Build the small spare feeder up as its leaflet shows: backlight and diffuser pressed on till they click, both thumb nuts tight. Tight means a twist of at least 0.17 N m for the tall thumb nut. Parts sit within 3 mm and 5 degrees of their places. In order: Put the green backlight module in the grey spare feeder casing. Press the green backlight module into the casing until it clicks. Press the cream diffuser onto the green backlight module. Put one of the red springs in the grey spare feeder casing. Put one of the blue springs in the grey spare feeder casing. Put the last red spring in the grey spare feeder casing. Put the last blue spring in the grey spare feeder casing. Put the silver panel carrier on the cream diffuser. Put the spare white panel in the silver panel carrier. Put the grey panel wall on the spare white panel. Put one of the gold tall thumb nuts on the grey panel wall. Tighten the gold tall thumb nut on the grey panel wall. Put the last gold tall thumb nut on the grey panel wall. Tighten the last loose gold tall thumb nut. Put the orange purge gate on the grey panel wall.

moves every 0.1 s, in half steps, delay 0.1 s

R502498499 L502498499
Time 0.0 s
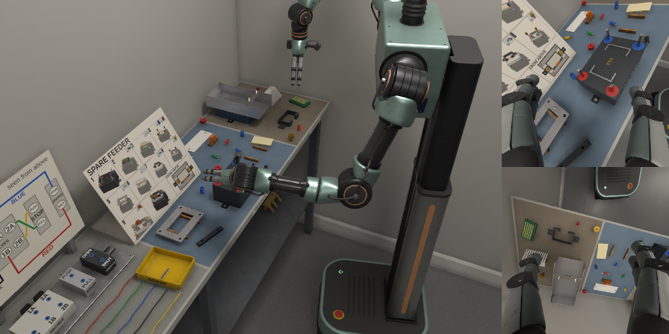C539 R539737692500600500481500402126t500425646i512574647m488574647e584614706 L470775577471563572594533509126t500575645i512426647m488426647e565741523

B503504499
B509515496
B517529493
R497498490 B524540491
B526543491
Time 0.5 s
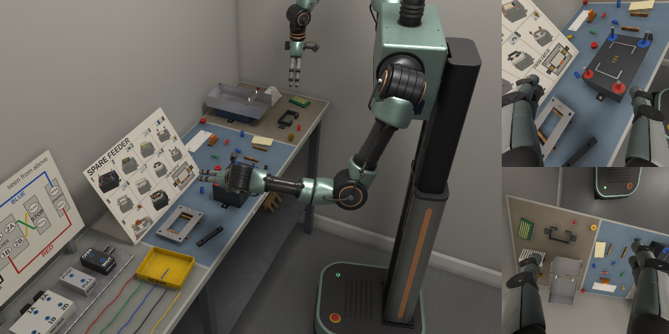C539 R536738688500600499480499402126t500425646i512574647m488574647e580614701 L464774574472563572594534507126t500575645i512426647m488426647e560741519

B523538492
B516527494
B508512497
hold
hold
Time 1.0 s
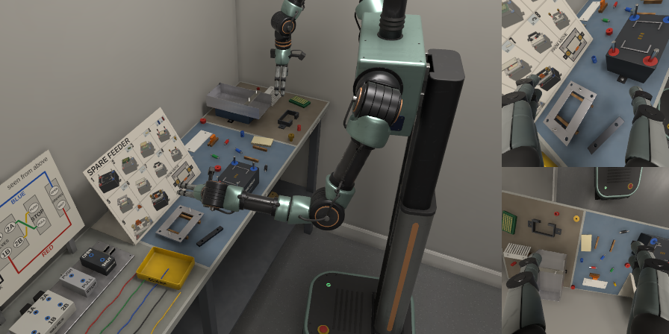C539 R523737674501600501478501403126t500425646i512574647m488574647e570614689 L450775562474562574594532506126t500575645i512426647m488426647e546741506

hold
hold
hold
hold
hold
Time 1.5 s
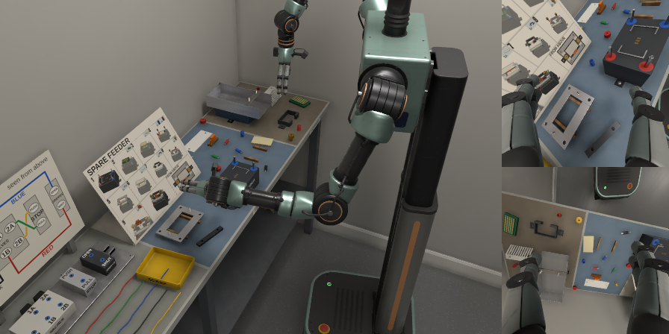C539 R525737676500600500478500403126t500425646i512574647m488574647e570614688 L452775563474563573594533506126t500575645i512426647m488426647e546741507

hold
hold
hold
hold
R496498493497502502500
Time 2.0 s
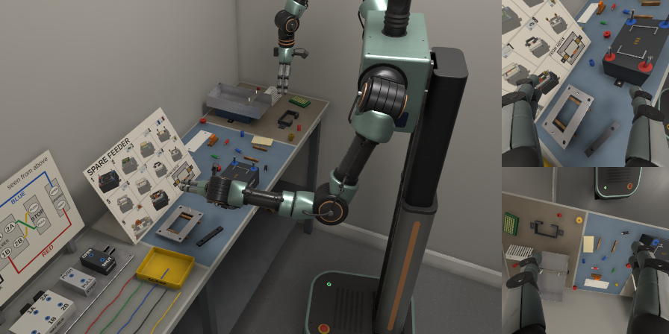C539 R526737676500600500478500403126t500425646i512574647m488574647e570614689 L452774564474563573594533505126t500575645i512426647m488426647e546741506

R490498488493504507500
R485496484488506510500
R478494481482510516500
R469492477478514521500
R457488473472516527500
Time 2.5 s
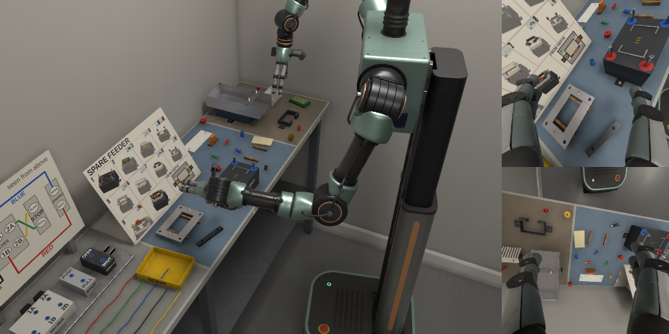C539 R521737673493599492474490404126t500425646i512574647m488574647e573616691 L452775564474563573594533506126t500575645i512426647m488426647e546741506

R447480473468520532500
R438470478466524536500
R434462486466528539500
R430454498465532542500
R427446512466538546500
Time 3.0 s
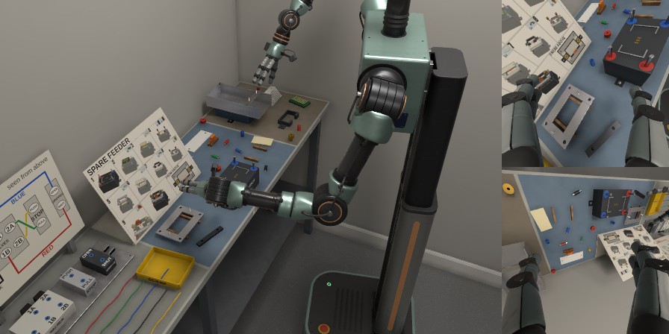C539 R503730667458585468463452420126t500425646i512574647m488574647e582623701 L452775564474563573594533505126t500575645i512426647m488426647e546741506

R427440531467544548500
R436436548467546548500
R444438567467552545500
R456444586469558541500
R471454599473560536500
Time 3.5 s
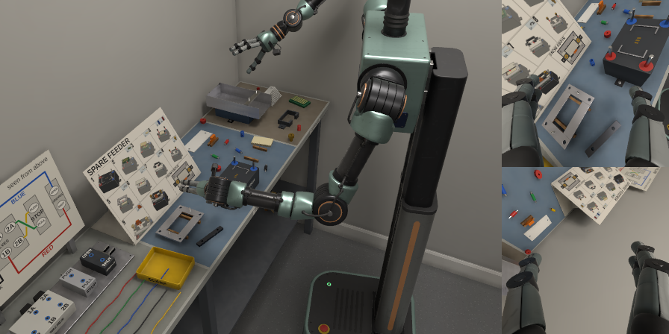C539 R484714679416549476464417457126t500425646i512574647m488574647e596640711 L452775564474563573594533505126t500575645i512426647m488426647e546741506

R487466609473562532500
R503484612474564526500
R519504614474564519500
R532522605476562511500e538584499
R543536596474560505500e536584493
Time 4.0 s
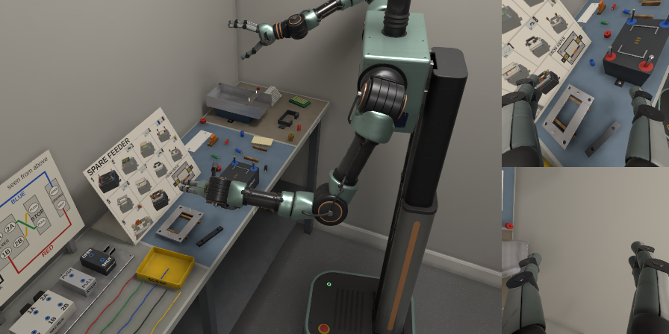C539 R482710710406527519472404497126t500425646i512574647m488574647e609662716 L452775564474563573594533505126t500575645i512426647m488426647e546741506

R550548582476556499500e531580489
R557558566475550495500e526576488
R559564550475546490500e522574483
R556564535476540489500
R552564521478532488500
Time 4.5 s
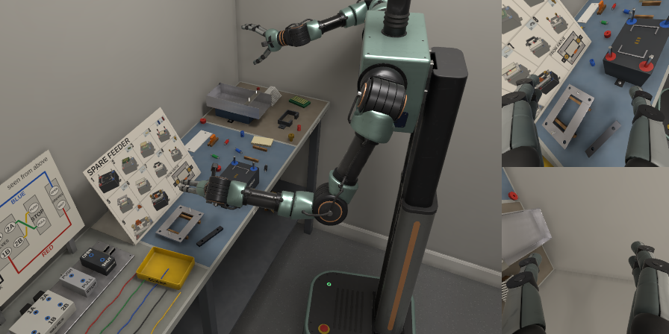C539 R496725729424539552475409532126t500425646i512574647m488574647e616682713 L452774564474563573594533505126t500575645i512426647m488426647e546741506

R545558511480526487500
R540550503482522488500
R532540498485518491500
R527530497488512493500
R518518498494508494500
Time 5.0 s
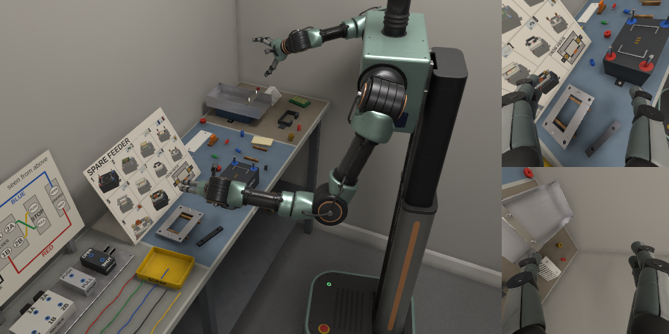C539 R506740732440555558475418551126t500425646i512574647m488574647e619694709 L452775564474563573594533505126t500575645i512426647m488426647e546741506

R511508498
R505500497499502498500
R503496498
hold
hold
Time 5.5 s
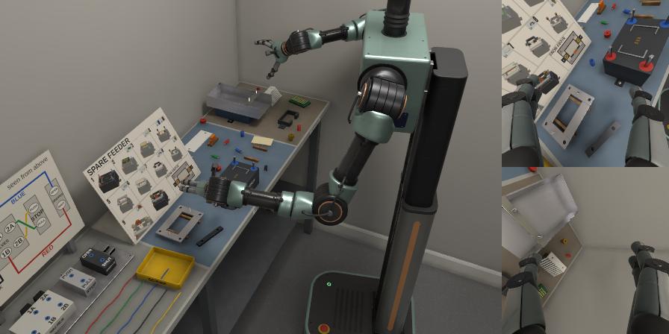C539 R507742731443558559474420554126t500425646i512574647m488574647e619697708 L452775564474563573594533505126t500575645i512426647m488426647e546741506

hold
hold
R504494495
hold
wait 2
R517516508491514497500t500507500i500494500m500494500 L524498482498490504500
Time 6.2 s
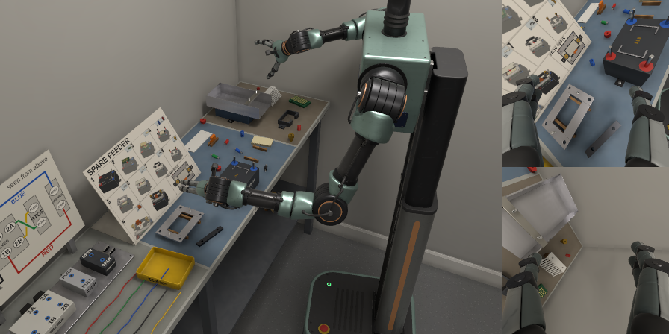C539 R507741731443558559474420554126t500425646i512574647m488574647e619696708 L452775564474563573594533505126t500575645i512426647m488426647e546741506

R535538518480528491500t500512500i500488500m500488500 L550500463496480505500
R550556525472542487500t500511500i500489500m500489500 L572500446494472509500
R556564528469548485500t500509499i500490499m500490499 L581498438493468512500
R557572530466552484500t500507500i500489500m500489500 L589500435493466512500
R558574531464552485500t500506500i500489500m500489500 L587500436493466512500
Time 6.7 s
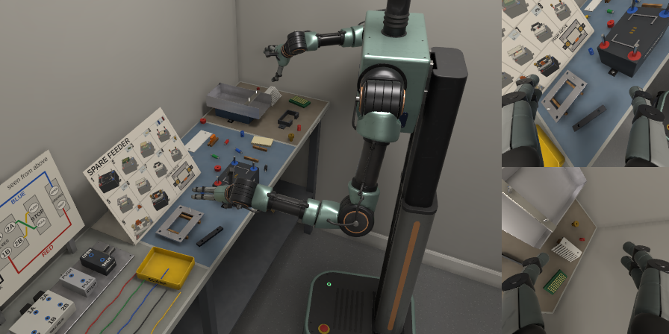C539 R515751735461570560483431570108t500437646i512562647m488562647e617706704 L462775556460564566591538518126t500575645i512426647m488426647e566743495

R557574532464552488500t500506500i500488500m500488500 L584500438493466512500
R558574534463552491500t500506500i500489500m500489500 L584500438495464510500
R559574536462552496500t500507500i500489500m500489500 L586500437495464510500
R561572535462550501500t500508500i500495500m500495500 L586500437492466510500
R562570536464550504500t500509500i500495500m500495500 L586500437492466510500
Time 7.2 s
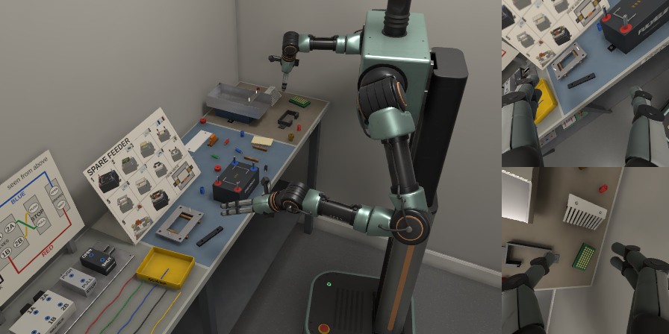C539 R532774745497592539520462590080t500447646i512544647m488544647e611713701 L486775537434562543575549545126t500575645i512426647m488426647e596731477

R559570536464550507500t500509500 L581500441493466512500
R558570534465550508500t500499500i500497500m500497500 L567500452495472510500
R557572532467548507500t500498500i500499500m500499500 L550500463495478508500
R540562524477534505500t500500499i500499500m500499500 L526500478
R520550513488520503500t500513499i500492499m500492499 L510502489498494501500
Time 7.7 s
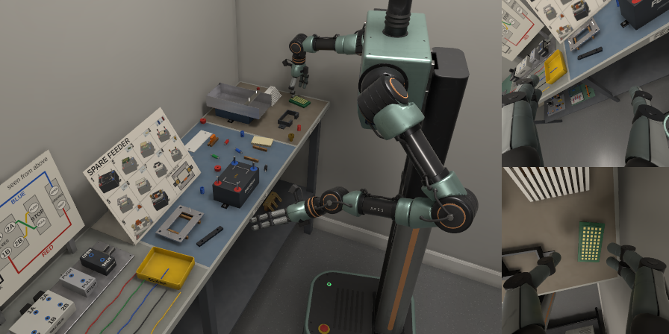C539 R548793753502600507561493579069t500454646i512539647m488539647e606713701 L505775523421558521557557559126t500575645i512426647m488426647e617717475

R508528502t500501500i500500499m500500499
R503508498500502500500t500502500i500502500m500502500
hold
hold
hold
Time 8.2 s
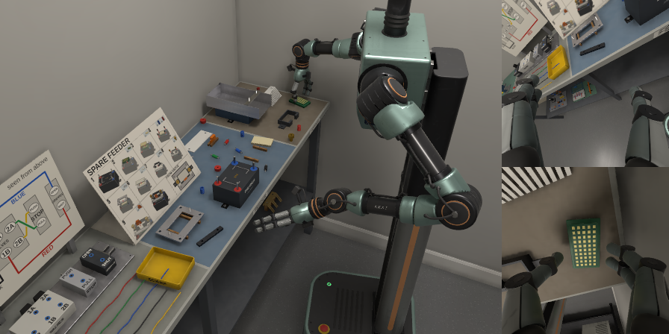C539 R550800755501600501568499573063t500459645i512539646m488539646e601716700 L506775522420557518555558560126t500575645i512426647m488426647e619717476

hold
L501498497
R499498498 L500498496
hold
hold
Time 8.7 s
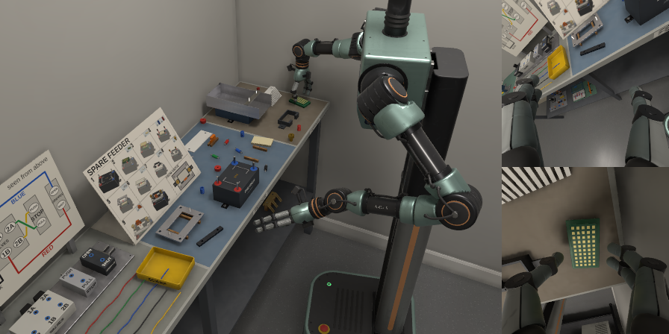C539 R550800755501600501568499574063t500459645i512540647m488540647e601716700 L506775522420557518555558560126t500575645i512426647m488426647e619716475

R502498499
hold
R500506500
R497524502
R494534502500498500500
R496522498
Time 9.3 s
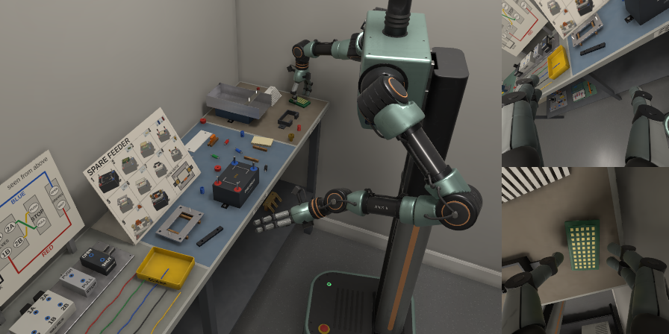C539 R550803756501600501568499574063t500459645i512540647m488540647e599717699 L506775522420557518555558560126t500575645i512426647m488426647e619716475

R499506498
hold
hold
R503498498
R503502498502500499500
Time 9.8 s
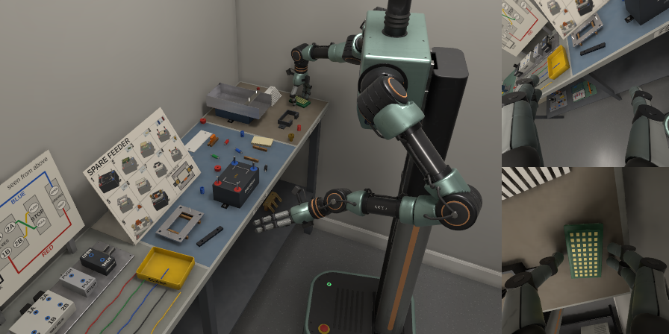C539 R549806756501600501567499574064t500459645i512540647m488540647e595718698 L506775522420557518555558560126t500575645i512426647m488426647e619716475

R501504497
R501506497
R501508497
R502498499
hold
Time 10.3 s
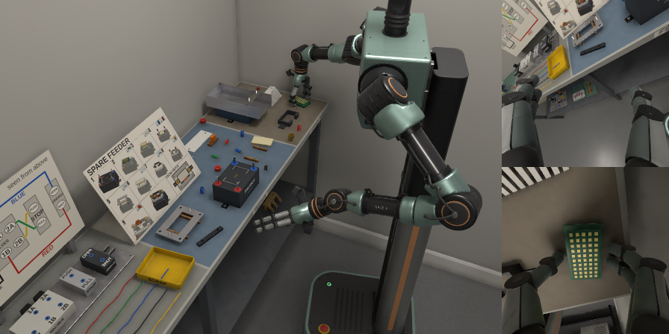C539 R550807755501600501567498574063t500459645i512540647m488540647e595718697 L506775521420557518555558560126t500575645i512426647m488426647e619716475

R500498500
hold
hold
hold
Rt500501500i500499500m500499500
Rt500505500i500495500m500495500
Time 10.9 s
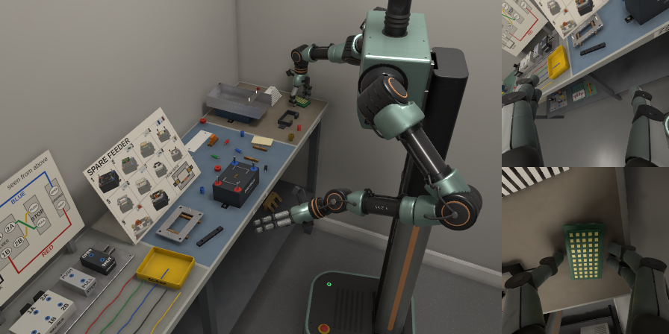C539 R550807755501600501567498574063t500459645i512540647m488540647e595718697 L506775521420557518555558560126t500575645i512426647m488426647e619716475

hold
Rt500505500i500495500m500495500
Rt500505500i500495500m500495500
Rt500505500i500495500m500495500
Rt500505500i500495500m500495500
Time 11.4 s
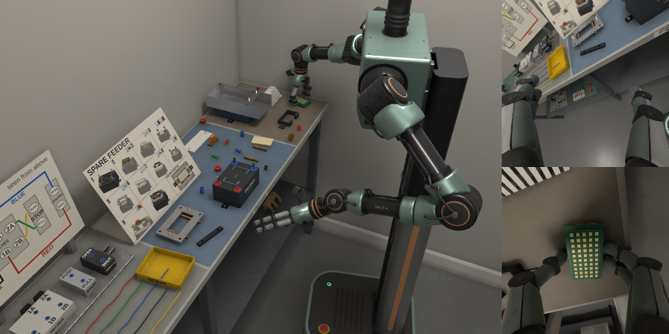C539 R549807755501600501567498574052t500465645i512533647m488533647e595718697 L506775521420557518555558560126t500575645i512426647m488426647e619716475

Rt500500501i500499500m500499500
Rt500505499i500497499m500497499
Rt500510498i500493499m500493499
Rt500515497i500490498m500490498
hold
Rt500514497i500489498m500489498
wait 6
R498472494500498500500
R495448484500492500500
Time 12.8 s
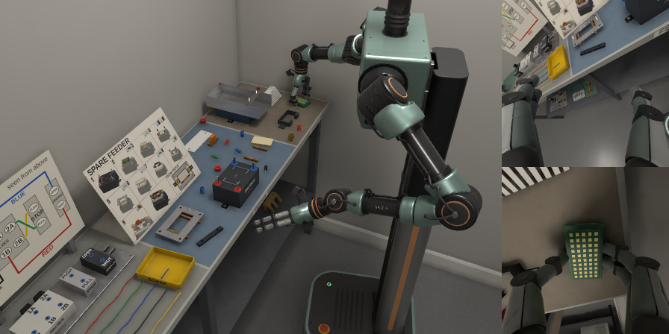C539 R549807755501600501567498574047t500467645i512531647m488531647e595718697 L506775521420557518555558560126t500575645i512426647m488426647e619716475

R481440460501470502500
R467452431500450500500
R458460413500438500500
R455464412500436500500
R455466412500434500500
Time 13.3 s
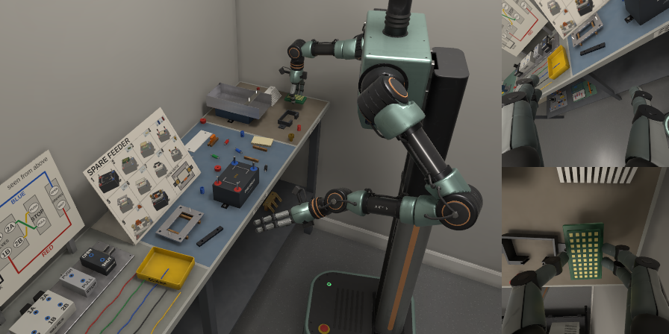C539 R542795741500600503536497593047t500467645i512531647m488531647e606716699 L506775522420557518555558560126t500575645i512426647m488426647e619716475

R456468417497436499500
R464474430497448499500
R475480450500462500500
R487488473500480500500
hold
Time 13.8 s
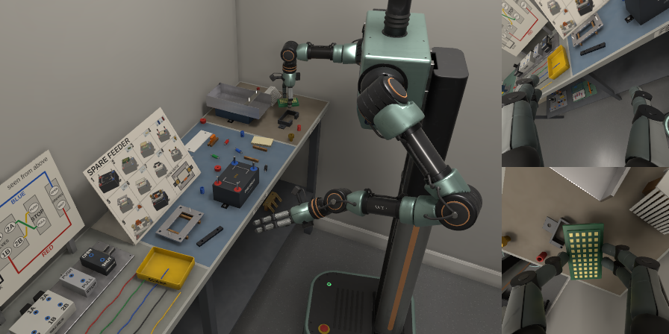C539 R533788724500600503490497599047t500467645i512531647m488531647e607720696 L505775521420557518555558560126t500575645i512426647m488426647e619716475

hold
hold
B499504502
B497515507
B495530514
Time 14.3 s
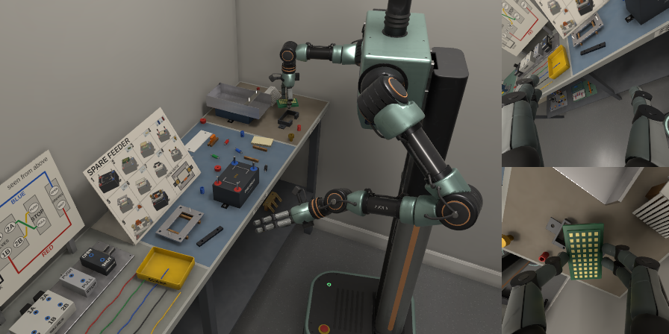C539 R532788723500600502490498599047t500467645i512531647m488531647e607720695 L506775521420557518555558560126t500575645i512426647m488426647e619716475

B492544521
B489554526
B488557527
B489555526
B491549523
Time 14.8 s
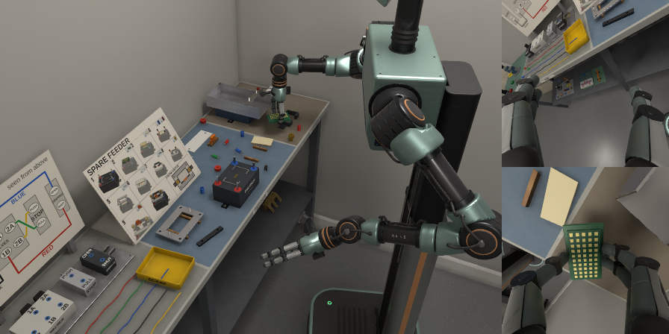C539 R520788689500600502481498598047t500467645i512531647m488531647e598720672 L510776486419557512550557565126t500575645i512426647m488426647e625716453

B493536518
B496520510
hold
hold
hold
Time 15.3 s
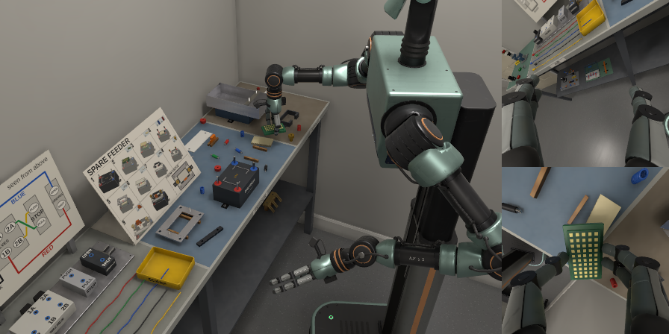C539 R515788673500600502477497597047t500467645i512531647m488531647e592720655 L514775469418557508547558567126t500575645i512426647m488426647e632716438

hold
hold
hold
hold
hold
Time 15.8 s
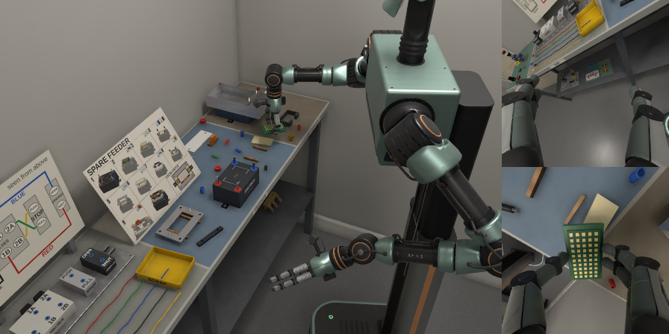C539 R515788674500600502477498597047t500467645i512531647m488531647e592720656 L514775470418557508547558567126t500575645i512426647m488426647e632716439

hold
R489490477500492500500
R476476449500482500500
R464466424500476500500
R458462412500472500500
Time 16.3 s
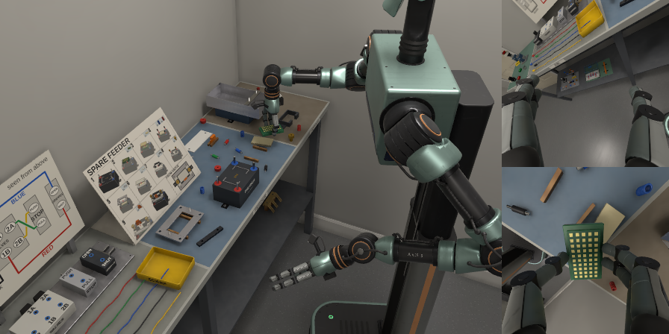C539 R511785668499600502469498595047t500467645i512531647m488531647e590722654 L514775470418557508547558567126t500575645i512426647m488426647e632716439

R455462406500470500500
R456464408500468500500
R453470407500468500500
R452476405500468500500
R453482403500468500500
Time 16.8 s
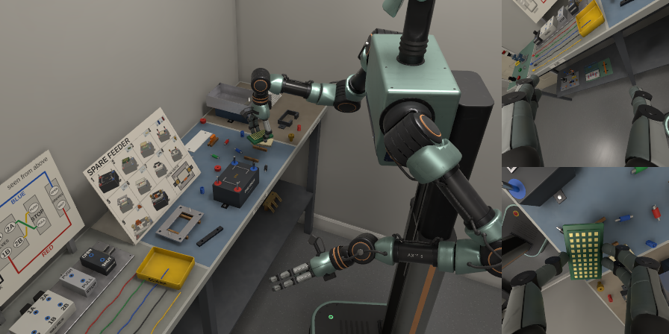C539 R499777644499600502444498583047t500467645i512531647m488531647e579733638 L513775470418557508547558567126t500575645i512426647m488426647e632716439

R453486401500466500500
R453494403500468500500
R453502403500468500500
R453506403500466500500
R455512406500468500500
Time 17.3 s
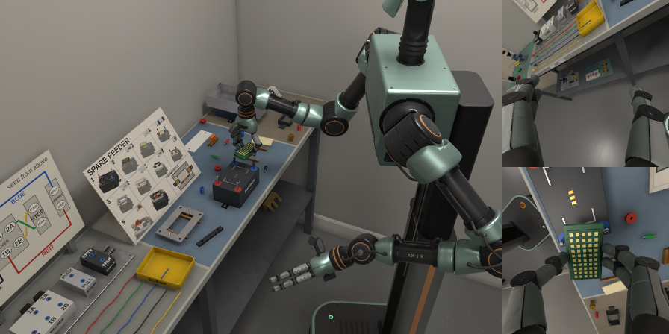C539 R486776618499600501422498563047t500467645i512531647m488531647e564740612 L513775470419557508547558567126t500575645i512426647m488426647e632716439

R460524417500472500500
R468536433500478500500
R483538464500486500500
R496532487
R503520501
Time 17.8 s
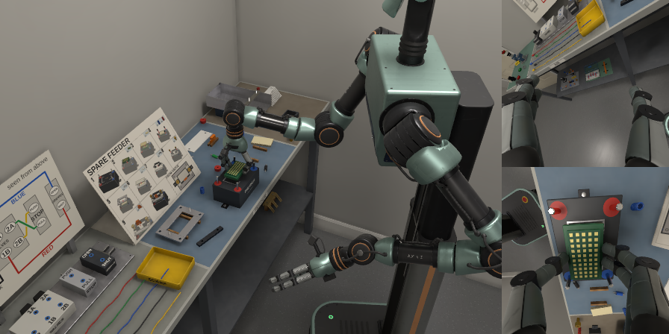C539 R477784601500600501411499546047t500467645i512531647m488531647e556738595 L513775470419557508547558567126t500575645i512426647m488426647e632716439

hold
hold
hold
hold
R499500503499500503500
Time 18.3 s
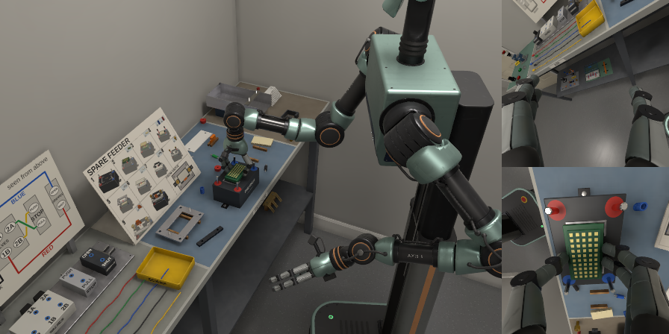C539 R478786602499600501411499546047t500467645i512531647m488531647e557738595 L513775470419557508547558567126t500575645i512426647m488426647e632716439

R497502508
R499504507
R503498501t500510498i500491499m500491499
R503500501t500504500i500495500m500495500
Rt500501501i500497500m500497500
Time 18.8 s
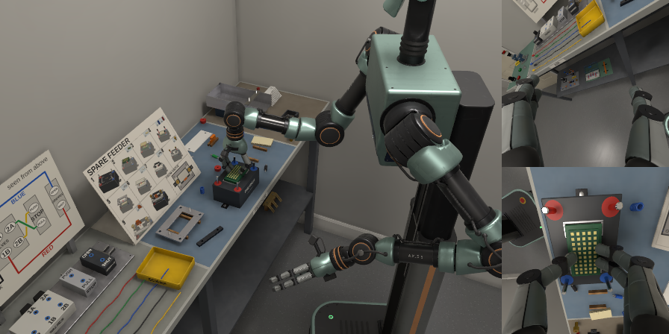C539 R477785602498600500411498546025t500480643i512522645m488522645e556738595 L514775470418557508547558567126t500575645i512426647m488426647e632716439

Rt500503500i500497500m500497500
Ri500496499m500496499
Rt500505499
Ri500495499m500495499
R503502505506500495500t500506498i500494498m500494498
R503500505515500490500t500507498
R502502504514500491500
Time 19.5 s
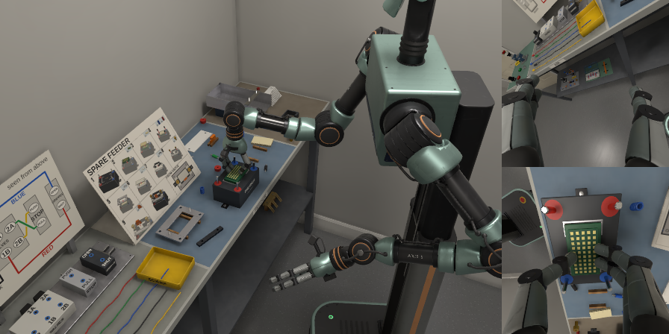C539 R477785603499600502411498546025t500479644i512521646m488521646e556738595 L514775470418557508547558567126t500575645i512426647m488426647e632716439

hold
R504506503504500498500
R504508503
R501498502500500500500
R502498504
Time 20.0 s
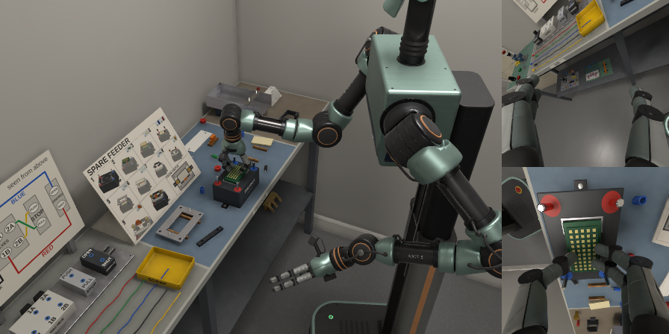C539 R477785603503600509411498546022t500479644i512521645m488515644e554737593 L514775470418557508547558567126t500575645i512426647m488426647e632716439

R502500504
hold
hold
hold
hold
R503496501
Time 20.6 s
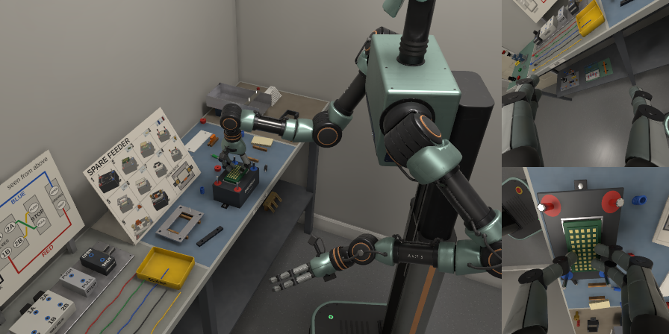C539 R477785603503600508411498546022t500480644i512521645m488515644e554737593 L513775470418557508547558567126t500575645i512426647m488426647e632716438

R503492501
R504490503502500499500
R504490503504500498500
R503494501504500498500
R502500499
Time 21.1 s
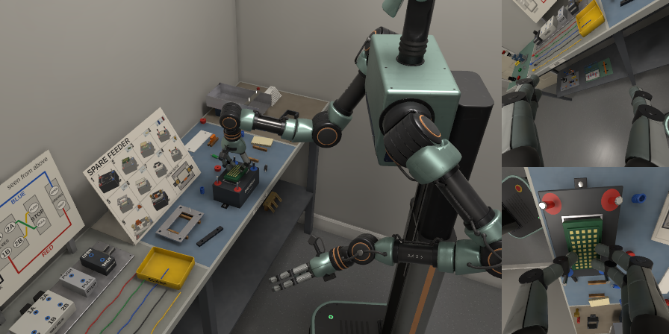C539 R477783603503599510411499546021t500480644i512522646m488515644e554737592 L513775470419557508547558567126t500575645i512426647m488426647e632716438

R503504501
R503506501
R503506501
R501506502
R502506504
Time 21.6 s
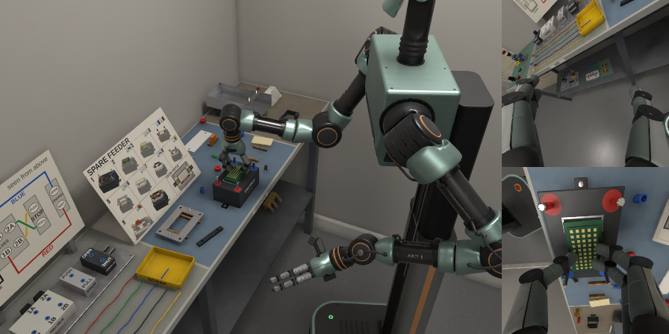C539 R477785603504599510411498546021t500480644i512522645m488515644e554737592 L514775470418557508547558567126t500575645i512426647m488426647e632716439

hold
R501498502
hold
hold
hold
hold
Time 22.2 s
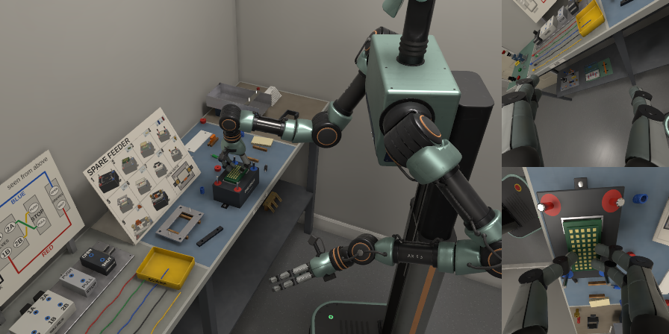C539 R477785603504599510411499546021t500480644i512521645m488515644e553736592 L513775470419557508547558567126t500575645i512426647m488426647e632716439

hold
R504500503
hold
R504502503
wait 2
R504500503
R502498504
hold
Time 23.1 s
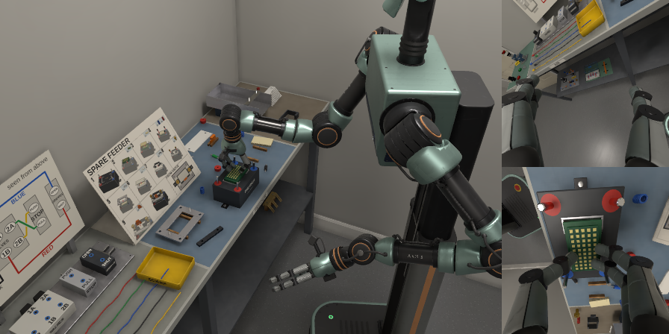C539 R477785603504599510411498546021t500480644i512521645m488515644e554737592 L513775470419557508547558567126t500575645i512426647m488426647e632716438

R504496503
R505494502
R503498501
R503502501
hold
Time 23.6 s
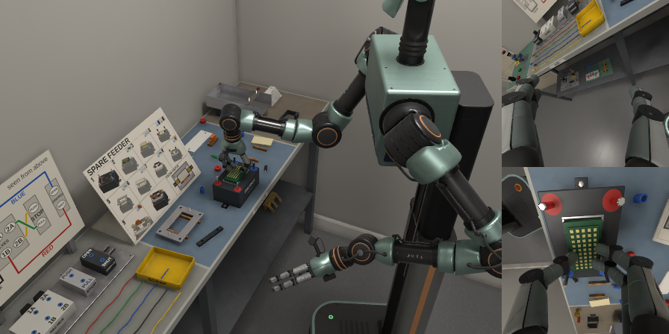C539 R477784603504599510411499546021t500480644i512522646m488515644e554737592 L513775470418557508547558567126t500575645i512426647m488426647e632716438

R504502503
R503502501
R502500499
R500500500
R500498500
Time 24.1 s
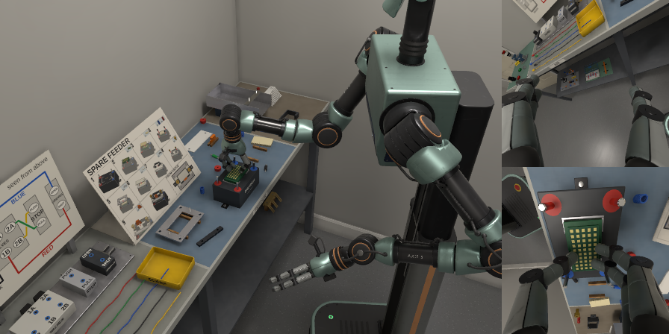C539 R477785603504599510411498546021t500480644i512522645m488515644e554737592 L513775470419557508547558567126t500575645i512426647m488426647e632716439

R500496500
R498496501
R496496502
R499494503
R501494502
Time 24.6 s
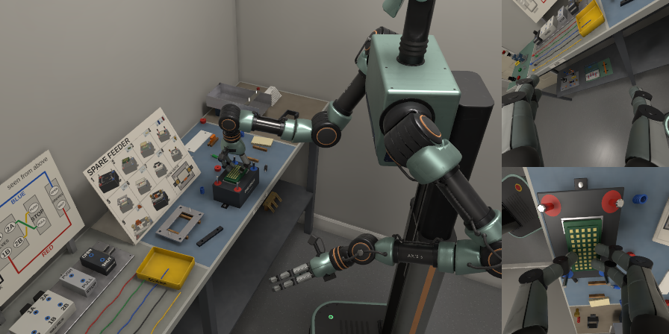C539 R477784603504599510411499546021t500480644i512521645m488515644e553736592 L513775470418557508547558567126t500575645i512426647m488426647e632716439

R501496502
R501500502
R503502501
R503504501
R501502502
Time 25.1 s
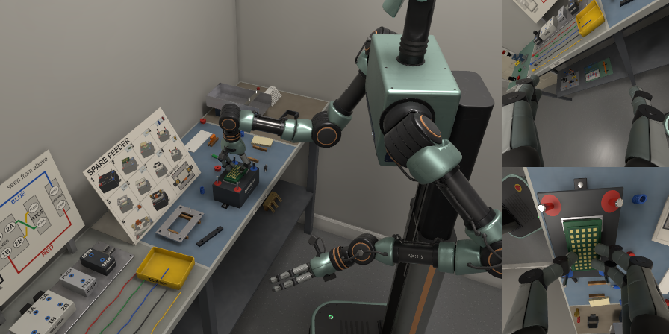C539 R477784603504599510411499546021t500480644i512521645m488515644e553736592 L514775470418557508547558567126t500575645i512426647m488426647e632716438

R500500504
hold
hold
R502496504
R503498505
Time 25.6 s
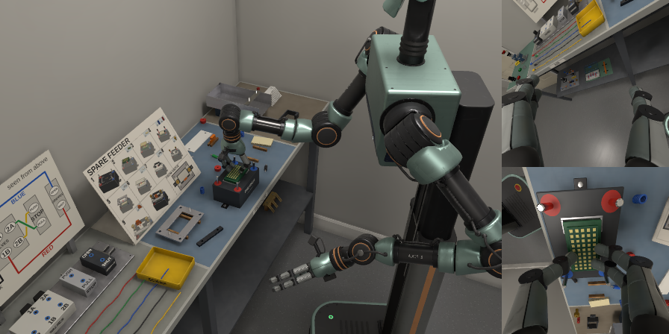C539 R477784603504599510411499546022t500479644i512521645m488515644e553736592 L514775470418557508547558567126t500575645i512426647m488426647e632716438

R504500503
R504502503
hold
R504502503
R503502505
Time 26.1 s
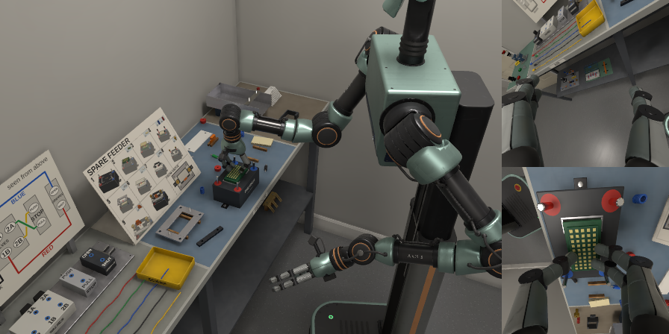C539 R477785603504599510411498546022t500480644i512521645m488515644e553736592 L513775470418557508547558567126t500575645i512426647m488426647e632716438

R505500506
R505498502
hold
R504502500
hold
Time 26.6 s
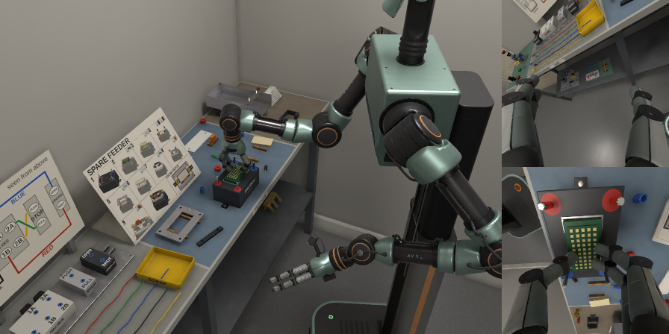C539 R477784603504599510411498546021t500480644i512521645m488515644e554737592 L513775470419557508547558567126t500575645i512426647m488426647e632716439

R504504503
R505502502
R505500502
R504500500
hold
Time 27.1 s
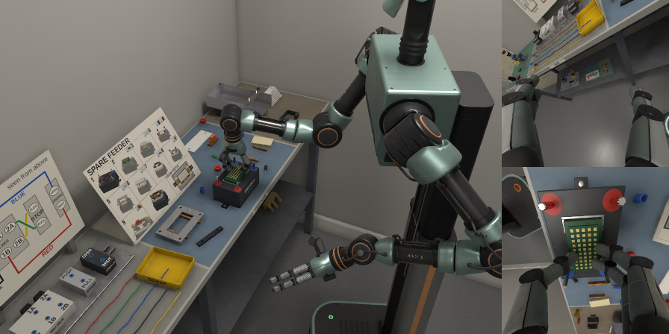C539 R477785603503599510411498546021t500480644i512522645m488515644e554737592 L513775470419557508547558567126t500575645i512426647m488426647e632716439

hold
R503502501
hold
R504502500
R504500498
hold
R504496498
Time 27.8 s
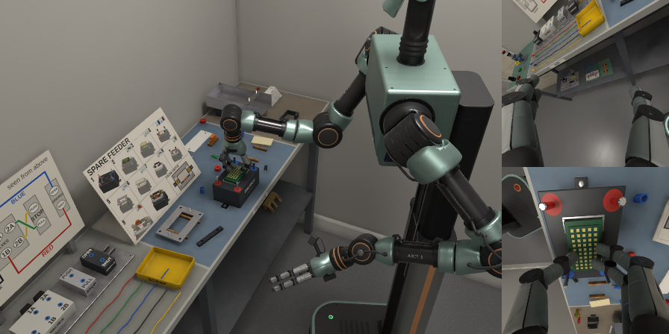C539 R477785603503599511411498546021t500481644i512522645m488515644e554737591 L513775470419557508547558567126t500575645i512426647m488426647e632716439

R501496497
hold
R500500500
R500502500
hold
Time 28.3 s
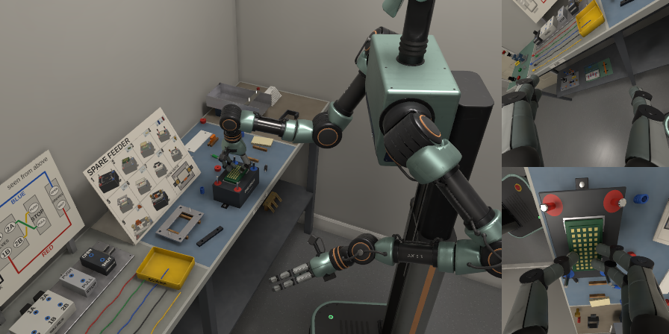C539 R477784603504599510411499546021t500481644i512523646m488515644e554737591 L513775470418557508547558567126t500575645i512426647m488426647e632716439

hold
R499500498
hold
R500498500
R500500500
hold
R501502502
hold
R497500499
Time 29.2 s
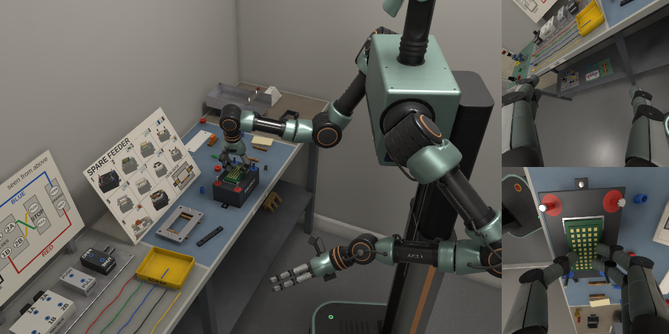C539 R477785603504599510411499546021t500481644i512522645m488515644e553736591 L514775470418557508547558567126t500575645i512426647m488426647e632716439

R500498500
hold
R501500502
R503502501
hold
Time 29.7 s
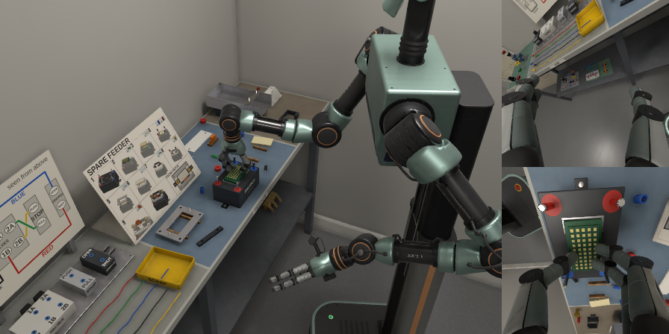C539 R477785603504599510411499546021t500480644i512522645m488515644e553736592 L513775470418557508547558567126t500575645i512426647m488426647e632716438

R500502500
R496500502
R498500501
R502500499
hold
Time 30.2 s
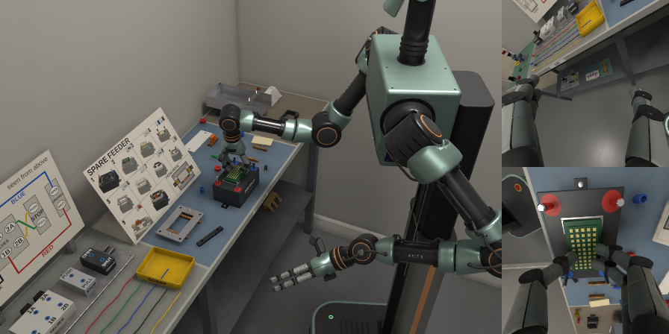C539 R477785603504599510411499546022t500480644i512521645m488515644e553736592 L514775470418557508547558567126t500575645i512426647m488426647e632716439

R504502500
hold
R503504501
R500502500
R499500503
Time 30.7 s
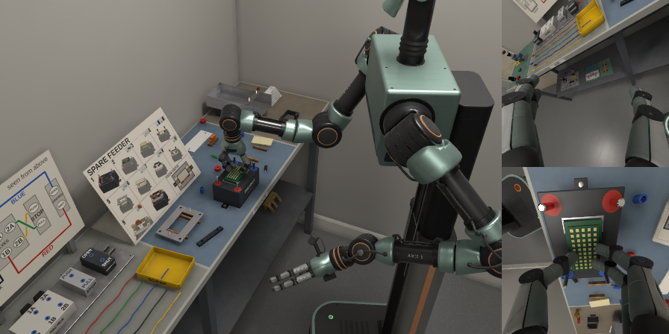C539 R477785603504599510411498546021t500480644i512522645m488515644e554736592 L514775470418557508547558567126t500575645i512426647m488426647e632716439

R502500504
hold
hold
R503502501
hold
R502502504
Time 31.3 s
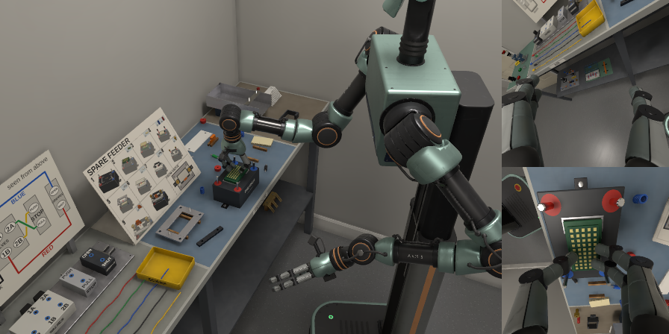C539 R477785603504599510411498546021t500480644i512522645m488515644e553736592 L513775470418557508547558567126t500575645i512426647m488426647e632716438

R499500507
R498498505
R498496505
R503496505
hold
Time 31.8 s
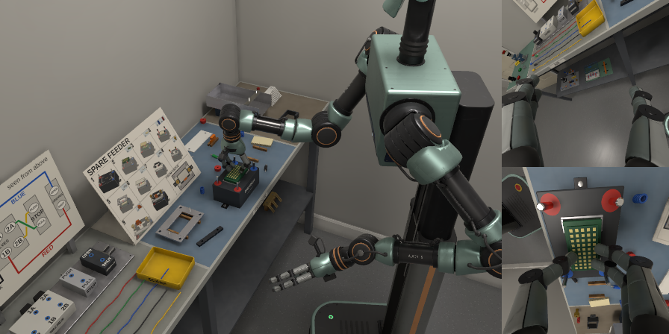C539 R477784603504599510411499546022t500479644i512521645m488515644e553736592 L513775470418557508547558567126t500575645i512426647m488426647e632716438

R503500505
hold
R504502503
hold
R503500505
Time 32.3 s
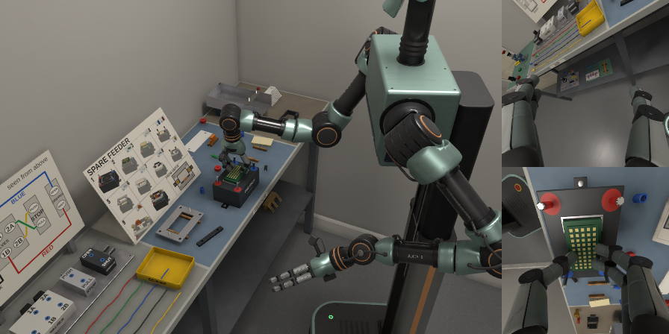C539 R477785603504599510411499546022t500480644i512521645m488515644e553736592 L513775470418557508547558567126t500575645i512426647m488426647e632716438

R503498505
R504498505
R504500503
R504502503
hold
hold
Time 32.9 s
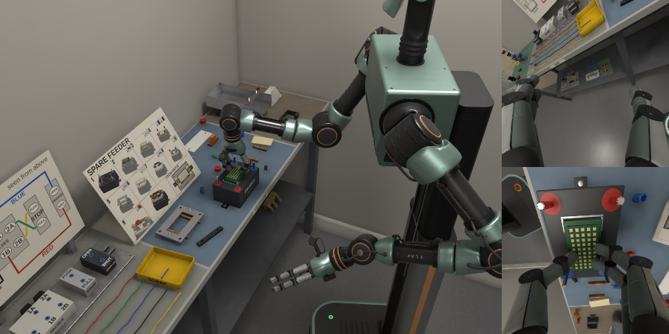C539 R477785603504599510411498546021t500480644i512521645m488515644e554737592 L513775470418557508547558567126t500575645i512426647m488426647e632716438

R504500505
hold
hold
R504500503
R504502503
hold
hold
R506500504
R505500502
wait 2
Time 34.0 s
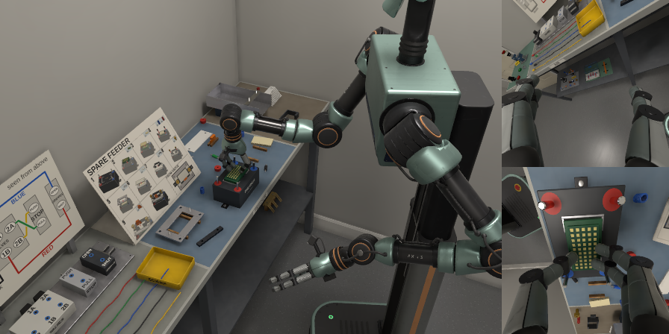C539 R477785603504599510411498546021t500480644i512522645m488515644e554737592 L513775470419557508547558567126t500575645i512426647m488426647e632716439

R503502501
hold
R505502502
R504500500
R506500499
R506498499
R505496497
R504498498
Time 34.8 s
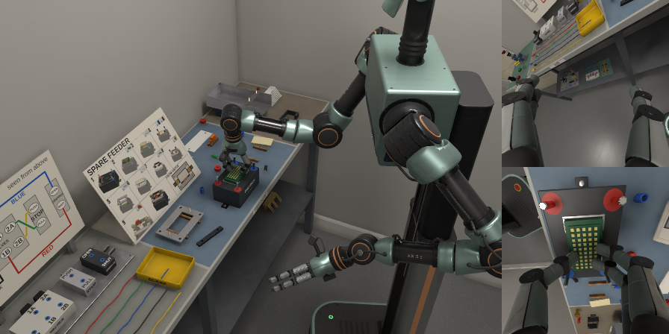C539 R478784603503599510411498546021t500481644i512523646m488515644e554737592 L513775470419557508547558567126t500575645i512426647m488426647e632716439

R503500501
hold
R503502501
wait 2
R499502498
R498500496
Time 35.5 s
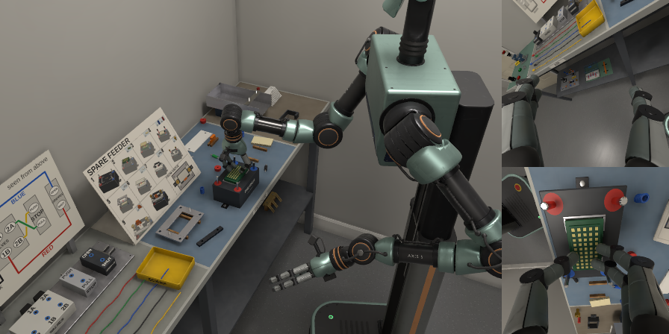C539 R478784603503599510411498546020t500482643i512523646m488515644e554737591 L514775470418557508547558567126t500575645i512426647m488426647e632716439

R500498496
R500496496
R499498498
hold
R500500500
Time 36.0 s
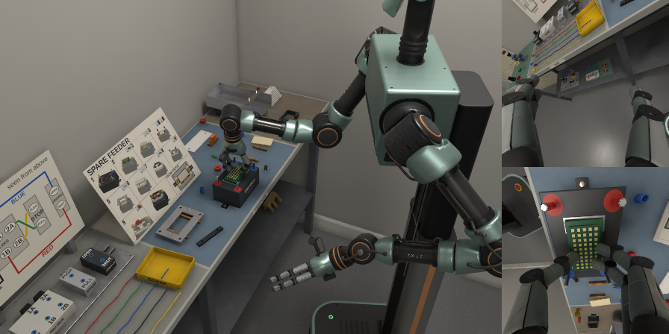C539 R477784603504599511411499546021t500482643i512523646m488515644e554737591 L513775470419557508547558567126t500575645i512426647m488426647e632716439

hold
R500502500
hold
R496498497
R499498498
hold
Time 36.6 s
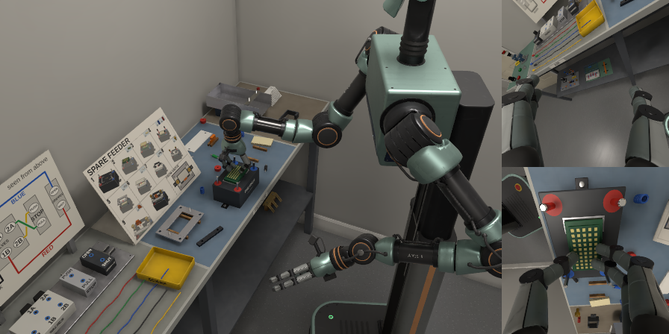C539 R477784603504599510411499546021t500481644i512523646m488515644e553736591 L514775470418557508547558567126t500575645i512426647m488426647e632716438

R503500501
R503502501
hold
R500502500
R497500499
R500498500
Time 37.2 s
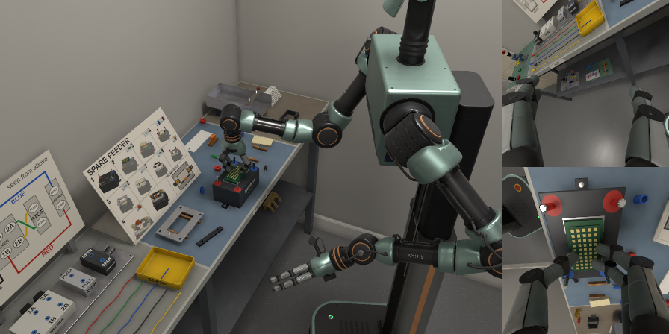C539 R477784603504599510411498546021t500481644i512523646m488515644e554736591 L514775470418557508547558567126t500575645i512426647m488426647e632716438

R501500502
hold
R501502502
hold
R500500500
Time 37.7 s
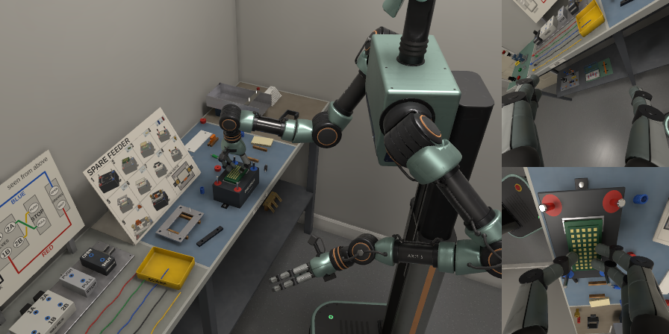C539 R477784603504599510411499546021t500481644i512522645m488515644e553736592 L513775470418557508547558567126t500575645i512426647m488426647e632716439

R498498501
R499498503
R499500503
hold
R502502504
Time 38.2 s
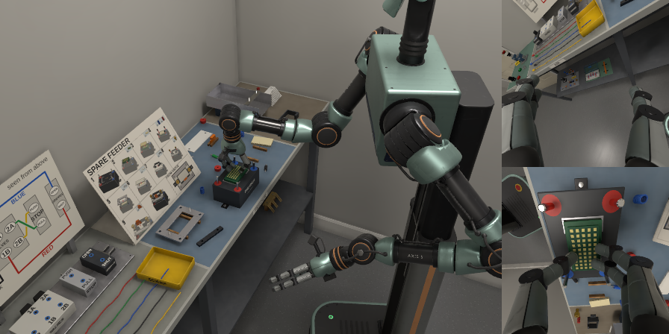C539 R477784603504599510411499546021t500480644i512522645m488515644e553736592 L513775470418557508547558567126t500575645i512426647m488426647e632716438

hold
R499500503
R500498504
R500500504
R502500504
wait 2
Rt500504498i500496499m500502501
R502500504498500501500t500495500i500504500m500510502
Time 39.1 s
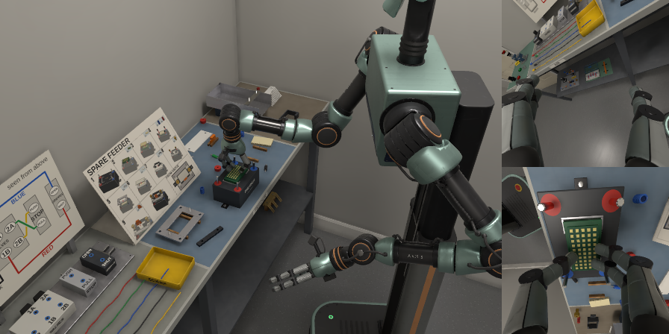C539 R477784603504599510411499546021t500480644i512521645m488515644e553736592 L513775470418557508547558567126t500575645i512426647m488426647e632716438

R503500501490500507500t500485502i500513501m500519503
R503500501483498510500t500482502i500517501m500520502
R503498501486498509500
R503496501
R502498499498500501500t500497500
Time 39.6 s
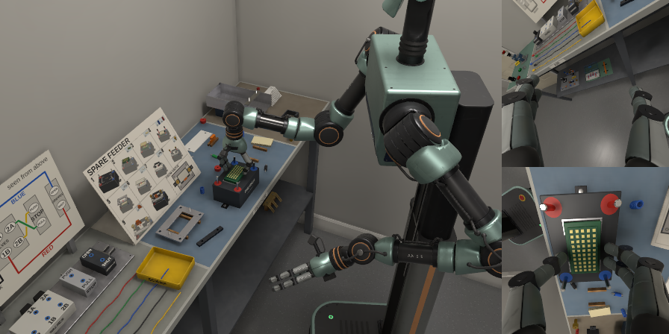C539 R477785603498600502411498546056t500463646i512536646m488536647e556738595 L513775470418557508547558567126t500575645i512426647m488426647e632716438

hold
Rm500501500
R503500501
R503506501
R504514500
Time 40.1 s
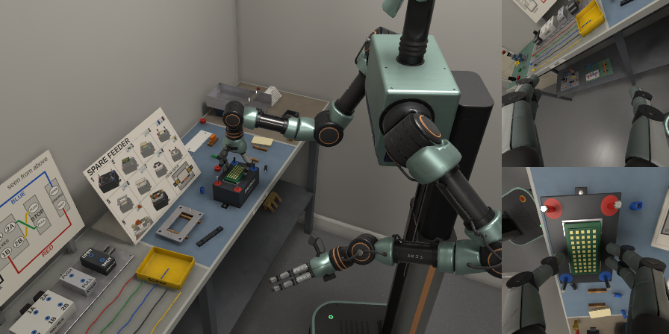C539 R477785603498600501411498546060t500461646i512538646m488538646e556738595 L513775470419557508547558567126t500575645i512426647m488426647e632716439

R504516500
R503512501
R500506500498500501500
hold
R503498501
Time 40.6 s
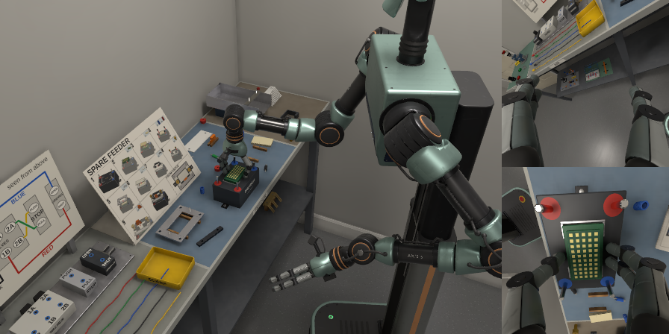C539 R477788603498600501411498546060t500461646i512538646m488538646e556738596 L513775470419557508547558567126t500575645i512426647m488426647e632716439

Rt500504500i500496500m500496500
Rt500505500i500495500m500495500
Rt500505500
Rt500505500i500495500m500495500
Rt500505500i500495500m500495500
Rt500500499m500499500
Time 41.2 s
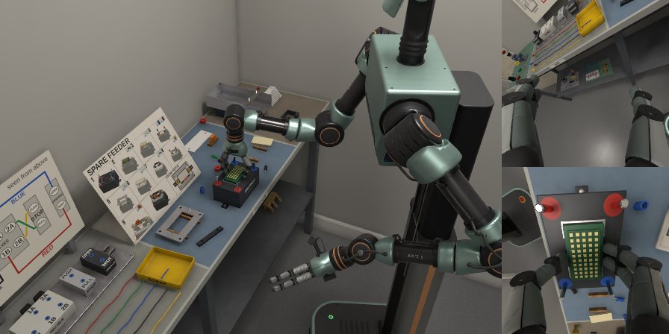C539 R477788603498600500411498546049t500466646i512533646m488532647e557738596 L513775470419557508547558567126t500575645i512426647m488426647e632716439

Rt500505499i500498500m500497500
Rt500510498i500494499m500493499
Rt500515497i500491498m500490498
hold
Rt500515497i500490498m500489498
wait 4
R502498504
hold
hold
hold
R502494504
R502492504
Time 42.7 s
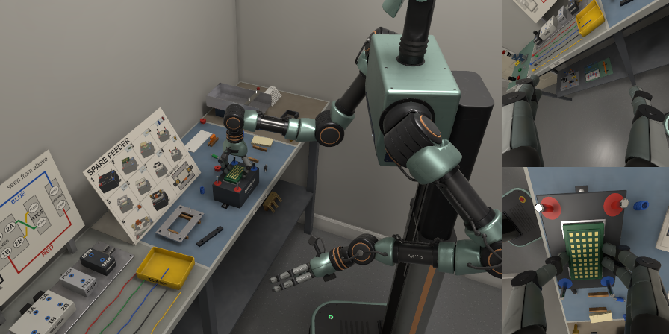C539 R477788603498600500411498546047t500468646i512532646m488532647e557738596 L513775470418557508547558567126t500575645i512426647m488426647e632716438

R504492503502500499500
R504494503504500498500
hold
R503500501502500499500
R503504501
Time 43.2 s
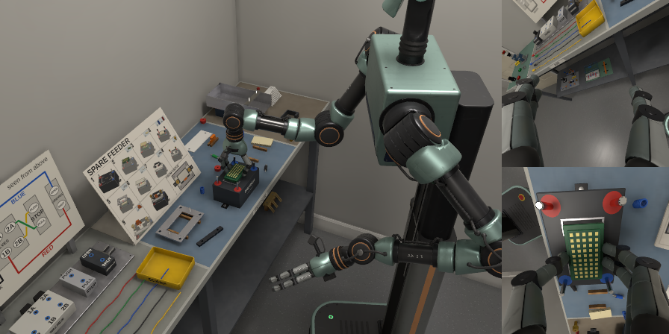C539 R477787603499600502411498546047t500468646i512532646m488532647e556738595 L513775470419557508547558567126t500575645i512426647m488426647e632716438

R502506499
R502506499
R503508501
R503498501
hold
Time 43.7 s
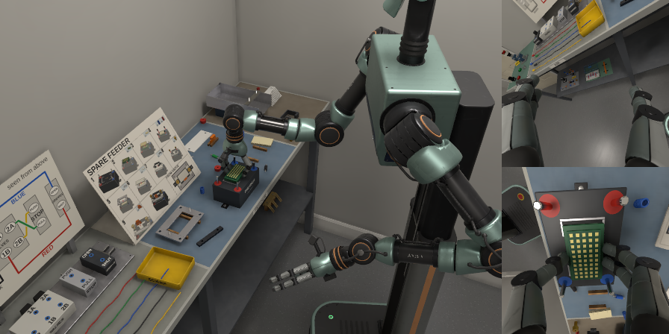C539 R477788603499600503411498546047t500468646i512532646m488532647e556738595 L514775470418557508547558567126t500575645i512426647m488426647e632716439

hold
hold
hold
hold
hold
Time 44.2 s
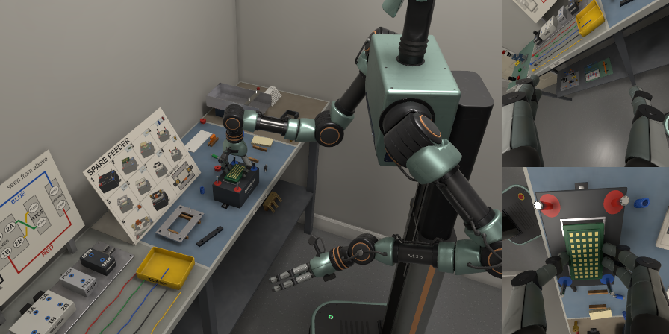C539 R477788603499600503411498546047t500468646i512532646m488532647e556738595 L513775470418557508547558567126t500575645i512426647m488426647e632716439

R502494499
R502490499
R501490497496502502500
R503494496
R504498498496500502500
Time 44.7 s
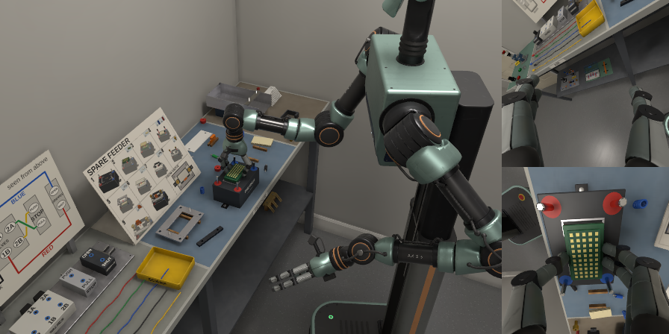C539 R477787603499600502411498546047t500468646i512532646m488532647e556738595 L513775470419557508547558567126t500575645i512426647m488426647e632716438

R502500499
R501502502
R501504502
R503506501
R502506499
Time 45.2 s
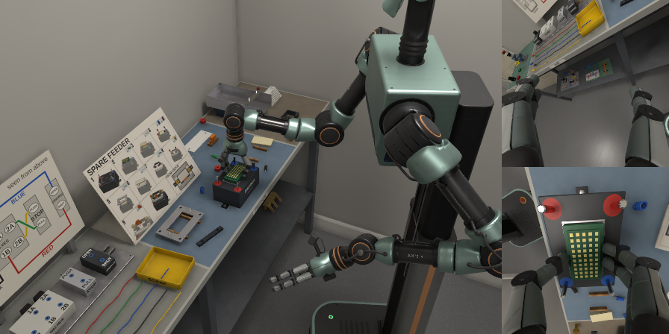C539 R477787603498600500411499546047t500468646i512532646m488532647e557738596 L513775470419557508547558567126t500575645i512426647m488426647e632716438

R502504499
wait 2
Rt500510498i500492499m500492499
Rt500504500i500497500m500497500
Rt500499500i500501500m500501500
Rt500498500i500502500m500502500
Rt500497500i500503500m500503500
Rt500497500i500503500m500503500
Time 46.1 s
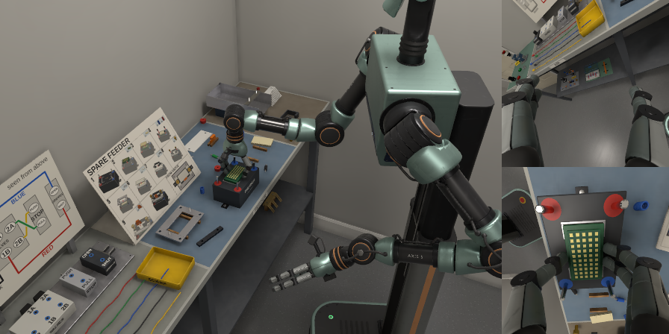C539 R477788602498600500411498546050t500466646i512533647m488533647e557738596 L513775470418557508547558567126t500575645i512426647m488426647e632716439

hold
Rt500497500i500501500
hold
R503490501t500497500
R503480501
R503472501t500499500
R504474500
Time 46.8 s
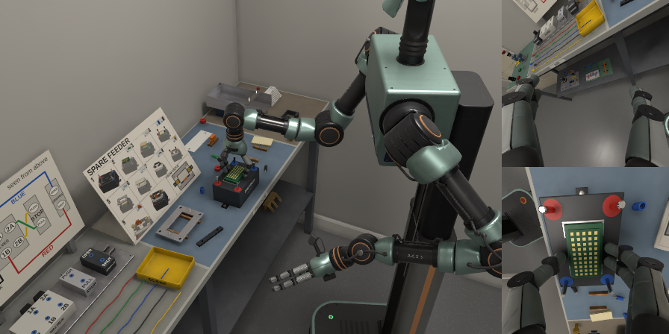C539 R477786602498600500411499546057t500462646i512536646m488536647e556738596 L513775470419557508547558567126t500575645i512426647m488426647e632716438

R503482501t500501500
hold
hold
Rt500504500i500496500m500496500
Rt500512500i500488500m500488500
R504498503t500512500i500488500m500488500
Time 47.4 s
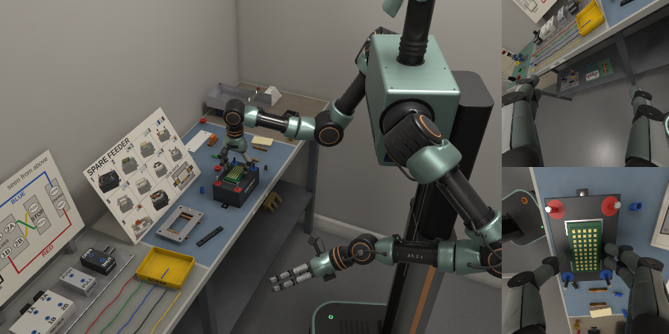C539 R477783602498600500411499546055t500463646i512535647m488535647e556738596 L513775470419557508547558567126t500575645i512426647m488426647e632716438

Rt500508500i500493500m500493500
Rt500504499i500497499m500496499
Rt500503500i500497500m500496500
Rt500504499m500496499
Rt500508498i500494499m500494499
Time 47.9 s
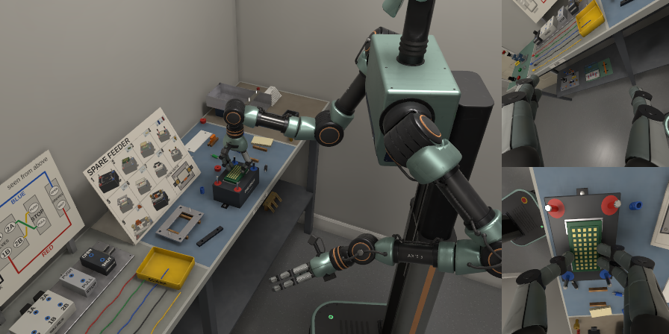C539 R477783603498600500411498546032t500475645i512524646m488524646e556738596 L513775470418557508547558567126t500575645i512426647m488426647e632716438

Rt500501500i500499500m500499500
Rt500505499i500496499m500496499
Rt500497502i500501501m500502501
R502502499t500498501
R502504499m500502501
R503508501
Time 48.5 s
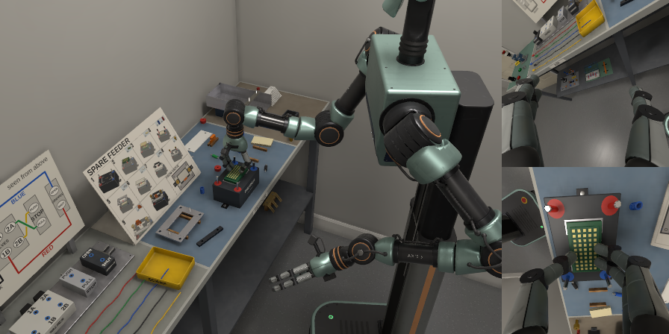C539 R477784602498600500411498546025t500478645i512521647m488521647e556738596 L513775470418557508547558567126t500575645i512426647m488426647e632716439

R503510501
R503512501
R503516501
R503520501
R504522500i500502501m500502501
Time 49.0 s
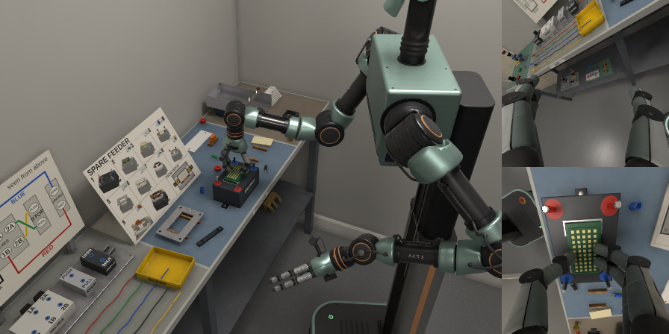C539 R477784603497600501411497546025t500478645i512520646m488520646e556738596 L514775470418557508547558567126t500575645i512426647m488426647e632716439

R504522500
Ri500503501
Rm500503501
Ri500504501
R504516503i500504502m500504502
R507486510499500498500
R510456526500498500500t500494500i500509502m500509502
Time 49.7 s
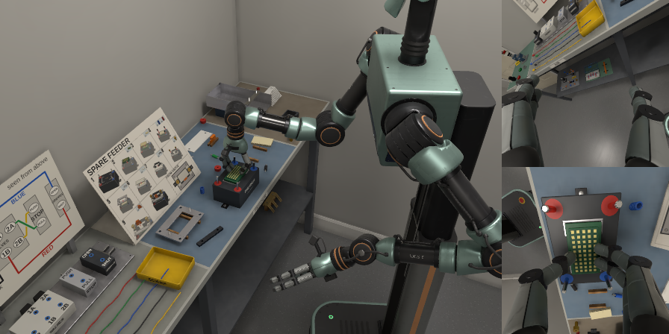C539 R477785603497600501411497546026t500478645i512520646m488521645e556738596 L514775470418557508547558567126t500575645i512426647m488426647e632716439

R517454558501496502500t500486500i500515500m500515500
R531472587500494500500t500479500i500520499m500520499
R539492601499494498500t500475500i500524499m500523499
R540496607500494500500t500477500i500521499m500521499
R539502605500492500500
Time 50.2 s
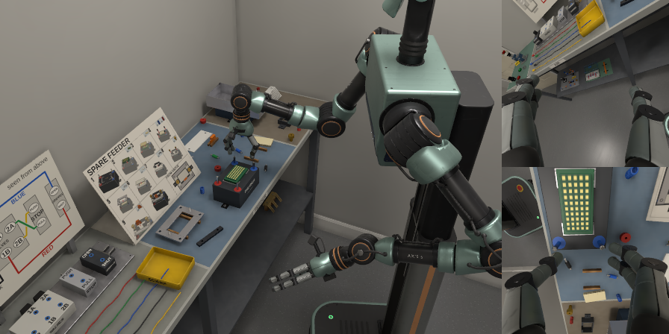C539 R484778621497600501410497543074t500454646i512545647m488545647e561739610 L514775470418557508547558567126t500575645i512426647m488426647e632716438

R535508601500492500500
R534516599499494498500i500503500m500503500
R537522600499494498500
R538528597500492500500
R534532595500492500500
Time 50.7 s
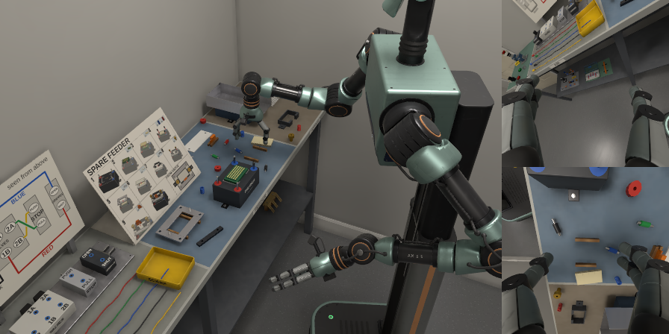C539 R492781646498600500407498537096t500443646i512556647m488556646e571734633 L513775470419557508547558567126t500575645i512426647m488426647e632716438

R534538595500494500500
R533542593500494500500
R535544592500494500500
R532544585500494500500
R522542560
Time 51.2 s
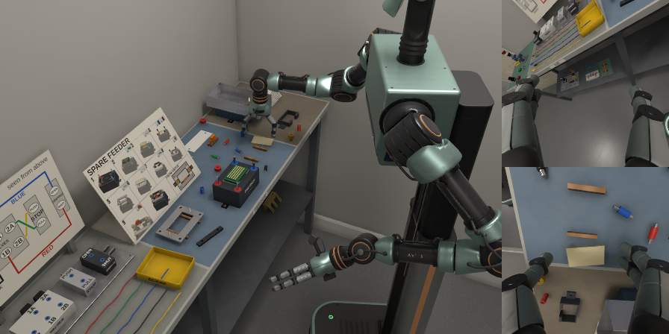C539 R501793673499600500405499531096t500443646i512556647m488556646e577727646 L513775470418557508547558567126t500575645i512426647m488426647e632716438

R511536528503498501500
R504522509
hold
hold
hold
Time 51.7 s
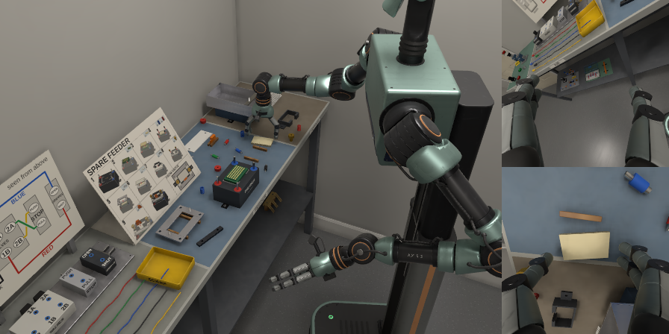C539 R503800679498600500404498529096t500443646i512556647m488556646e576726647 L513775470419557508547558567126t500575645i512426647m488426647e632716438

hold
hold
R501498497
hold
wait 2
R502516499
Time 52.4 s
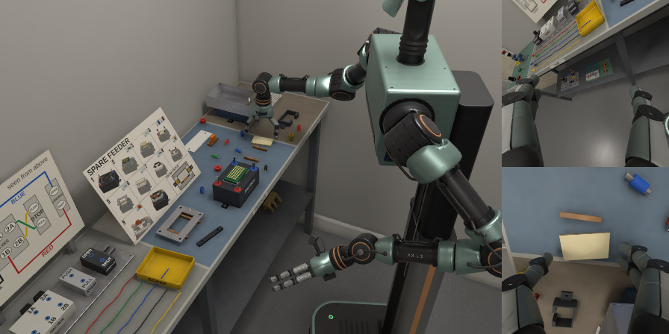C539 R503800679498600501404498529096t500443646i512556647m488556646e576726647 L513775470418557508547558567126t500575645i512426647m488426647e632716439

R502534499
R501538497
R502528499
R502514499500500500500
hold
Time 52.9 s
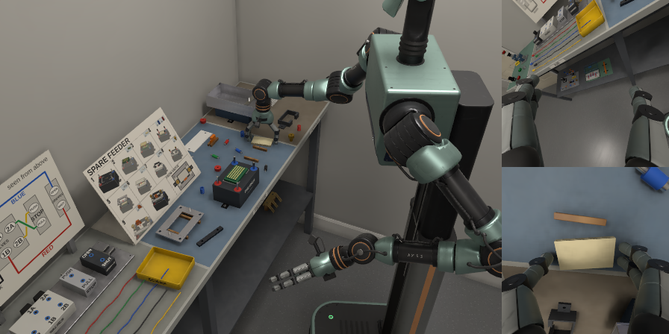C539 R503807679498600500404498529096t500443646i512556647m488556646e573728644 L513775470419557508547558567126t500575645i512426647m488426647e632716438

R502500499
Rt500507500i500496500m500495500
Ri500495500
Ri500495500m500495500
Ri500495500m500494500
Rt500502500i500495500m500494500
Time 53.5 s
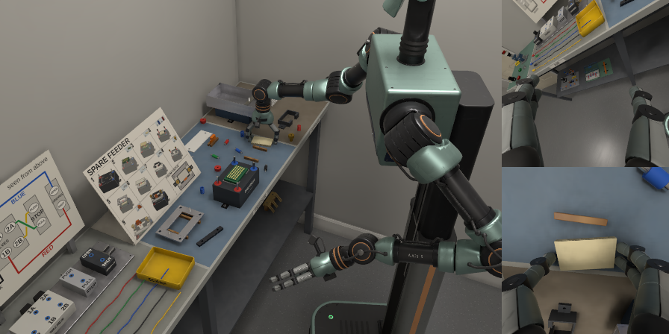C539 R504807679499600500404499529088t500447645i512552647m488552646e572728644 L514775470418557508547558567126t500575645i512426647m488426647e632716439

Rt500502500i500495500m500495500
Rt500504500i500495500m500495500
Rt500499500i500495500m500500501
Rt500503500i500498500m500498500
Rt500508500i500495500m500494500
Rt500515500i500492500m500490500
Rt500516500i500490500m500489500
Rt500516500i500488500m500487500
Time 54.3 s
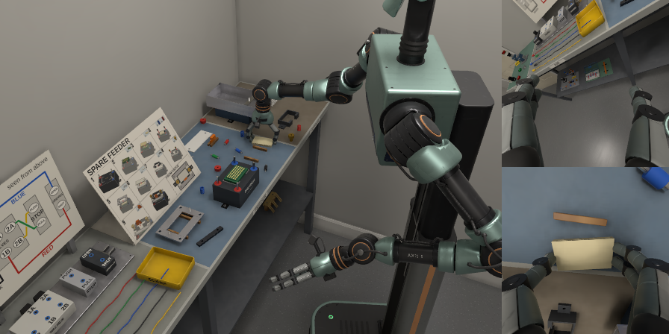C539 R503807679499600500404499529080t500449645i512546647m488546647e573728644 L514775470418557508547558567126t500575645i512426647m488426647e632716439

Rt500516500
Rm500487499
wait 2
R501472493500496500500
R497446479500490500500
R485440450501476502500
R475452419500460500500
R469460402500450500500
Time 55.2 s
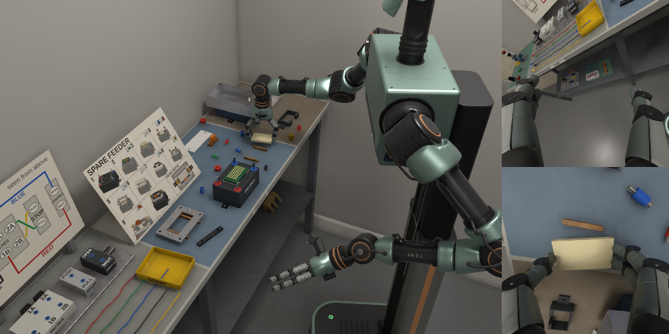C539 R502799674498600500402498521080t500449645i512546647m488546647e576728645 L513775470418557508547558567126t500575645i512426647m488426647e632716439

R464464397500448500500
R468468400500448500500
R467468403499450498500
R475472421499460498500
R482480444498470501500
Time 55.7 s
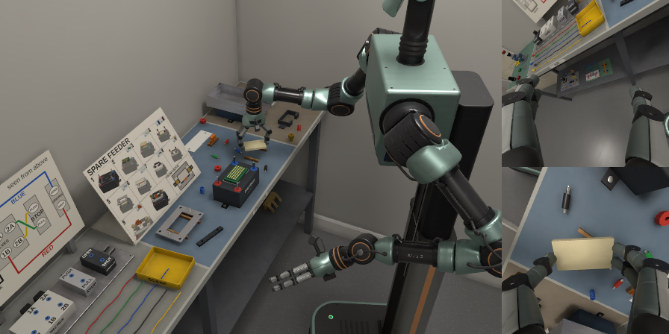C539 R494791651498600500402498479080t500449645i512546647m488546647e572735633 L513775470419557508547558567126t500575645i512426647m488426647e632716439

R492490470498484501500
hold
hold
hold
hold
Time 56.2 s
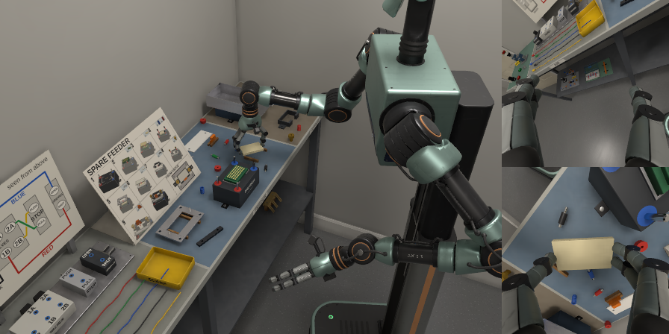C539 R490788641499600499407498462080t500449645i512546647m488546647e569736628 L513775470418557508547558567126t500575645i512426647m488426647e632716439

hold
R502492499 L502494499
R502480499e499482498 L502480499e500482500
R502464499e499464498 L502464499e501464502
R502452499e499454498 L503454501e500454500
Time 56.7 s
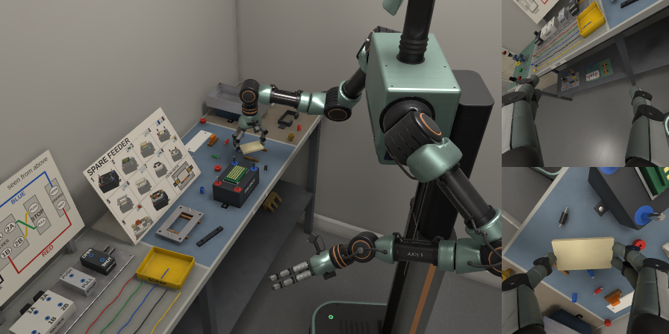C539 R490785641498600499407498462080t500449645i512546647m488546647e569735628 L513772470418557508547558567126t500575645i512426647m488426647e632715438

R502450499e500456500 L504450500e501454497
R502454499e500458500 L504456498e500456500
R503470501e501466497 L502472499e501470506
hold
hold
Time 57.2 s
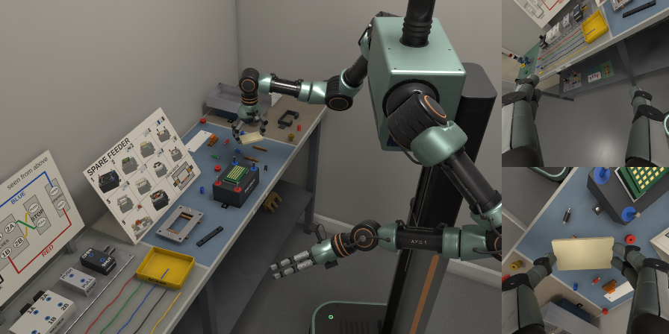C539 R490775641498600499407498462080t500449645i512546647m488546647e569724628 L513763470419557508547558567126t500575645i512426647m488426647e632704438

L502498499
hold
hold
R492498470500486500500
R483500442500470500500
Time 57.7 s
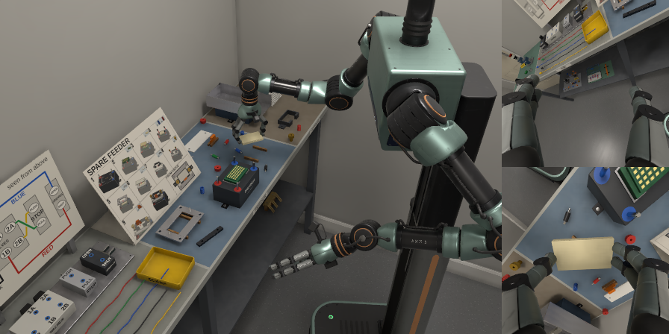C539 R490776641498600499407498462080t500449645i512546647m488546647e569724628 L513763470419557508547558567126t500575645i512426647m488426647e632704438

R475500415500456500500
R470500401503448501500
R467500394503446501500
R466502397502448499500
R470510399500448500500
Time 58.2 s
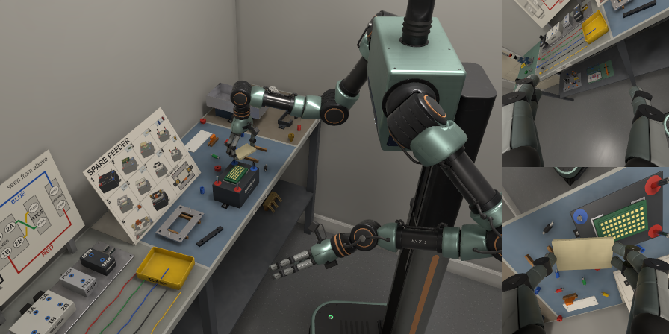C539 R482776617499600499432499427080t500449645i512546647m488546647e562727611 L513763470419557508547558567126t500575645i512426647m488426647e632704438

R474516413500454500500
R484524443500470500500
R494526478
R502520499499498503500
hold
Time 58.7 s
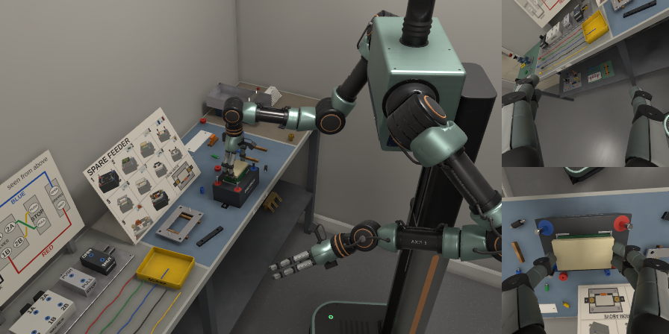C539 R477782602500600499454499411080t500449645i512546647m488546647e557726596 L513763470419557508547558567126t500575645i512426647m488426647e632704438

hold
R502498499500500500500
R502498499
R500498500
R498500501499500498500
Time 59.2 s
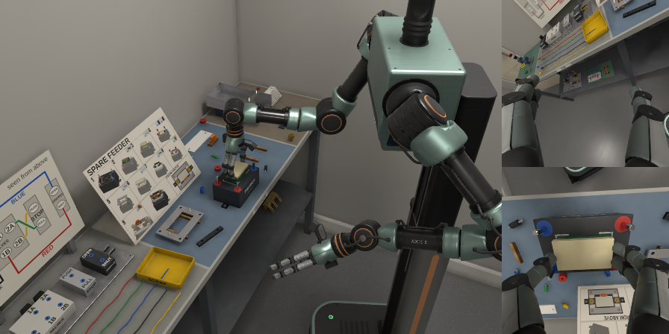C539 R477782602499600499454499411080t500449645i512546647m488546647e557726596 L513763470419557508547558567126t500575645i512426647m488426647e632704438

R496502500500498496500
R497504499
R499504498
R502506499
R503506501
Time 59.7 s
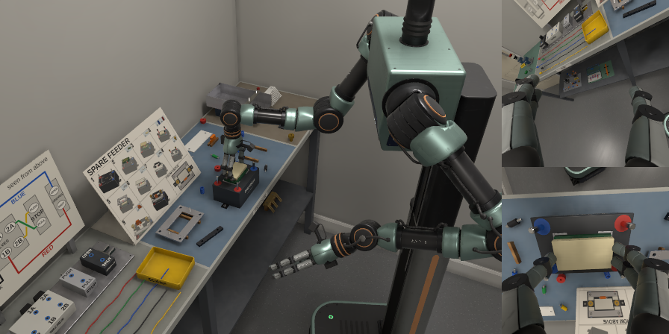C539 R476784602501600499455500411080t500449645i512546647m488546647e555725596 L513763470419557508547558567126t500575645i512426647m488426647e632704438

R503508501
R501508502
hold
R503498501
hold
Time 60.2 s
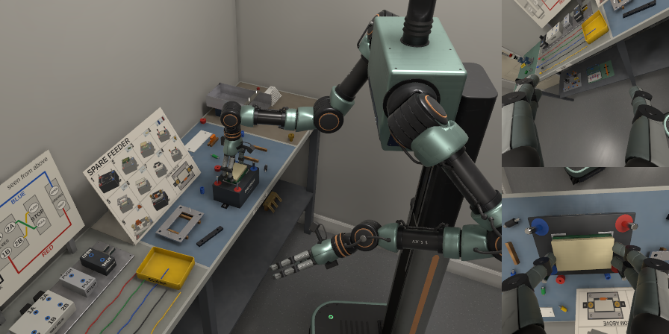C539 R476785602501600499455500411080t500449645i512546647m488545646e555725596 L514763470418557508547558567126t500575645i512426647m488426647e632704438

hold
hold
hold
hold
R501498502
R501494502
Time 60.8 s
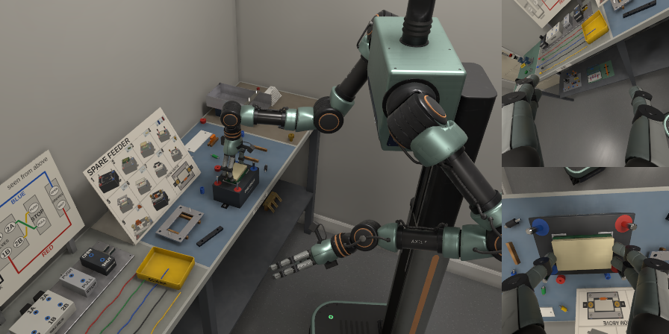C539 R476785601501600499455500411080t500449645i512546647m488546646e555725596 L513763470418557508547558567126t500575645i512426647m488426647e632704438

R504490503498500501500
R504490503
R504494503498502501500
R501498502
R503502501497500499500
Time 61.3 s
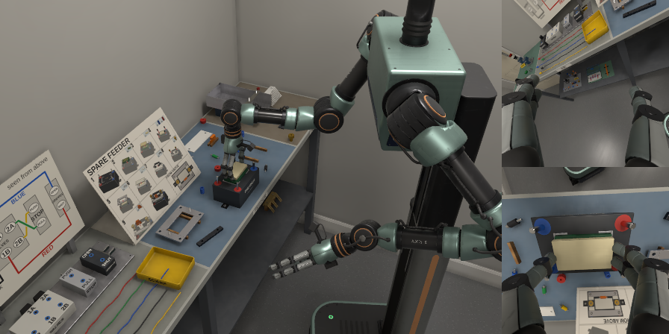C539 R476783602501600498454499411080t500449645i512546647m488545646e555725596 L513763470418557508547558567126t500575645i512426647m488426647e632704438

R503506501
R501508502
R500508500
R502506499
hold
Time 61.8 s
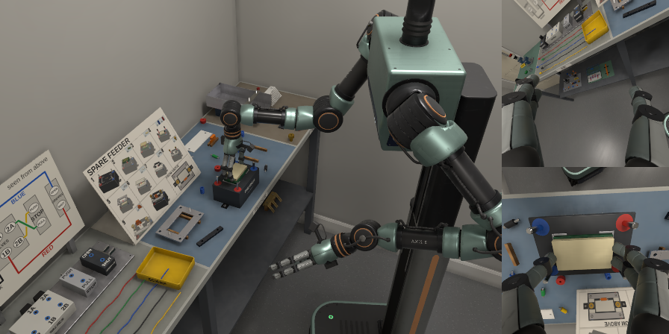C539 R476785602501600497454498411080t500449645i512546647m488546646e555725597 L513763470419557508547558567126t500575645i512426647m488426647e632704438

hold
R503502501t500520499i500486499m500486499
Rt500529497i500479498m500478498
R503506501t500532496i500477497m500477497
R503510501t500533495i500476497m500475497
R503512501
R503516501500500500500
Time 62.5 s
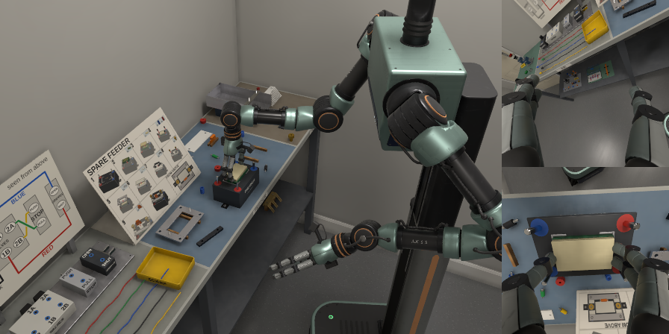C539 R476786602501600497454498411079t500449645i512545647m488545646e555725597 L514763470418557508547558567126t500575645i512426647m488426647e632704438

R503520501
R503524501
R503524501
R503524501
hold
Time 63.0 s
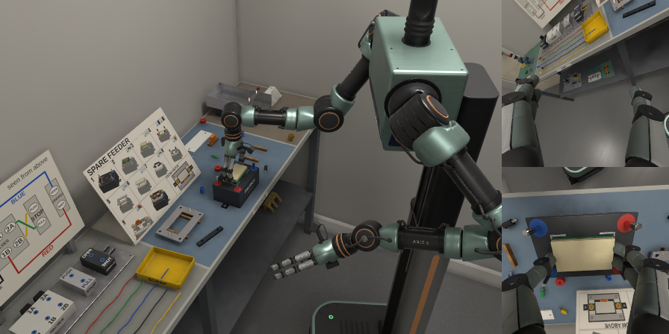C539 R476786602500600498454498411079t500450645i512545646m488545646e554724597 L514762470418557508547558567126t500575645i512426647m488426647e632704439

hold
R503516501
R503506501
R503500501
R503496501
R503494501
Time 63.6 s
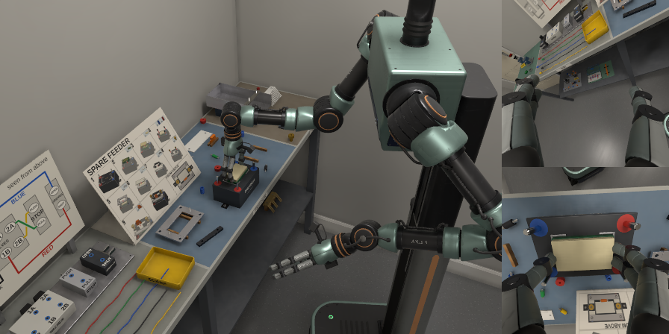C539 R476786602501600498454498411079t500449645i512545646m488545646e555725597 L514763470418557508547558567126t500575645i512426647m488426647e632704438

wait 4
Rt500516499i500488499m500487499
Rt500499500i500500501m500500501
Rt500499500i500501500m500501500
Rt500498500i500502500m500503500
Rt500497500i500503500m500503500
Rt500496500i500506500m500506500
Rm500505500
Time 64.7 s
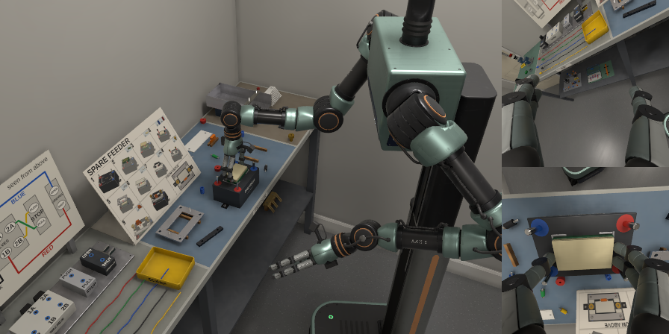C539 R476786602501600497454498411085t500446645i512548647m488548647e555725597 L513763470418557508547558567126t500575645i512426647m488426647e632704438

Rt500500501i500503500
hold
hold
Rt500501500
Rt500501500
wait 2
R506472508
R514450520
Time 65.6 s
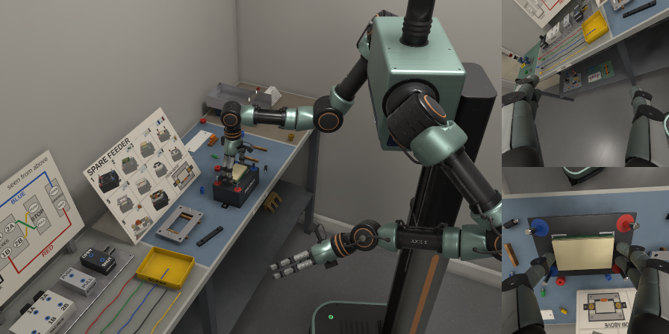C539 R476786602501600497454498411090t500446646i512553647m488553647e555725597 L513763470418557508547558567126t500575645i512426647m488426647e632704438

R534454548
R554476576t500504500i500497500m500496500
R564490591500500500500t500512500i500489500m500488500
R566494597
R565496593t500509500i500489500m500488500
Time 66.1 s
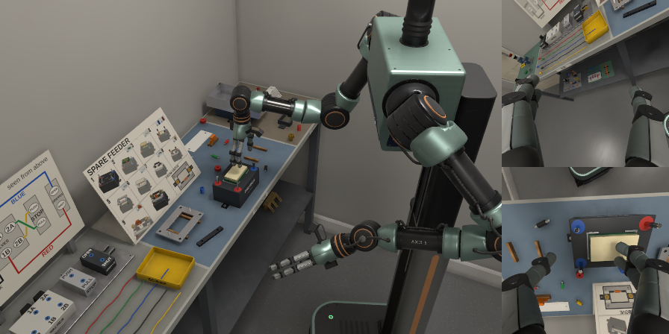C539 R486777616501600498454498411083t500450646i512550647m488549647e564728608 L513763470418557508547558567126t500575645i512426647m488426647e632704438

R565496593502500499500i500488500m500488500
R561498591t500504500i500488500m500488500
R564500591t500505500i500488500m500488500
R565504593t500511500i500488500m500488500
R564508591501500502500t500512500i500487500m500488500
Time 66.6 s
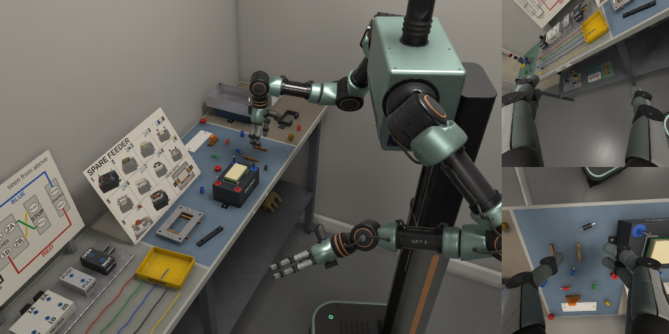C539 R502777640501600499454499411054t500460646i512532647m488531647e580725632 L513763470419557508547558567126t500575645i512426647m488426647e632704438

R565512593t500512500i500494500m500495500
R564516591t500512500i500495500m500495500
R563520590t500507498i500494498m500494498
R562522588t500503500i500498500m500498500
R562524588t500505499i500496499m500496499
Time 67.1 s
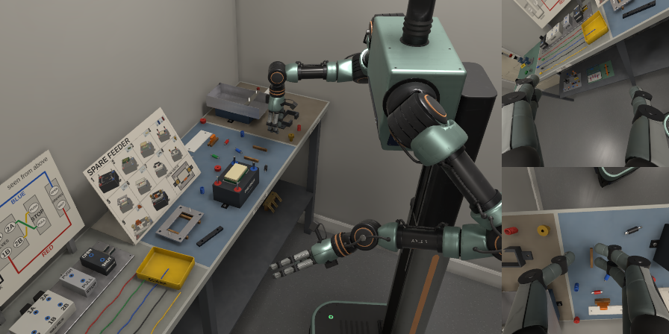C539 R519781664500600499454499411026t500477646i512520647m488520647e596711652 L514762470418557508547558567126t500575645i512426647m488426647e632704438

R560526589t500512497i500492498m500493498
R559528587503500501500t500501500i500499500m500499500
R559530587i500503501m500503501
R561530586
R557530582
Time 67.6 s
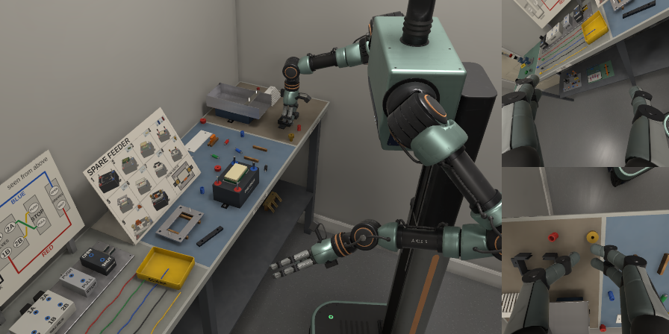C539 R534789688500600499454500411017t500482644i512516646m488516646e603699661 L514762470418557508547558567126t500575645i512426647m488426647e632704438

R540532556
R520534528
R506522508
hold
R501498497
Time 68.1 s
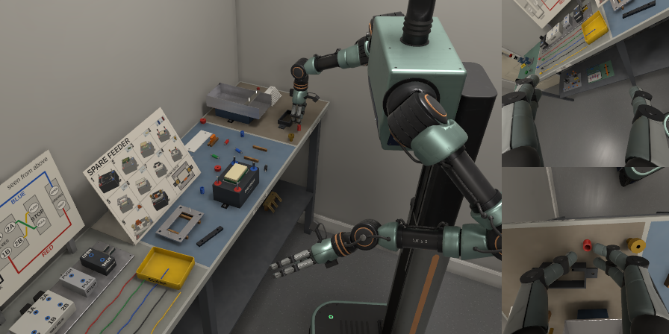C539 R543797701500600499454499411023t500479645i512519647m488519646e601701660 L514762470418557508547558567126t500575645i512426647m488426647e632704438

hold
hold
hold
R501516497500502500500
R501532497
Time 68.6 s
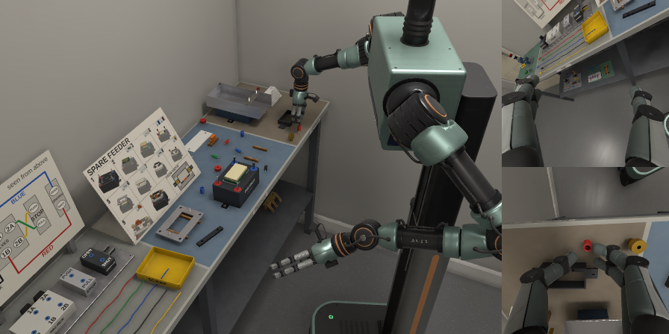C539 R543797701500600500454500411023t500479645i512519647m488519646e601701660 L514762470418557508547558567126t500575645i512426647m488426647e632704438

R500536496
R499526498502500499500
R501514497
hold
R502498499
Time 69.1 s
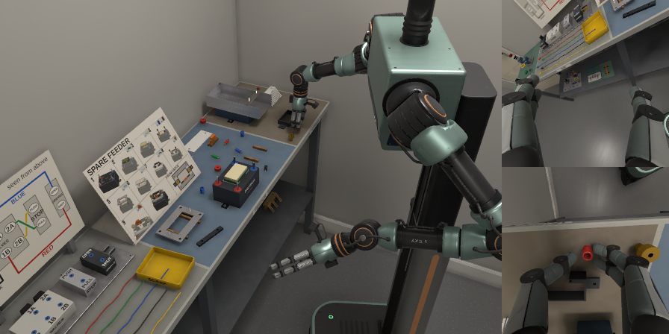C539 R543804700500600500454500411023t500479645i512519647m488519646e597707656 L514763470418557508547558567126t500575645i512426647m488426647e632704438

Rt500503500i500495500m500496500
Rt500504500m500495500
Ri500494500
Rt500504501i500494500m500495500
Rt500504501i500494500m500495500
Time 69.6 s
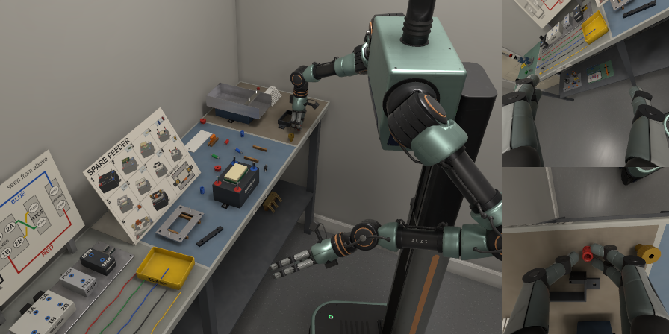C539 R543804700500600500454500411015t500483645i512515647m488515647e597707656 L514763470418557508547558567126t500575645i512426647m488426647e632704438

Rt500504500i500494500m500495500
Rt500506500i500494500m500495500
Rt500501499i500499499m500495500
Rm500495500
Rt500505498i500494498m500498499
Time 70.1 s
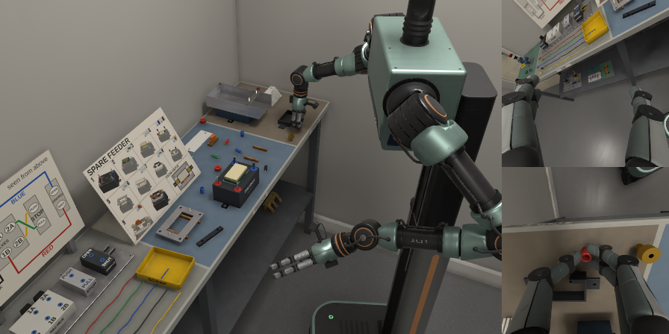C539 R543804700500600500454500411007t500486646i512510648m488509647e597707656 L514762470418557508547558567126t500575645i512426647m488426647e632704438

Rt500510497i500491498m500497498
Rt500511496i500491497m500496497
hold
Rm500494498
hold
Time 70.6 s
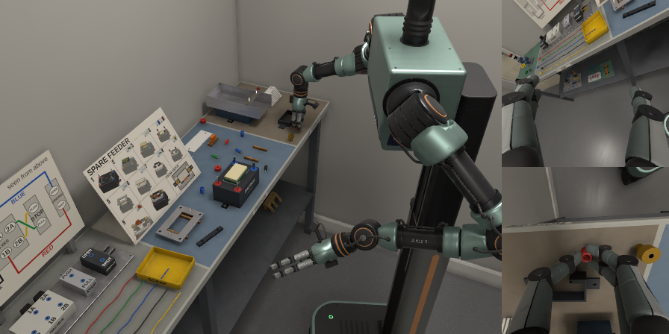C539 R543804700500600500454500411005t500487646i512509648m488509646e597707656 L514763470418557508547558567126t500575645i512426647m488426647e632704438

Rt500508497
hold
R499494498
R496470495
R489446485
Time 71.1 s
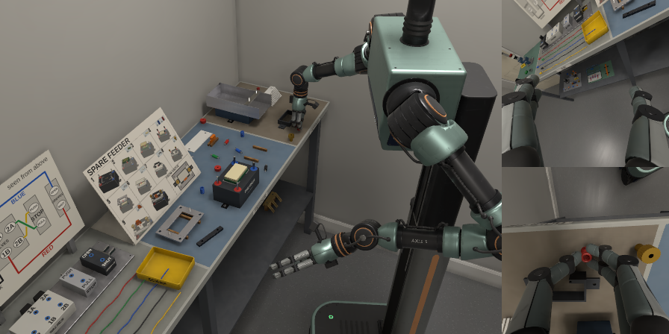C539 R543804700500600500454500411005t500487646i512509647m488508647e597707656 L514763470418557508547558567126t500575645i512426647m488426647e632704438

R469444459
R448454432
R433462421t500510496i500491496m500494497
R430466418500502500500
R427468417
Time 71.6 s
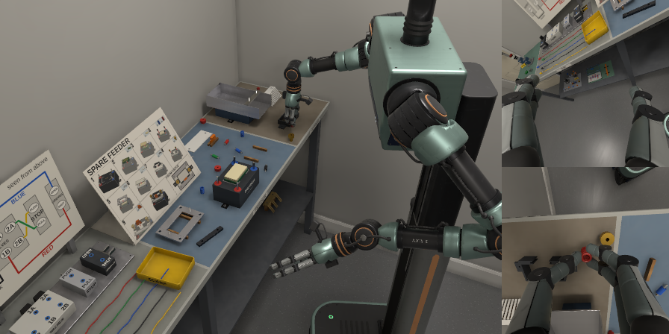C539 R533792689500600501454501411004t500487646i512509647m488508647e600704659 L514762470418557508547558567126t500575645i512426647m488426647e632704438

R429468416t500508497i500492497m500495498
R429468416
R432468417
R430468418
R433470419
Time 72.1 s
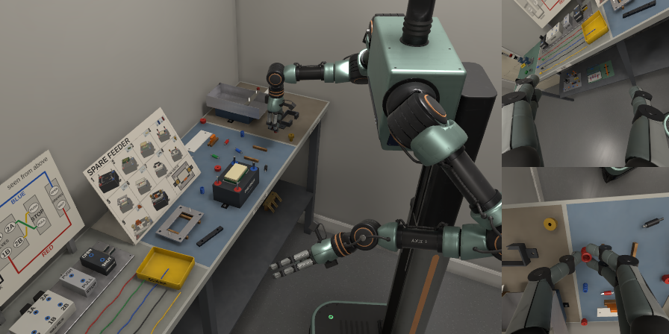C539 R515785668500600501453501412004t500487646i512509647m488508646e591714649 L514763470418557508547558567126t500575645i512426647m488426647e632704438

R445474436
R459480451
R482490476
hold
hold
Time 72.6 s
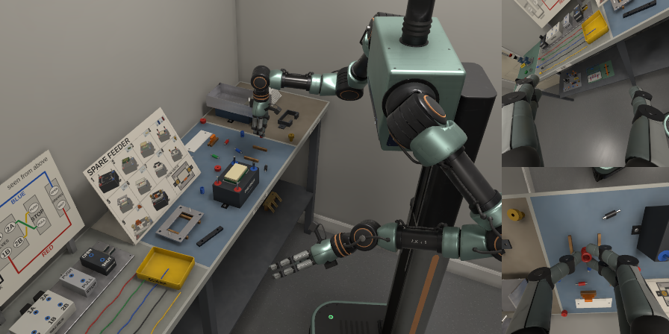C539 R502779653500600501453501412004t500487646i512509647m488508646e580721638 L513763470419557508547558567126t500575645i512426647m488426647e632704438

R503498501
hold
hold
B500498505
B501491518
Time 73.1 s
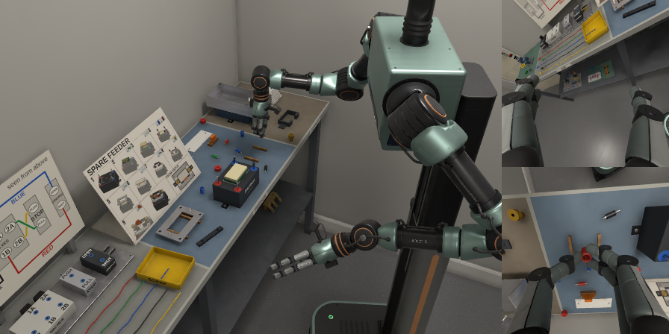C539 R502779653500600500453501412004t500487646i512509647m488508646e580721638 L513763470418557508547558567126t500575645i512426647m488426647e632704438

B502481536
B503472552
B503466562
B503465564
B503468559
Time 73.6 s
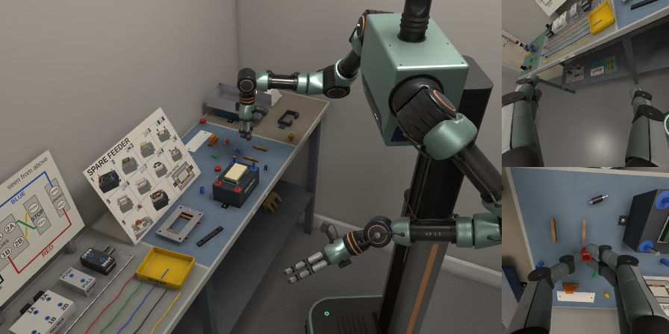C539 R486779648500600501466501406004t500487646i512509647m488508646e565721644 L523763468418557497537558573126t500575645i512426647m488426647e644704453

B503476547
B502485530
hold
hold
hold
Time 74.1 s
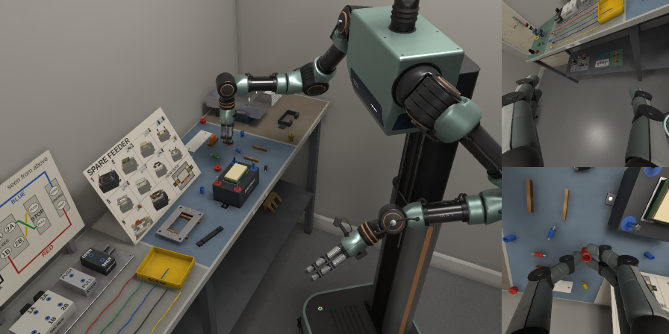C539 R470780642500600500479500402004t500487646i512509647m488508646e550721648 L533763469420557485527558577126t500575645i512426647m488426647e655704471

hold
hold
hold
hold
hold
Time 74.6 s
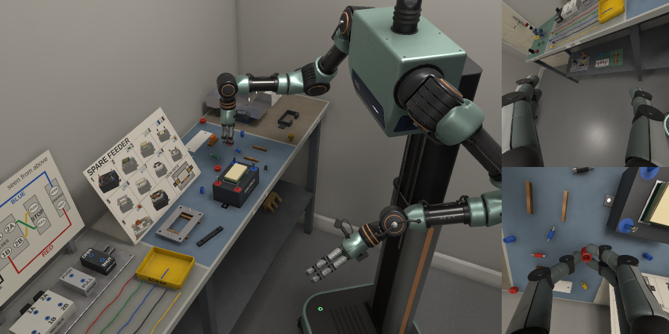C539 R471779641500600500479500402004t500487646i512509647m488508646e550721648 L533763468419557485527558577126t500575645i512426647m488426647e655704470

hold
hold
R498496476
R492494451
R488494427
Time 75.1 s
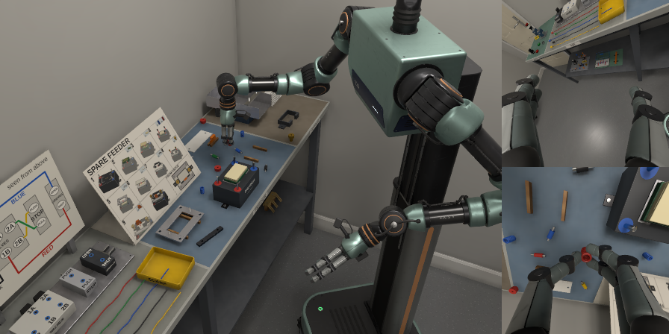C539 R471779641500600501479501402004t500487646i512509647m488508646e550722647 L533763468419557485527558577126t500575645i512426647m488426647e655704471

R486492415
R484490407500502500500
R487490409
R487492411
R485492411
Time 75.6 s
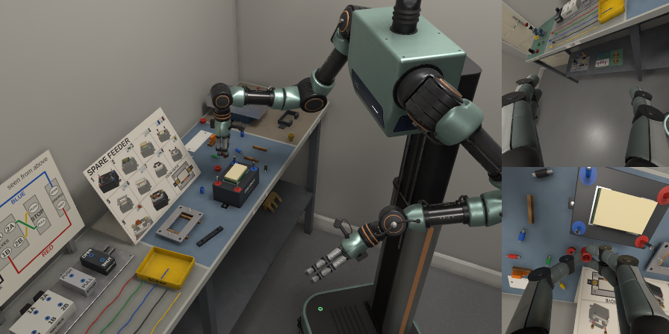C539 R467777618500600500478500402004t500487646i512509647m488508646e545727629 L533763468420557485527558577126t500575645i512426647m488426647e655704471

R485492409
R488492415
R490492427
R493494448
R498496474
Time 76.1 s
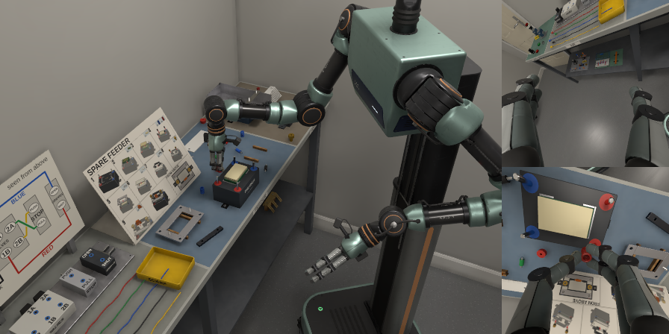C539 R463776596500600501478501402004t500487646i512509647m488508646e540727609 L533763468420557485527558577126t500575645i512426647m488426647e655704471

hold
hold
hold
hold
R502498500500502500500
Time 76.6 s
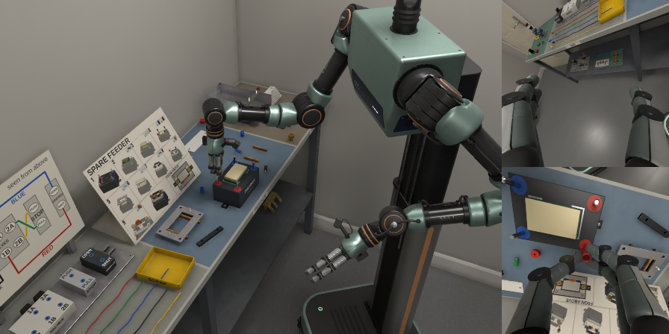C539 R462776592500600500478501402004t500487646i512509647m488508646e540726606 L533763468419557485527558577126t500575645i512426647m488426647e655704471

R500498500
R496500503498500500500
R493502507
R495504507498500500500
R498506502
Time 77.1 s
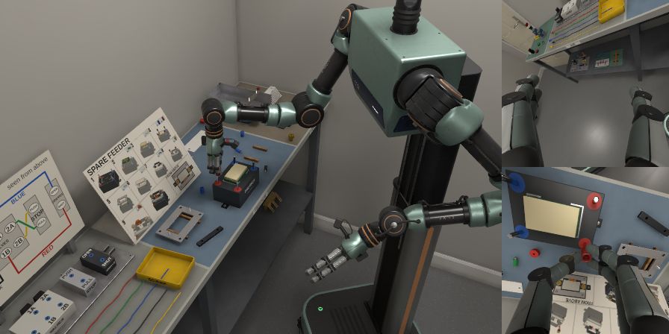C539 R461776593500600500478500403004t500487646i512509647m488508646e539726607 L533763468419557485527558577126t500575645i512426647m488426647e655704471

R502506500
R502506500
R502508500
R502508502
R502504502
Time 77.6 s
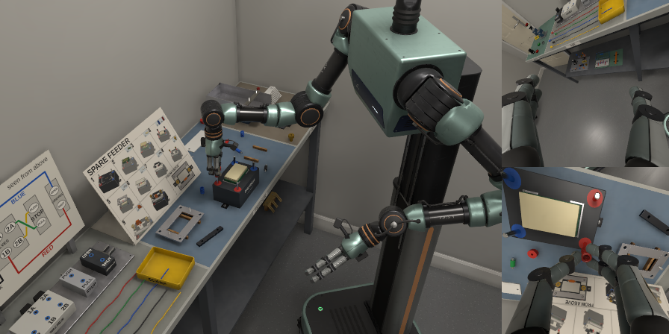C539 R460778593500600499478499403004t500487646i512509647m488508646e538726607 L533763468419557485527558577126t500575645i512426647m488426647e655704471

hold
hold
R502506500
R502514502500498498500
R502518502
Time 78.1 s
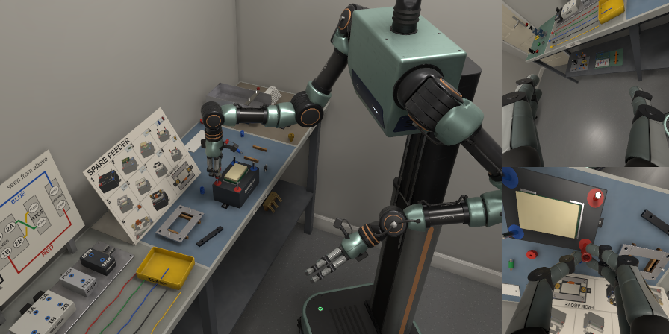C539 R461780593500600499478499403004t500487646i512509647m488508646e539726607 L533763468419557485527558577126t500575645i512426647m488426647e655704471

R502518502
R502518500
R502516500
R502512500
R502506500t500507498i500494498m500496498
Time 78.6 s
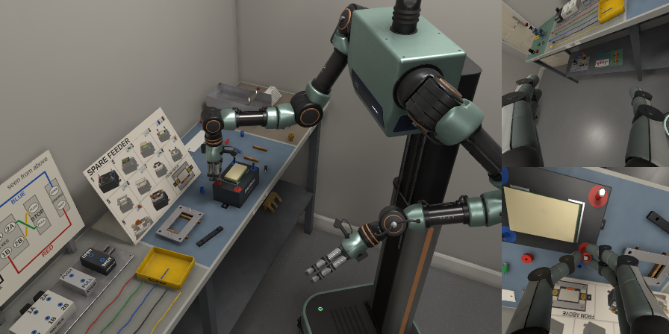C539 R461785593501600499478500402005t500487646i512509647m488508646e538726607 L533763468420557485527558577126t500575645i512426647m488426647e655704471

R502502502t500502499i500498499m500499499
Rt500499500i500501500m500501500
Rt500498500i500502500m500502500
Rt500497500i500503500m500503500
Rt500496500i500504500m500504500
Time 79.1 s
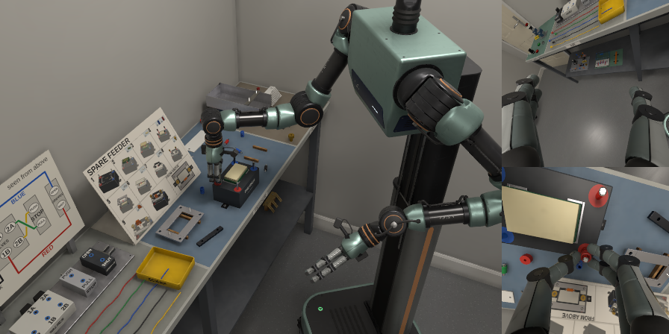C539 R461786593501600499478499402009t500485646i512511648m488510646e538726607 L533763468419557485527558577126t500575645i512426647m488426647e655704471

hold
Rt500500499i500504499m500503500
Ri500502499m500502500
hold
Rt500501500m500501500
hold
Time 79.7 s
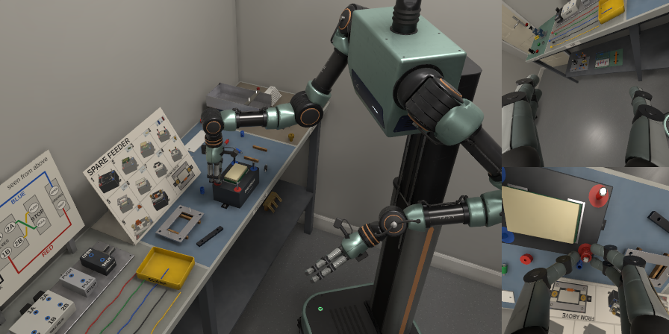C539 R461786593501600499478499402014t500484645i512515647m488515646e538726607 L533763468419557485527558577126t500575645i512426647m488426647e655704471

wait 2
R503472508
R505450519500498500500t500496500i500504500m500505500
R513454553500492502500
R520476584500486500500
R524488604500484500500
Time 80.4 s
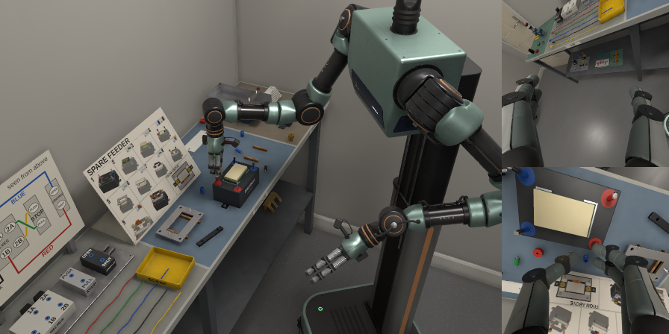C539 R462779597501600499481499402020t500481646i512518647m488518646e540726611 L533763468419557485527558577126t500575645i512426647m488426647e655704471

R524492606500484500500
R524496606500484500500
R524498606500484500500
R523500602500486500500
R524504604500484500500
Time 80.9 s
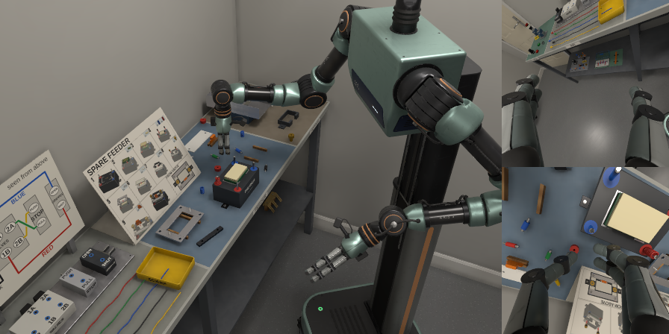C539 R468777627501600500497500400023t500480646i512519647m488520646e546725635 L533763468419557485527558577126t500575645i512426647m488426647e655704470

R523508602500484500500
R524514604500484500500
R523518600500486502500
R523522600500486502500
R523526598500484500500
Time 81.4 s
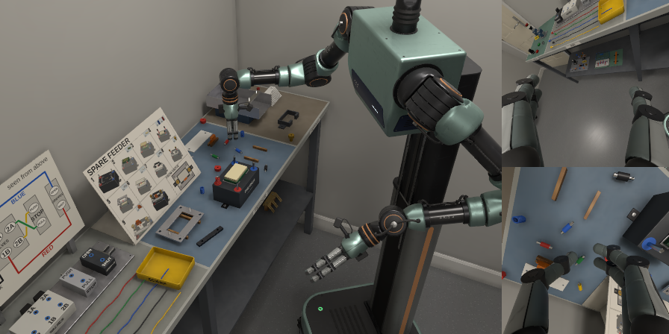C539 R473780651500600500509499400023t500480646i512519647m488520646e552717656 L533763468419557485527558577126t500575645i512426647m488426647e655704470

R523530598500484500500
R522532596500486502500
R522532596500486502500
R522532596502486502500
R521532590502486502500
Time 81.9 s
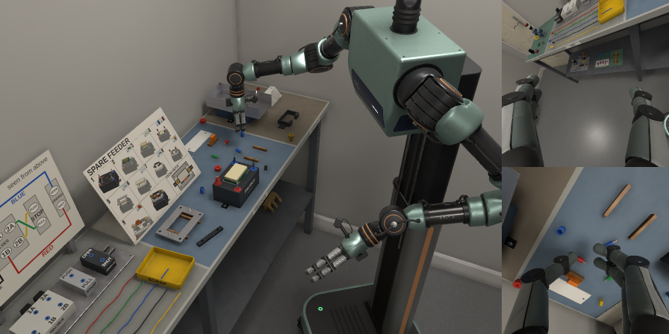C539 R479790680500600499524499403023t500480646i512519647m488520646e555709666 L533763468419557485527558577126t500575645i512426647m488426647e655704470

R514534560500490500500
R507534531500494500500
R503522508
hold
hold
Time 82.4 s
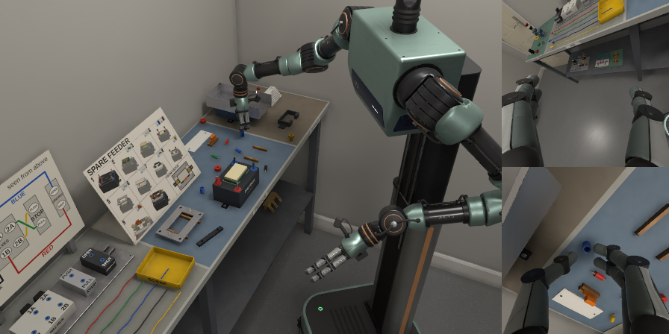C539 R482797691500600499530499405023t500480646i512519647m488520646e551708665 L533763469420557485527558577126t500575645i512426647m488426647e655704471

hold
R502516500502500500500
R502532500
R501534496502502500500
R500526498
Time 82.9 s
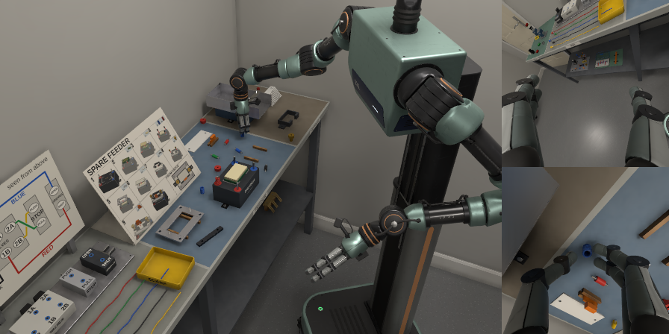C539 R482801691500600500530500405023t500480646i512519647m488520646e549710663 L533762469419557485527558577126t500575645i512426647m488426647e655704471

R502514498
hold
hold
Rt500504500i500496500m500496500
Rt500505500i500495500m500495500
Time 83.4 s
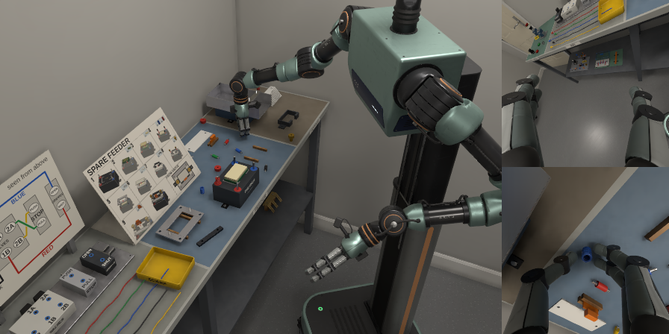C539 R482805691500600501530501404023t500480646i512519647m488520646e547711661 L533763468419557485527558577126t500575645i512426647m488426647e655704471

R500498500t500505500i500495500
Rt500505500i500495500m500495500
Rt500505500i500495500m500495500
Rt500505500i500495500m500495500
Rt500501500i500499500m500495500
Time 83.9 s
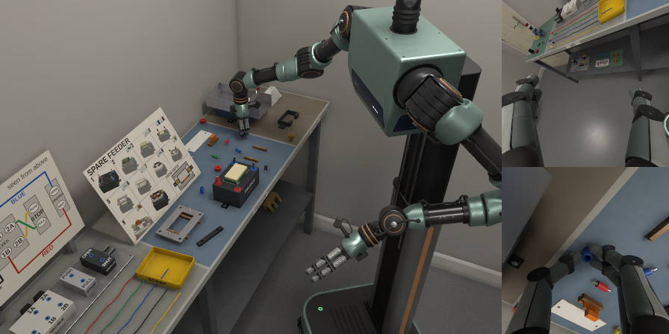C539 R482805691500600501530501405008t500487646i512513647m488512647e546711661 L533763468419557485527558577126t500575645i512426647m488426647e655704471

Rt500503499i500497499m500499500
Rt500507497i500494498m500497498
Rt500511495i500492496m500494497
Rt500508496i500493497m500495497
Rt500508497m500495498
hold
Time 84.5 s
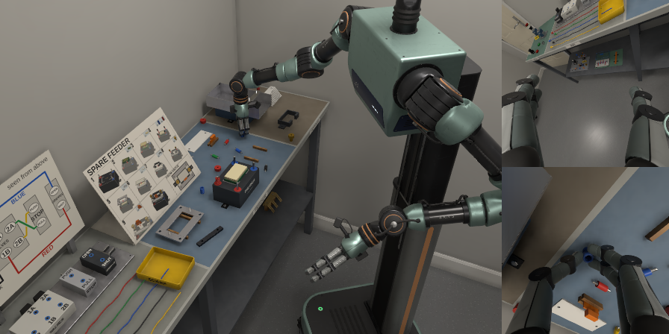C539 R482805691500600501530501404005t500489645i512511646m488511646e546711661 L533763468419557485527558577126t500575645i512426647m488426647e655704471

hold
R503470493
R505446483
R510440452
R515452418t500509496i500492497m500493498
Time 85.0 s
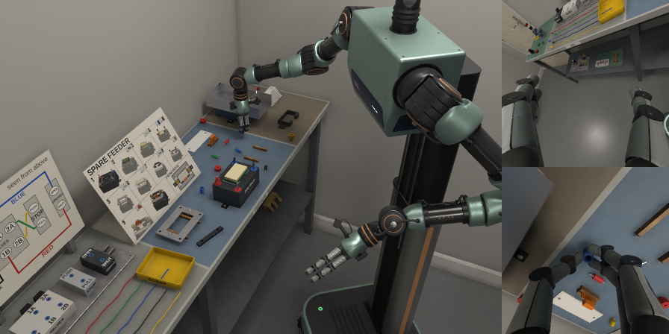C539 R482798689500600501530501404005t500489645i512511646m488511646e551710664 L533763468420557485527558577126t500575645i512426647m488426647e655704471

R518460400t500510496i500491497
R517464394t500510495m500492497
R517466394
R515466394
R515466396
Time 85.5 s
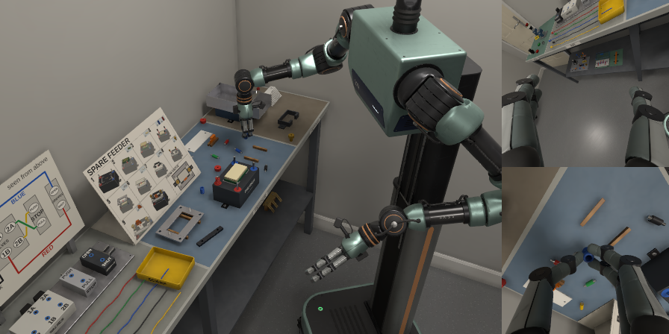C539 R486789666500600501530501405004t500490645i512511647m488511646e563711667 L533763468419557485527558577126t500575645i512426647m488426647e655704471

R515468396
R517466396
R517466396t500507497i500494497m500495498
R517466394
R515466396
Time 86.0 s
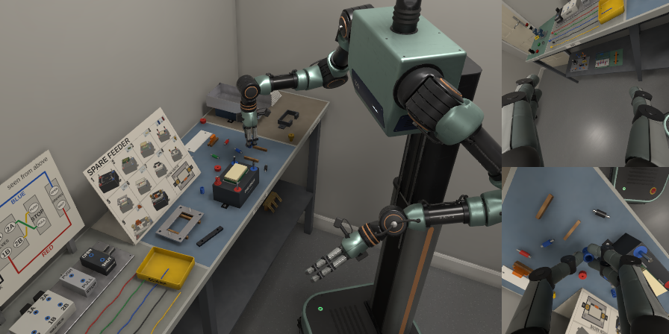C539 R490780636500600501530501404004t500490645i512511647m488511646e567719657 L533763468419557485527558577126t500575645i512426647m488426647e655704471

R515466398i500493498
R514470402
R511492431
R507512466
R504516489
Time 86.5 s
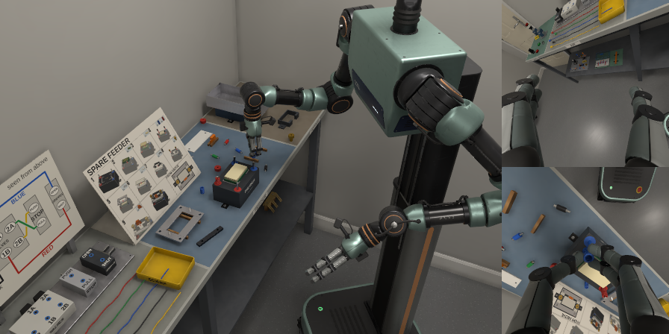C539 R493774613500600501530501404005t500490645i512512647m488511646e568731634 L533763468419557485527558577126t500575645i512426647m488426647e655704471

hold
hold
R500498502
hold
hold
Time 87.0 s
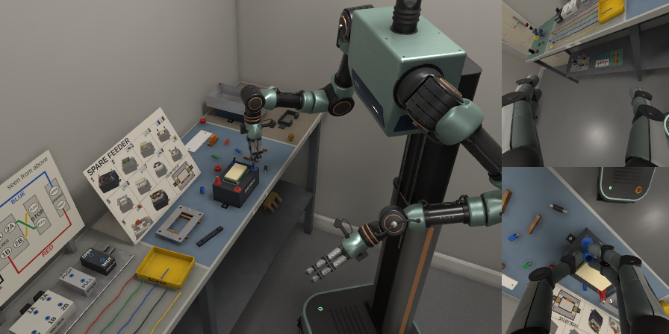C539 R493776613500600501530501404004t500490645i512512647m488511646e569732632 L533763468419557485527558577126t500575645i512426647m488426647e655704471

R500502500
R500506502498500498500
R500508502496500499500
R500508502
R502510502
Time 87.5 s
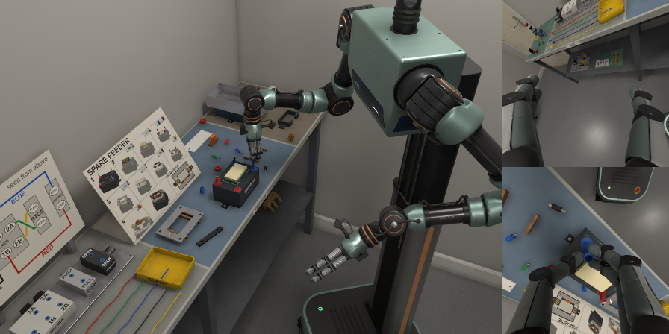C539 R493777613501600499530499405004t500490645i512512647m488511646e568731633 L533763468419557485527558577126t500575645i512426647m488426647e655704471

R502508500
R502506500
hold
hold
hold
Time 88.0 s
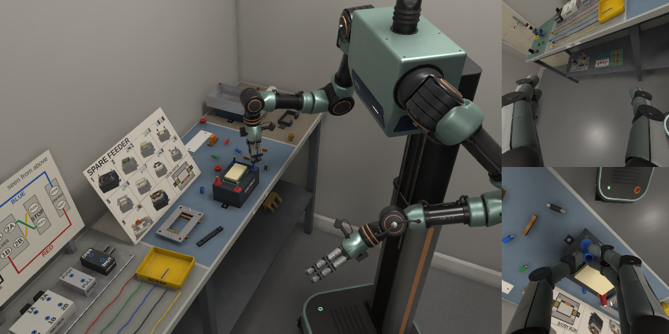C539 R493779613501600499530499404005t500490645i512512647m488511646e569731632 L533763468419557485527558577126t500575645i512426647m488426647e655704471

hold
R500506500
R500514500
R500518500
R500518500
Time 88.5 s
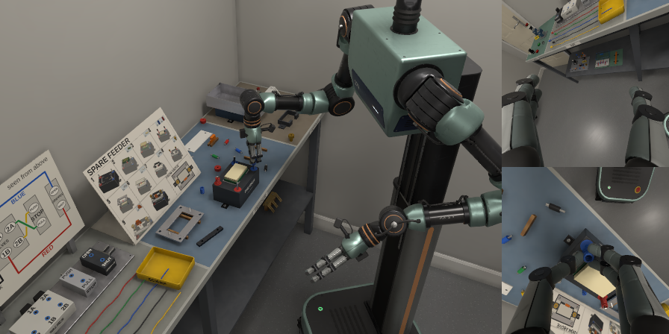C539 R493781613501600499530499405005t500490645i512512647m488511646e569732632 L533763468419557485527558577126t500575645i512426647m488426647e655704471

R502518500
R502516502
R502512502
R502508500m500495498
Rt500503499i500496498m500498499
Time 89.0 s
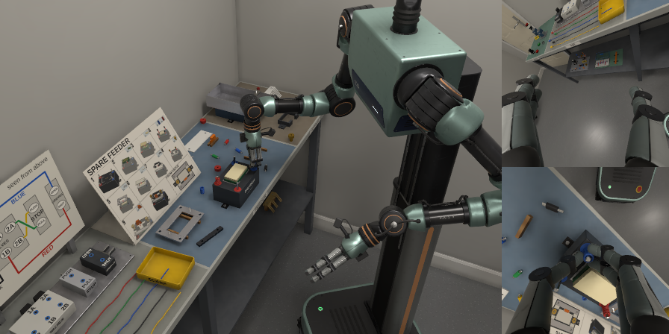C539 R493785613501600499530499404005t500489645i512511647m488511646e570732631 L533763468419557485527558577126t500575645i512426647m488426647e655704471

Rt500497500i500501499m500502500
Rt500494500i500505499m500505500
Rt500494500i500505500m500506500
Ri500505500m500506500
Ri500502500m500503500
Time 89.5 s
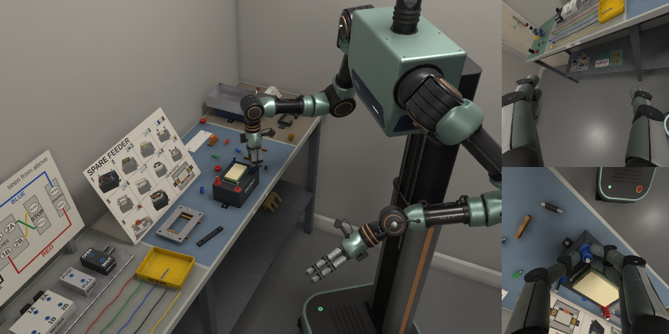C539 R493786613501600499530499404015t500484645i512515646m488515646e570732631 L533763468419557485527558577126t500575645i512426647m488426647e655704471

Ri500501500m500501500
Rm500499500
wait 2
R498470500501500506500
R496442501502500514500t500497500i500503500m500503500
R488436502504500536500
R482446501503500556500
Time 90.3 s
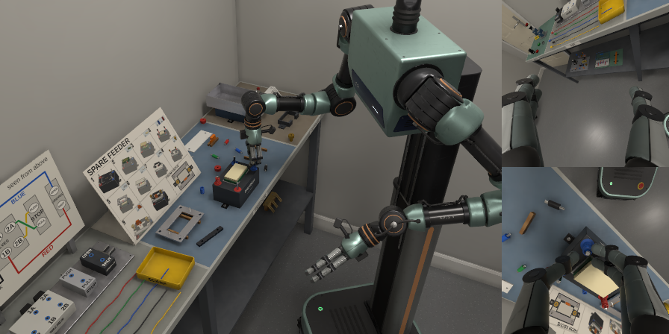C539 R492782613498600499530500405017t500482645i512517646m488517646e571732632 L533763468419557485527558577126t500575645i512426647m488426647e655704471

R480452499503498566500
R478456500503500568500
R476460500501500569500
R474460500499500569500
R478468502499498557500
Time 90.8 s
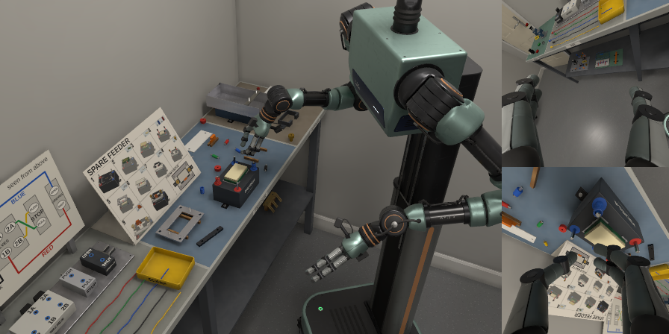C539 R485767613444583503524519405023t500479645i512520646m488519646e592729636 L533763468419557485527558577126t500575645i512426647m488426647e655704471

R486478500499498541500
R492490499500500522500
R496496501
hold
hold
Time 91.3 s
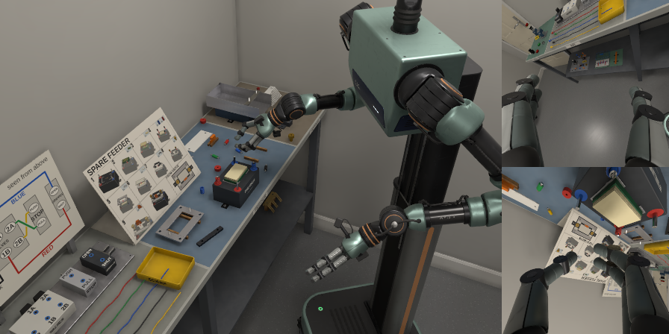C539 R481762613421561502517525405023t500479645i512520646m488519646e603726635 L533763468419557485527558577126t500575645i512426647m488426647e655704471

hold
hold
hold
R500502502
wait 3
B500497499
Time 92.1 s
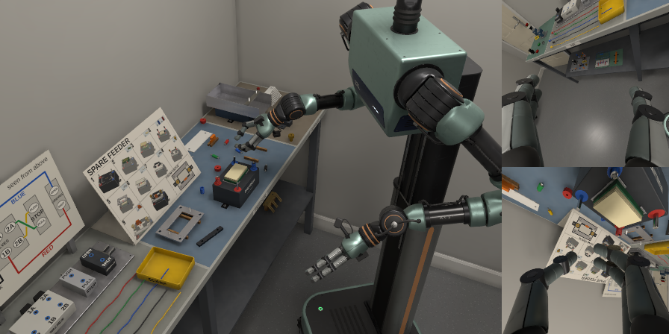C539 R481762613421561502517525405023t500479645i512520646m488519646e603726635 L533763468419557485527558577126t500575645i512426647m488426647e655704471

B499489497
B497477494
B496464490
B495452487
B494443484
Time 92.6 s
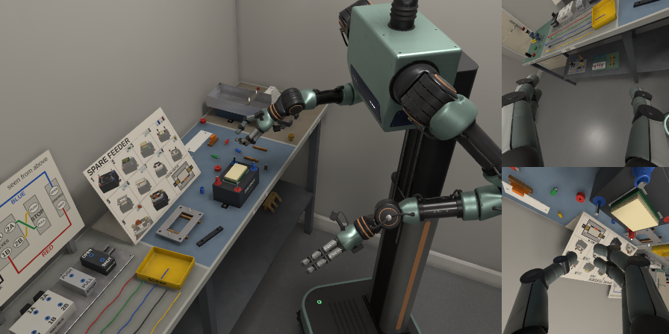C539 R482762625421561504515526405023t500479645i512520646m488519646e603726644 L530763479419557487529557577126t500575645i512426647m488426647e653704478

B493438483
B492435482
B492434481
B492434481
B493439483
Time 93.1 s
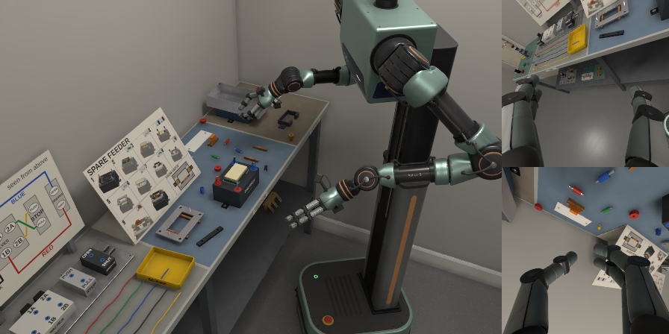C539 R485762668422562509509525404023t500479645i512520646m488519646e607726676 L524763519418557492533558574126t500575645i512426647m488426647e646704508

B493445485
B495455487
B496466490
B498477493
B499490497
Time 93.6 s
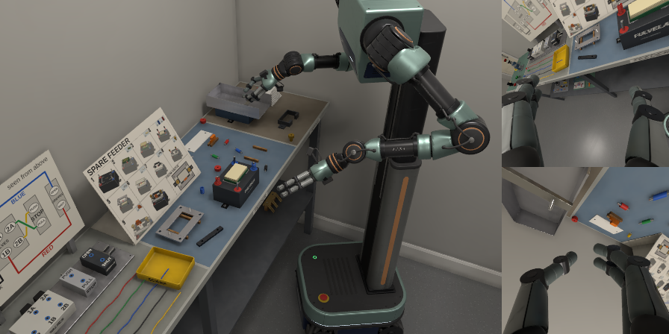C539 R489763699422562512505525403023t500479645i512520646m488519646e612726702 L521762549418557495537558573126t500575645i512426647m488426647e642704532

hold
hold
hold
hold
hold
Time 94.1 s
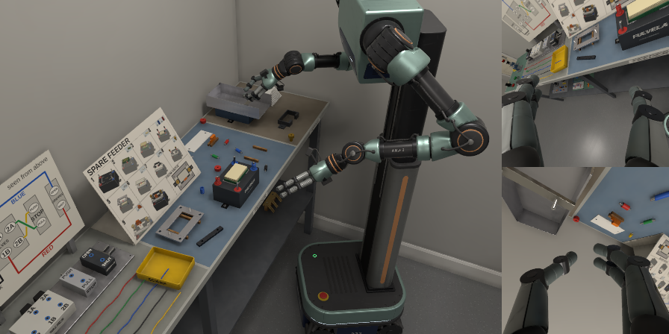C539 R489762699422561513504526403023t500479645i512520646m488519646e613726705 L521763548418557496537558573126t500575645i512426647m488426647e642704534

hold
hold
hold
hold
hold
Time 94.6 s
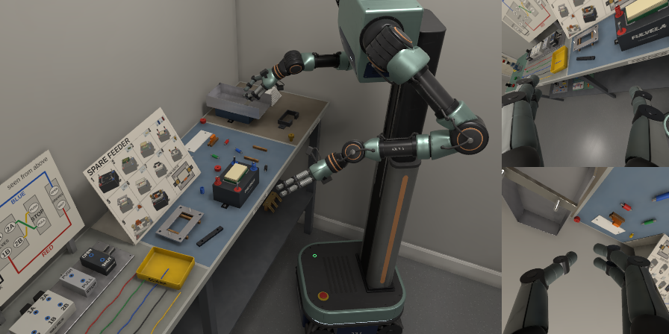C539 R489762699422561513504525403023t500479645i512520646m488519646e613726705 L521763549418557496537558573126t500575645i512426647m488426647e642704534

R484502524498500494500
R467504550498502486500
R454506573498502480500
R445510584497504478500
R440508590497504476500
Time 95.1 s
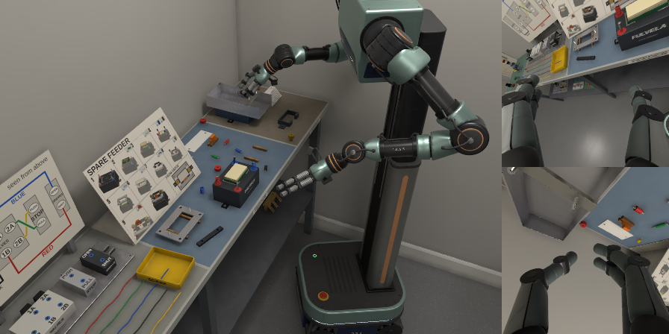C539 R482764710429569513506524403023t500479645i512520646m488520646e603724718 L521762549418557496537558573126t500575645i512426647m488426647e642704534

R444508589496504474500
R449506591496504474500
R457510591496504474500
R469516596495504472500
R483522600495504470500
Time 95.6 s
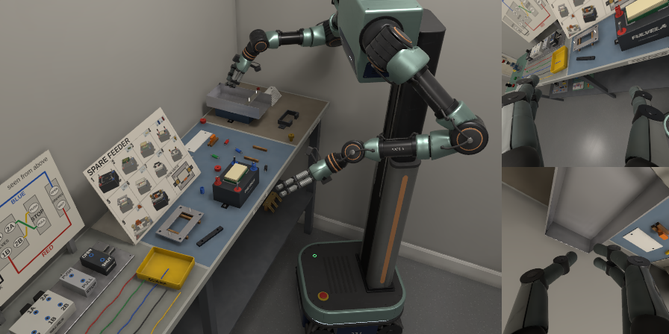C539 R469767734447584512507518402023t500479645i512520646m488520646e580716736 L521763549418557496537558573126t500575645i512426647m488426647e642704534

R505530597495506470500
R524534591493506471500
R547538584494504473500
R559538574495504476500
R569542566495504476500
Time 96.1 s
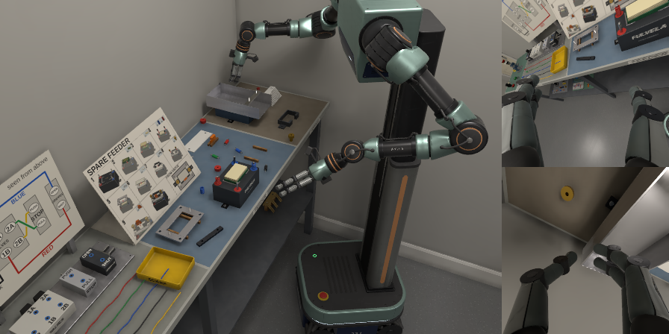C539 R474776758471595508507510401023t500479645i512520646m488520646e569710741 L520763549418557496537558573126t500575645i512426647m488426647e642704534

R574542563493504477500
R575542560493504479500
R575540558495502478500
R575542558495502478500
R570542556495504478500
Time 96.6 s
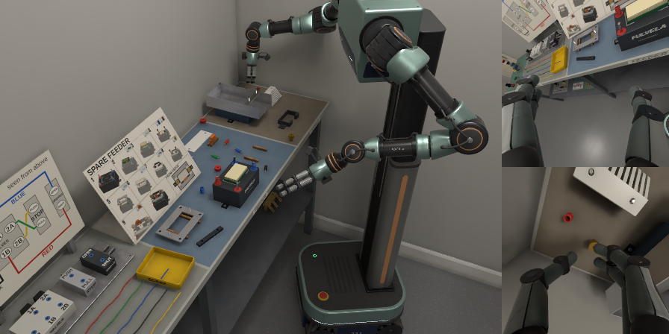C539 R494788775491600502506503400023t500479645i512520646m488520646e570706745 L521763549418557496537558573126t500575645i512426647m488426647e642704534

R547540538496504487500
R527538519498502492500
R509522503
hold
hold
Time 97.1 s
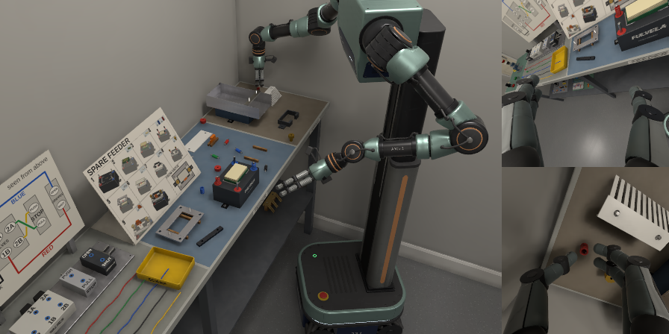C539 R503797782500600499504499400023t500479645i512520646m488520646e564707743 L520763549418557496537558573126t500575645i512426647m488426647e642704534

hold
R502498499
hold
R499508503
R494524506
R491532505500498500500
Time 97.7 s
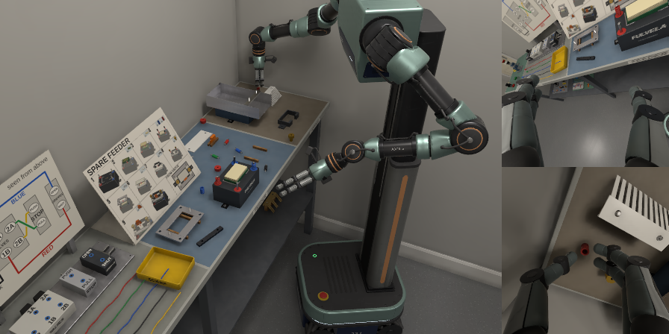C539 R503798782500600500504500400023t500479645i512520646m488520646e564707742 L521762549418557496537558573126t500575645i512426647m488426647e642704534

R494532502
R499522498
R501508497502500499500
R504500499
hold
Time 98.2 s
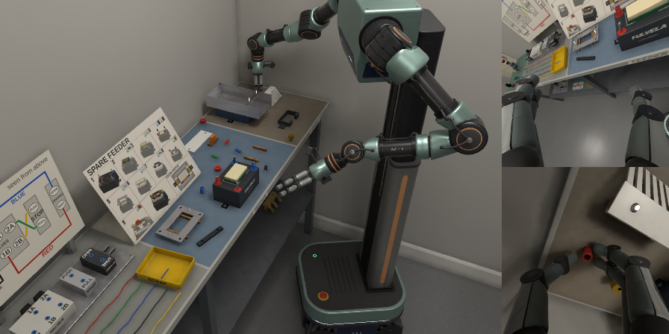C539 R501805783500600500504500400023t500479645i512520646m488520646e555708738 L520763549418557496537558573126t500575645i512426647m488426647e642704534

Rt500504500i500496500m500496500
hold
Rt500504500i500496500m500496500
Rt500504500i500496500m500496500
Rt500504500i500496500m500496500
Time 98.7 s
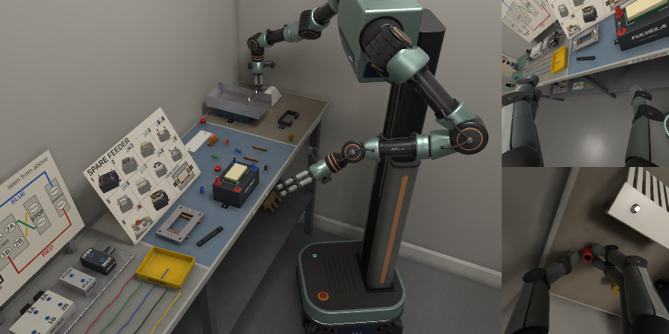C539 R501804783500600500504500400016t500483645i512516646m488516646e555708738 L521763549418557496537558573126t500575645i512426647m488426647e642704534

Rt500504500i500496500m500496500
Rt500504500i500496500m500496500
Rt500504500i500496500m500496500
Rt500501500i500500501m500499500
Rt500504498i500497499m500497499
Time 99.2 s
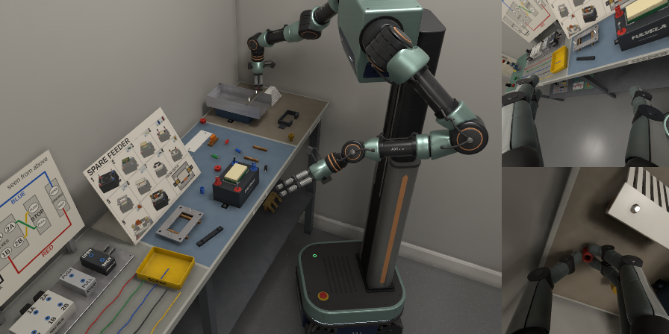C539 R501804783500600500504500400007t500487646i512512647m488512647e555708738 L521763549418557496537558573126t500575645i512426647m488426647e642704534

Rt500508496i500494497m500494497
Rt500510495i500492496m500492496
hold
Rt500509496i500493497m500492497
hold
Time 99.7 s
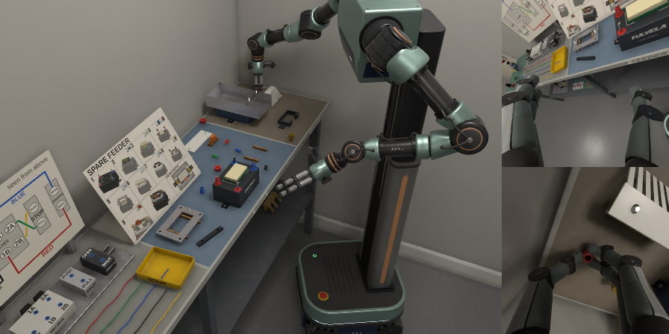C539 R501804783500600500504500400004t500489645i512511646m488511646e555708738 L521763549418557496537558573126t500575645i512426647m488426647e642704534

hold
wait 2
R501496497
R503496495
R503496497
hold
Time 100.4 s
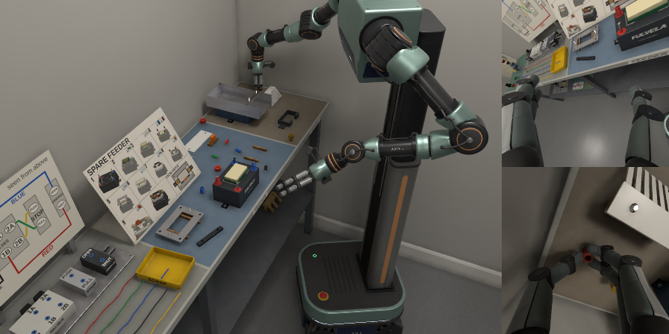C539 R501804782500600500504500400004t500489645i512511646m488511646e556708738 L520763549418557496537558573126t500575645i512426647m488426647e642704534

hold
R499470496
R496442489
R488424468500498500500
R478424444500496500500
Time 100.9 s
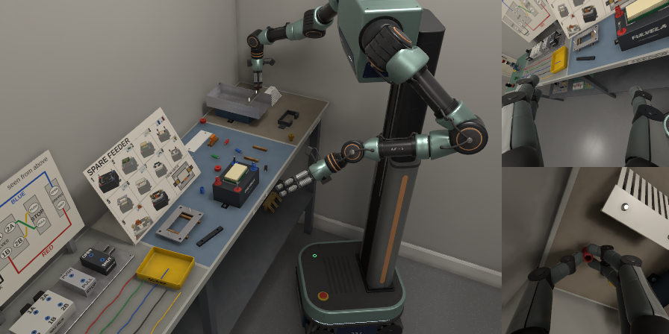C539 R501799782500600501504501400004t500489645i512511646m488511646e561708741 L520763549418557496537558573126t500575645i512426647m488426647e642704534

R470424430500496500500
R466426425498496501500
R467432422498494501500
R471432421498494501500
R482438416500494500500
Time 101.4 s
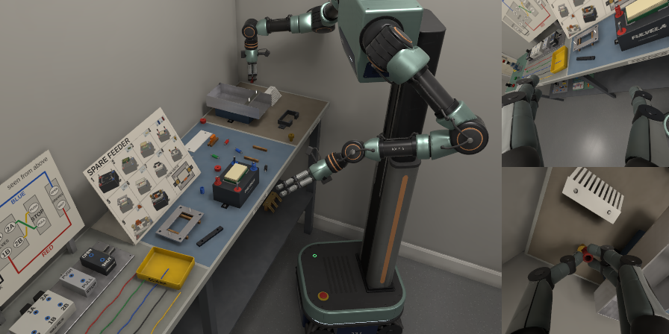C539 R493780765500600501508501400004t500489645i512511646m488511646e569706745 L521763549418557496537558573126t500575645i512426647m488426647e642704534

R491444413499494498500
R502452405497494499500
R509458403498494501500
R520468402500494500500
R525472404500494500500
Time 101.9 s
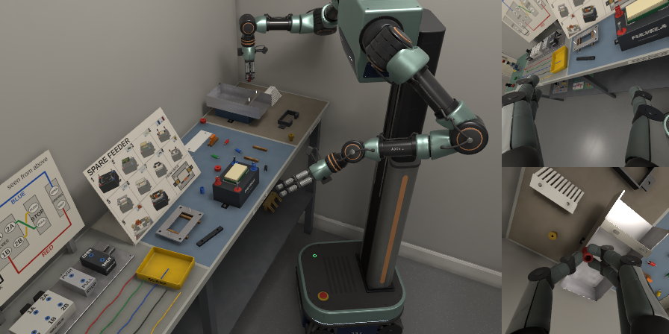C539 R491766741500600501514501401004t500489645i512511646m488511646e571708743 L521763549418557496537558573126t500575645i512426647m488426647e642704534

R522478418
R516484443497496499500
R509492470
R503496491
hold
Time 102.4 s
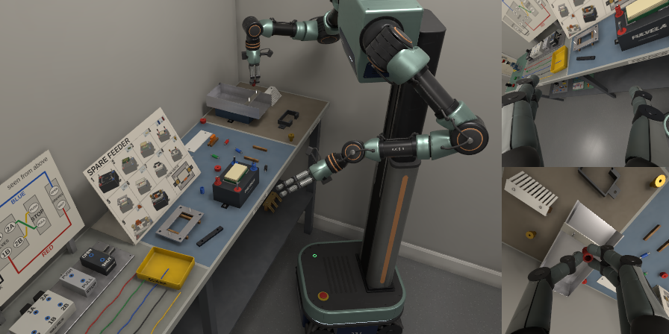C539 R496761723500600500518500402004t500489645i512511646m488511646e573714738 L521763549418557496537558573126t500575645i512426647m488426647e642704534

hold
hold
R501498497
B501502503
B505510512
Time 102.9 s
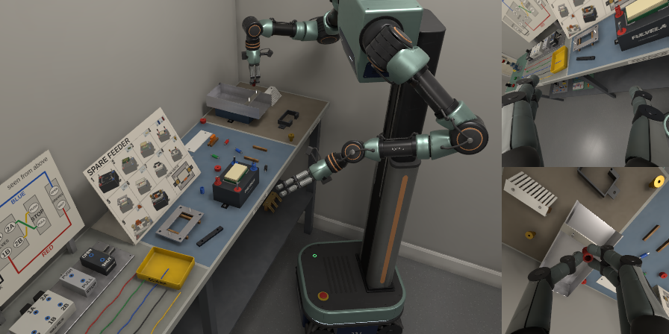C539 R495762723500600500518500402004t500489645i512511646m488511646e573714738 L521763549418557496537558573126t500575645i512426647m488426647e642704534

B511521525
B517533538
B522542548
B525551558
B528558566
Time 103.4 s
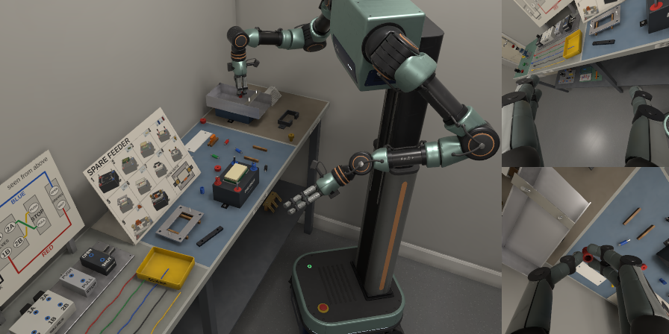C539 R478762695500600500530500404004t500489645i512511646m488511646e556714721 L524762525419557486528558577126t500575645i512426647m488426647e645704526

B528560570
B528559569
B527557567
B525553562
B523548556
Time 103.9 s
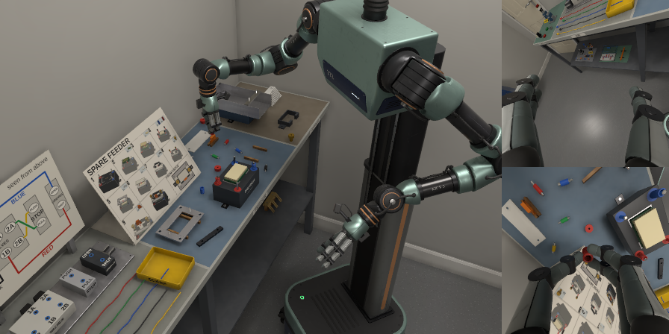C539 R453762629500600500552500415004t500489645i512511646m488511646e523714676 L540763475425558467508558581126t500575645i512426647m488426647e657704508

B519538544
B515529534
B509517521
hold
hold
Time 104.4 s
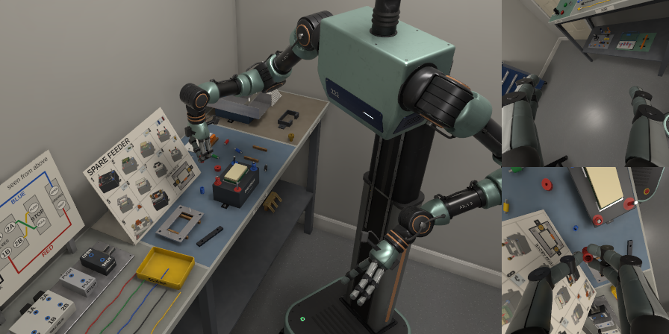C539 R448761592500600501563501422004t500489645i512511646m488511646e509714644 L554763451430558458498557582126t500575645i512426647m488426647e667704499

hold
hold
hold
hold
hold
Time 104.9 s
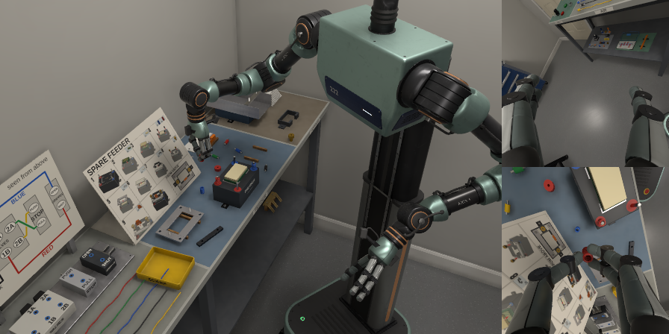C539 R448762595500600500563500422004t500489645i512511646m488511646e508714644 L553762454430557457498558582126t500575645i512426647m488426647e667704499

R502498500
hold
hold
R524506494500496500500
R546512483500494500500
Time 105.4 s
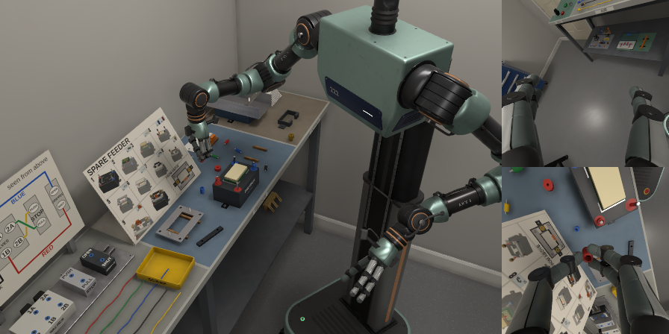C539 R448762594500600500563500422004t500489645i512511646m488510646e508714644 L553762453430557457498558582126t500575645i512426647m488426647e667704499

R568520477500492500500t500508497i500492497
R578522475500490500500
R583524474500488500500
R583526474500488500500
R580528475500488500500
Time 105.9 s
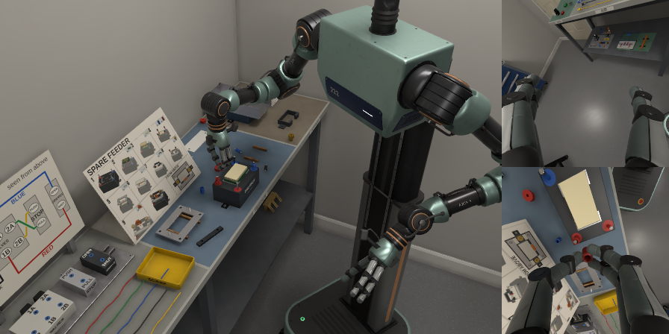C539 R466768588500600500570500428004t500489645i512510646m488510646e521720643 L553763453430557457498558582126t500575645i512426647m488426647e667704499

R574530476500490500500
R550530483500494500500
R522526492
R506516499500498498500
hold
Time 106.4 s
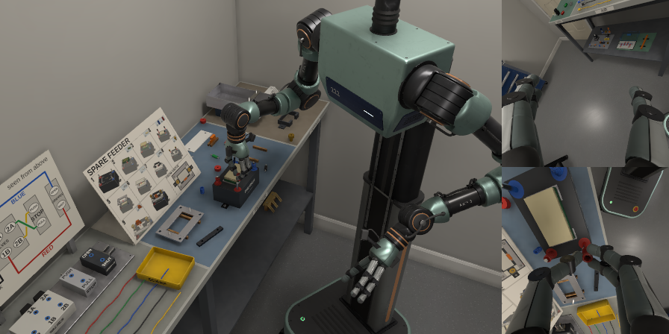C539 R480775584500600500574500433004t500489645i512510646m488510646e538727636 L554763453430557457498558582126t500575645i512426647m488426647e667704499

R498500502500500500500
hold
hold
hold
R496502501498500500500
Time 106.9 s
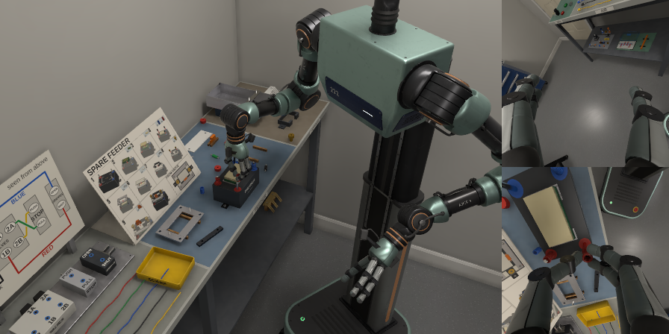C539 R479775584500600500574500433004t500489645i512510646m488510646e538727635 L553763453430557457498558582126t500575645i512426647m488426647e667704499

R491504502496500499500
R493506503
R498504502
R500506500
R502506500
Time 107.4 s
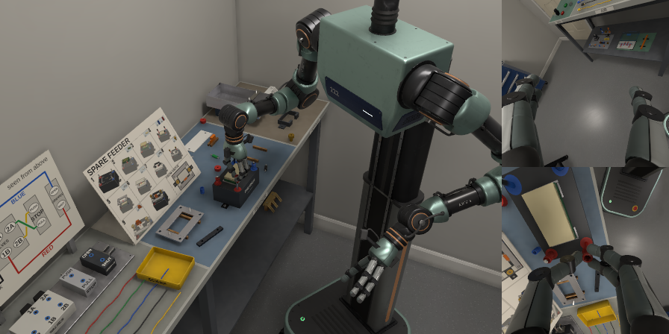C539 R478777584501600499574499433004t500489645i512510646m488510646e537726637 L553763453430557457498558582126t500575645i512426647m488426647e667704499

R502508500
R502508500
R500506500
hold
hold
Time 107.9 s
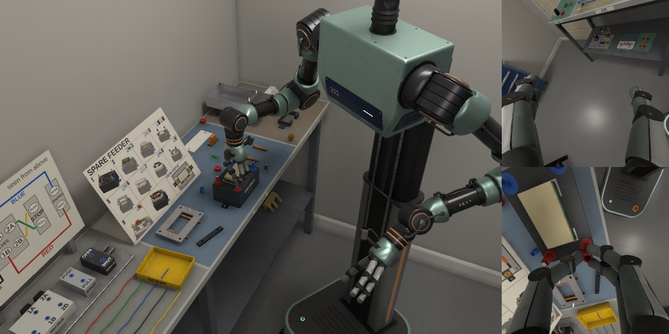C539 R478779584501600499574499433004t500489645i512510646m488510646e538727636 L553763453430557457498558582126t500575645i512426647m488426647e667704499

hold
R502506500
R502514500
R502518500
R500518500
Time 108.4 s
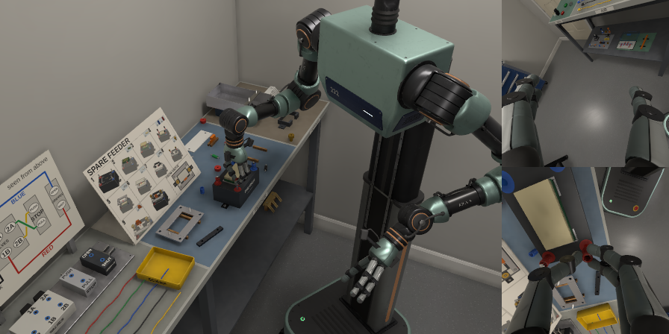C539 R478781584501600498574499433004t500489645i512510646m488510646e539727635 L553763453430557457498558582126t500575645i512426647m488426647e667704499

R500518500
R502516500
R502512500
R500508502t500507497i500495498m500495498
Rt500502499i500498499m500498499
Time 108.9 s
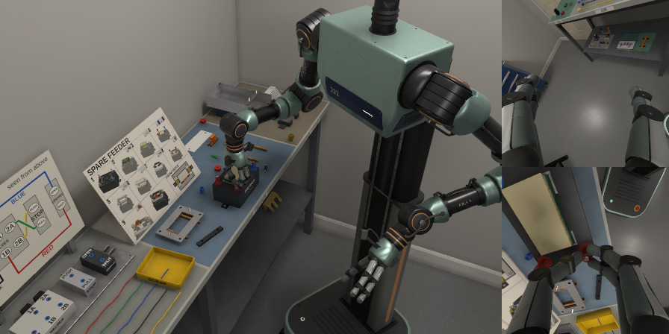C539 R478785584501600499574499433004t500489645i512510646m488510646e540728634 L553763453430557457498558582126t500575645i512426647m488426647e667704499

Rt500499500i500501500m500501500
R502498500t500498500i500502500m500502500
Rt500497500i500503500m500503500
Rt500496500i500504500m500504500
hold
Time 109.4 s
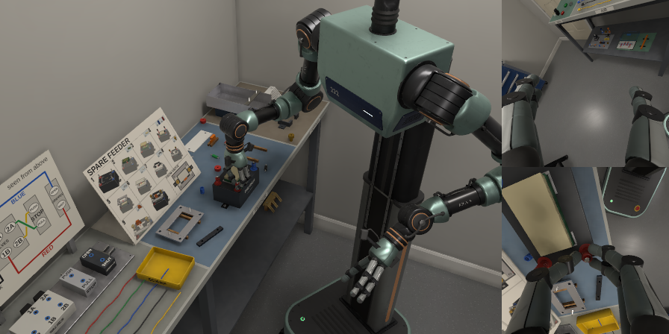C539 R478785584501600499574499433010t500486645i512513646m488513646e540728634 L553763453430557457498558582126t500575645i512426647m488426647e667704499

Ri500503500
Rt500499500m500502500
Rt500499500
Ri500501500
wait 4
R498500500
hold
hold
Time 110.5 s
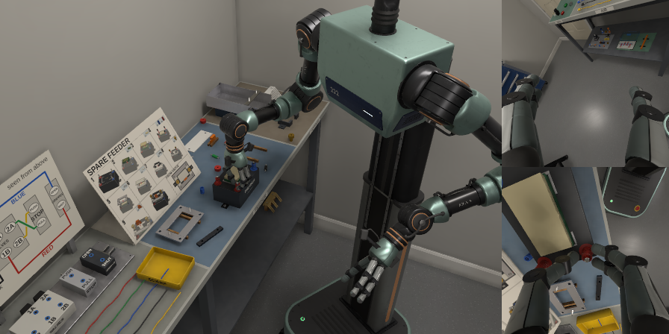C539 R478785584501600499574499433017t500482645i512517646m488517646e540728633 L553763453430557457498558582126t500575645i512426647m488426647e667704499

hold
R500472502497504504500
R496448501490510508500t500497500i500503500m500503500
R487450502480522520500
R482468500467534530500
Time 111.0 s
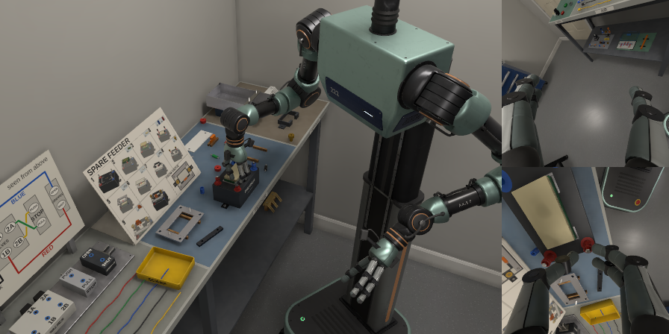C539 R477779584496600494571499429020t500481645i512518646m488518646e539726638 L553763453430557458498558582126t500575645i512426647m488426647e667704499

R480480498462542535500
R481484494462542537500
R481484492465542542500
R481484492469542545500
R479486492472542547500
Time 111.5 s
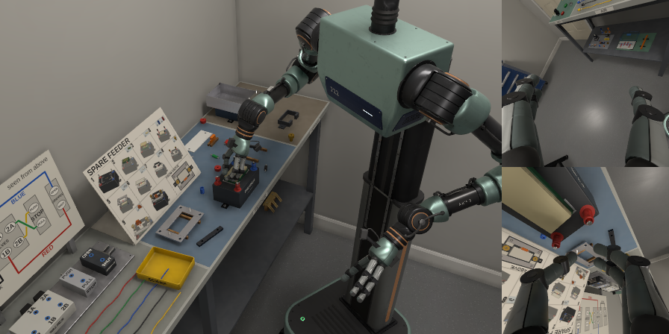C539 R470774583458587474542493410023t500479645i512520646m488519646e545713657 L553762453430557457498558582126t500575645i512426647m488426647e667704499

R479488492476542548500
R483490495482536541500
R489494496488526530500
R493498496495514517500
hold
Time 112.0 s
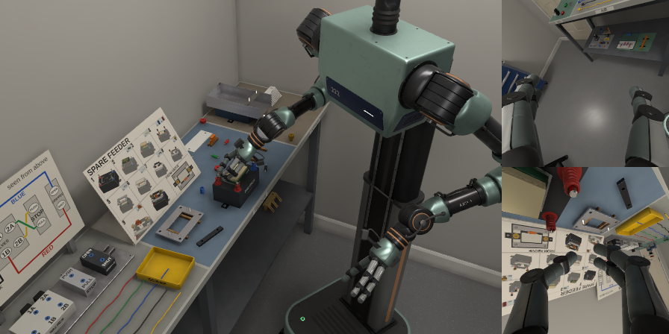C539 R465771581425562478517487402023t500479645i512520646m488519646e569718643 L554763453430557457498558582126t500575645i512426647m488426647e667704499

hold
hold
hold
hold
R500498500 B501496495
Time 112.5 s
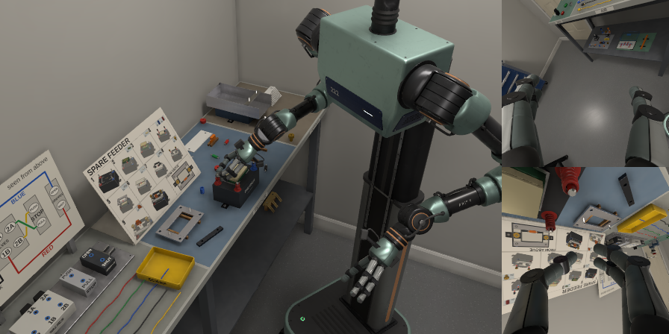C539 R465771581424561479516487402023t500479645i512520646m488519646e571718641 L553762453430557457498558582126t500575645i512426647m488426647e667704499

B504484482
B506471468
B507465462
B506472469
hold
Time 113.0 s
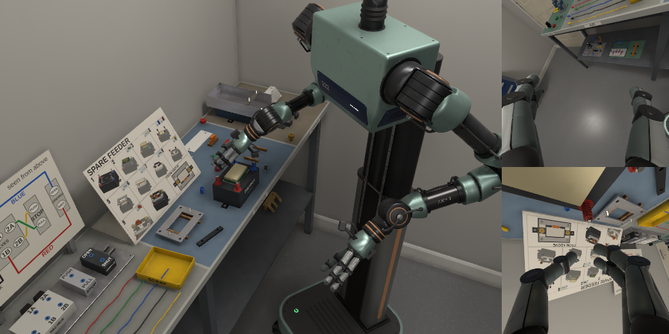C539 R460771600422562486507487401023t500479645i512520646m488520646e570718650 L536762465426557464505558582126t500575645i512426647m488426647e655704501

hold
hold
hold
hold
hold
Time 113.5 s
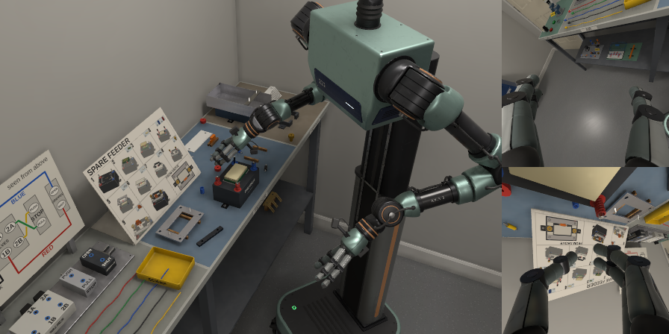C539 R460770601422561487506487401023t500479645i512520646m488520646e571718651 L535763465426557465506557582126t500575645i512426647m488426647e651704500

hold
hold
hold
hold
R503498494500502498500
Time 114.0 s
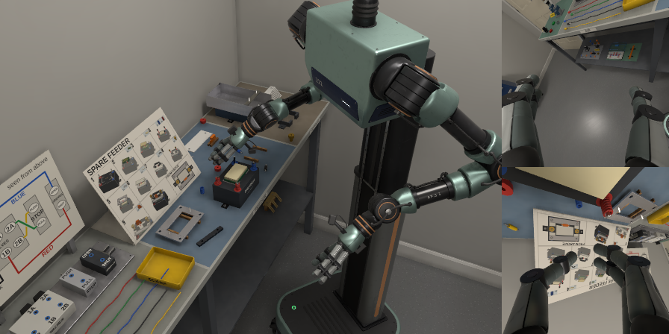C539 R459771604422562487506487401023t500479645i512520646m488520646e570718652 L534762467426557465506558581126t500575645i512426647m488426647e651704501

R492510497499510486500
R482522498498522474500
R474532496498532460500
R474538494499538452500
R473540489497540447500
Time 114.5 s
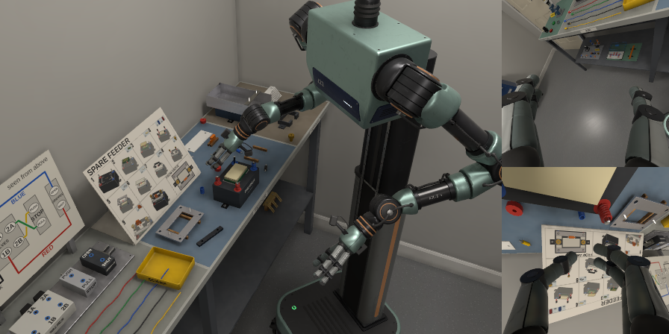C539 R456776603436577498486486402023t500479645i512520646m488520646e564724645 L534762467426557465506558581126t500575645i512426647m488426647e651704501

R473540489493540447500
R473540493489540449500
R472540497487540451500
R472542497483542450500
R474540498482540452500
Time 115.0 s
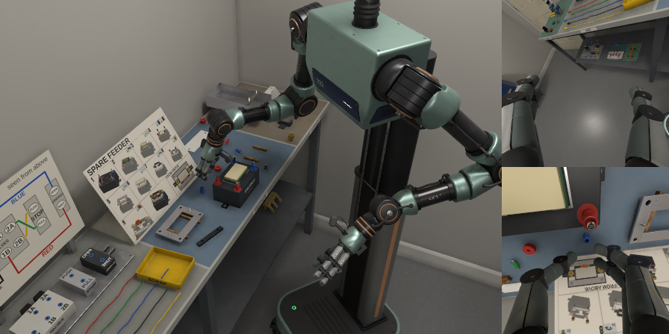C539 R450788601478597506448494415023t500479645i512520646m488520646e536732634 L534763467426557465506558581126t500575645i512426647m488426647e651704501

R480540498487528465500
R490536499494514481500
R500524500497506494500
hold
hold
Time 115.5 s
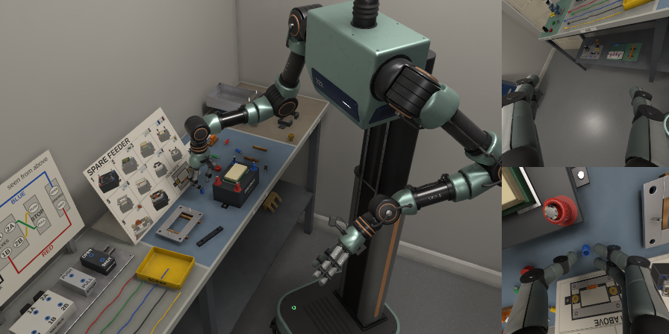C539 R446797600500600500432500427023t500479645i512520646m488520646e519731631 L534763467426557465506558581126t500575645i512426647m488426647e651704501

hold
hold
hold
hold
R500498502
hold
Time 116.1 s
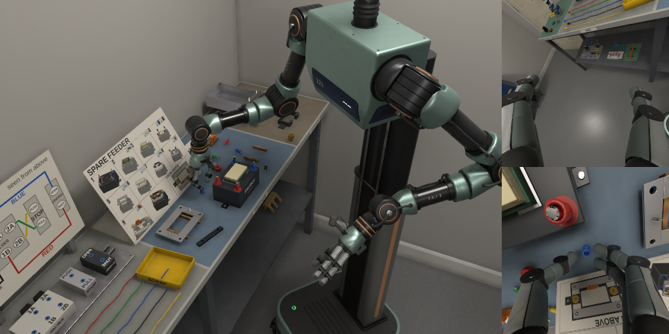C539 R447797600500600500432500426023t500479645i512520646m488520646e519731631 L534763467426557465506558581126t500575645i512426647m488426647e651704501

hold
hold
R495516506
R491534509
R495538508
R500530502
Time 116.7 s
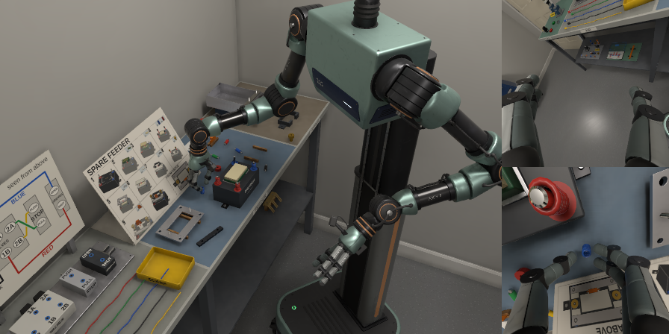C539 R445801601500600500432500426023t500479645i512520646m488520646e518731631 L534763467426557465506558581126t500575645i512426647m488426647e651704501

R500516500
hold
hold
Rt500504500i500497500m500497500
Rt500505500i500496500m500496500
hold
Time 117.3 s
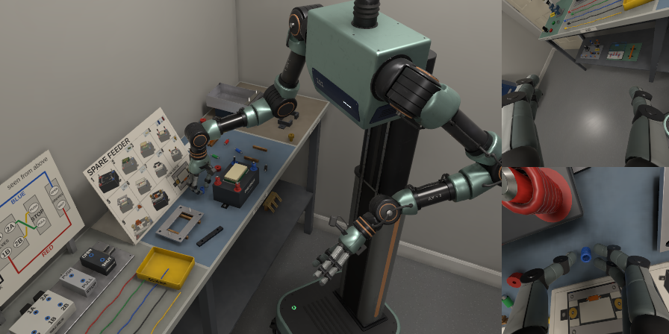C539 R445804601500600500432500426023t500479645i512520646m488520646e518731630 L534763467426557465506558581126t500575645i512426647m488426647e651704501

Rt500505500i500496500m500496500
Rt500505500i500496500m500496500
Ri500496500m500496500
Rt500505500i500496500m500496500
Rt500499500i500496500m500501500
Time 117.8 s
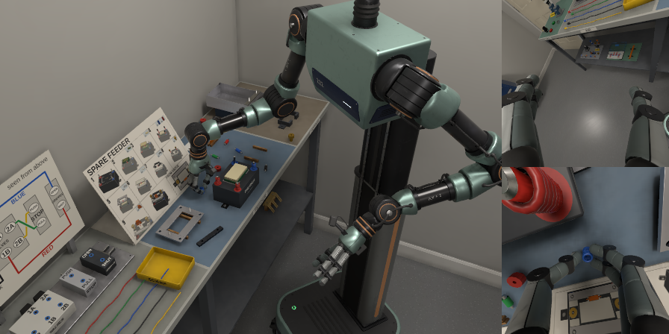C539 R445804601500600500432500426010t500487645i512514646m488514646e518731630 L534763467426557465506558581126t500575645i512426647m488426647e651704501

Rt500503498i500499499m500498499
Rt500507497i500496498m500495498
Rt500510496i500495498m500493498
Rt500507497i500496498m500495498
Ri500495498
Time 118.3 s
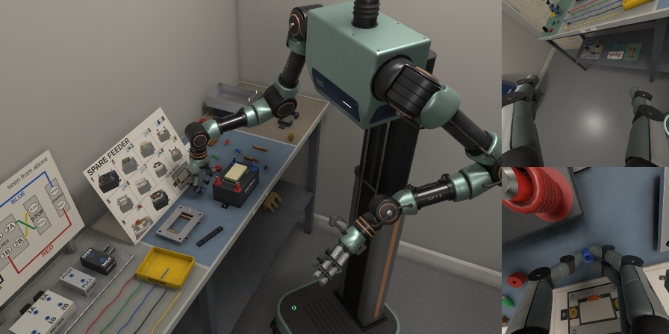C539 R445804601500600500432500426006t500489645i512512646m488512646e518731630 L534763467426557465506558581126t500575645i512426647m488426647e651704501

Rm500495498
hold
Rt500507497
hold
R502494500i500494498m500494498
R506472503
R511448507500502500500
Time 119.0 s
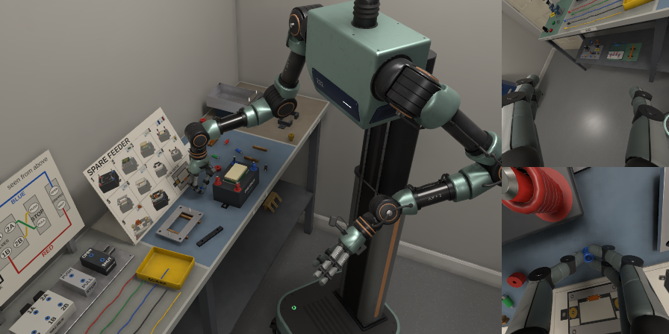C539 R445804601500600500432500426006t500490644i512512646m488512646e518731630 L534763467426557465506558581126t500575645i512426647m488426647e651704501

R532436521500508500500t500508497
R557436534500514500500i500494498
R570440543500516500500t500509496m500493497
R574442545500516500500i500493497
R574444547498518498500
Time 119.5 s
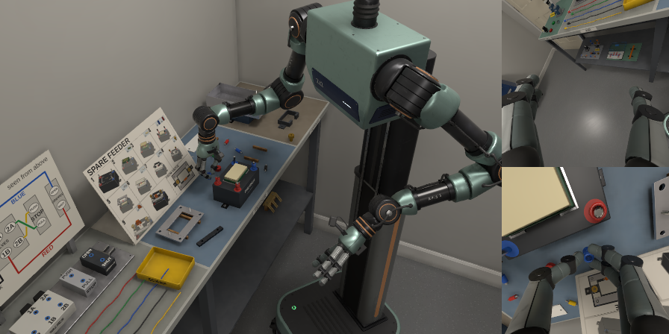C539 R455789607499600500426500432005t500490644i512512646m488512646e526729644 L534763467426557465506558581126t500575645i512426647m488426647e651704501

R572444545498518498500
R572444545500516498500
R566450540500516498500
R550474529500512498500
R527502515
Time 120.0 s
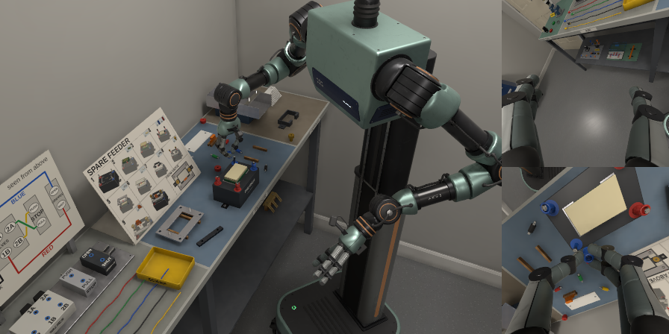C539 R474775619499600500417500444004t500490644i512511646m488512646e531710674 L534763467426557465506558581126t500575645i512426647m488426647e651704501

R512512505
hold
R500500500500502500500
hold
hold
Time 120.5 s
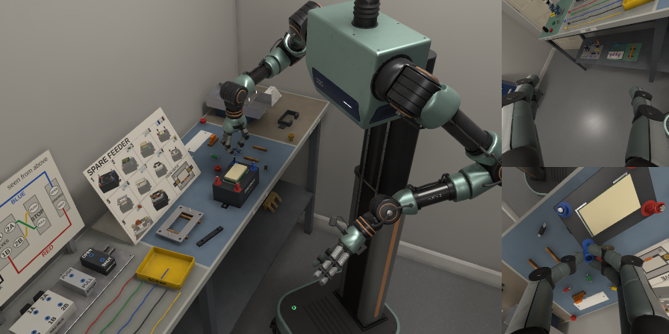C539 R477776621500600500416500447004t500490644i512511646m488512646e531705678 L534763467426557465506558581126t500575645i512426647m488426647e651704501

hold
R498502502500498502500
R496504502497498506500
R498504502
R500504502
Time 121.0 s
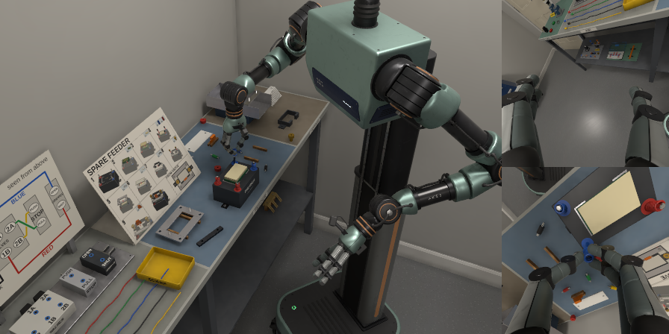C539 R477776621498600500416498446004t500490644i512511646m488512646e531704678 L534763467426557465506558581126t500575645i512426647m488426647e651704501

R500506500
R500506500
R500508500
R500508500
hold
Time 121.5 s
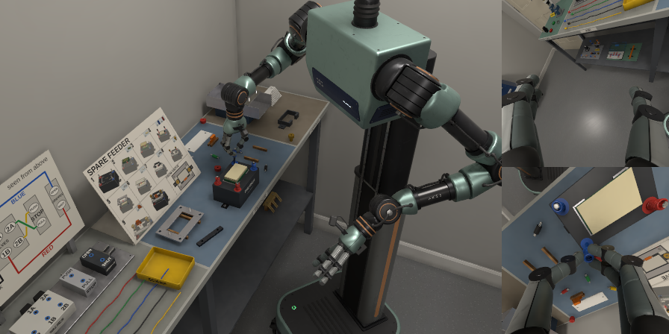C539 R477778622497600499416497446004t500490644i512511646m488512646e532705678 L534763467426557465506558581126t500575645i512426647m488426647e651704501

hold
hold
R502508498502502502500
R502516498
R502518498
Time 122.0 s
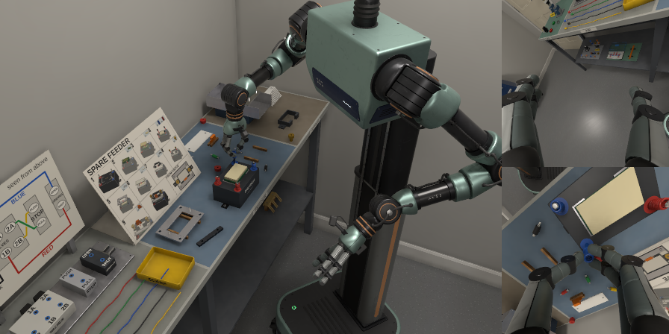C539 R476779622497600499416497446004t500490644i512511646m488512646e534707677 L534762467426557465506558581126t500575645i512426647m488426647e651704501

R500516500
R500518500
R500518500
R500512500
R500506498i500494498m500493498
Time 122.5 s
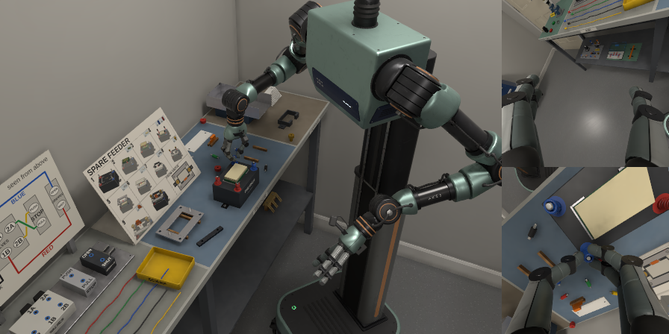C539 R477784622497600500415497447004t500490644i512511646m488512646e537711673 L534763467426557465506558581126t500575645i512426647m488426647e651704501

R502502498t500504498i500497499m500496499
Rt500497500i500502500m500502500
Rt500492501i500506501m500505500
Rt500491501i500507501m500506500
Ri500506501m500505501
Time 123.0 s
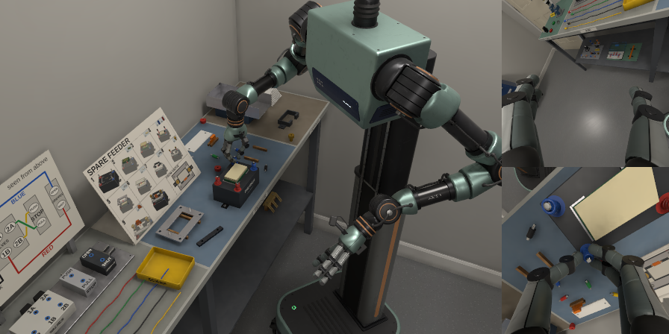C539 R477785621496600500415497447010t500487645i512513646m488514646e538712672 L534763467426557465506558581126t500575645i512426647m488426647e651704501

R500500500t500497500i500503500
Ri500501500m500501500
hold
R500498500
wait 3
R494472495500504500500
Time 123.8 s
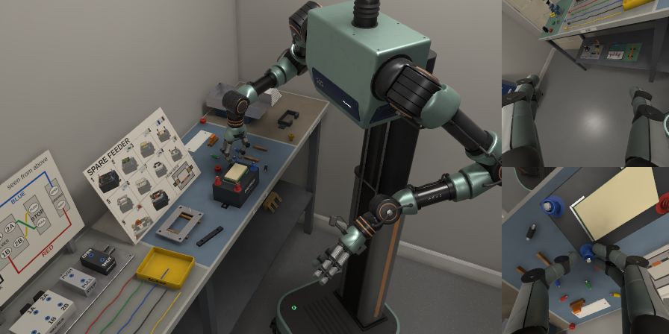C539 R477785621496600500415497447021t500481645i512518646m488518646e538712672 L534763467426557465506558581126t500575645i512426647m488426647e651704501

R481448486500510500500t500495500i500505500m500505500
R453456465500522500500t500487500i500513500m500513500
R429478447500532498500t500479500i500521500m500521500
R416490434500538498500t500475500i500526500m500526500
R416494430500538498500t500473500i500528500m500528500
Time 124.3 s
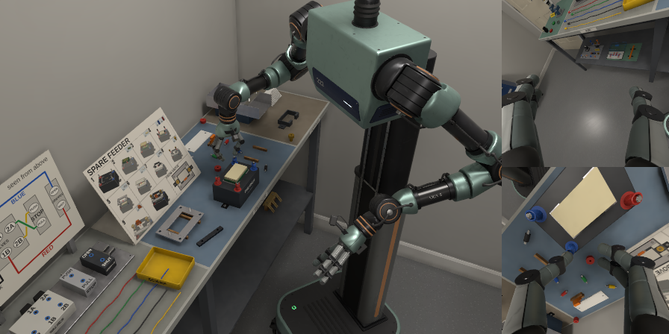C539 R468778615497600500408497460043t500469645i512529647m488529647e531718664 L534762467426557465506558581126t500575645i512426647m488426647e651704501

R420500428500540500500t500474500i500527500m500528500
R426504429500538500500i500519499
R433512423500538500500t500488499i500511499
R439518420500538500500t500494500
R446526415500540500500
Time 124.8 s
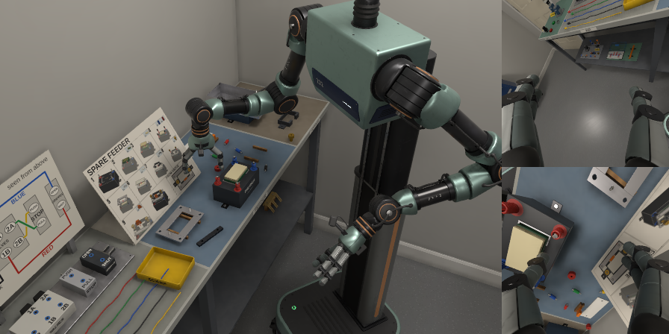C539 R447779596499600501400499494110t500436646i512563647m488564647e518731632 L534763467426557465506558581126t500575645i512426647m488426647e651704501

R450532411500540500500t500499500
R457536407500538502500t500501500
R461540406498536502500
R465544406498536502500
R466544412498536502500
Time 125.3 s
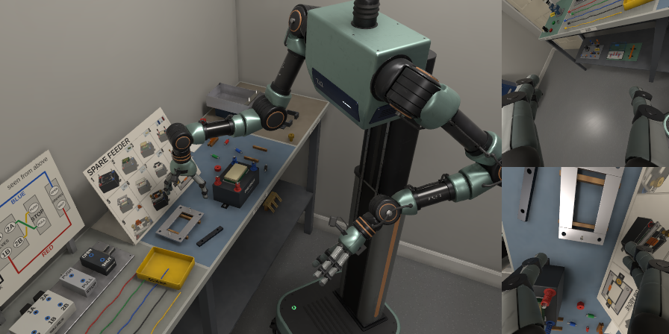C539 R434788572500600501404500529114t500434646i512565646m488565647e506727605 L534763467426557465506558581126t500575645i512426647m488426647e651704501

R476544437500526502500
R489538469500514502500
R499524492
R502508500
hold
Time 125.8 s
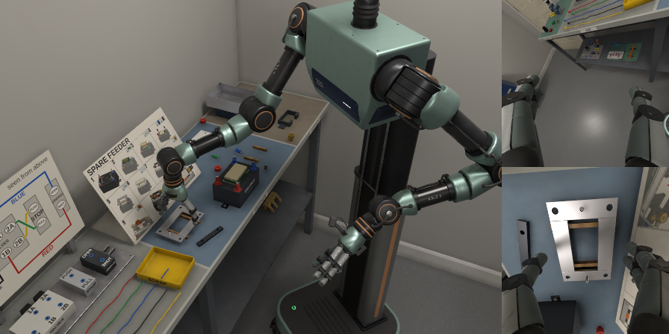C539 R428798558500600501412500547114t500434646i512565646m488565647e497720593 L534763467426557465506558582126t500575645i512426647m488426647e651704501

hold
R500516502498500500500
R500534504498498500500
R502536504
R502526502
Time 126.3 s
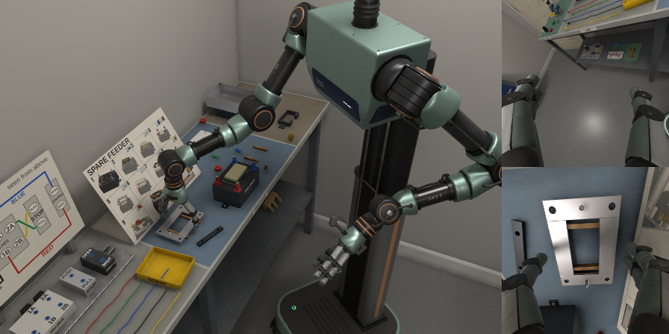C539 R428802559500600500411500546114t500434646i512565646m488565647e496719593 L534763467426557465506558581126t500575645i512426647m488426647e651704501

R502514502
hold
hold
Rt500504500i500495500m500496500
Rt500505500
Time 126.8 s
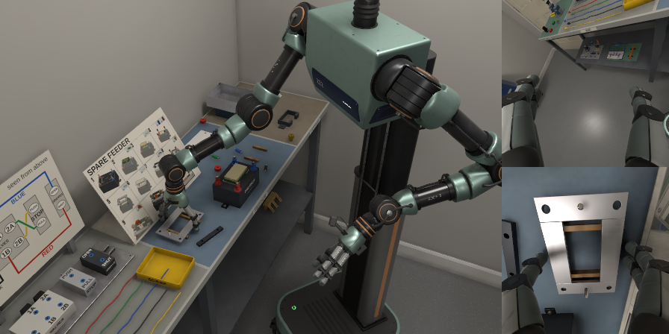C539 R429806559500600500411500546113t500434646i512565646m488565647e495718593 L534763467426557465506558581126t500575645i512426647m488426647e651704501

Ri500495500m500496500
Rt500503500i500495500m500496500
R502498500i500494500m500496500
Rt500499500i500494500m500496500
Rt500497500i500494500m500496500
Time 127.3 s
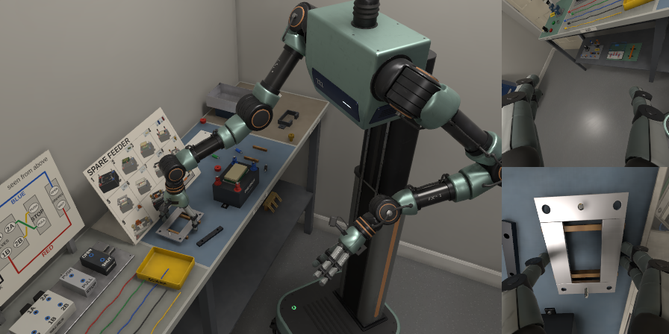C539 R429806559500600500411500546101t500439646i512557646m488558647e495718593 L534763467426557465506558581126t500575645i512426647m488426647e651704501

Ri500500501m500496500
Rm500495500
Ri500501500m500495500
Rt500506500i500498500m500498500
Rt500514501i500492500m500494500
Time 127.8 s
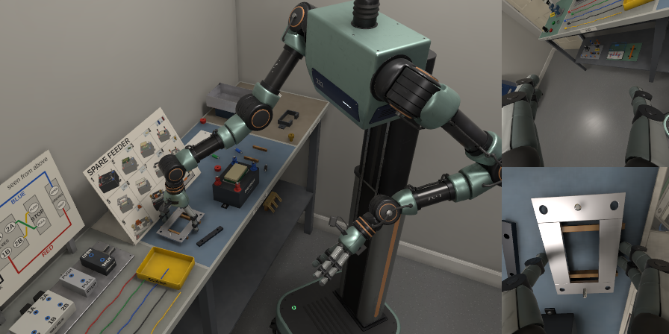C539 R429806559500600500411500546100t500438646i512555647m488554647e495718593 L534763467426557465506558581126t500575645i512426647m488426647e651704501

Rt500521501i500487501m500488501
Rt500521501i500485501m500484501
Rt500521500i500484500m500481500
Ri500484500
Rt500521501m500482500
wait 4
R504496502
hold
hold
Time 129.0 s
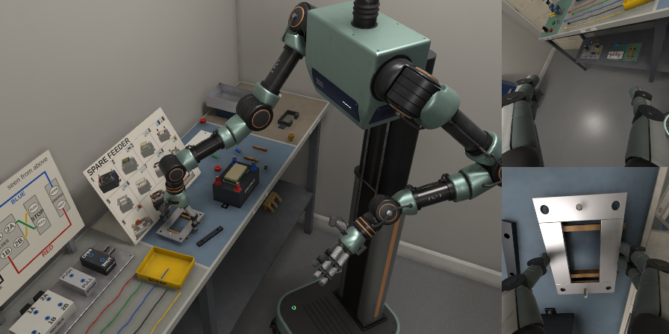C539 R429806559500600500411500546096t500440645i512554647m488554647e495718593 L534763467426557465506558581126t500575645i512426647m488426647e651704501

hold
R502466502
R503436506
R517420516
R531416529
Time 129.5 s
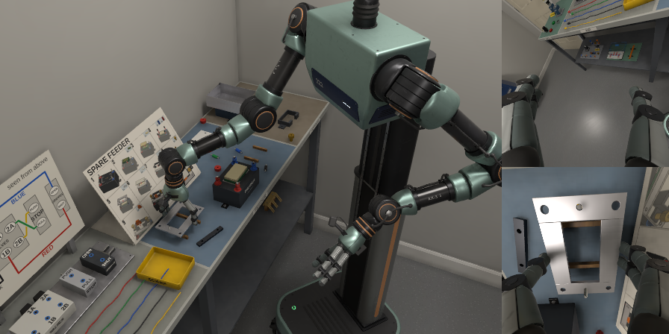C539 R429798559500600500411500546096t500440645i512554647m488554647e498721594 L534763467426557465506558581126t500575645i512426647m488426647e651704501

R550420545
R563434560
R574446571
R575452573
R579460576
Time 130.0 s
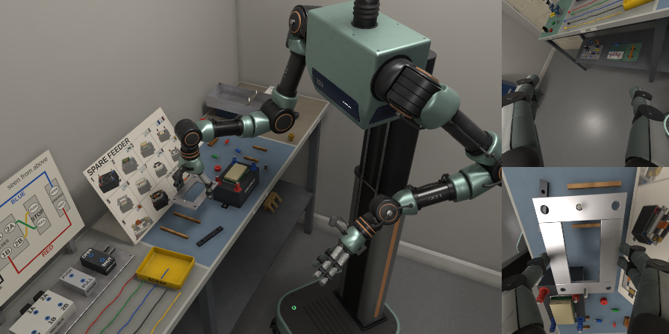C539 R444780573499600499411500546096t500440645i512554647m488554647e514730605 L534763467426557465506558581126t500575645i512426647m488426647e651704501

R581470578
R585482580
R583494578
R587504581
R583508580
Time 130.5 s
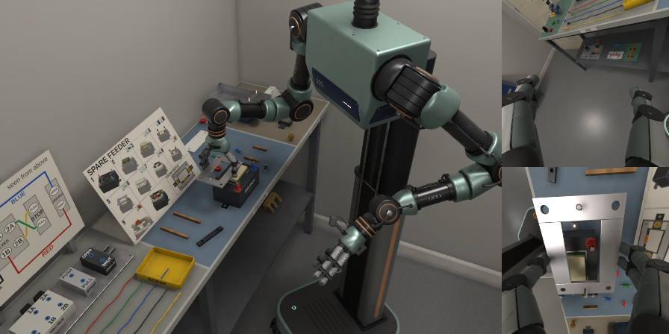C539 R465775593499600500411499546096t500440645i512554647m488554647e532733628 L534763467426557465506558581126t500575645i512426647m488426647e651704501

R563516560
R535524533
R513522509
R502510500500500498500
hold
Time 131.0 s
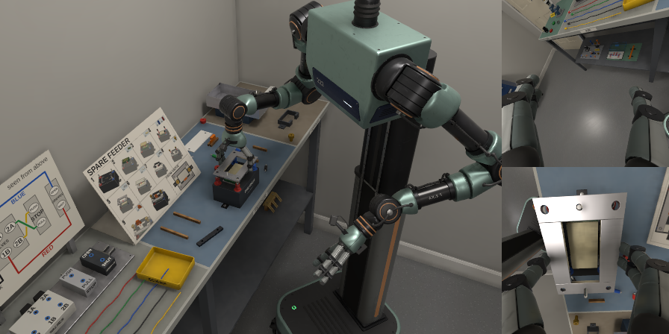C539 R477780603500600499411500546096t500440645i512554647m488554647e542728647 L534762467426557465506558581126t500575645i512426647m488426647e651704501

hold
hold
hold
hold
R500500500
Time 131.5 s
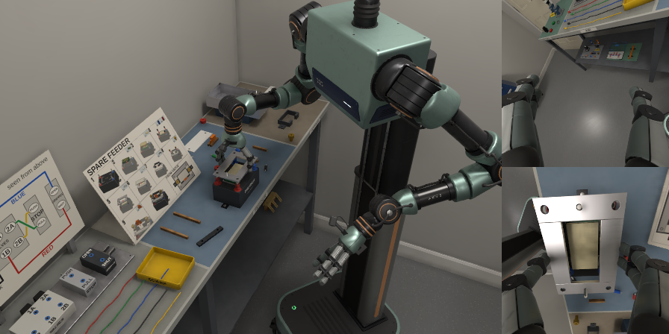C539 R477780603500600499411501546096t500440645i512554647m488554647e542728647 L534763467426557465506558581126t500575645i512426647m488426647e651704501

R500504498
R500506500
R500506500
R500506500
R500508500
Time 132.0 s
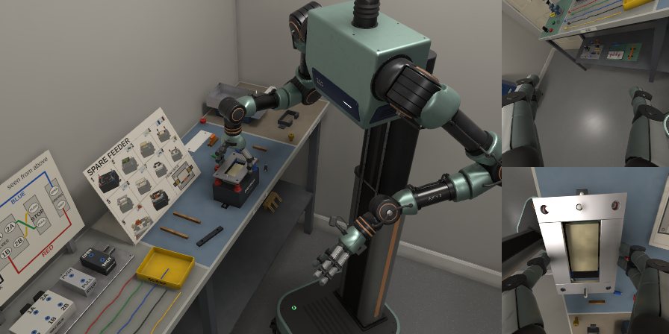C539 R476781603500600500411500546096t500440645i512554647m488554647e543728646 L534763467426557465506558581126t500575645i512426647m488426647e651704501

R500508500
R502506500
R502504500
hold
hold
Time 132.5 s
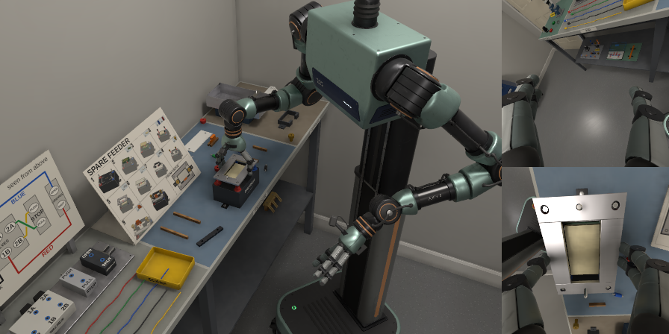C539 R476783603500600500411501546096t500440645i512554647m488554647e543729645 L534763467426557465506558581126t500575645i512426647m488426647e651704501

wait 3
R500498500
hold
hold
Rt500518501i500486500m500485500
R500498500t500512503i500492502m500490502
Rt500500504i500503503m500502503
Rt500493502i500515501m500515501
Rt500489500i500519499m500519499
Rt500488498
Rm500508498
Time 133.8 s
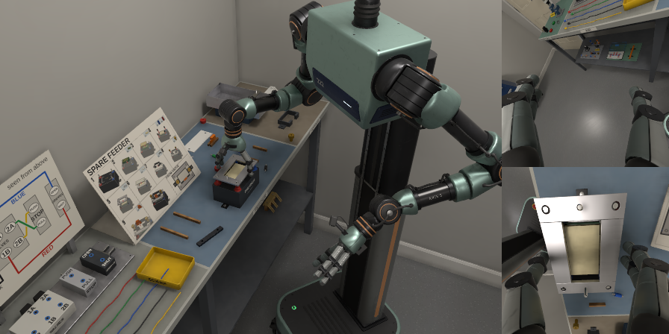C539 R476783603500600500411500546115t500434648i512566648m488566648e543729645 L534763467426557465506558581126t500575645i512426647m488426647e651704501

hold
Rt500498499
R500492502
R495468510
R486450525500502500500
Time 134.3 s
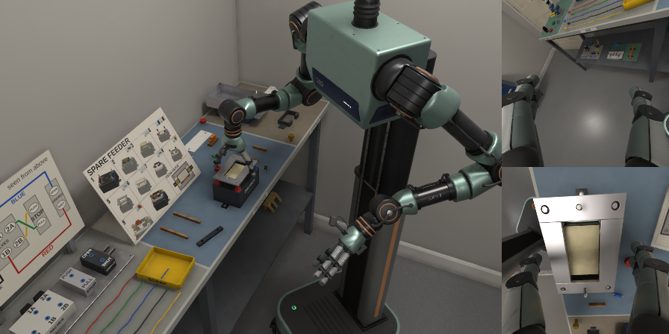C539 R476783603500600500411500546126t500425646i512573647m488574646e543729646 L534763467426557465506558581126t500575645i512426647m488426647e651704501

R469460553
R454478580t500505500i500496499m500494500
R445490595t500512500i500489499m500487500
R445494597t500512500i500489500m500488500
R445498595t500510500i500489500m500489500
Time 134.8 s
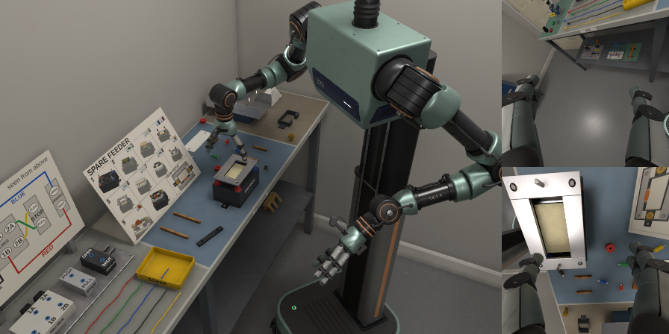C539 R467775618500600500411500547120t500430646i512568647m488567647e527713670 L534763467426557465506558581126t500575645i512426647m488426647e651704501

R445502593t500507500i500488500m500488500
R445508593t500506500i500489500m500488500
R445514595t500505500i500489500m500488500
R447520593t500506500i500488498m500488496
R447528591t500507500i500488494m500488491
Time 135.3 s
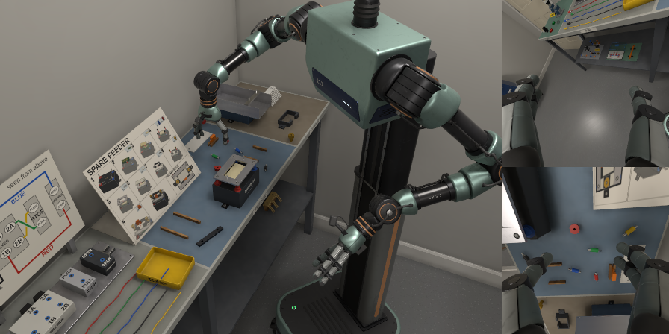C539 R453777643501600499412501547090t500443646i512551647m488549647e514690684 L534763467426557465506558581126t500575645i512426647m488426647e651704501

R447534589t500509500i500488489m500491491
R447538591t500509498i500495493m500496493
R449540590502502500500t500509494i500496493m500498495
R452544584t500509491i500499497
R461558569t500506493
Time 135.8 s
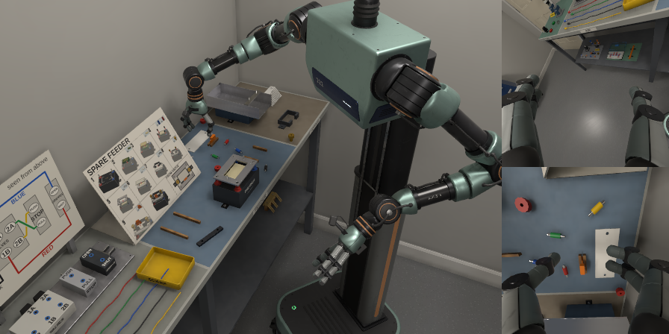C539 R439786668501600499412501547063t500456644i512536637m488536636e510697679 L534762467426557465506558581126t500575645i512426647m488426647e651704501

R473570548t500505493
R486564521t500503499i500499500m500499500
R496550504t500504502i500496499m500496500
R502526498t500500499i500500499m500500501
Ri500501500m500501500
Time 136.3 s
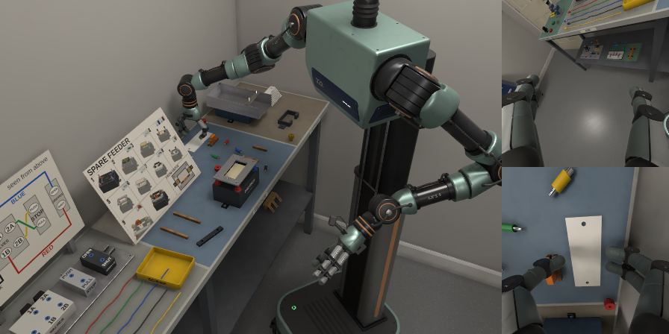C539 R432801679501600499412501548053t500464637i512534635m488534635e501707664 L534763467426557465506558581126t500575645i512426647m488426647e651704501

Rt500499497
hold
Rt500500499
R500498498
hold
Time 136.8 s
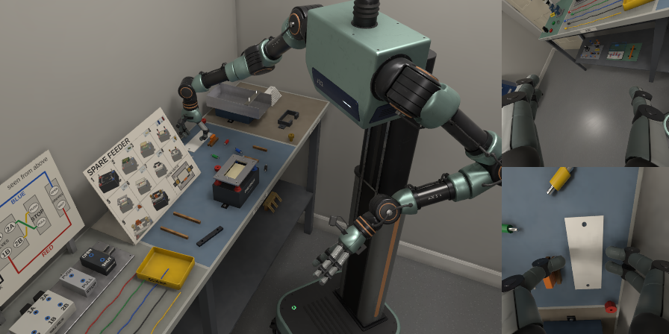C539 R432802679501600500412501547054t500464634i512535635m488535635e501708663 L534762467426557465506558581126t500575645i512426647m488426647e651704501

R500498496
hold
hold
R502500500
R502512500
R500526500
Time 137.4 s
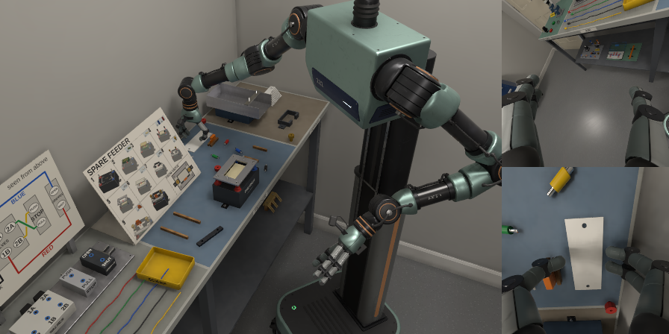C539 R432803678501600500412501547054t500464633i512535635m488535635e501708663 L534763467426557465506558581126t500575645i512426647m488426647e651704501

R500532500500498500500
R500530500
R502524498
R500516498
hold
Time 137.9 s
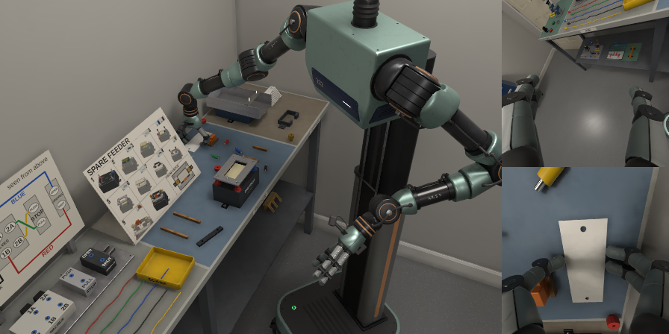C539 R432810679501600500412501547054t500464633i512535635m488535635e495709656 L534763467426557465506558581126t500575645i512426647m488426647e651704501

R504506498t500503498i500496497m500496497
Rt500505497m500495497
Ri500495497m500495497
Rt500502501i500500501m500500501
Rt500504501i500499501m500499501
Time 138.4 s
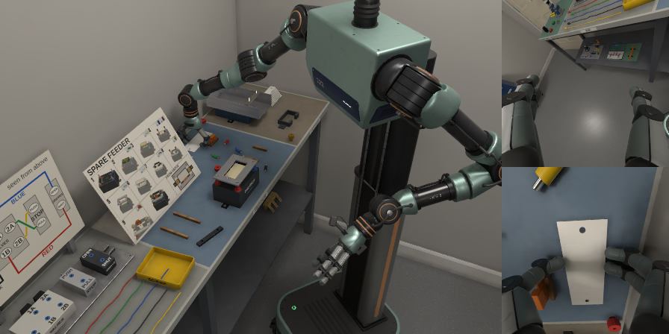C539 R432811678501600500412501547051t500465631i512533632m488532632e494709655 L534763467426557465506558581126t500575645i512426647m488426647e651704501

hold
hold
Ri500497500
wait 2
R502498500
R502494500
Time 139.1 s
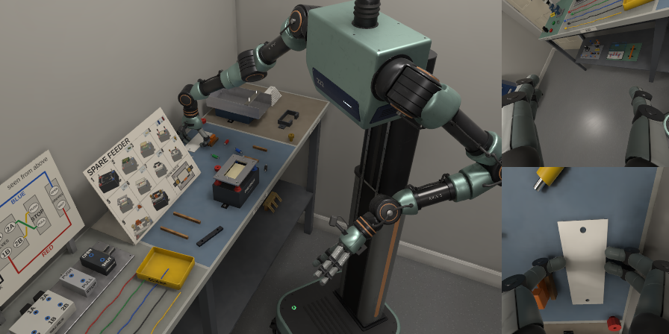C539 R432811678501600500412501547051t500465632i512533633m488533633e494709655 L534763467426557465506558581126t500575645i512426647m488426647e651704501

R502490500t500504499i500497499m500497499
R502486500m500497499
R504480500i500497499
R502474498t500504498m500497498
R502472500t500504498i500496498m500497499
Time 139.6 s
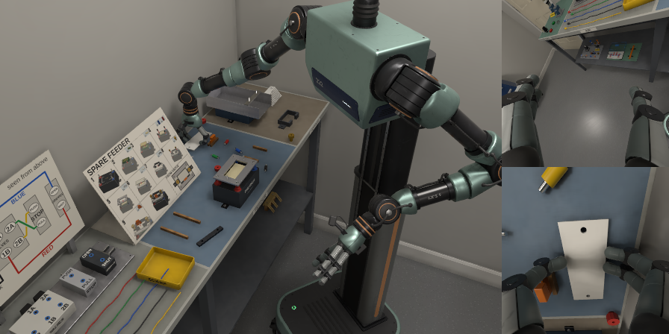C539 R432808678501600500412501547048t500467632i512533633m488531632e498710658 L534762467426557465506558581126t500575645i512426647m488426647e651704501

R502474500t500505498i500495498
R502484498t500506497i500493496m500497498
Rt500506497m500497498
Ri500491496m500497498
Rt500506497
hold
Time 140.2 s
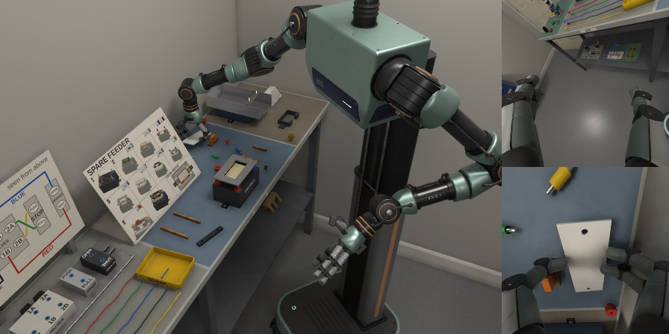C539 R432804678501600500412501547046t500468631i512534632m488526629e500708662 L534762467426557465506558581126t500575645i512426647m488426647e651704501

R499500494
R495504487
R492510479
R490516477
R490518479
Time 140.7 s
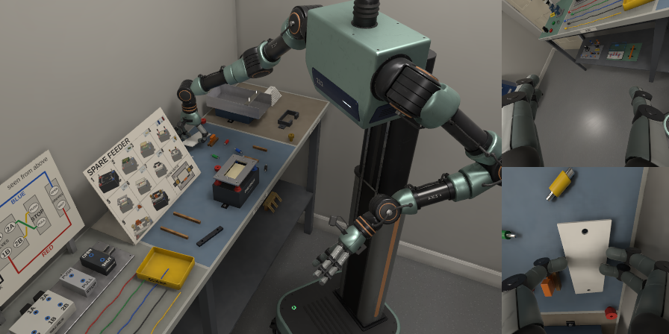C539 R431805677501600500412501547045t500468630i512534632m488526629e499709660 L534762467426557465506558581126t500575645i512426647m488426647e651704501

R493516487
R499512494
R502508496t500504498i500496499
R502500498t500500501i500501502m500502502
R502496500t500494505i500507506m500507506
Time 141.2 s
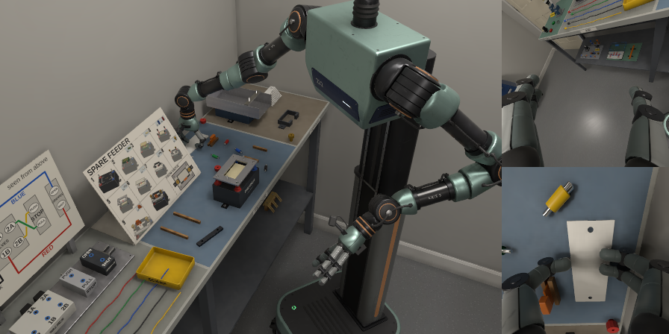C539 R429809673501600500412501547035t500473628i512525629m488526629e495710654 L534763467426557465506558581126t500575645i512426647m488426647e651704501

Rt500490507i500509507m500510507
Rt500490507i500509506m500509506
hold
Ri500505502m500504502
R502500500i500504502m500504502
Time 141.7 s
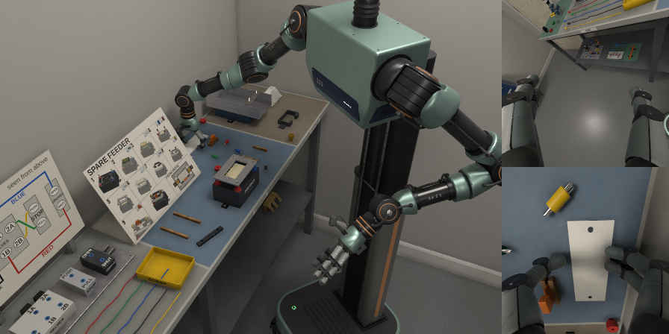C539 R429809673501600500412501547054t500463636i512534636m488534636e495710655 L534763467426557465506558581126t500575645i512426647m488426647e651704501

Rm500504502
Ri500503501
Ri500503501
Rm500503501
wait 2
R504494502
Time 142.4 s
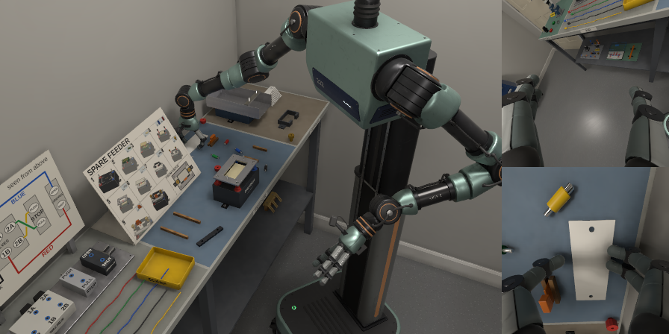C539 R429808673500600500412500547058t500462637i512537637m488537637e496710655 L534763467426557465506558581126t500575645i512426647m488426647e651704501

R506486505m500503501
R507482515i500500501m500501500
R508486521t500502497i500496497m500497497
R512492521t500502499i500497500m500497500
R510494517t500501498i500497497m500497497
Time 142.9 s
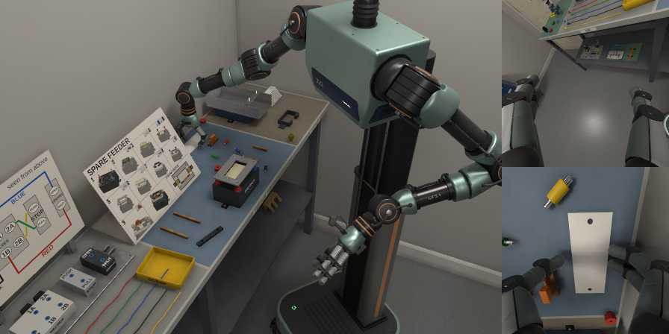C539 R430806676501600500412501547058t500463636i512538638m488538638e498710658 L534762467426557465506558581126t500575645i512426647m488426647e651704501

R507496511t500501501i500499500m500498500
Rt500504500i500496499m500496499
Rt500499500i500500499m500500499
Rt500500501i500499499m500499499
R500498500t500502500i500498499m500498499
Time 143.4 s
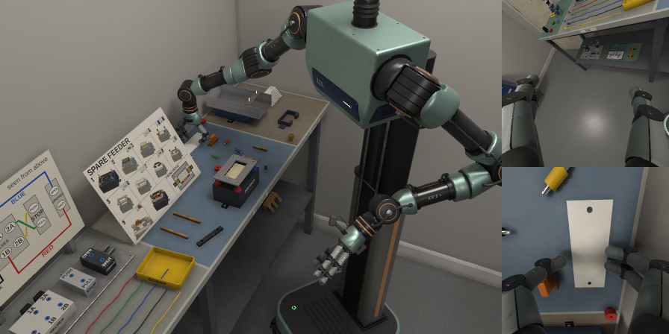C539 R432806678501600500412501547051t500466635i512534636m488534636e498709660 L534763467426557465506558581126t500575645i512426647m488426647e651704501

R495504506500504500500t500499498i500501499m500501499
R493510507500506500500t500499498
R493514505
R498516502500502500500t500499500m500501500
R500518500
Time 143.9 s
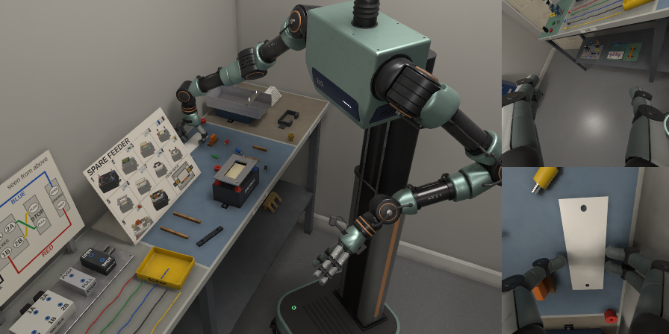C539 R430808680501600500413501549053t500465633i512535635m488535634e494708656 L534763467426557465506558581126t500575645i512426647m488426647e651704501

R502518498
hold
R504508498i500496497m500496497
Ri500495497m500495497
hold
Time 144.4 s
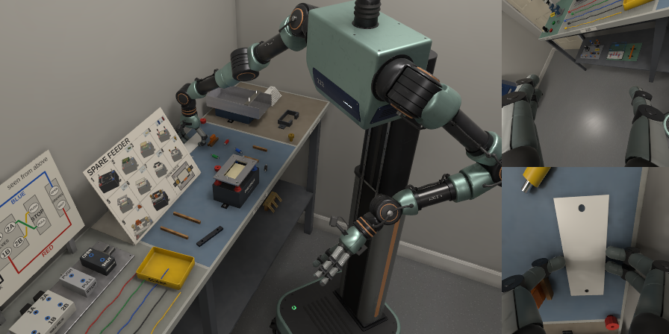C539 R430810680501600500413501550053t500464633i512534634m488534634e487706651 L534763467426557465506558581126t500575645i512426647m488426647e651704501

Rt500503499i500500501m500500501
R504506498t500505499i500500502m500500502
hold
hold
hold
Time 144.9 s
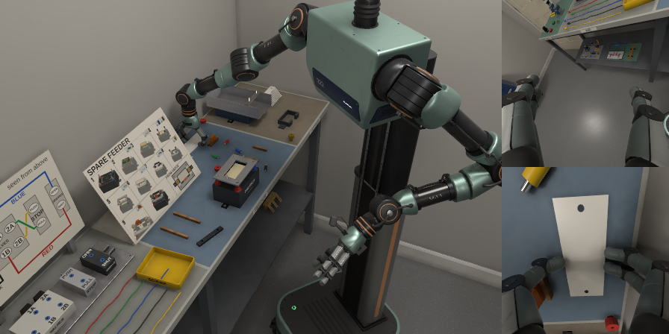C539 R430811680501600500413501550051t500465632i512532632m488532632e487706651 L534763467426557465506558581126t500575645i512426647m488426647e651704501

hold
R502500500
R502494498500500500500
R502490500
R502486500t500504498i500497498m500497498
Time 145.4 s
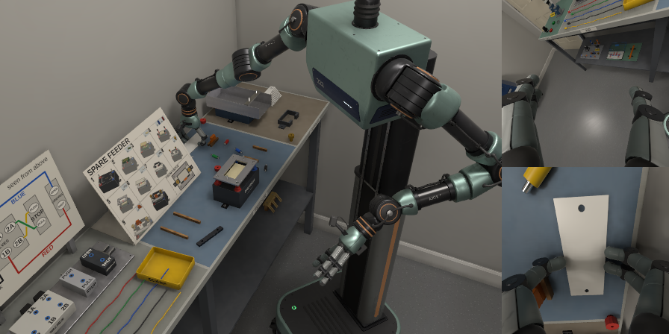C539 R430810680500600500413500550050t500466632i512533633m488533633e490708653 L534763467426557465506558581126t500575645i512426647m488426647e651704501

R502480500
R502474498i500496498m500496498
R504472498t500505499
R502474498t500505498
R502484500t500506498i500496499m500496499
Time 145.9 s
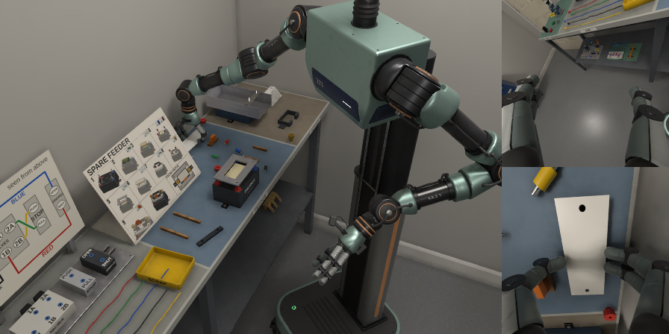C539 R430805680500600500413500550049t500466632i512532632m488532632e496708658 L534763467426557465506558581126t500575645i512426647m488426647e651704501

hold
Rt500507497i500494498m500494498
hold
R502492498
R502470498
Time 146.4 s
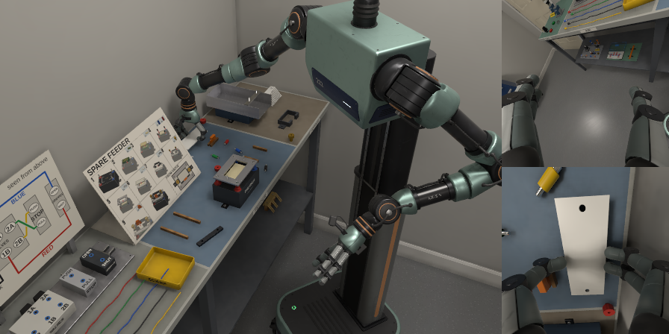C539 R430804680500600500413501550049t500466631i512532632m488532632e497708660 L534763467426557465506558581126t500575645i512426647m488426647e651704501

R504444498
R511424487
R523418468
R537428445
R547444428498498500500
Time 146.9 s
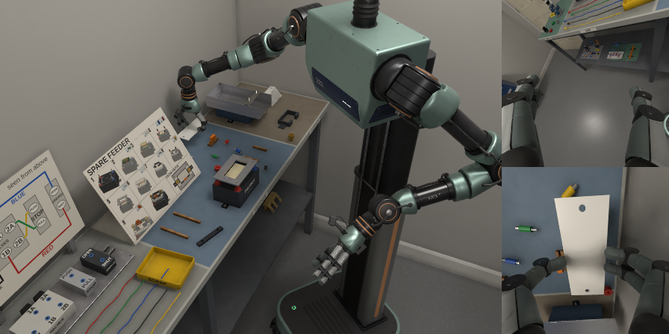C539 R433788676500600500413500549049t500466631i512532632m488532632e506701672 L534762467426557465506558581126t500575645i512426647m488426647e651704501

R552454417
R552460415
R552464415
R552466413
R552470415498498498500
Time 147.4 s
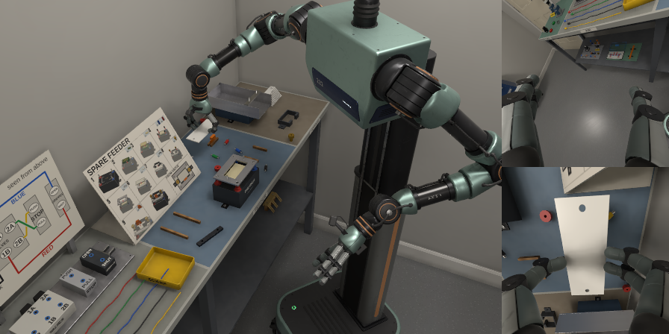C539 R445778656500600500413500549049t500466631i512532632m488532632e511687684 L534763467426557465506558581126t500575645i512426647m488426647e651704501

R554474413
R555480411
R555486411
R552492413498498500500
R555496411
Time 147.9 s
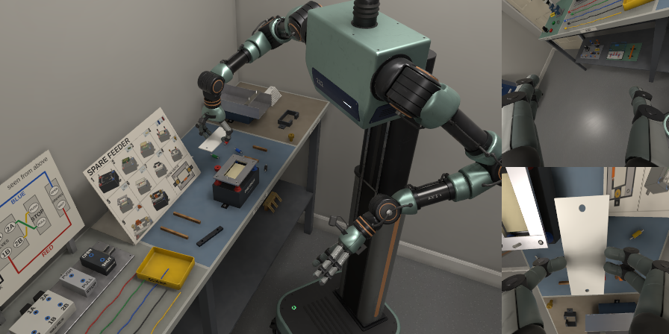C539 R460772631500600499412501548049t500466631i512532632m488532632e516691684 L534763467426557465506558581126t500575645i512426647m488426647e651704501

R555500409
R555502409
R555504409500498500500
R552506417
R538514439
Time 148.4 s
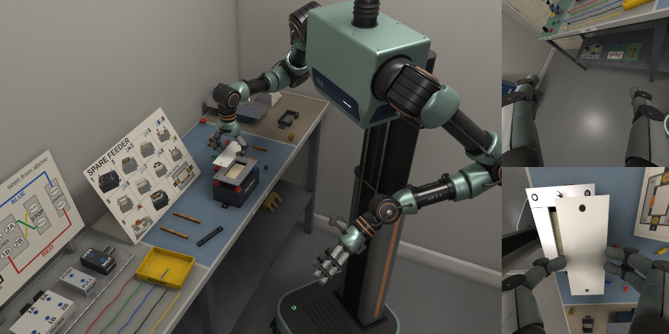C539 R473773608500600499411501546049t500466631i512532632m488532632e532720662 L534762467426557465506558581126t500575645i512426647m488426647e651704501

R519522470
R505520492
hold
hold
hold
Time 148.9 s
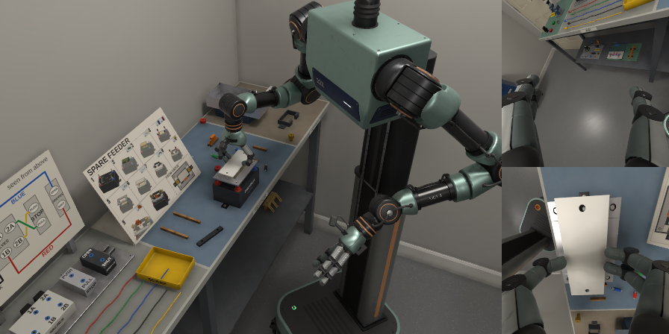C539 R477777602501600499411501546049t500466631i512532632m488532632e542728647 L534763467426557465506558581126t500575645i512426647m488426647e651704501

R502498498
hold
hold
R500502502
R498506502
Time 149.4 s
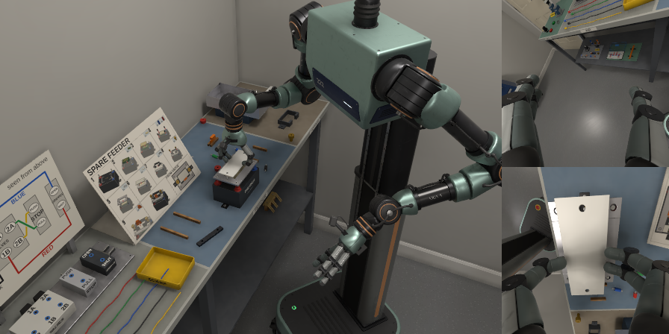C539 R477777602500600499411501546049t500466631i512532632m488532632e542728647 L534763467426557465506558581126t500575645i512426647m488426647e651704501

R498506502
R500506500
R502508500
R502508500
R500508500
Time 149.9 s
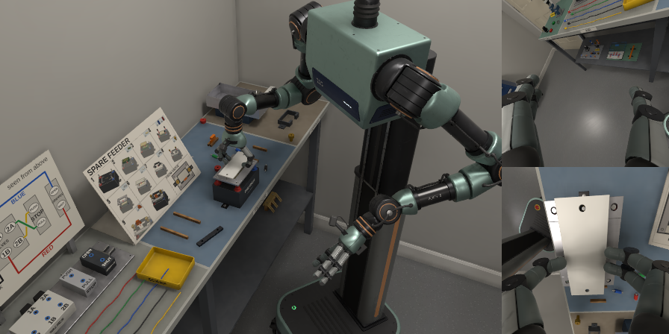C539 R477779602501600499411501546049t500466631i512532632m488532632e542728646 L534763467426557465506558581126t500575645i512426647m488426647e651704501

R500506500
R500504500
hold
hold
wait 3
R502498502
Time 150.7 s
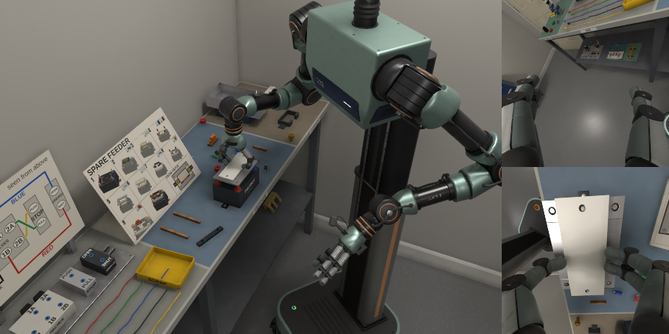C539 R477780602501600499411501546049t500466631i512532632m488532632e543729646 L534763467426557465506558581126t500575645i512426647m488426647e651704501

hold
R500500502
hold
hold
R500502500502498500500
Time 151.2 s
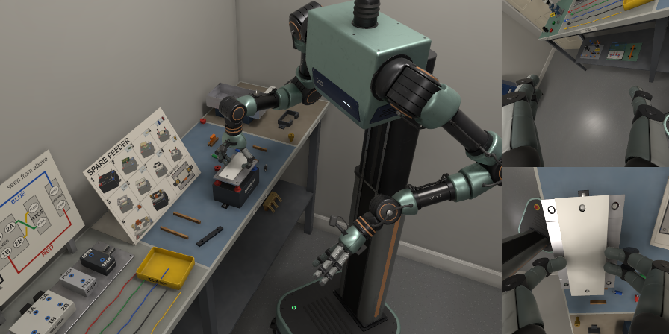C539 R477781602501600499411501546049t500466631i512532632m488532632e543728646 L534763467426557465506558581126t500575645i512426647m488426647e651704501

R500506500
R500508500
R500508500
R500508500
R500506500t500506498i500496499m500496499
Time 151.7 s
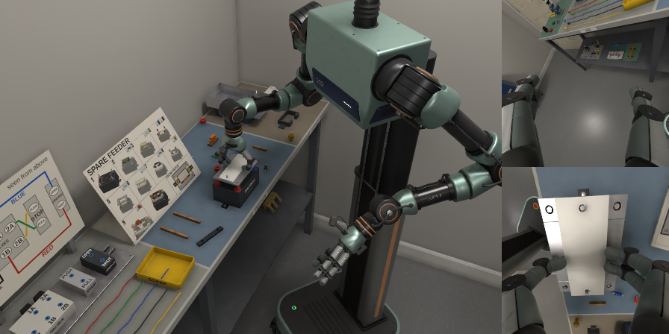C539 R477782602501600500411501545049t500466631i512532632m488532632e543729645 L534763467426557465506558581126t500575645i512426647m488426647e651704501

Rt500502500i500499500m500499500
R502498502t500499501i500501501m500501501
R502496502t500498502i500502503m500502503
hold
R500498500i500502502m500502502
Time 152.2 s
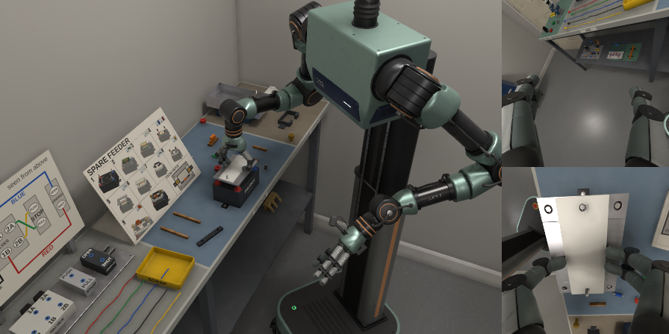C539 R477783603501600500411501545053t500465633i512534635m488534635e544729645 L534763467426557465506558581126t500575645i512426647m488426647e651704501

hold
R500498500
R500488500
R502474500
R500460500
R502456502
R500470500
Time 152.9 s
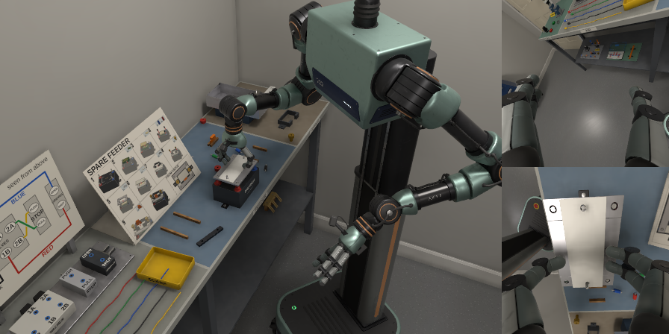C539 R477778602500600500411500545054t500464633i512535635m488535635e542728646 L534763467426557465506558581126t500575645i512426647m488426647e651704501

R500488500
hold
hold
Rt500498502i500502502m500502502
Rt500489508i500511507m500511507
Rt500476512i500524511m500524511
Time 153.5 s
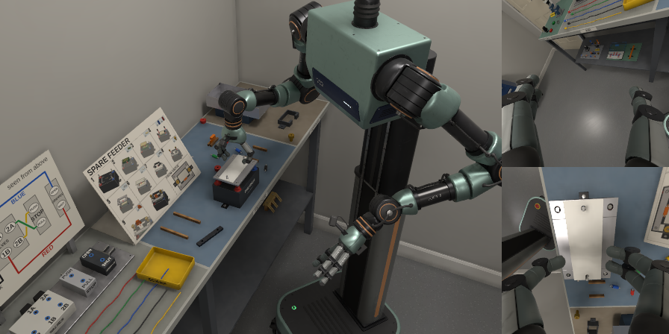C539 R477774602501600500411501545055t500464634i512536636m488536636e541728648 L534763467426557465506558581126t500575645i512426647m488426647e651704501

Rt500469510i500528510m500528510
Rt500476505i500524505m500524505
Rt500486501
Rt500492499i500508499m500508499
Rt500495499
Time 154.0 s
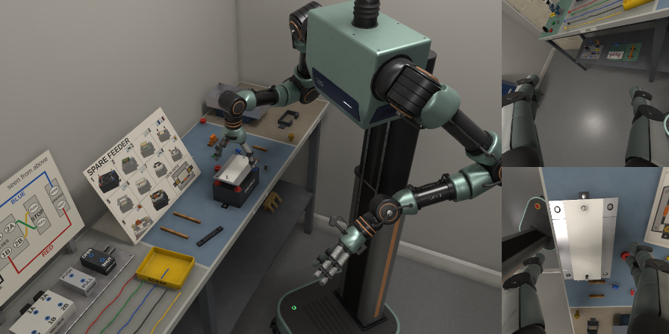C539 R477774603501600500411501545123t500430646i512570647m488570647e541728648 L534763467426557465506558581126t500575645i512426647m488426647e651704501

hold
hold
R488486519505498509500i500501500m500501500
R474476542510496521500
R458474566515494534500
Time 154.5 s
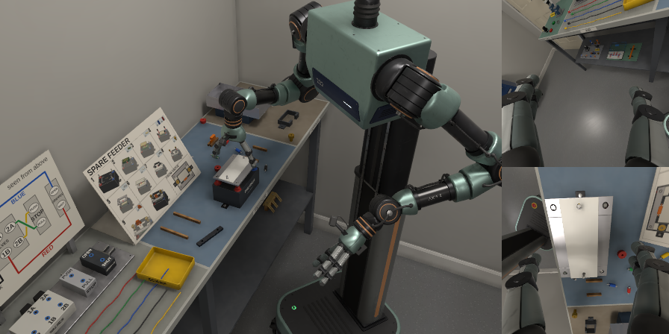C539 R475773605496600502411496545126t500425645i512574646m488574646e540727649 L534763467426557465506558581126t500575645i512426647m488426647e651704501

R448478583520492542500t500505500i500495500m500495500
R443488589522492546500t500512500i500488500m500488500
R444498587522490546500t500512500i500488500m500488500
R444512587522490548500t500510500i500489500m500489500
R444526585520492546500t500507500i500489500m500489500
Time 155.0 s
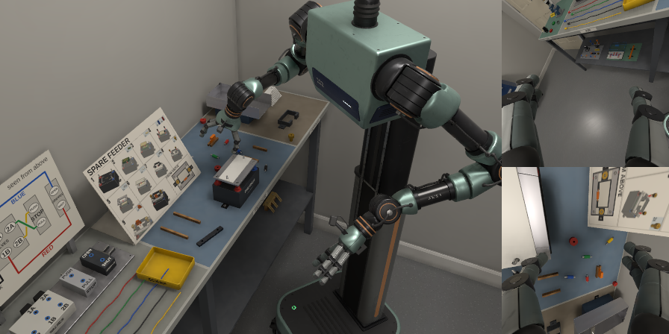C539 R460769627459590517417455534109t500436646i512562647m488562647e539712672 L534762467426557465506558581126t500575645i512426647m488426647e651704501

R444538585520492546500t500506500i500489500m500488500
R448542579518492544500t500505500i500489500m500489500
R460540566515492538500t500506500i500489500m500488500
R471532550511494527500t500507500i500496500m500495500
R486516525507498515500t500508500i500496500m500495500
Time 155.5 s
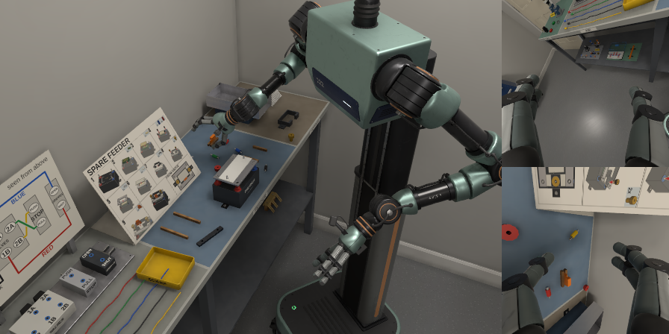C539 R446778647429565525437424519083t500445646i512546647m488546647e545707676 L534762467426557465506558581126t500575645i512426647m488426647e651704501

R495504508501500506500t500509500i500496500m500497500
Rt500498500i500498500m500498500
Rt500502500i500495500m500495500
Rt500503500i500499500m500499500
B497503493
Rt500504500 B490510480
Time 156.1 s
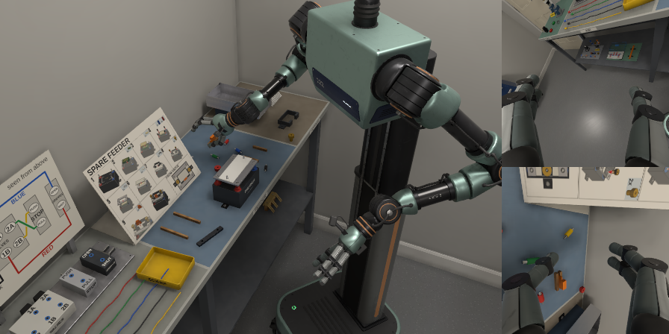C539 R445780649426562526441421517072t500452646i512542647m488541647e546708675 L534763467426557465506558581126t500575645i512426647m488426647e651704501

Ri500497500m500498500 B481518463
Ri500500499m500501500 B473527448
Ri500501500 B468532438
Ri500501500 B464537430
Ri500501500 B464537430
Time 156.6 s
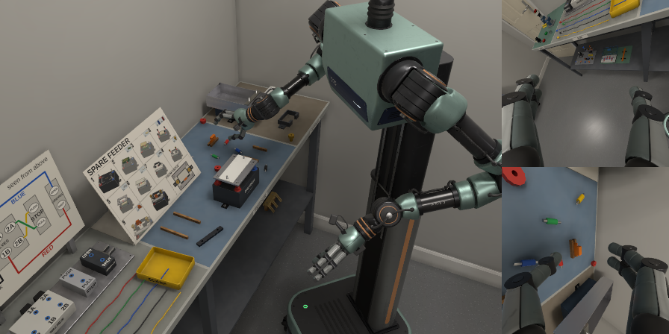C539 R471780662430562536444422526068t500456646i512541646m488541647e576708673 L533762470422557476518558580126t500575645i512426647m488426647e654703485

B467535433
B471530441
B476525451
R492504502 B483517466
B493507484
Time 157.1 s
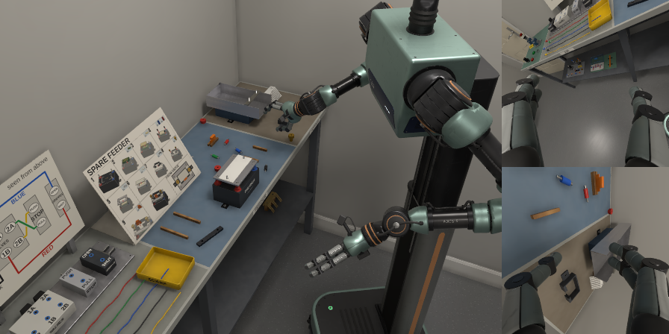C539 R517779674440562551451421538069t500456646i512542646m488542647e621708662 L534762472418557494535558574126t500575645i512426647m488426647e655704461

hold
hold
hold
hold
hold
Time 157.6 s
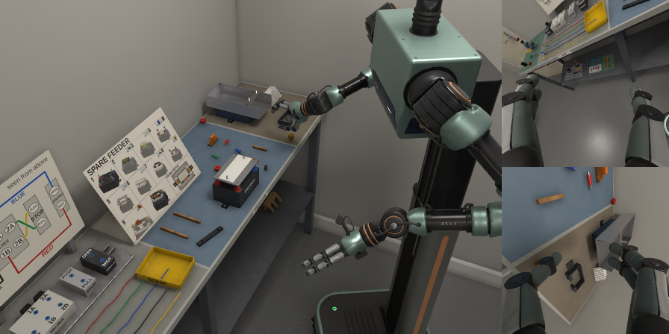C539 R522780676442562553452421539069t500456646i512542646m488542647e626708660 L533763474418557496537558573126t500575645i512426647m488426647e654704458

hold
hold
hold
hold
R504510526489496487500
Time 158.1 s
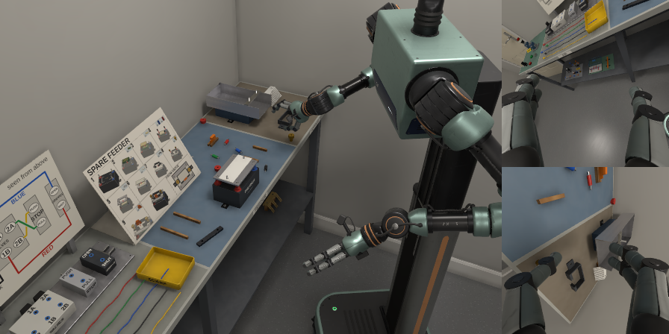C539 R523780675442562553452421539069t500456646i512542646m488542647e626708660 L534762473418557496537558573126t500575645i512426647m488426647e655704458

R510518551479494473500
R512522565473492467500
R512524565472492465500
R512522563472492465500
R510520560475494466500
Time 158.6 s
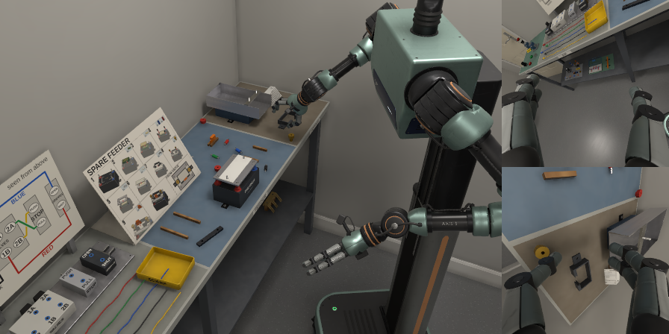C539 R525785687454581538435441548069t500456646i512542646m488542647e614690678 L533762473418557496537558573126t500575645i512426647m488426647e655704458

R511518555475494468500
R511516555476494470500
R511516555478494469500
R511520553478494469500
R510522551478492469500
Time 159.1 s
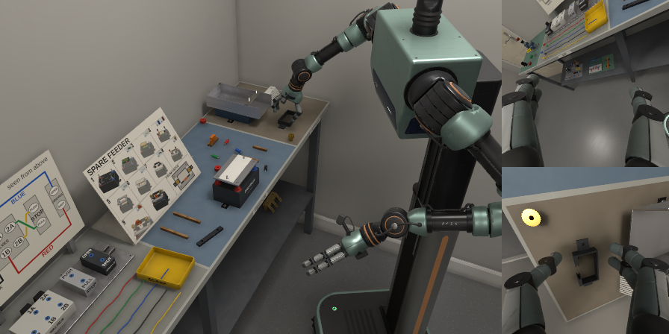C539 R528791702479596517420473553069t500456646i512542646m488542647e603686682 L533763473418557496537558573126t500575645i512426647m488426647e655704458

R509524548480492471500
R506530534485494478500
R505534517491496486500
R504522505
hold
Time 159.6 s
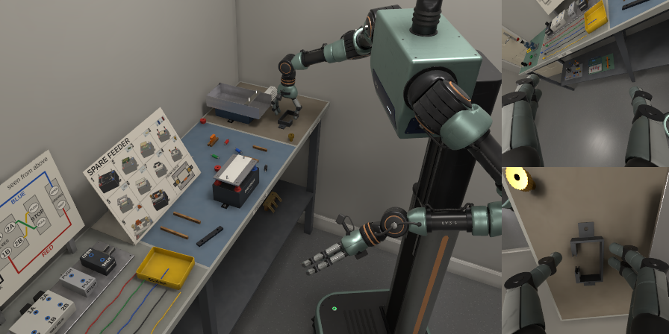C539 R531798712499600500414499551069t500456646i512542646m488542647e589702673 L533763473418557496537558573126t500575645i512426647m488426647e655704458

R504498501502500499500
hold
hold
hold
hold
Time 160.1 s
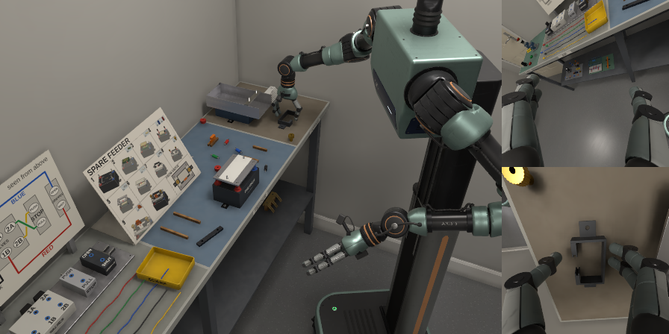C539 R531799713500600500414500551069t500456646i512542646m488542647e588703672 L533762473418557496537558573126t500575645i512426647m488426647e655704458

R499496498
R499496496
hold
R501498497
hold
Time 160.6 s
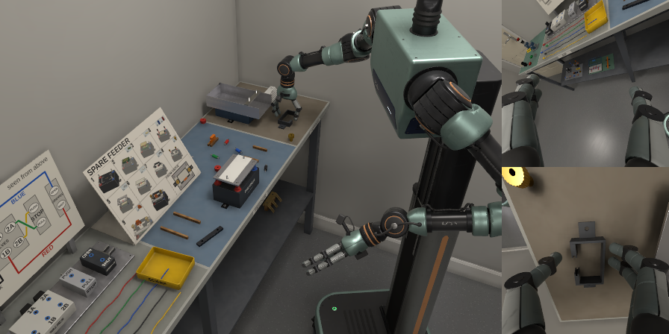C539 R531799712500600500414500551069t500456646i512542646m488542647e588703672 L533762473418557496537558573126t500575645i512426647m488426647e655704458

hold
R497514503
R494528508500498500500
R495534504
R498528501
R499516498
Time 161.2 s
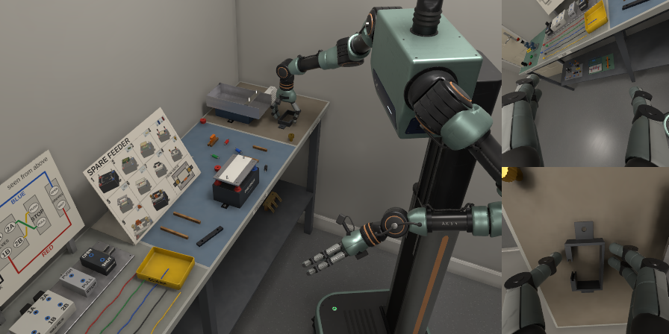C539 R530804713500600499414500550069t500456646i512542646m488542647e582706669 L533762473418557496537558573126t500575645i512426647m488426647e655704458

R501504497
R502498499
Rt500504500i500496500m500496500
Ri500495500m500495500
Rt500504499i500495500m500495500
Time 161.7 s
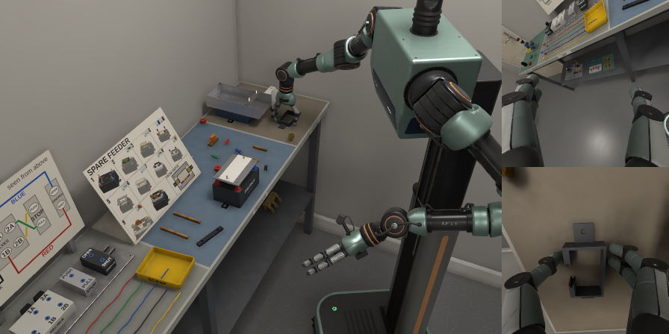C539 R530807713500600500414500550068t500457646i512542646m488542647e580707667 L533762473418557496537558573126t500575645i512426647m488426647e655704458

Rt500505499i500495500m500495500
Rt500505500i500495500m500495500
Rt500505500i500495500m500495500
Rt500499500i500499500m500499500
Rt500506499i500496499m500496499
Rt500513497i500491498m500491498
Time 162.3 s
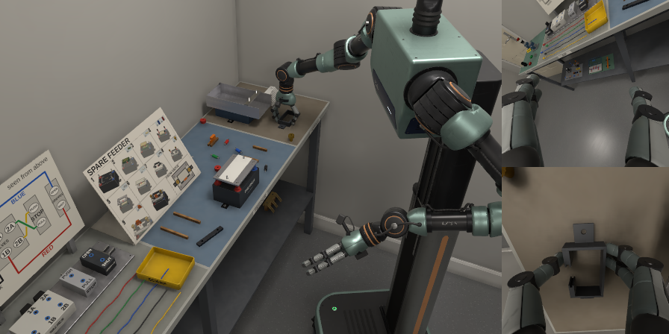C539 R530807713500600500414500550056t500463646i512535647m488535647e580707667 L533763473418557496537558573126t500575645i512426647m488426647e655704458

Rt500519496i500488498m500487498
Ri500488498m500488498
Ri500487498m500486498
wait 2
R501492497
R501486497
R502476499
R502468499
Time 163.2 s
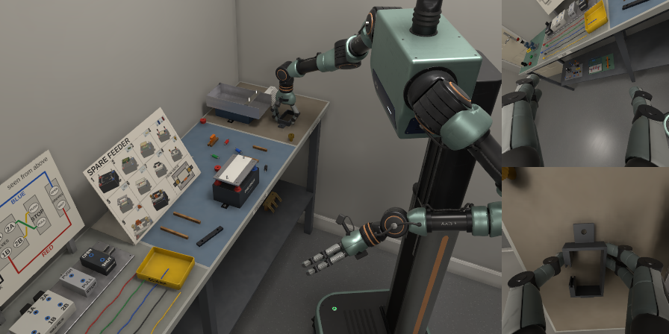C539 R530805713500600500414500550053t500464645i512534646m488534647e581707668 L533763473418557496537558573126t500575645i512426647m488426647e655704458

R502468499
R502472499
hold
hold
hold
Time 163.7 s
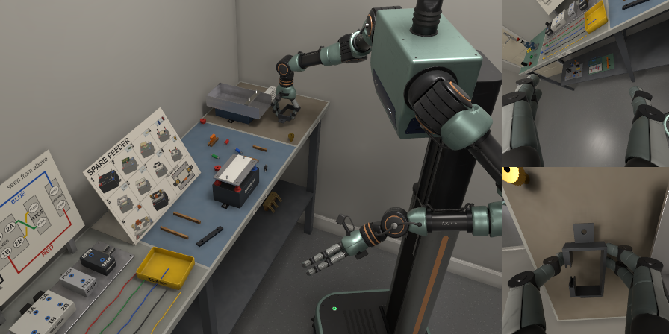C539 R530799714500600500414500550053t500464645i512534646m488534647e586704672 L533762473418557496537558573126t500575645i512426647m488426647e655704458

R499496498
hold
R501494496
R493482479
R483468459
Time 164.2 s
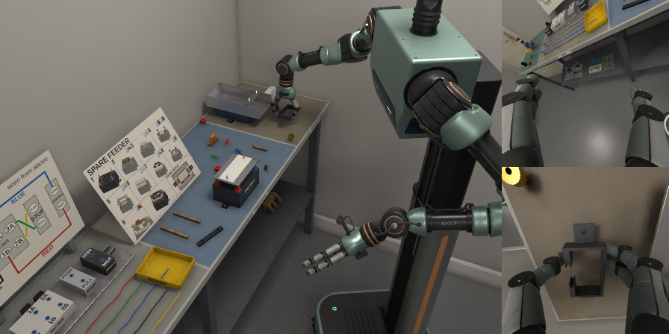C539 R529799713500600500414500550053t500464645i512534646m488534647e586704672 L533763473418557496537558573126t500575645i512426647m488426647e655704458

R471462434
R462460413500498500500
R459460402
R457460403
R457462404
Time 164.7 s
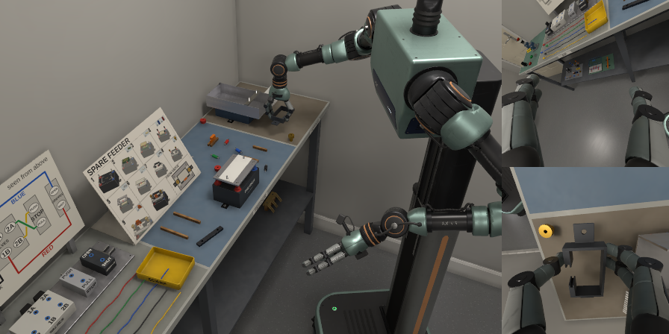C539 R520789694500600501413500550053t500464645i512534646m488534647e592702674 L533762473418557496537558573126t500575645i512426647m488426647e655704459

R457462403500498500500
R457462403
R457464404
R455468403
R456470401500498500500
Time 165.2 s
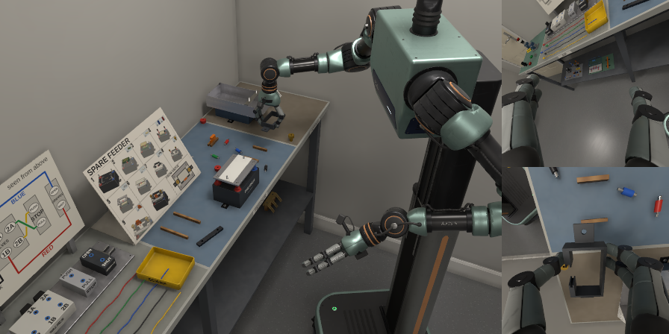C539 R509780669500600501413500549053t500464645i512534646m488534647e588710667 L533762473418557496537558573126t500575645i512426647m488426647e655704459

R457472403
R455474399
R455478399
R456482401500498500500
R454484399
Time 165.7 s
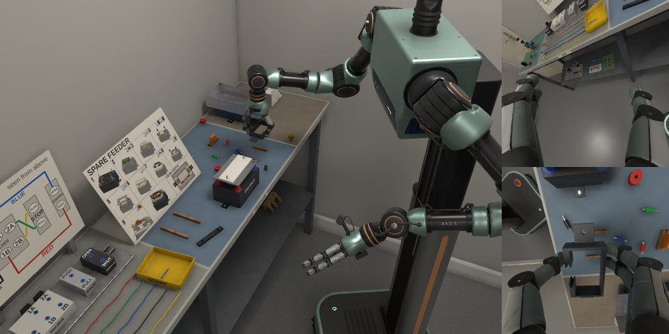C539 R497774643500600501412500548053t500464645i512534646m488534647e577723647 L533763473418557496537558573126t500575645i512426647m488426647e655704459

R455486399
R455490399502498499500
R455490399
R456492401
R456492401
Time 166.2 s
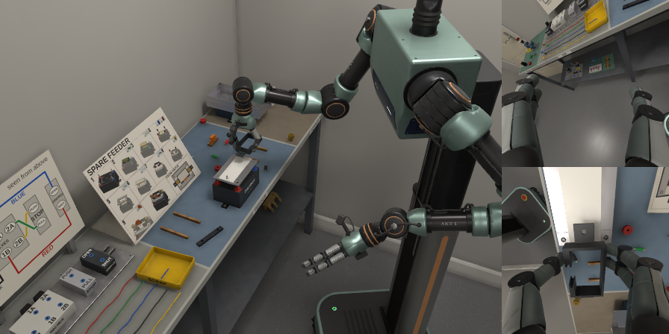C539 R484771617501600501412500547053t500464645i512534646m488534647e563727620 L533763473418557496537558573126t500575645i512426647m488426647e655704459

R456492401500498500500
R460494406
R474508437
R488520470
R498516494
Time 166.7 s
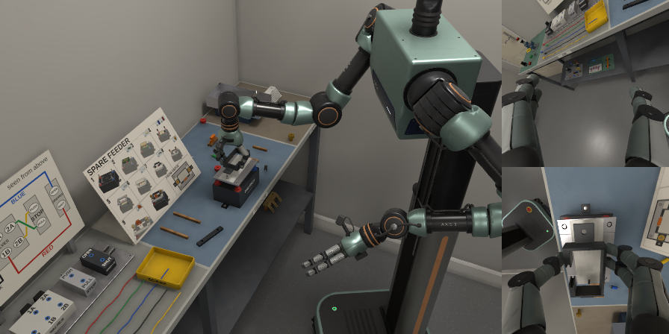C539 R474772595501600502411500546053t500464645i512534646m488534647e553722600 L533763473418557496537558573126t500575645i512426647m488426647e655704459

hold
R503498501
hold
R502498499
hold
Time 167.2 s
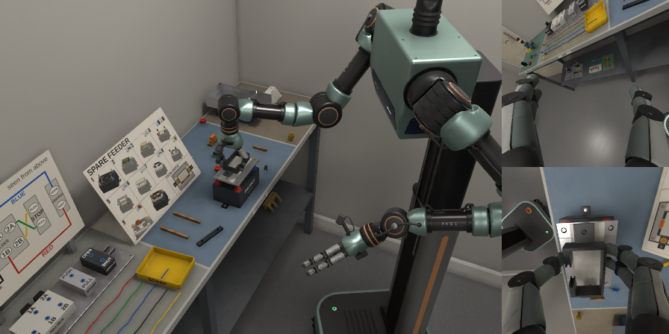C539 R474774595501600502411500546053t500464645i512534646m488534647e553722600 L533763473418557496537558573126t500575645i512426647m488426647e655704458

R503498503
hold
hold
hold
hold
R501500504
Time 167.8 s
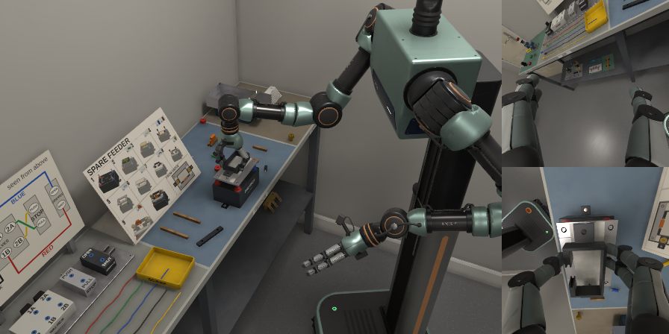C539 R474774595501600502411500546053t500464645i512534646m488534647e553722600 L533763473418557496537558573126t500575645i512426647m488426647e655704458

R498502507
R494502508500498500500
R495504506
R501506504
R503506501
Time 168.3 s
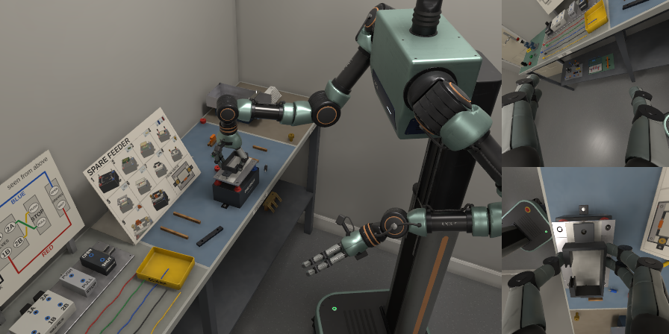C539 R473775596501600502411500545053t500464645i512534646m488534647e552722601 L533763473418557496537558573126t500575645i512426647m488426647e655704458

R503506501
R503506501
R503508501
hold
hold
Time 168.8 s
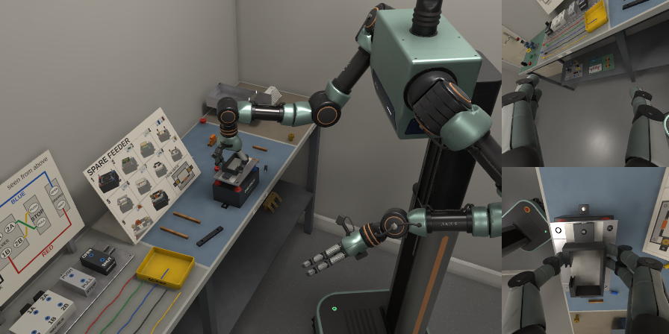C539 R473777596501600502411500545053t500464645i512534646m488534647e552722601 L533763473418557496537558573126t500575645i512426647m488426647e655704458

hold
R503502501
R503506501
R504508501
R503506501t500513498i500490499m500490498
Rt500504500i500497500m500496500
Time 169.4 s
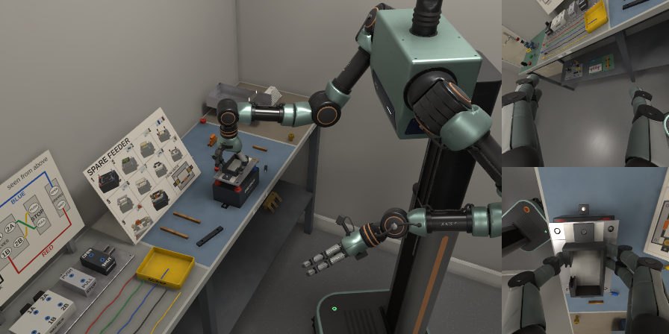C539 R473778596501600502411500545053t500464645i512534646m488534647e552722601 L533763473418557496537558573126t500575645i512426647m488426647e655704458

Rt500499500i500501500m500501500
Rt500498500i500502500m500502500
Rt500497500i500503500m500503500
Rt500497500i500504500m500504500
Ri500503500
Rm500503500
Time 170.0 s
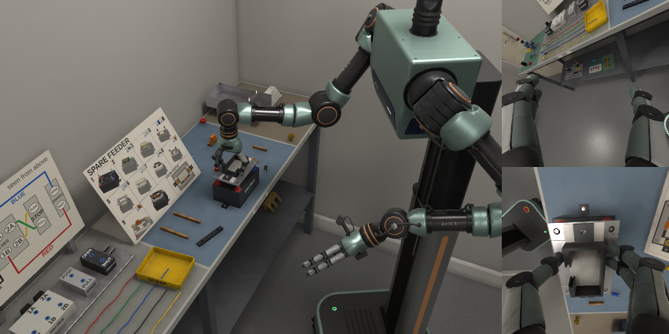C539 R473779596501600502411500545061t500460645i512538647m488538647e552722601 L533763473418557496537558573126t500575645i512426647m488426647e655704458

Ri500501500
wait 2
R506472506500496500500
R514450517500488500500
R533452544500468500500
R551474570500448500500t500504500i500496500m500496500
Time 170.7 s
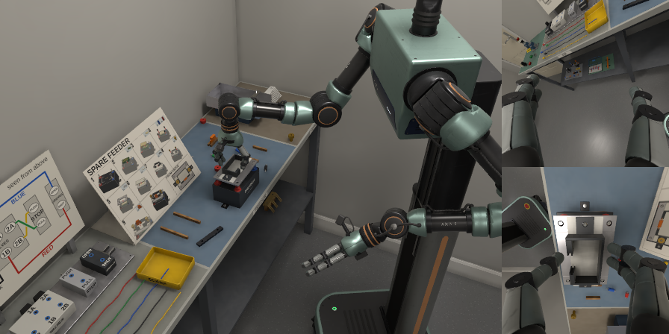C539 R475772598500600502408500539063t500459645i512539646m488540647e553723602 L533763473418557496537558573126t500575645i512426647m488426647e655704458

R562486585497436499500t500512500i500488500m500488500
R563490587497432499500t500512500i500488500
R561494588500432500500t500512500i500488500m500487500
R561496588500432500500t500503499i500498499m500497499
R562498585499432498500t500508498i500494499m500493498
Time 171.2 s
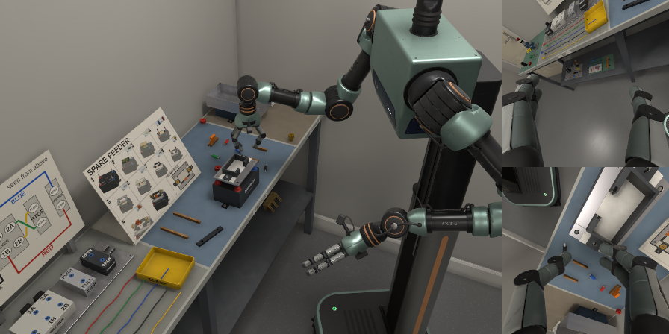C539 R490770620499600501402499483037t500473645i512527647m488527647e566729620 L533763473418557496537558573126t500575645i512426647m488426647e655704458

R562500585499432498500t500501500i500499500m500498500
R562506583500434500500t500507499i500495499m500494499
R562510585500434500500t500500501i500498501m500499501
R562514583499434498500t500503500i500497500m500497500
R560516584499434498500t500508498i500493499m500493499
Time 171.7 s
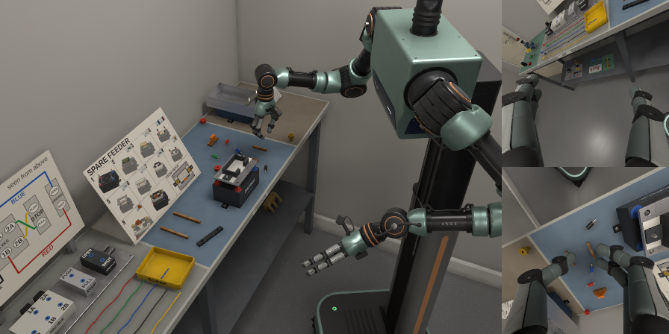C539 R506771642499600501429500429028t500477645i512523646m488522646e583724648 L533763473418557496537558573126t500575645i512426647m488426647e654704458

R561522586500432500500t500499500i500500501m500500501
R560524584500434500500t500497501m500502500
R562528583500434500500i500503501
R559530582500434500500m500502500
R559530580500434500500
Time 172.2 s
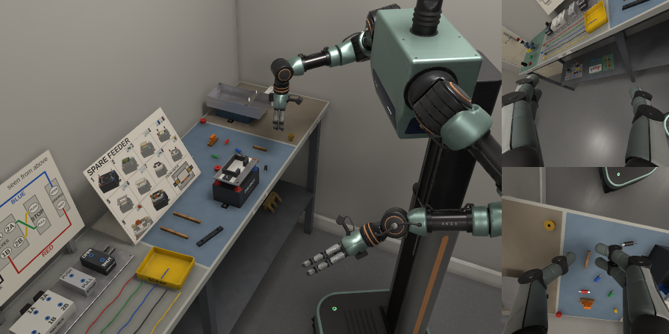C539 R522778664500600500482500402028t500477645i512522647m488522646e598703673 L533763473418557496537558573126t500575645i512426647m488426647e654704458

R556534579500438500500
R548550565500448500500
R533564546500462500500
R520562525500478500500
R506544506502492499500
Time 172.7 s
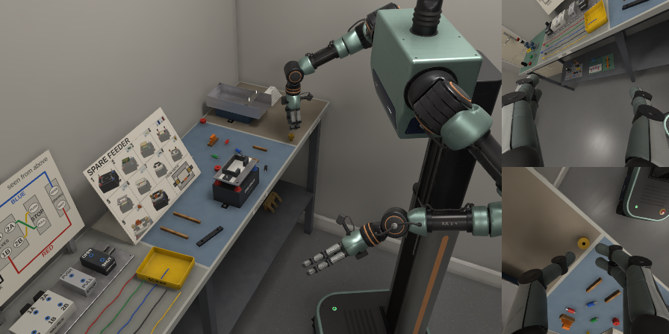C539 R534791680500600499527499404029t500477645i512522647m488522647e603692679 L533762473418557496537558573126t500575645i512426647m488426647e655704458

R501526497
hold
hold
R502498499500500500500
R502498499
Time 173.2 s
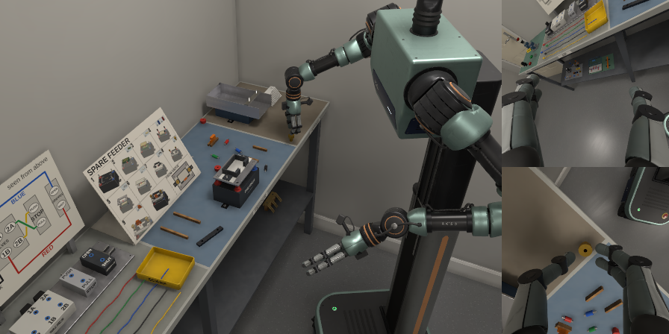C539 R534796681500600500529500404029t500477645i512522647m488522647e604699675 L533763473418557496537558573126t500575645i512426647m488426647e655704458

R500500500
R498514501
R496530501
R496534499500498500500
R497528499
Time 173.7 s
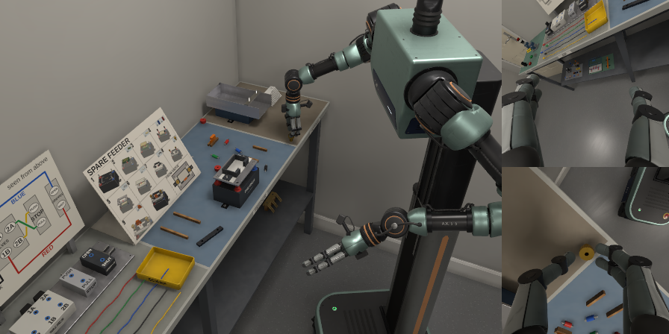C539 R534800681500600500529499404029t500477645i512522647m488522647e603703672 L533763473418557496537558573126t500575645i512426647m488426647e655704458

R499516498
hold
hold
R502498499t500504500i500495500m500496500
Rt500505500m500495500
Ri500494500m500495500
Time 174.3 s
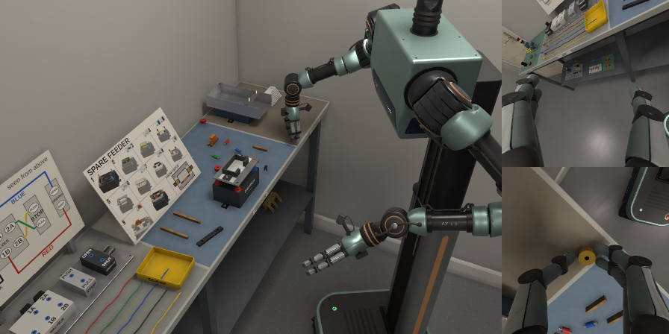C539 R534803681500600500530500405028t500477645i512522647m488522647e602707669 L533762473418557496537558573126t500575645i512426647m488426647e655704458

Rt500505500i500494500m500495500
Rt500505500i500494500m500495500
Rt500501500i500499500m500499500
Rt500504498i500496498m500497498
Rt500508496i500493496m500494497
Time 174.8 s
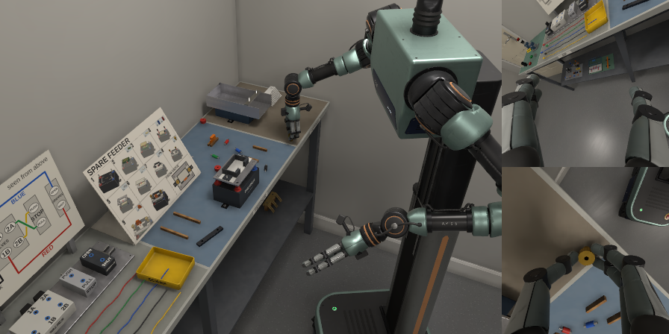C539 R534803681500600500530500405018t500482646i512516648m488517647e602707669 L533763473418557496537558573126t500575645i512426647m488426647e655704458

Rt500511495i500491496m500492497
Rt500510496
Rm500492498
hold
hold
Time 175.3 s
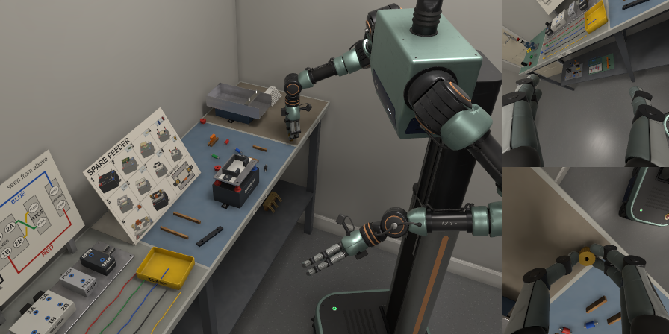C539 R534803681500600500530500405016t500483645i512515646m488517646e602707669 L533762473418557496537558573126t500575645i512426647m488426647e655704458

hold
hold
R499498498
hold
R501498497
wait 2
R496470493500498500500
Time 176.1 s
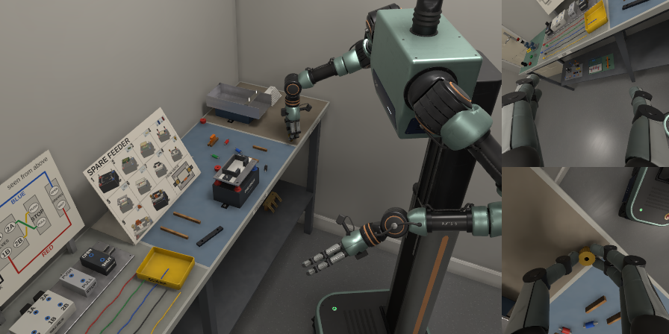C539 R534803681500600500530500405016t500483645i512515646m488517647e602707669 L533763473418557496537558573126t500575645i512426647m488426647e655704458

R488442483500494500500
R470436457500484500500
R452450433500474500500
R438456417500468500500
R434458412500466500500
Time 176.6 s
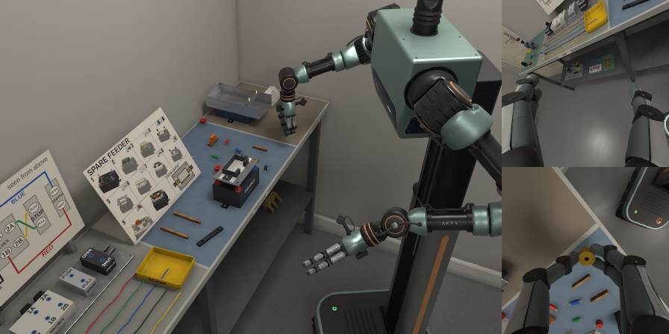C539 R526791671500600500543500410015t500483645i512515646m488516647e601704671 L533762473418557496537558573126t500575645i512426647m488426647e655704459

R435460414500466500500
R438460417500466500500
R436460415500466500500
R435460414500466500500
R435460414500466500500
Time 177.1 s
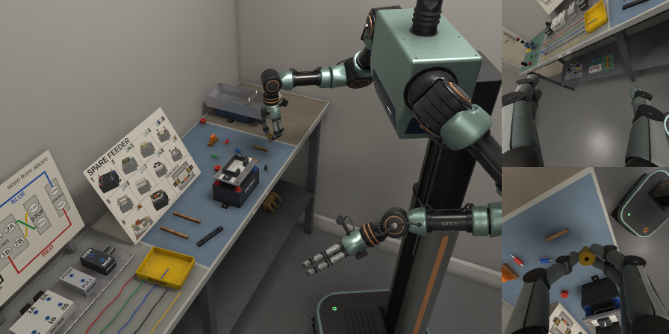C539 R511782651500600500566500425015t500483645i512515646m488516647e590719656 L533763473418557496537558573126t500575645i512426647m488426647e655704459

R438462415500466500500
R438462415500466500500
R438460415500466500500i500493498m500491497
R436460415500466500500
R442466422502468499500
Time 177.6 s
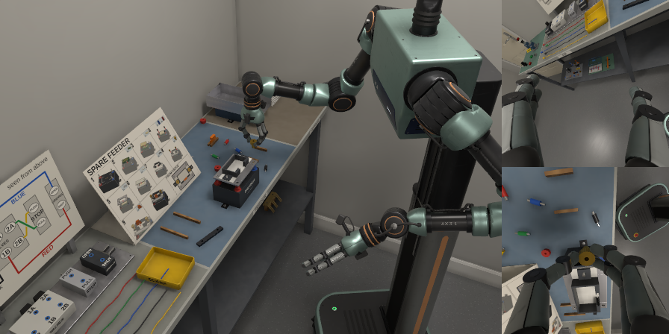C539 R492771627500600499587500451015t500483645i512515646m488516647e571728632 L533763473418557496537558573126t500575645i512426647m488426647e655704459

R459486442501476502500
R480508469501488502500
R495512491500496500500
hold
hold
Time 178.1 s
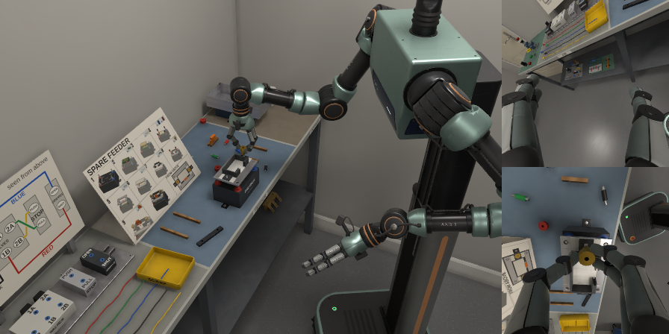C539 R484770616501600500594499465015t500483645i512515646m488516647e561727618 L533763473418557496537558573126t500575645i512426647m488426647e655704459

hold
hold
hold
R503498501
R505498503
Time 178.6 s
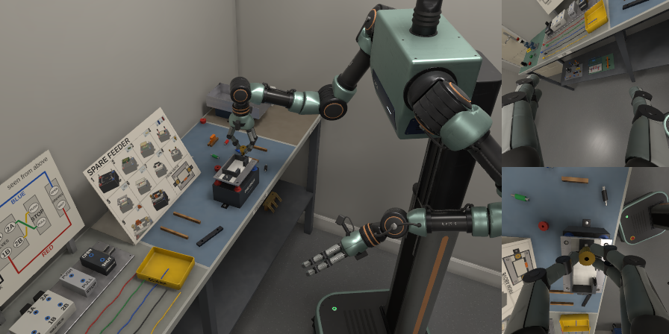C539 R484770616501600500594499465015t500483645i512515646m488516647e561727618 L533763473418557496537558573126t500575645i512426647m488426647e655704458

hold
hold
hold
hold
R501502502496500501500
R501506504492500502500
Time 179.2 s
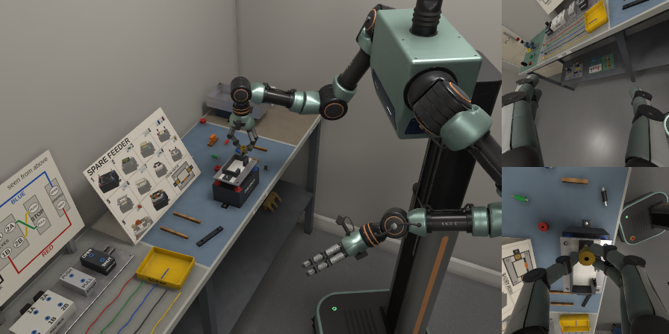C539 R484770617500600500594500465015t500483645i512515646m488516647e562727619 L533763473418557496537558573126t500575645i512426647m488426647e655704458

R503510503
R504510501
R502508499
R502508499
hold
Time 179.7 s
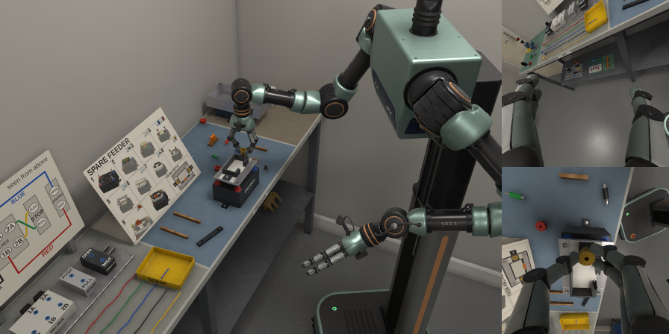C539 R484773617500600497594499465015t500483645i512515646m488516647e562727620 L533763473418557496537558573126t500575645i512426647m488426647e655704458

hold
R503498501
hold
hold
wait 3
R503498501498546501500
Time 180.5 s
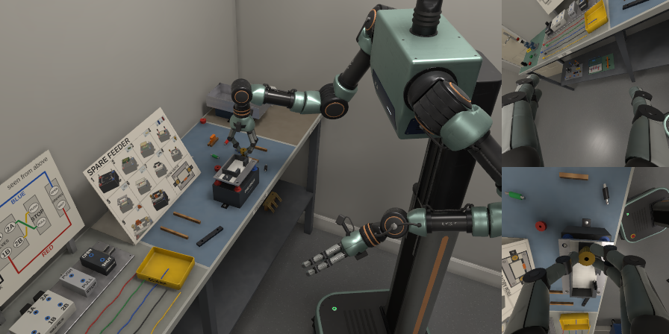C539 R484773617500600497594499465015t500483645i512515646m488516646e563727620 L533763473418557496537558573126t500575645i512426647m488426647e655704458

R503498501498592501500
R503498501500616500500
R503498501500618500500
R503498501500622500500
R502498499501624502500
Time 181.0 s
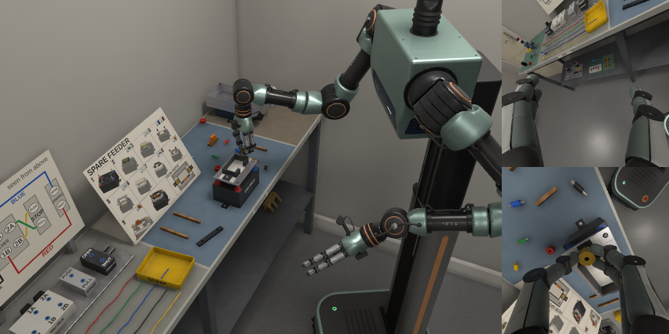C539 R484773617498600497555499417015t500483645i512515646m488516647e564728620 L533763473418557496537558573126t500575645i512426647m488426647e655704458

R500498500501622502500
R501498502498618501500
R501498502498622501500
R501498502500622500500
R501498502500622500500
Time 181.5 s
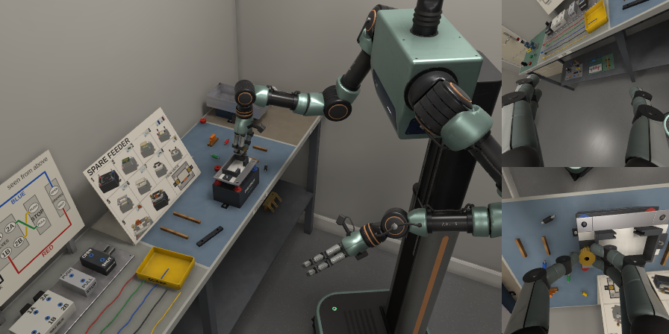C539 R485773617496600501442498419015t500483645i512515647m488516647e565728619 L533763473418557496537558573126t500575645i512426647m488426647e655704458

R501498502500622500500
R499498503500622500500
R499498503500620500500
R501498502500620500500
R501498504500620500500
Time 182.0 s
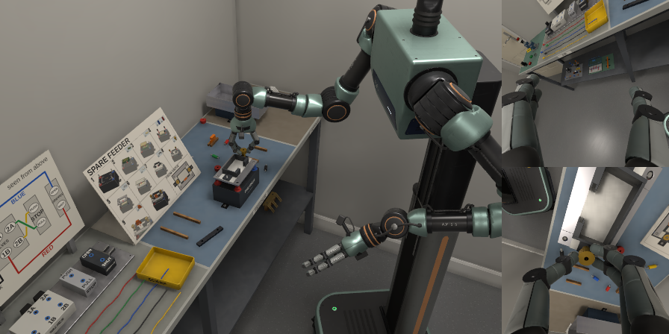C539 R485773616499600503401499515016t500483645i512515646m488516646e563728617 L533763473418557496537558573126t500575645i512426647m488426647e655704458

R501498504500622500500
R501498504500624500500
R501498504500620500500
R501498504500618500500
R501498504500618500500
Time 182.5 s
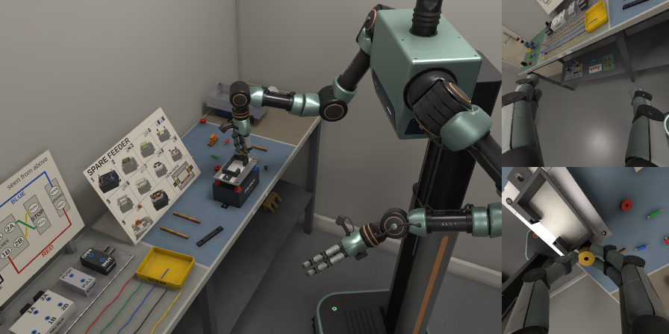C539 R484773616503600502466499594016t500483645i512515646m488516646e561727617 L533763473418557496537558573126t500575645i512426647m488426647e655704458

R501498504500614500500
R503498503500616500500
R503498503500616500500
R503498503500618500500
R503498503498614501500
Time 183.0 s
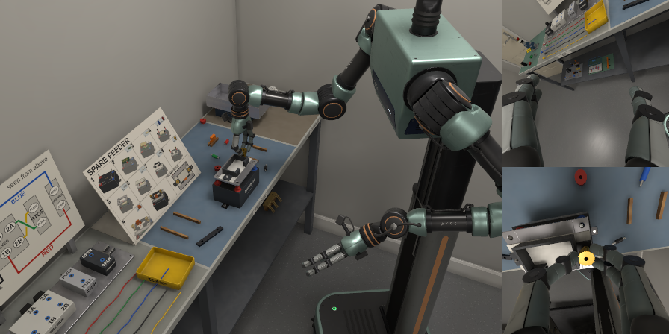C539 R484774617503600499565499576015t500483645i512514646m488516646e561726619 L533763473418557496537558573126t500575645i512426647m488426647e655704458

R503498501498588501500
R503498501500546500500i500494498m500491496
R502498499500488500500t500505498i500497499m500495498
R502498499501430502500t500499500i500500501m500500501
R502496499503394501500t500499500i500502500m500502500
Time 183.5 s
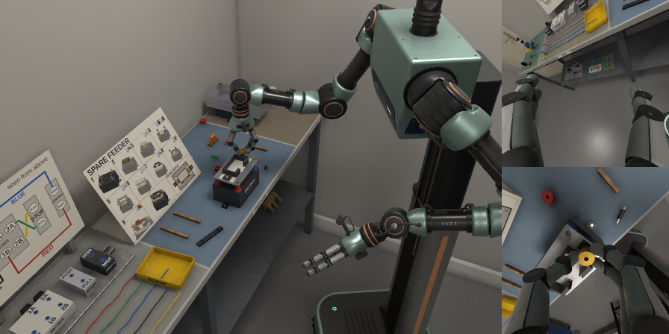C539 R484774617502600497595499530016t500482645i512514646m488516646e561727620 L533763473418557496537558573126t500575645i512426647m488426647e655704458

R504496499503384501500t500498500i500503500m500503500
R504498499501382502500t500498500
R504498501501380502500m500502500
R504498501501382502500
R504498501500380500500
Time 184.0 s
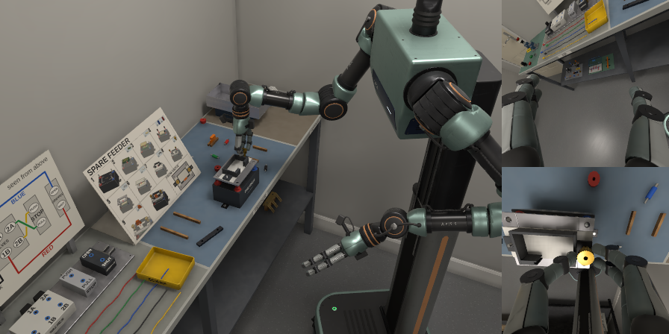C539 R484773617502600500525499597022t500479645i512518647m488519647e562727618 L533763473418557496537558573126t500575645i512426647m488426647e655704458

R504498501500380500500
R503496501498382501500
R503496501498382501500i500501500
R503498503499382503500i500502500m500501500
R503498503499380503500
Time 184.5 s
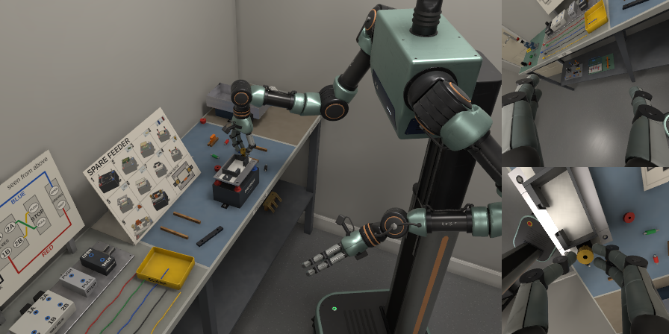C539 R484773617501600501435500576023t500479645i512518647m488520647e562727618 L533763473418557496537558573126t500575645i512426647m488426647e655704458

R503498501500382500500i500502500
R501496502500384500500
R501498502500384500500
R501498502500382500500
R501498502500380500500
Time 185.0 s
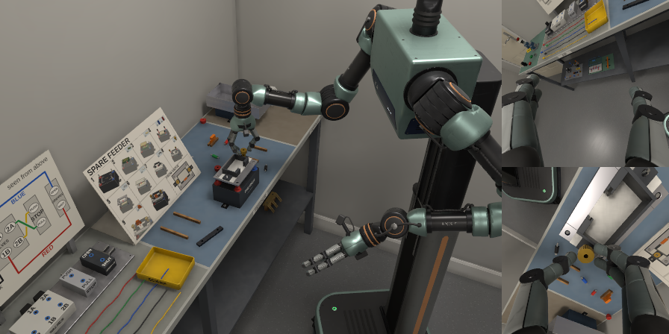C539 R484773617499600500405499469025t500479645i512520647m488520647e563727619 L533763473418557496537558573126t500575645i512426647m488426647e655704458

R501498502502382499500
R501498502502380499500
R502498499500380500500
R502498499500380500500
R502498499500380500500
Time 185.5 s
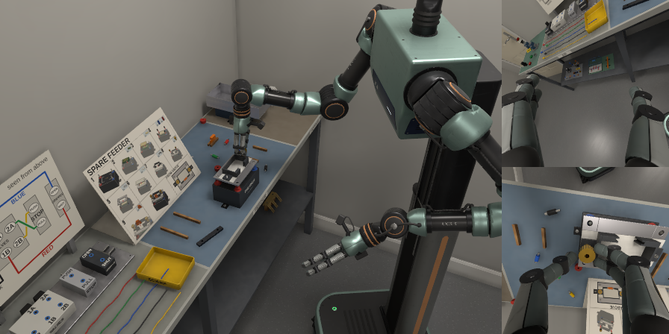C539 R484773617500600500481500402025t500479645i512520647m488520647e562727619 L533763473418557496537558573126t500575645i512426647m488426647e655704458

R502498499500380500500
R502498499500382500500
R502498499500382500500
R501498497500384500500
R502498499501402502500t500504500i500494500m500495500
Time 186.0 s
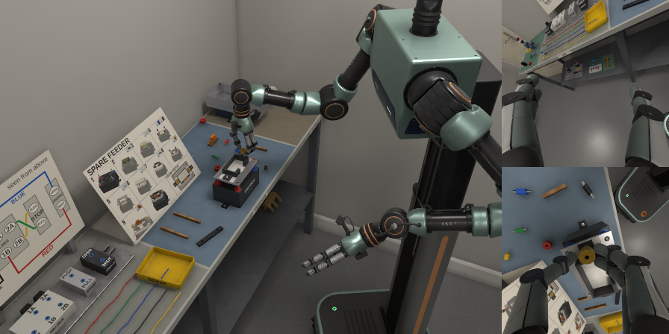C539 R484773617500600500576500436025t500479645i512520647m488520647e562727619 L533763473418557496537558573126t500575645i512426647m488426647e655704458

R502498499501438502500
R503498501500472500500t500504500m500495500
R503498501500490500500t500499500i500499499m500499499
Rt500504499i500496499m500497499
Rt500508497i500493497m500494498
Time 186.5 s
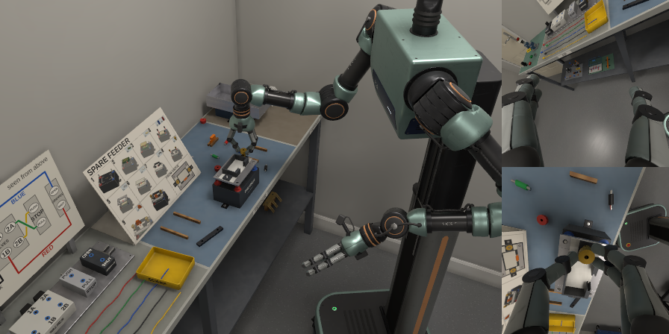C539 R484773617500600500598500480019t500481646i512517647m488517647e562727619 L533763473418557496537558573126t500575645i512426647m488426647e655704458

Ri500494498
R503498501500518500500i500494498m500494498
R503498501500560500500
R503498501500598500500
R502498499500614500500m500494498
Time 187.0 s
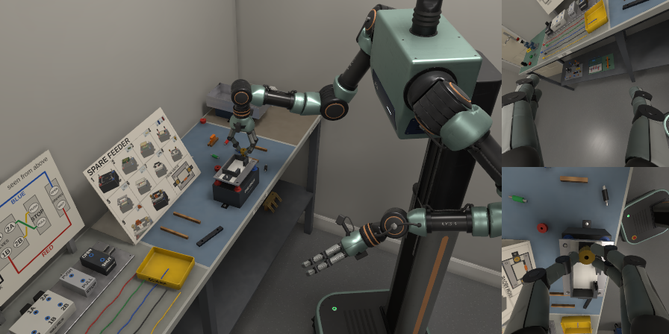C539 R484773617500600500589500454017t500482645i512516647m488517647e562727619 L533763473418557496537558573126t500575645i512426647m488426647e655704458

R502498499500616500500t500508497i500493498m500493498
R502498499500616500500t500510497m500492498
R504498499500614500500t500510496i500492497m500492497
R501498497499618503500
R501498497499616503500
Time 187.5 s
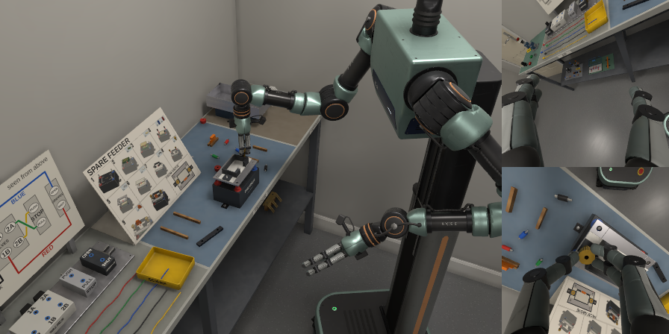C539 R484773617500600500516500401016t500483645i512515647m488516647e562727618 L533763473418557496537558573126t500575645i512426647m488426647e655704458

R502498499500616500500
R502498499500616500500
R499498498500616500500
R499498498498616501500
R500498500498616501500
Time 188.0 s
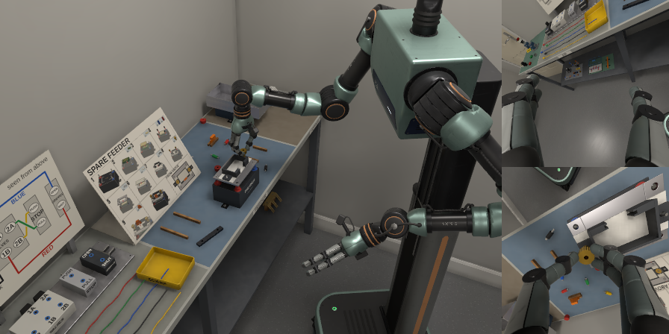C539 R484773617500600501423500437016t500482645i512515646m488516646e563727618 L533763473418557496537558573126t500575645i512426647m488426647e655704458

R500498500501616502500
R498498501500616500500
R498498501498616501500
R498498501499616503500
R499498503501616502500
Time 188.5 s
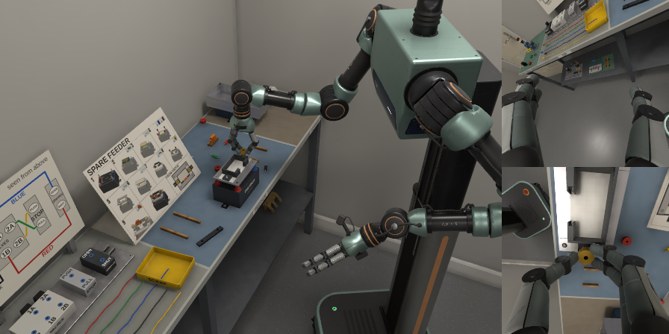C539 R484773616500600500410500544016t500482645i512514646m488515646e562727618 L533763473418557496537558573126t500575645i512426647m488426647e655704458

R499498503500618500500t500511496i500494498m500493498
R499498503500618500500
R499498503500614500500
R499498504500614500500
R499498504500616500500
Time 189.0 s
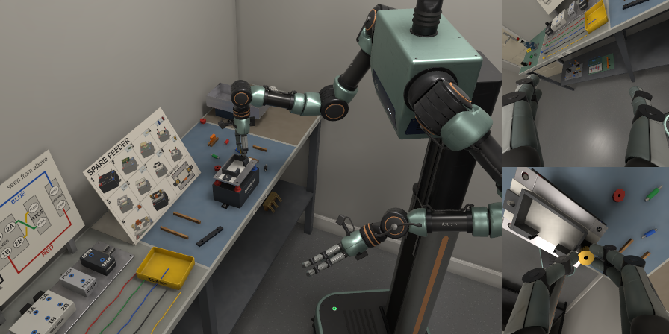C539 R484773616500600500483500599016t500482645i512514646m488516646e562727618 L533763473418557496537558573126t500575645i512426647m488426647e655704458

R501498504501618502500
R501498504501618502500
R501498504500616500500
R501498504500614500500
R501498504500600500500
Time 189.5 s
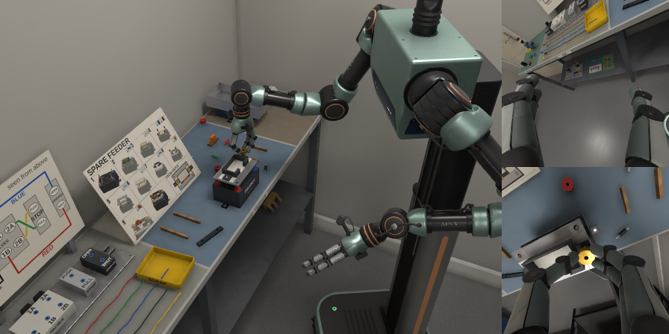C539 R484773616500600500583500556016t500482645i512514646m488516646e562727618 L533763473418557496537558573126t500575645i512426647m488426647e655704458

R503498503500556500500
R503498503500502500500t500506498i500496499m500495499
R503498501500440500500t500501500i500499500m500499500
R502498499500400500500t500499500i500501500m500501500
R502498499500384500500t500497500i500502500m500502500
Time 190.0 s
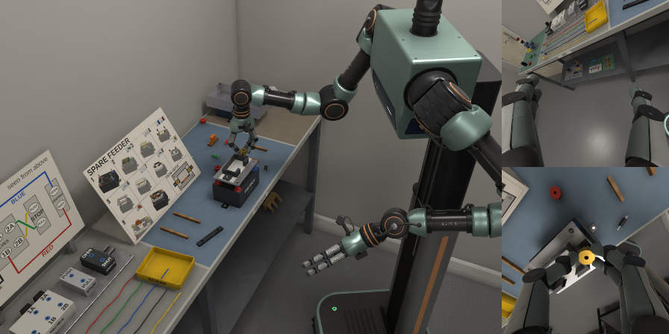C539 R484773617500600500587500550017t500482645i512516647m488517647e562727618 L533763473418557496537558573126t500575645i512426647m488426647e655704458

R502498499500382500500i500502499m500503499
R502498499500380500500
R502498499500380500500m500501500
R504498499500380500500i500503500m500501500
R504498499500382500500
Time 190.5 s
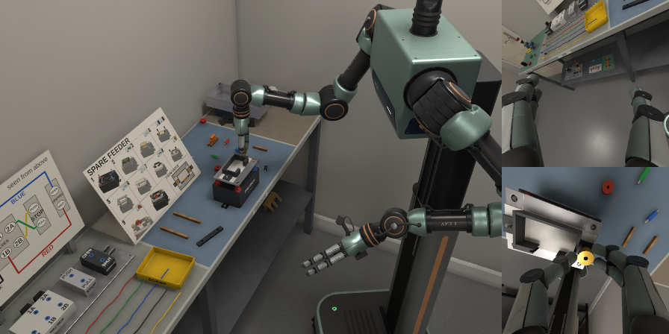C539 R484773617500600500508500600022t500479645i512518646m488519646e562727618 L533763473418557496537558573126t500575645i512426647m488426647e655704458

R504498501500380500500
R504498501500382500500
R505500503500382500500t500499500
R503500503500382500500
R501498504500382500500
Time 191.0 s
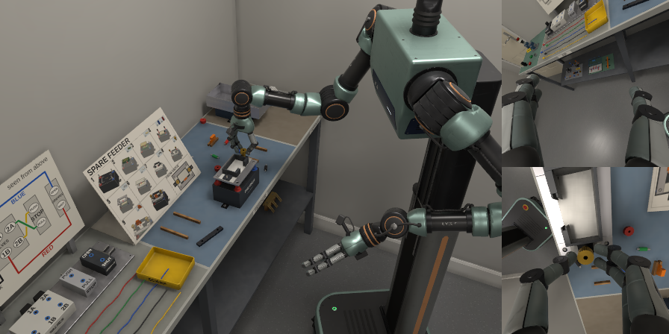C539 R484773616500600500412500547024t500479645i512520646m488520646e563727618 L533763473418557496537558573126t500575645i512426647m488426647e655704458

R501496502500380500500
R503498501500382500500
R503498501500382500500
R501498502500380500500
R501498502500380500500
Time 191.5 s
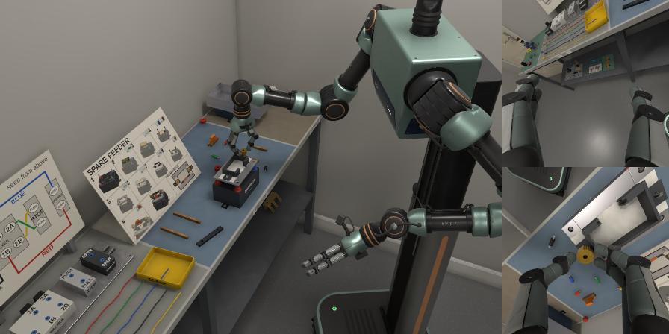C539 R484773617500600500416500446025t500478645i512520646m488520646e563727619 L533763473418557496537558573126t500575645i512426647m488426647e655704458

R501498502500380500500
R500498500500382500500
R500498500501380502500
R502498499501382502500
R502498499502380499500
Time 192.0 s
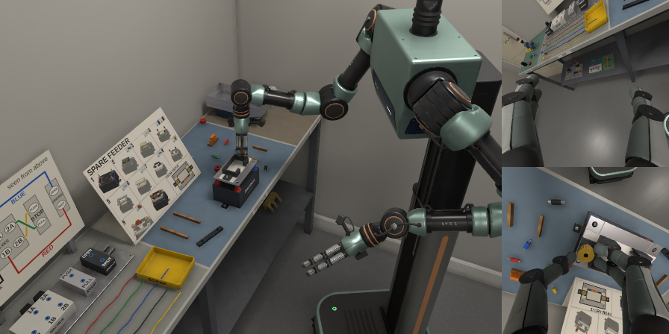C539 R483773617499600500507500400025t500478645i512520646m488520646e562727619 L533763473418557496537558573126t500575645i512426647m488426647e655704458

R502498499502380499500
R502498499500380500500
R502498499500386500500
R502498499500396500500t500504500i500496500m500496500
R502498499500432500500
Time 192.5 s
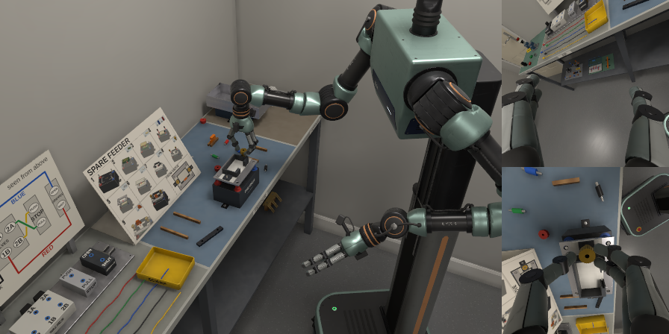C539 R483773617500600500590500457025t500478645i512520646m488520646e562727618 L533763473418557496537558573126t500575645i512426647m488426647e655704458

R502498499500466500500t500504500m500496500
Rt500504500i500501500m500501500
Rt500504500m500501500
Rt500502499i500497499m500498499
Rt500505498i500493498m500493498
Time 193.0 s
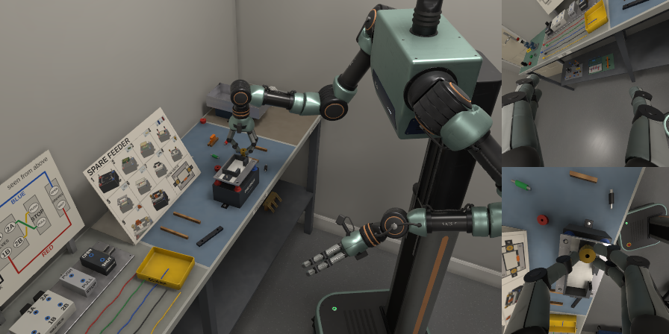C539 R483773616500600500598500479019t500483646i512520647m488518647e562727618 L533763473418557496537558573126t500575645i512426647m488426647e655704458

R504498501500510500500t500508496i500489497m500490497
R503498501501552502500t500509496
R503498503501594502500
R503498503498616501500
R503498501498618501500
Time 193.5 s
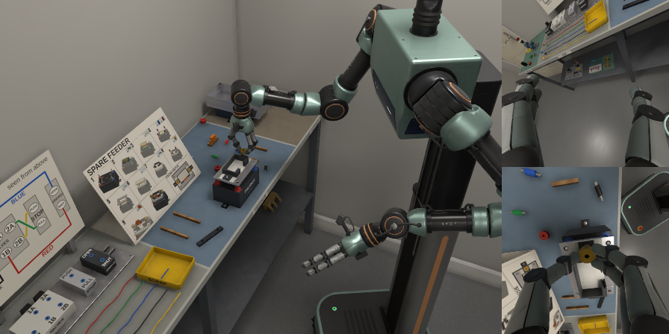C539 R484773617500600500579501438015t500484645i512517646m488515646e562727618 L533763473418557496537558573126t500575645i512426647m488426647e655704458

R503498501500618500500
R503498501500618500500
R503498501500620500500
R504498501500620500500
R504498501500616500500
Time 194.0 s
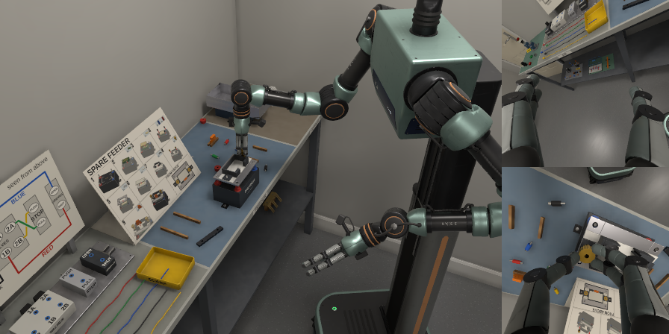C539 R484773617500600500483500401015t500484645i512517646m488515646e562727619 L533763473418557496537558573126t500575645i512426647m488426647e655704458

R504498499498618501500
R502498499498620501500
R502498499500618500500
R502498499500620500500
R502498499501618502500
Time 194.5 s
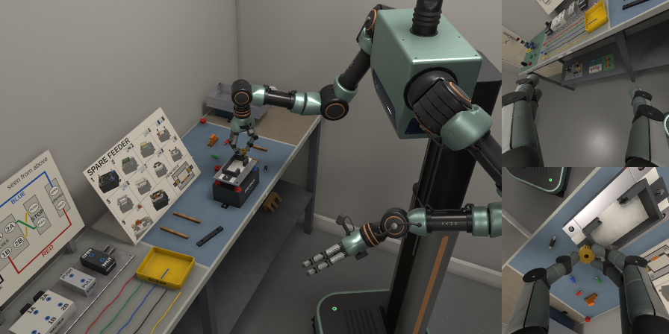C539 R484773617500600500406500466015t500483645i512517646m488515646e562727619 L533763473418557496537558573126t500575645i512426647m488426647e655704458

R502498499501620502500
R502498499500618500500
R499498498498618501500
R499498498498618501500
R500498500500620500500
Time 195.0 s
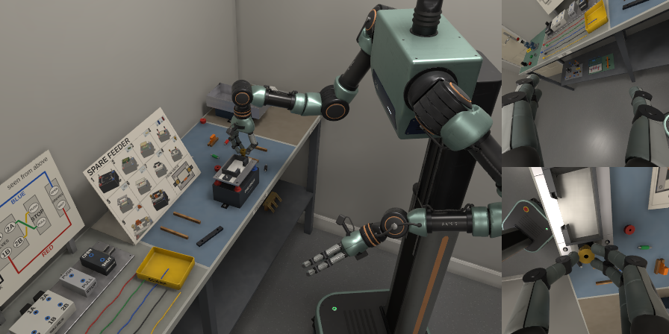C539 R485773616500600500424500566015t500483645i512516646m488514646e563727618 L533763473418557496537558573126t500575645i512426647m488426647e655704458

R498498501500620500500
R498498501500618500500t500511496i500493498m500495498
R498498501501620502500
R498498501501620502500
R499498503500620500500
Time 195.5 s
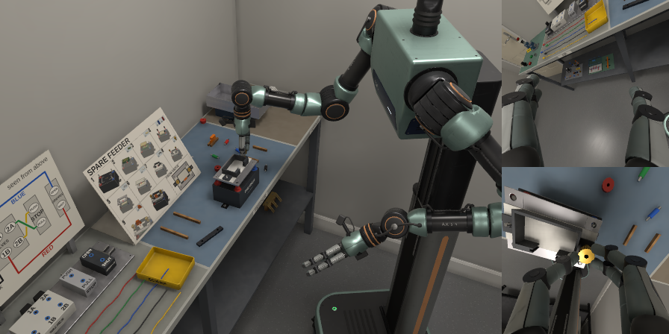C539 R484773616500600500511500599015t500483645i512516646m488515646e563727618 L533763473418557496537558573126t500575645i512426647m488426647e655704458

R499498503500620500500
R499498504500620500500
R499498504500618500500
R499498504500580500500
Rt500508497i500493498m500495499
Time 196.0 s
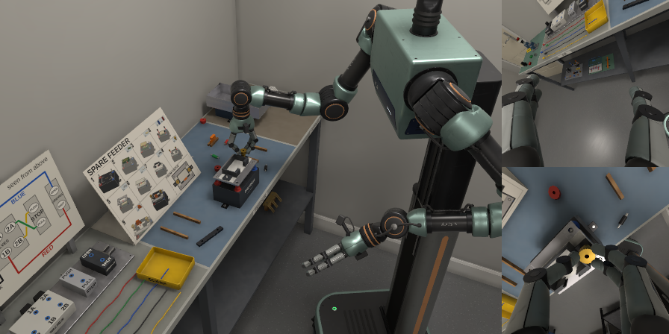C539 R484773616500600500595500531015t500484645i512517646m488515646e562727618 L533763473418557496537558573126t500575645i512426647m488426647e655704458

R503498501501470502500t500503499i500497499m500498499
R503498501501416502500t500499500i500501500m500500499
R503498503500388500500t500498500i500501500m500502500
R503498503500380500500t500497500i500502500m500502500
R503500501500378500500
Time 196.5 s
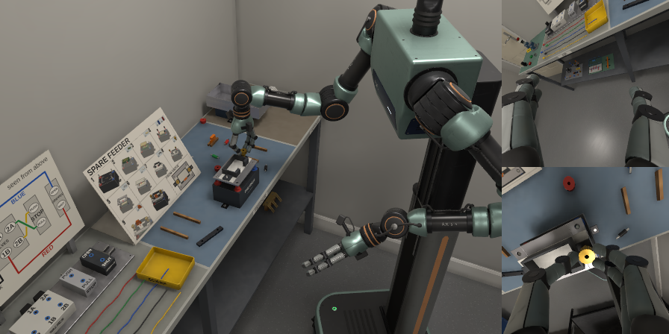C539 R484773616500600500567500574019t500481645i512518647m488517646e562727618 L533763473418557496537558573126t500575645i512426647m488426647e655704458

R504500501500382500500m500501500
R504500501500382500500
R504498501500380500500
R504498501500382500500
R505498503500380500500
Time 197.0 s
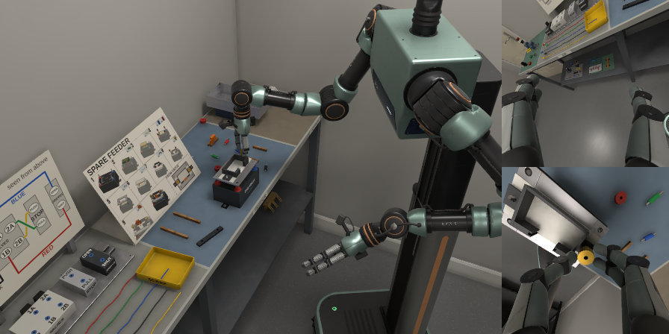C539 R484773616500600500477500597022t500480645i512520647m488519646e563727618 L533763473418557496537558573126t500575645i512426647m488426647e655704458

R503498503502384499500
R503498503502384499500
R501498502500380500500
R501498502500382500500
R501498502500382500500
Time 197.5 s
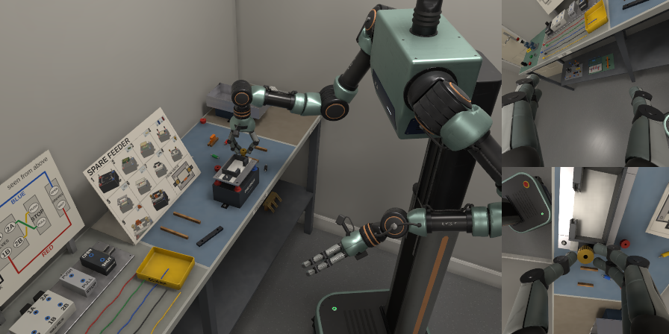C539 R484773617500600500401500516023t500480645i512520647m488519646e563727618 L533763473418557496537558573126t500575645i512426647m488426647e655704458

R501498502500380500500
R501498502500382500500
R501498502500384500500
R503498501500380500500
R502498499500380500500
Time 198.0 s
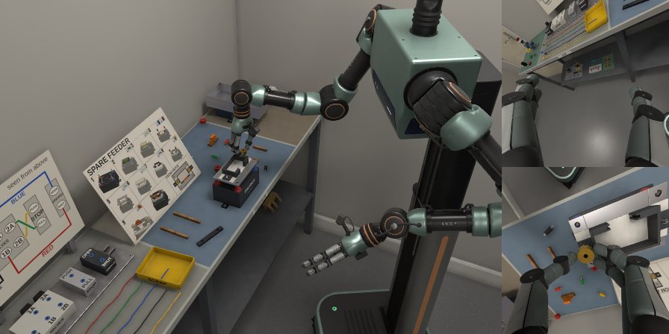C539 R484773617500600500438500422023t500480645i512520647m488519646e562727619 L533763473418557496537558573126t500575645i512426647m488426647e655704458

R502498499500382500500m500501500
R500498500500380500500t500499500
R500498500500380500500
R500498500500382500500m500501500
R502498499501382502500
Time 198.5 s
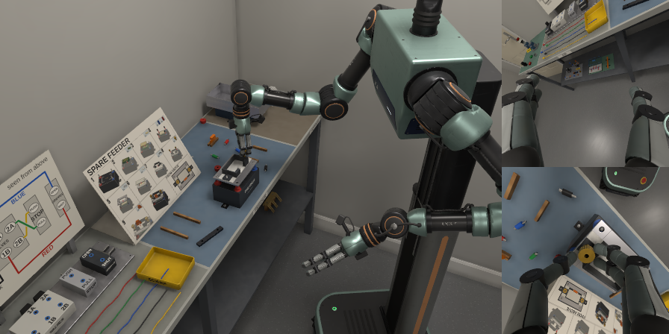C539 R484773617500600500529500404024t500479645i512520647m488519646e562727619 L533763473418557496537558573126t500575645i512426647m488426647e655704458

R502498499501382502500
R504498499502388499500i500499499
R502498499502414499500t500504500i500494499m500496500
R502500499500452500500i500495500
R502498499498480501500t500504500i500499500m500496500
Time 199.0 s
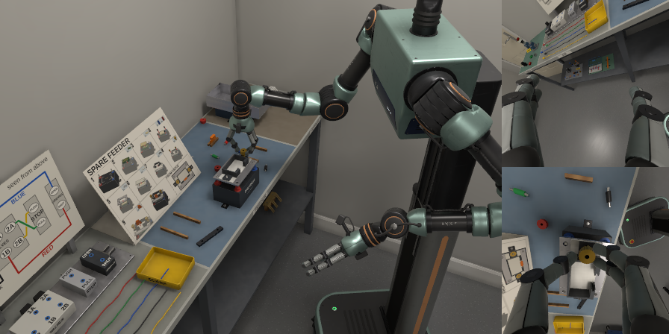C539 R483773617500600500597500475021t500480645i512518646m488519646e562727618 L533763473418557496537558573126t500575645i512426647m488426647e655704458

R503498501t500504500i500501500m500496500
Rt500501500i500498499m500499500
Rt500504498i500494498m500497499
Rt500507497i500492498m500495498
R503498501500530500500
R503498501500576500500m500495498
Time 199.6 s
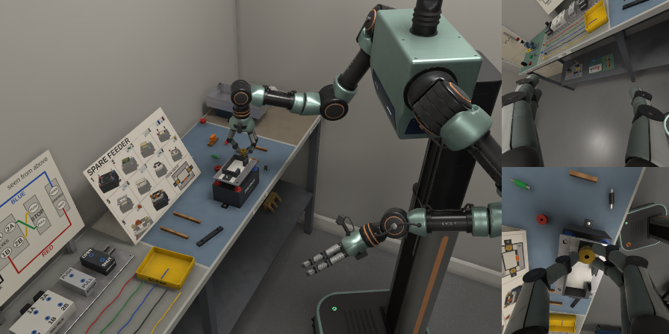C539 R484773616500600500598500479017t500483645i512517646m488516646e562727618 L533763473418557496537558573126t500575645i512426647m488426647e655704458

R501498502500608500500
R501498502500616500500
R501498502500616500500t500508497i500493498m500494498
R503498501500620500500t500509497i500492498m500493498
R503498501500620500500t500510496i500491497
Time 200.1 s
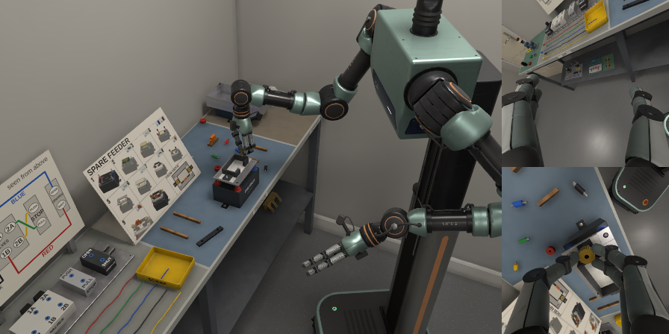C539 R484773617500600500547500412016t500483645i512517646m488516646e562727619 L533763473418557496537558573126t500575645i512426647m488426647e655704458

R503498501500618500500
R503498501500618500500
R503498501501620502500
R501498502501618502500
R500498500500618500500
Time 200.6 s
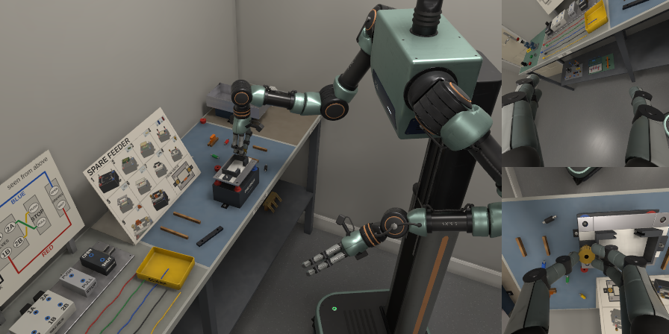C539 R484773617500600500445500417016t500483645i512516646m488515646e563727619 L533763473418557496537558573126t500575645i512426647m488426647e655704458

R500498500498618501500
R500498500498620501500
R500498500500620500500
R500498500500620500500
R500498500501616502500
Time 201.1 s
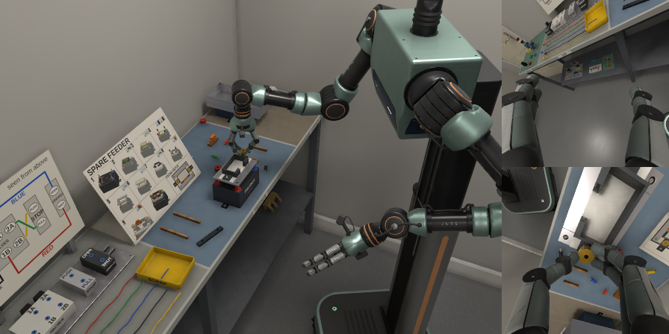C539 R484773617500600500400500498016t500483645i512516646m488515646e563727619 L533763473418557496537558573126t500575645i512426647m488426647e655704458

R501498502501616502500
R500498500500618500500
R500498500498618501500
R501496502498618501500
R501496502500618500500
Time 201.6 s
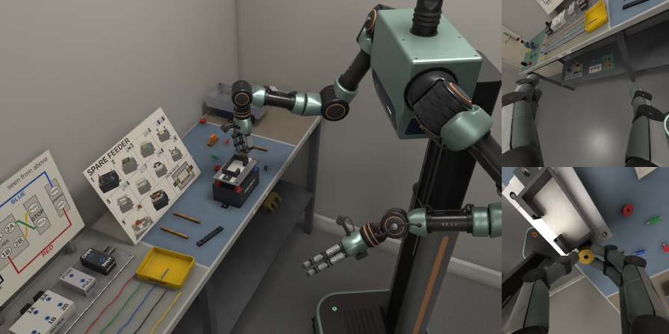C539 R484773616500600500459500591016t500483645i512516646m488515646e563727618 L533763473418557496537558573126t500575645i512426647m488426647e655704458

R498498501500618500500
R500498500500620500500
R500498500500620500500
R500498500500618500500
R498496501501620502500
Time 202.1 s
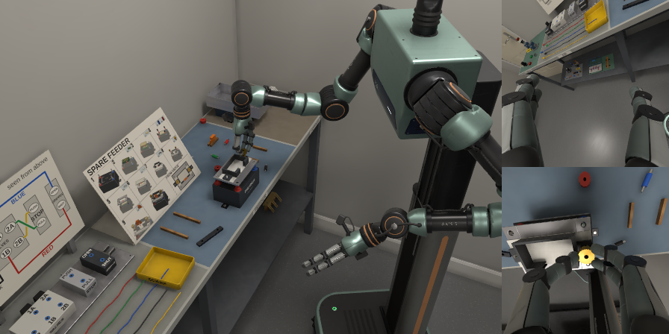C539 R484773616500600500560500580016t500483645i512516646m488515646e562727618 L533763473418557496537558573126t500575645i512426647m488426647e655704458

R501496502501600502500
R501498502500556500500
R500498500500502500500t500506498i500495499m500496499
R502496499500442500500t500501500i500499500m500499500
R502496499500402500500t500499500i500501500m500501500
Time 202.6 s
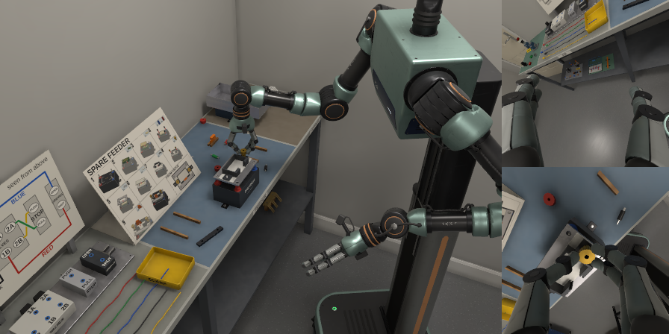C539 R484773616500600500596500528016t500483645i512517647m488516646e562727618 L533763473418557496537558573126t500575645i512426647m488426647e655704458

R503498501500384500500t500497500i500502500m500503500
R503498501500384500500i500502499
R504498501500384500500
R504500501500386500500
R504500501500382500500
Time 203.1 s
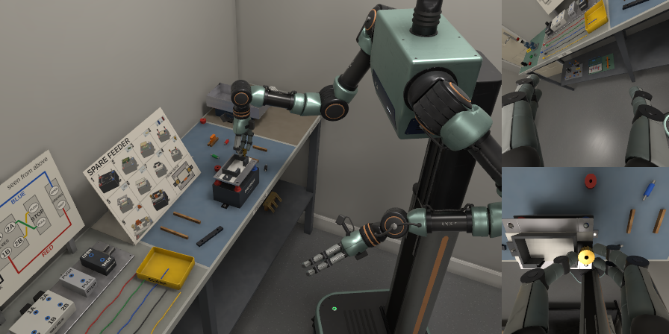C539 R484773616500600501532500595022t500480645i512519646m488519647e562727618 L533763473418557496537558573126t500575645i512426647m488426647e655704458

R504498501500382500500i500501500m500501500
R503498501500384500500t500499500
R503498501500384500500
R503498501500386500500m500501500
R503498503500386500500
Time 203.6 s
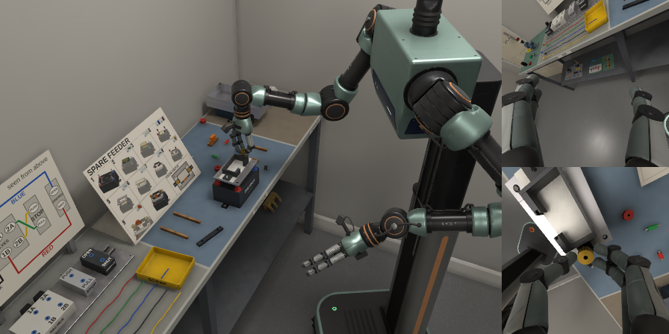C539 R484773616500600500433500575024t500479645i512520646m488520647e563727618 L533763473418557496537558573126t500575645i512426647m488426647e655704458

R503498503500384500500
R503498503502384499500
R501498502502386499500
R500498500500384500500
R500498500500384500500
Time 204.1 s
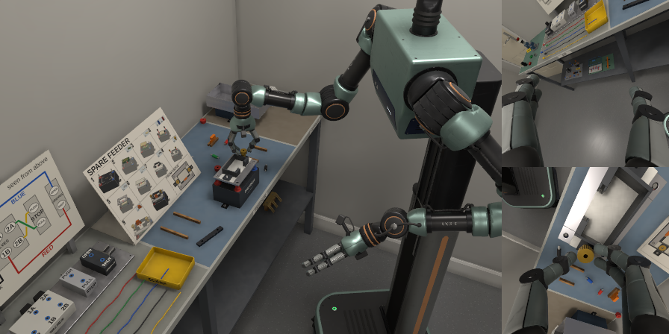C539 R484773617500600500402500480025t500479645i512520646m488520647e563727619 L533763473418557496537558573126t500575645i512426647m488426647e655704458

R501498502500384500500
R501498502500384500500
R501498502500388500500
R502498499500392500500
R502498499500408500500t500504500i500496500m500495500
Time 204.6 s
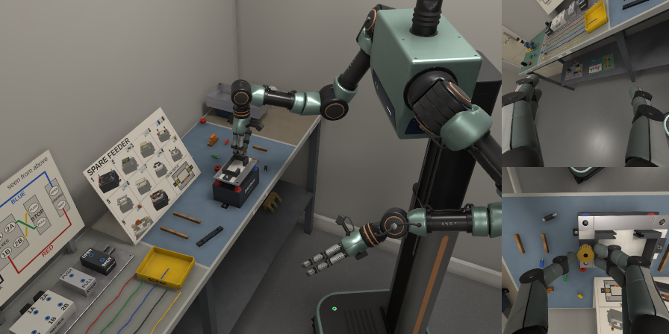C539 R484773617500600500467500406025t500479645i512520646m488520647e562727619 L533763473418557496537558573126t500575645i512426647m488426647e655704458

R502498499500442500500
R503498501500474500500t500504500i500496500m500495500
Rt500499500i500501500m500495500
R503498501501498502500m500495500
Rt500502499i500498499m500499499
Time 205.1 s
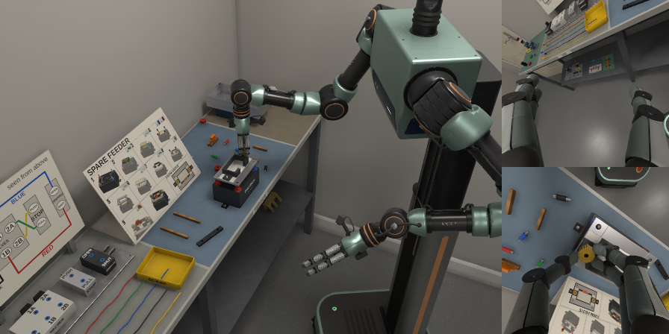C539 R484773617500600500513500401019t500481646i512518647m488516647e562727619 L533763473418557496537558573126t500575645i512426647m488426647e655704458

Rt500506498i500495499m500496498
hold
Rt500506498i500495499m500495498
Rt500507498i500495498m500495498
R503498501i500494498m500494498
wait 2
R503498503500546500500
R505498503500592500500
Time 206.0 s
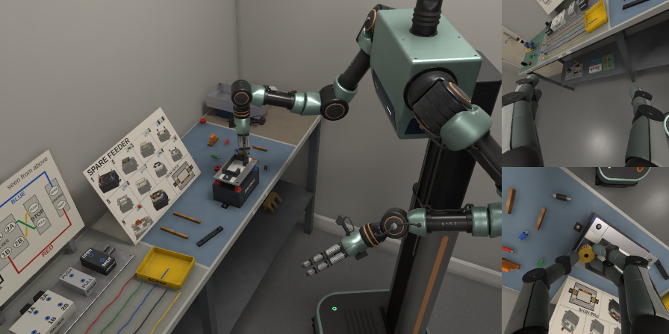C539 R484773617499600500513500401016t500482645i512517646m488514646e562727619 L533763473418557496537558573126t500575645i512426647m488426647e655704458

R504498501500614500500
R504498501500616500500t500508498i500493498
R503498501498616501500t500509497m500493498
R503498501498614501500t500510496i500492497m500492497
R502498499498614501500
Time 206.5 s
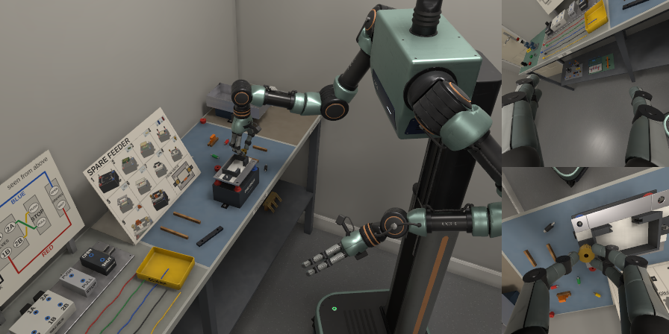C539 R484773617500600501435500424016t500482645i512517646m488514646e563727619 L533763473418557496537558573126t500575645i512426647m488426647e655704458

R502498499500616500500
R502498499500614500500
R502498499500614500500
R500498500501616502500
R499498498501618502500
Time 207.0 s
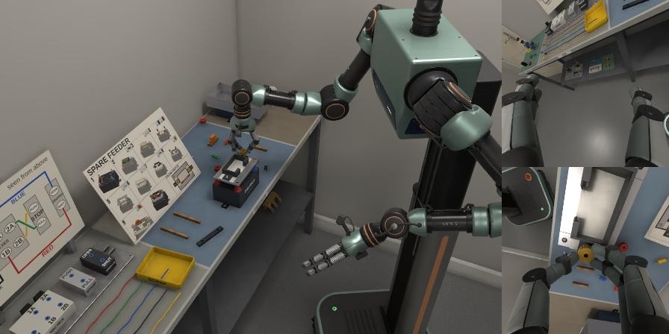C539 R485773617500600500403500526016t500482645i512516646m488514646e563727619 L533763473418557496537558573126t500575645i512426647m488426647e655704458

R500498500499616503500
R500498500498614501500
R498498501500616500500
R498498501500616500500
R498498501501616502500
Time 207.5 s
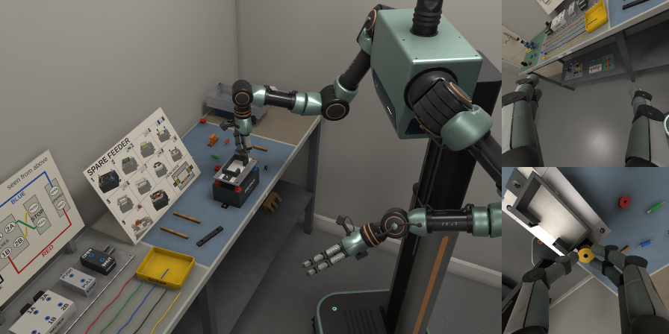C539 R485773617500600500474500597016t500482645i512516646m488513646e563727618 L533763473418557496537558573126t500575645i512426647m488426647e655704458

R499498503501614502500
R497498503500616500500
R497498503500616500500
R497496505500614500500
R499498504501608502500
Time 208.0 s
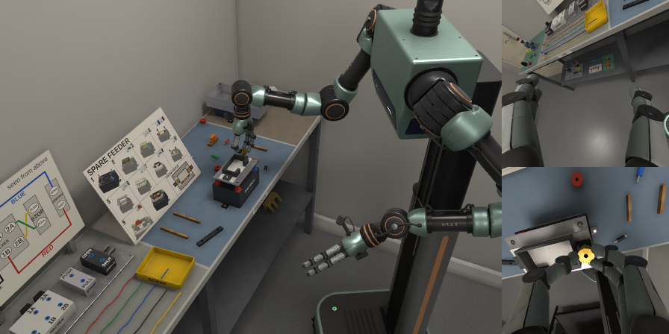C539 R484773616500600500570500571016t500482645i512516646m488514646e562727618 L533763473418557496537558573126t500575645i512426647m488426647e655704458

R499498504501570502500
R499498504500520500500t500508497i500495498m500495498
R501498504500460500500t500503499i500498499m500498499
R501498504500414500500t500499500i500501500m500501500
R501498504500388500500t500498500i500501500m500502500
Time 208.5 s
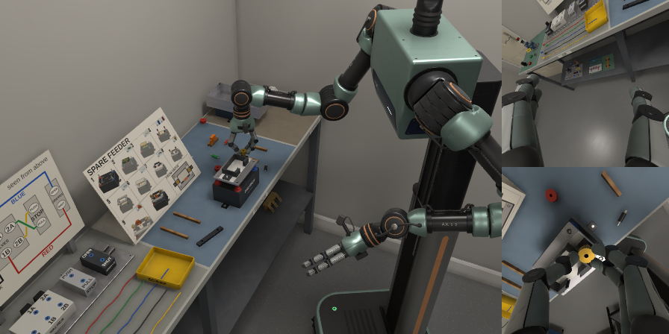C539 R484773616500600500593500538016t500482645i512517646m488514646e562727618 L533763473418557496537558573126t500575645i512426647m488426647e655704458

R501498504500384500500t500497500i500501500m500502500
R503498503501386502500t500498500m500501500
R503498501501386502500
R504498501500386500500
R504498501502386499500
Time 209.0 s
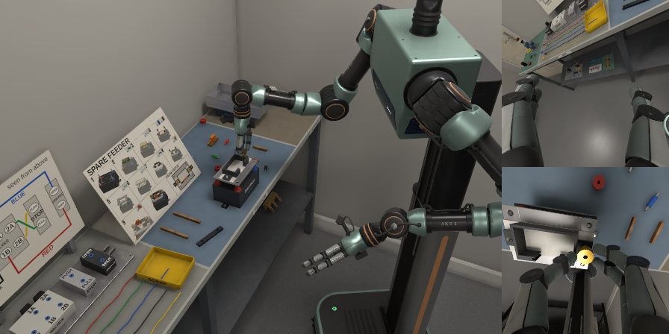C539 R484773617499600500517500599022t500479645i512519646m488517646e563727619 L533763473418557496537558573126t500575645i512426647m488426647e655704458

R504498501502386499500
R503498501500386500500
R503498501500386500500
R503498503500386500500
R503500501500386500500
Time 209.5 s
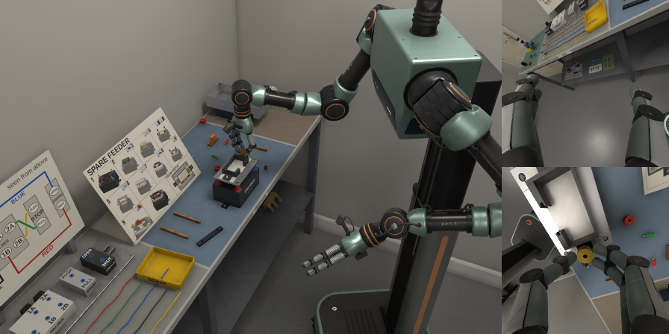C539 R484773617500600500425500566022t500479645i512519646m488517646e563727619 L533763473418557496537558573126t500575645i512426647m488426647e655704458

R503498501500390500500
R501498502500394500500m500503500
R501498502500402500500t500503500i500497500m500496500
R503498501500436500500t500504500
R503498501500468500500t500504500i500496500
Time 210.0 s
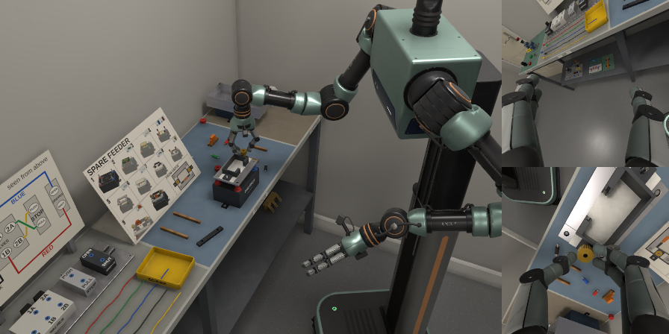C539 R484773617500600500403500475022t500479645i512518646m488518646e563727619 L533763473418557496537558573126t500575645i512426647m488426647e655704458

R503498501500488500500t500499500i500499500m500498500
Rt500503499i500498500m500497499
Rt500508497i500495498m500494498
Rt500511496i500493497m500492497
R503498501500504500500t500513495i500490496m500490496
R502498499500522500500t500521491i500484494m500484493
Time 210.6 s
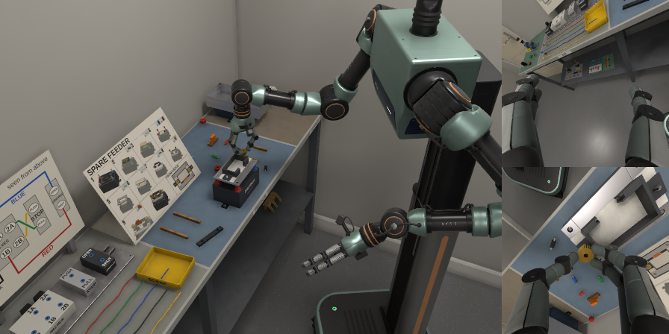C539 R484773617500600500408500461016t500482645i512516646m488514647e563727619 L533763473418557496537558573126t500575645i512426647m488426647e655704458

R502498499500542500500t500526487i500480492m500480491
R502498499500554500500
R502498499501558502500t500526486i500479491m500481491
R502496499501556502500
R502496499500554500500
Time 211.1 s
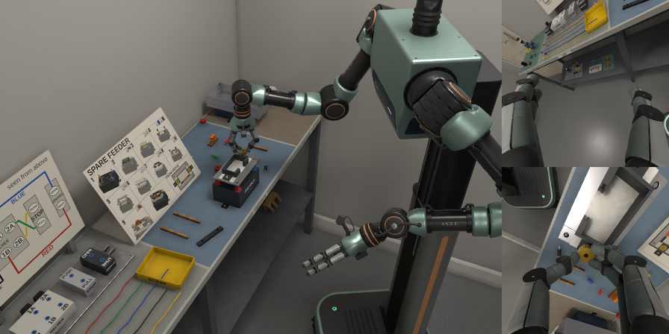C539 R484773617500600500400500496013t500483645i512515646m488512646e563727619 L533763473418557496537558573126t500575645i512426647m488426647e655704458

R500498500500556500500
R500498500500556500500
R500498500500556500500
R501498502498552501500
R501498502500534500500
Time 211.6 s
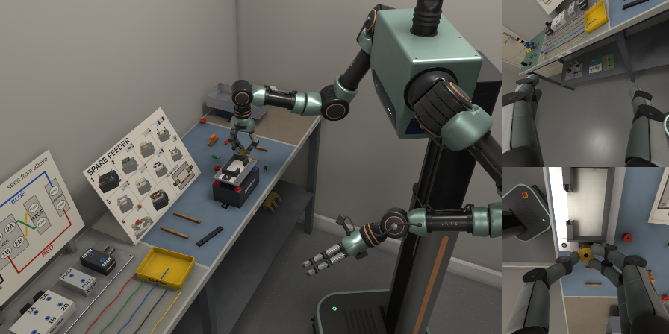C539 R485773617500600500410500544013t500484644i512515646m488512646e563727619 L533763473418557496537558573126t500575645i512426647m488426647e655704458

hold
hold
hold
R501496502501516502500
R501496502501532502500
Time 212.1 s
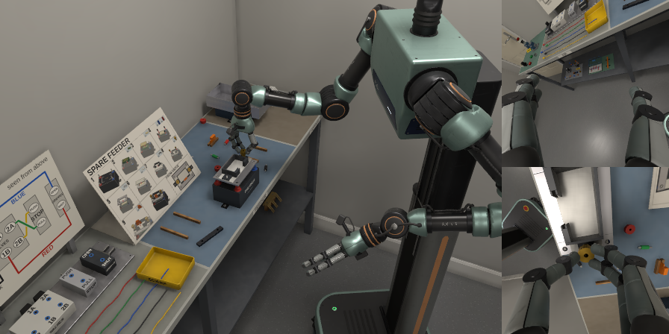C539 R485773617500600500418500557013t500484644i512515646m488512646e563727619 L533763473418557496537558573126t500575645i512426647m488426647e655704458

R501498502498538501500
R501498502498538501500
R501498502500524500500
hold
hold
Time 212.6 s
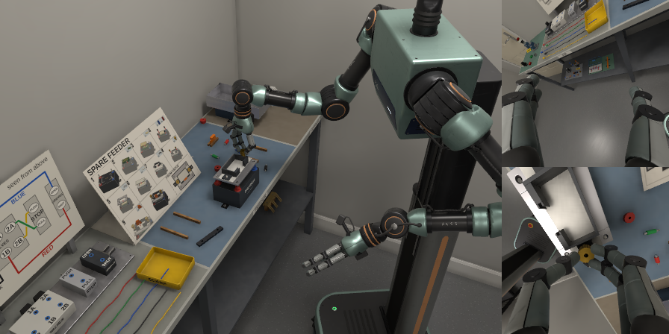C539 R485773617500600500436500577013t500484644i512515646m488512646e563727619 L533763473418557496537558573126t500575645i512426647m488426647e655704458

Rt500519491i500484493m500486494
Rt500507497i500494498m500495498
Rt500499500i500501500m500501500
Rt500498500i500502500m500502500
Rt500498500i500503500m500503500
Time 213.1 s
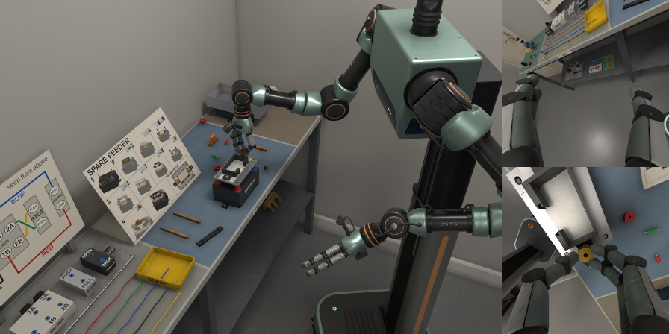C539 R485773617500600500437500577015t500482645i512516646m488512646e563727619 L533763473418557496537558573126t500575645i512426647m488426647e655704458

hold
hold
Rt500501499
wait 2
R504472507502500508500
R505452515505500517500t500499500i500502500m500502500
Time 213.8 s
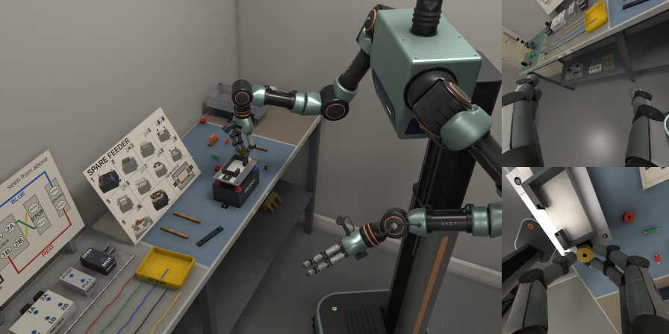C539 R484773617500600500437500578021t500479644i512519646m488515646e563727619 L533763473418557496537558573126t500575645i512426647m488426647e655704458

R508466533511500534500m500505500
R513494548516500552500t500498501i500503501m500506501
R516508556519500561500t500498501m500505501
R514512557518498564500
R511514555518498564500i500501500m500502500
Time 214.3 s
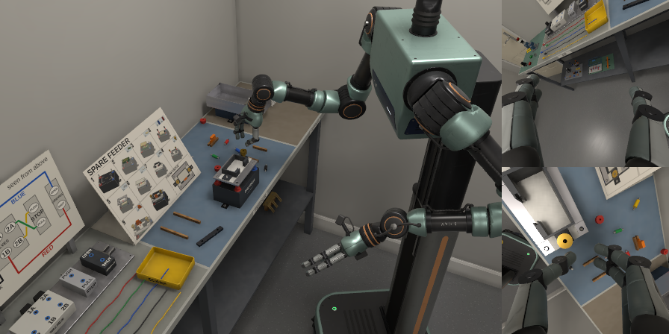C539 R485768626466593511443470576026t500478645i512521647m488520647e582732627 L533763473418557496537558573126t500575645i512426647m488426647e655704458

R509514554515500562500i500501500
R507514544513500555500t500499500
R508510531509498541500
R505506515505498522500
R502502506
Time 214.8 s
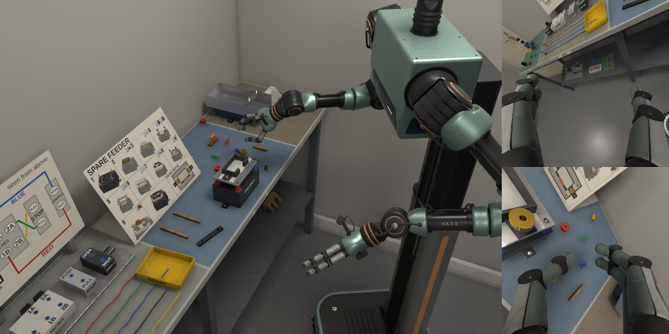C539 R486770639426564521465437570029t500477645i512522647m488522647e608728637 L533763473418557496537558573126t500575645i512426647m488426647e655704458

hold
hold
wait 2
R500500500
hold
hold
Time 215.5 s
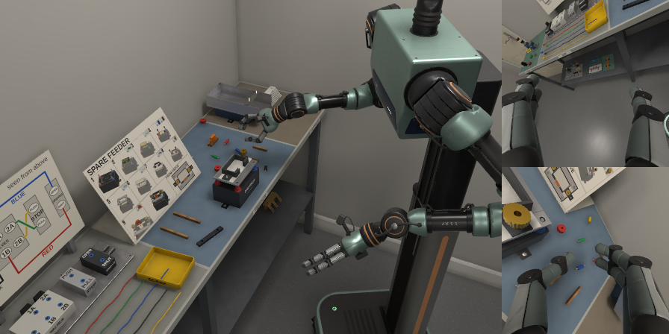C539 R486771639424562521467436569029t500476645i512522647m488522647e609728637 L533763473418557496537558573126t500575645i512426647m488426647e655704458

hold
B500497501
B501489502
B501478505
B502466508
R499504511498500501500 B502454510
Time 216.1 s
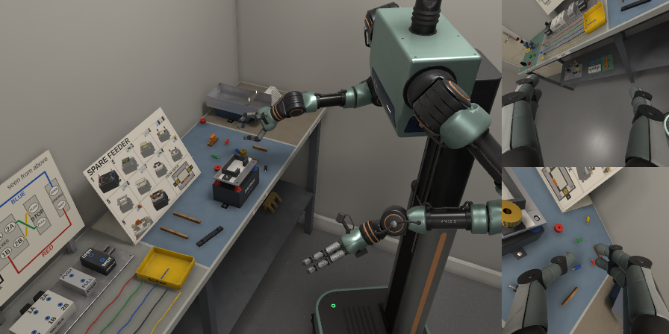C539 R485770643424561521466435568029t500476645i512522647m488522647e608728641 L534763477418557496537557573126t500575645i512426647m488426647e655704463

B503444512
B503439514
B504435515
B504433515
B504433515
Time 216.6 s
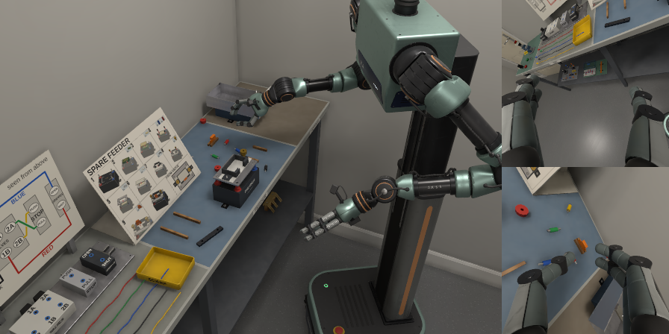C539 R478771666423561517463436567029t500476645i512522647m488522647e601728670 L534762502418557492533558574126t500575645i512426647m488426647e656704494

B504435515
B504441513
B503446512
B502455510
B502465508
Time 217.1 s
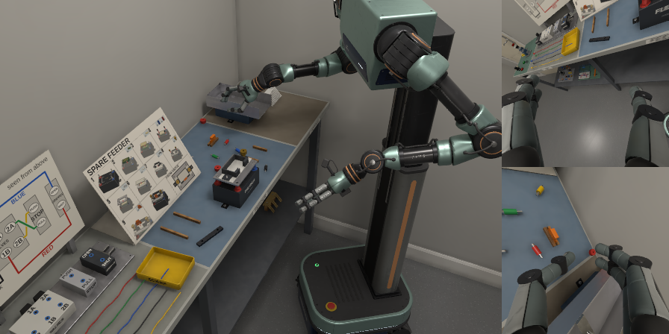C539 R468771694422562512460436565029t500476645i512522647m488522647e591728701 L532762533419557487529558576126t500575645i512426647m488426647e655704528

B502477505
B501489503
hold
hold
hold
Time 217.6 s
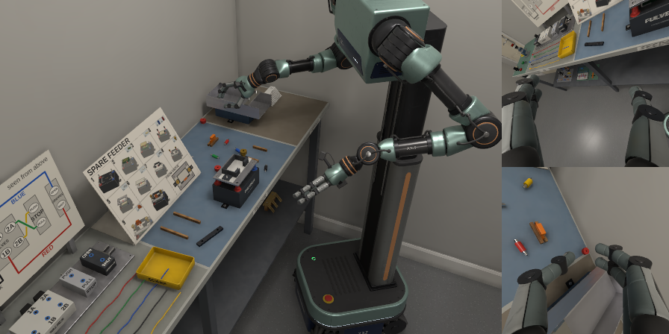C539 R465771699422562511459436565029t500476645i512522647m488522647e587728711 L531763540419557486528558577126t500575645i512426647m488426647e654704539

hold
hold
hold
hold
hold
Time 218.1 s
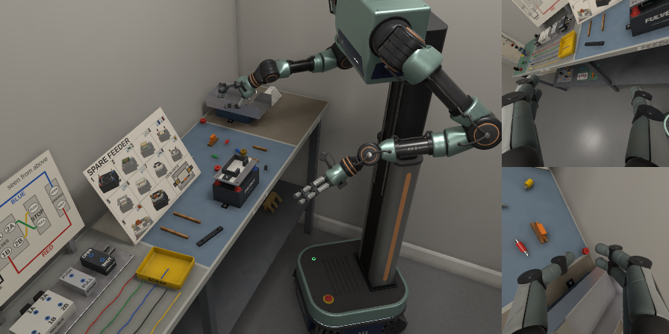C539 R465771699422561512459436565029t500476645i512522647m488522647e587728711 L532762540419557486528558577126t500575645i512426647m488426647e654704540

hold
R495500527502486491500
R486502557505470483500
R481502581508460478500
R479502585508458476500
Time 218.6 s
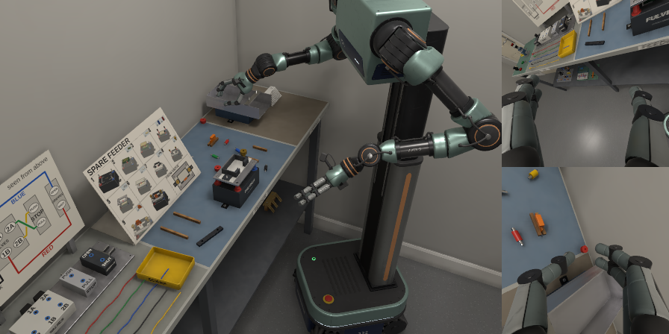C539 R464771704425566505449437559029t500476645i512522647m488522647e584723722 L532763539419557487528558577126t500575645i512426647m488426647e654704540

R479500585507458474500
R482498581507458474500
R488500579509456474500
R494498589513448473500
R503500593515444471500
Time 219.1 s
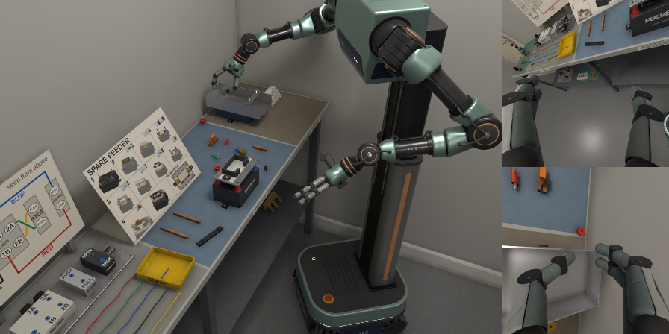C539 R460773728447583484416451524029t500476645i512522647m488522647e569706743 L532763540419557487528558577126t500575645i512426647m488426647e654704540

R517500590517442472500
R532502586522442474500
R549502578526442475500
R563504574528442476500
R572504570529444480500
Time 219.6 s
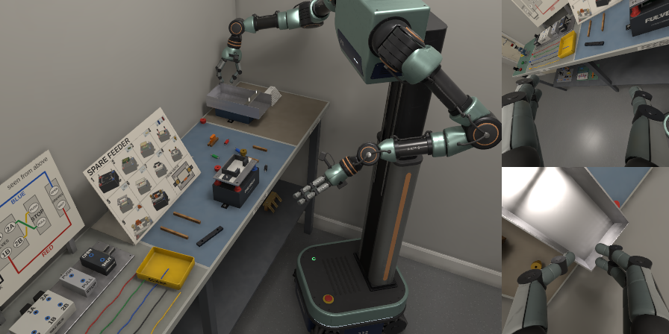C539 R468774751478596481408473470029t500476645i512522647m488522647e556700744 L531763540419557486528558577126t500575645i512426647m488426647e654704540

R576508567529444482500
R572524560525450483500
R562544549522458486500
R543566533516470489500
R524578518509484494500
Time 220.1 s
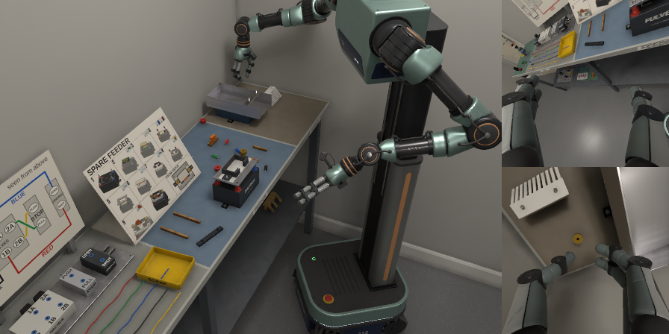C539 R486781767498600497429497430029t500476645i512522647m488522647e559698747 L532762540419557486528558577126t500575645i512426647m488426647e654704540

R509570504504494497500
R504552499
R502526498
hold
hold
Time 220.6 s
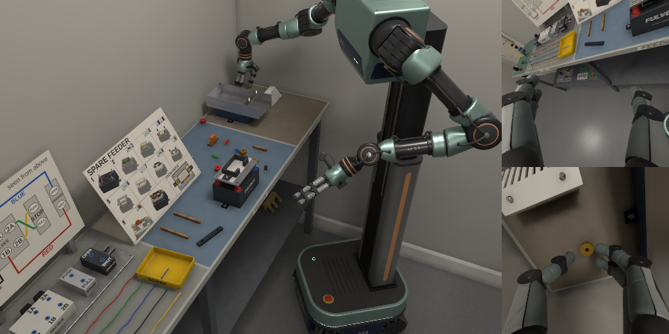C539 R488795769500600499432500427029t500476645i512522647m488522647e554706739 L531763540419557486528558577126t500575645i512426647m488426647e654704540

hold
R500498500
R498506500
R498522498
R498534498502500500500
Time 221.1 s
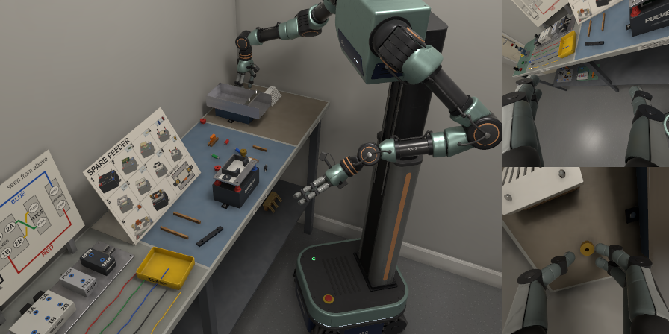C539 R487796769500600500432500427029t500476645i512522647m488522647e554706739 L532763540419557486528558577126t500575645i512426647m488426647e654704540

R500534500
R502522498
R502510498
hold
hold
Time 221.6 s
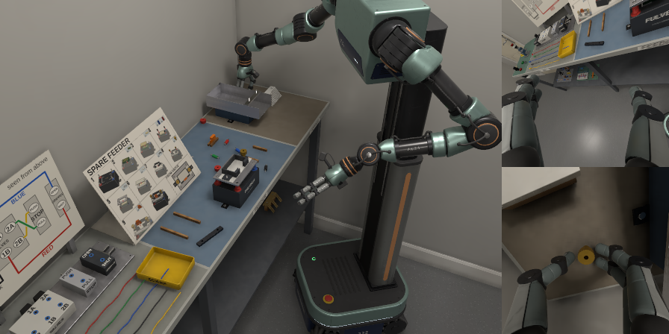C539 R487803769500600500432500427029t500476645i512522647m488522647e549709734 L531763540419557486528558577126t500575645i512426647m488426647e654704540

Rt500504500i500495500m500495500
hold
Rt500504500i500495500m500495500
R502496500t500504500i500495500m500495500
Rt500504500i500495500m500495500
Rt500499500i500499500m500495500
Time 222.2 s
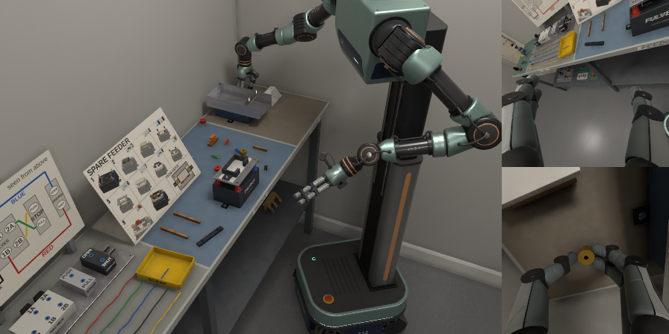C539 R487803769500600501432501427020t500480645i512518647m488517647e549709734 L531763540419557486528558577126t500575645i512426647m488426647e654704540

R502498500t500502499i500497499m500499499
Rt500506498i500495498m500496498
Rt500510497i500494498m500496498
Rt500509497i500494498
Ri500493498m500495499
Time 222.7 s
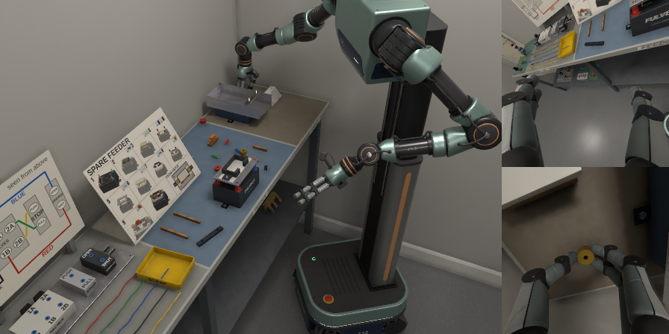C539 R487803769500600501432501427017t500481645i512516647m488515646e549709734 L532763540419557486528558577126t500575645i512426647m488426647e654704540

hold
Rm500495498
Rm500494498
hold
hold
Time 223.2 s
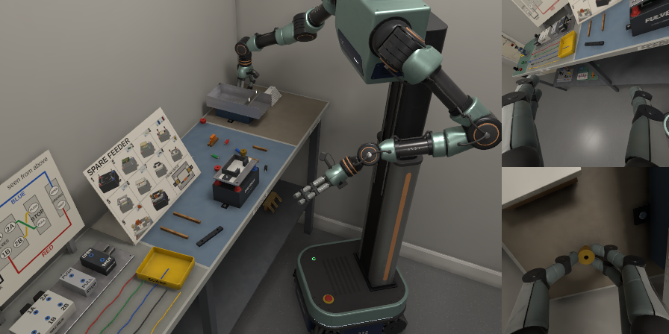C539 R487803769500600501432501427016t500482645i512516647m488515647e549709734 L532763540419557486528558577126t500575645i512426647m488426647e654704540

hold
R502496498
hold
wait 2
R502470498500498502500
R500442492500494502500
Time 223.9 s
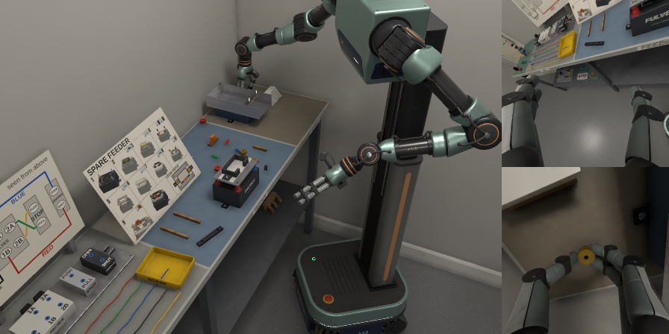C539 R487803769500600500432500427016t500482645i512516647m488515647e549709734 L531763540419557486528558577126t500575645i512426647m488426647e654704540

R501424475500480500500
R500418457498466500500t500509497i500492497m500494498
R498414445500456500500i500491496m500493497
R499416441500452498500t500510496
R496422438498448498500
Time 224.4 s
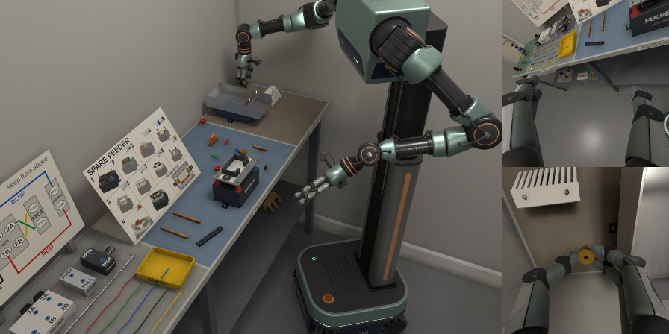C539 R486783760499600501453501412016t500482645i512515647m488514646e561702745 L532762540419557486528558577126t500575645i512426647m488426647e654704540

R496426434498444500500i500491497
R497434429500442500500
R497446427500440500500
R496458425498438498500
R495466430498440498500
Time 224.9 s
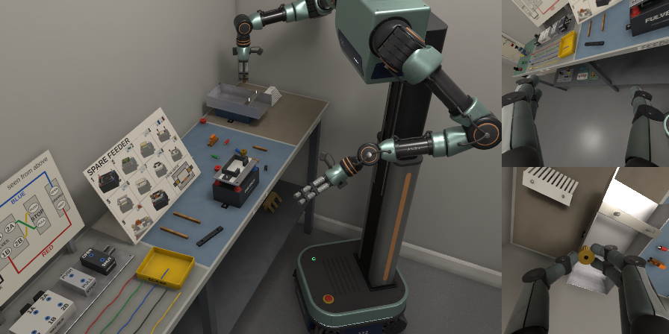C539 R485766742499600501504501400016t500482645i512516647m488514646e563693751 L532763540419557486528558577126t500575645i512426647m488426647e654704540

R495476442500452500500
R498482456500464500500
R500490478500482500500
R501494494
hold
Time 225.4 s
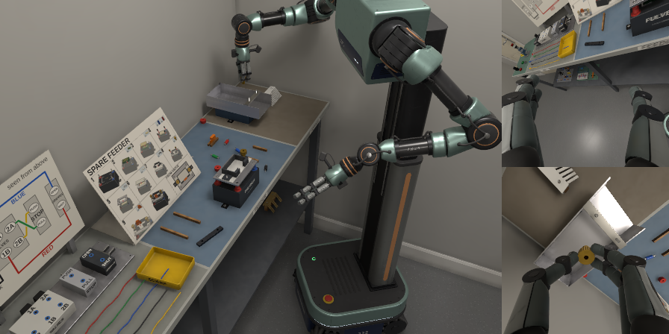C539 R484762731499600501536501407016t500482645i512516647m488514646e562697748 L531763540419557486528558577126t500575645i512426647m488426647e654704540

hold
B501503503
B503512513
B506526526
B509540540
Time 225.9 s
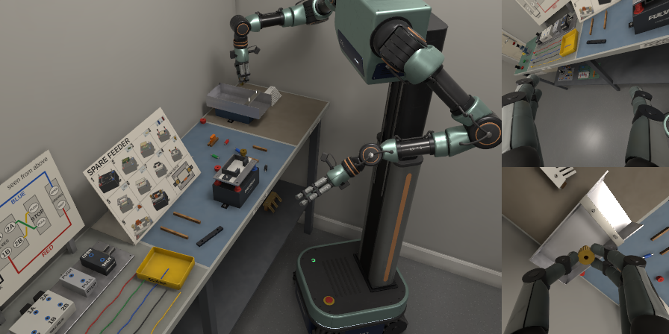C539 R482762727499600500538500407016t500482645i512516647m488514646e560697746 L534762536420557484526558577126t500575645i512426647m488426647e655704539

B511550550
B512559559
B513563563
B513564564
B512559561
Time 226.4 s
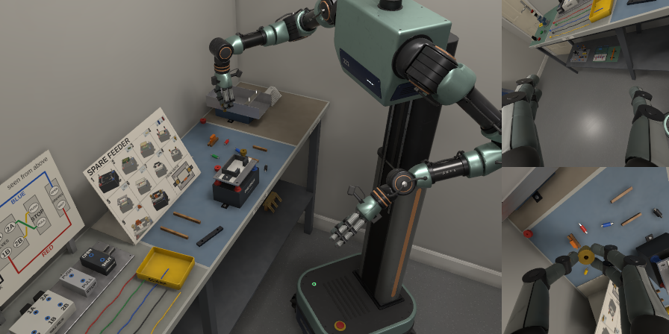C539 R464762670499600501555501417016t500482645i512516647m488514646e539697709 L552763493424558469511557581126t500575645i512426647m488426647e670704522

B511554556
B509543544
B507533534
B504518520
hold
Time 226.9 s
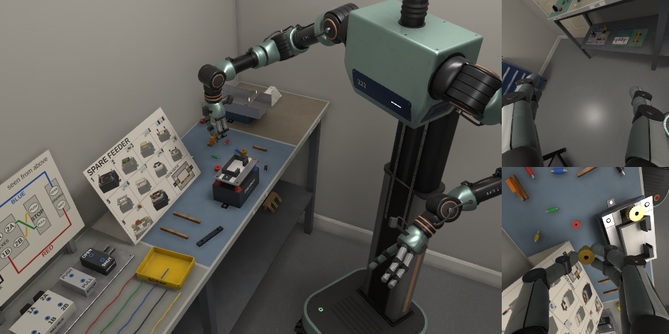C539 R459761622499600501568501427016t500482645i512516647m488514646e525697670 L576763462430557457497557582126t500575645i512426647m488426647e688704510

hold
hold
hold
hold
hold
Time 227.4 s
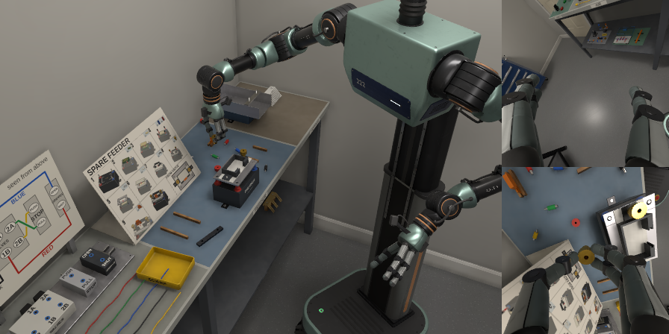C539 R458762623499600500569500427016t500482645i512516647m488514646e524697667 L575762464431557456497558581126t500575645i512426647m488426647e689704510

hold
hold
hold
R507502485500484500500
R514504464500464500500
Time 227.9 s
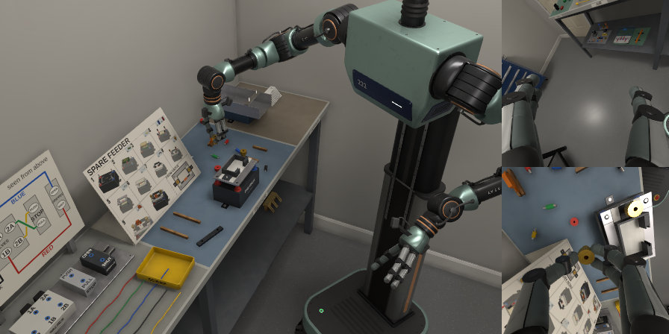C539 R459762622499600500569501428016t500482645i512516647m488514646e524697667 L576763463431557457497558582126t500575645i512426647m488426647e689704510

R522504443500448500500
R524506434500442500500
R525508430500438500500
R525508432500436500500
R526508434500436500500
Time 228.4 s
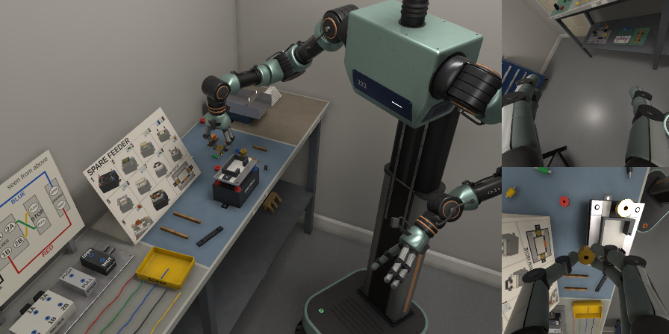C539 R464764606499600500595500470016t500482645i512516647m488514646e527711656 L576763463431557457497558582126t500575645i512426647m488426647e689704510

R524508434500436500500
R524508434500436500500
R524510436500440500500
R518518455500458502500
R511524478502478502500
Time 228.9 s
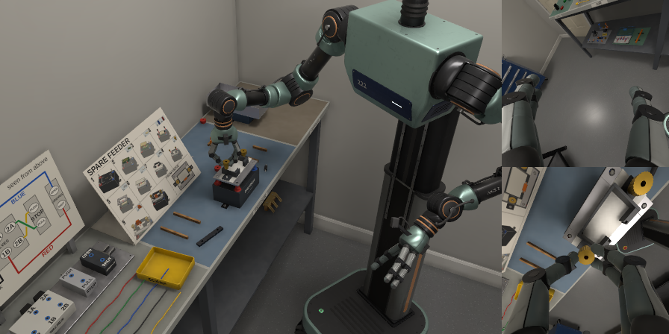C539 R470767589500600499597500524016t500482645i512516647m488514646e532724637 L576763463431557457497558582126t500575645i512426647m488426647e689704510

R505518495500492500500
hold
R500500502500500500500
R500498502
hold
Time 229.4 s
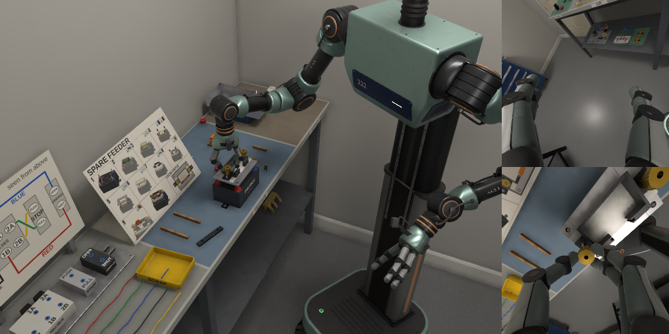C539 R470770588500600500595500530016t500482645i512516647m488514646e534726633 L576763463431557457497558582126t500575645i512426647m488426647e689704510

hold
R500500502
R495502503
R493504503
hold
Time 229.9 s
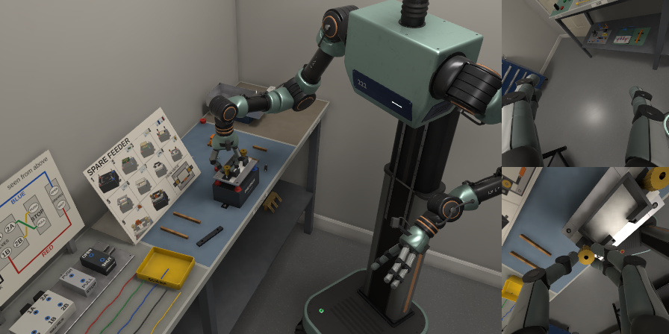C539 R470771588500600500595500530016t500482645i512516647m488514646e534726633 L576763463431557457497558582126t500575645i512426647m488426647e689704510

R500502500
R502504500
R502508500
R502508500
R502506500
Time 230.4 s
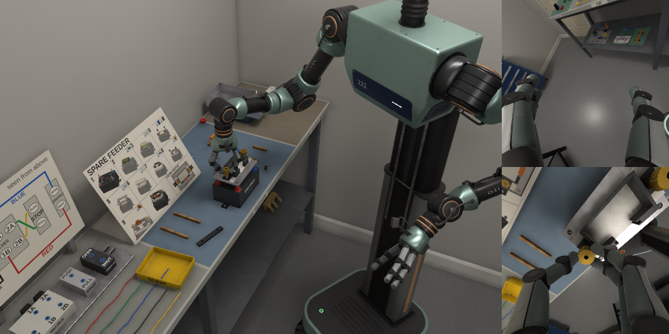C539 R469773588500600500595500530016t500482645i512516647m488514646e534726632 L576763463431557457497558582126t500575645i512426647m488426647e689704510

hold
hold
R499500504500546500500t500507498i500493498m500496499
R499500504500594500500
R500498502500614502500m500495499
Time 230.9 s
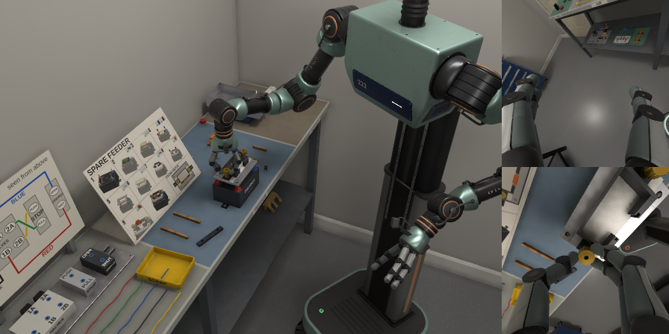C539 R469773588500600500600500508016t500482645i512516647m488515646e534727632 L576763463431557457497558582126t500575645i512426647m488426647e689704510

R500500502500616502500t500509497i500492497m500493498
R500500502500616500500t500510496i500491497m500492497
R502500502500614500500
R502500502500618500500
R502500502500618500500
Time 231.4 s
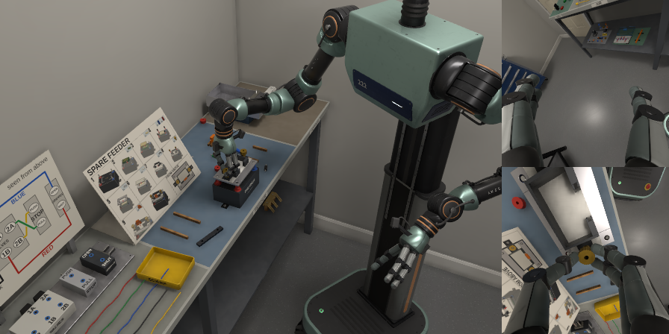C539 R469773588499600501558501419016t500483645i512516647m488515646e534727632 L576763463431557457497558582126t500575645i512426647m488426647e689704510

R500498502498618500500
R502498502500618500500
R502500502500618500500
R500500502500618500500
R500498502500616500500
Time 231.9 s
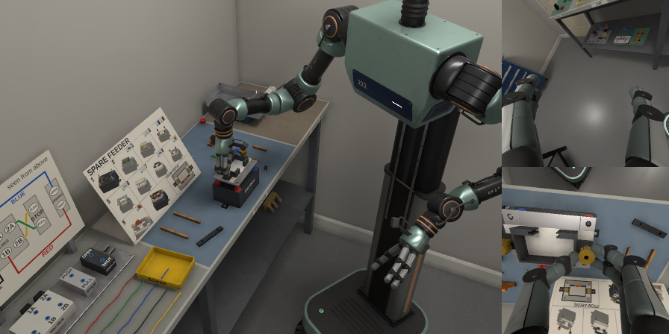C539 R469773589500600501457501410016t500483645i512516647m488514646e534727632 L576763463431557457497558582126t500575645i512426647m488426647e689704510

R500498502500618500500
R500498502500618500500
R500498502500618500500
R500498502500616502500
R500498502500618502500
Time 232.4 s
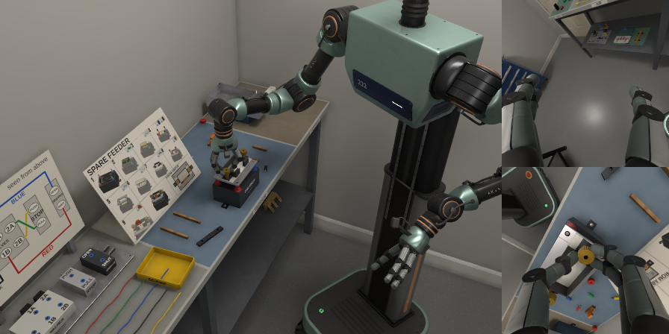C539 R470773589501600500402501481016t500482645i512515647m488514646e534726632 L576763463431557457497558582126t500575645i512426647m488426647e689704510

R500498502500618500500
R500498500500616500500
R500498500500616500500
R500498502500618500500
R500498502500616500500
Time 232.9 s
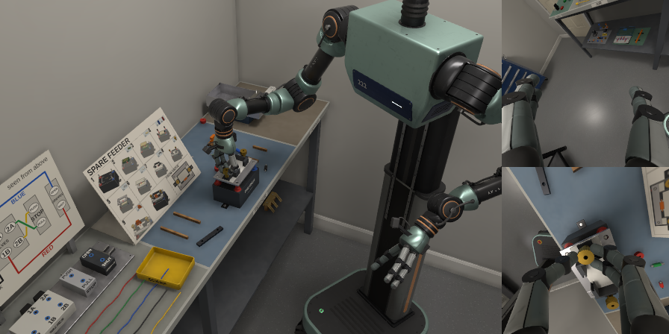C539 R470773588501600500444501583016t500482645i512515647m488514646e534726632 L576763463431557457497558582126t500575645i512426647m488426647e689704510

R500498502500616500500
R500498502500618500500
R500498502500618500500
R500498502500614500500
R500498502500582502500
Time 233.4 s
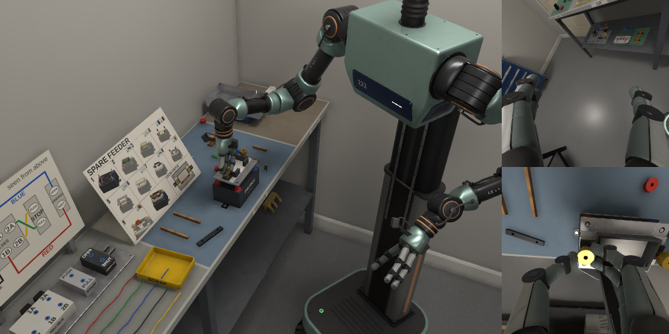C539 R469773588500600499535501594016t500482645i512515646m488514646e534726632 L576763463431557457497558582126t500575645i512426647m488426647e689704510

R500498502500538502500i500493497m500495498
R500498502500476500500t500505499i500497499m500498500
R500498502500422500500t500499500i500501500m500501500
R502498502502390500500t500498500i500502500m500502500
R502498502502380500500t500497500i500503500m500503500
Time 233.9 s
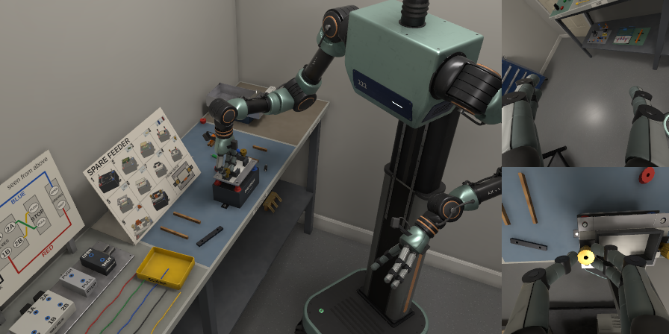C539 R469773588500600499536501593018t500481645i512516647m488515646e534726633 L576763463431557457497558582126t500575645i512426647m488426647e689704510

R502498502500380500500i500502500
R502498502500378500500
R502498500500382500500
R504496501500382500500
R504496503500382500500
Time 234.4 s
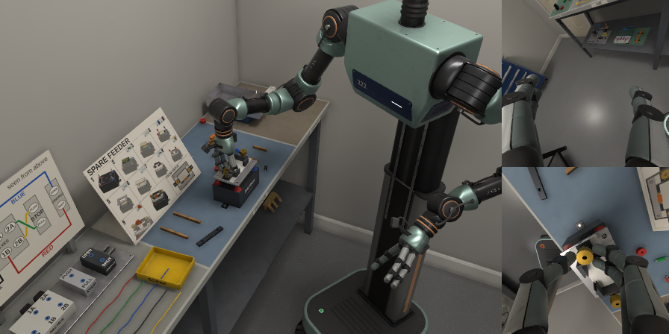C539 R469773588500600500436500577023t500478646i512518647m488518646e534726632 L576763463431557457497558582126t500575645i512426647m488426647e689704510

R502498502500380500500t500501500i500502500m500502500
R500498502500382500500
R500498500500382500500m500502500
R502498502500380500500
R502498500500380500500
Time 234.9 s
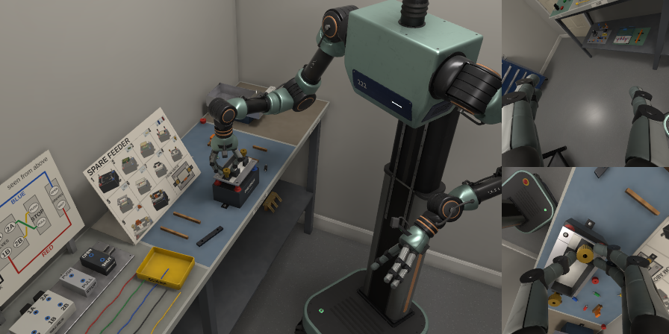C539 R469773589500600500402500481024t500479646i512520647m488520647e534726632 L576763463431557457497558582126t500575645i512426647m488426647e689704510

R502498502500380502500
R500498500500382500500
R500498502500382500500
R500498500500382500500
R500498500500382500500
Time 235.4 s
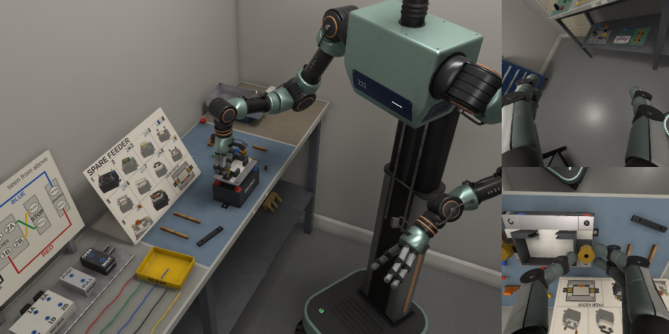C539 R469773589500600500471500404024t500479646i512520647m488520647e534726633 L576763463431557457497558582126t500575645i512426647m488426647e689704510

R500498500500382500500
R500498500500382500500
R500498500500382500500
R502498498500382500500
R502498498500382500500
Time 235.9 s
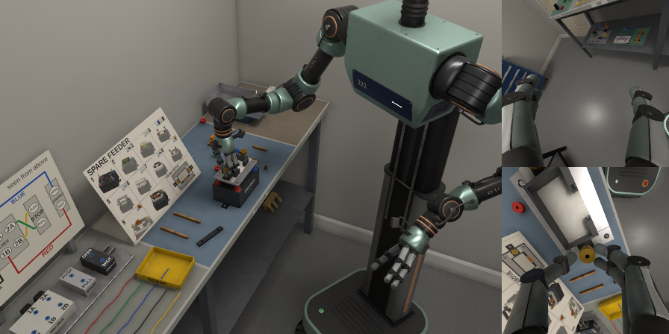C539 R469773589500600500569500428024t500479646i512520647m488520647e534726632 L576763463431557457497558582126t500575645i512426647m488426647e689704510

R502498500500382500500
R500498500500382502500
R502500500500388502500
R502500500500410500500t500505500i500495500m500495500
R502498500500446500500
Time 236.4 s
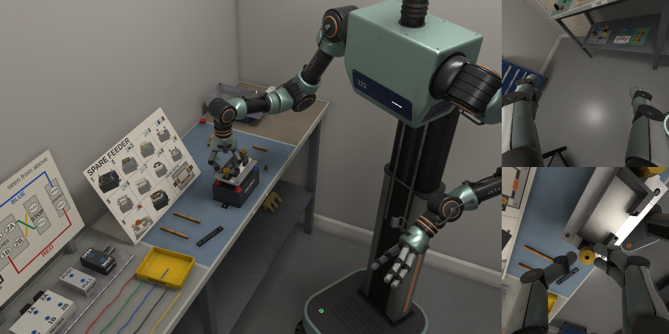C539 R469773588500600500597500523024t500479645i512520647m488520647e534726632 L576763463431557457497558582126t500575645i512426647m488426647e689704510

R502498500500478500500t500505500i500495500m500495500
R502498500t500501500i500494500m500501500
Rt500504499i500497499m500497499
R502498500500500500500t500509497i500495498m500494498
Ri500495497
R502498500500526500500m500494498
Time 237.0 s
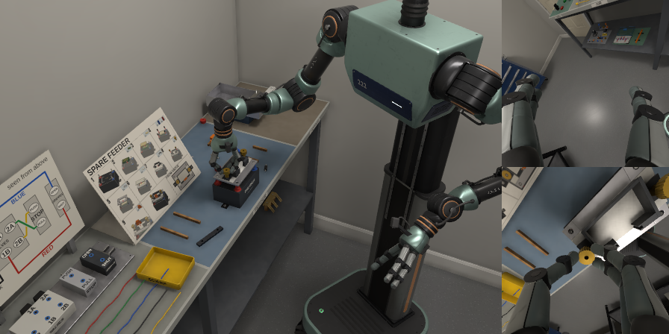C539 R469773588500600500592500538016t500483646i512516647m488517647e534726632 L576763463431557457497558582126t500575645i512426647m488426647e689704510

R502498502500570500500t500509497i500494498m500493498
R502498502500604500500
R502498502500616500500
R504498503500620500500t500509496i500493497m500491497
R504498503500620500500t500510496i500492497
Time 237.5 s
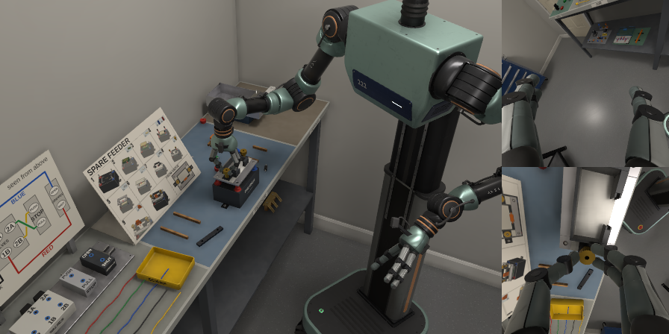C539 R469773589500600500594500465016t500484646i512516647m488517647e534726632 L576763463431557457497558582126t500575645i512426647m488426647e689704510

R504498501500620500500t500511495i500491497m500490496
R504498501500618500500
R504498501500618500500m500490497
R504498501500618500500
R504498501500620500500
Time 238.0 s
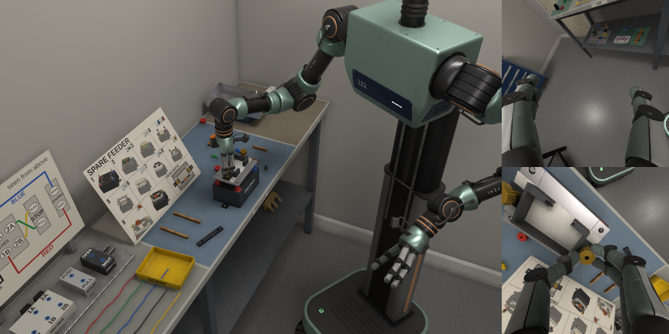C539 R470773589500600500515500401015t500484645i512515646m488517647e534726633 L576763463431557457497558582126t500575645i512426647m488426647e689704510

R502498498500618500500
R502498498500620500500
R502498498500620500500
R502498500500620500500
R502498500500618500500
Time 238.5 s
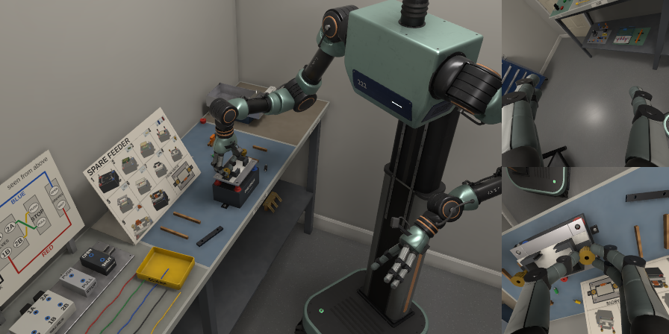C539 R470773588500600500420500440015t500484645i512515646m488517647e535727632 L576763463431557457497558582126t500575645i512426647m488426647e689704510

R502498500500620500500t500510496i500493498m500491497
R500498500500620500500t500511496i500492498m500490497
R500498500500620500500i500492497
R500498500500620500500
R500498500500618500500
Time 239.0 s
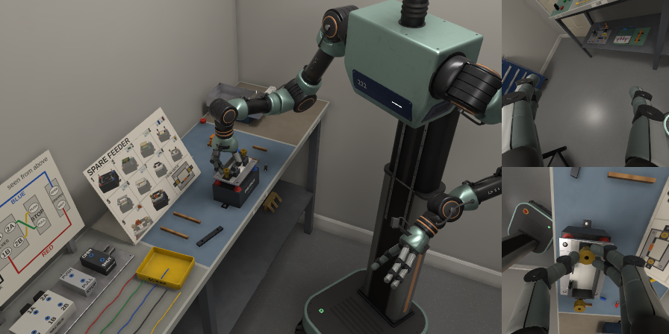C539 R470773588500600500409500541015t500483645i512515647m488516647e535727632 L576763463431557457497558582126t500575645i512426647m488426647e689704510

R500498500500620500500
R500498500500618500500
R500498500500618502500
R500498500500620502500
R500498500500618500500
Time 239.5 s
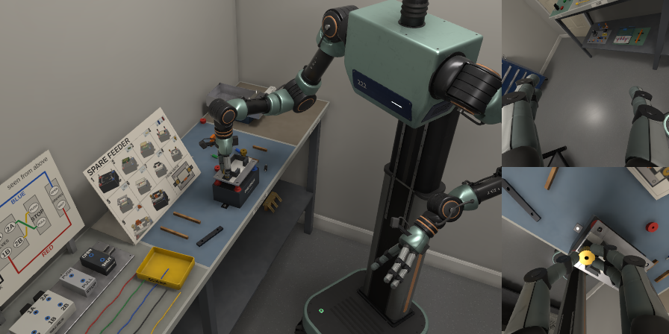C539 R469773588500600500481500598015t500483645i512515646m488516647e534727631 L576763463431557457497558582126t500575645i512426647m488426647e689704510

R500498502500620500500i500493498m500491497
R500498502500604500500
R502498500500562500500i500492497
R502498500500508500500t500508497i500495498m500494498
R502498500500448500500t500502500i500499500m500498500
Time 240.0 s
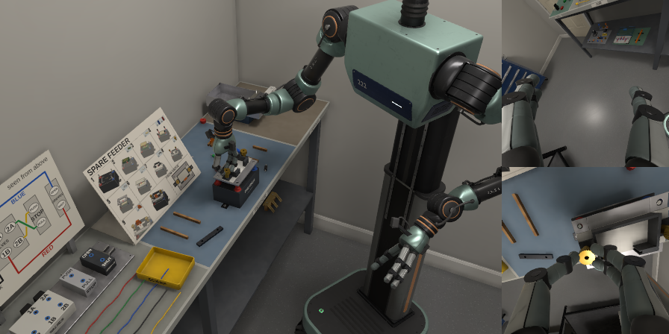C539 R469773588500600500566500575015t500483645i512515647m488516647e534727631 L576763463431557457497558582126t500575645i512426647m488426647e689704510

R502498498500402500500t500499500i500501500m500501500
R504498499500384500500t500497500i500502500m500502500
R504498501500380500500t500496500i500503500m500504500
R504498501498382500500i500503500
R504500503498382500500t500498500
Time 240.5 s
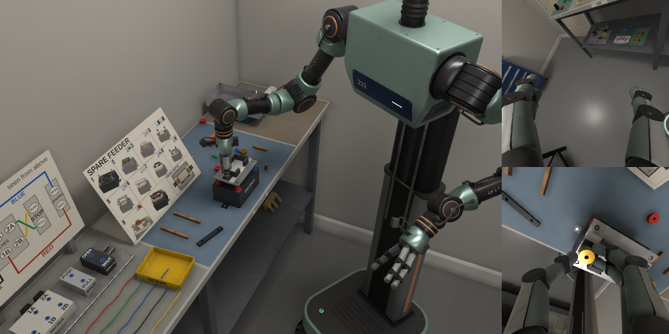C539 R469773588500600500483500599022t500480646i512518647m488520647e534727631 L576763463431557457497558582126t500575645i512426647m488426647e689704510

R504500503500380500500
R504498503500380502500m500500499
R504498503500380500500
R502498502500380500500
R502498502500380500500
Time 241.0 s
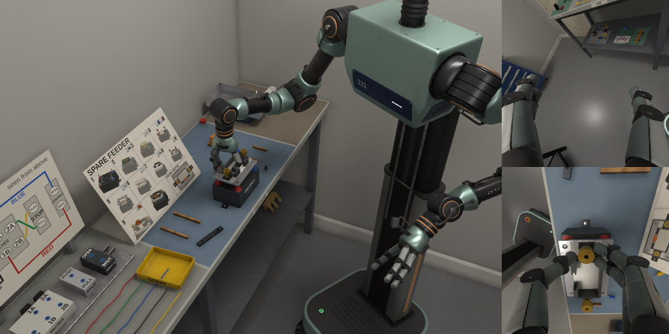C539 R470773588500600500406500533025t500478646i512520647m488521646e535727632 L576763463431557457497558582126t500575645i512426647m488426647e689704510

R500498502500380500500
R500498502500382500500
R500498502500380500500
R500498502500380500500
R502500502500382500500
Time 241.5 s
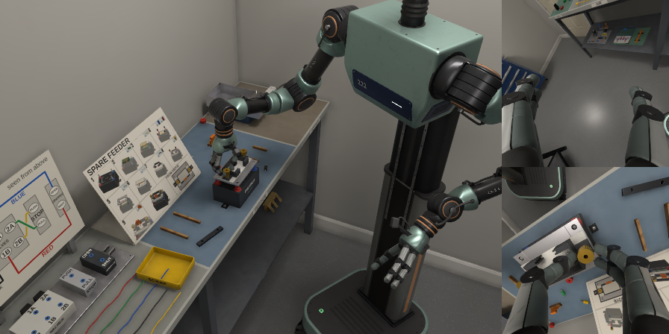C539 R470773588500600500426500433025t500478646i512520647m488521646e534726632 L576763463431557457497558582126t500575645i512426647m488426647e689704510

R500498502500382500500
R500498500500382500500
R500498500500380500500
R500500500500380500500
R500498500500380502500
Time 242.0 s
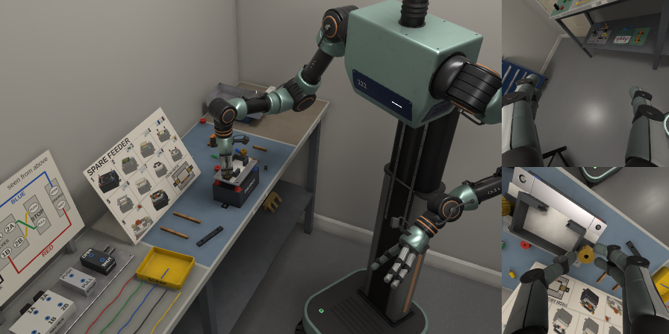C539 R469773589500600500523500403025t500478646i512520647m488521646e534726632 L576763463431557457497558582126t500575645i512426647m488426647e689704510

R500498498500382502500
R502498498500382500500
R502498498500380500500
R502498500500382500500
R502498500500386500500
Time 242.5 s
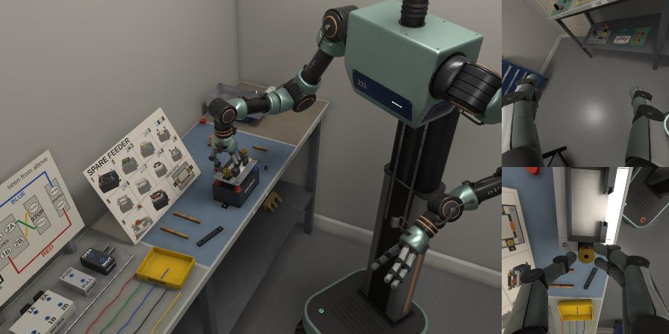C539 R469773588500600500596500473025t500478646i512520647m488521646e534726632 L576763463431557457497558582126t500575645i512426647m488426647e689704510

R502498500500394500500t500505499i500494499m500497500
R502498498500428500500t500506499m500496500
R502500500500466502500t500506500i500494500
R502500500500488502500t500499500i500499500m500496500
R502498500t500501499i500499499m500500501
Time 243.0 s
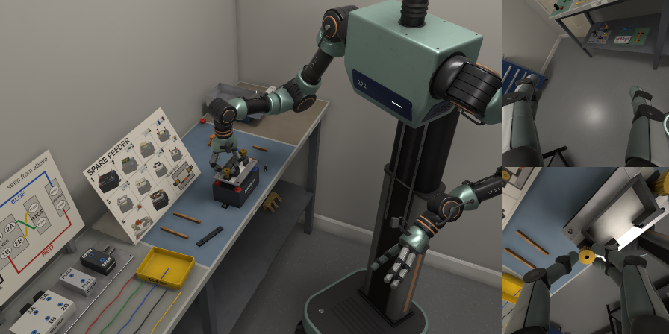C539 R469773588500600500593500537018t500482646i512517647m488518646e534727632 L576763463431557457497558582126t500575645i512426647m488426647e689704510

Rt500505498i500496498m500497499
Rt500510497i500493498m500495498
Rt500512496i500491497m500492497
hold
R502498500500526500500i500491497
R502498502500570500500
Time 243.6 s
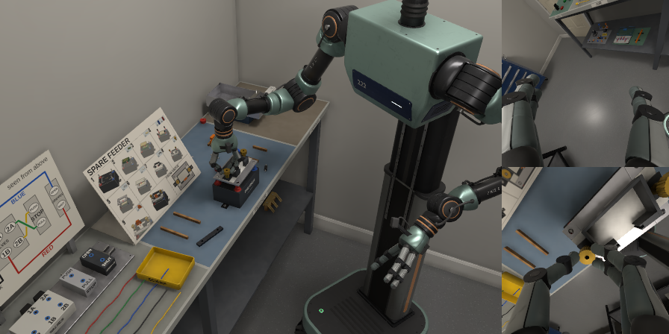C539 R469773588500600500593500538016t500483645i512516647m488517646e534727632 L576763463431557457497558582126t500575645i512426647m488426647e689704510

R502498502500604500500
R502498502500616500500
R502498500500618500500
R502498500500618500500
R502498500500620500500
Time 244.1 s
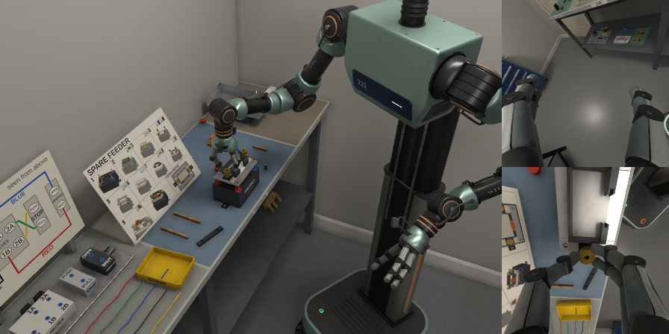C539 R469773588500600500590500456016t500483645i512515646m488517646e534727632 L576763463431557457497558582126t500575645i512426647m488426647e689704510

R502498502500618500500
R502498500500618500500
R504498501500618500500
R504498501500618500500
R502498500500620500500
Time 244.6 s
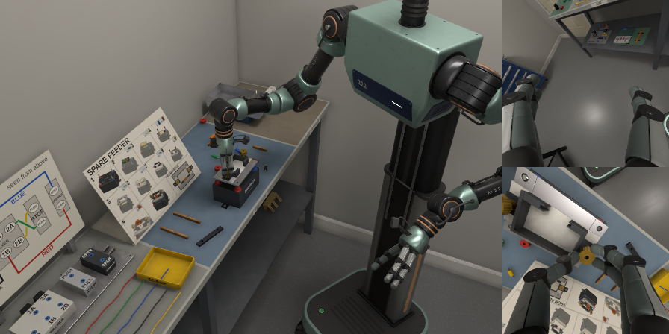C539 R470773589500600500504500400016t500483645i512515646m488517646e535727632 L576763463431557457497558582126t500575645i512426647m488426647e689704510

R502498500500620500500
R502498500500620502500
R502498500500616502500
R502498500500618500500
R502498500498620500500
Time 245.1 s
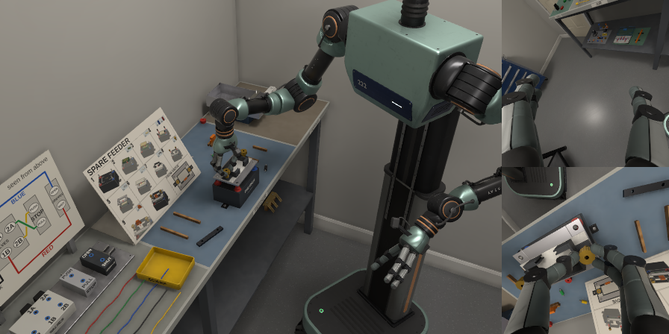C539 R470773588500600500415500448016t500483645i512515646m488517646e535727632 L576763463431557457497558582126t500575645i512426647m488426647e689704510

R502498500500618500500
R502498500500620500500
R502498500500618500500
R502498500500618500500
R502498500500620500500
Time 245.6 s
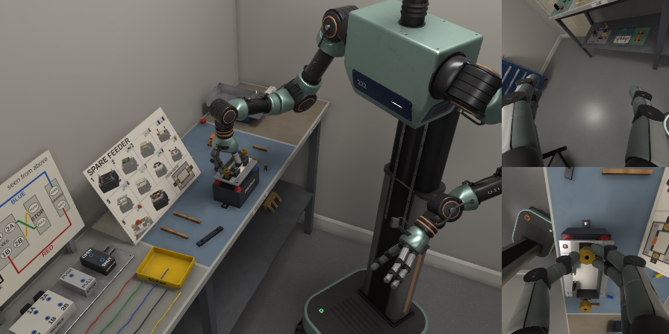C539 R470773588500600500413500550016t500483645i512515646m488517646e535727632 L576763463431557457497558582126t500575645i512426647m488426647e689704510

R502498500500618500500
R502498500500618502500
R502498502500618502500
R500498502500620500500
R500498502500620500500
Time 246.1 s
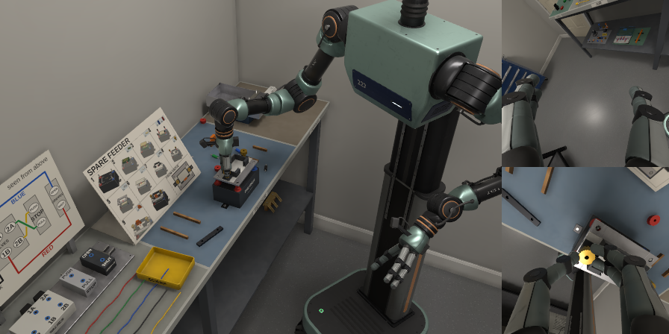C539 R469773588500600500502500600016t500483645i512515646m488517646e535727632 L576763463431557457497558582126t500575645i512426647m488426647e689704510

R502498500500606500500
R502498500500564500500
R502498500500508500500t500507497i500495498m500495498
R502498500500446500500t500502500i500499500m500499500
R504498501500404500500t500499500i500501500m500501500
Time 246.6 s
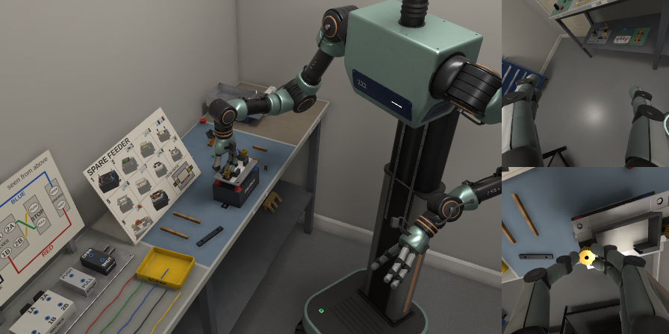C539 R469773588500600500564500577016t500483645i512515646m488517646e534727631 L576763463431557457497558582126t500575645i512426647m488426647e689704510

R504498501500384500500t500498500i500502500m500503500
R504498501500382500500t500497500i500503500m500503500
R504498501500380500500
R504498503500380500500m500501500
R502498502500382500500i500502500
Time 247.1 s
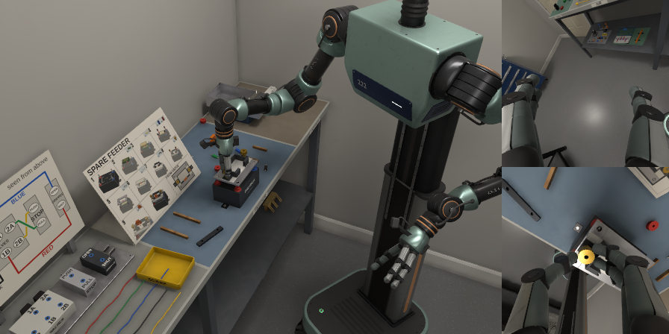C539 R470773588500600500472500596022t500480646i512519647m488520646e535727631 L576763463431557457497558582126t500575645i512426647m488426647e689704510

R502498502500380500500
R502498502500382500500t500499500
R502498502500380500500
R502498502500382500500
R502500502500382500500
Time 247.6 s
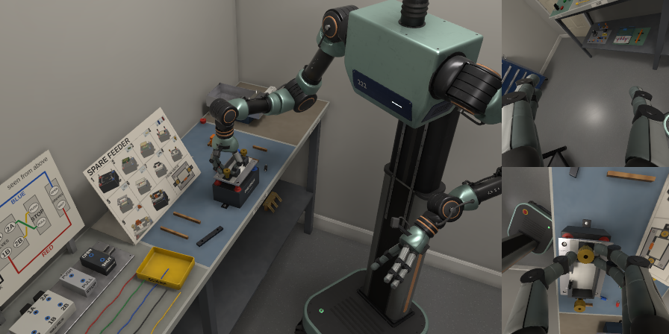C539 R470773588500600500405500532024t500479646i512520647m488520646e535727632 L576763463431557457497558582126t500575645i512426647m488426647e689704510

R500500502500382500500
R500498502500384500500
R500498502500380500500
R500498502500382500500
R500498500500380500500
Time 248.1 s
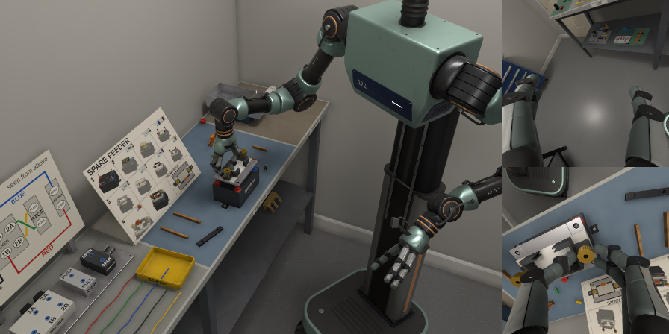C539 R470773588500600500425500433025t500478646i512521647m488520646e535727633 L576763463431557457497558582126t500575645i512426647m488426647e689704510

R500498500500382500500
R500498500500382500500
R500498500500380500500
R500498500500380500500
R502500498500384500500
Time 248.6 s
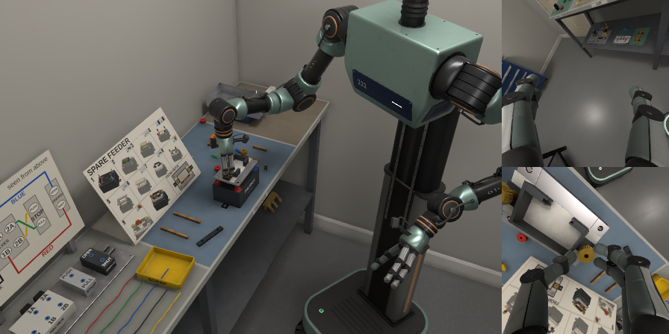C539 R469773588500600500534500406025t500478646i512521647m488520646e534726632 L576763463431557457497558582126t500575645i512426647m488426647e689704510

R502498498500380502500
R502498500500382502500
R502498500502382500500
R502500500502386500500
R502498498500394500500t500505500i500495500m500496500
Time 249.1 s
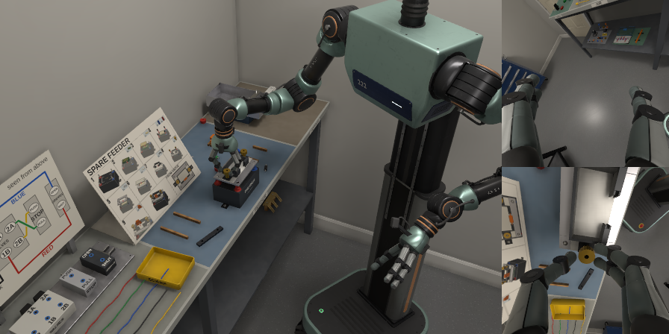C539 R469773588500600500596500473025t500478646i512521647m488520646e534727632 L576763463431557457497558582126t500575645i512426647m488426647e689704510

R502498500500428500500t500506500i500494500m500495500
R500498500500464500500
Rt500501500i500494500m500498500
Rt500505498i500496498m500497499
Rt500509497i500493497m500494498
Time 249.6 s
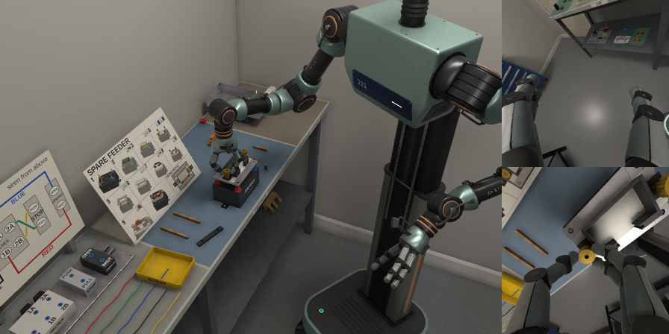C539 R469773588500600500592500538018t500482646i512517648m488517647e534727631 L576763463431557457497558582126t500575645i512426647m488426647e689704510

Rt500509496i500494497
Rt500508497
R502498500
R502498500500524500500m500494498
R502498502500570500500
R502498502500604500500
R502498502500618502500
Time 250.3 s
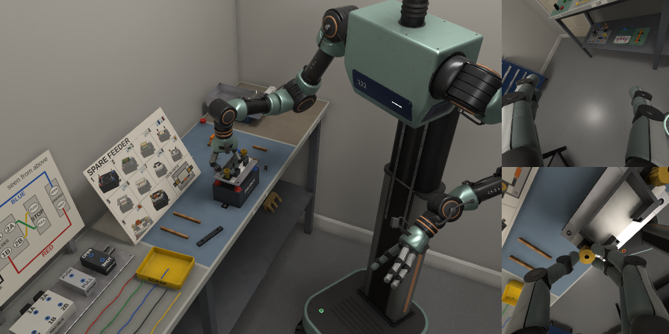C539 R469773588500600500599500517016t500483646i512516647m488516647e534727631 L576763463431557457497558582126t500575645i512426647m488426647e689704510

R504498503500618502500t500509496i500492497m500493497
R504498503500620500500t500508497i500493498m500494498
R502498502500620500500t500509496i500492497m500493497
R502498500500620500500t500511496
R504498501500620500500m500493497
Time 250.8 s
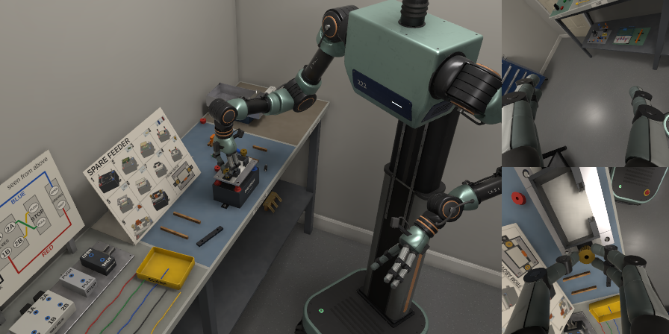C539 R469773588500600500563500422016t500483645i512516647m488516646e534727632 L576763463431557457497558582126t500575645i512426647m488426647e689704510

R504496501498620500500m500493498
R504496501500618500500
R504498501500618500500
R504498499500620500500
R502496500500616500500
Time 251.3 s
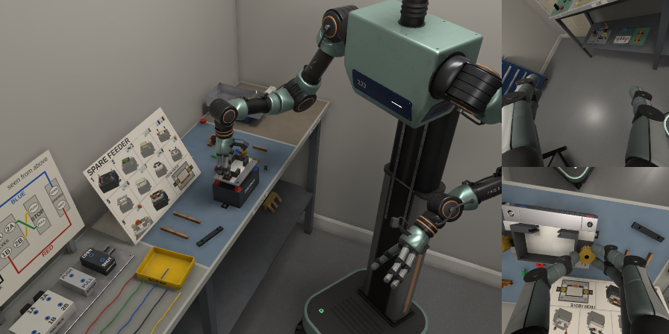C539 R470773589500600500471500404016t500483645i512516646m488516646e535727632 L576763463431557457497558582126t500575645i512426647m488426647e689704510

R502496498500620500500t500510496
R502496498500618502500
R502498498500618502500m500492497
R502498500500620500500i500492497
R502496500500620500500
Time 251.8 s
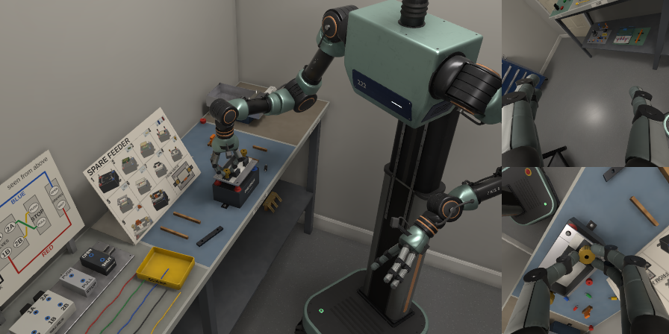C539 R470773588500600500401500488016t500483645i512516646m488516646e535727632 L576763463431557457497558582126t500575645i512426647m488426647e689704510

R502496498500618500500
R502498498500618500500
R500498500500618500500
R500496500500618502500
R502496500500618502500t500509497m500493498
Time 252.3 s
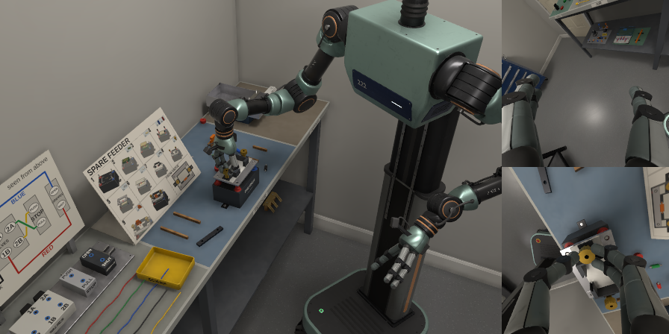C539 R470773588500600500442500582016t500483645i512516646m488516646e535727631 L576763463431557457497558582126t500575645i512426647m488426647e689704510

R502498500500618500500t500510496
R500498500498620500500
R500498500500620500500
R500496502500606500500m500492497
R502496502500560500500
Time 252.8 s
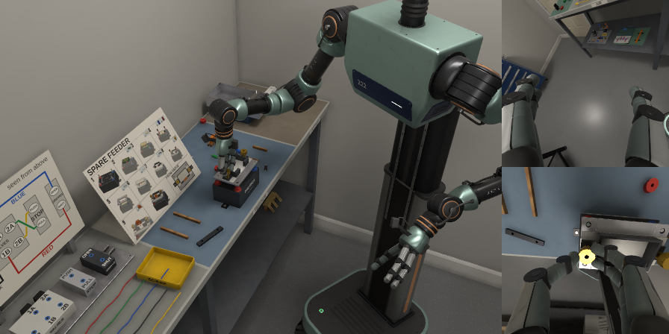C539 R469773588500600500544500590016t500483645i512516646m488516646e535727631 L576763463431557457497558582126t500575645i512426647m488426647e689704510

R502496500500506500500t500507497i500495498m500495498
R504498501500448500500t500502500i500499500m500499500
R504498501500408500500t500499500i500501500m500501500
R504496501500388502500t500498500i500502500m500503500
R504496501500384502500t500497500i500503500m500504500
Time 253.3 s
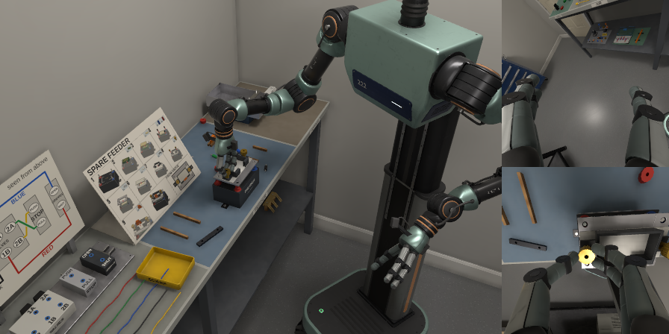C539 R470773588500600500546500589017t500482646i512517647m488516646e535727632 L576763463431557457497558582126t500575645i512426647m488426647e689704510

R504498501500386500500m500503500
R502500502500386500500m500501500
R502500502500384500500
R504498503500384500500i500501500
R504498503500384500500m500501500
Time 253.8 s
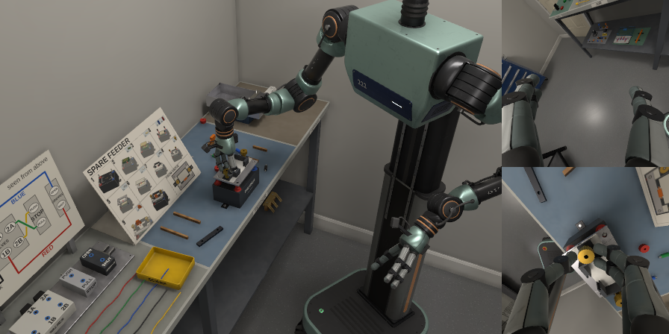C539 R470773588500600500440500580024t500479646i512520647m488520646e535727632 L576763463431557457497558582126t500575645i512426647m488426647e689704510

R502498502500384500500
R502498502500386500500
R500498502500386500500
R500498502500386500500
R500498502500388500500
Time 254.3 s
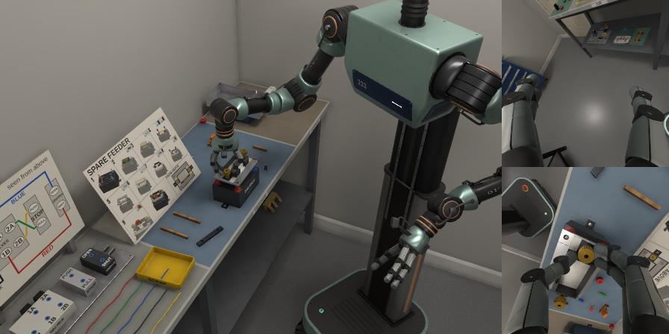C539 R470773588500600500401500488024t500479646i512520647m488521647e535727632 L576763463431557457497558582126t500575645i512426647m488426647e689704510

R502498502500388500500
R502498500500386502500
R500498500500384502500
R500498500500384500500
R500498500500384500500
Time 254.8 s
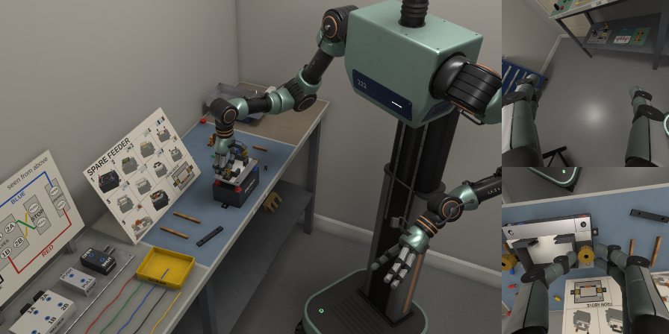C539 R470773588500600500458500409025t500479646i512521647m488521647e535727633 L576763463431557457497558582126t500575645i512426647m488426647e689704510

R500500500500386500500
R500500500502392500500
R500498500500406500500t500506500i500494500m500495500
R502498500500440500500
R502498500500472500500t500506500i500494500m500495500
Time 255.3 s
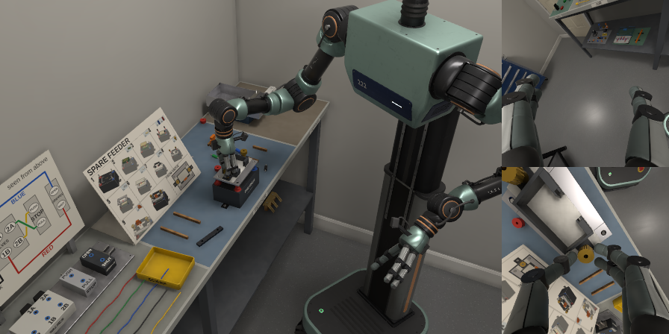C539 R469773588500600500551500414023t500480646i512520647m488520647e534727632 L576763463431557457497558582126t500575645i512426647m488426647e689704510

R502498500500492500500t500500499i500499499m500495500
Rt500505498i500496498m500498499
Rt500510496i500493497m500496498
Rt500512496i500492498m500495498
R502498500500514500500t500510496i500493498
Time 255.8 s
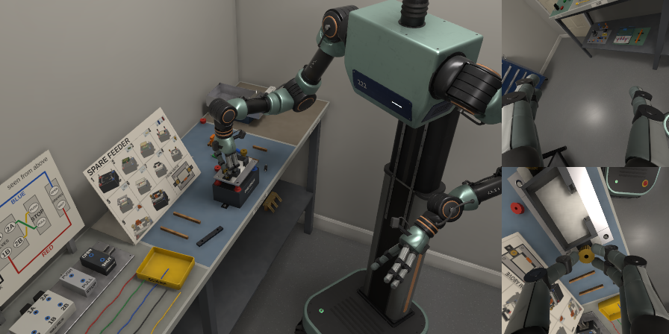C539 R469773588500600500562500421016t500483646i512516647m488516646e534727632 L576763463431557457497558582126t500575645i512426647m488426647e689704510

R502498500500554500500
R502498500500592500500m500494498
R502498500500610500500
R502498500500614500500t500510497i500492498
R502498500500614502500t500511496i500491497m500493497
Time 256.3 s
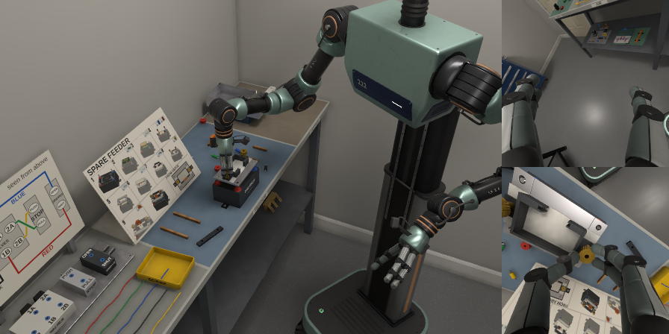C539 R469773589500600500501500400016t500483646i512516647m488516646e534726632 L576763463431557457497558582126t500575645i512426647m488426647e689704510

R504498503500614502500t500512496m500492497
R504498503500612500500
R502498502500614500500
R502498500500614500500i500490496
R504498501500614500500
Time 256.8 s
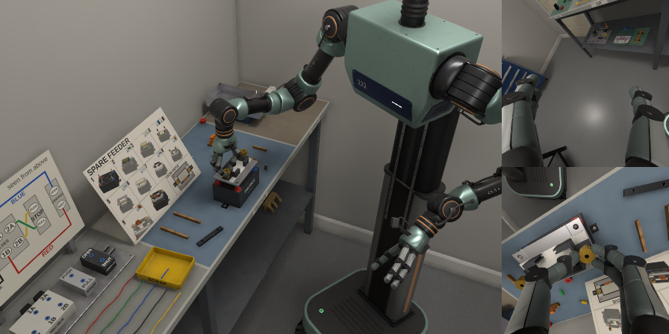C539 R470773589500600500415500447015t500484646i512516647m488516646e535726633 L576763463431557457497558582126t500575645i512426647m488426647e689704510

R502498500500616500500
R502498500500614500500
R502498500500616500500
R502498500500616500500
R502498500500614500500
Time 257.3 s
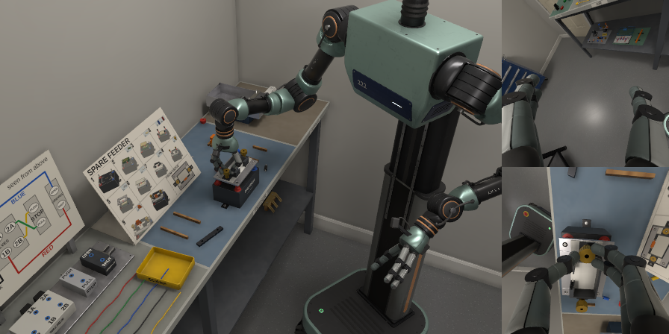C539 R470773588500600500411500545015t500484646i512516647m488516646e535727632 L576763463431557457497558582126t500575645i512426647m488426647e689704510

R503498503500612500500
R503498503500616500500
R504498503500614500500
R502498500500614500500
R502498502500612500500
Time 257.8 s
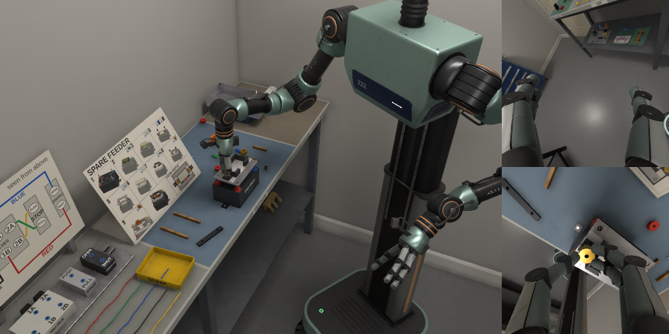C539 R470773588500600500491500600015t500483646i512516647m488516646e535727632 L576763463431557457497558582126t500575645i512426647m488426647e689704510

R504498503500616500500
R504498503500600500500
R504498503500560500500
R504498503500508500500t500508497i500494498m500496499
R504498503500448500500t500502500i500499500m500499500
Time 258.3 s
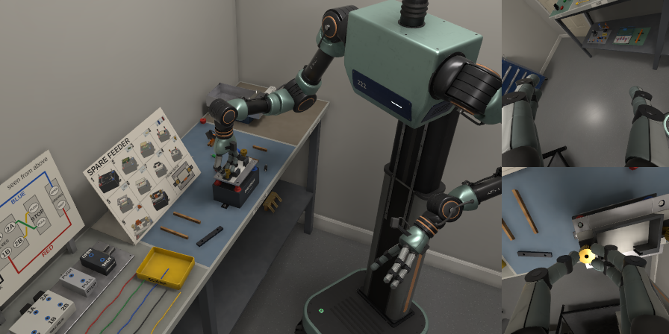C539 R470773588500600500563500577015t500483646i512516646m488516646e535727632 L576763463431557457497558582126t500575645i512426647m488426647e689704510

R504498503500414500500t500499500i500501500m500501500
R504498503500424500500t500498500i500502500m500503500
R504498501500446500500t500497500i500503500m500504500
R504498501500460500500t500498499i500503500m500504500
R502498500500462500500t500498499m500501500
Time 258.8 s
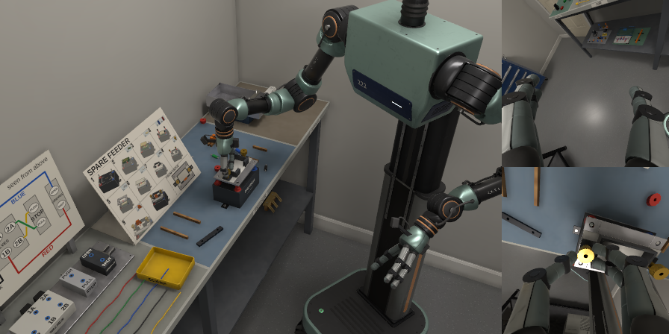C539 R470773588500600500512500599022t500479647i512519647m488519646e535727632 L576763463431557457497558582126t500575645i512426647m488426647e689704510

R502498500500462500500t500498499
R502498500500454502500t500499500m500500501
R502498500500426502500
R502498502500400500500m500501500
R502498502500388500500t500501500
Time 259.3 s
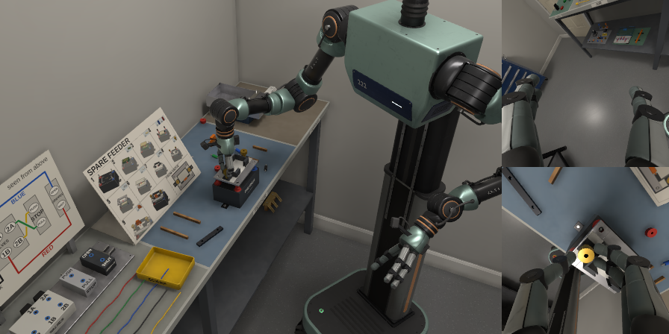C539 R470773588500600500463500593025t500478646i512520647m488520647e535727632 L576763463431557457497558582126t500575645i512426647m488426647e689704510

R502498502500386500500
R502498502500386500500
R502498502500384500500
R502498502500386500500
R502498502500386500500
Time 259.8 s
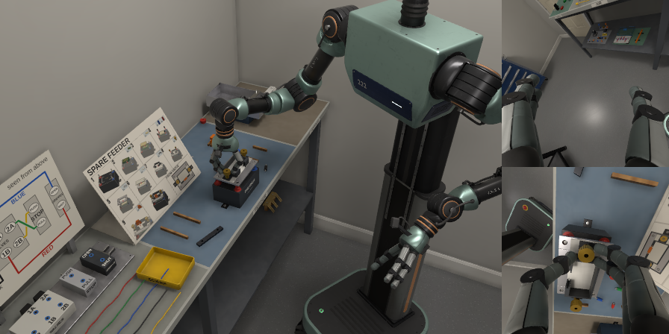C539 R470773588500600500401500516025t500478646i512520647m488520646e535727633 L576763463431557457497558582126t500575645i512426647m488426647e689704510

R500498502500386500500
R500500502500388500500
R500500500500394500500
R500498500500408500500t500506499i500494499m500495500
R502498500500438500500
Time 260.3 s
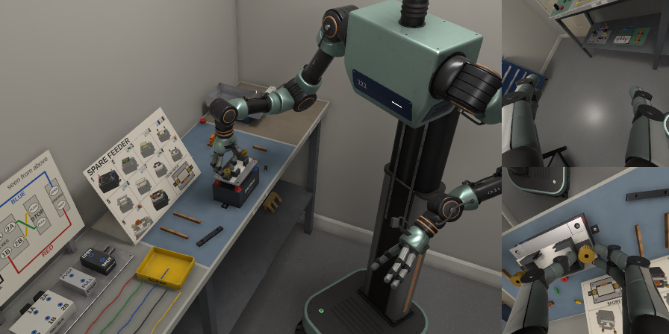C539 R470773589500600500433500426025t500479646i512520647m488520646e535727633 L576763463431557457497558582126t500575645i512426647m488426647e689704510

R502498502500472502500t500506500i500495500
R502498500500490502500t500499500i500501500
R502498500500498500500t500504498i500497499m500498499
Rt500508497i500494498m500495498
Rt500509497i500493498m500494498
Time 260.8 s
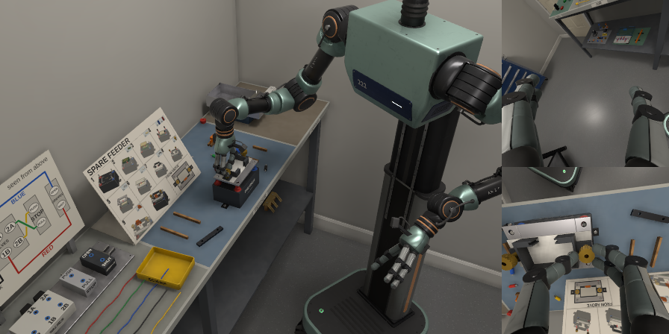C539 R470773589500600500449500414018t500482645i512517647m488517647e535727633 L576763463431557457497558582126t500575645i512426647m488426647e689704510

R502498500500506500500t500510496i500492497m500492497
R500498500500526500500t500516493i500487495m500488495
R500498502500546500500t500519491i500485494m500485494
R502498500500556500500t500520491i500484494
R502498500500558500500t500522490i500483493m500484494
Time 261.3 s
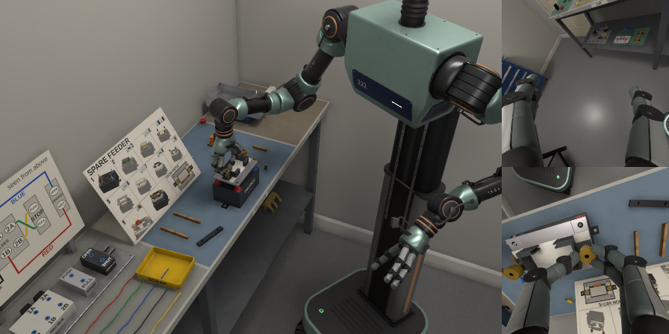C539 R470773589500600500431500427015t500484645i512516646m488515646e535726633 L576763463431557457497558582126t500575645i512426647m488426647e689704510

R502496500500556500500t500524488i500481492m500482493
R502496500500556500500t500526487i500479491m500480492
R502498500500556502500
R502498500500556502500
R502498500500556500500
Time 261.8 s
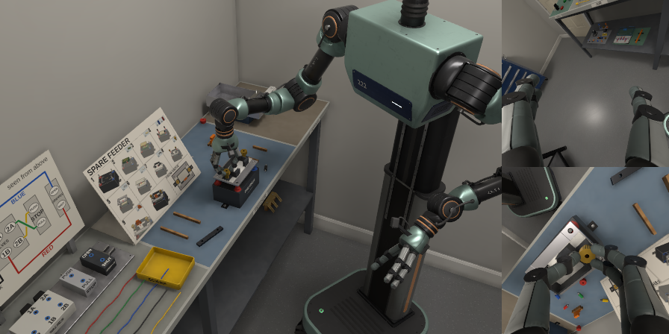C539 R470773589500600500405500470014t500485645i512516646m488515646e535727633 L576763463431557457497558582126t500575645i512426647m488426647e689704510

R502498502500550500500
R502498502500530500500
R502498502500510500500
hold
hold
hold
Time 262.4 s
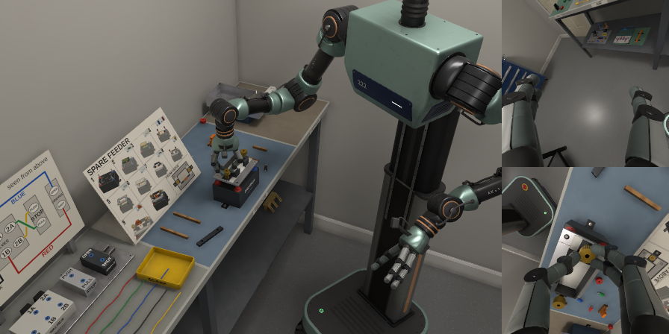C539 R470773588500600500400500497014t500485645i512516646m488515646e535727633 L576763463431557457497558582126t500575645i512426647m488426647e689704510

hold
hold
Rt500517492i500485494m500487495
Rt500504499i500496499m500497499
Rt500499500i500501500m500501500
Rt500498500i500502500m500502500
R502498502t500498500i500503500m500503500
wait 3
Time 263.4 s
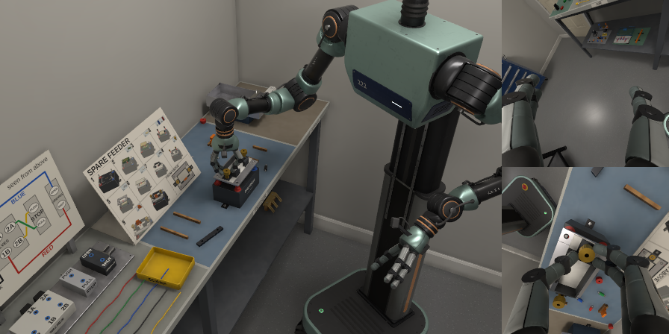C539 R470773589500600500400500498021t500481645i512520647m488518646e535727633 L576763463431557457497558582126t500575645i512426647m488426647e689704510

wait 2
R500472510500502500500
R497450526500504500500
R489458561500508500500t500499500
R485486593500514500500t500499500i500499500
R478500612500518500500
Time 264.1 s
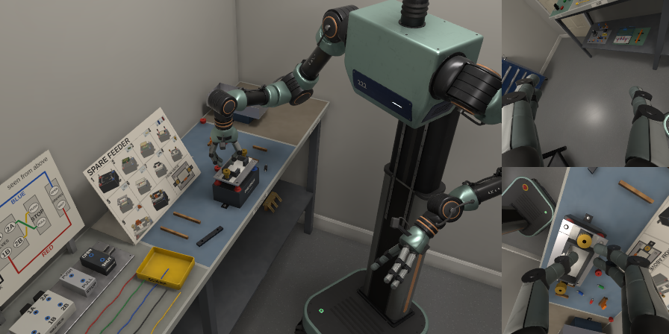C539 R469767594500600500400500501022t500481645i512520646m488519646e532722641 L576763463431557457497558582126t500575645i512426647m488426647e689704510

R478504614498518500500
R479508608498516500500
R480510606500516500500
R480516606500518500500
R480520604500518500500
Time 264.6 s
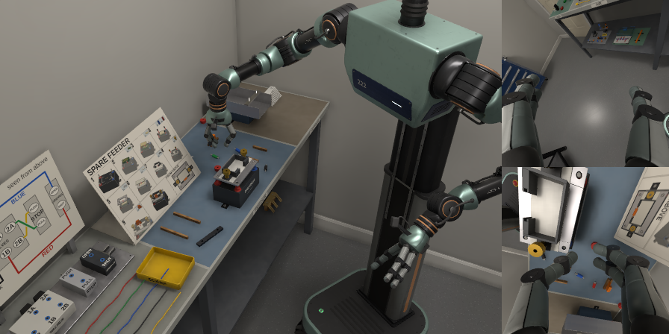C539 R464768621500600500401500515022t500480645i512519646m488519646e527699668 L576762463430557457497558582126t500575645i512426647m488426647e689704510

R480526602500516500500
R480532606500516502500
R480538602500516502500
R480542602502516500500
R481544598502516500500
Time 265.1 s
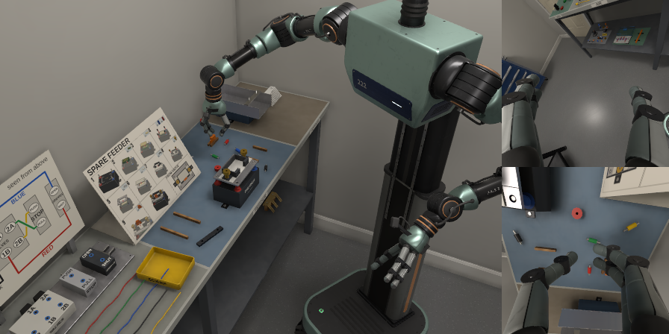C539 R458776651500600499405500531022t500480645i512519646m488519646e526686676 L576762463431557457497558582126t500575645i512426647m488426647e689704510

R481546598500516500500
R480544594500514500500
R483546588502514500500
R489546563502510502500
R495542532502506502500
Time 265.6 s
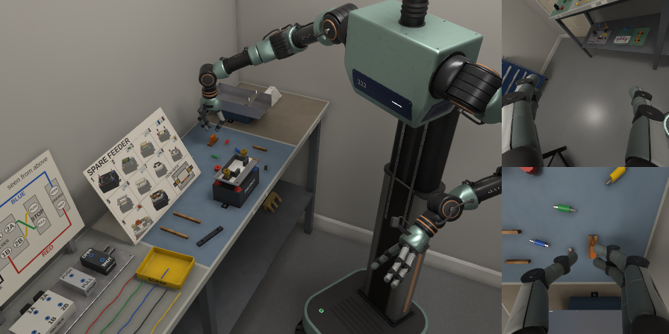C539 R452788677501600499410501544022t500480645i512519646m488519646e523696668 L576762463431557457497558582126t500575645i512426647m488426647e689704510

R500526510
hold
hold
hold
R498514500502500498500
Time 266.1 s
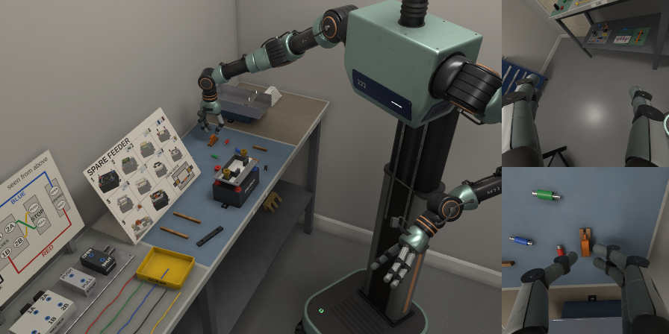C539 R452795681500600499411500546022t500480645i512519646m488519646e520700662 L576763463431557457497558582126t500575645i512426647m488426647e689704510

R496530499
R497536495
R501528496502498500500
R503514496
hold
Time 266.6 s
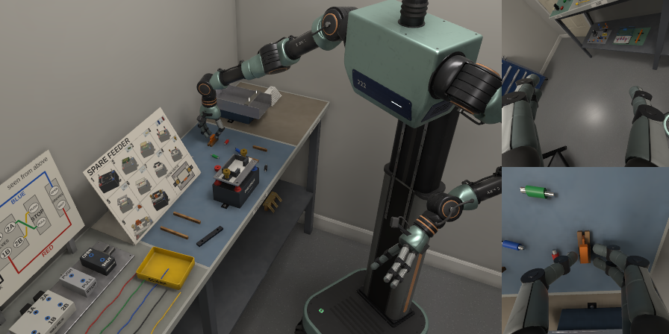C539 R451801681501600500411500546022t500480645i512519646m488519646e514703653 L576763463431557457497558582126t500575645i512426647m488426647e689704510

hold
Rt500504500i500496500m500497500
Rt500505500i500495500m500496500
Rm500496500
Rt500505500i500495500m500496500
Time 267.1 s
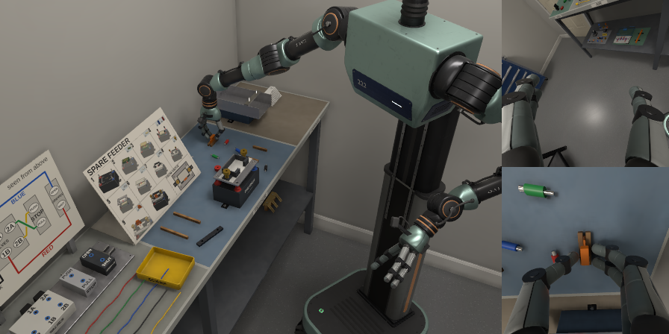C539 R451802681500600501411500546017t500483645i512516647m488517646e514703653 L576762463431557457497558582126t500575645i512426647m488426647e689704510

Rt500505500i500495500m500496500
Ri500495500m500496500
Rt500499500i500500499m500495500
Rt500505498i500496498m500497499
Rt500510495i500493497m500495497
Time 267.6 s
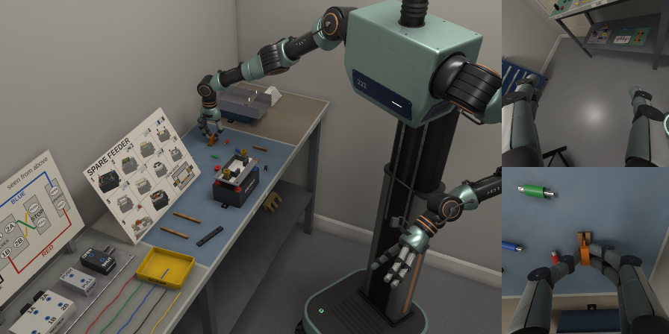C539 R451802681500600501411500546009t500487646i512513647m488513647e514703653 L576763463431557457497558582126t500575645i512426647m488426647e689704510

Rt500515493i500490496m500493496
Rt500513494m500492496
R502498498
hold
hold
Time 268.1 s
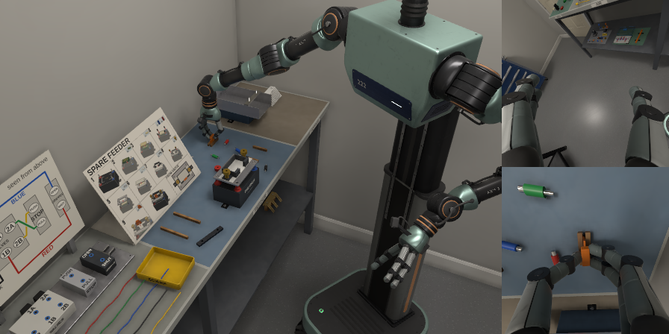C539 R451802681500600501411500546007t500488645i512512646m488512646e514703653 L576763463431557457497558582126t500575645i512426647m488426647e689704510

R501474496
R502452492
R505442478
R508444451
R511444427
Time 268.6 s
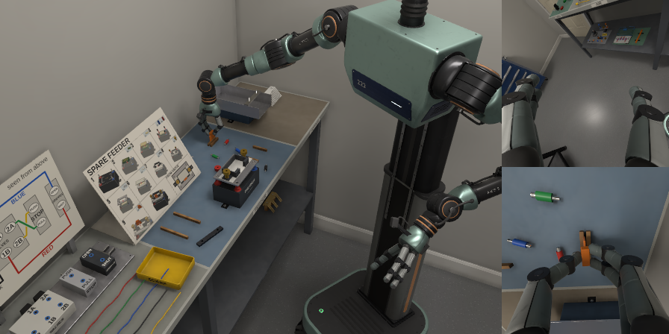C539 R451795679500600501411500546007t500488645i512512646m488512646e521701661 L576763463431557457497558582126t500575645i512426647m488426647e689704510

R513444411
R514442405
R514444403
R516446403
R521448402
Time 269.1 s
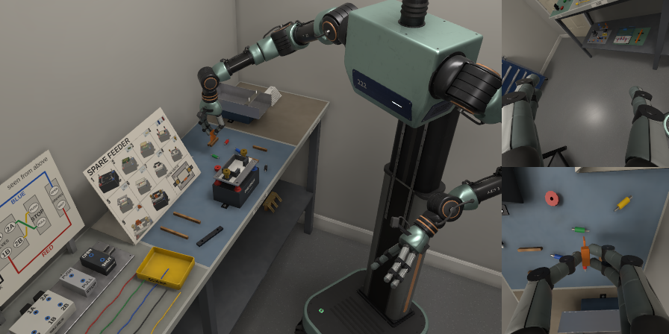C539 R454781657500600502411499546007t500488645i512512646m488512646e526692672 L576763463431557457497558582126t500575645i512426647m488426647e689704510

R527452401
R535458403
R541462402
R549468404
R554474407498502500500
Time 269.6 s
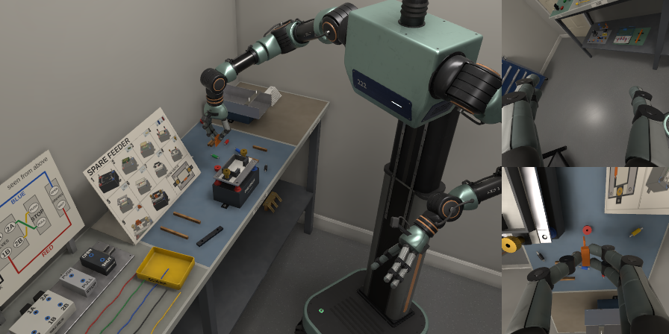C539 R462769631500600501411499546007t500488645i512512646m488512646e526692672 L576763463431557457497558582126t500575645i512426647m488426647e689704510

R560478408
R564482409
R566484412
R561488417
R541504443
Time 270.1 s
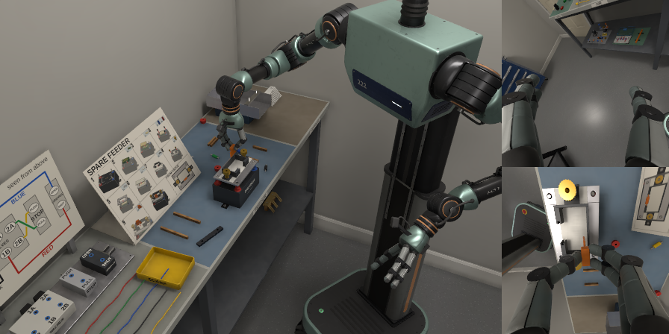C539 R477764608500600501411500546007t500488645i512512646m488512646e533707664 L576763463431557457497558582126t500575645i512426647m488426647e689704510

R520518472
R508516491
hold
hold
R500500502
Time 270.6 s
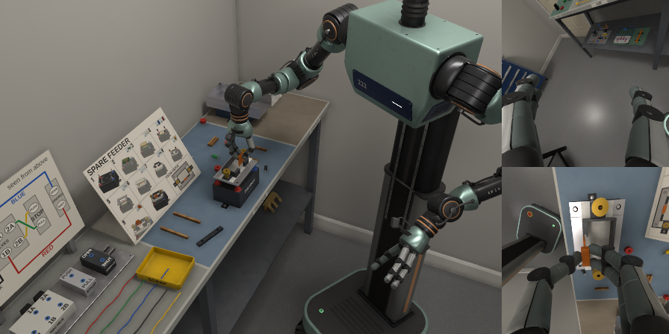C539 R482766600500600501411500547007t500488645i512512646m488512646e538718654 L576763463431557457497558582126t500575645i512426647m488426647e689704510

hold
R502502498503502505500
R502504498504504509500
R504506499503504507500
R502508500
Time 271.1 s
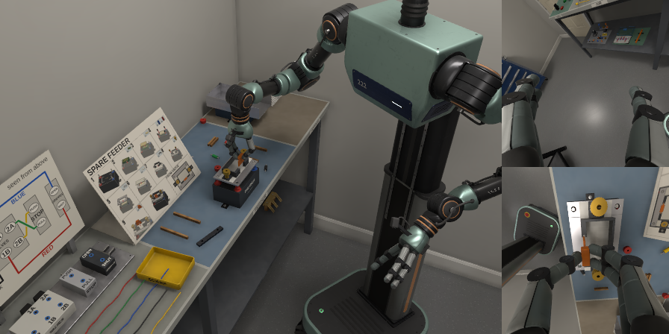C539 R482767600497600502412497548007t500488645i512512646m488512646e540719653 L576763463431557457497558582126t500575645i512426647m488426647e689704510

R502508500
R500508500
R500508500
R500508500
hold
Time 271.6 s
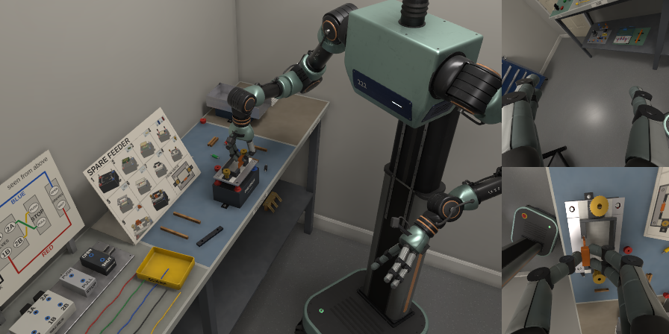C539 R482769600496600503413496548007t500488645i512512646m488512646e542720652 L576763463431557457497558582126t500575645i512426647m488426647e689704510

R502500500
hold
hold
R502506500
R502512500502502502500
R502516500
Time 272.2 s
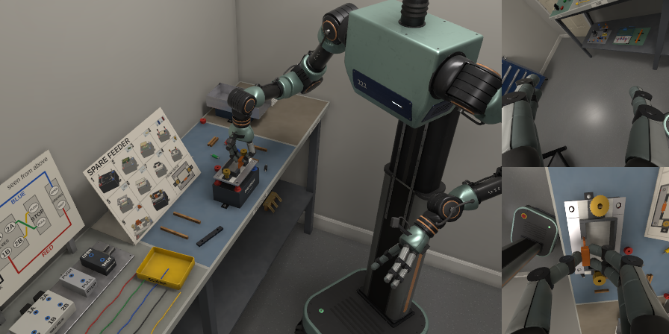C539 R482770600496600502413495548007t500488645i512512646m488512646e542721652 L576763463431557457497558582126t500575645i512426647m488426647e689704510

R500516500
R500512500
R500506500t500509497i500492498m500493498
Rt500503499i500497499m500498499
R502500500t500499500i500501500m500501500
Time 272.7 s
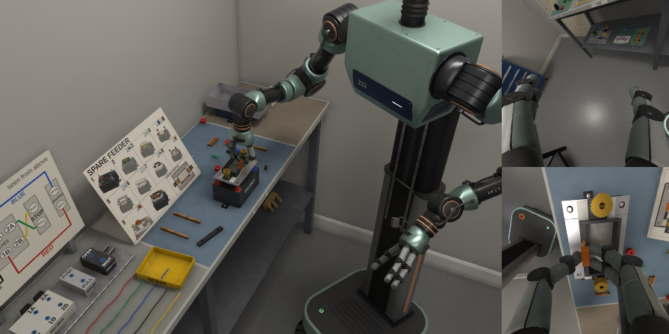C539 R482774600495600503413494549007t500488645i512512646m488512646e544722650 L576763463431557457497558582126t500575645i512426647m488426647e689704510

Rt500498500i500502500m500502500
Rt500497500i500504500m500503500
Rt500496500i500504500m500504500
Rm500503500
Rt500497500i500503500
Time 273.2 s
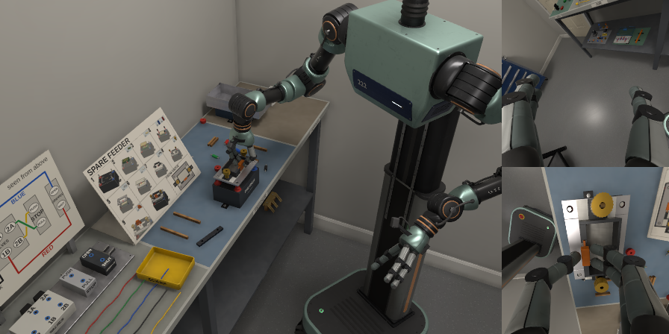C539 R482774600495600503413494549014t500484645i512516647m488516646e544722650 L576763463431557457497558582126t500575645i512426647m488426647e689704510

Rt500498500m500501500
Rt500498500m500501500
hold
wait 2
R506474493497500505500
R514454482491500514500t500495500i500505500m500505500
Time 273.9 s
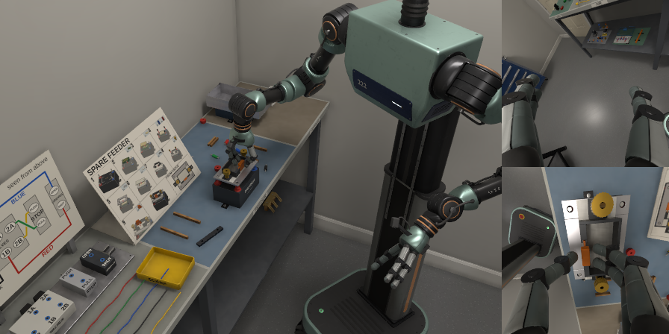C539 R482774600495600503413494549021t500480645i512518647m488518646e544722650 L576763463431557457497558582126t500575645i512426647m488426647e689704510

R531470461479498530500t500487500i500513500m500513500
R547498440468496546500t500480500i500521500m500521500
R555514432460496553500t500478500i500523500m500523500
R556516430458498554500t500484500
R551518435459498551500
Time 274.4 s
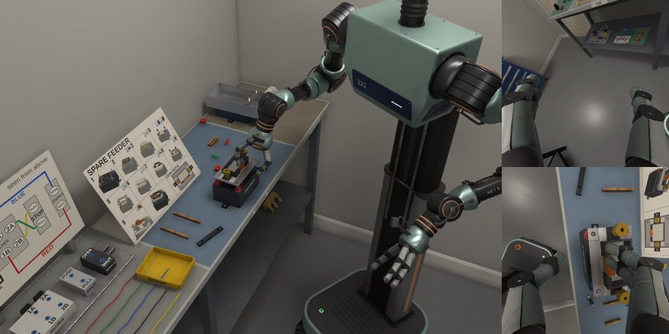C539 R490770588467593483416479550057t500462646i512537647m488536647e564722655 L576763463431557457497558582126t500575645i512426647m488426647e689704510

R545518440461498547500
R538518445467498542500
R532516454472498535500
R521512470479498524500
R511506488489500512500
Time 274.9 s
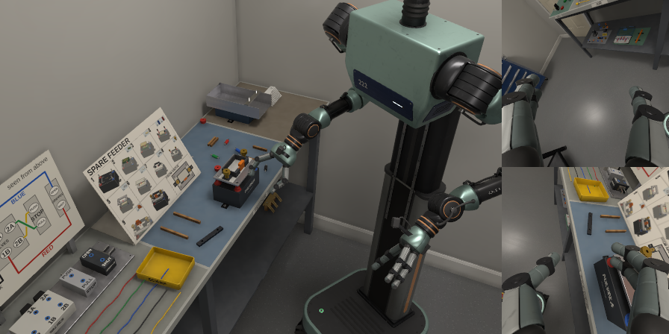C539 R501774571434561456427464559075t500454646i512545647m488545646e602718639 L576763463431557457497558582126t500575645i512426647m488426647e689704510

R502502498
hold
hold
hold
hold
R496502499
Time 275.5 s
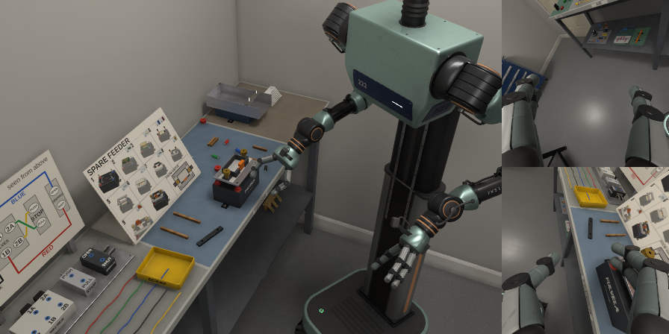C539 R502774570432558454428464560075t500454646i512545647m488545646e605717637 L576763463430557457497558582126t500575645i512426647m488426647e689704510

hold
hold
hold
hold
hold
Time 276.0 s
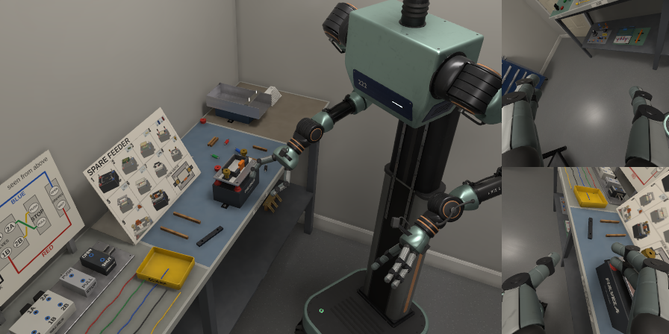C539 R501775570433558454428464560075t500454646i512545647m488545646e605718637 L576763463430557457497558582126t500575645i512426647m488426647e689704510

hold
hold
hold
hold
hold
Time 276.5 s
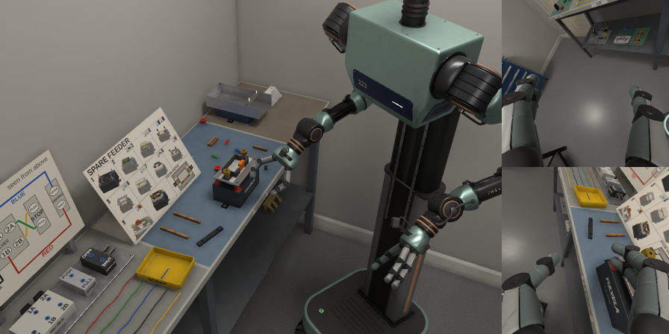C539 R501775570433558454428464560075t500454646i512545647m488545646e605718637 L576763463430557457497558582126t500575645i512426647m488426647e689704510

done
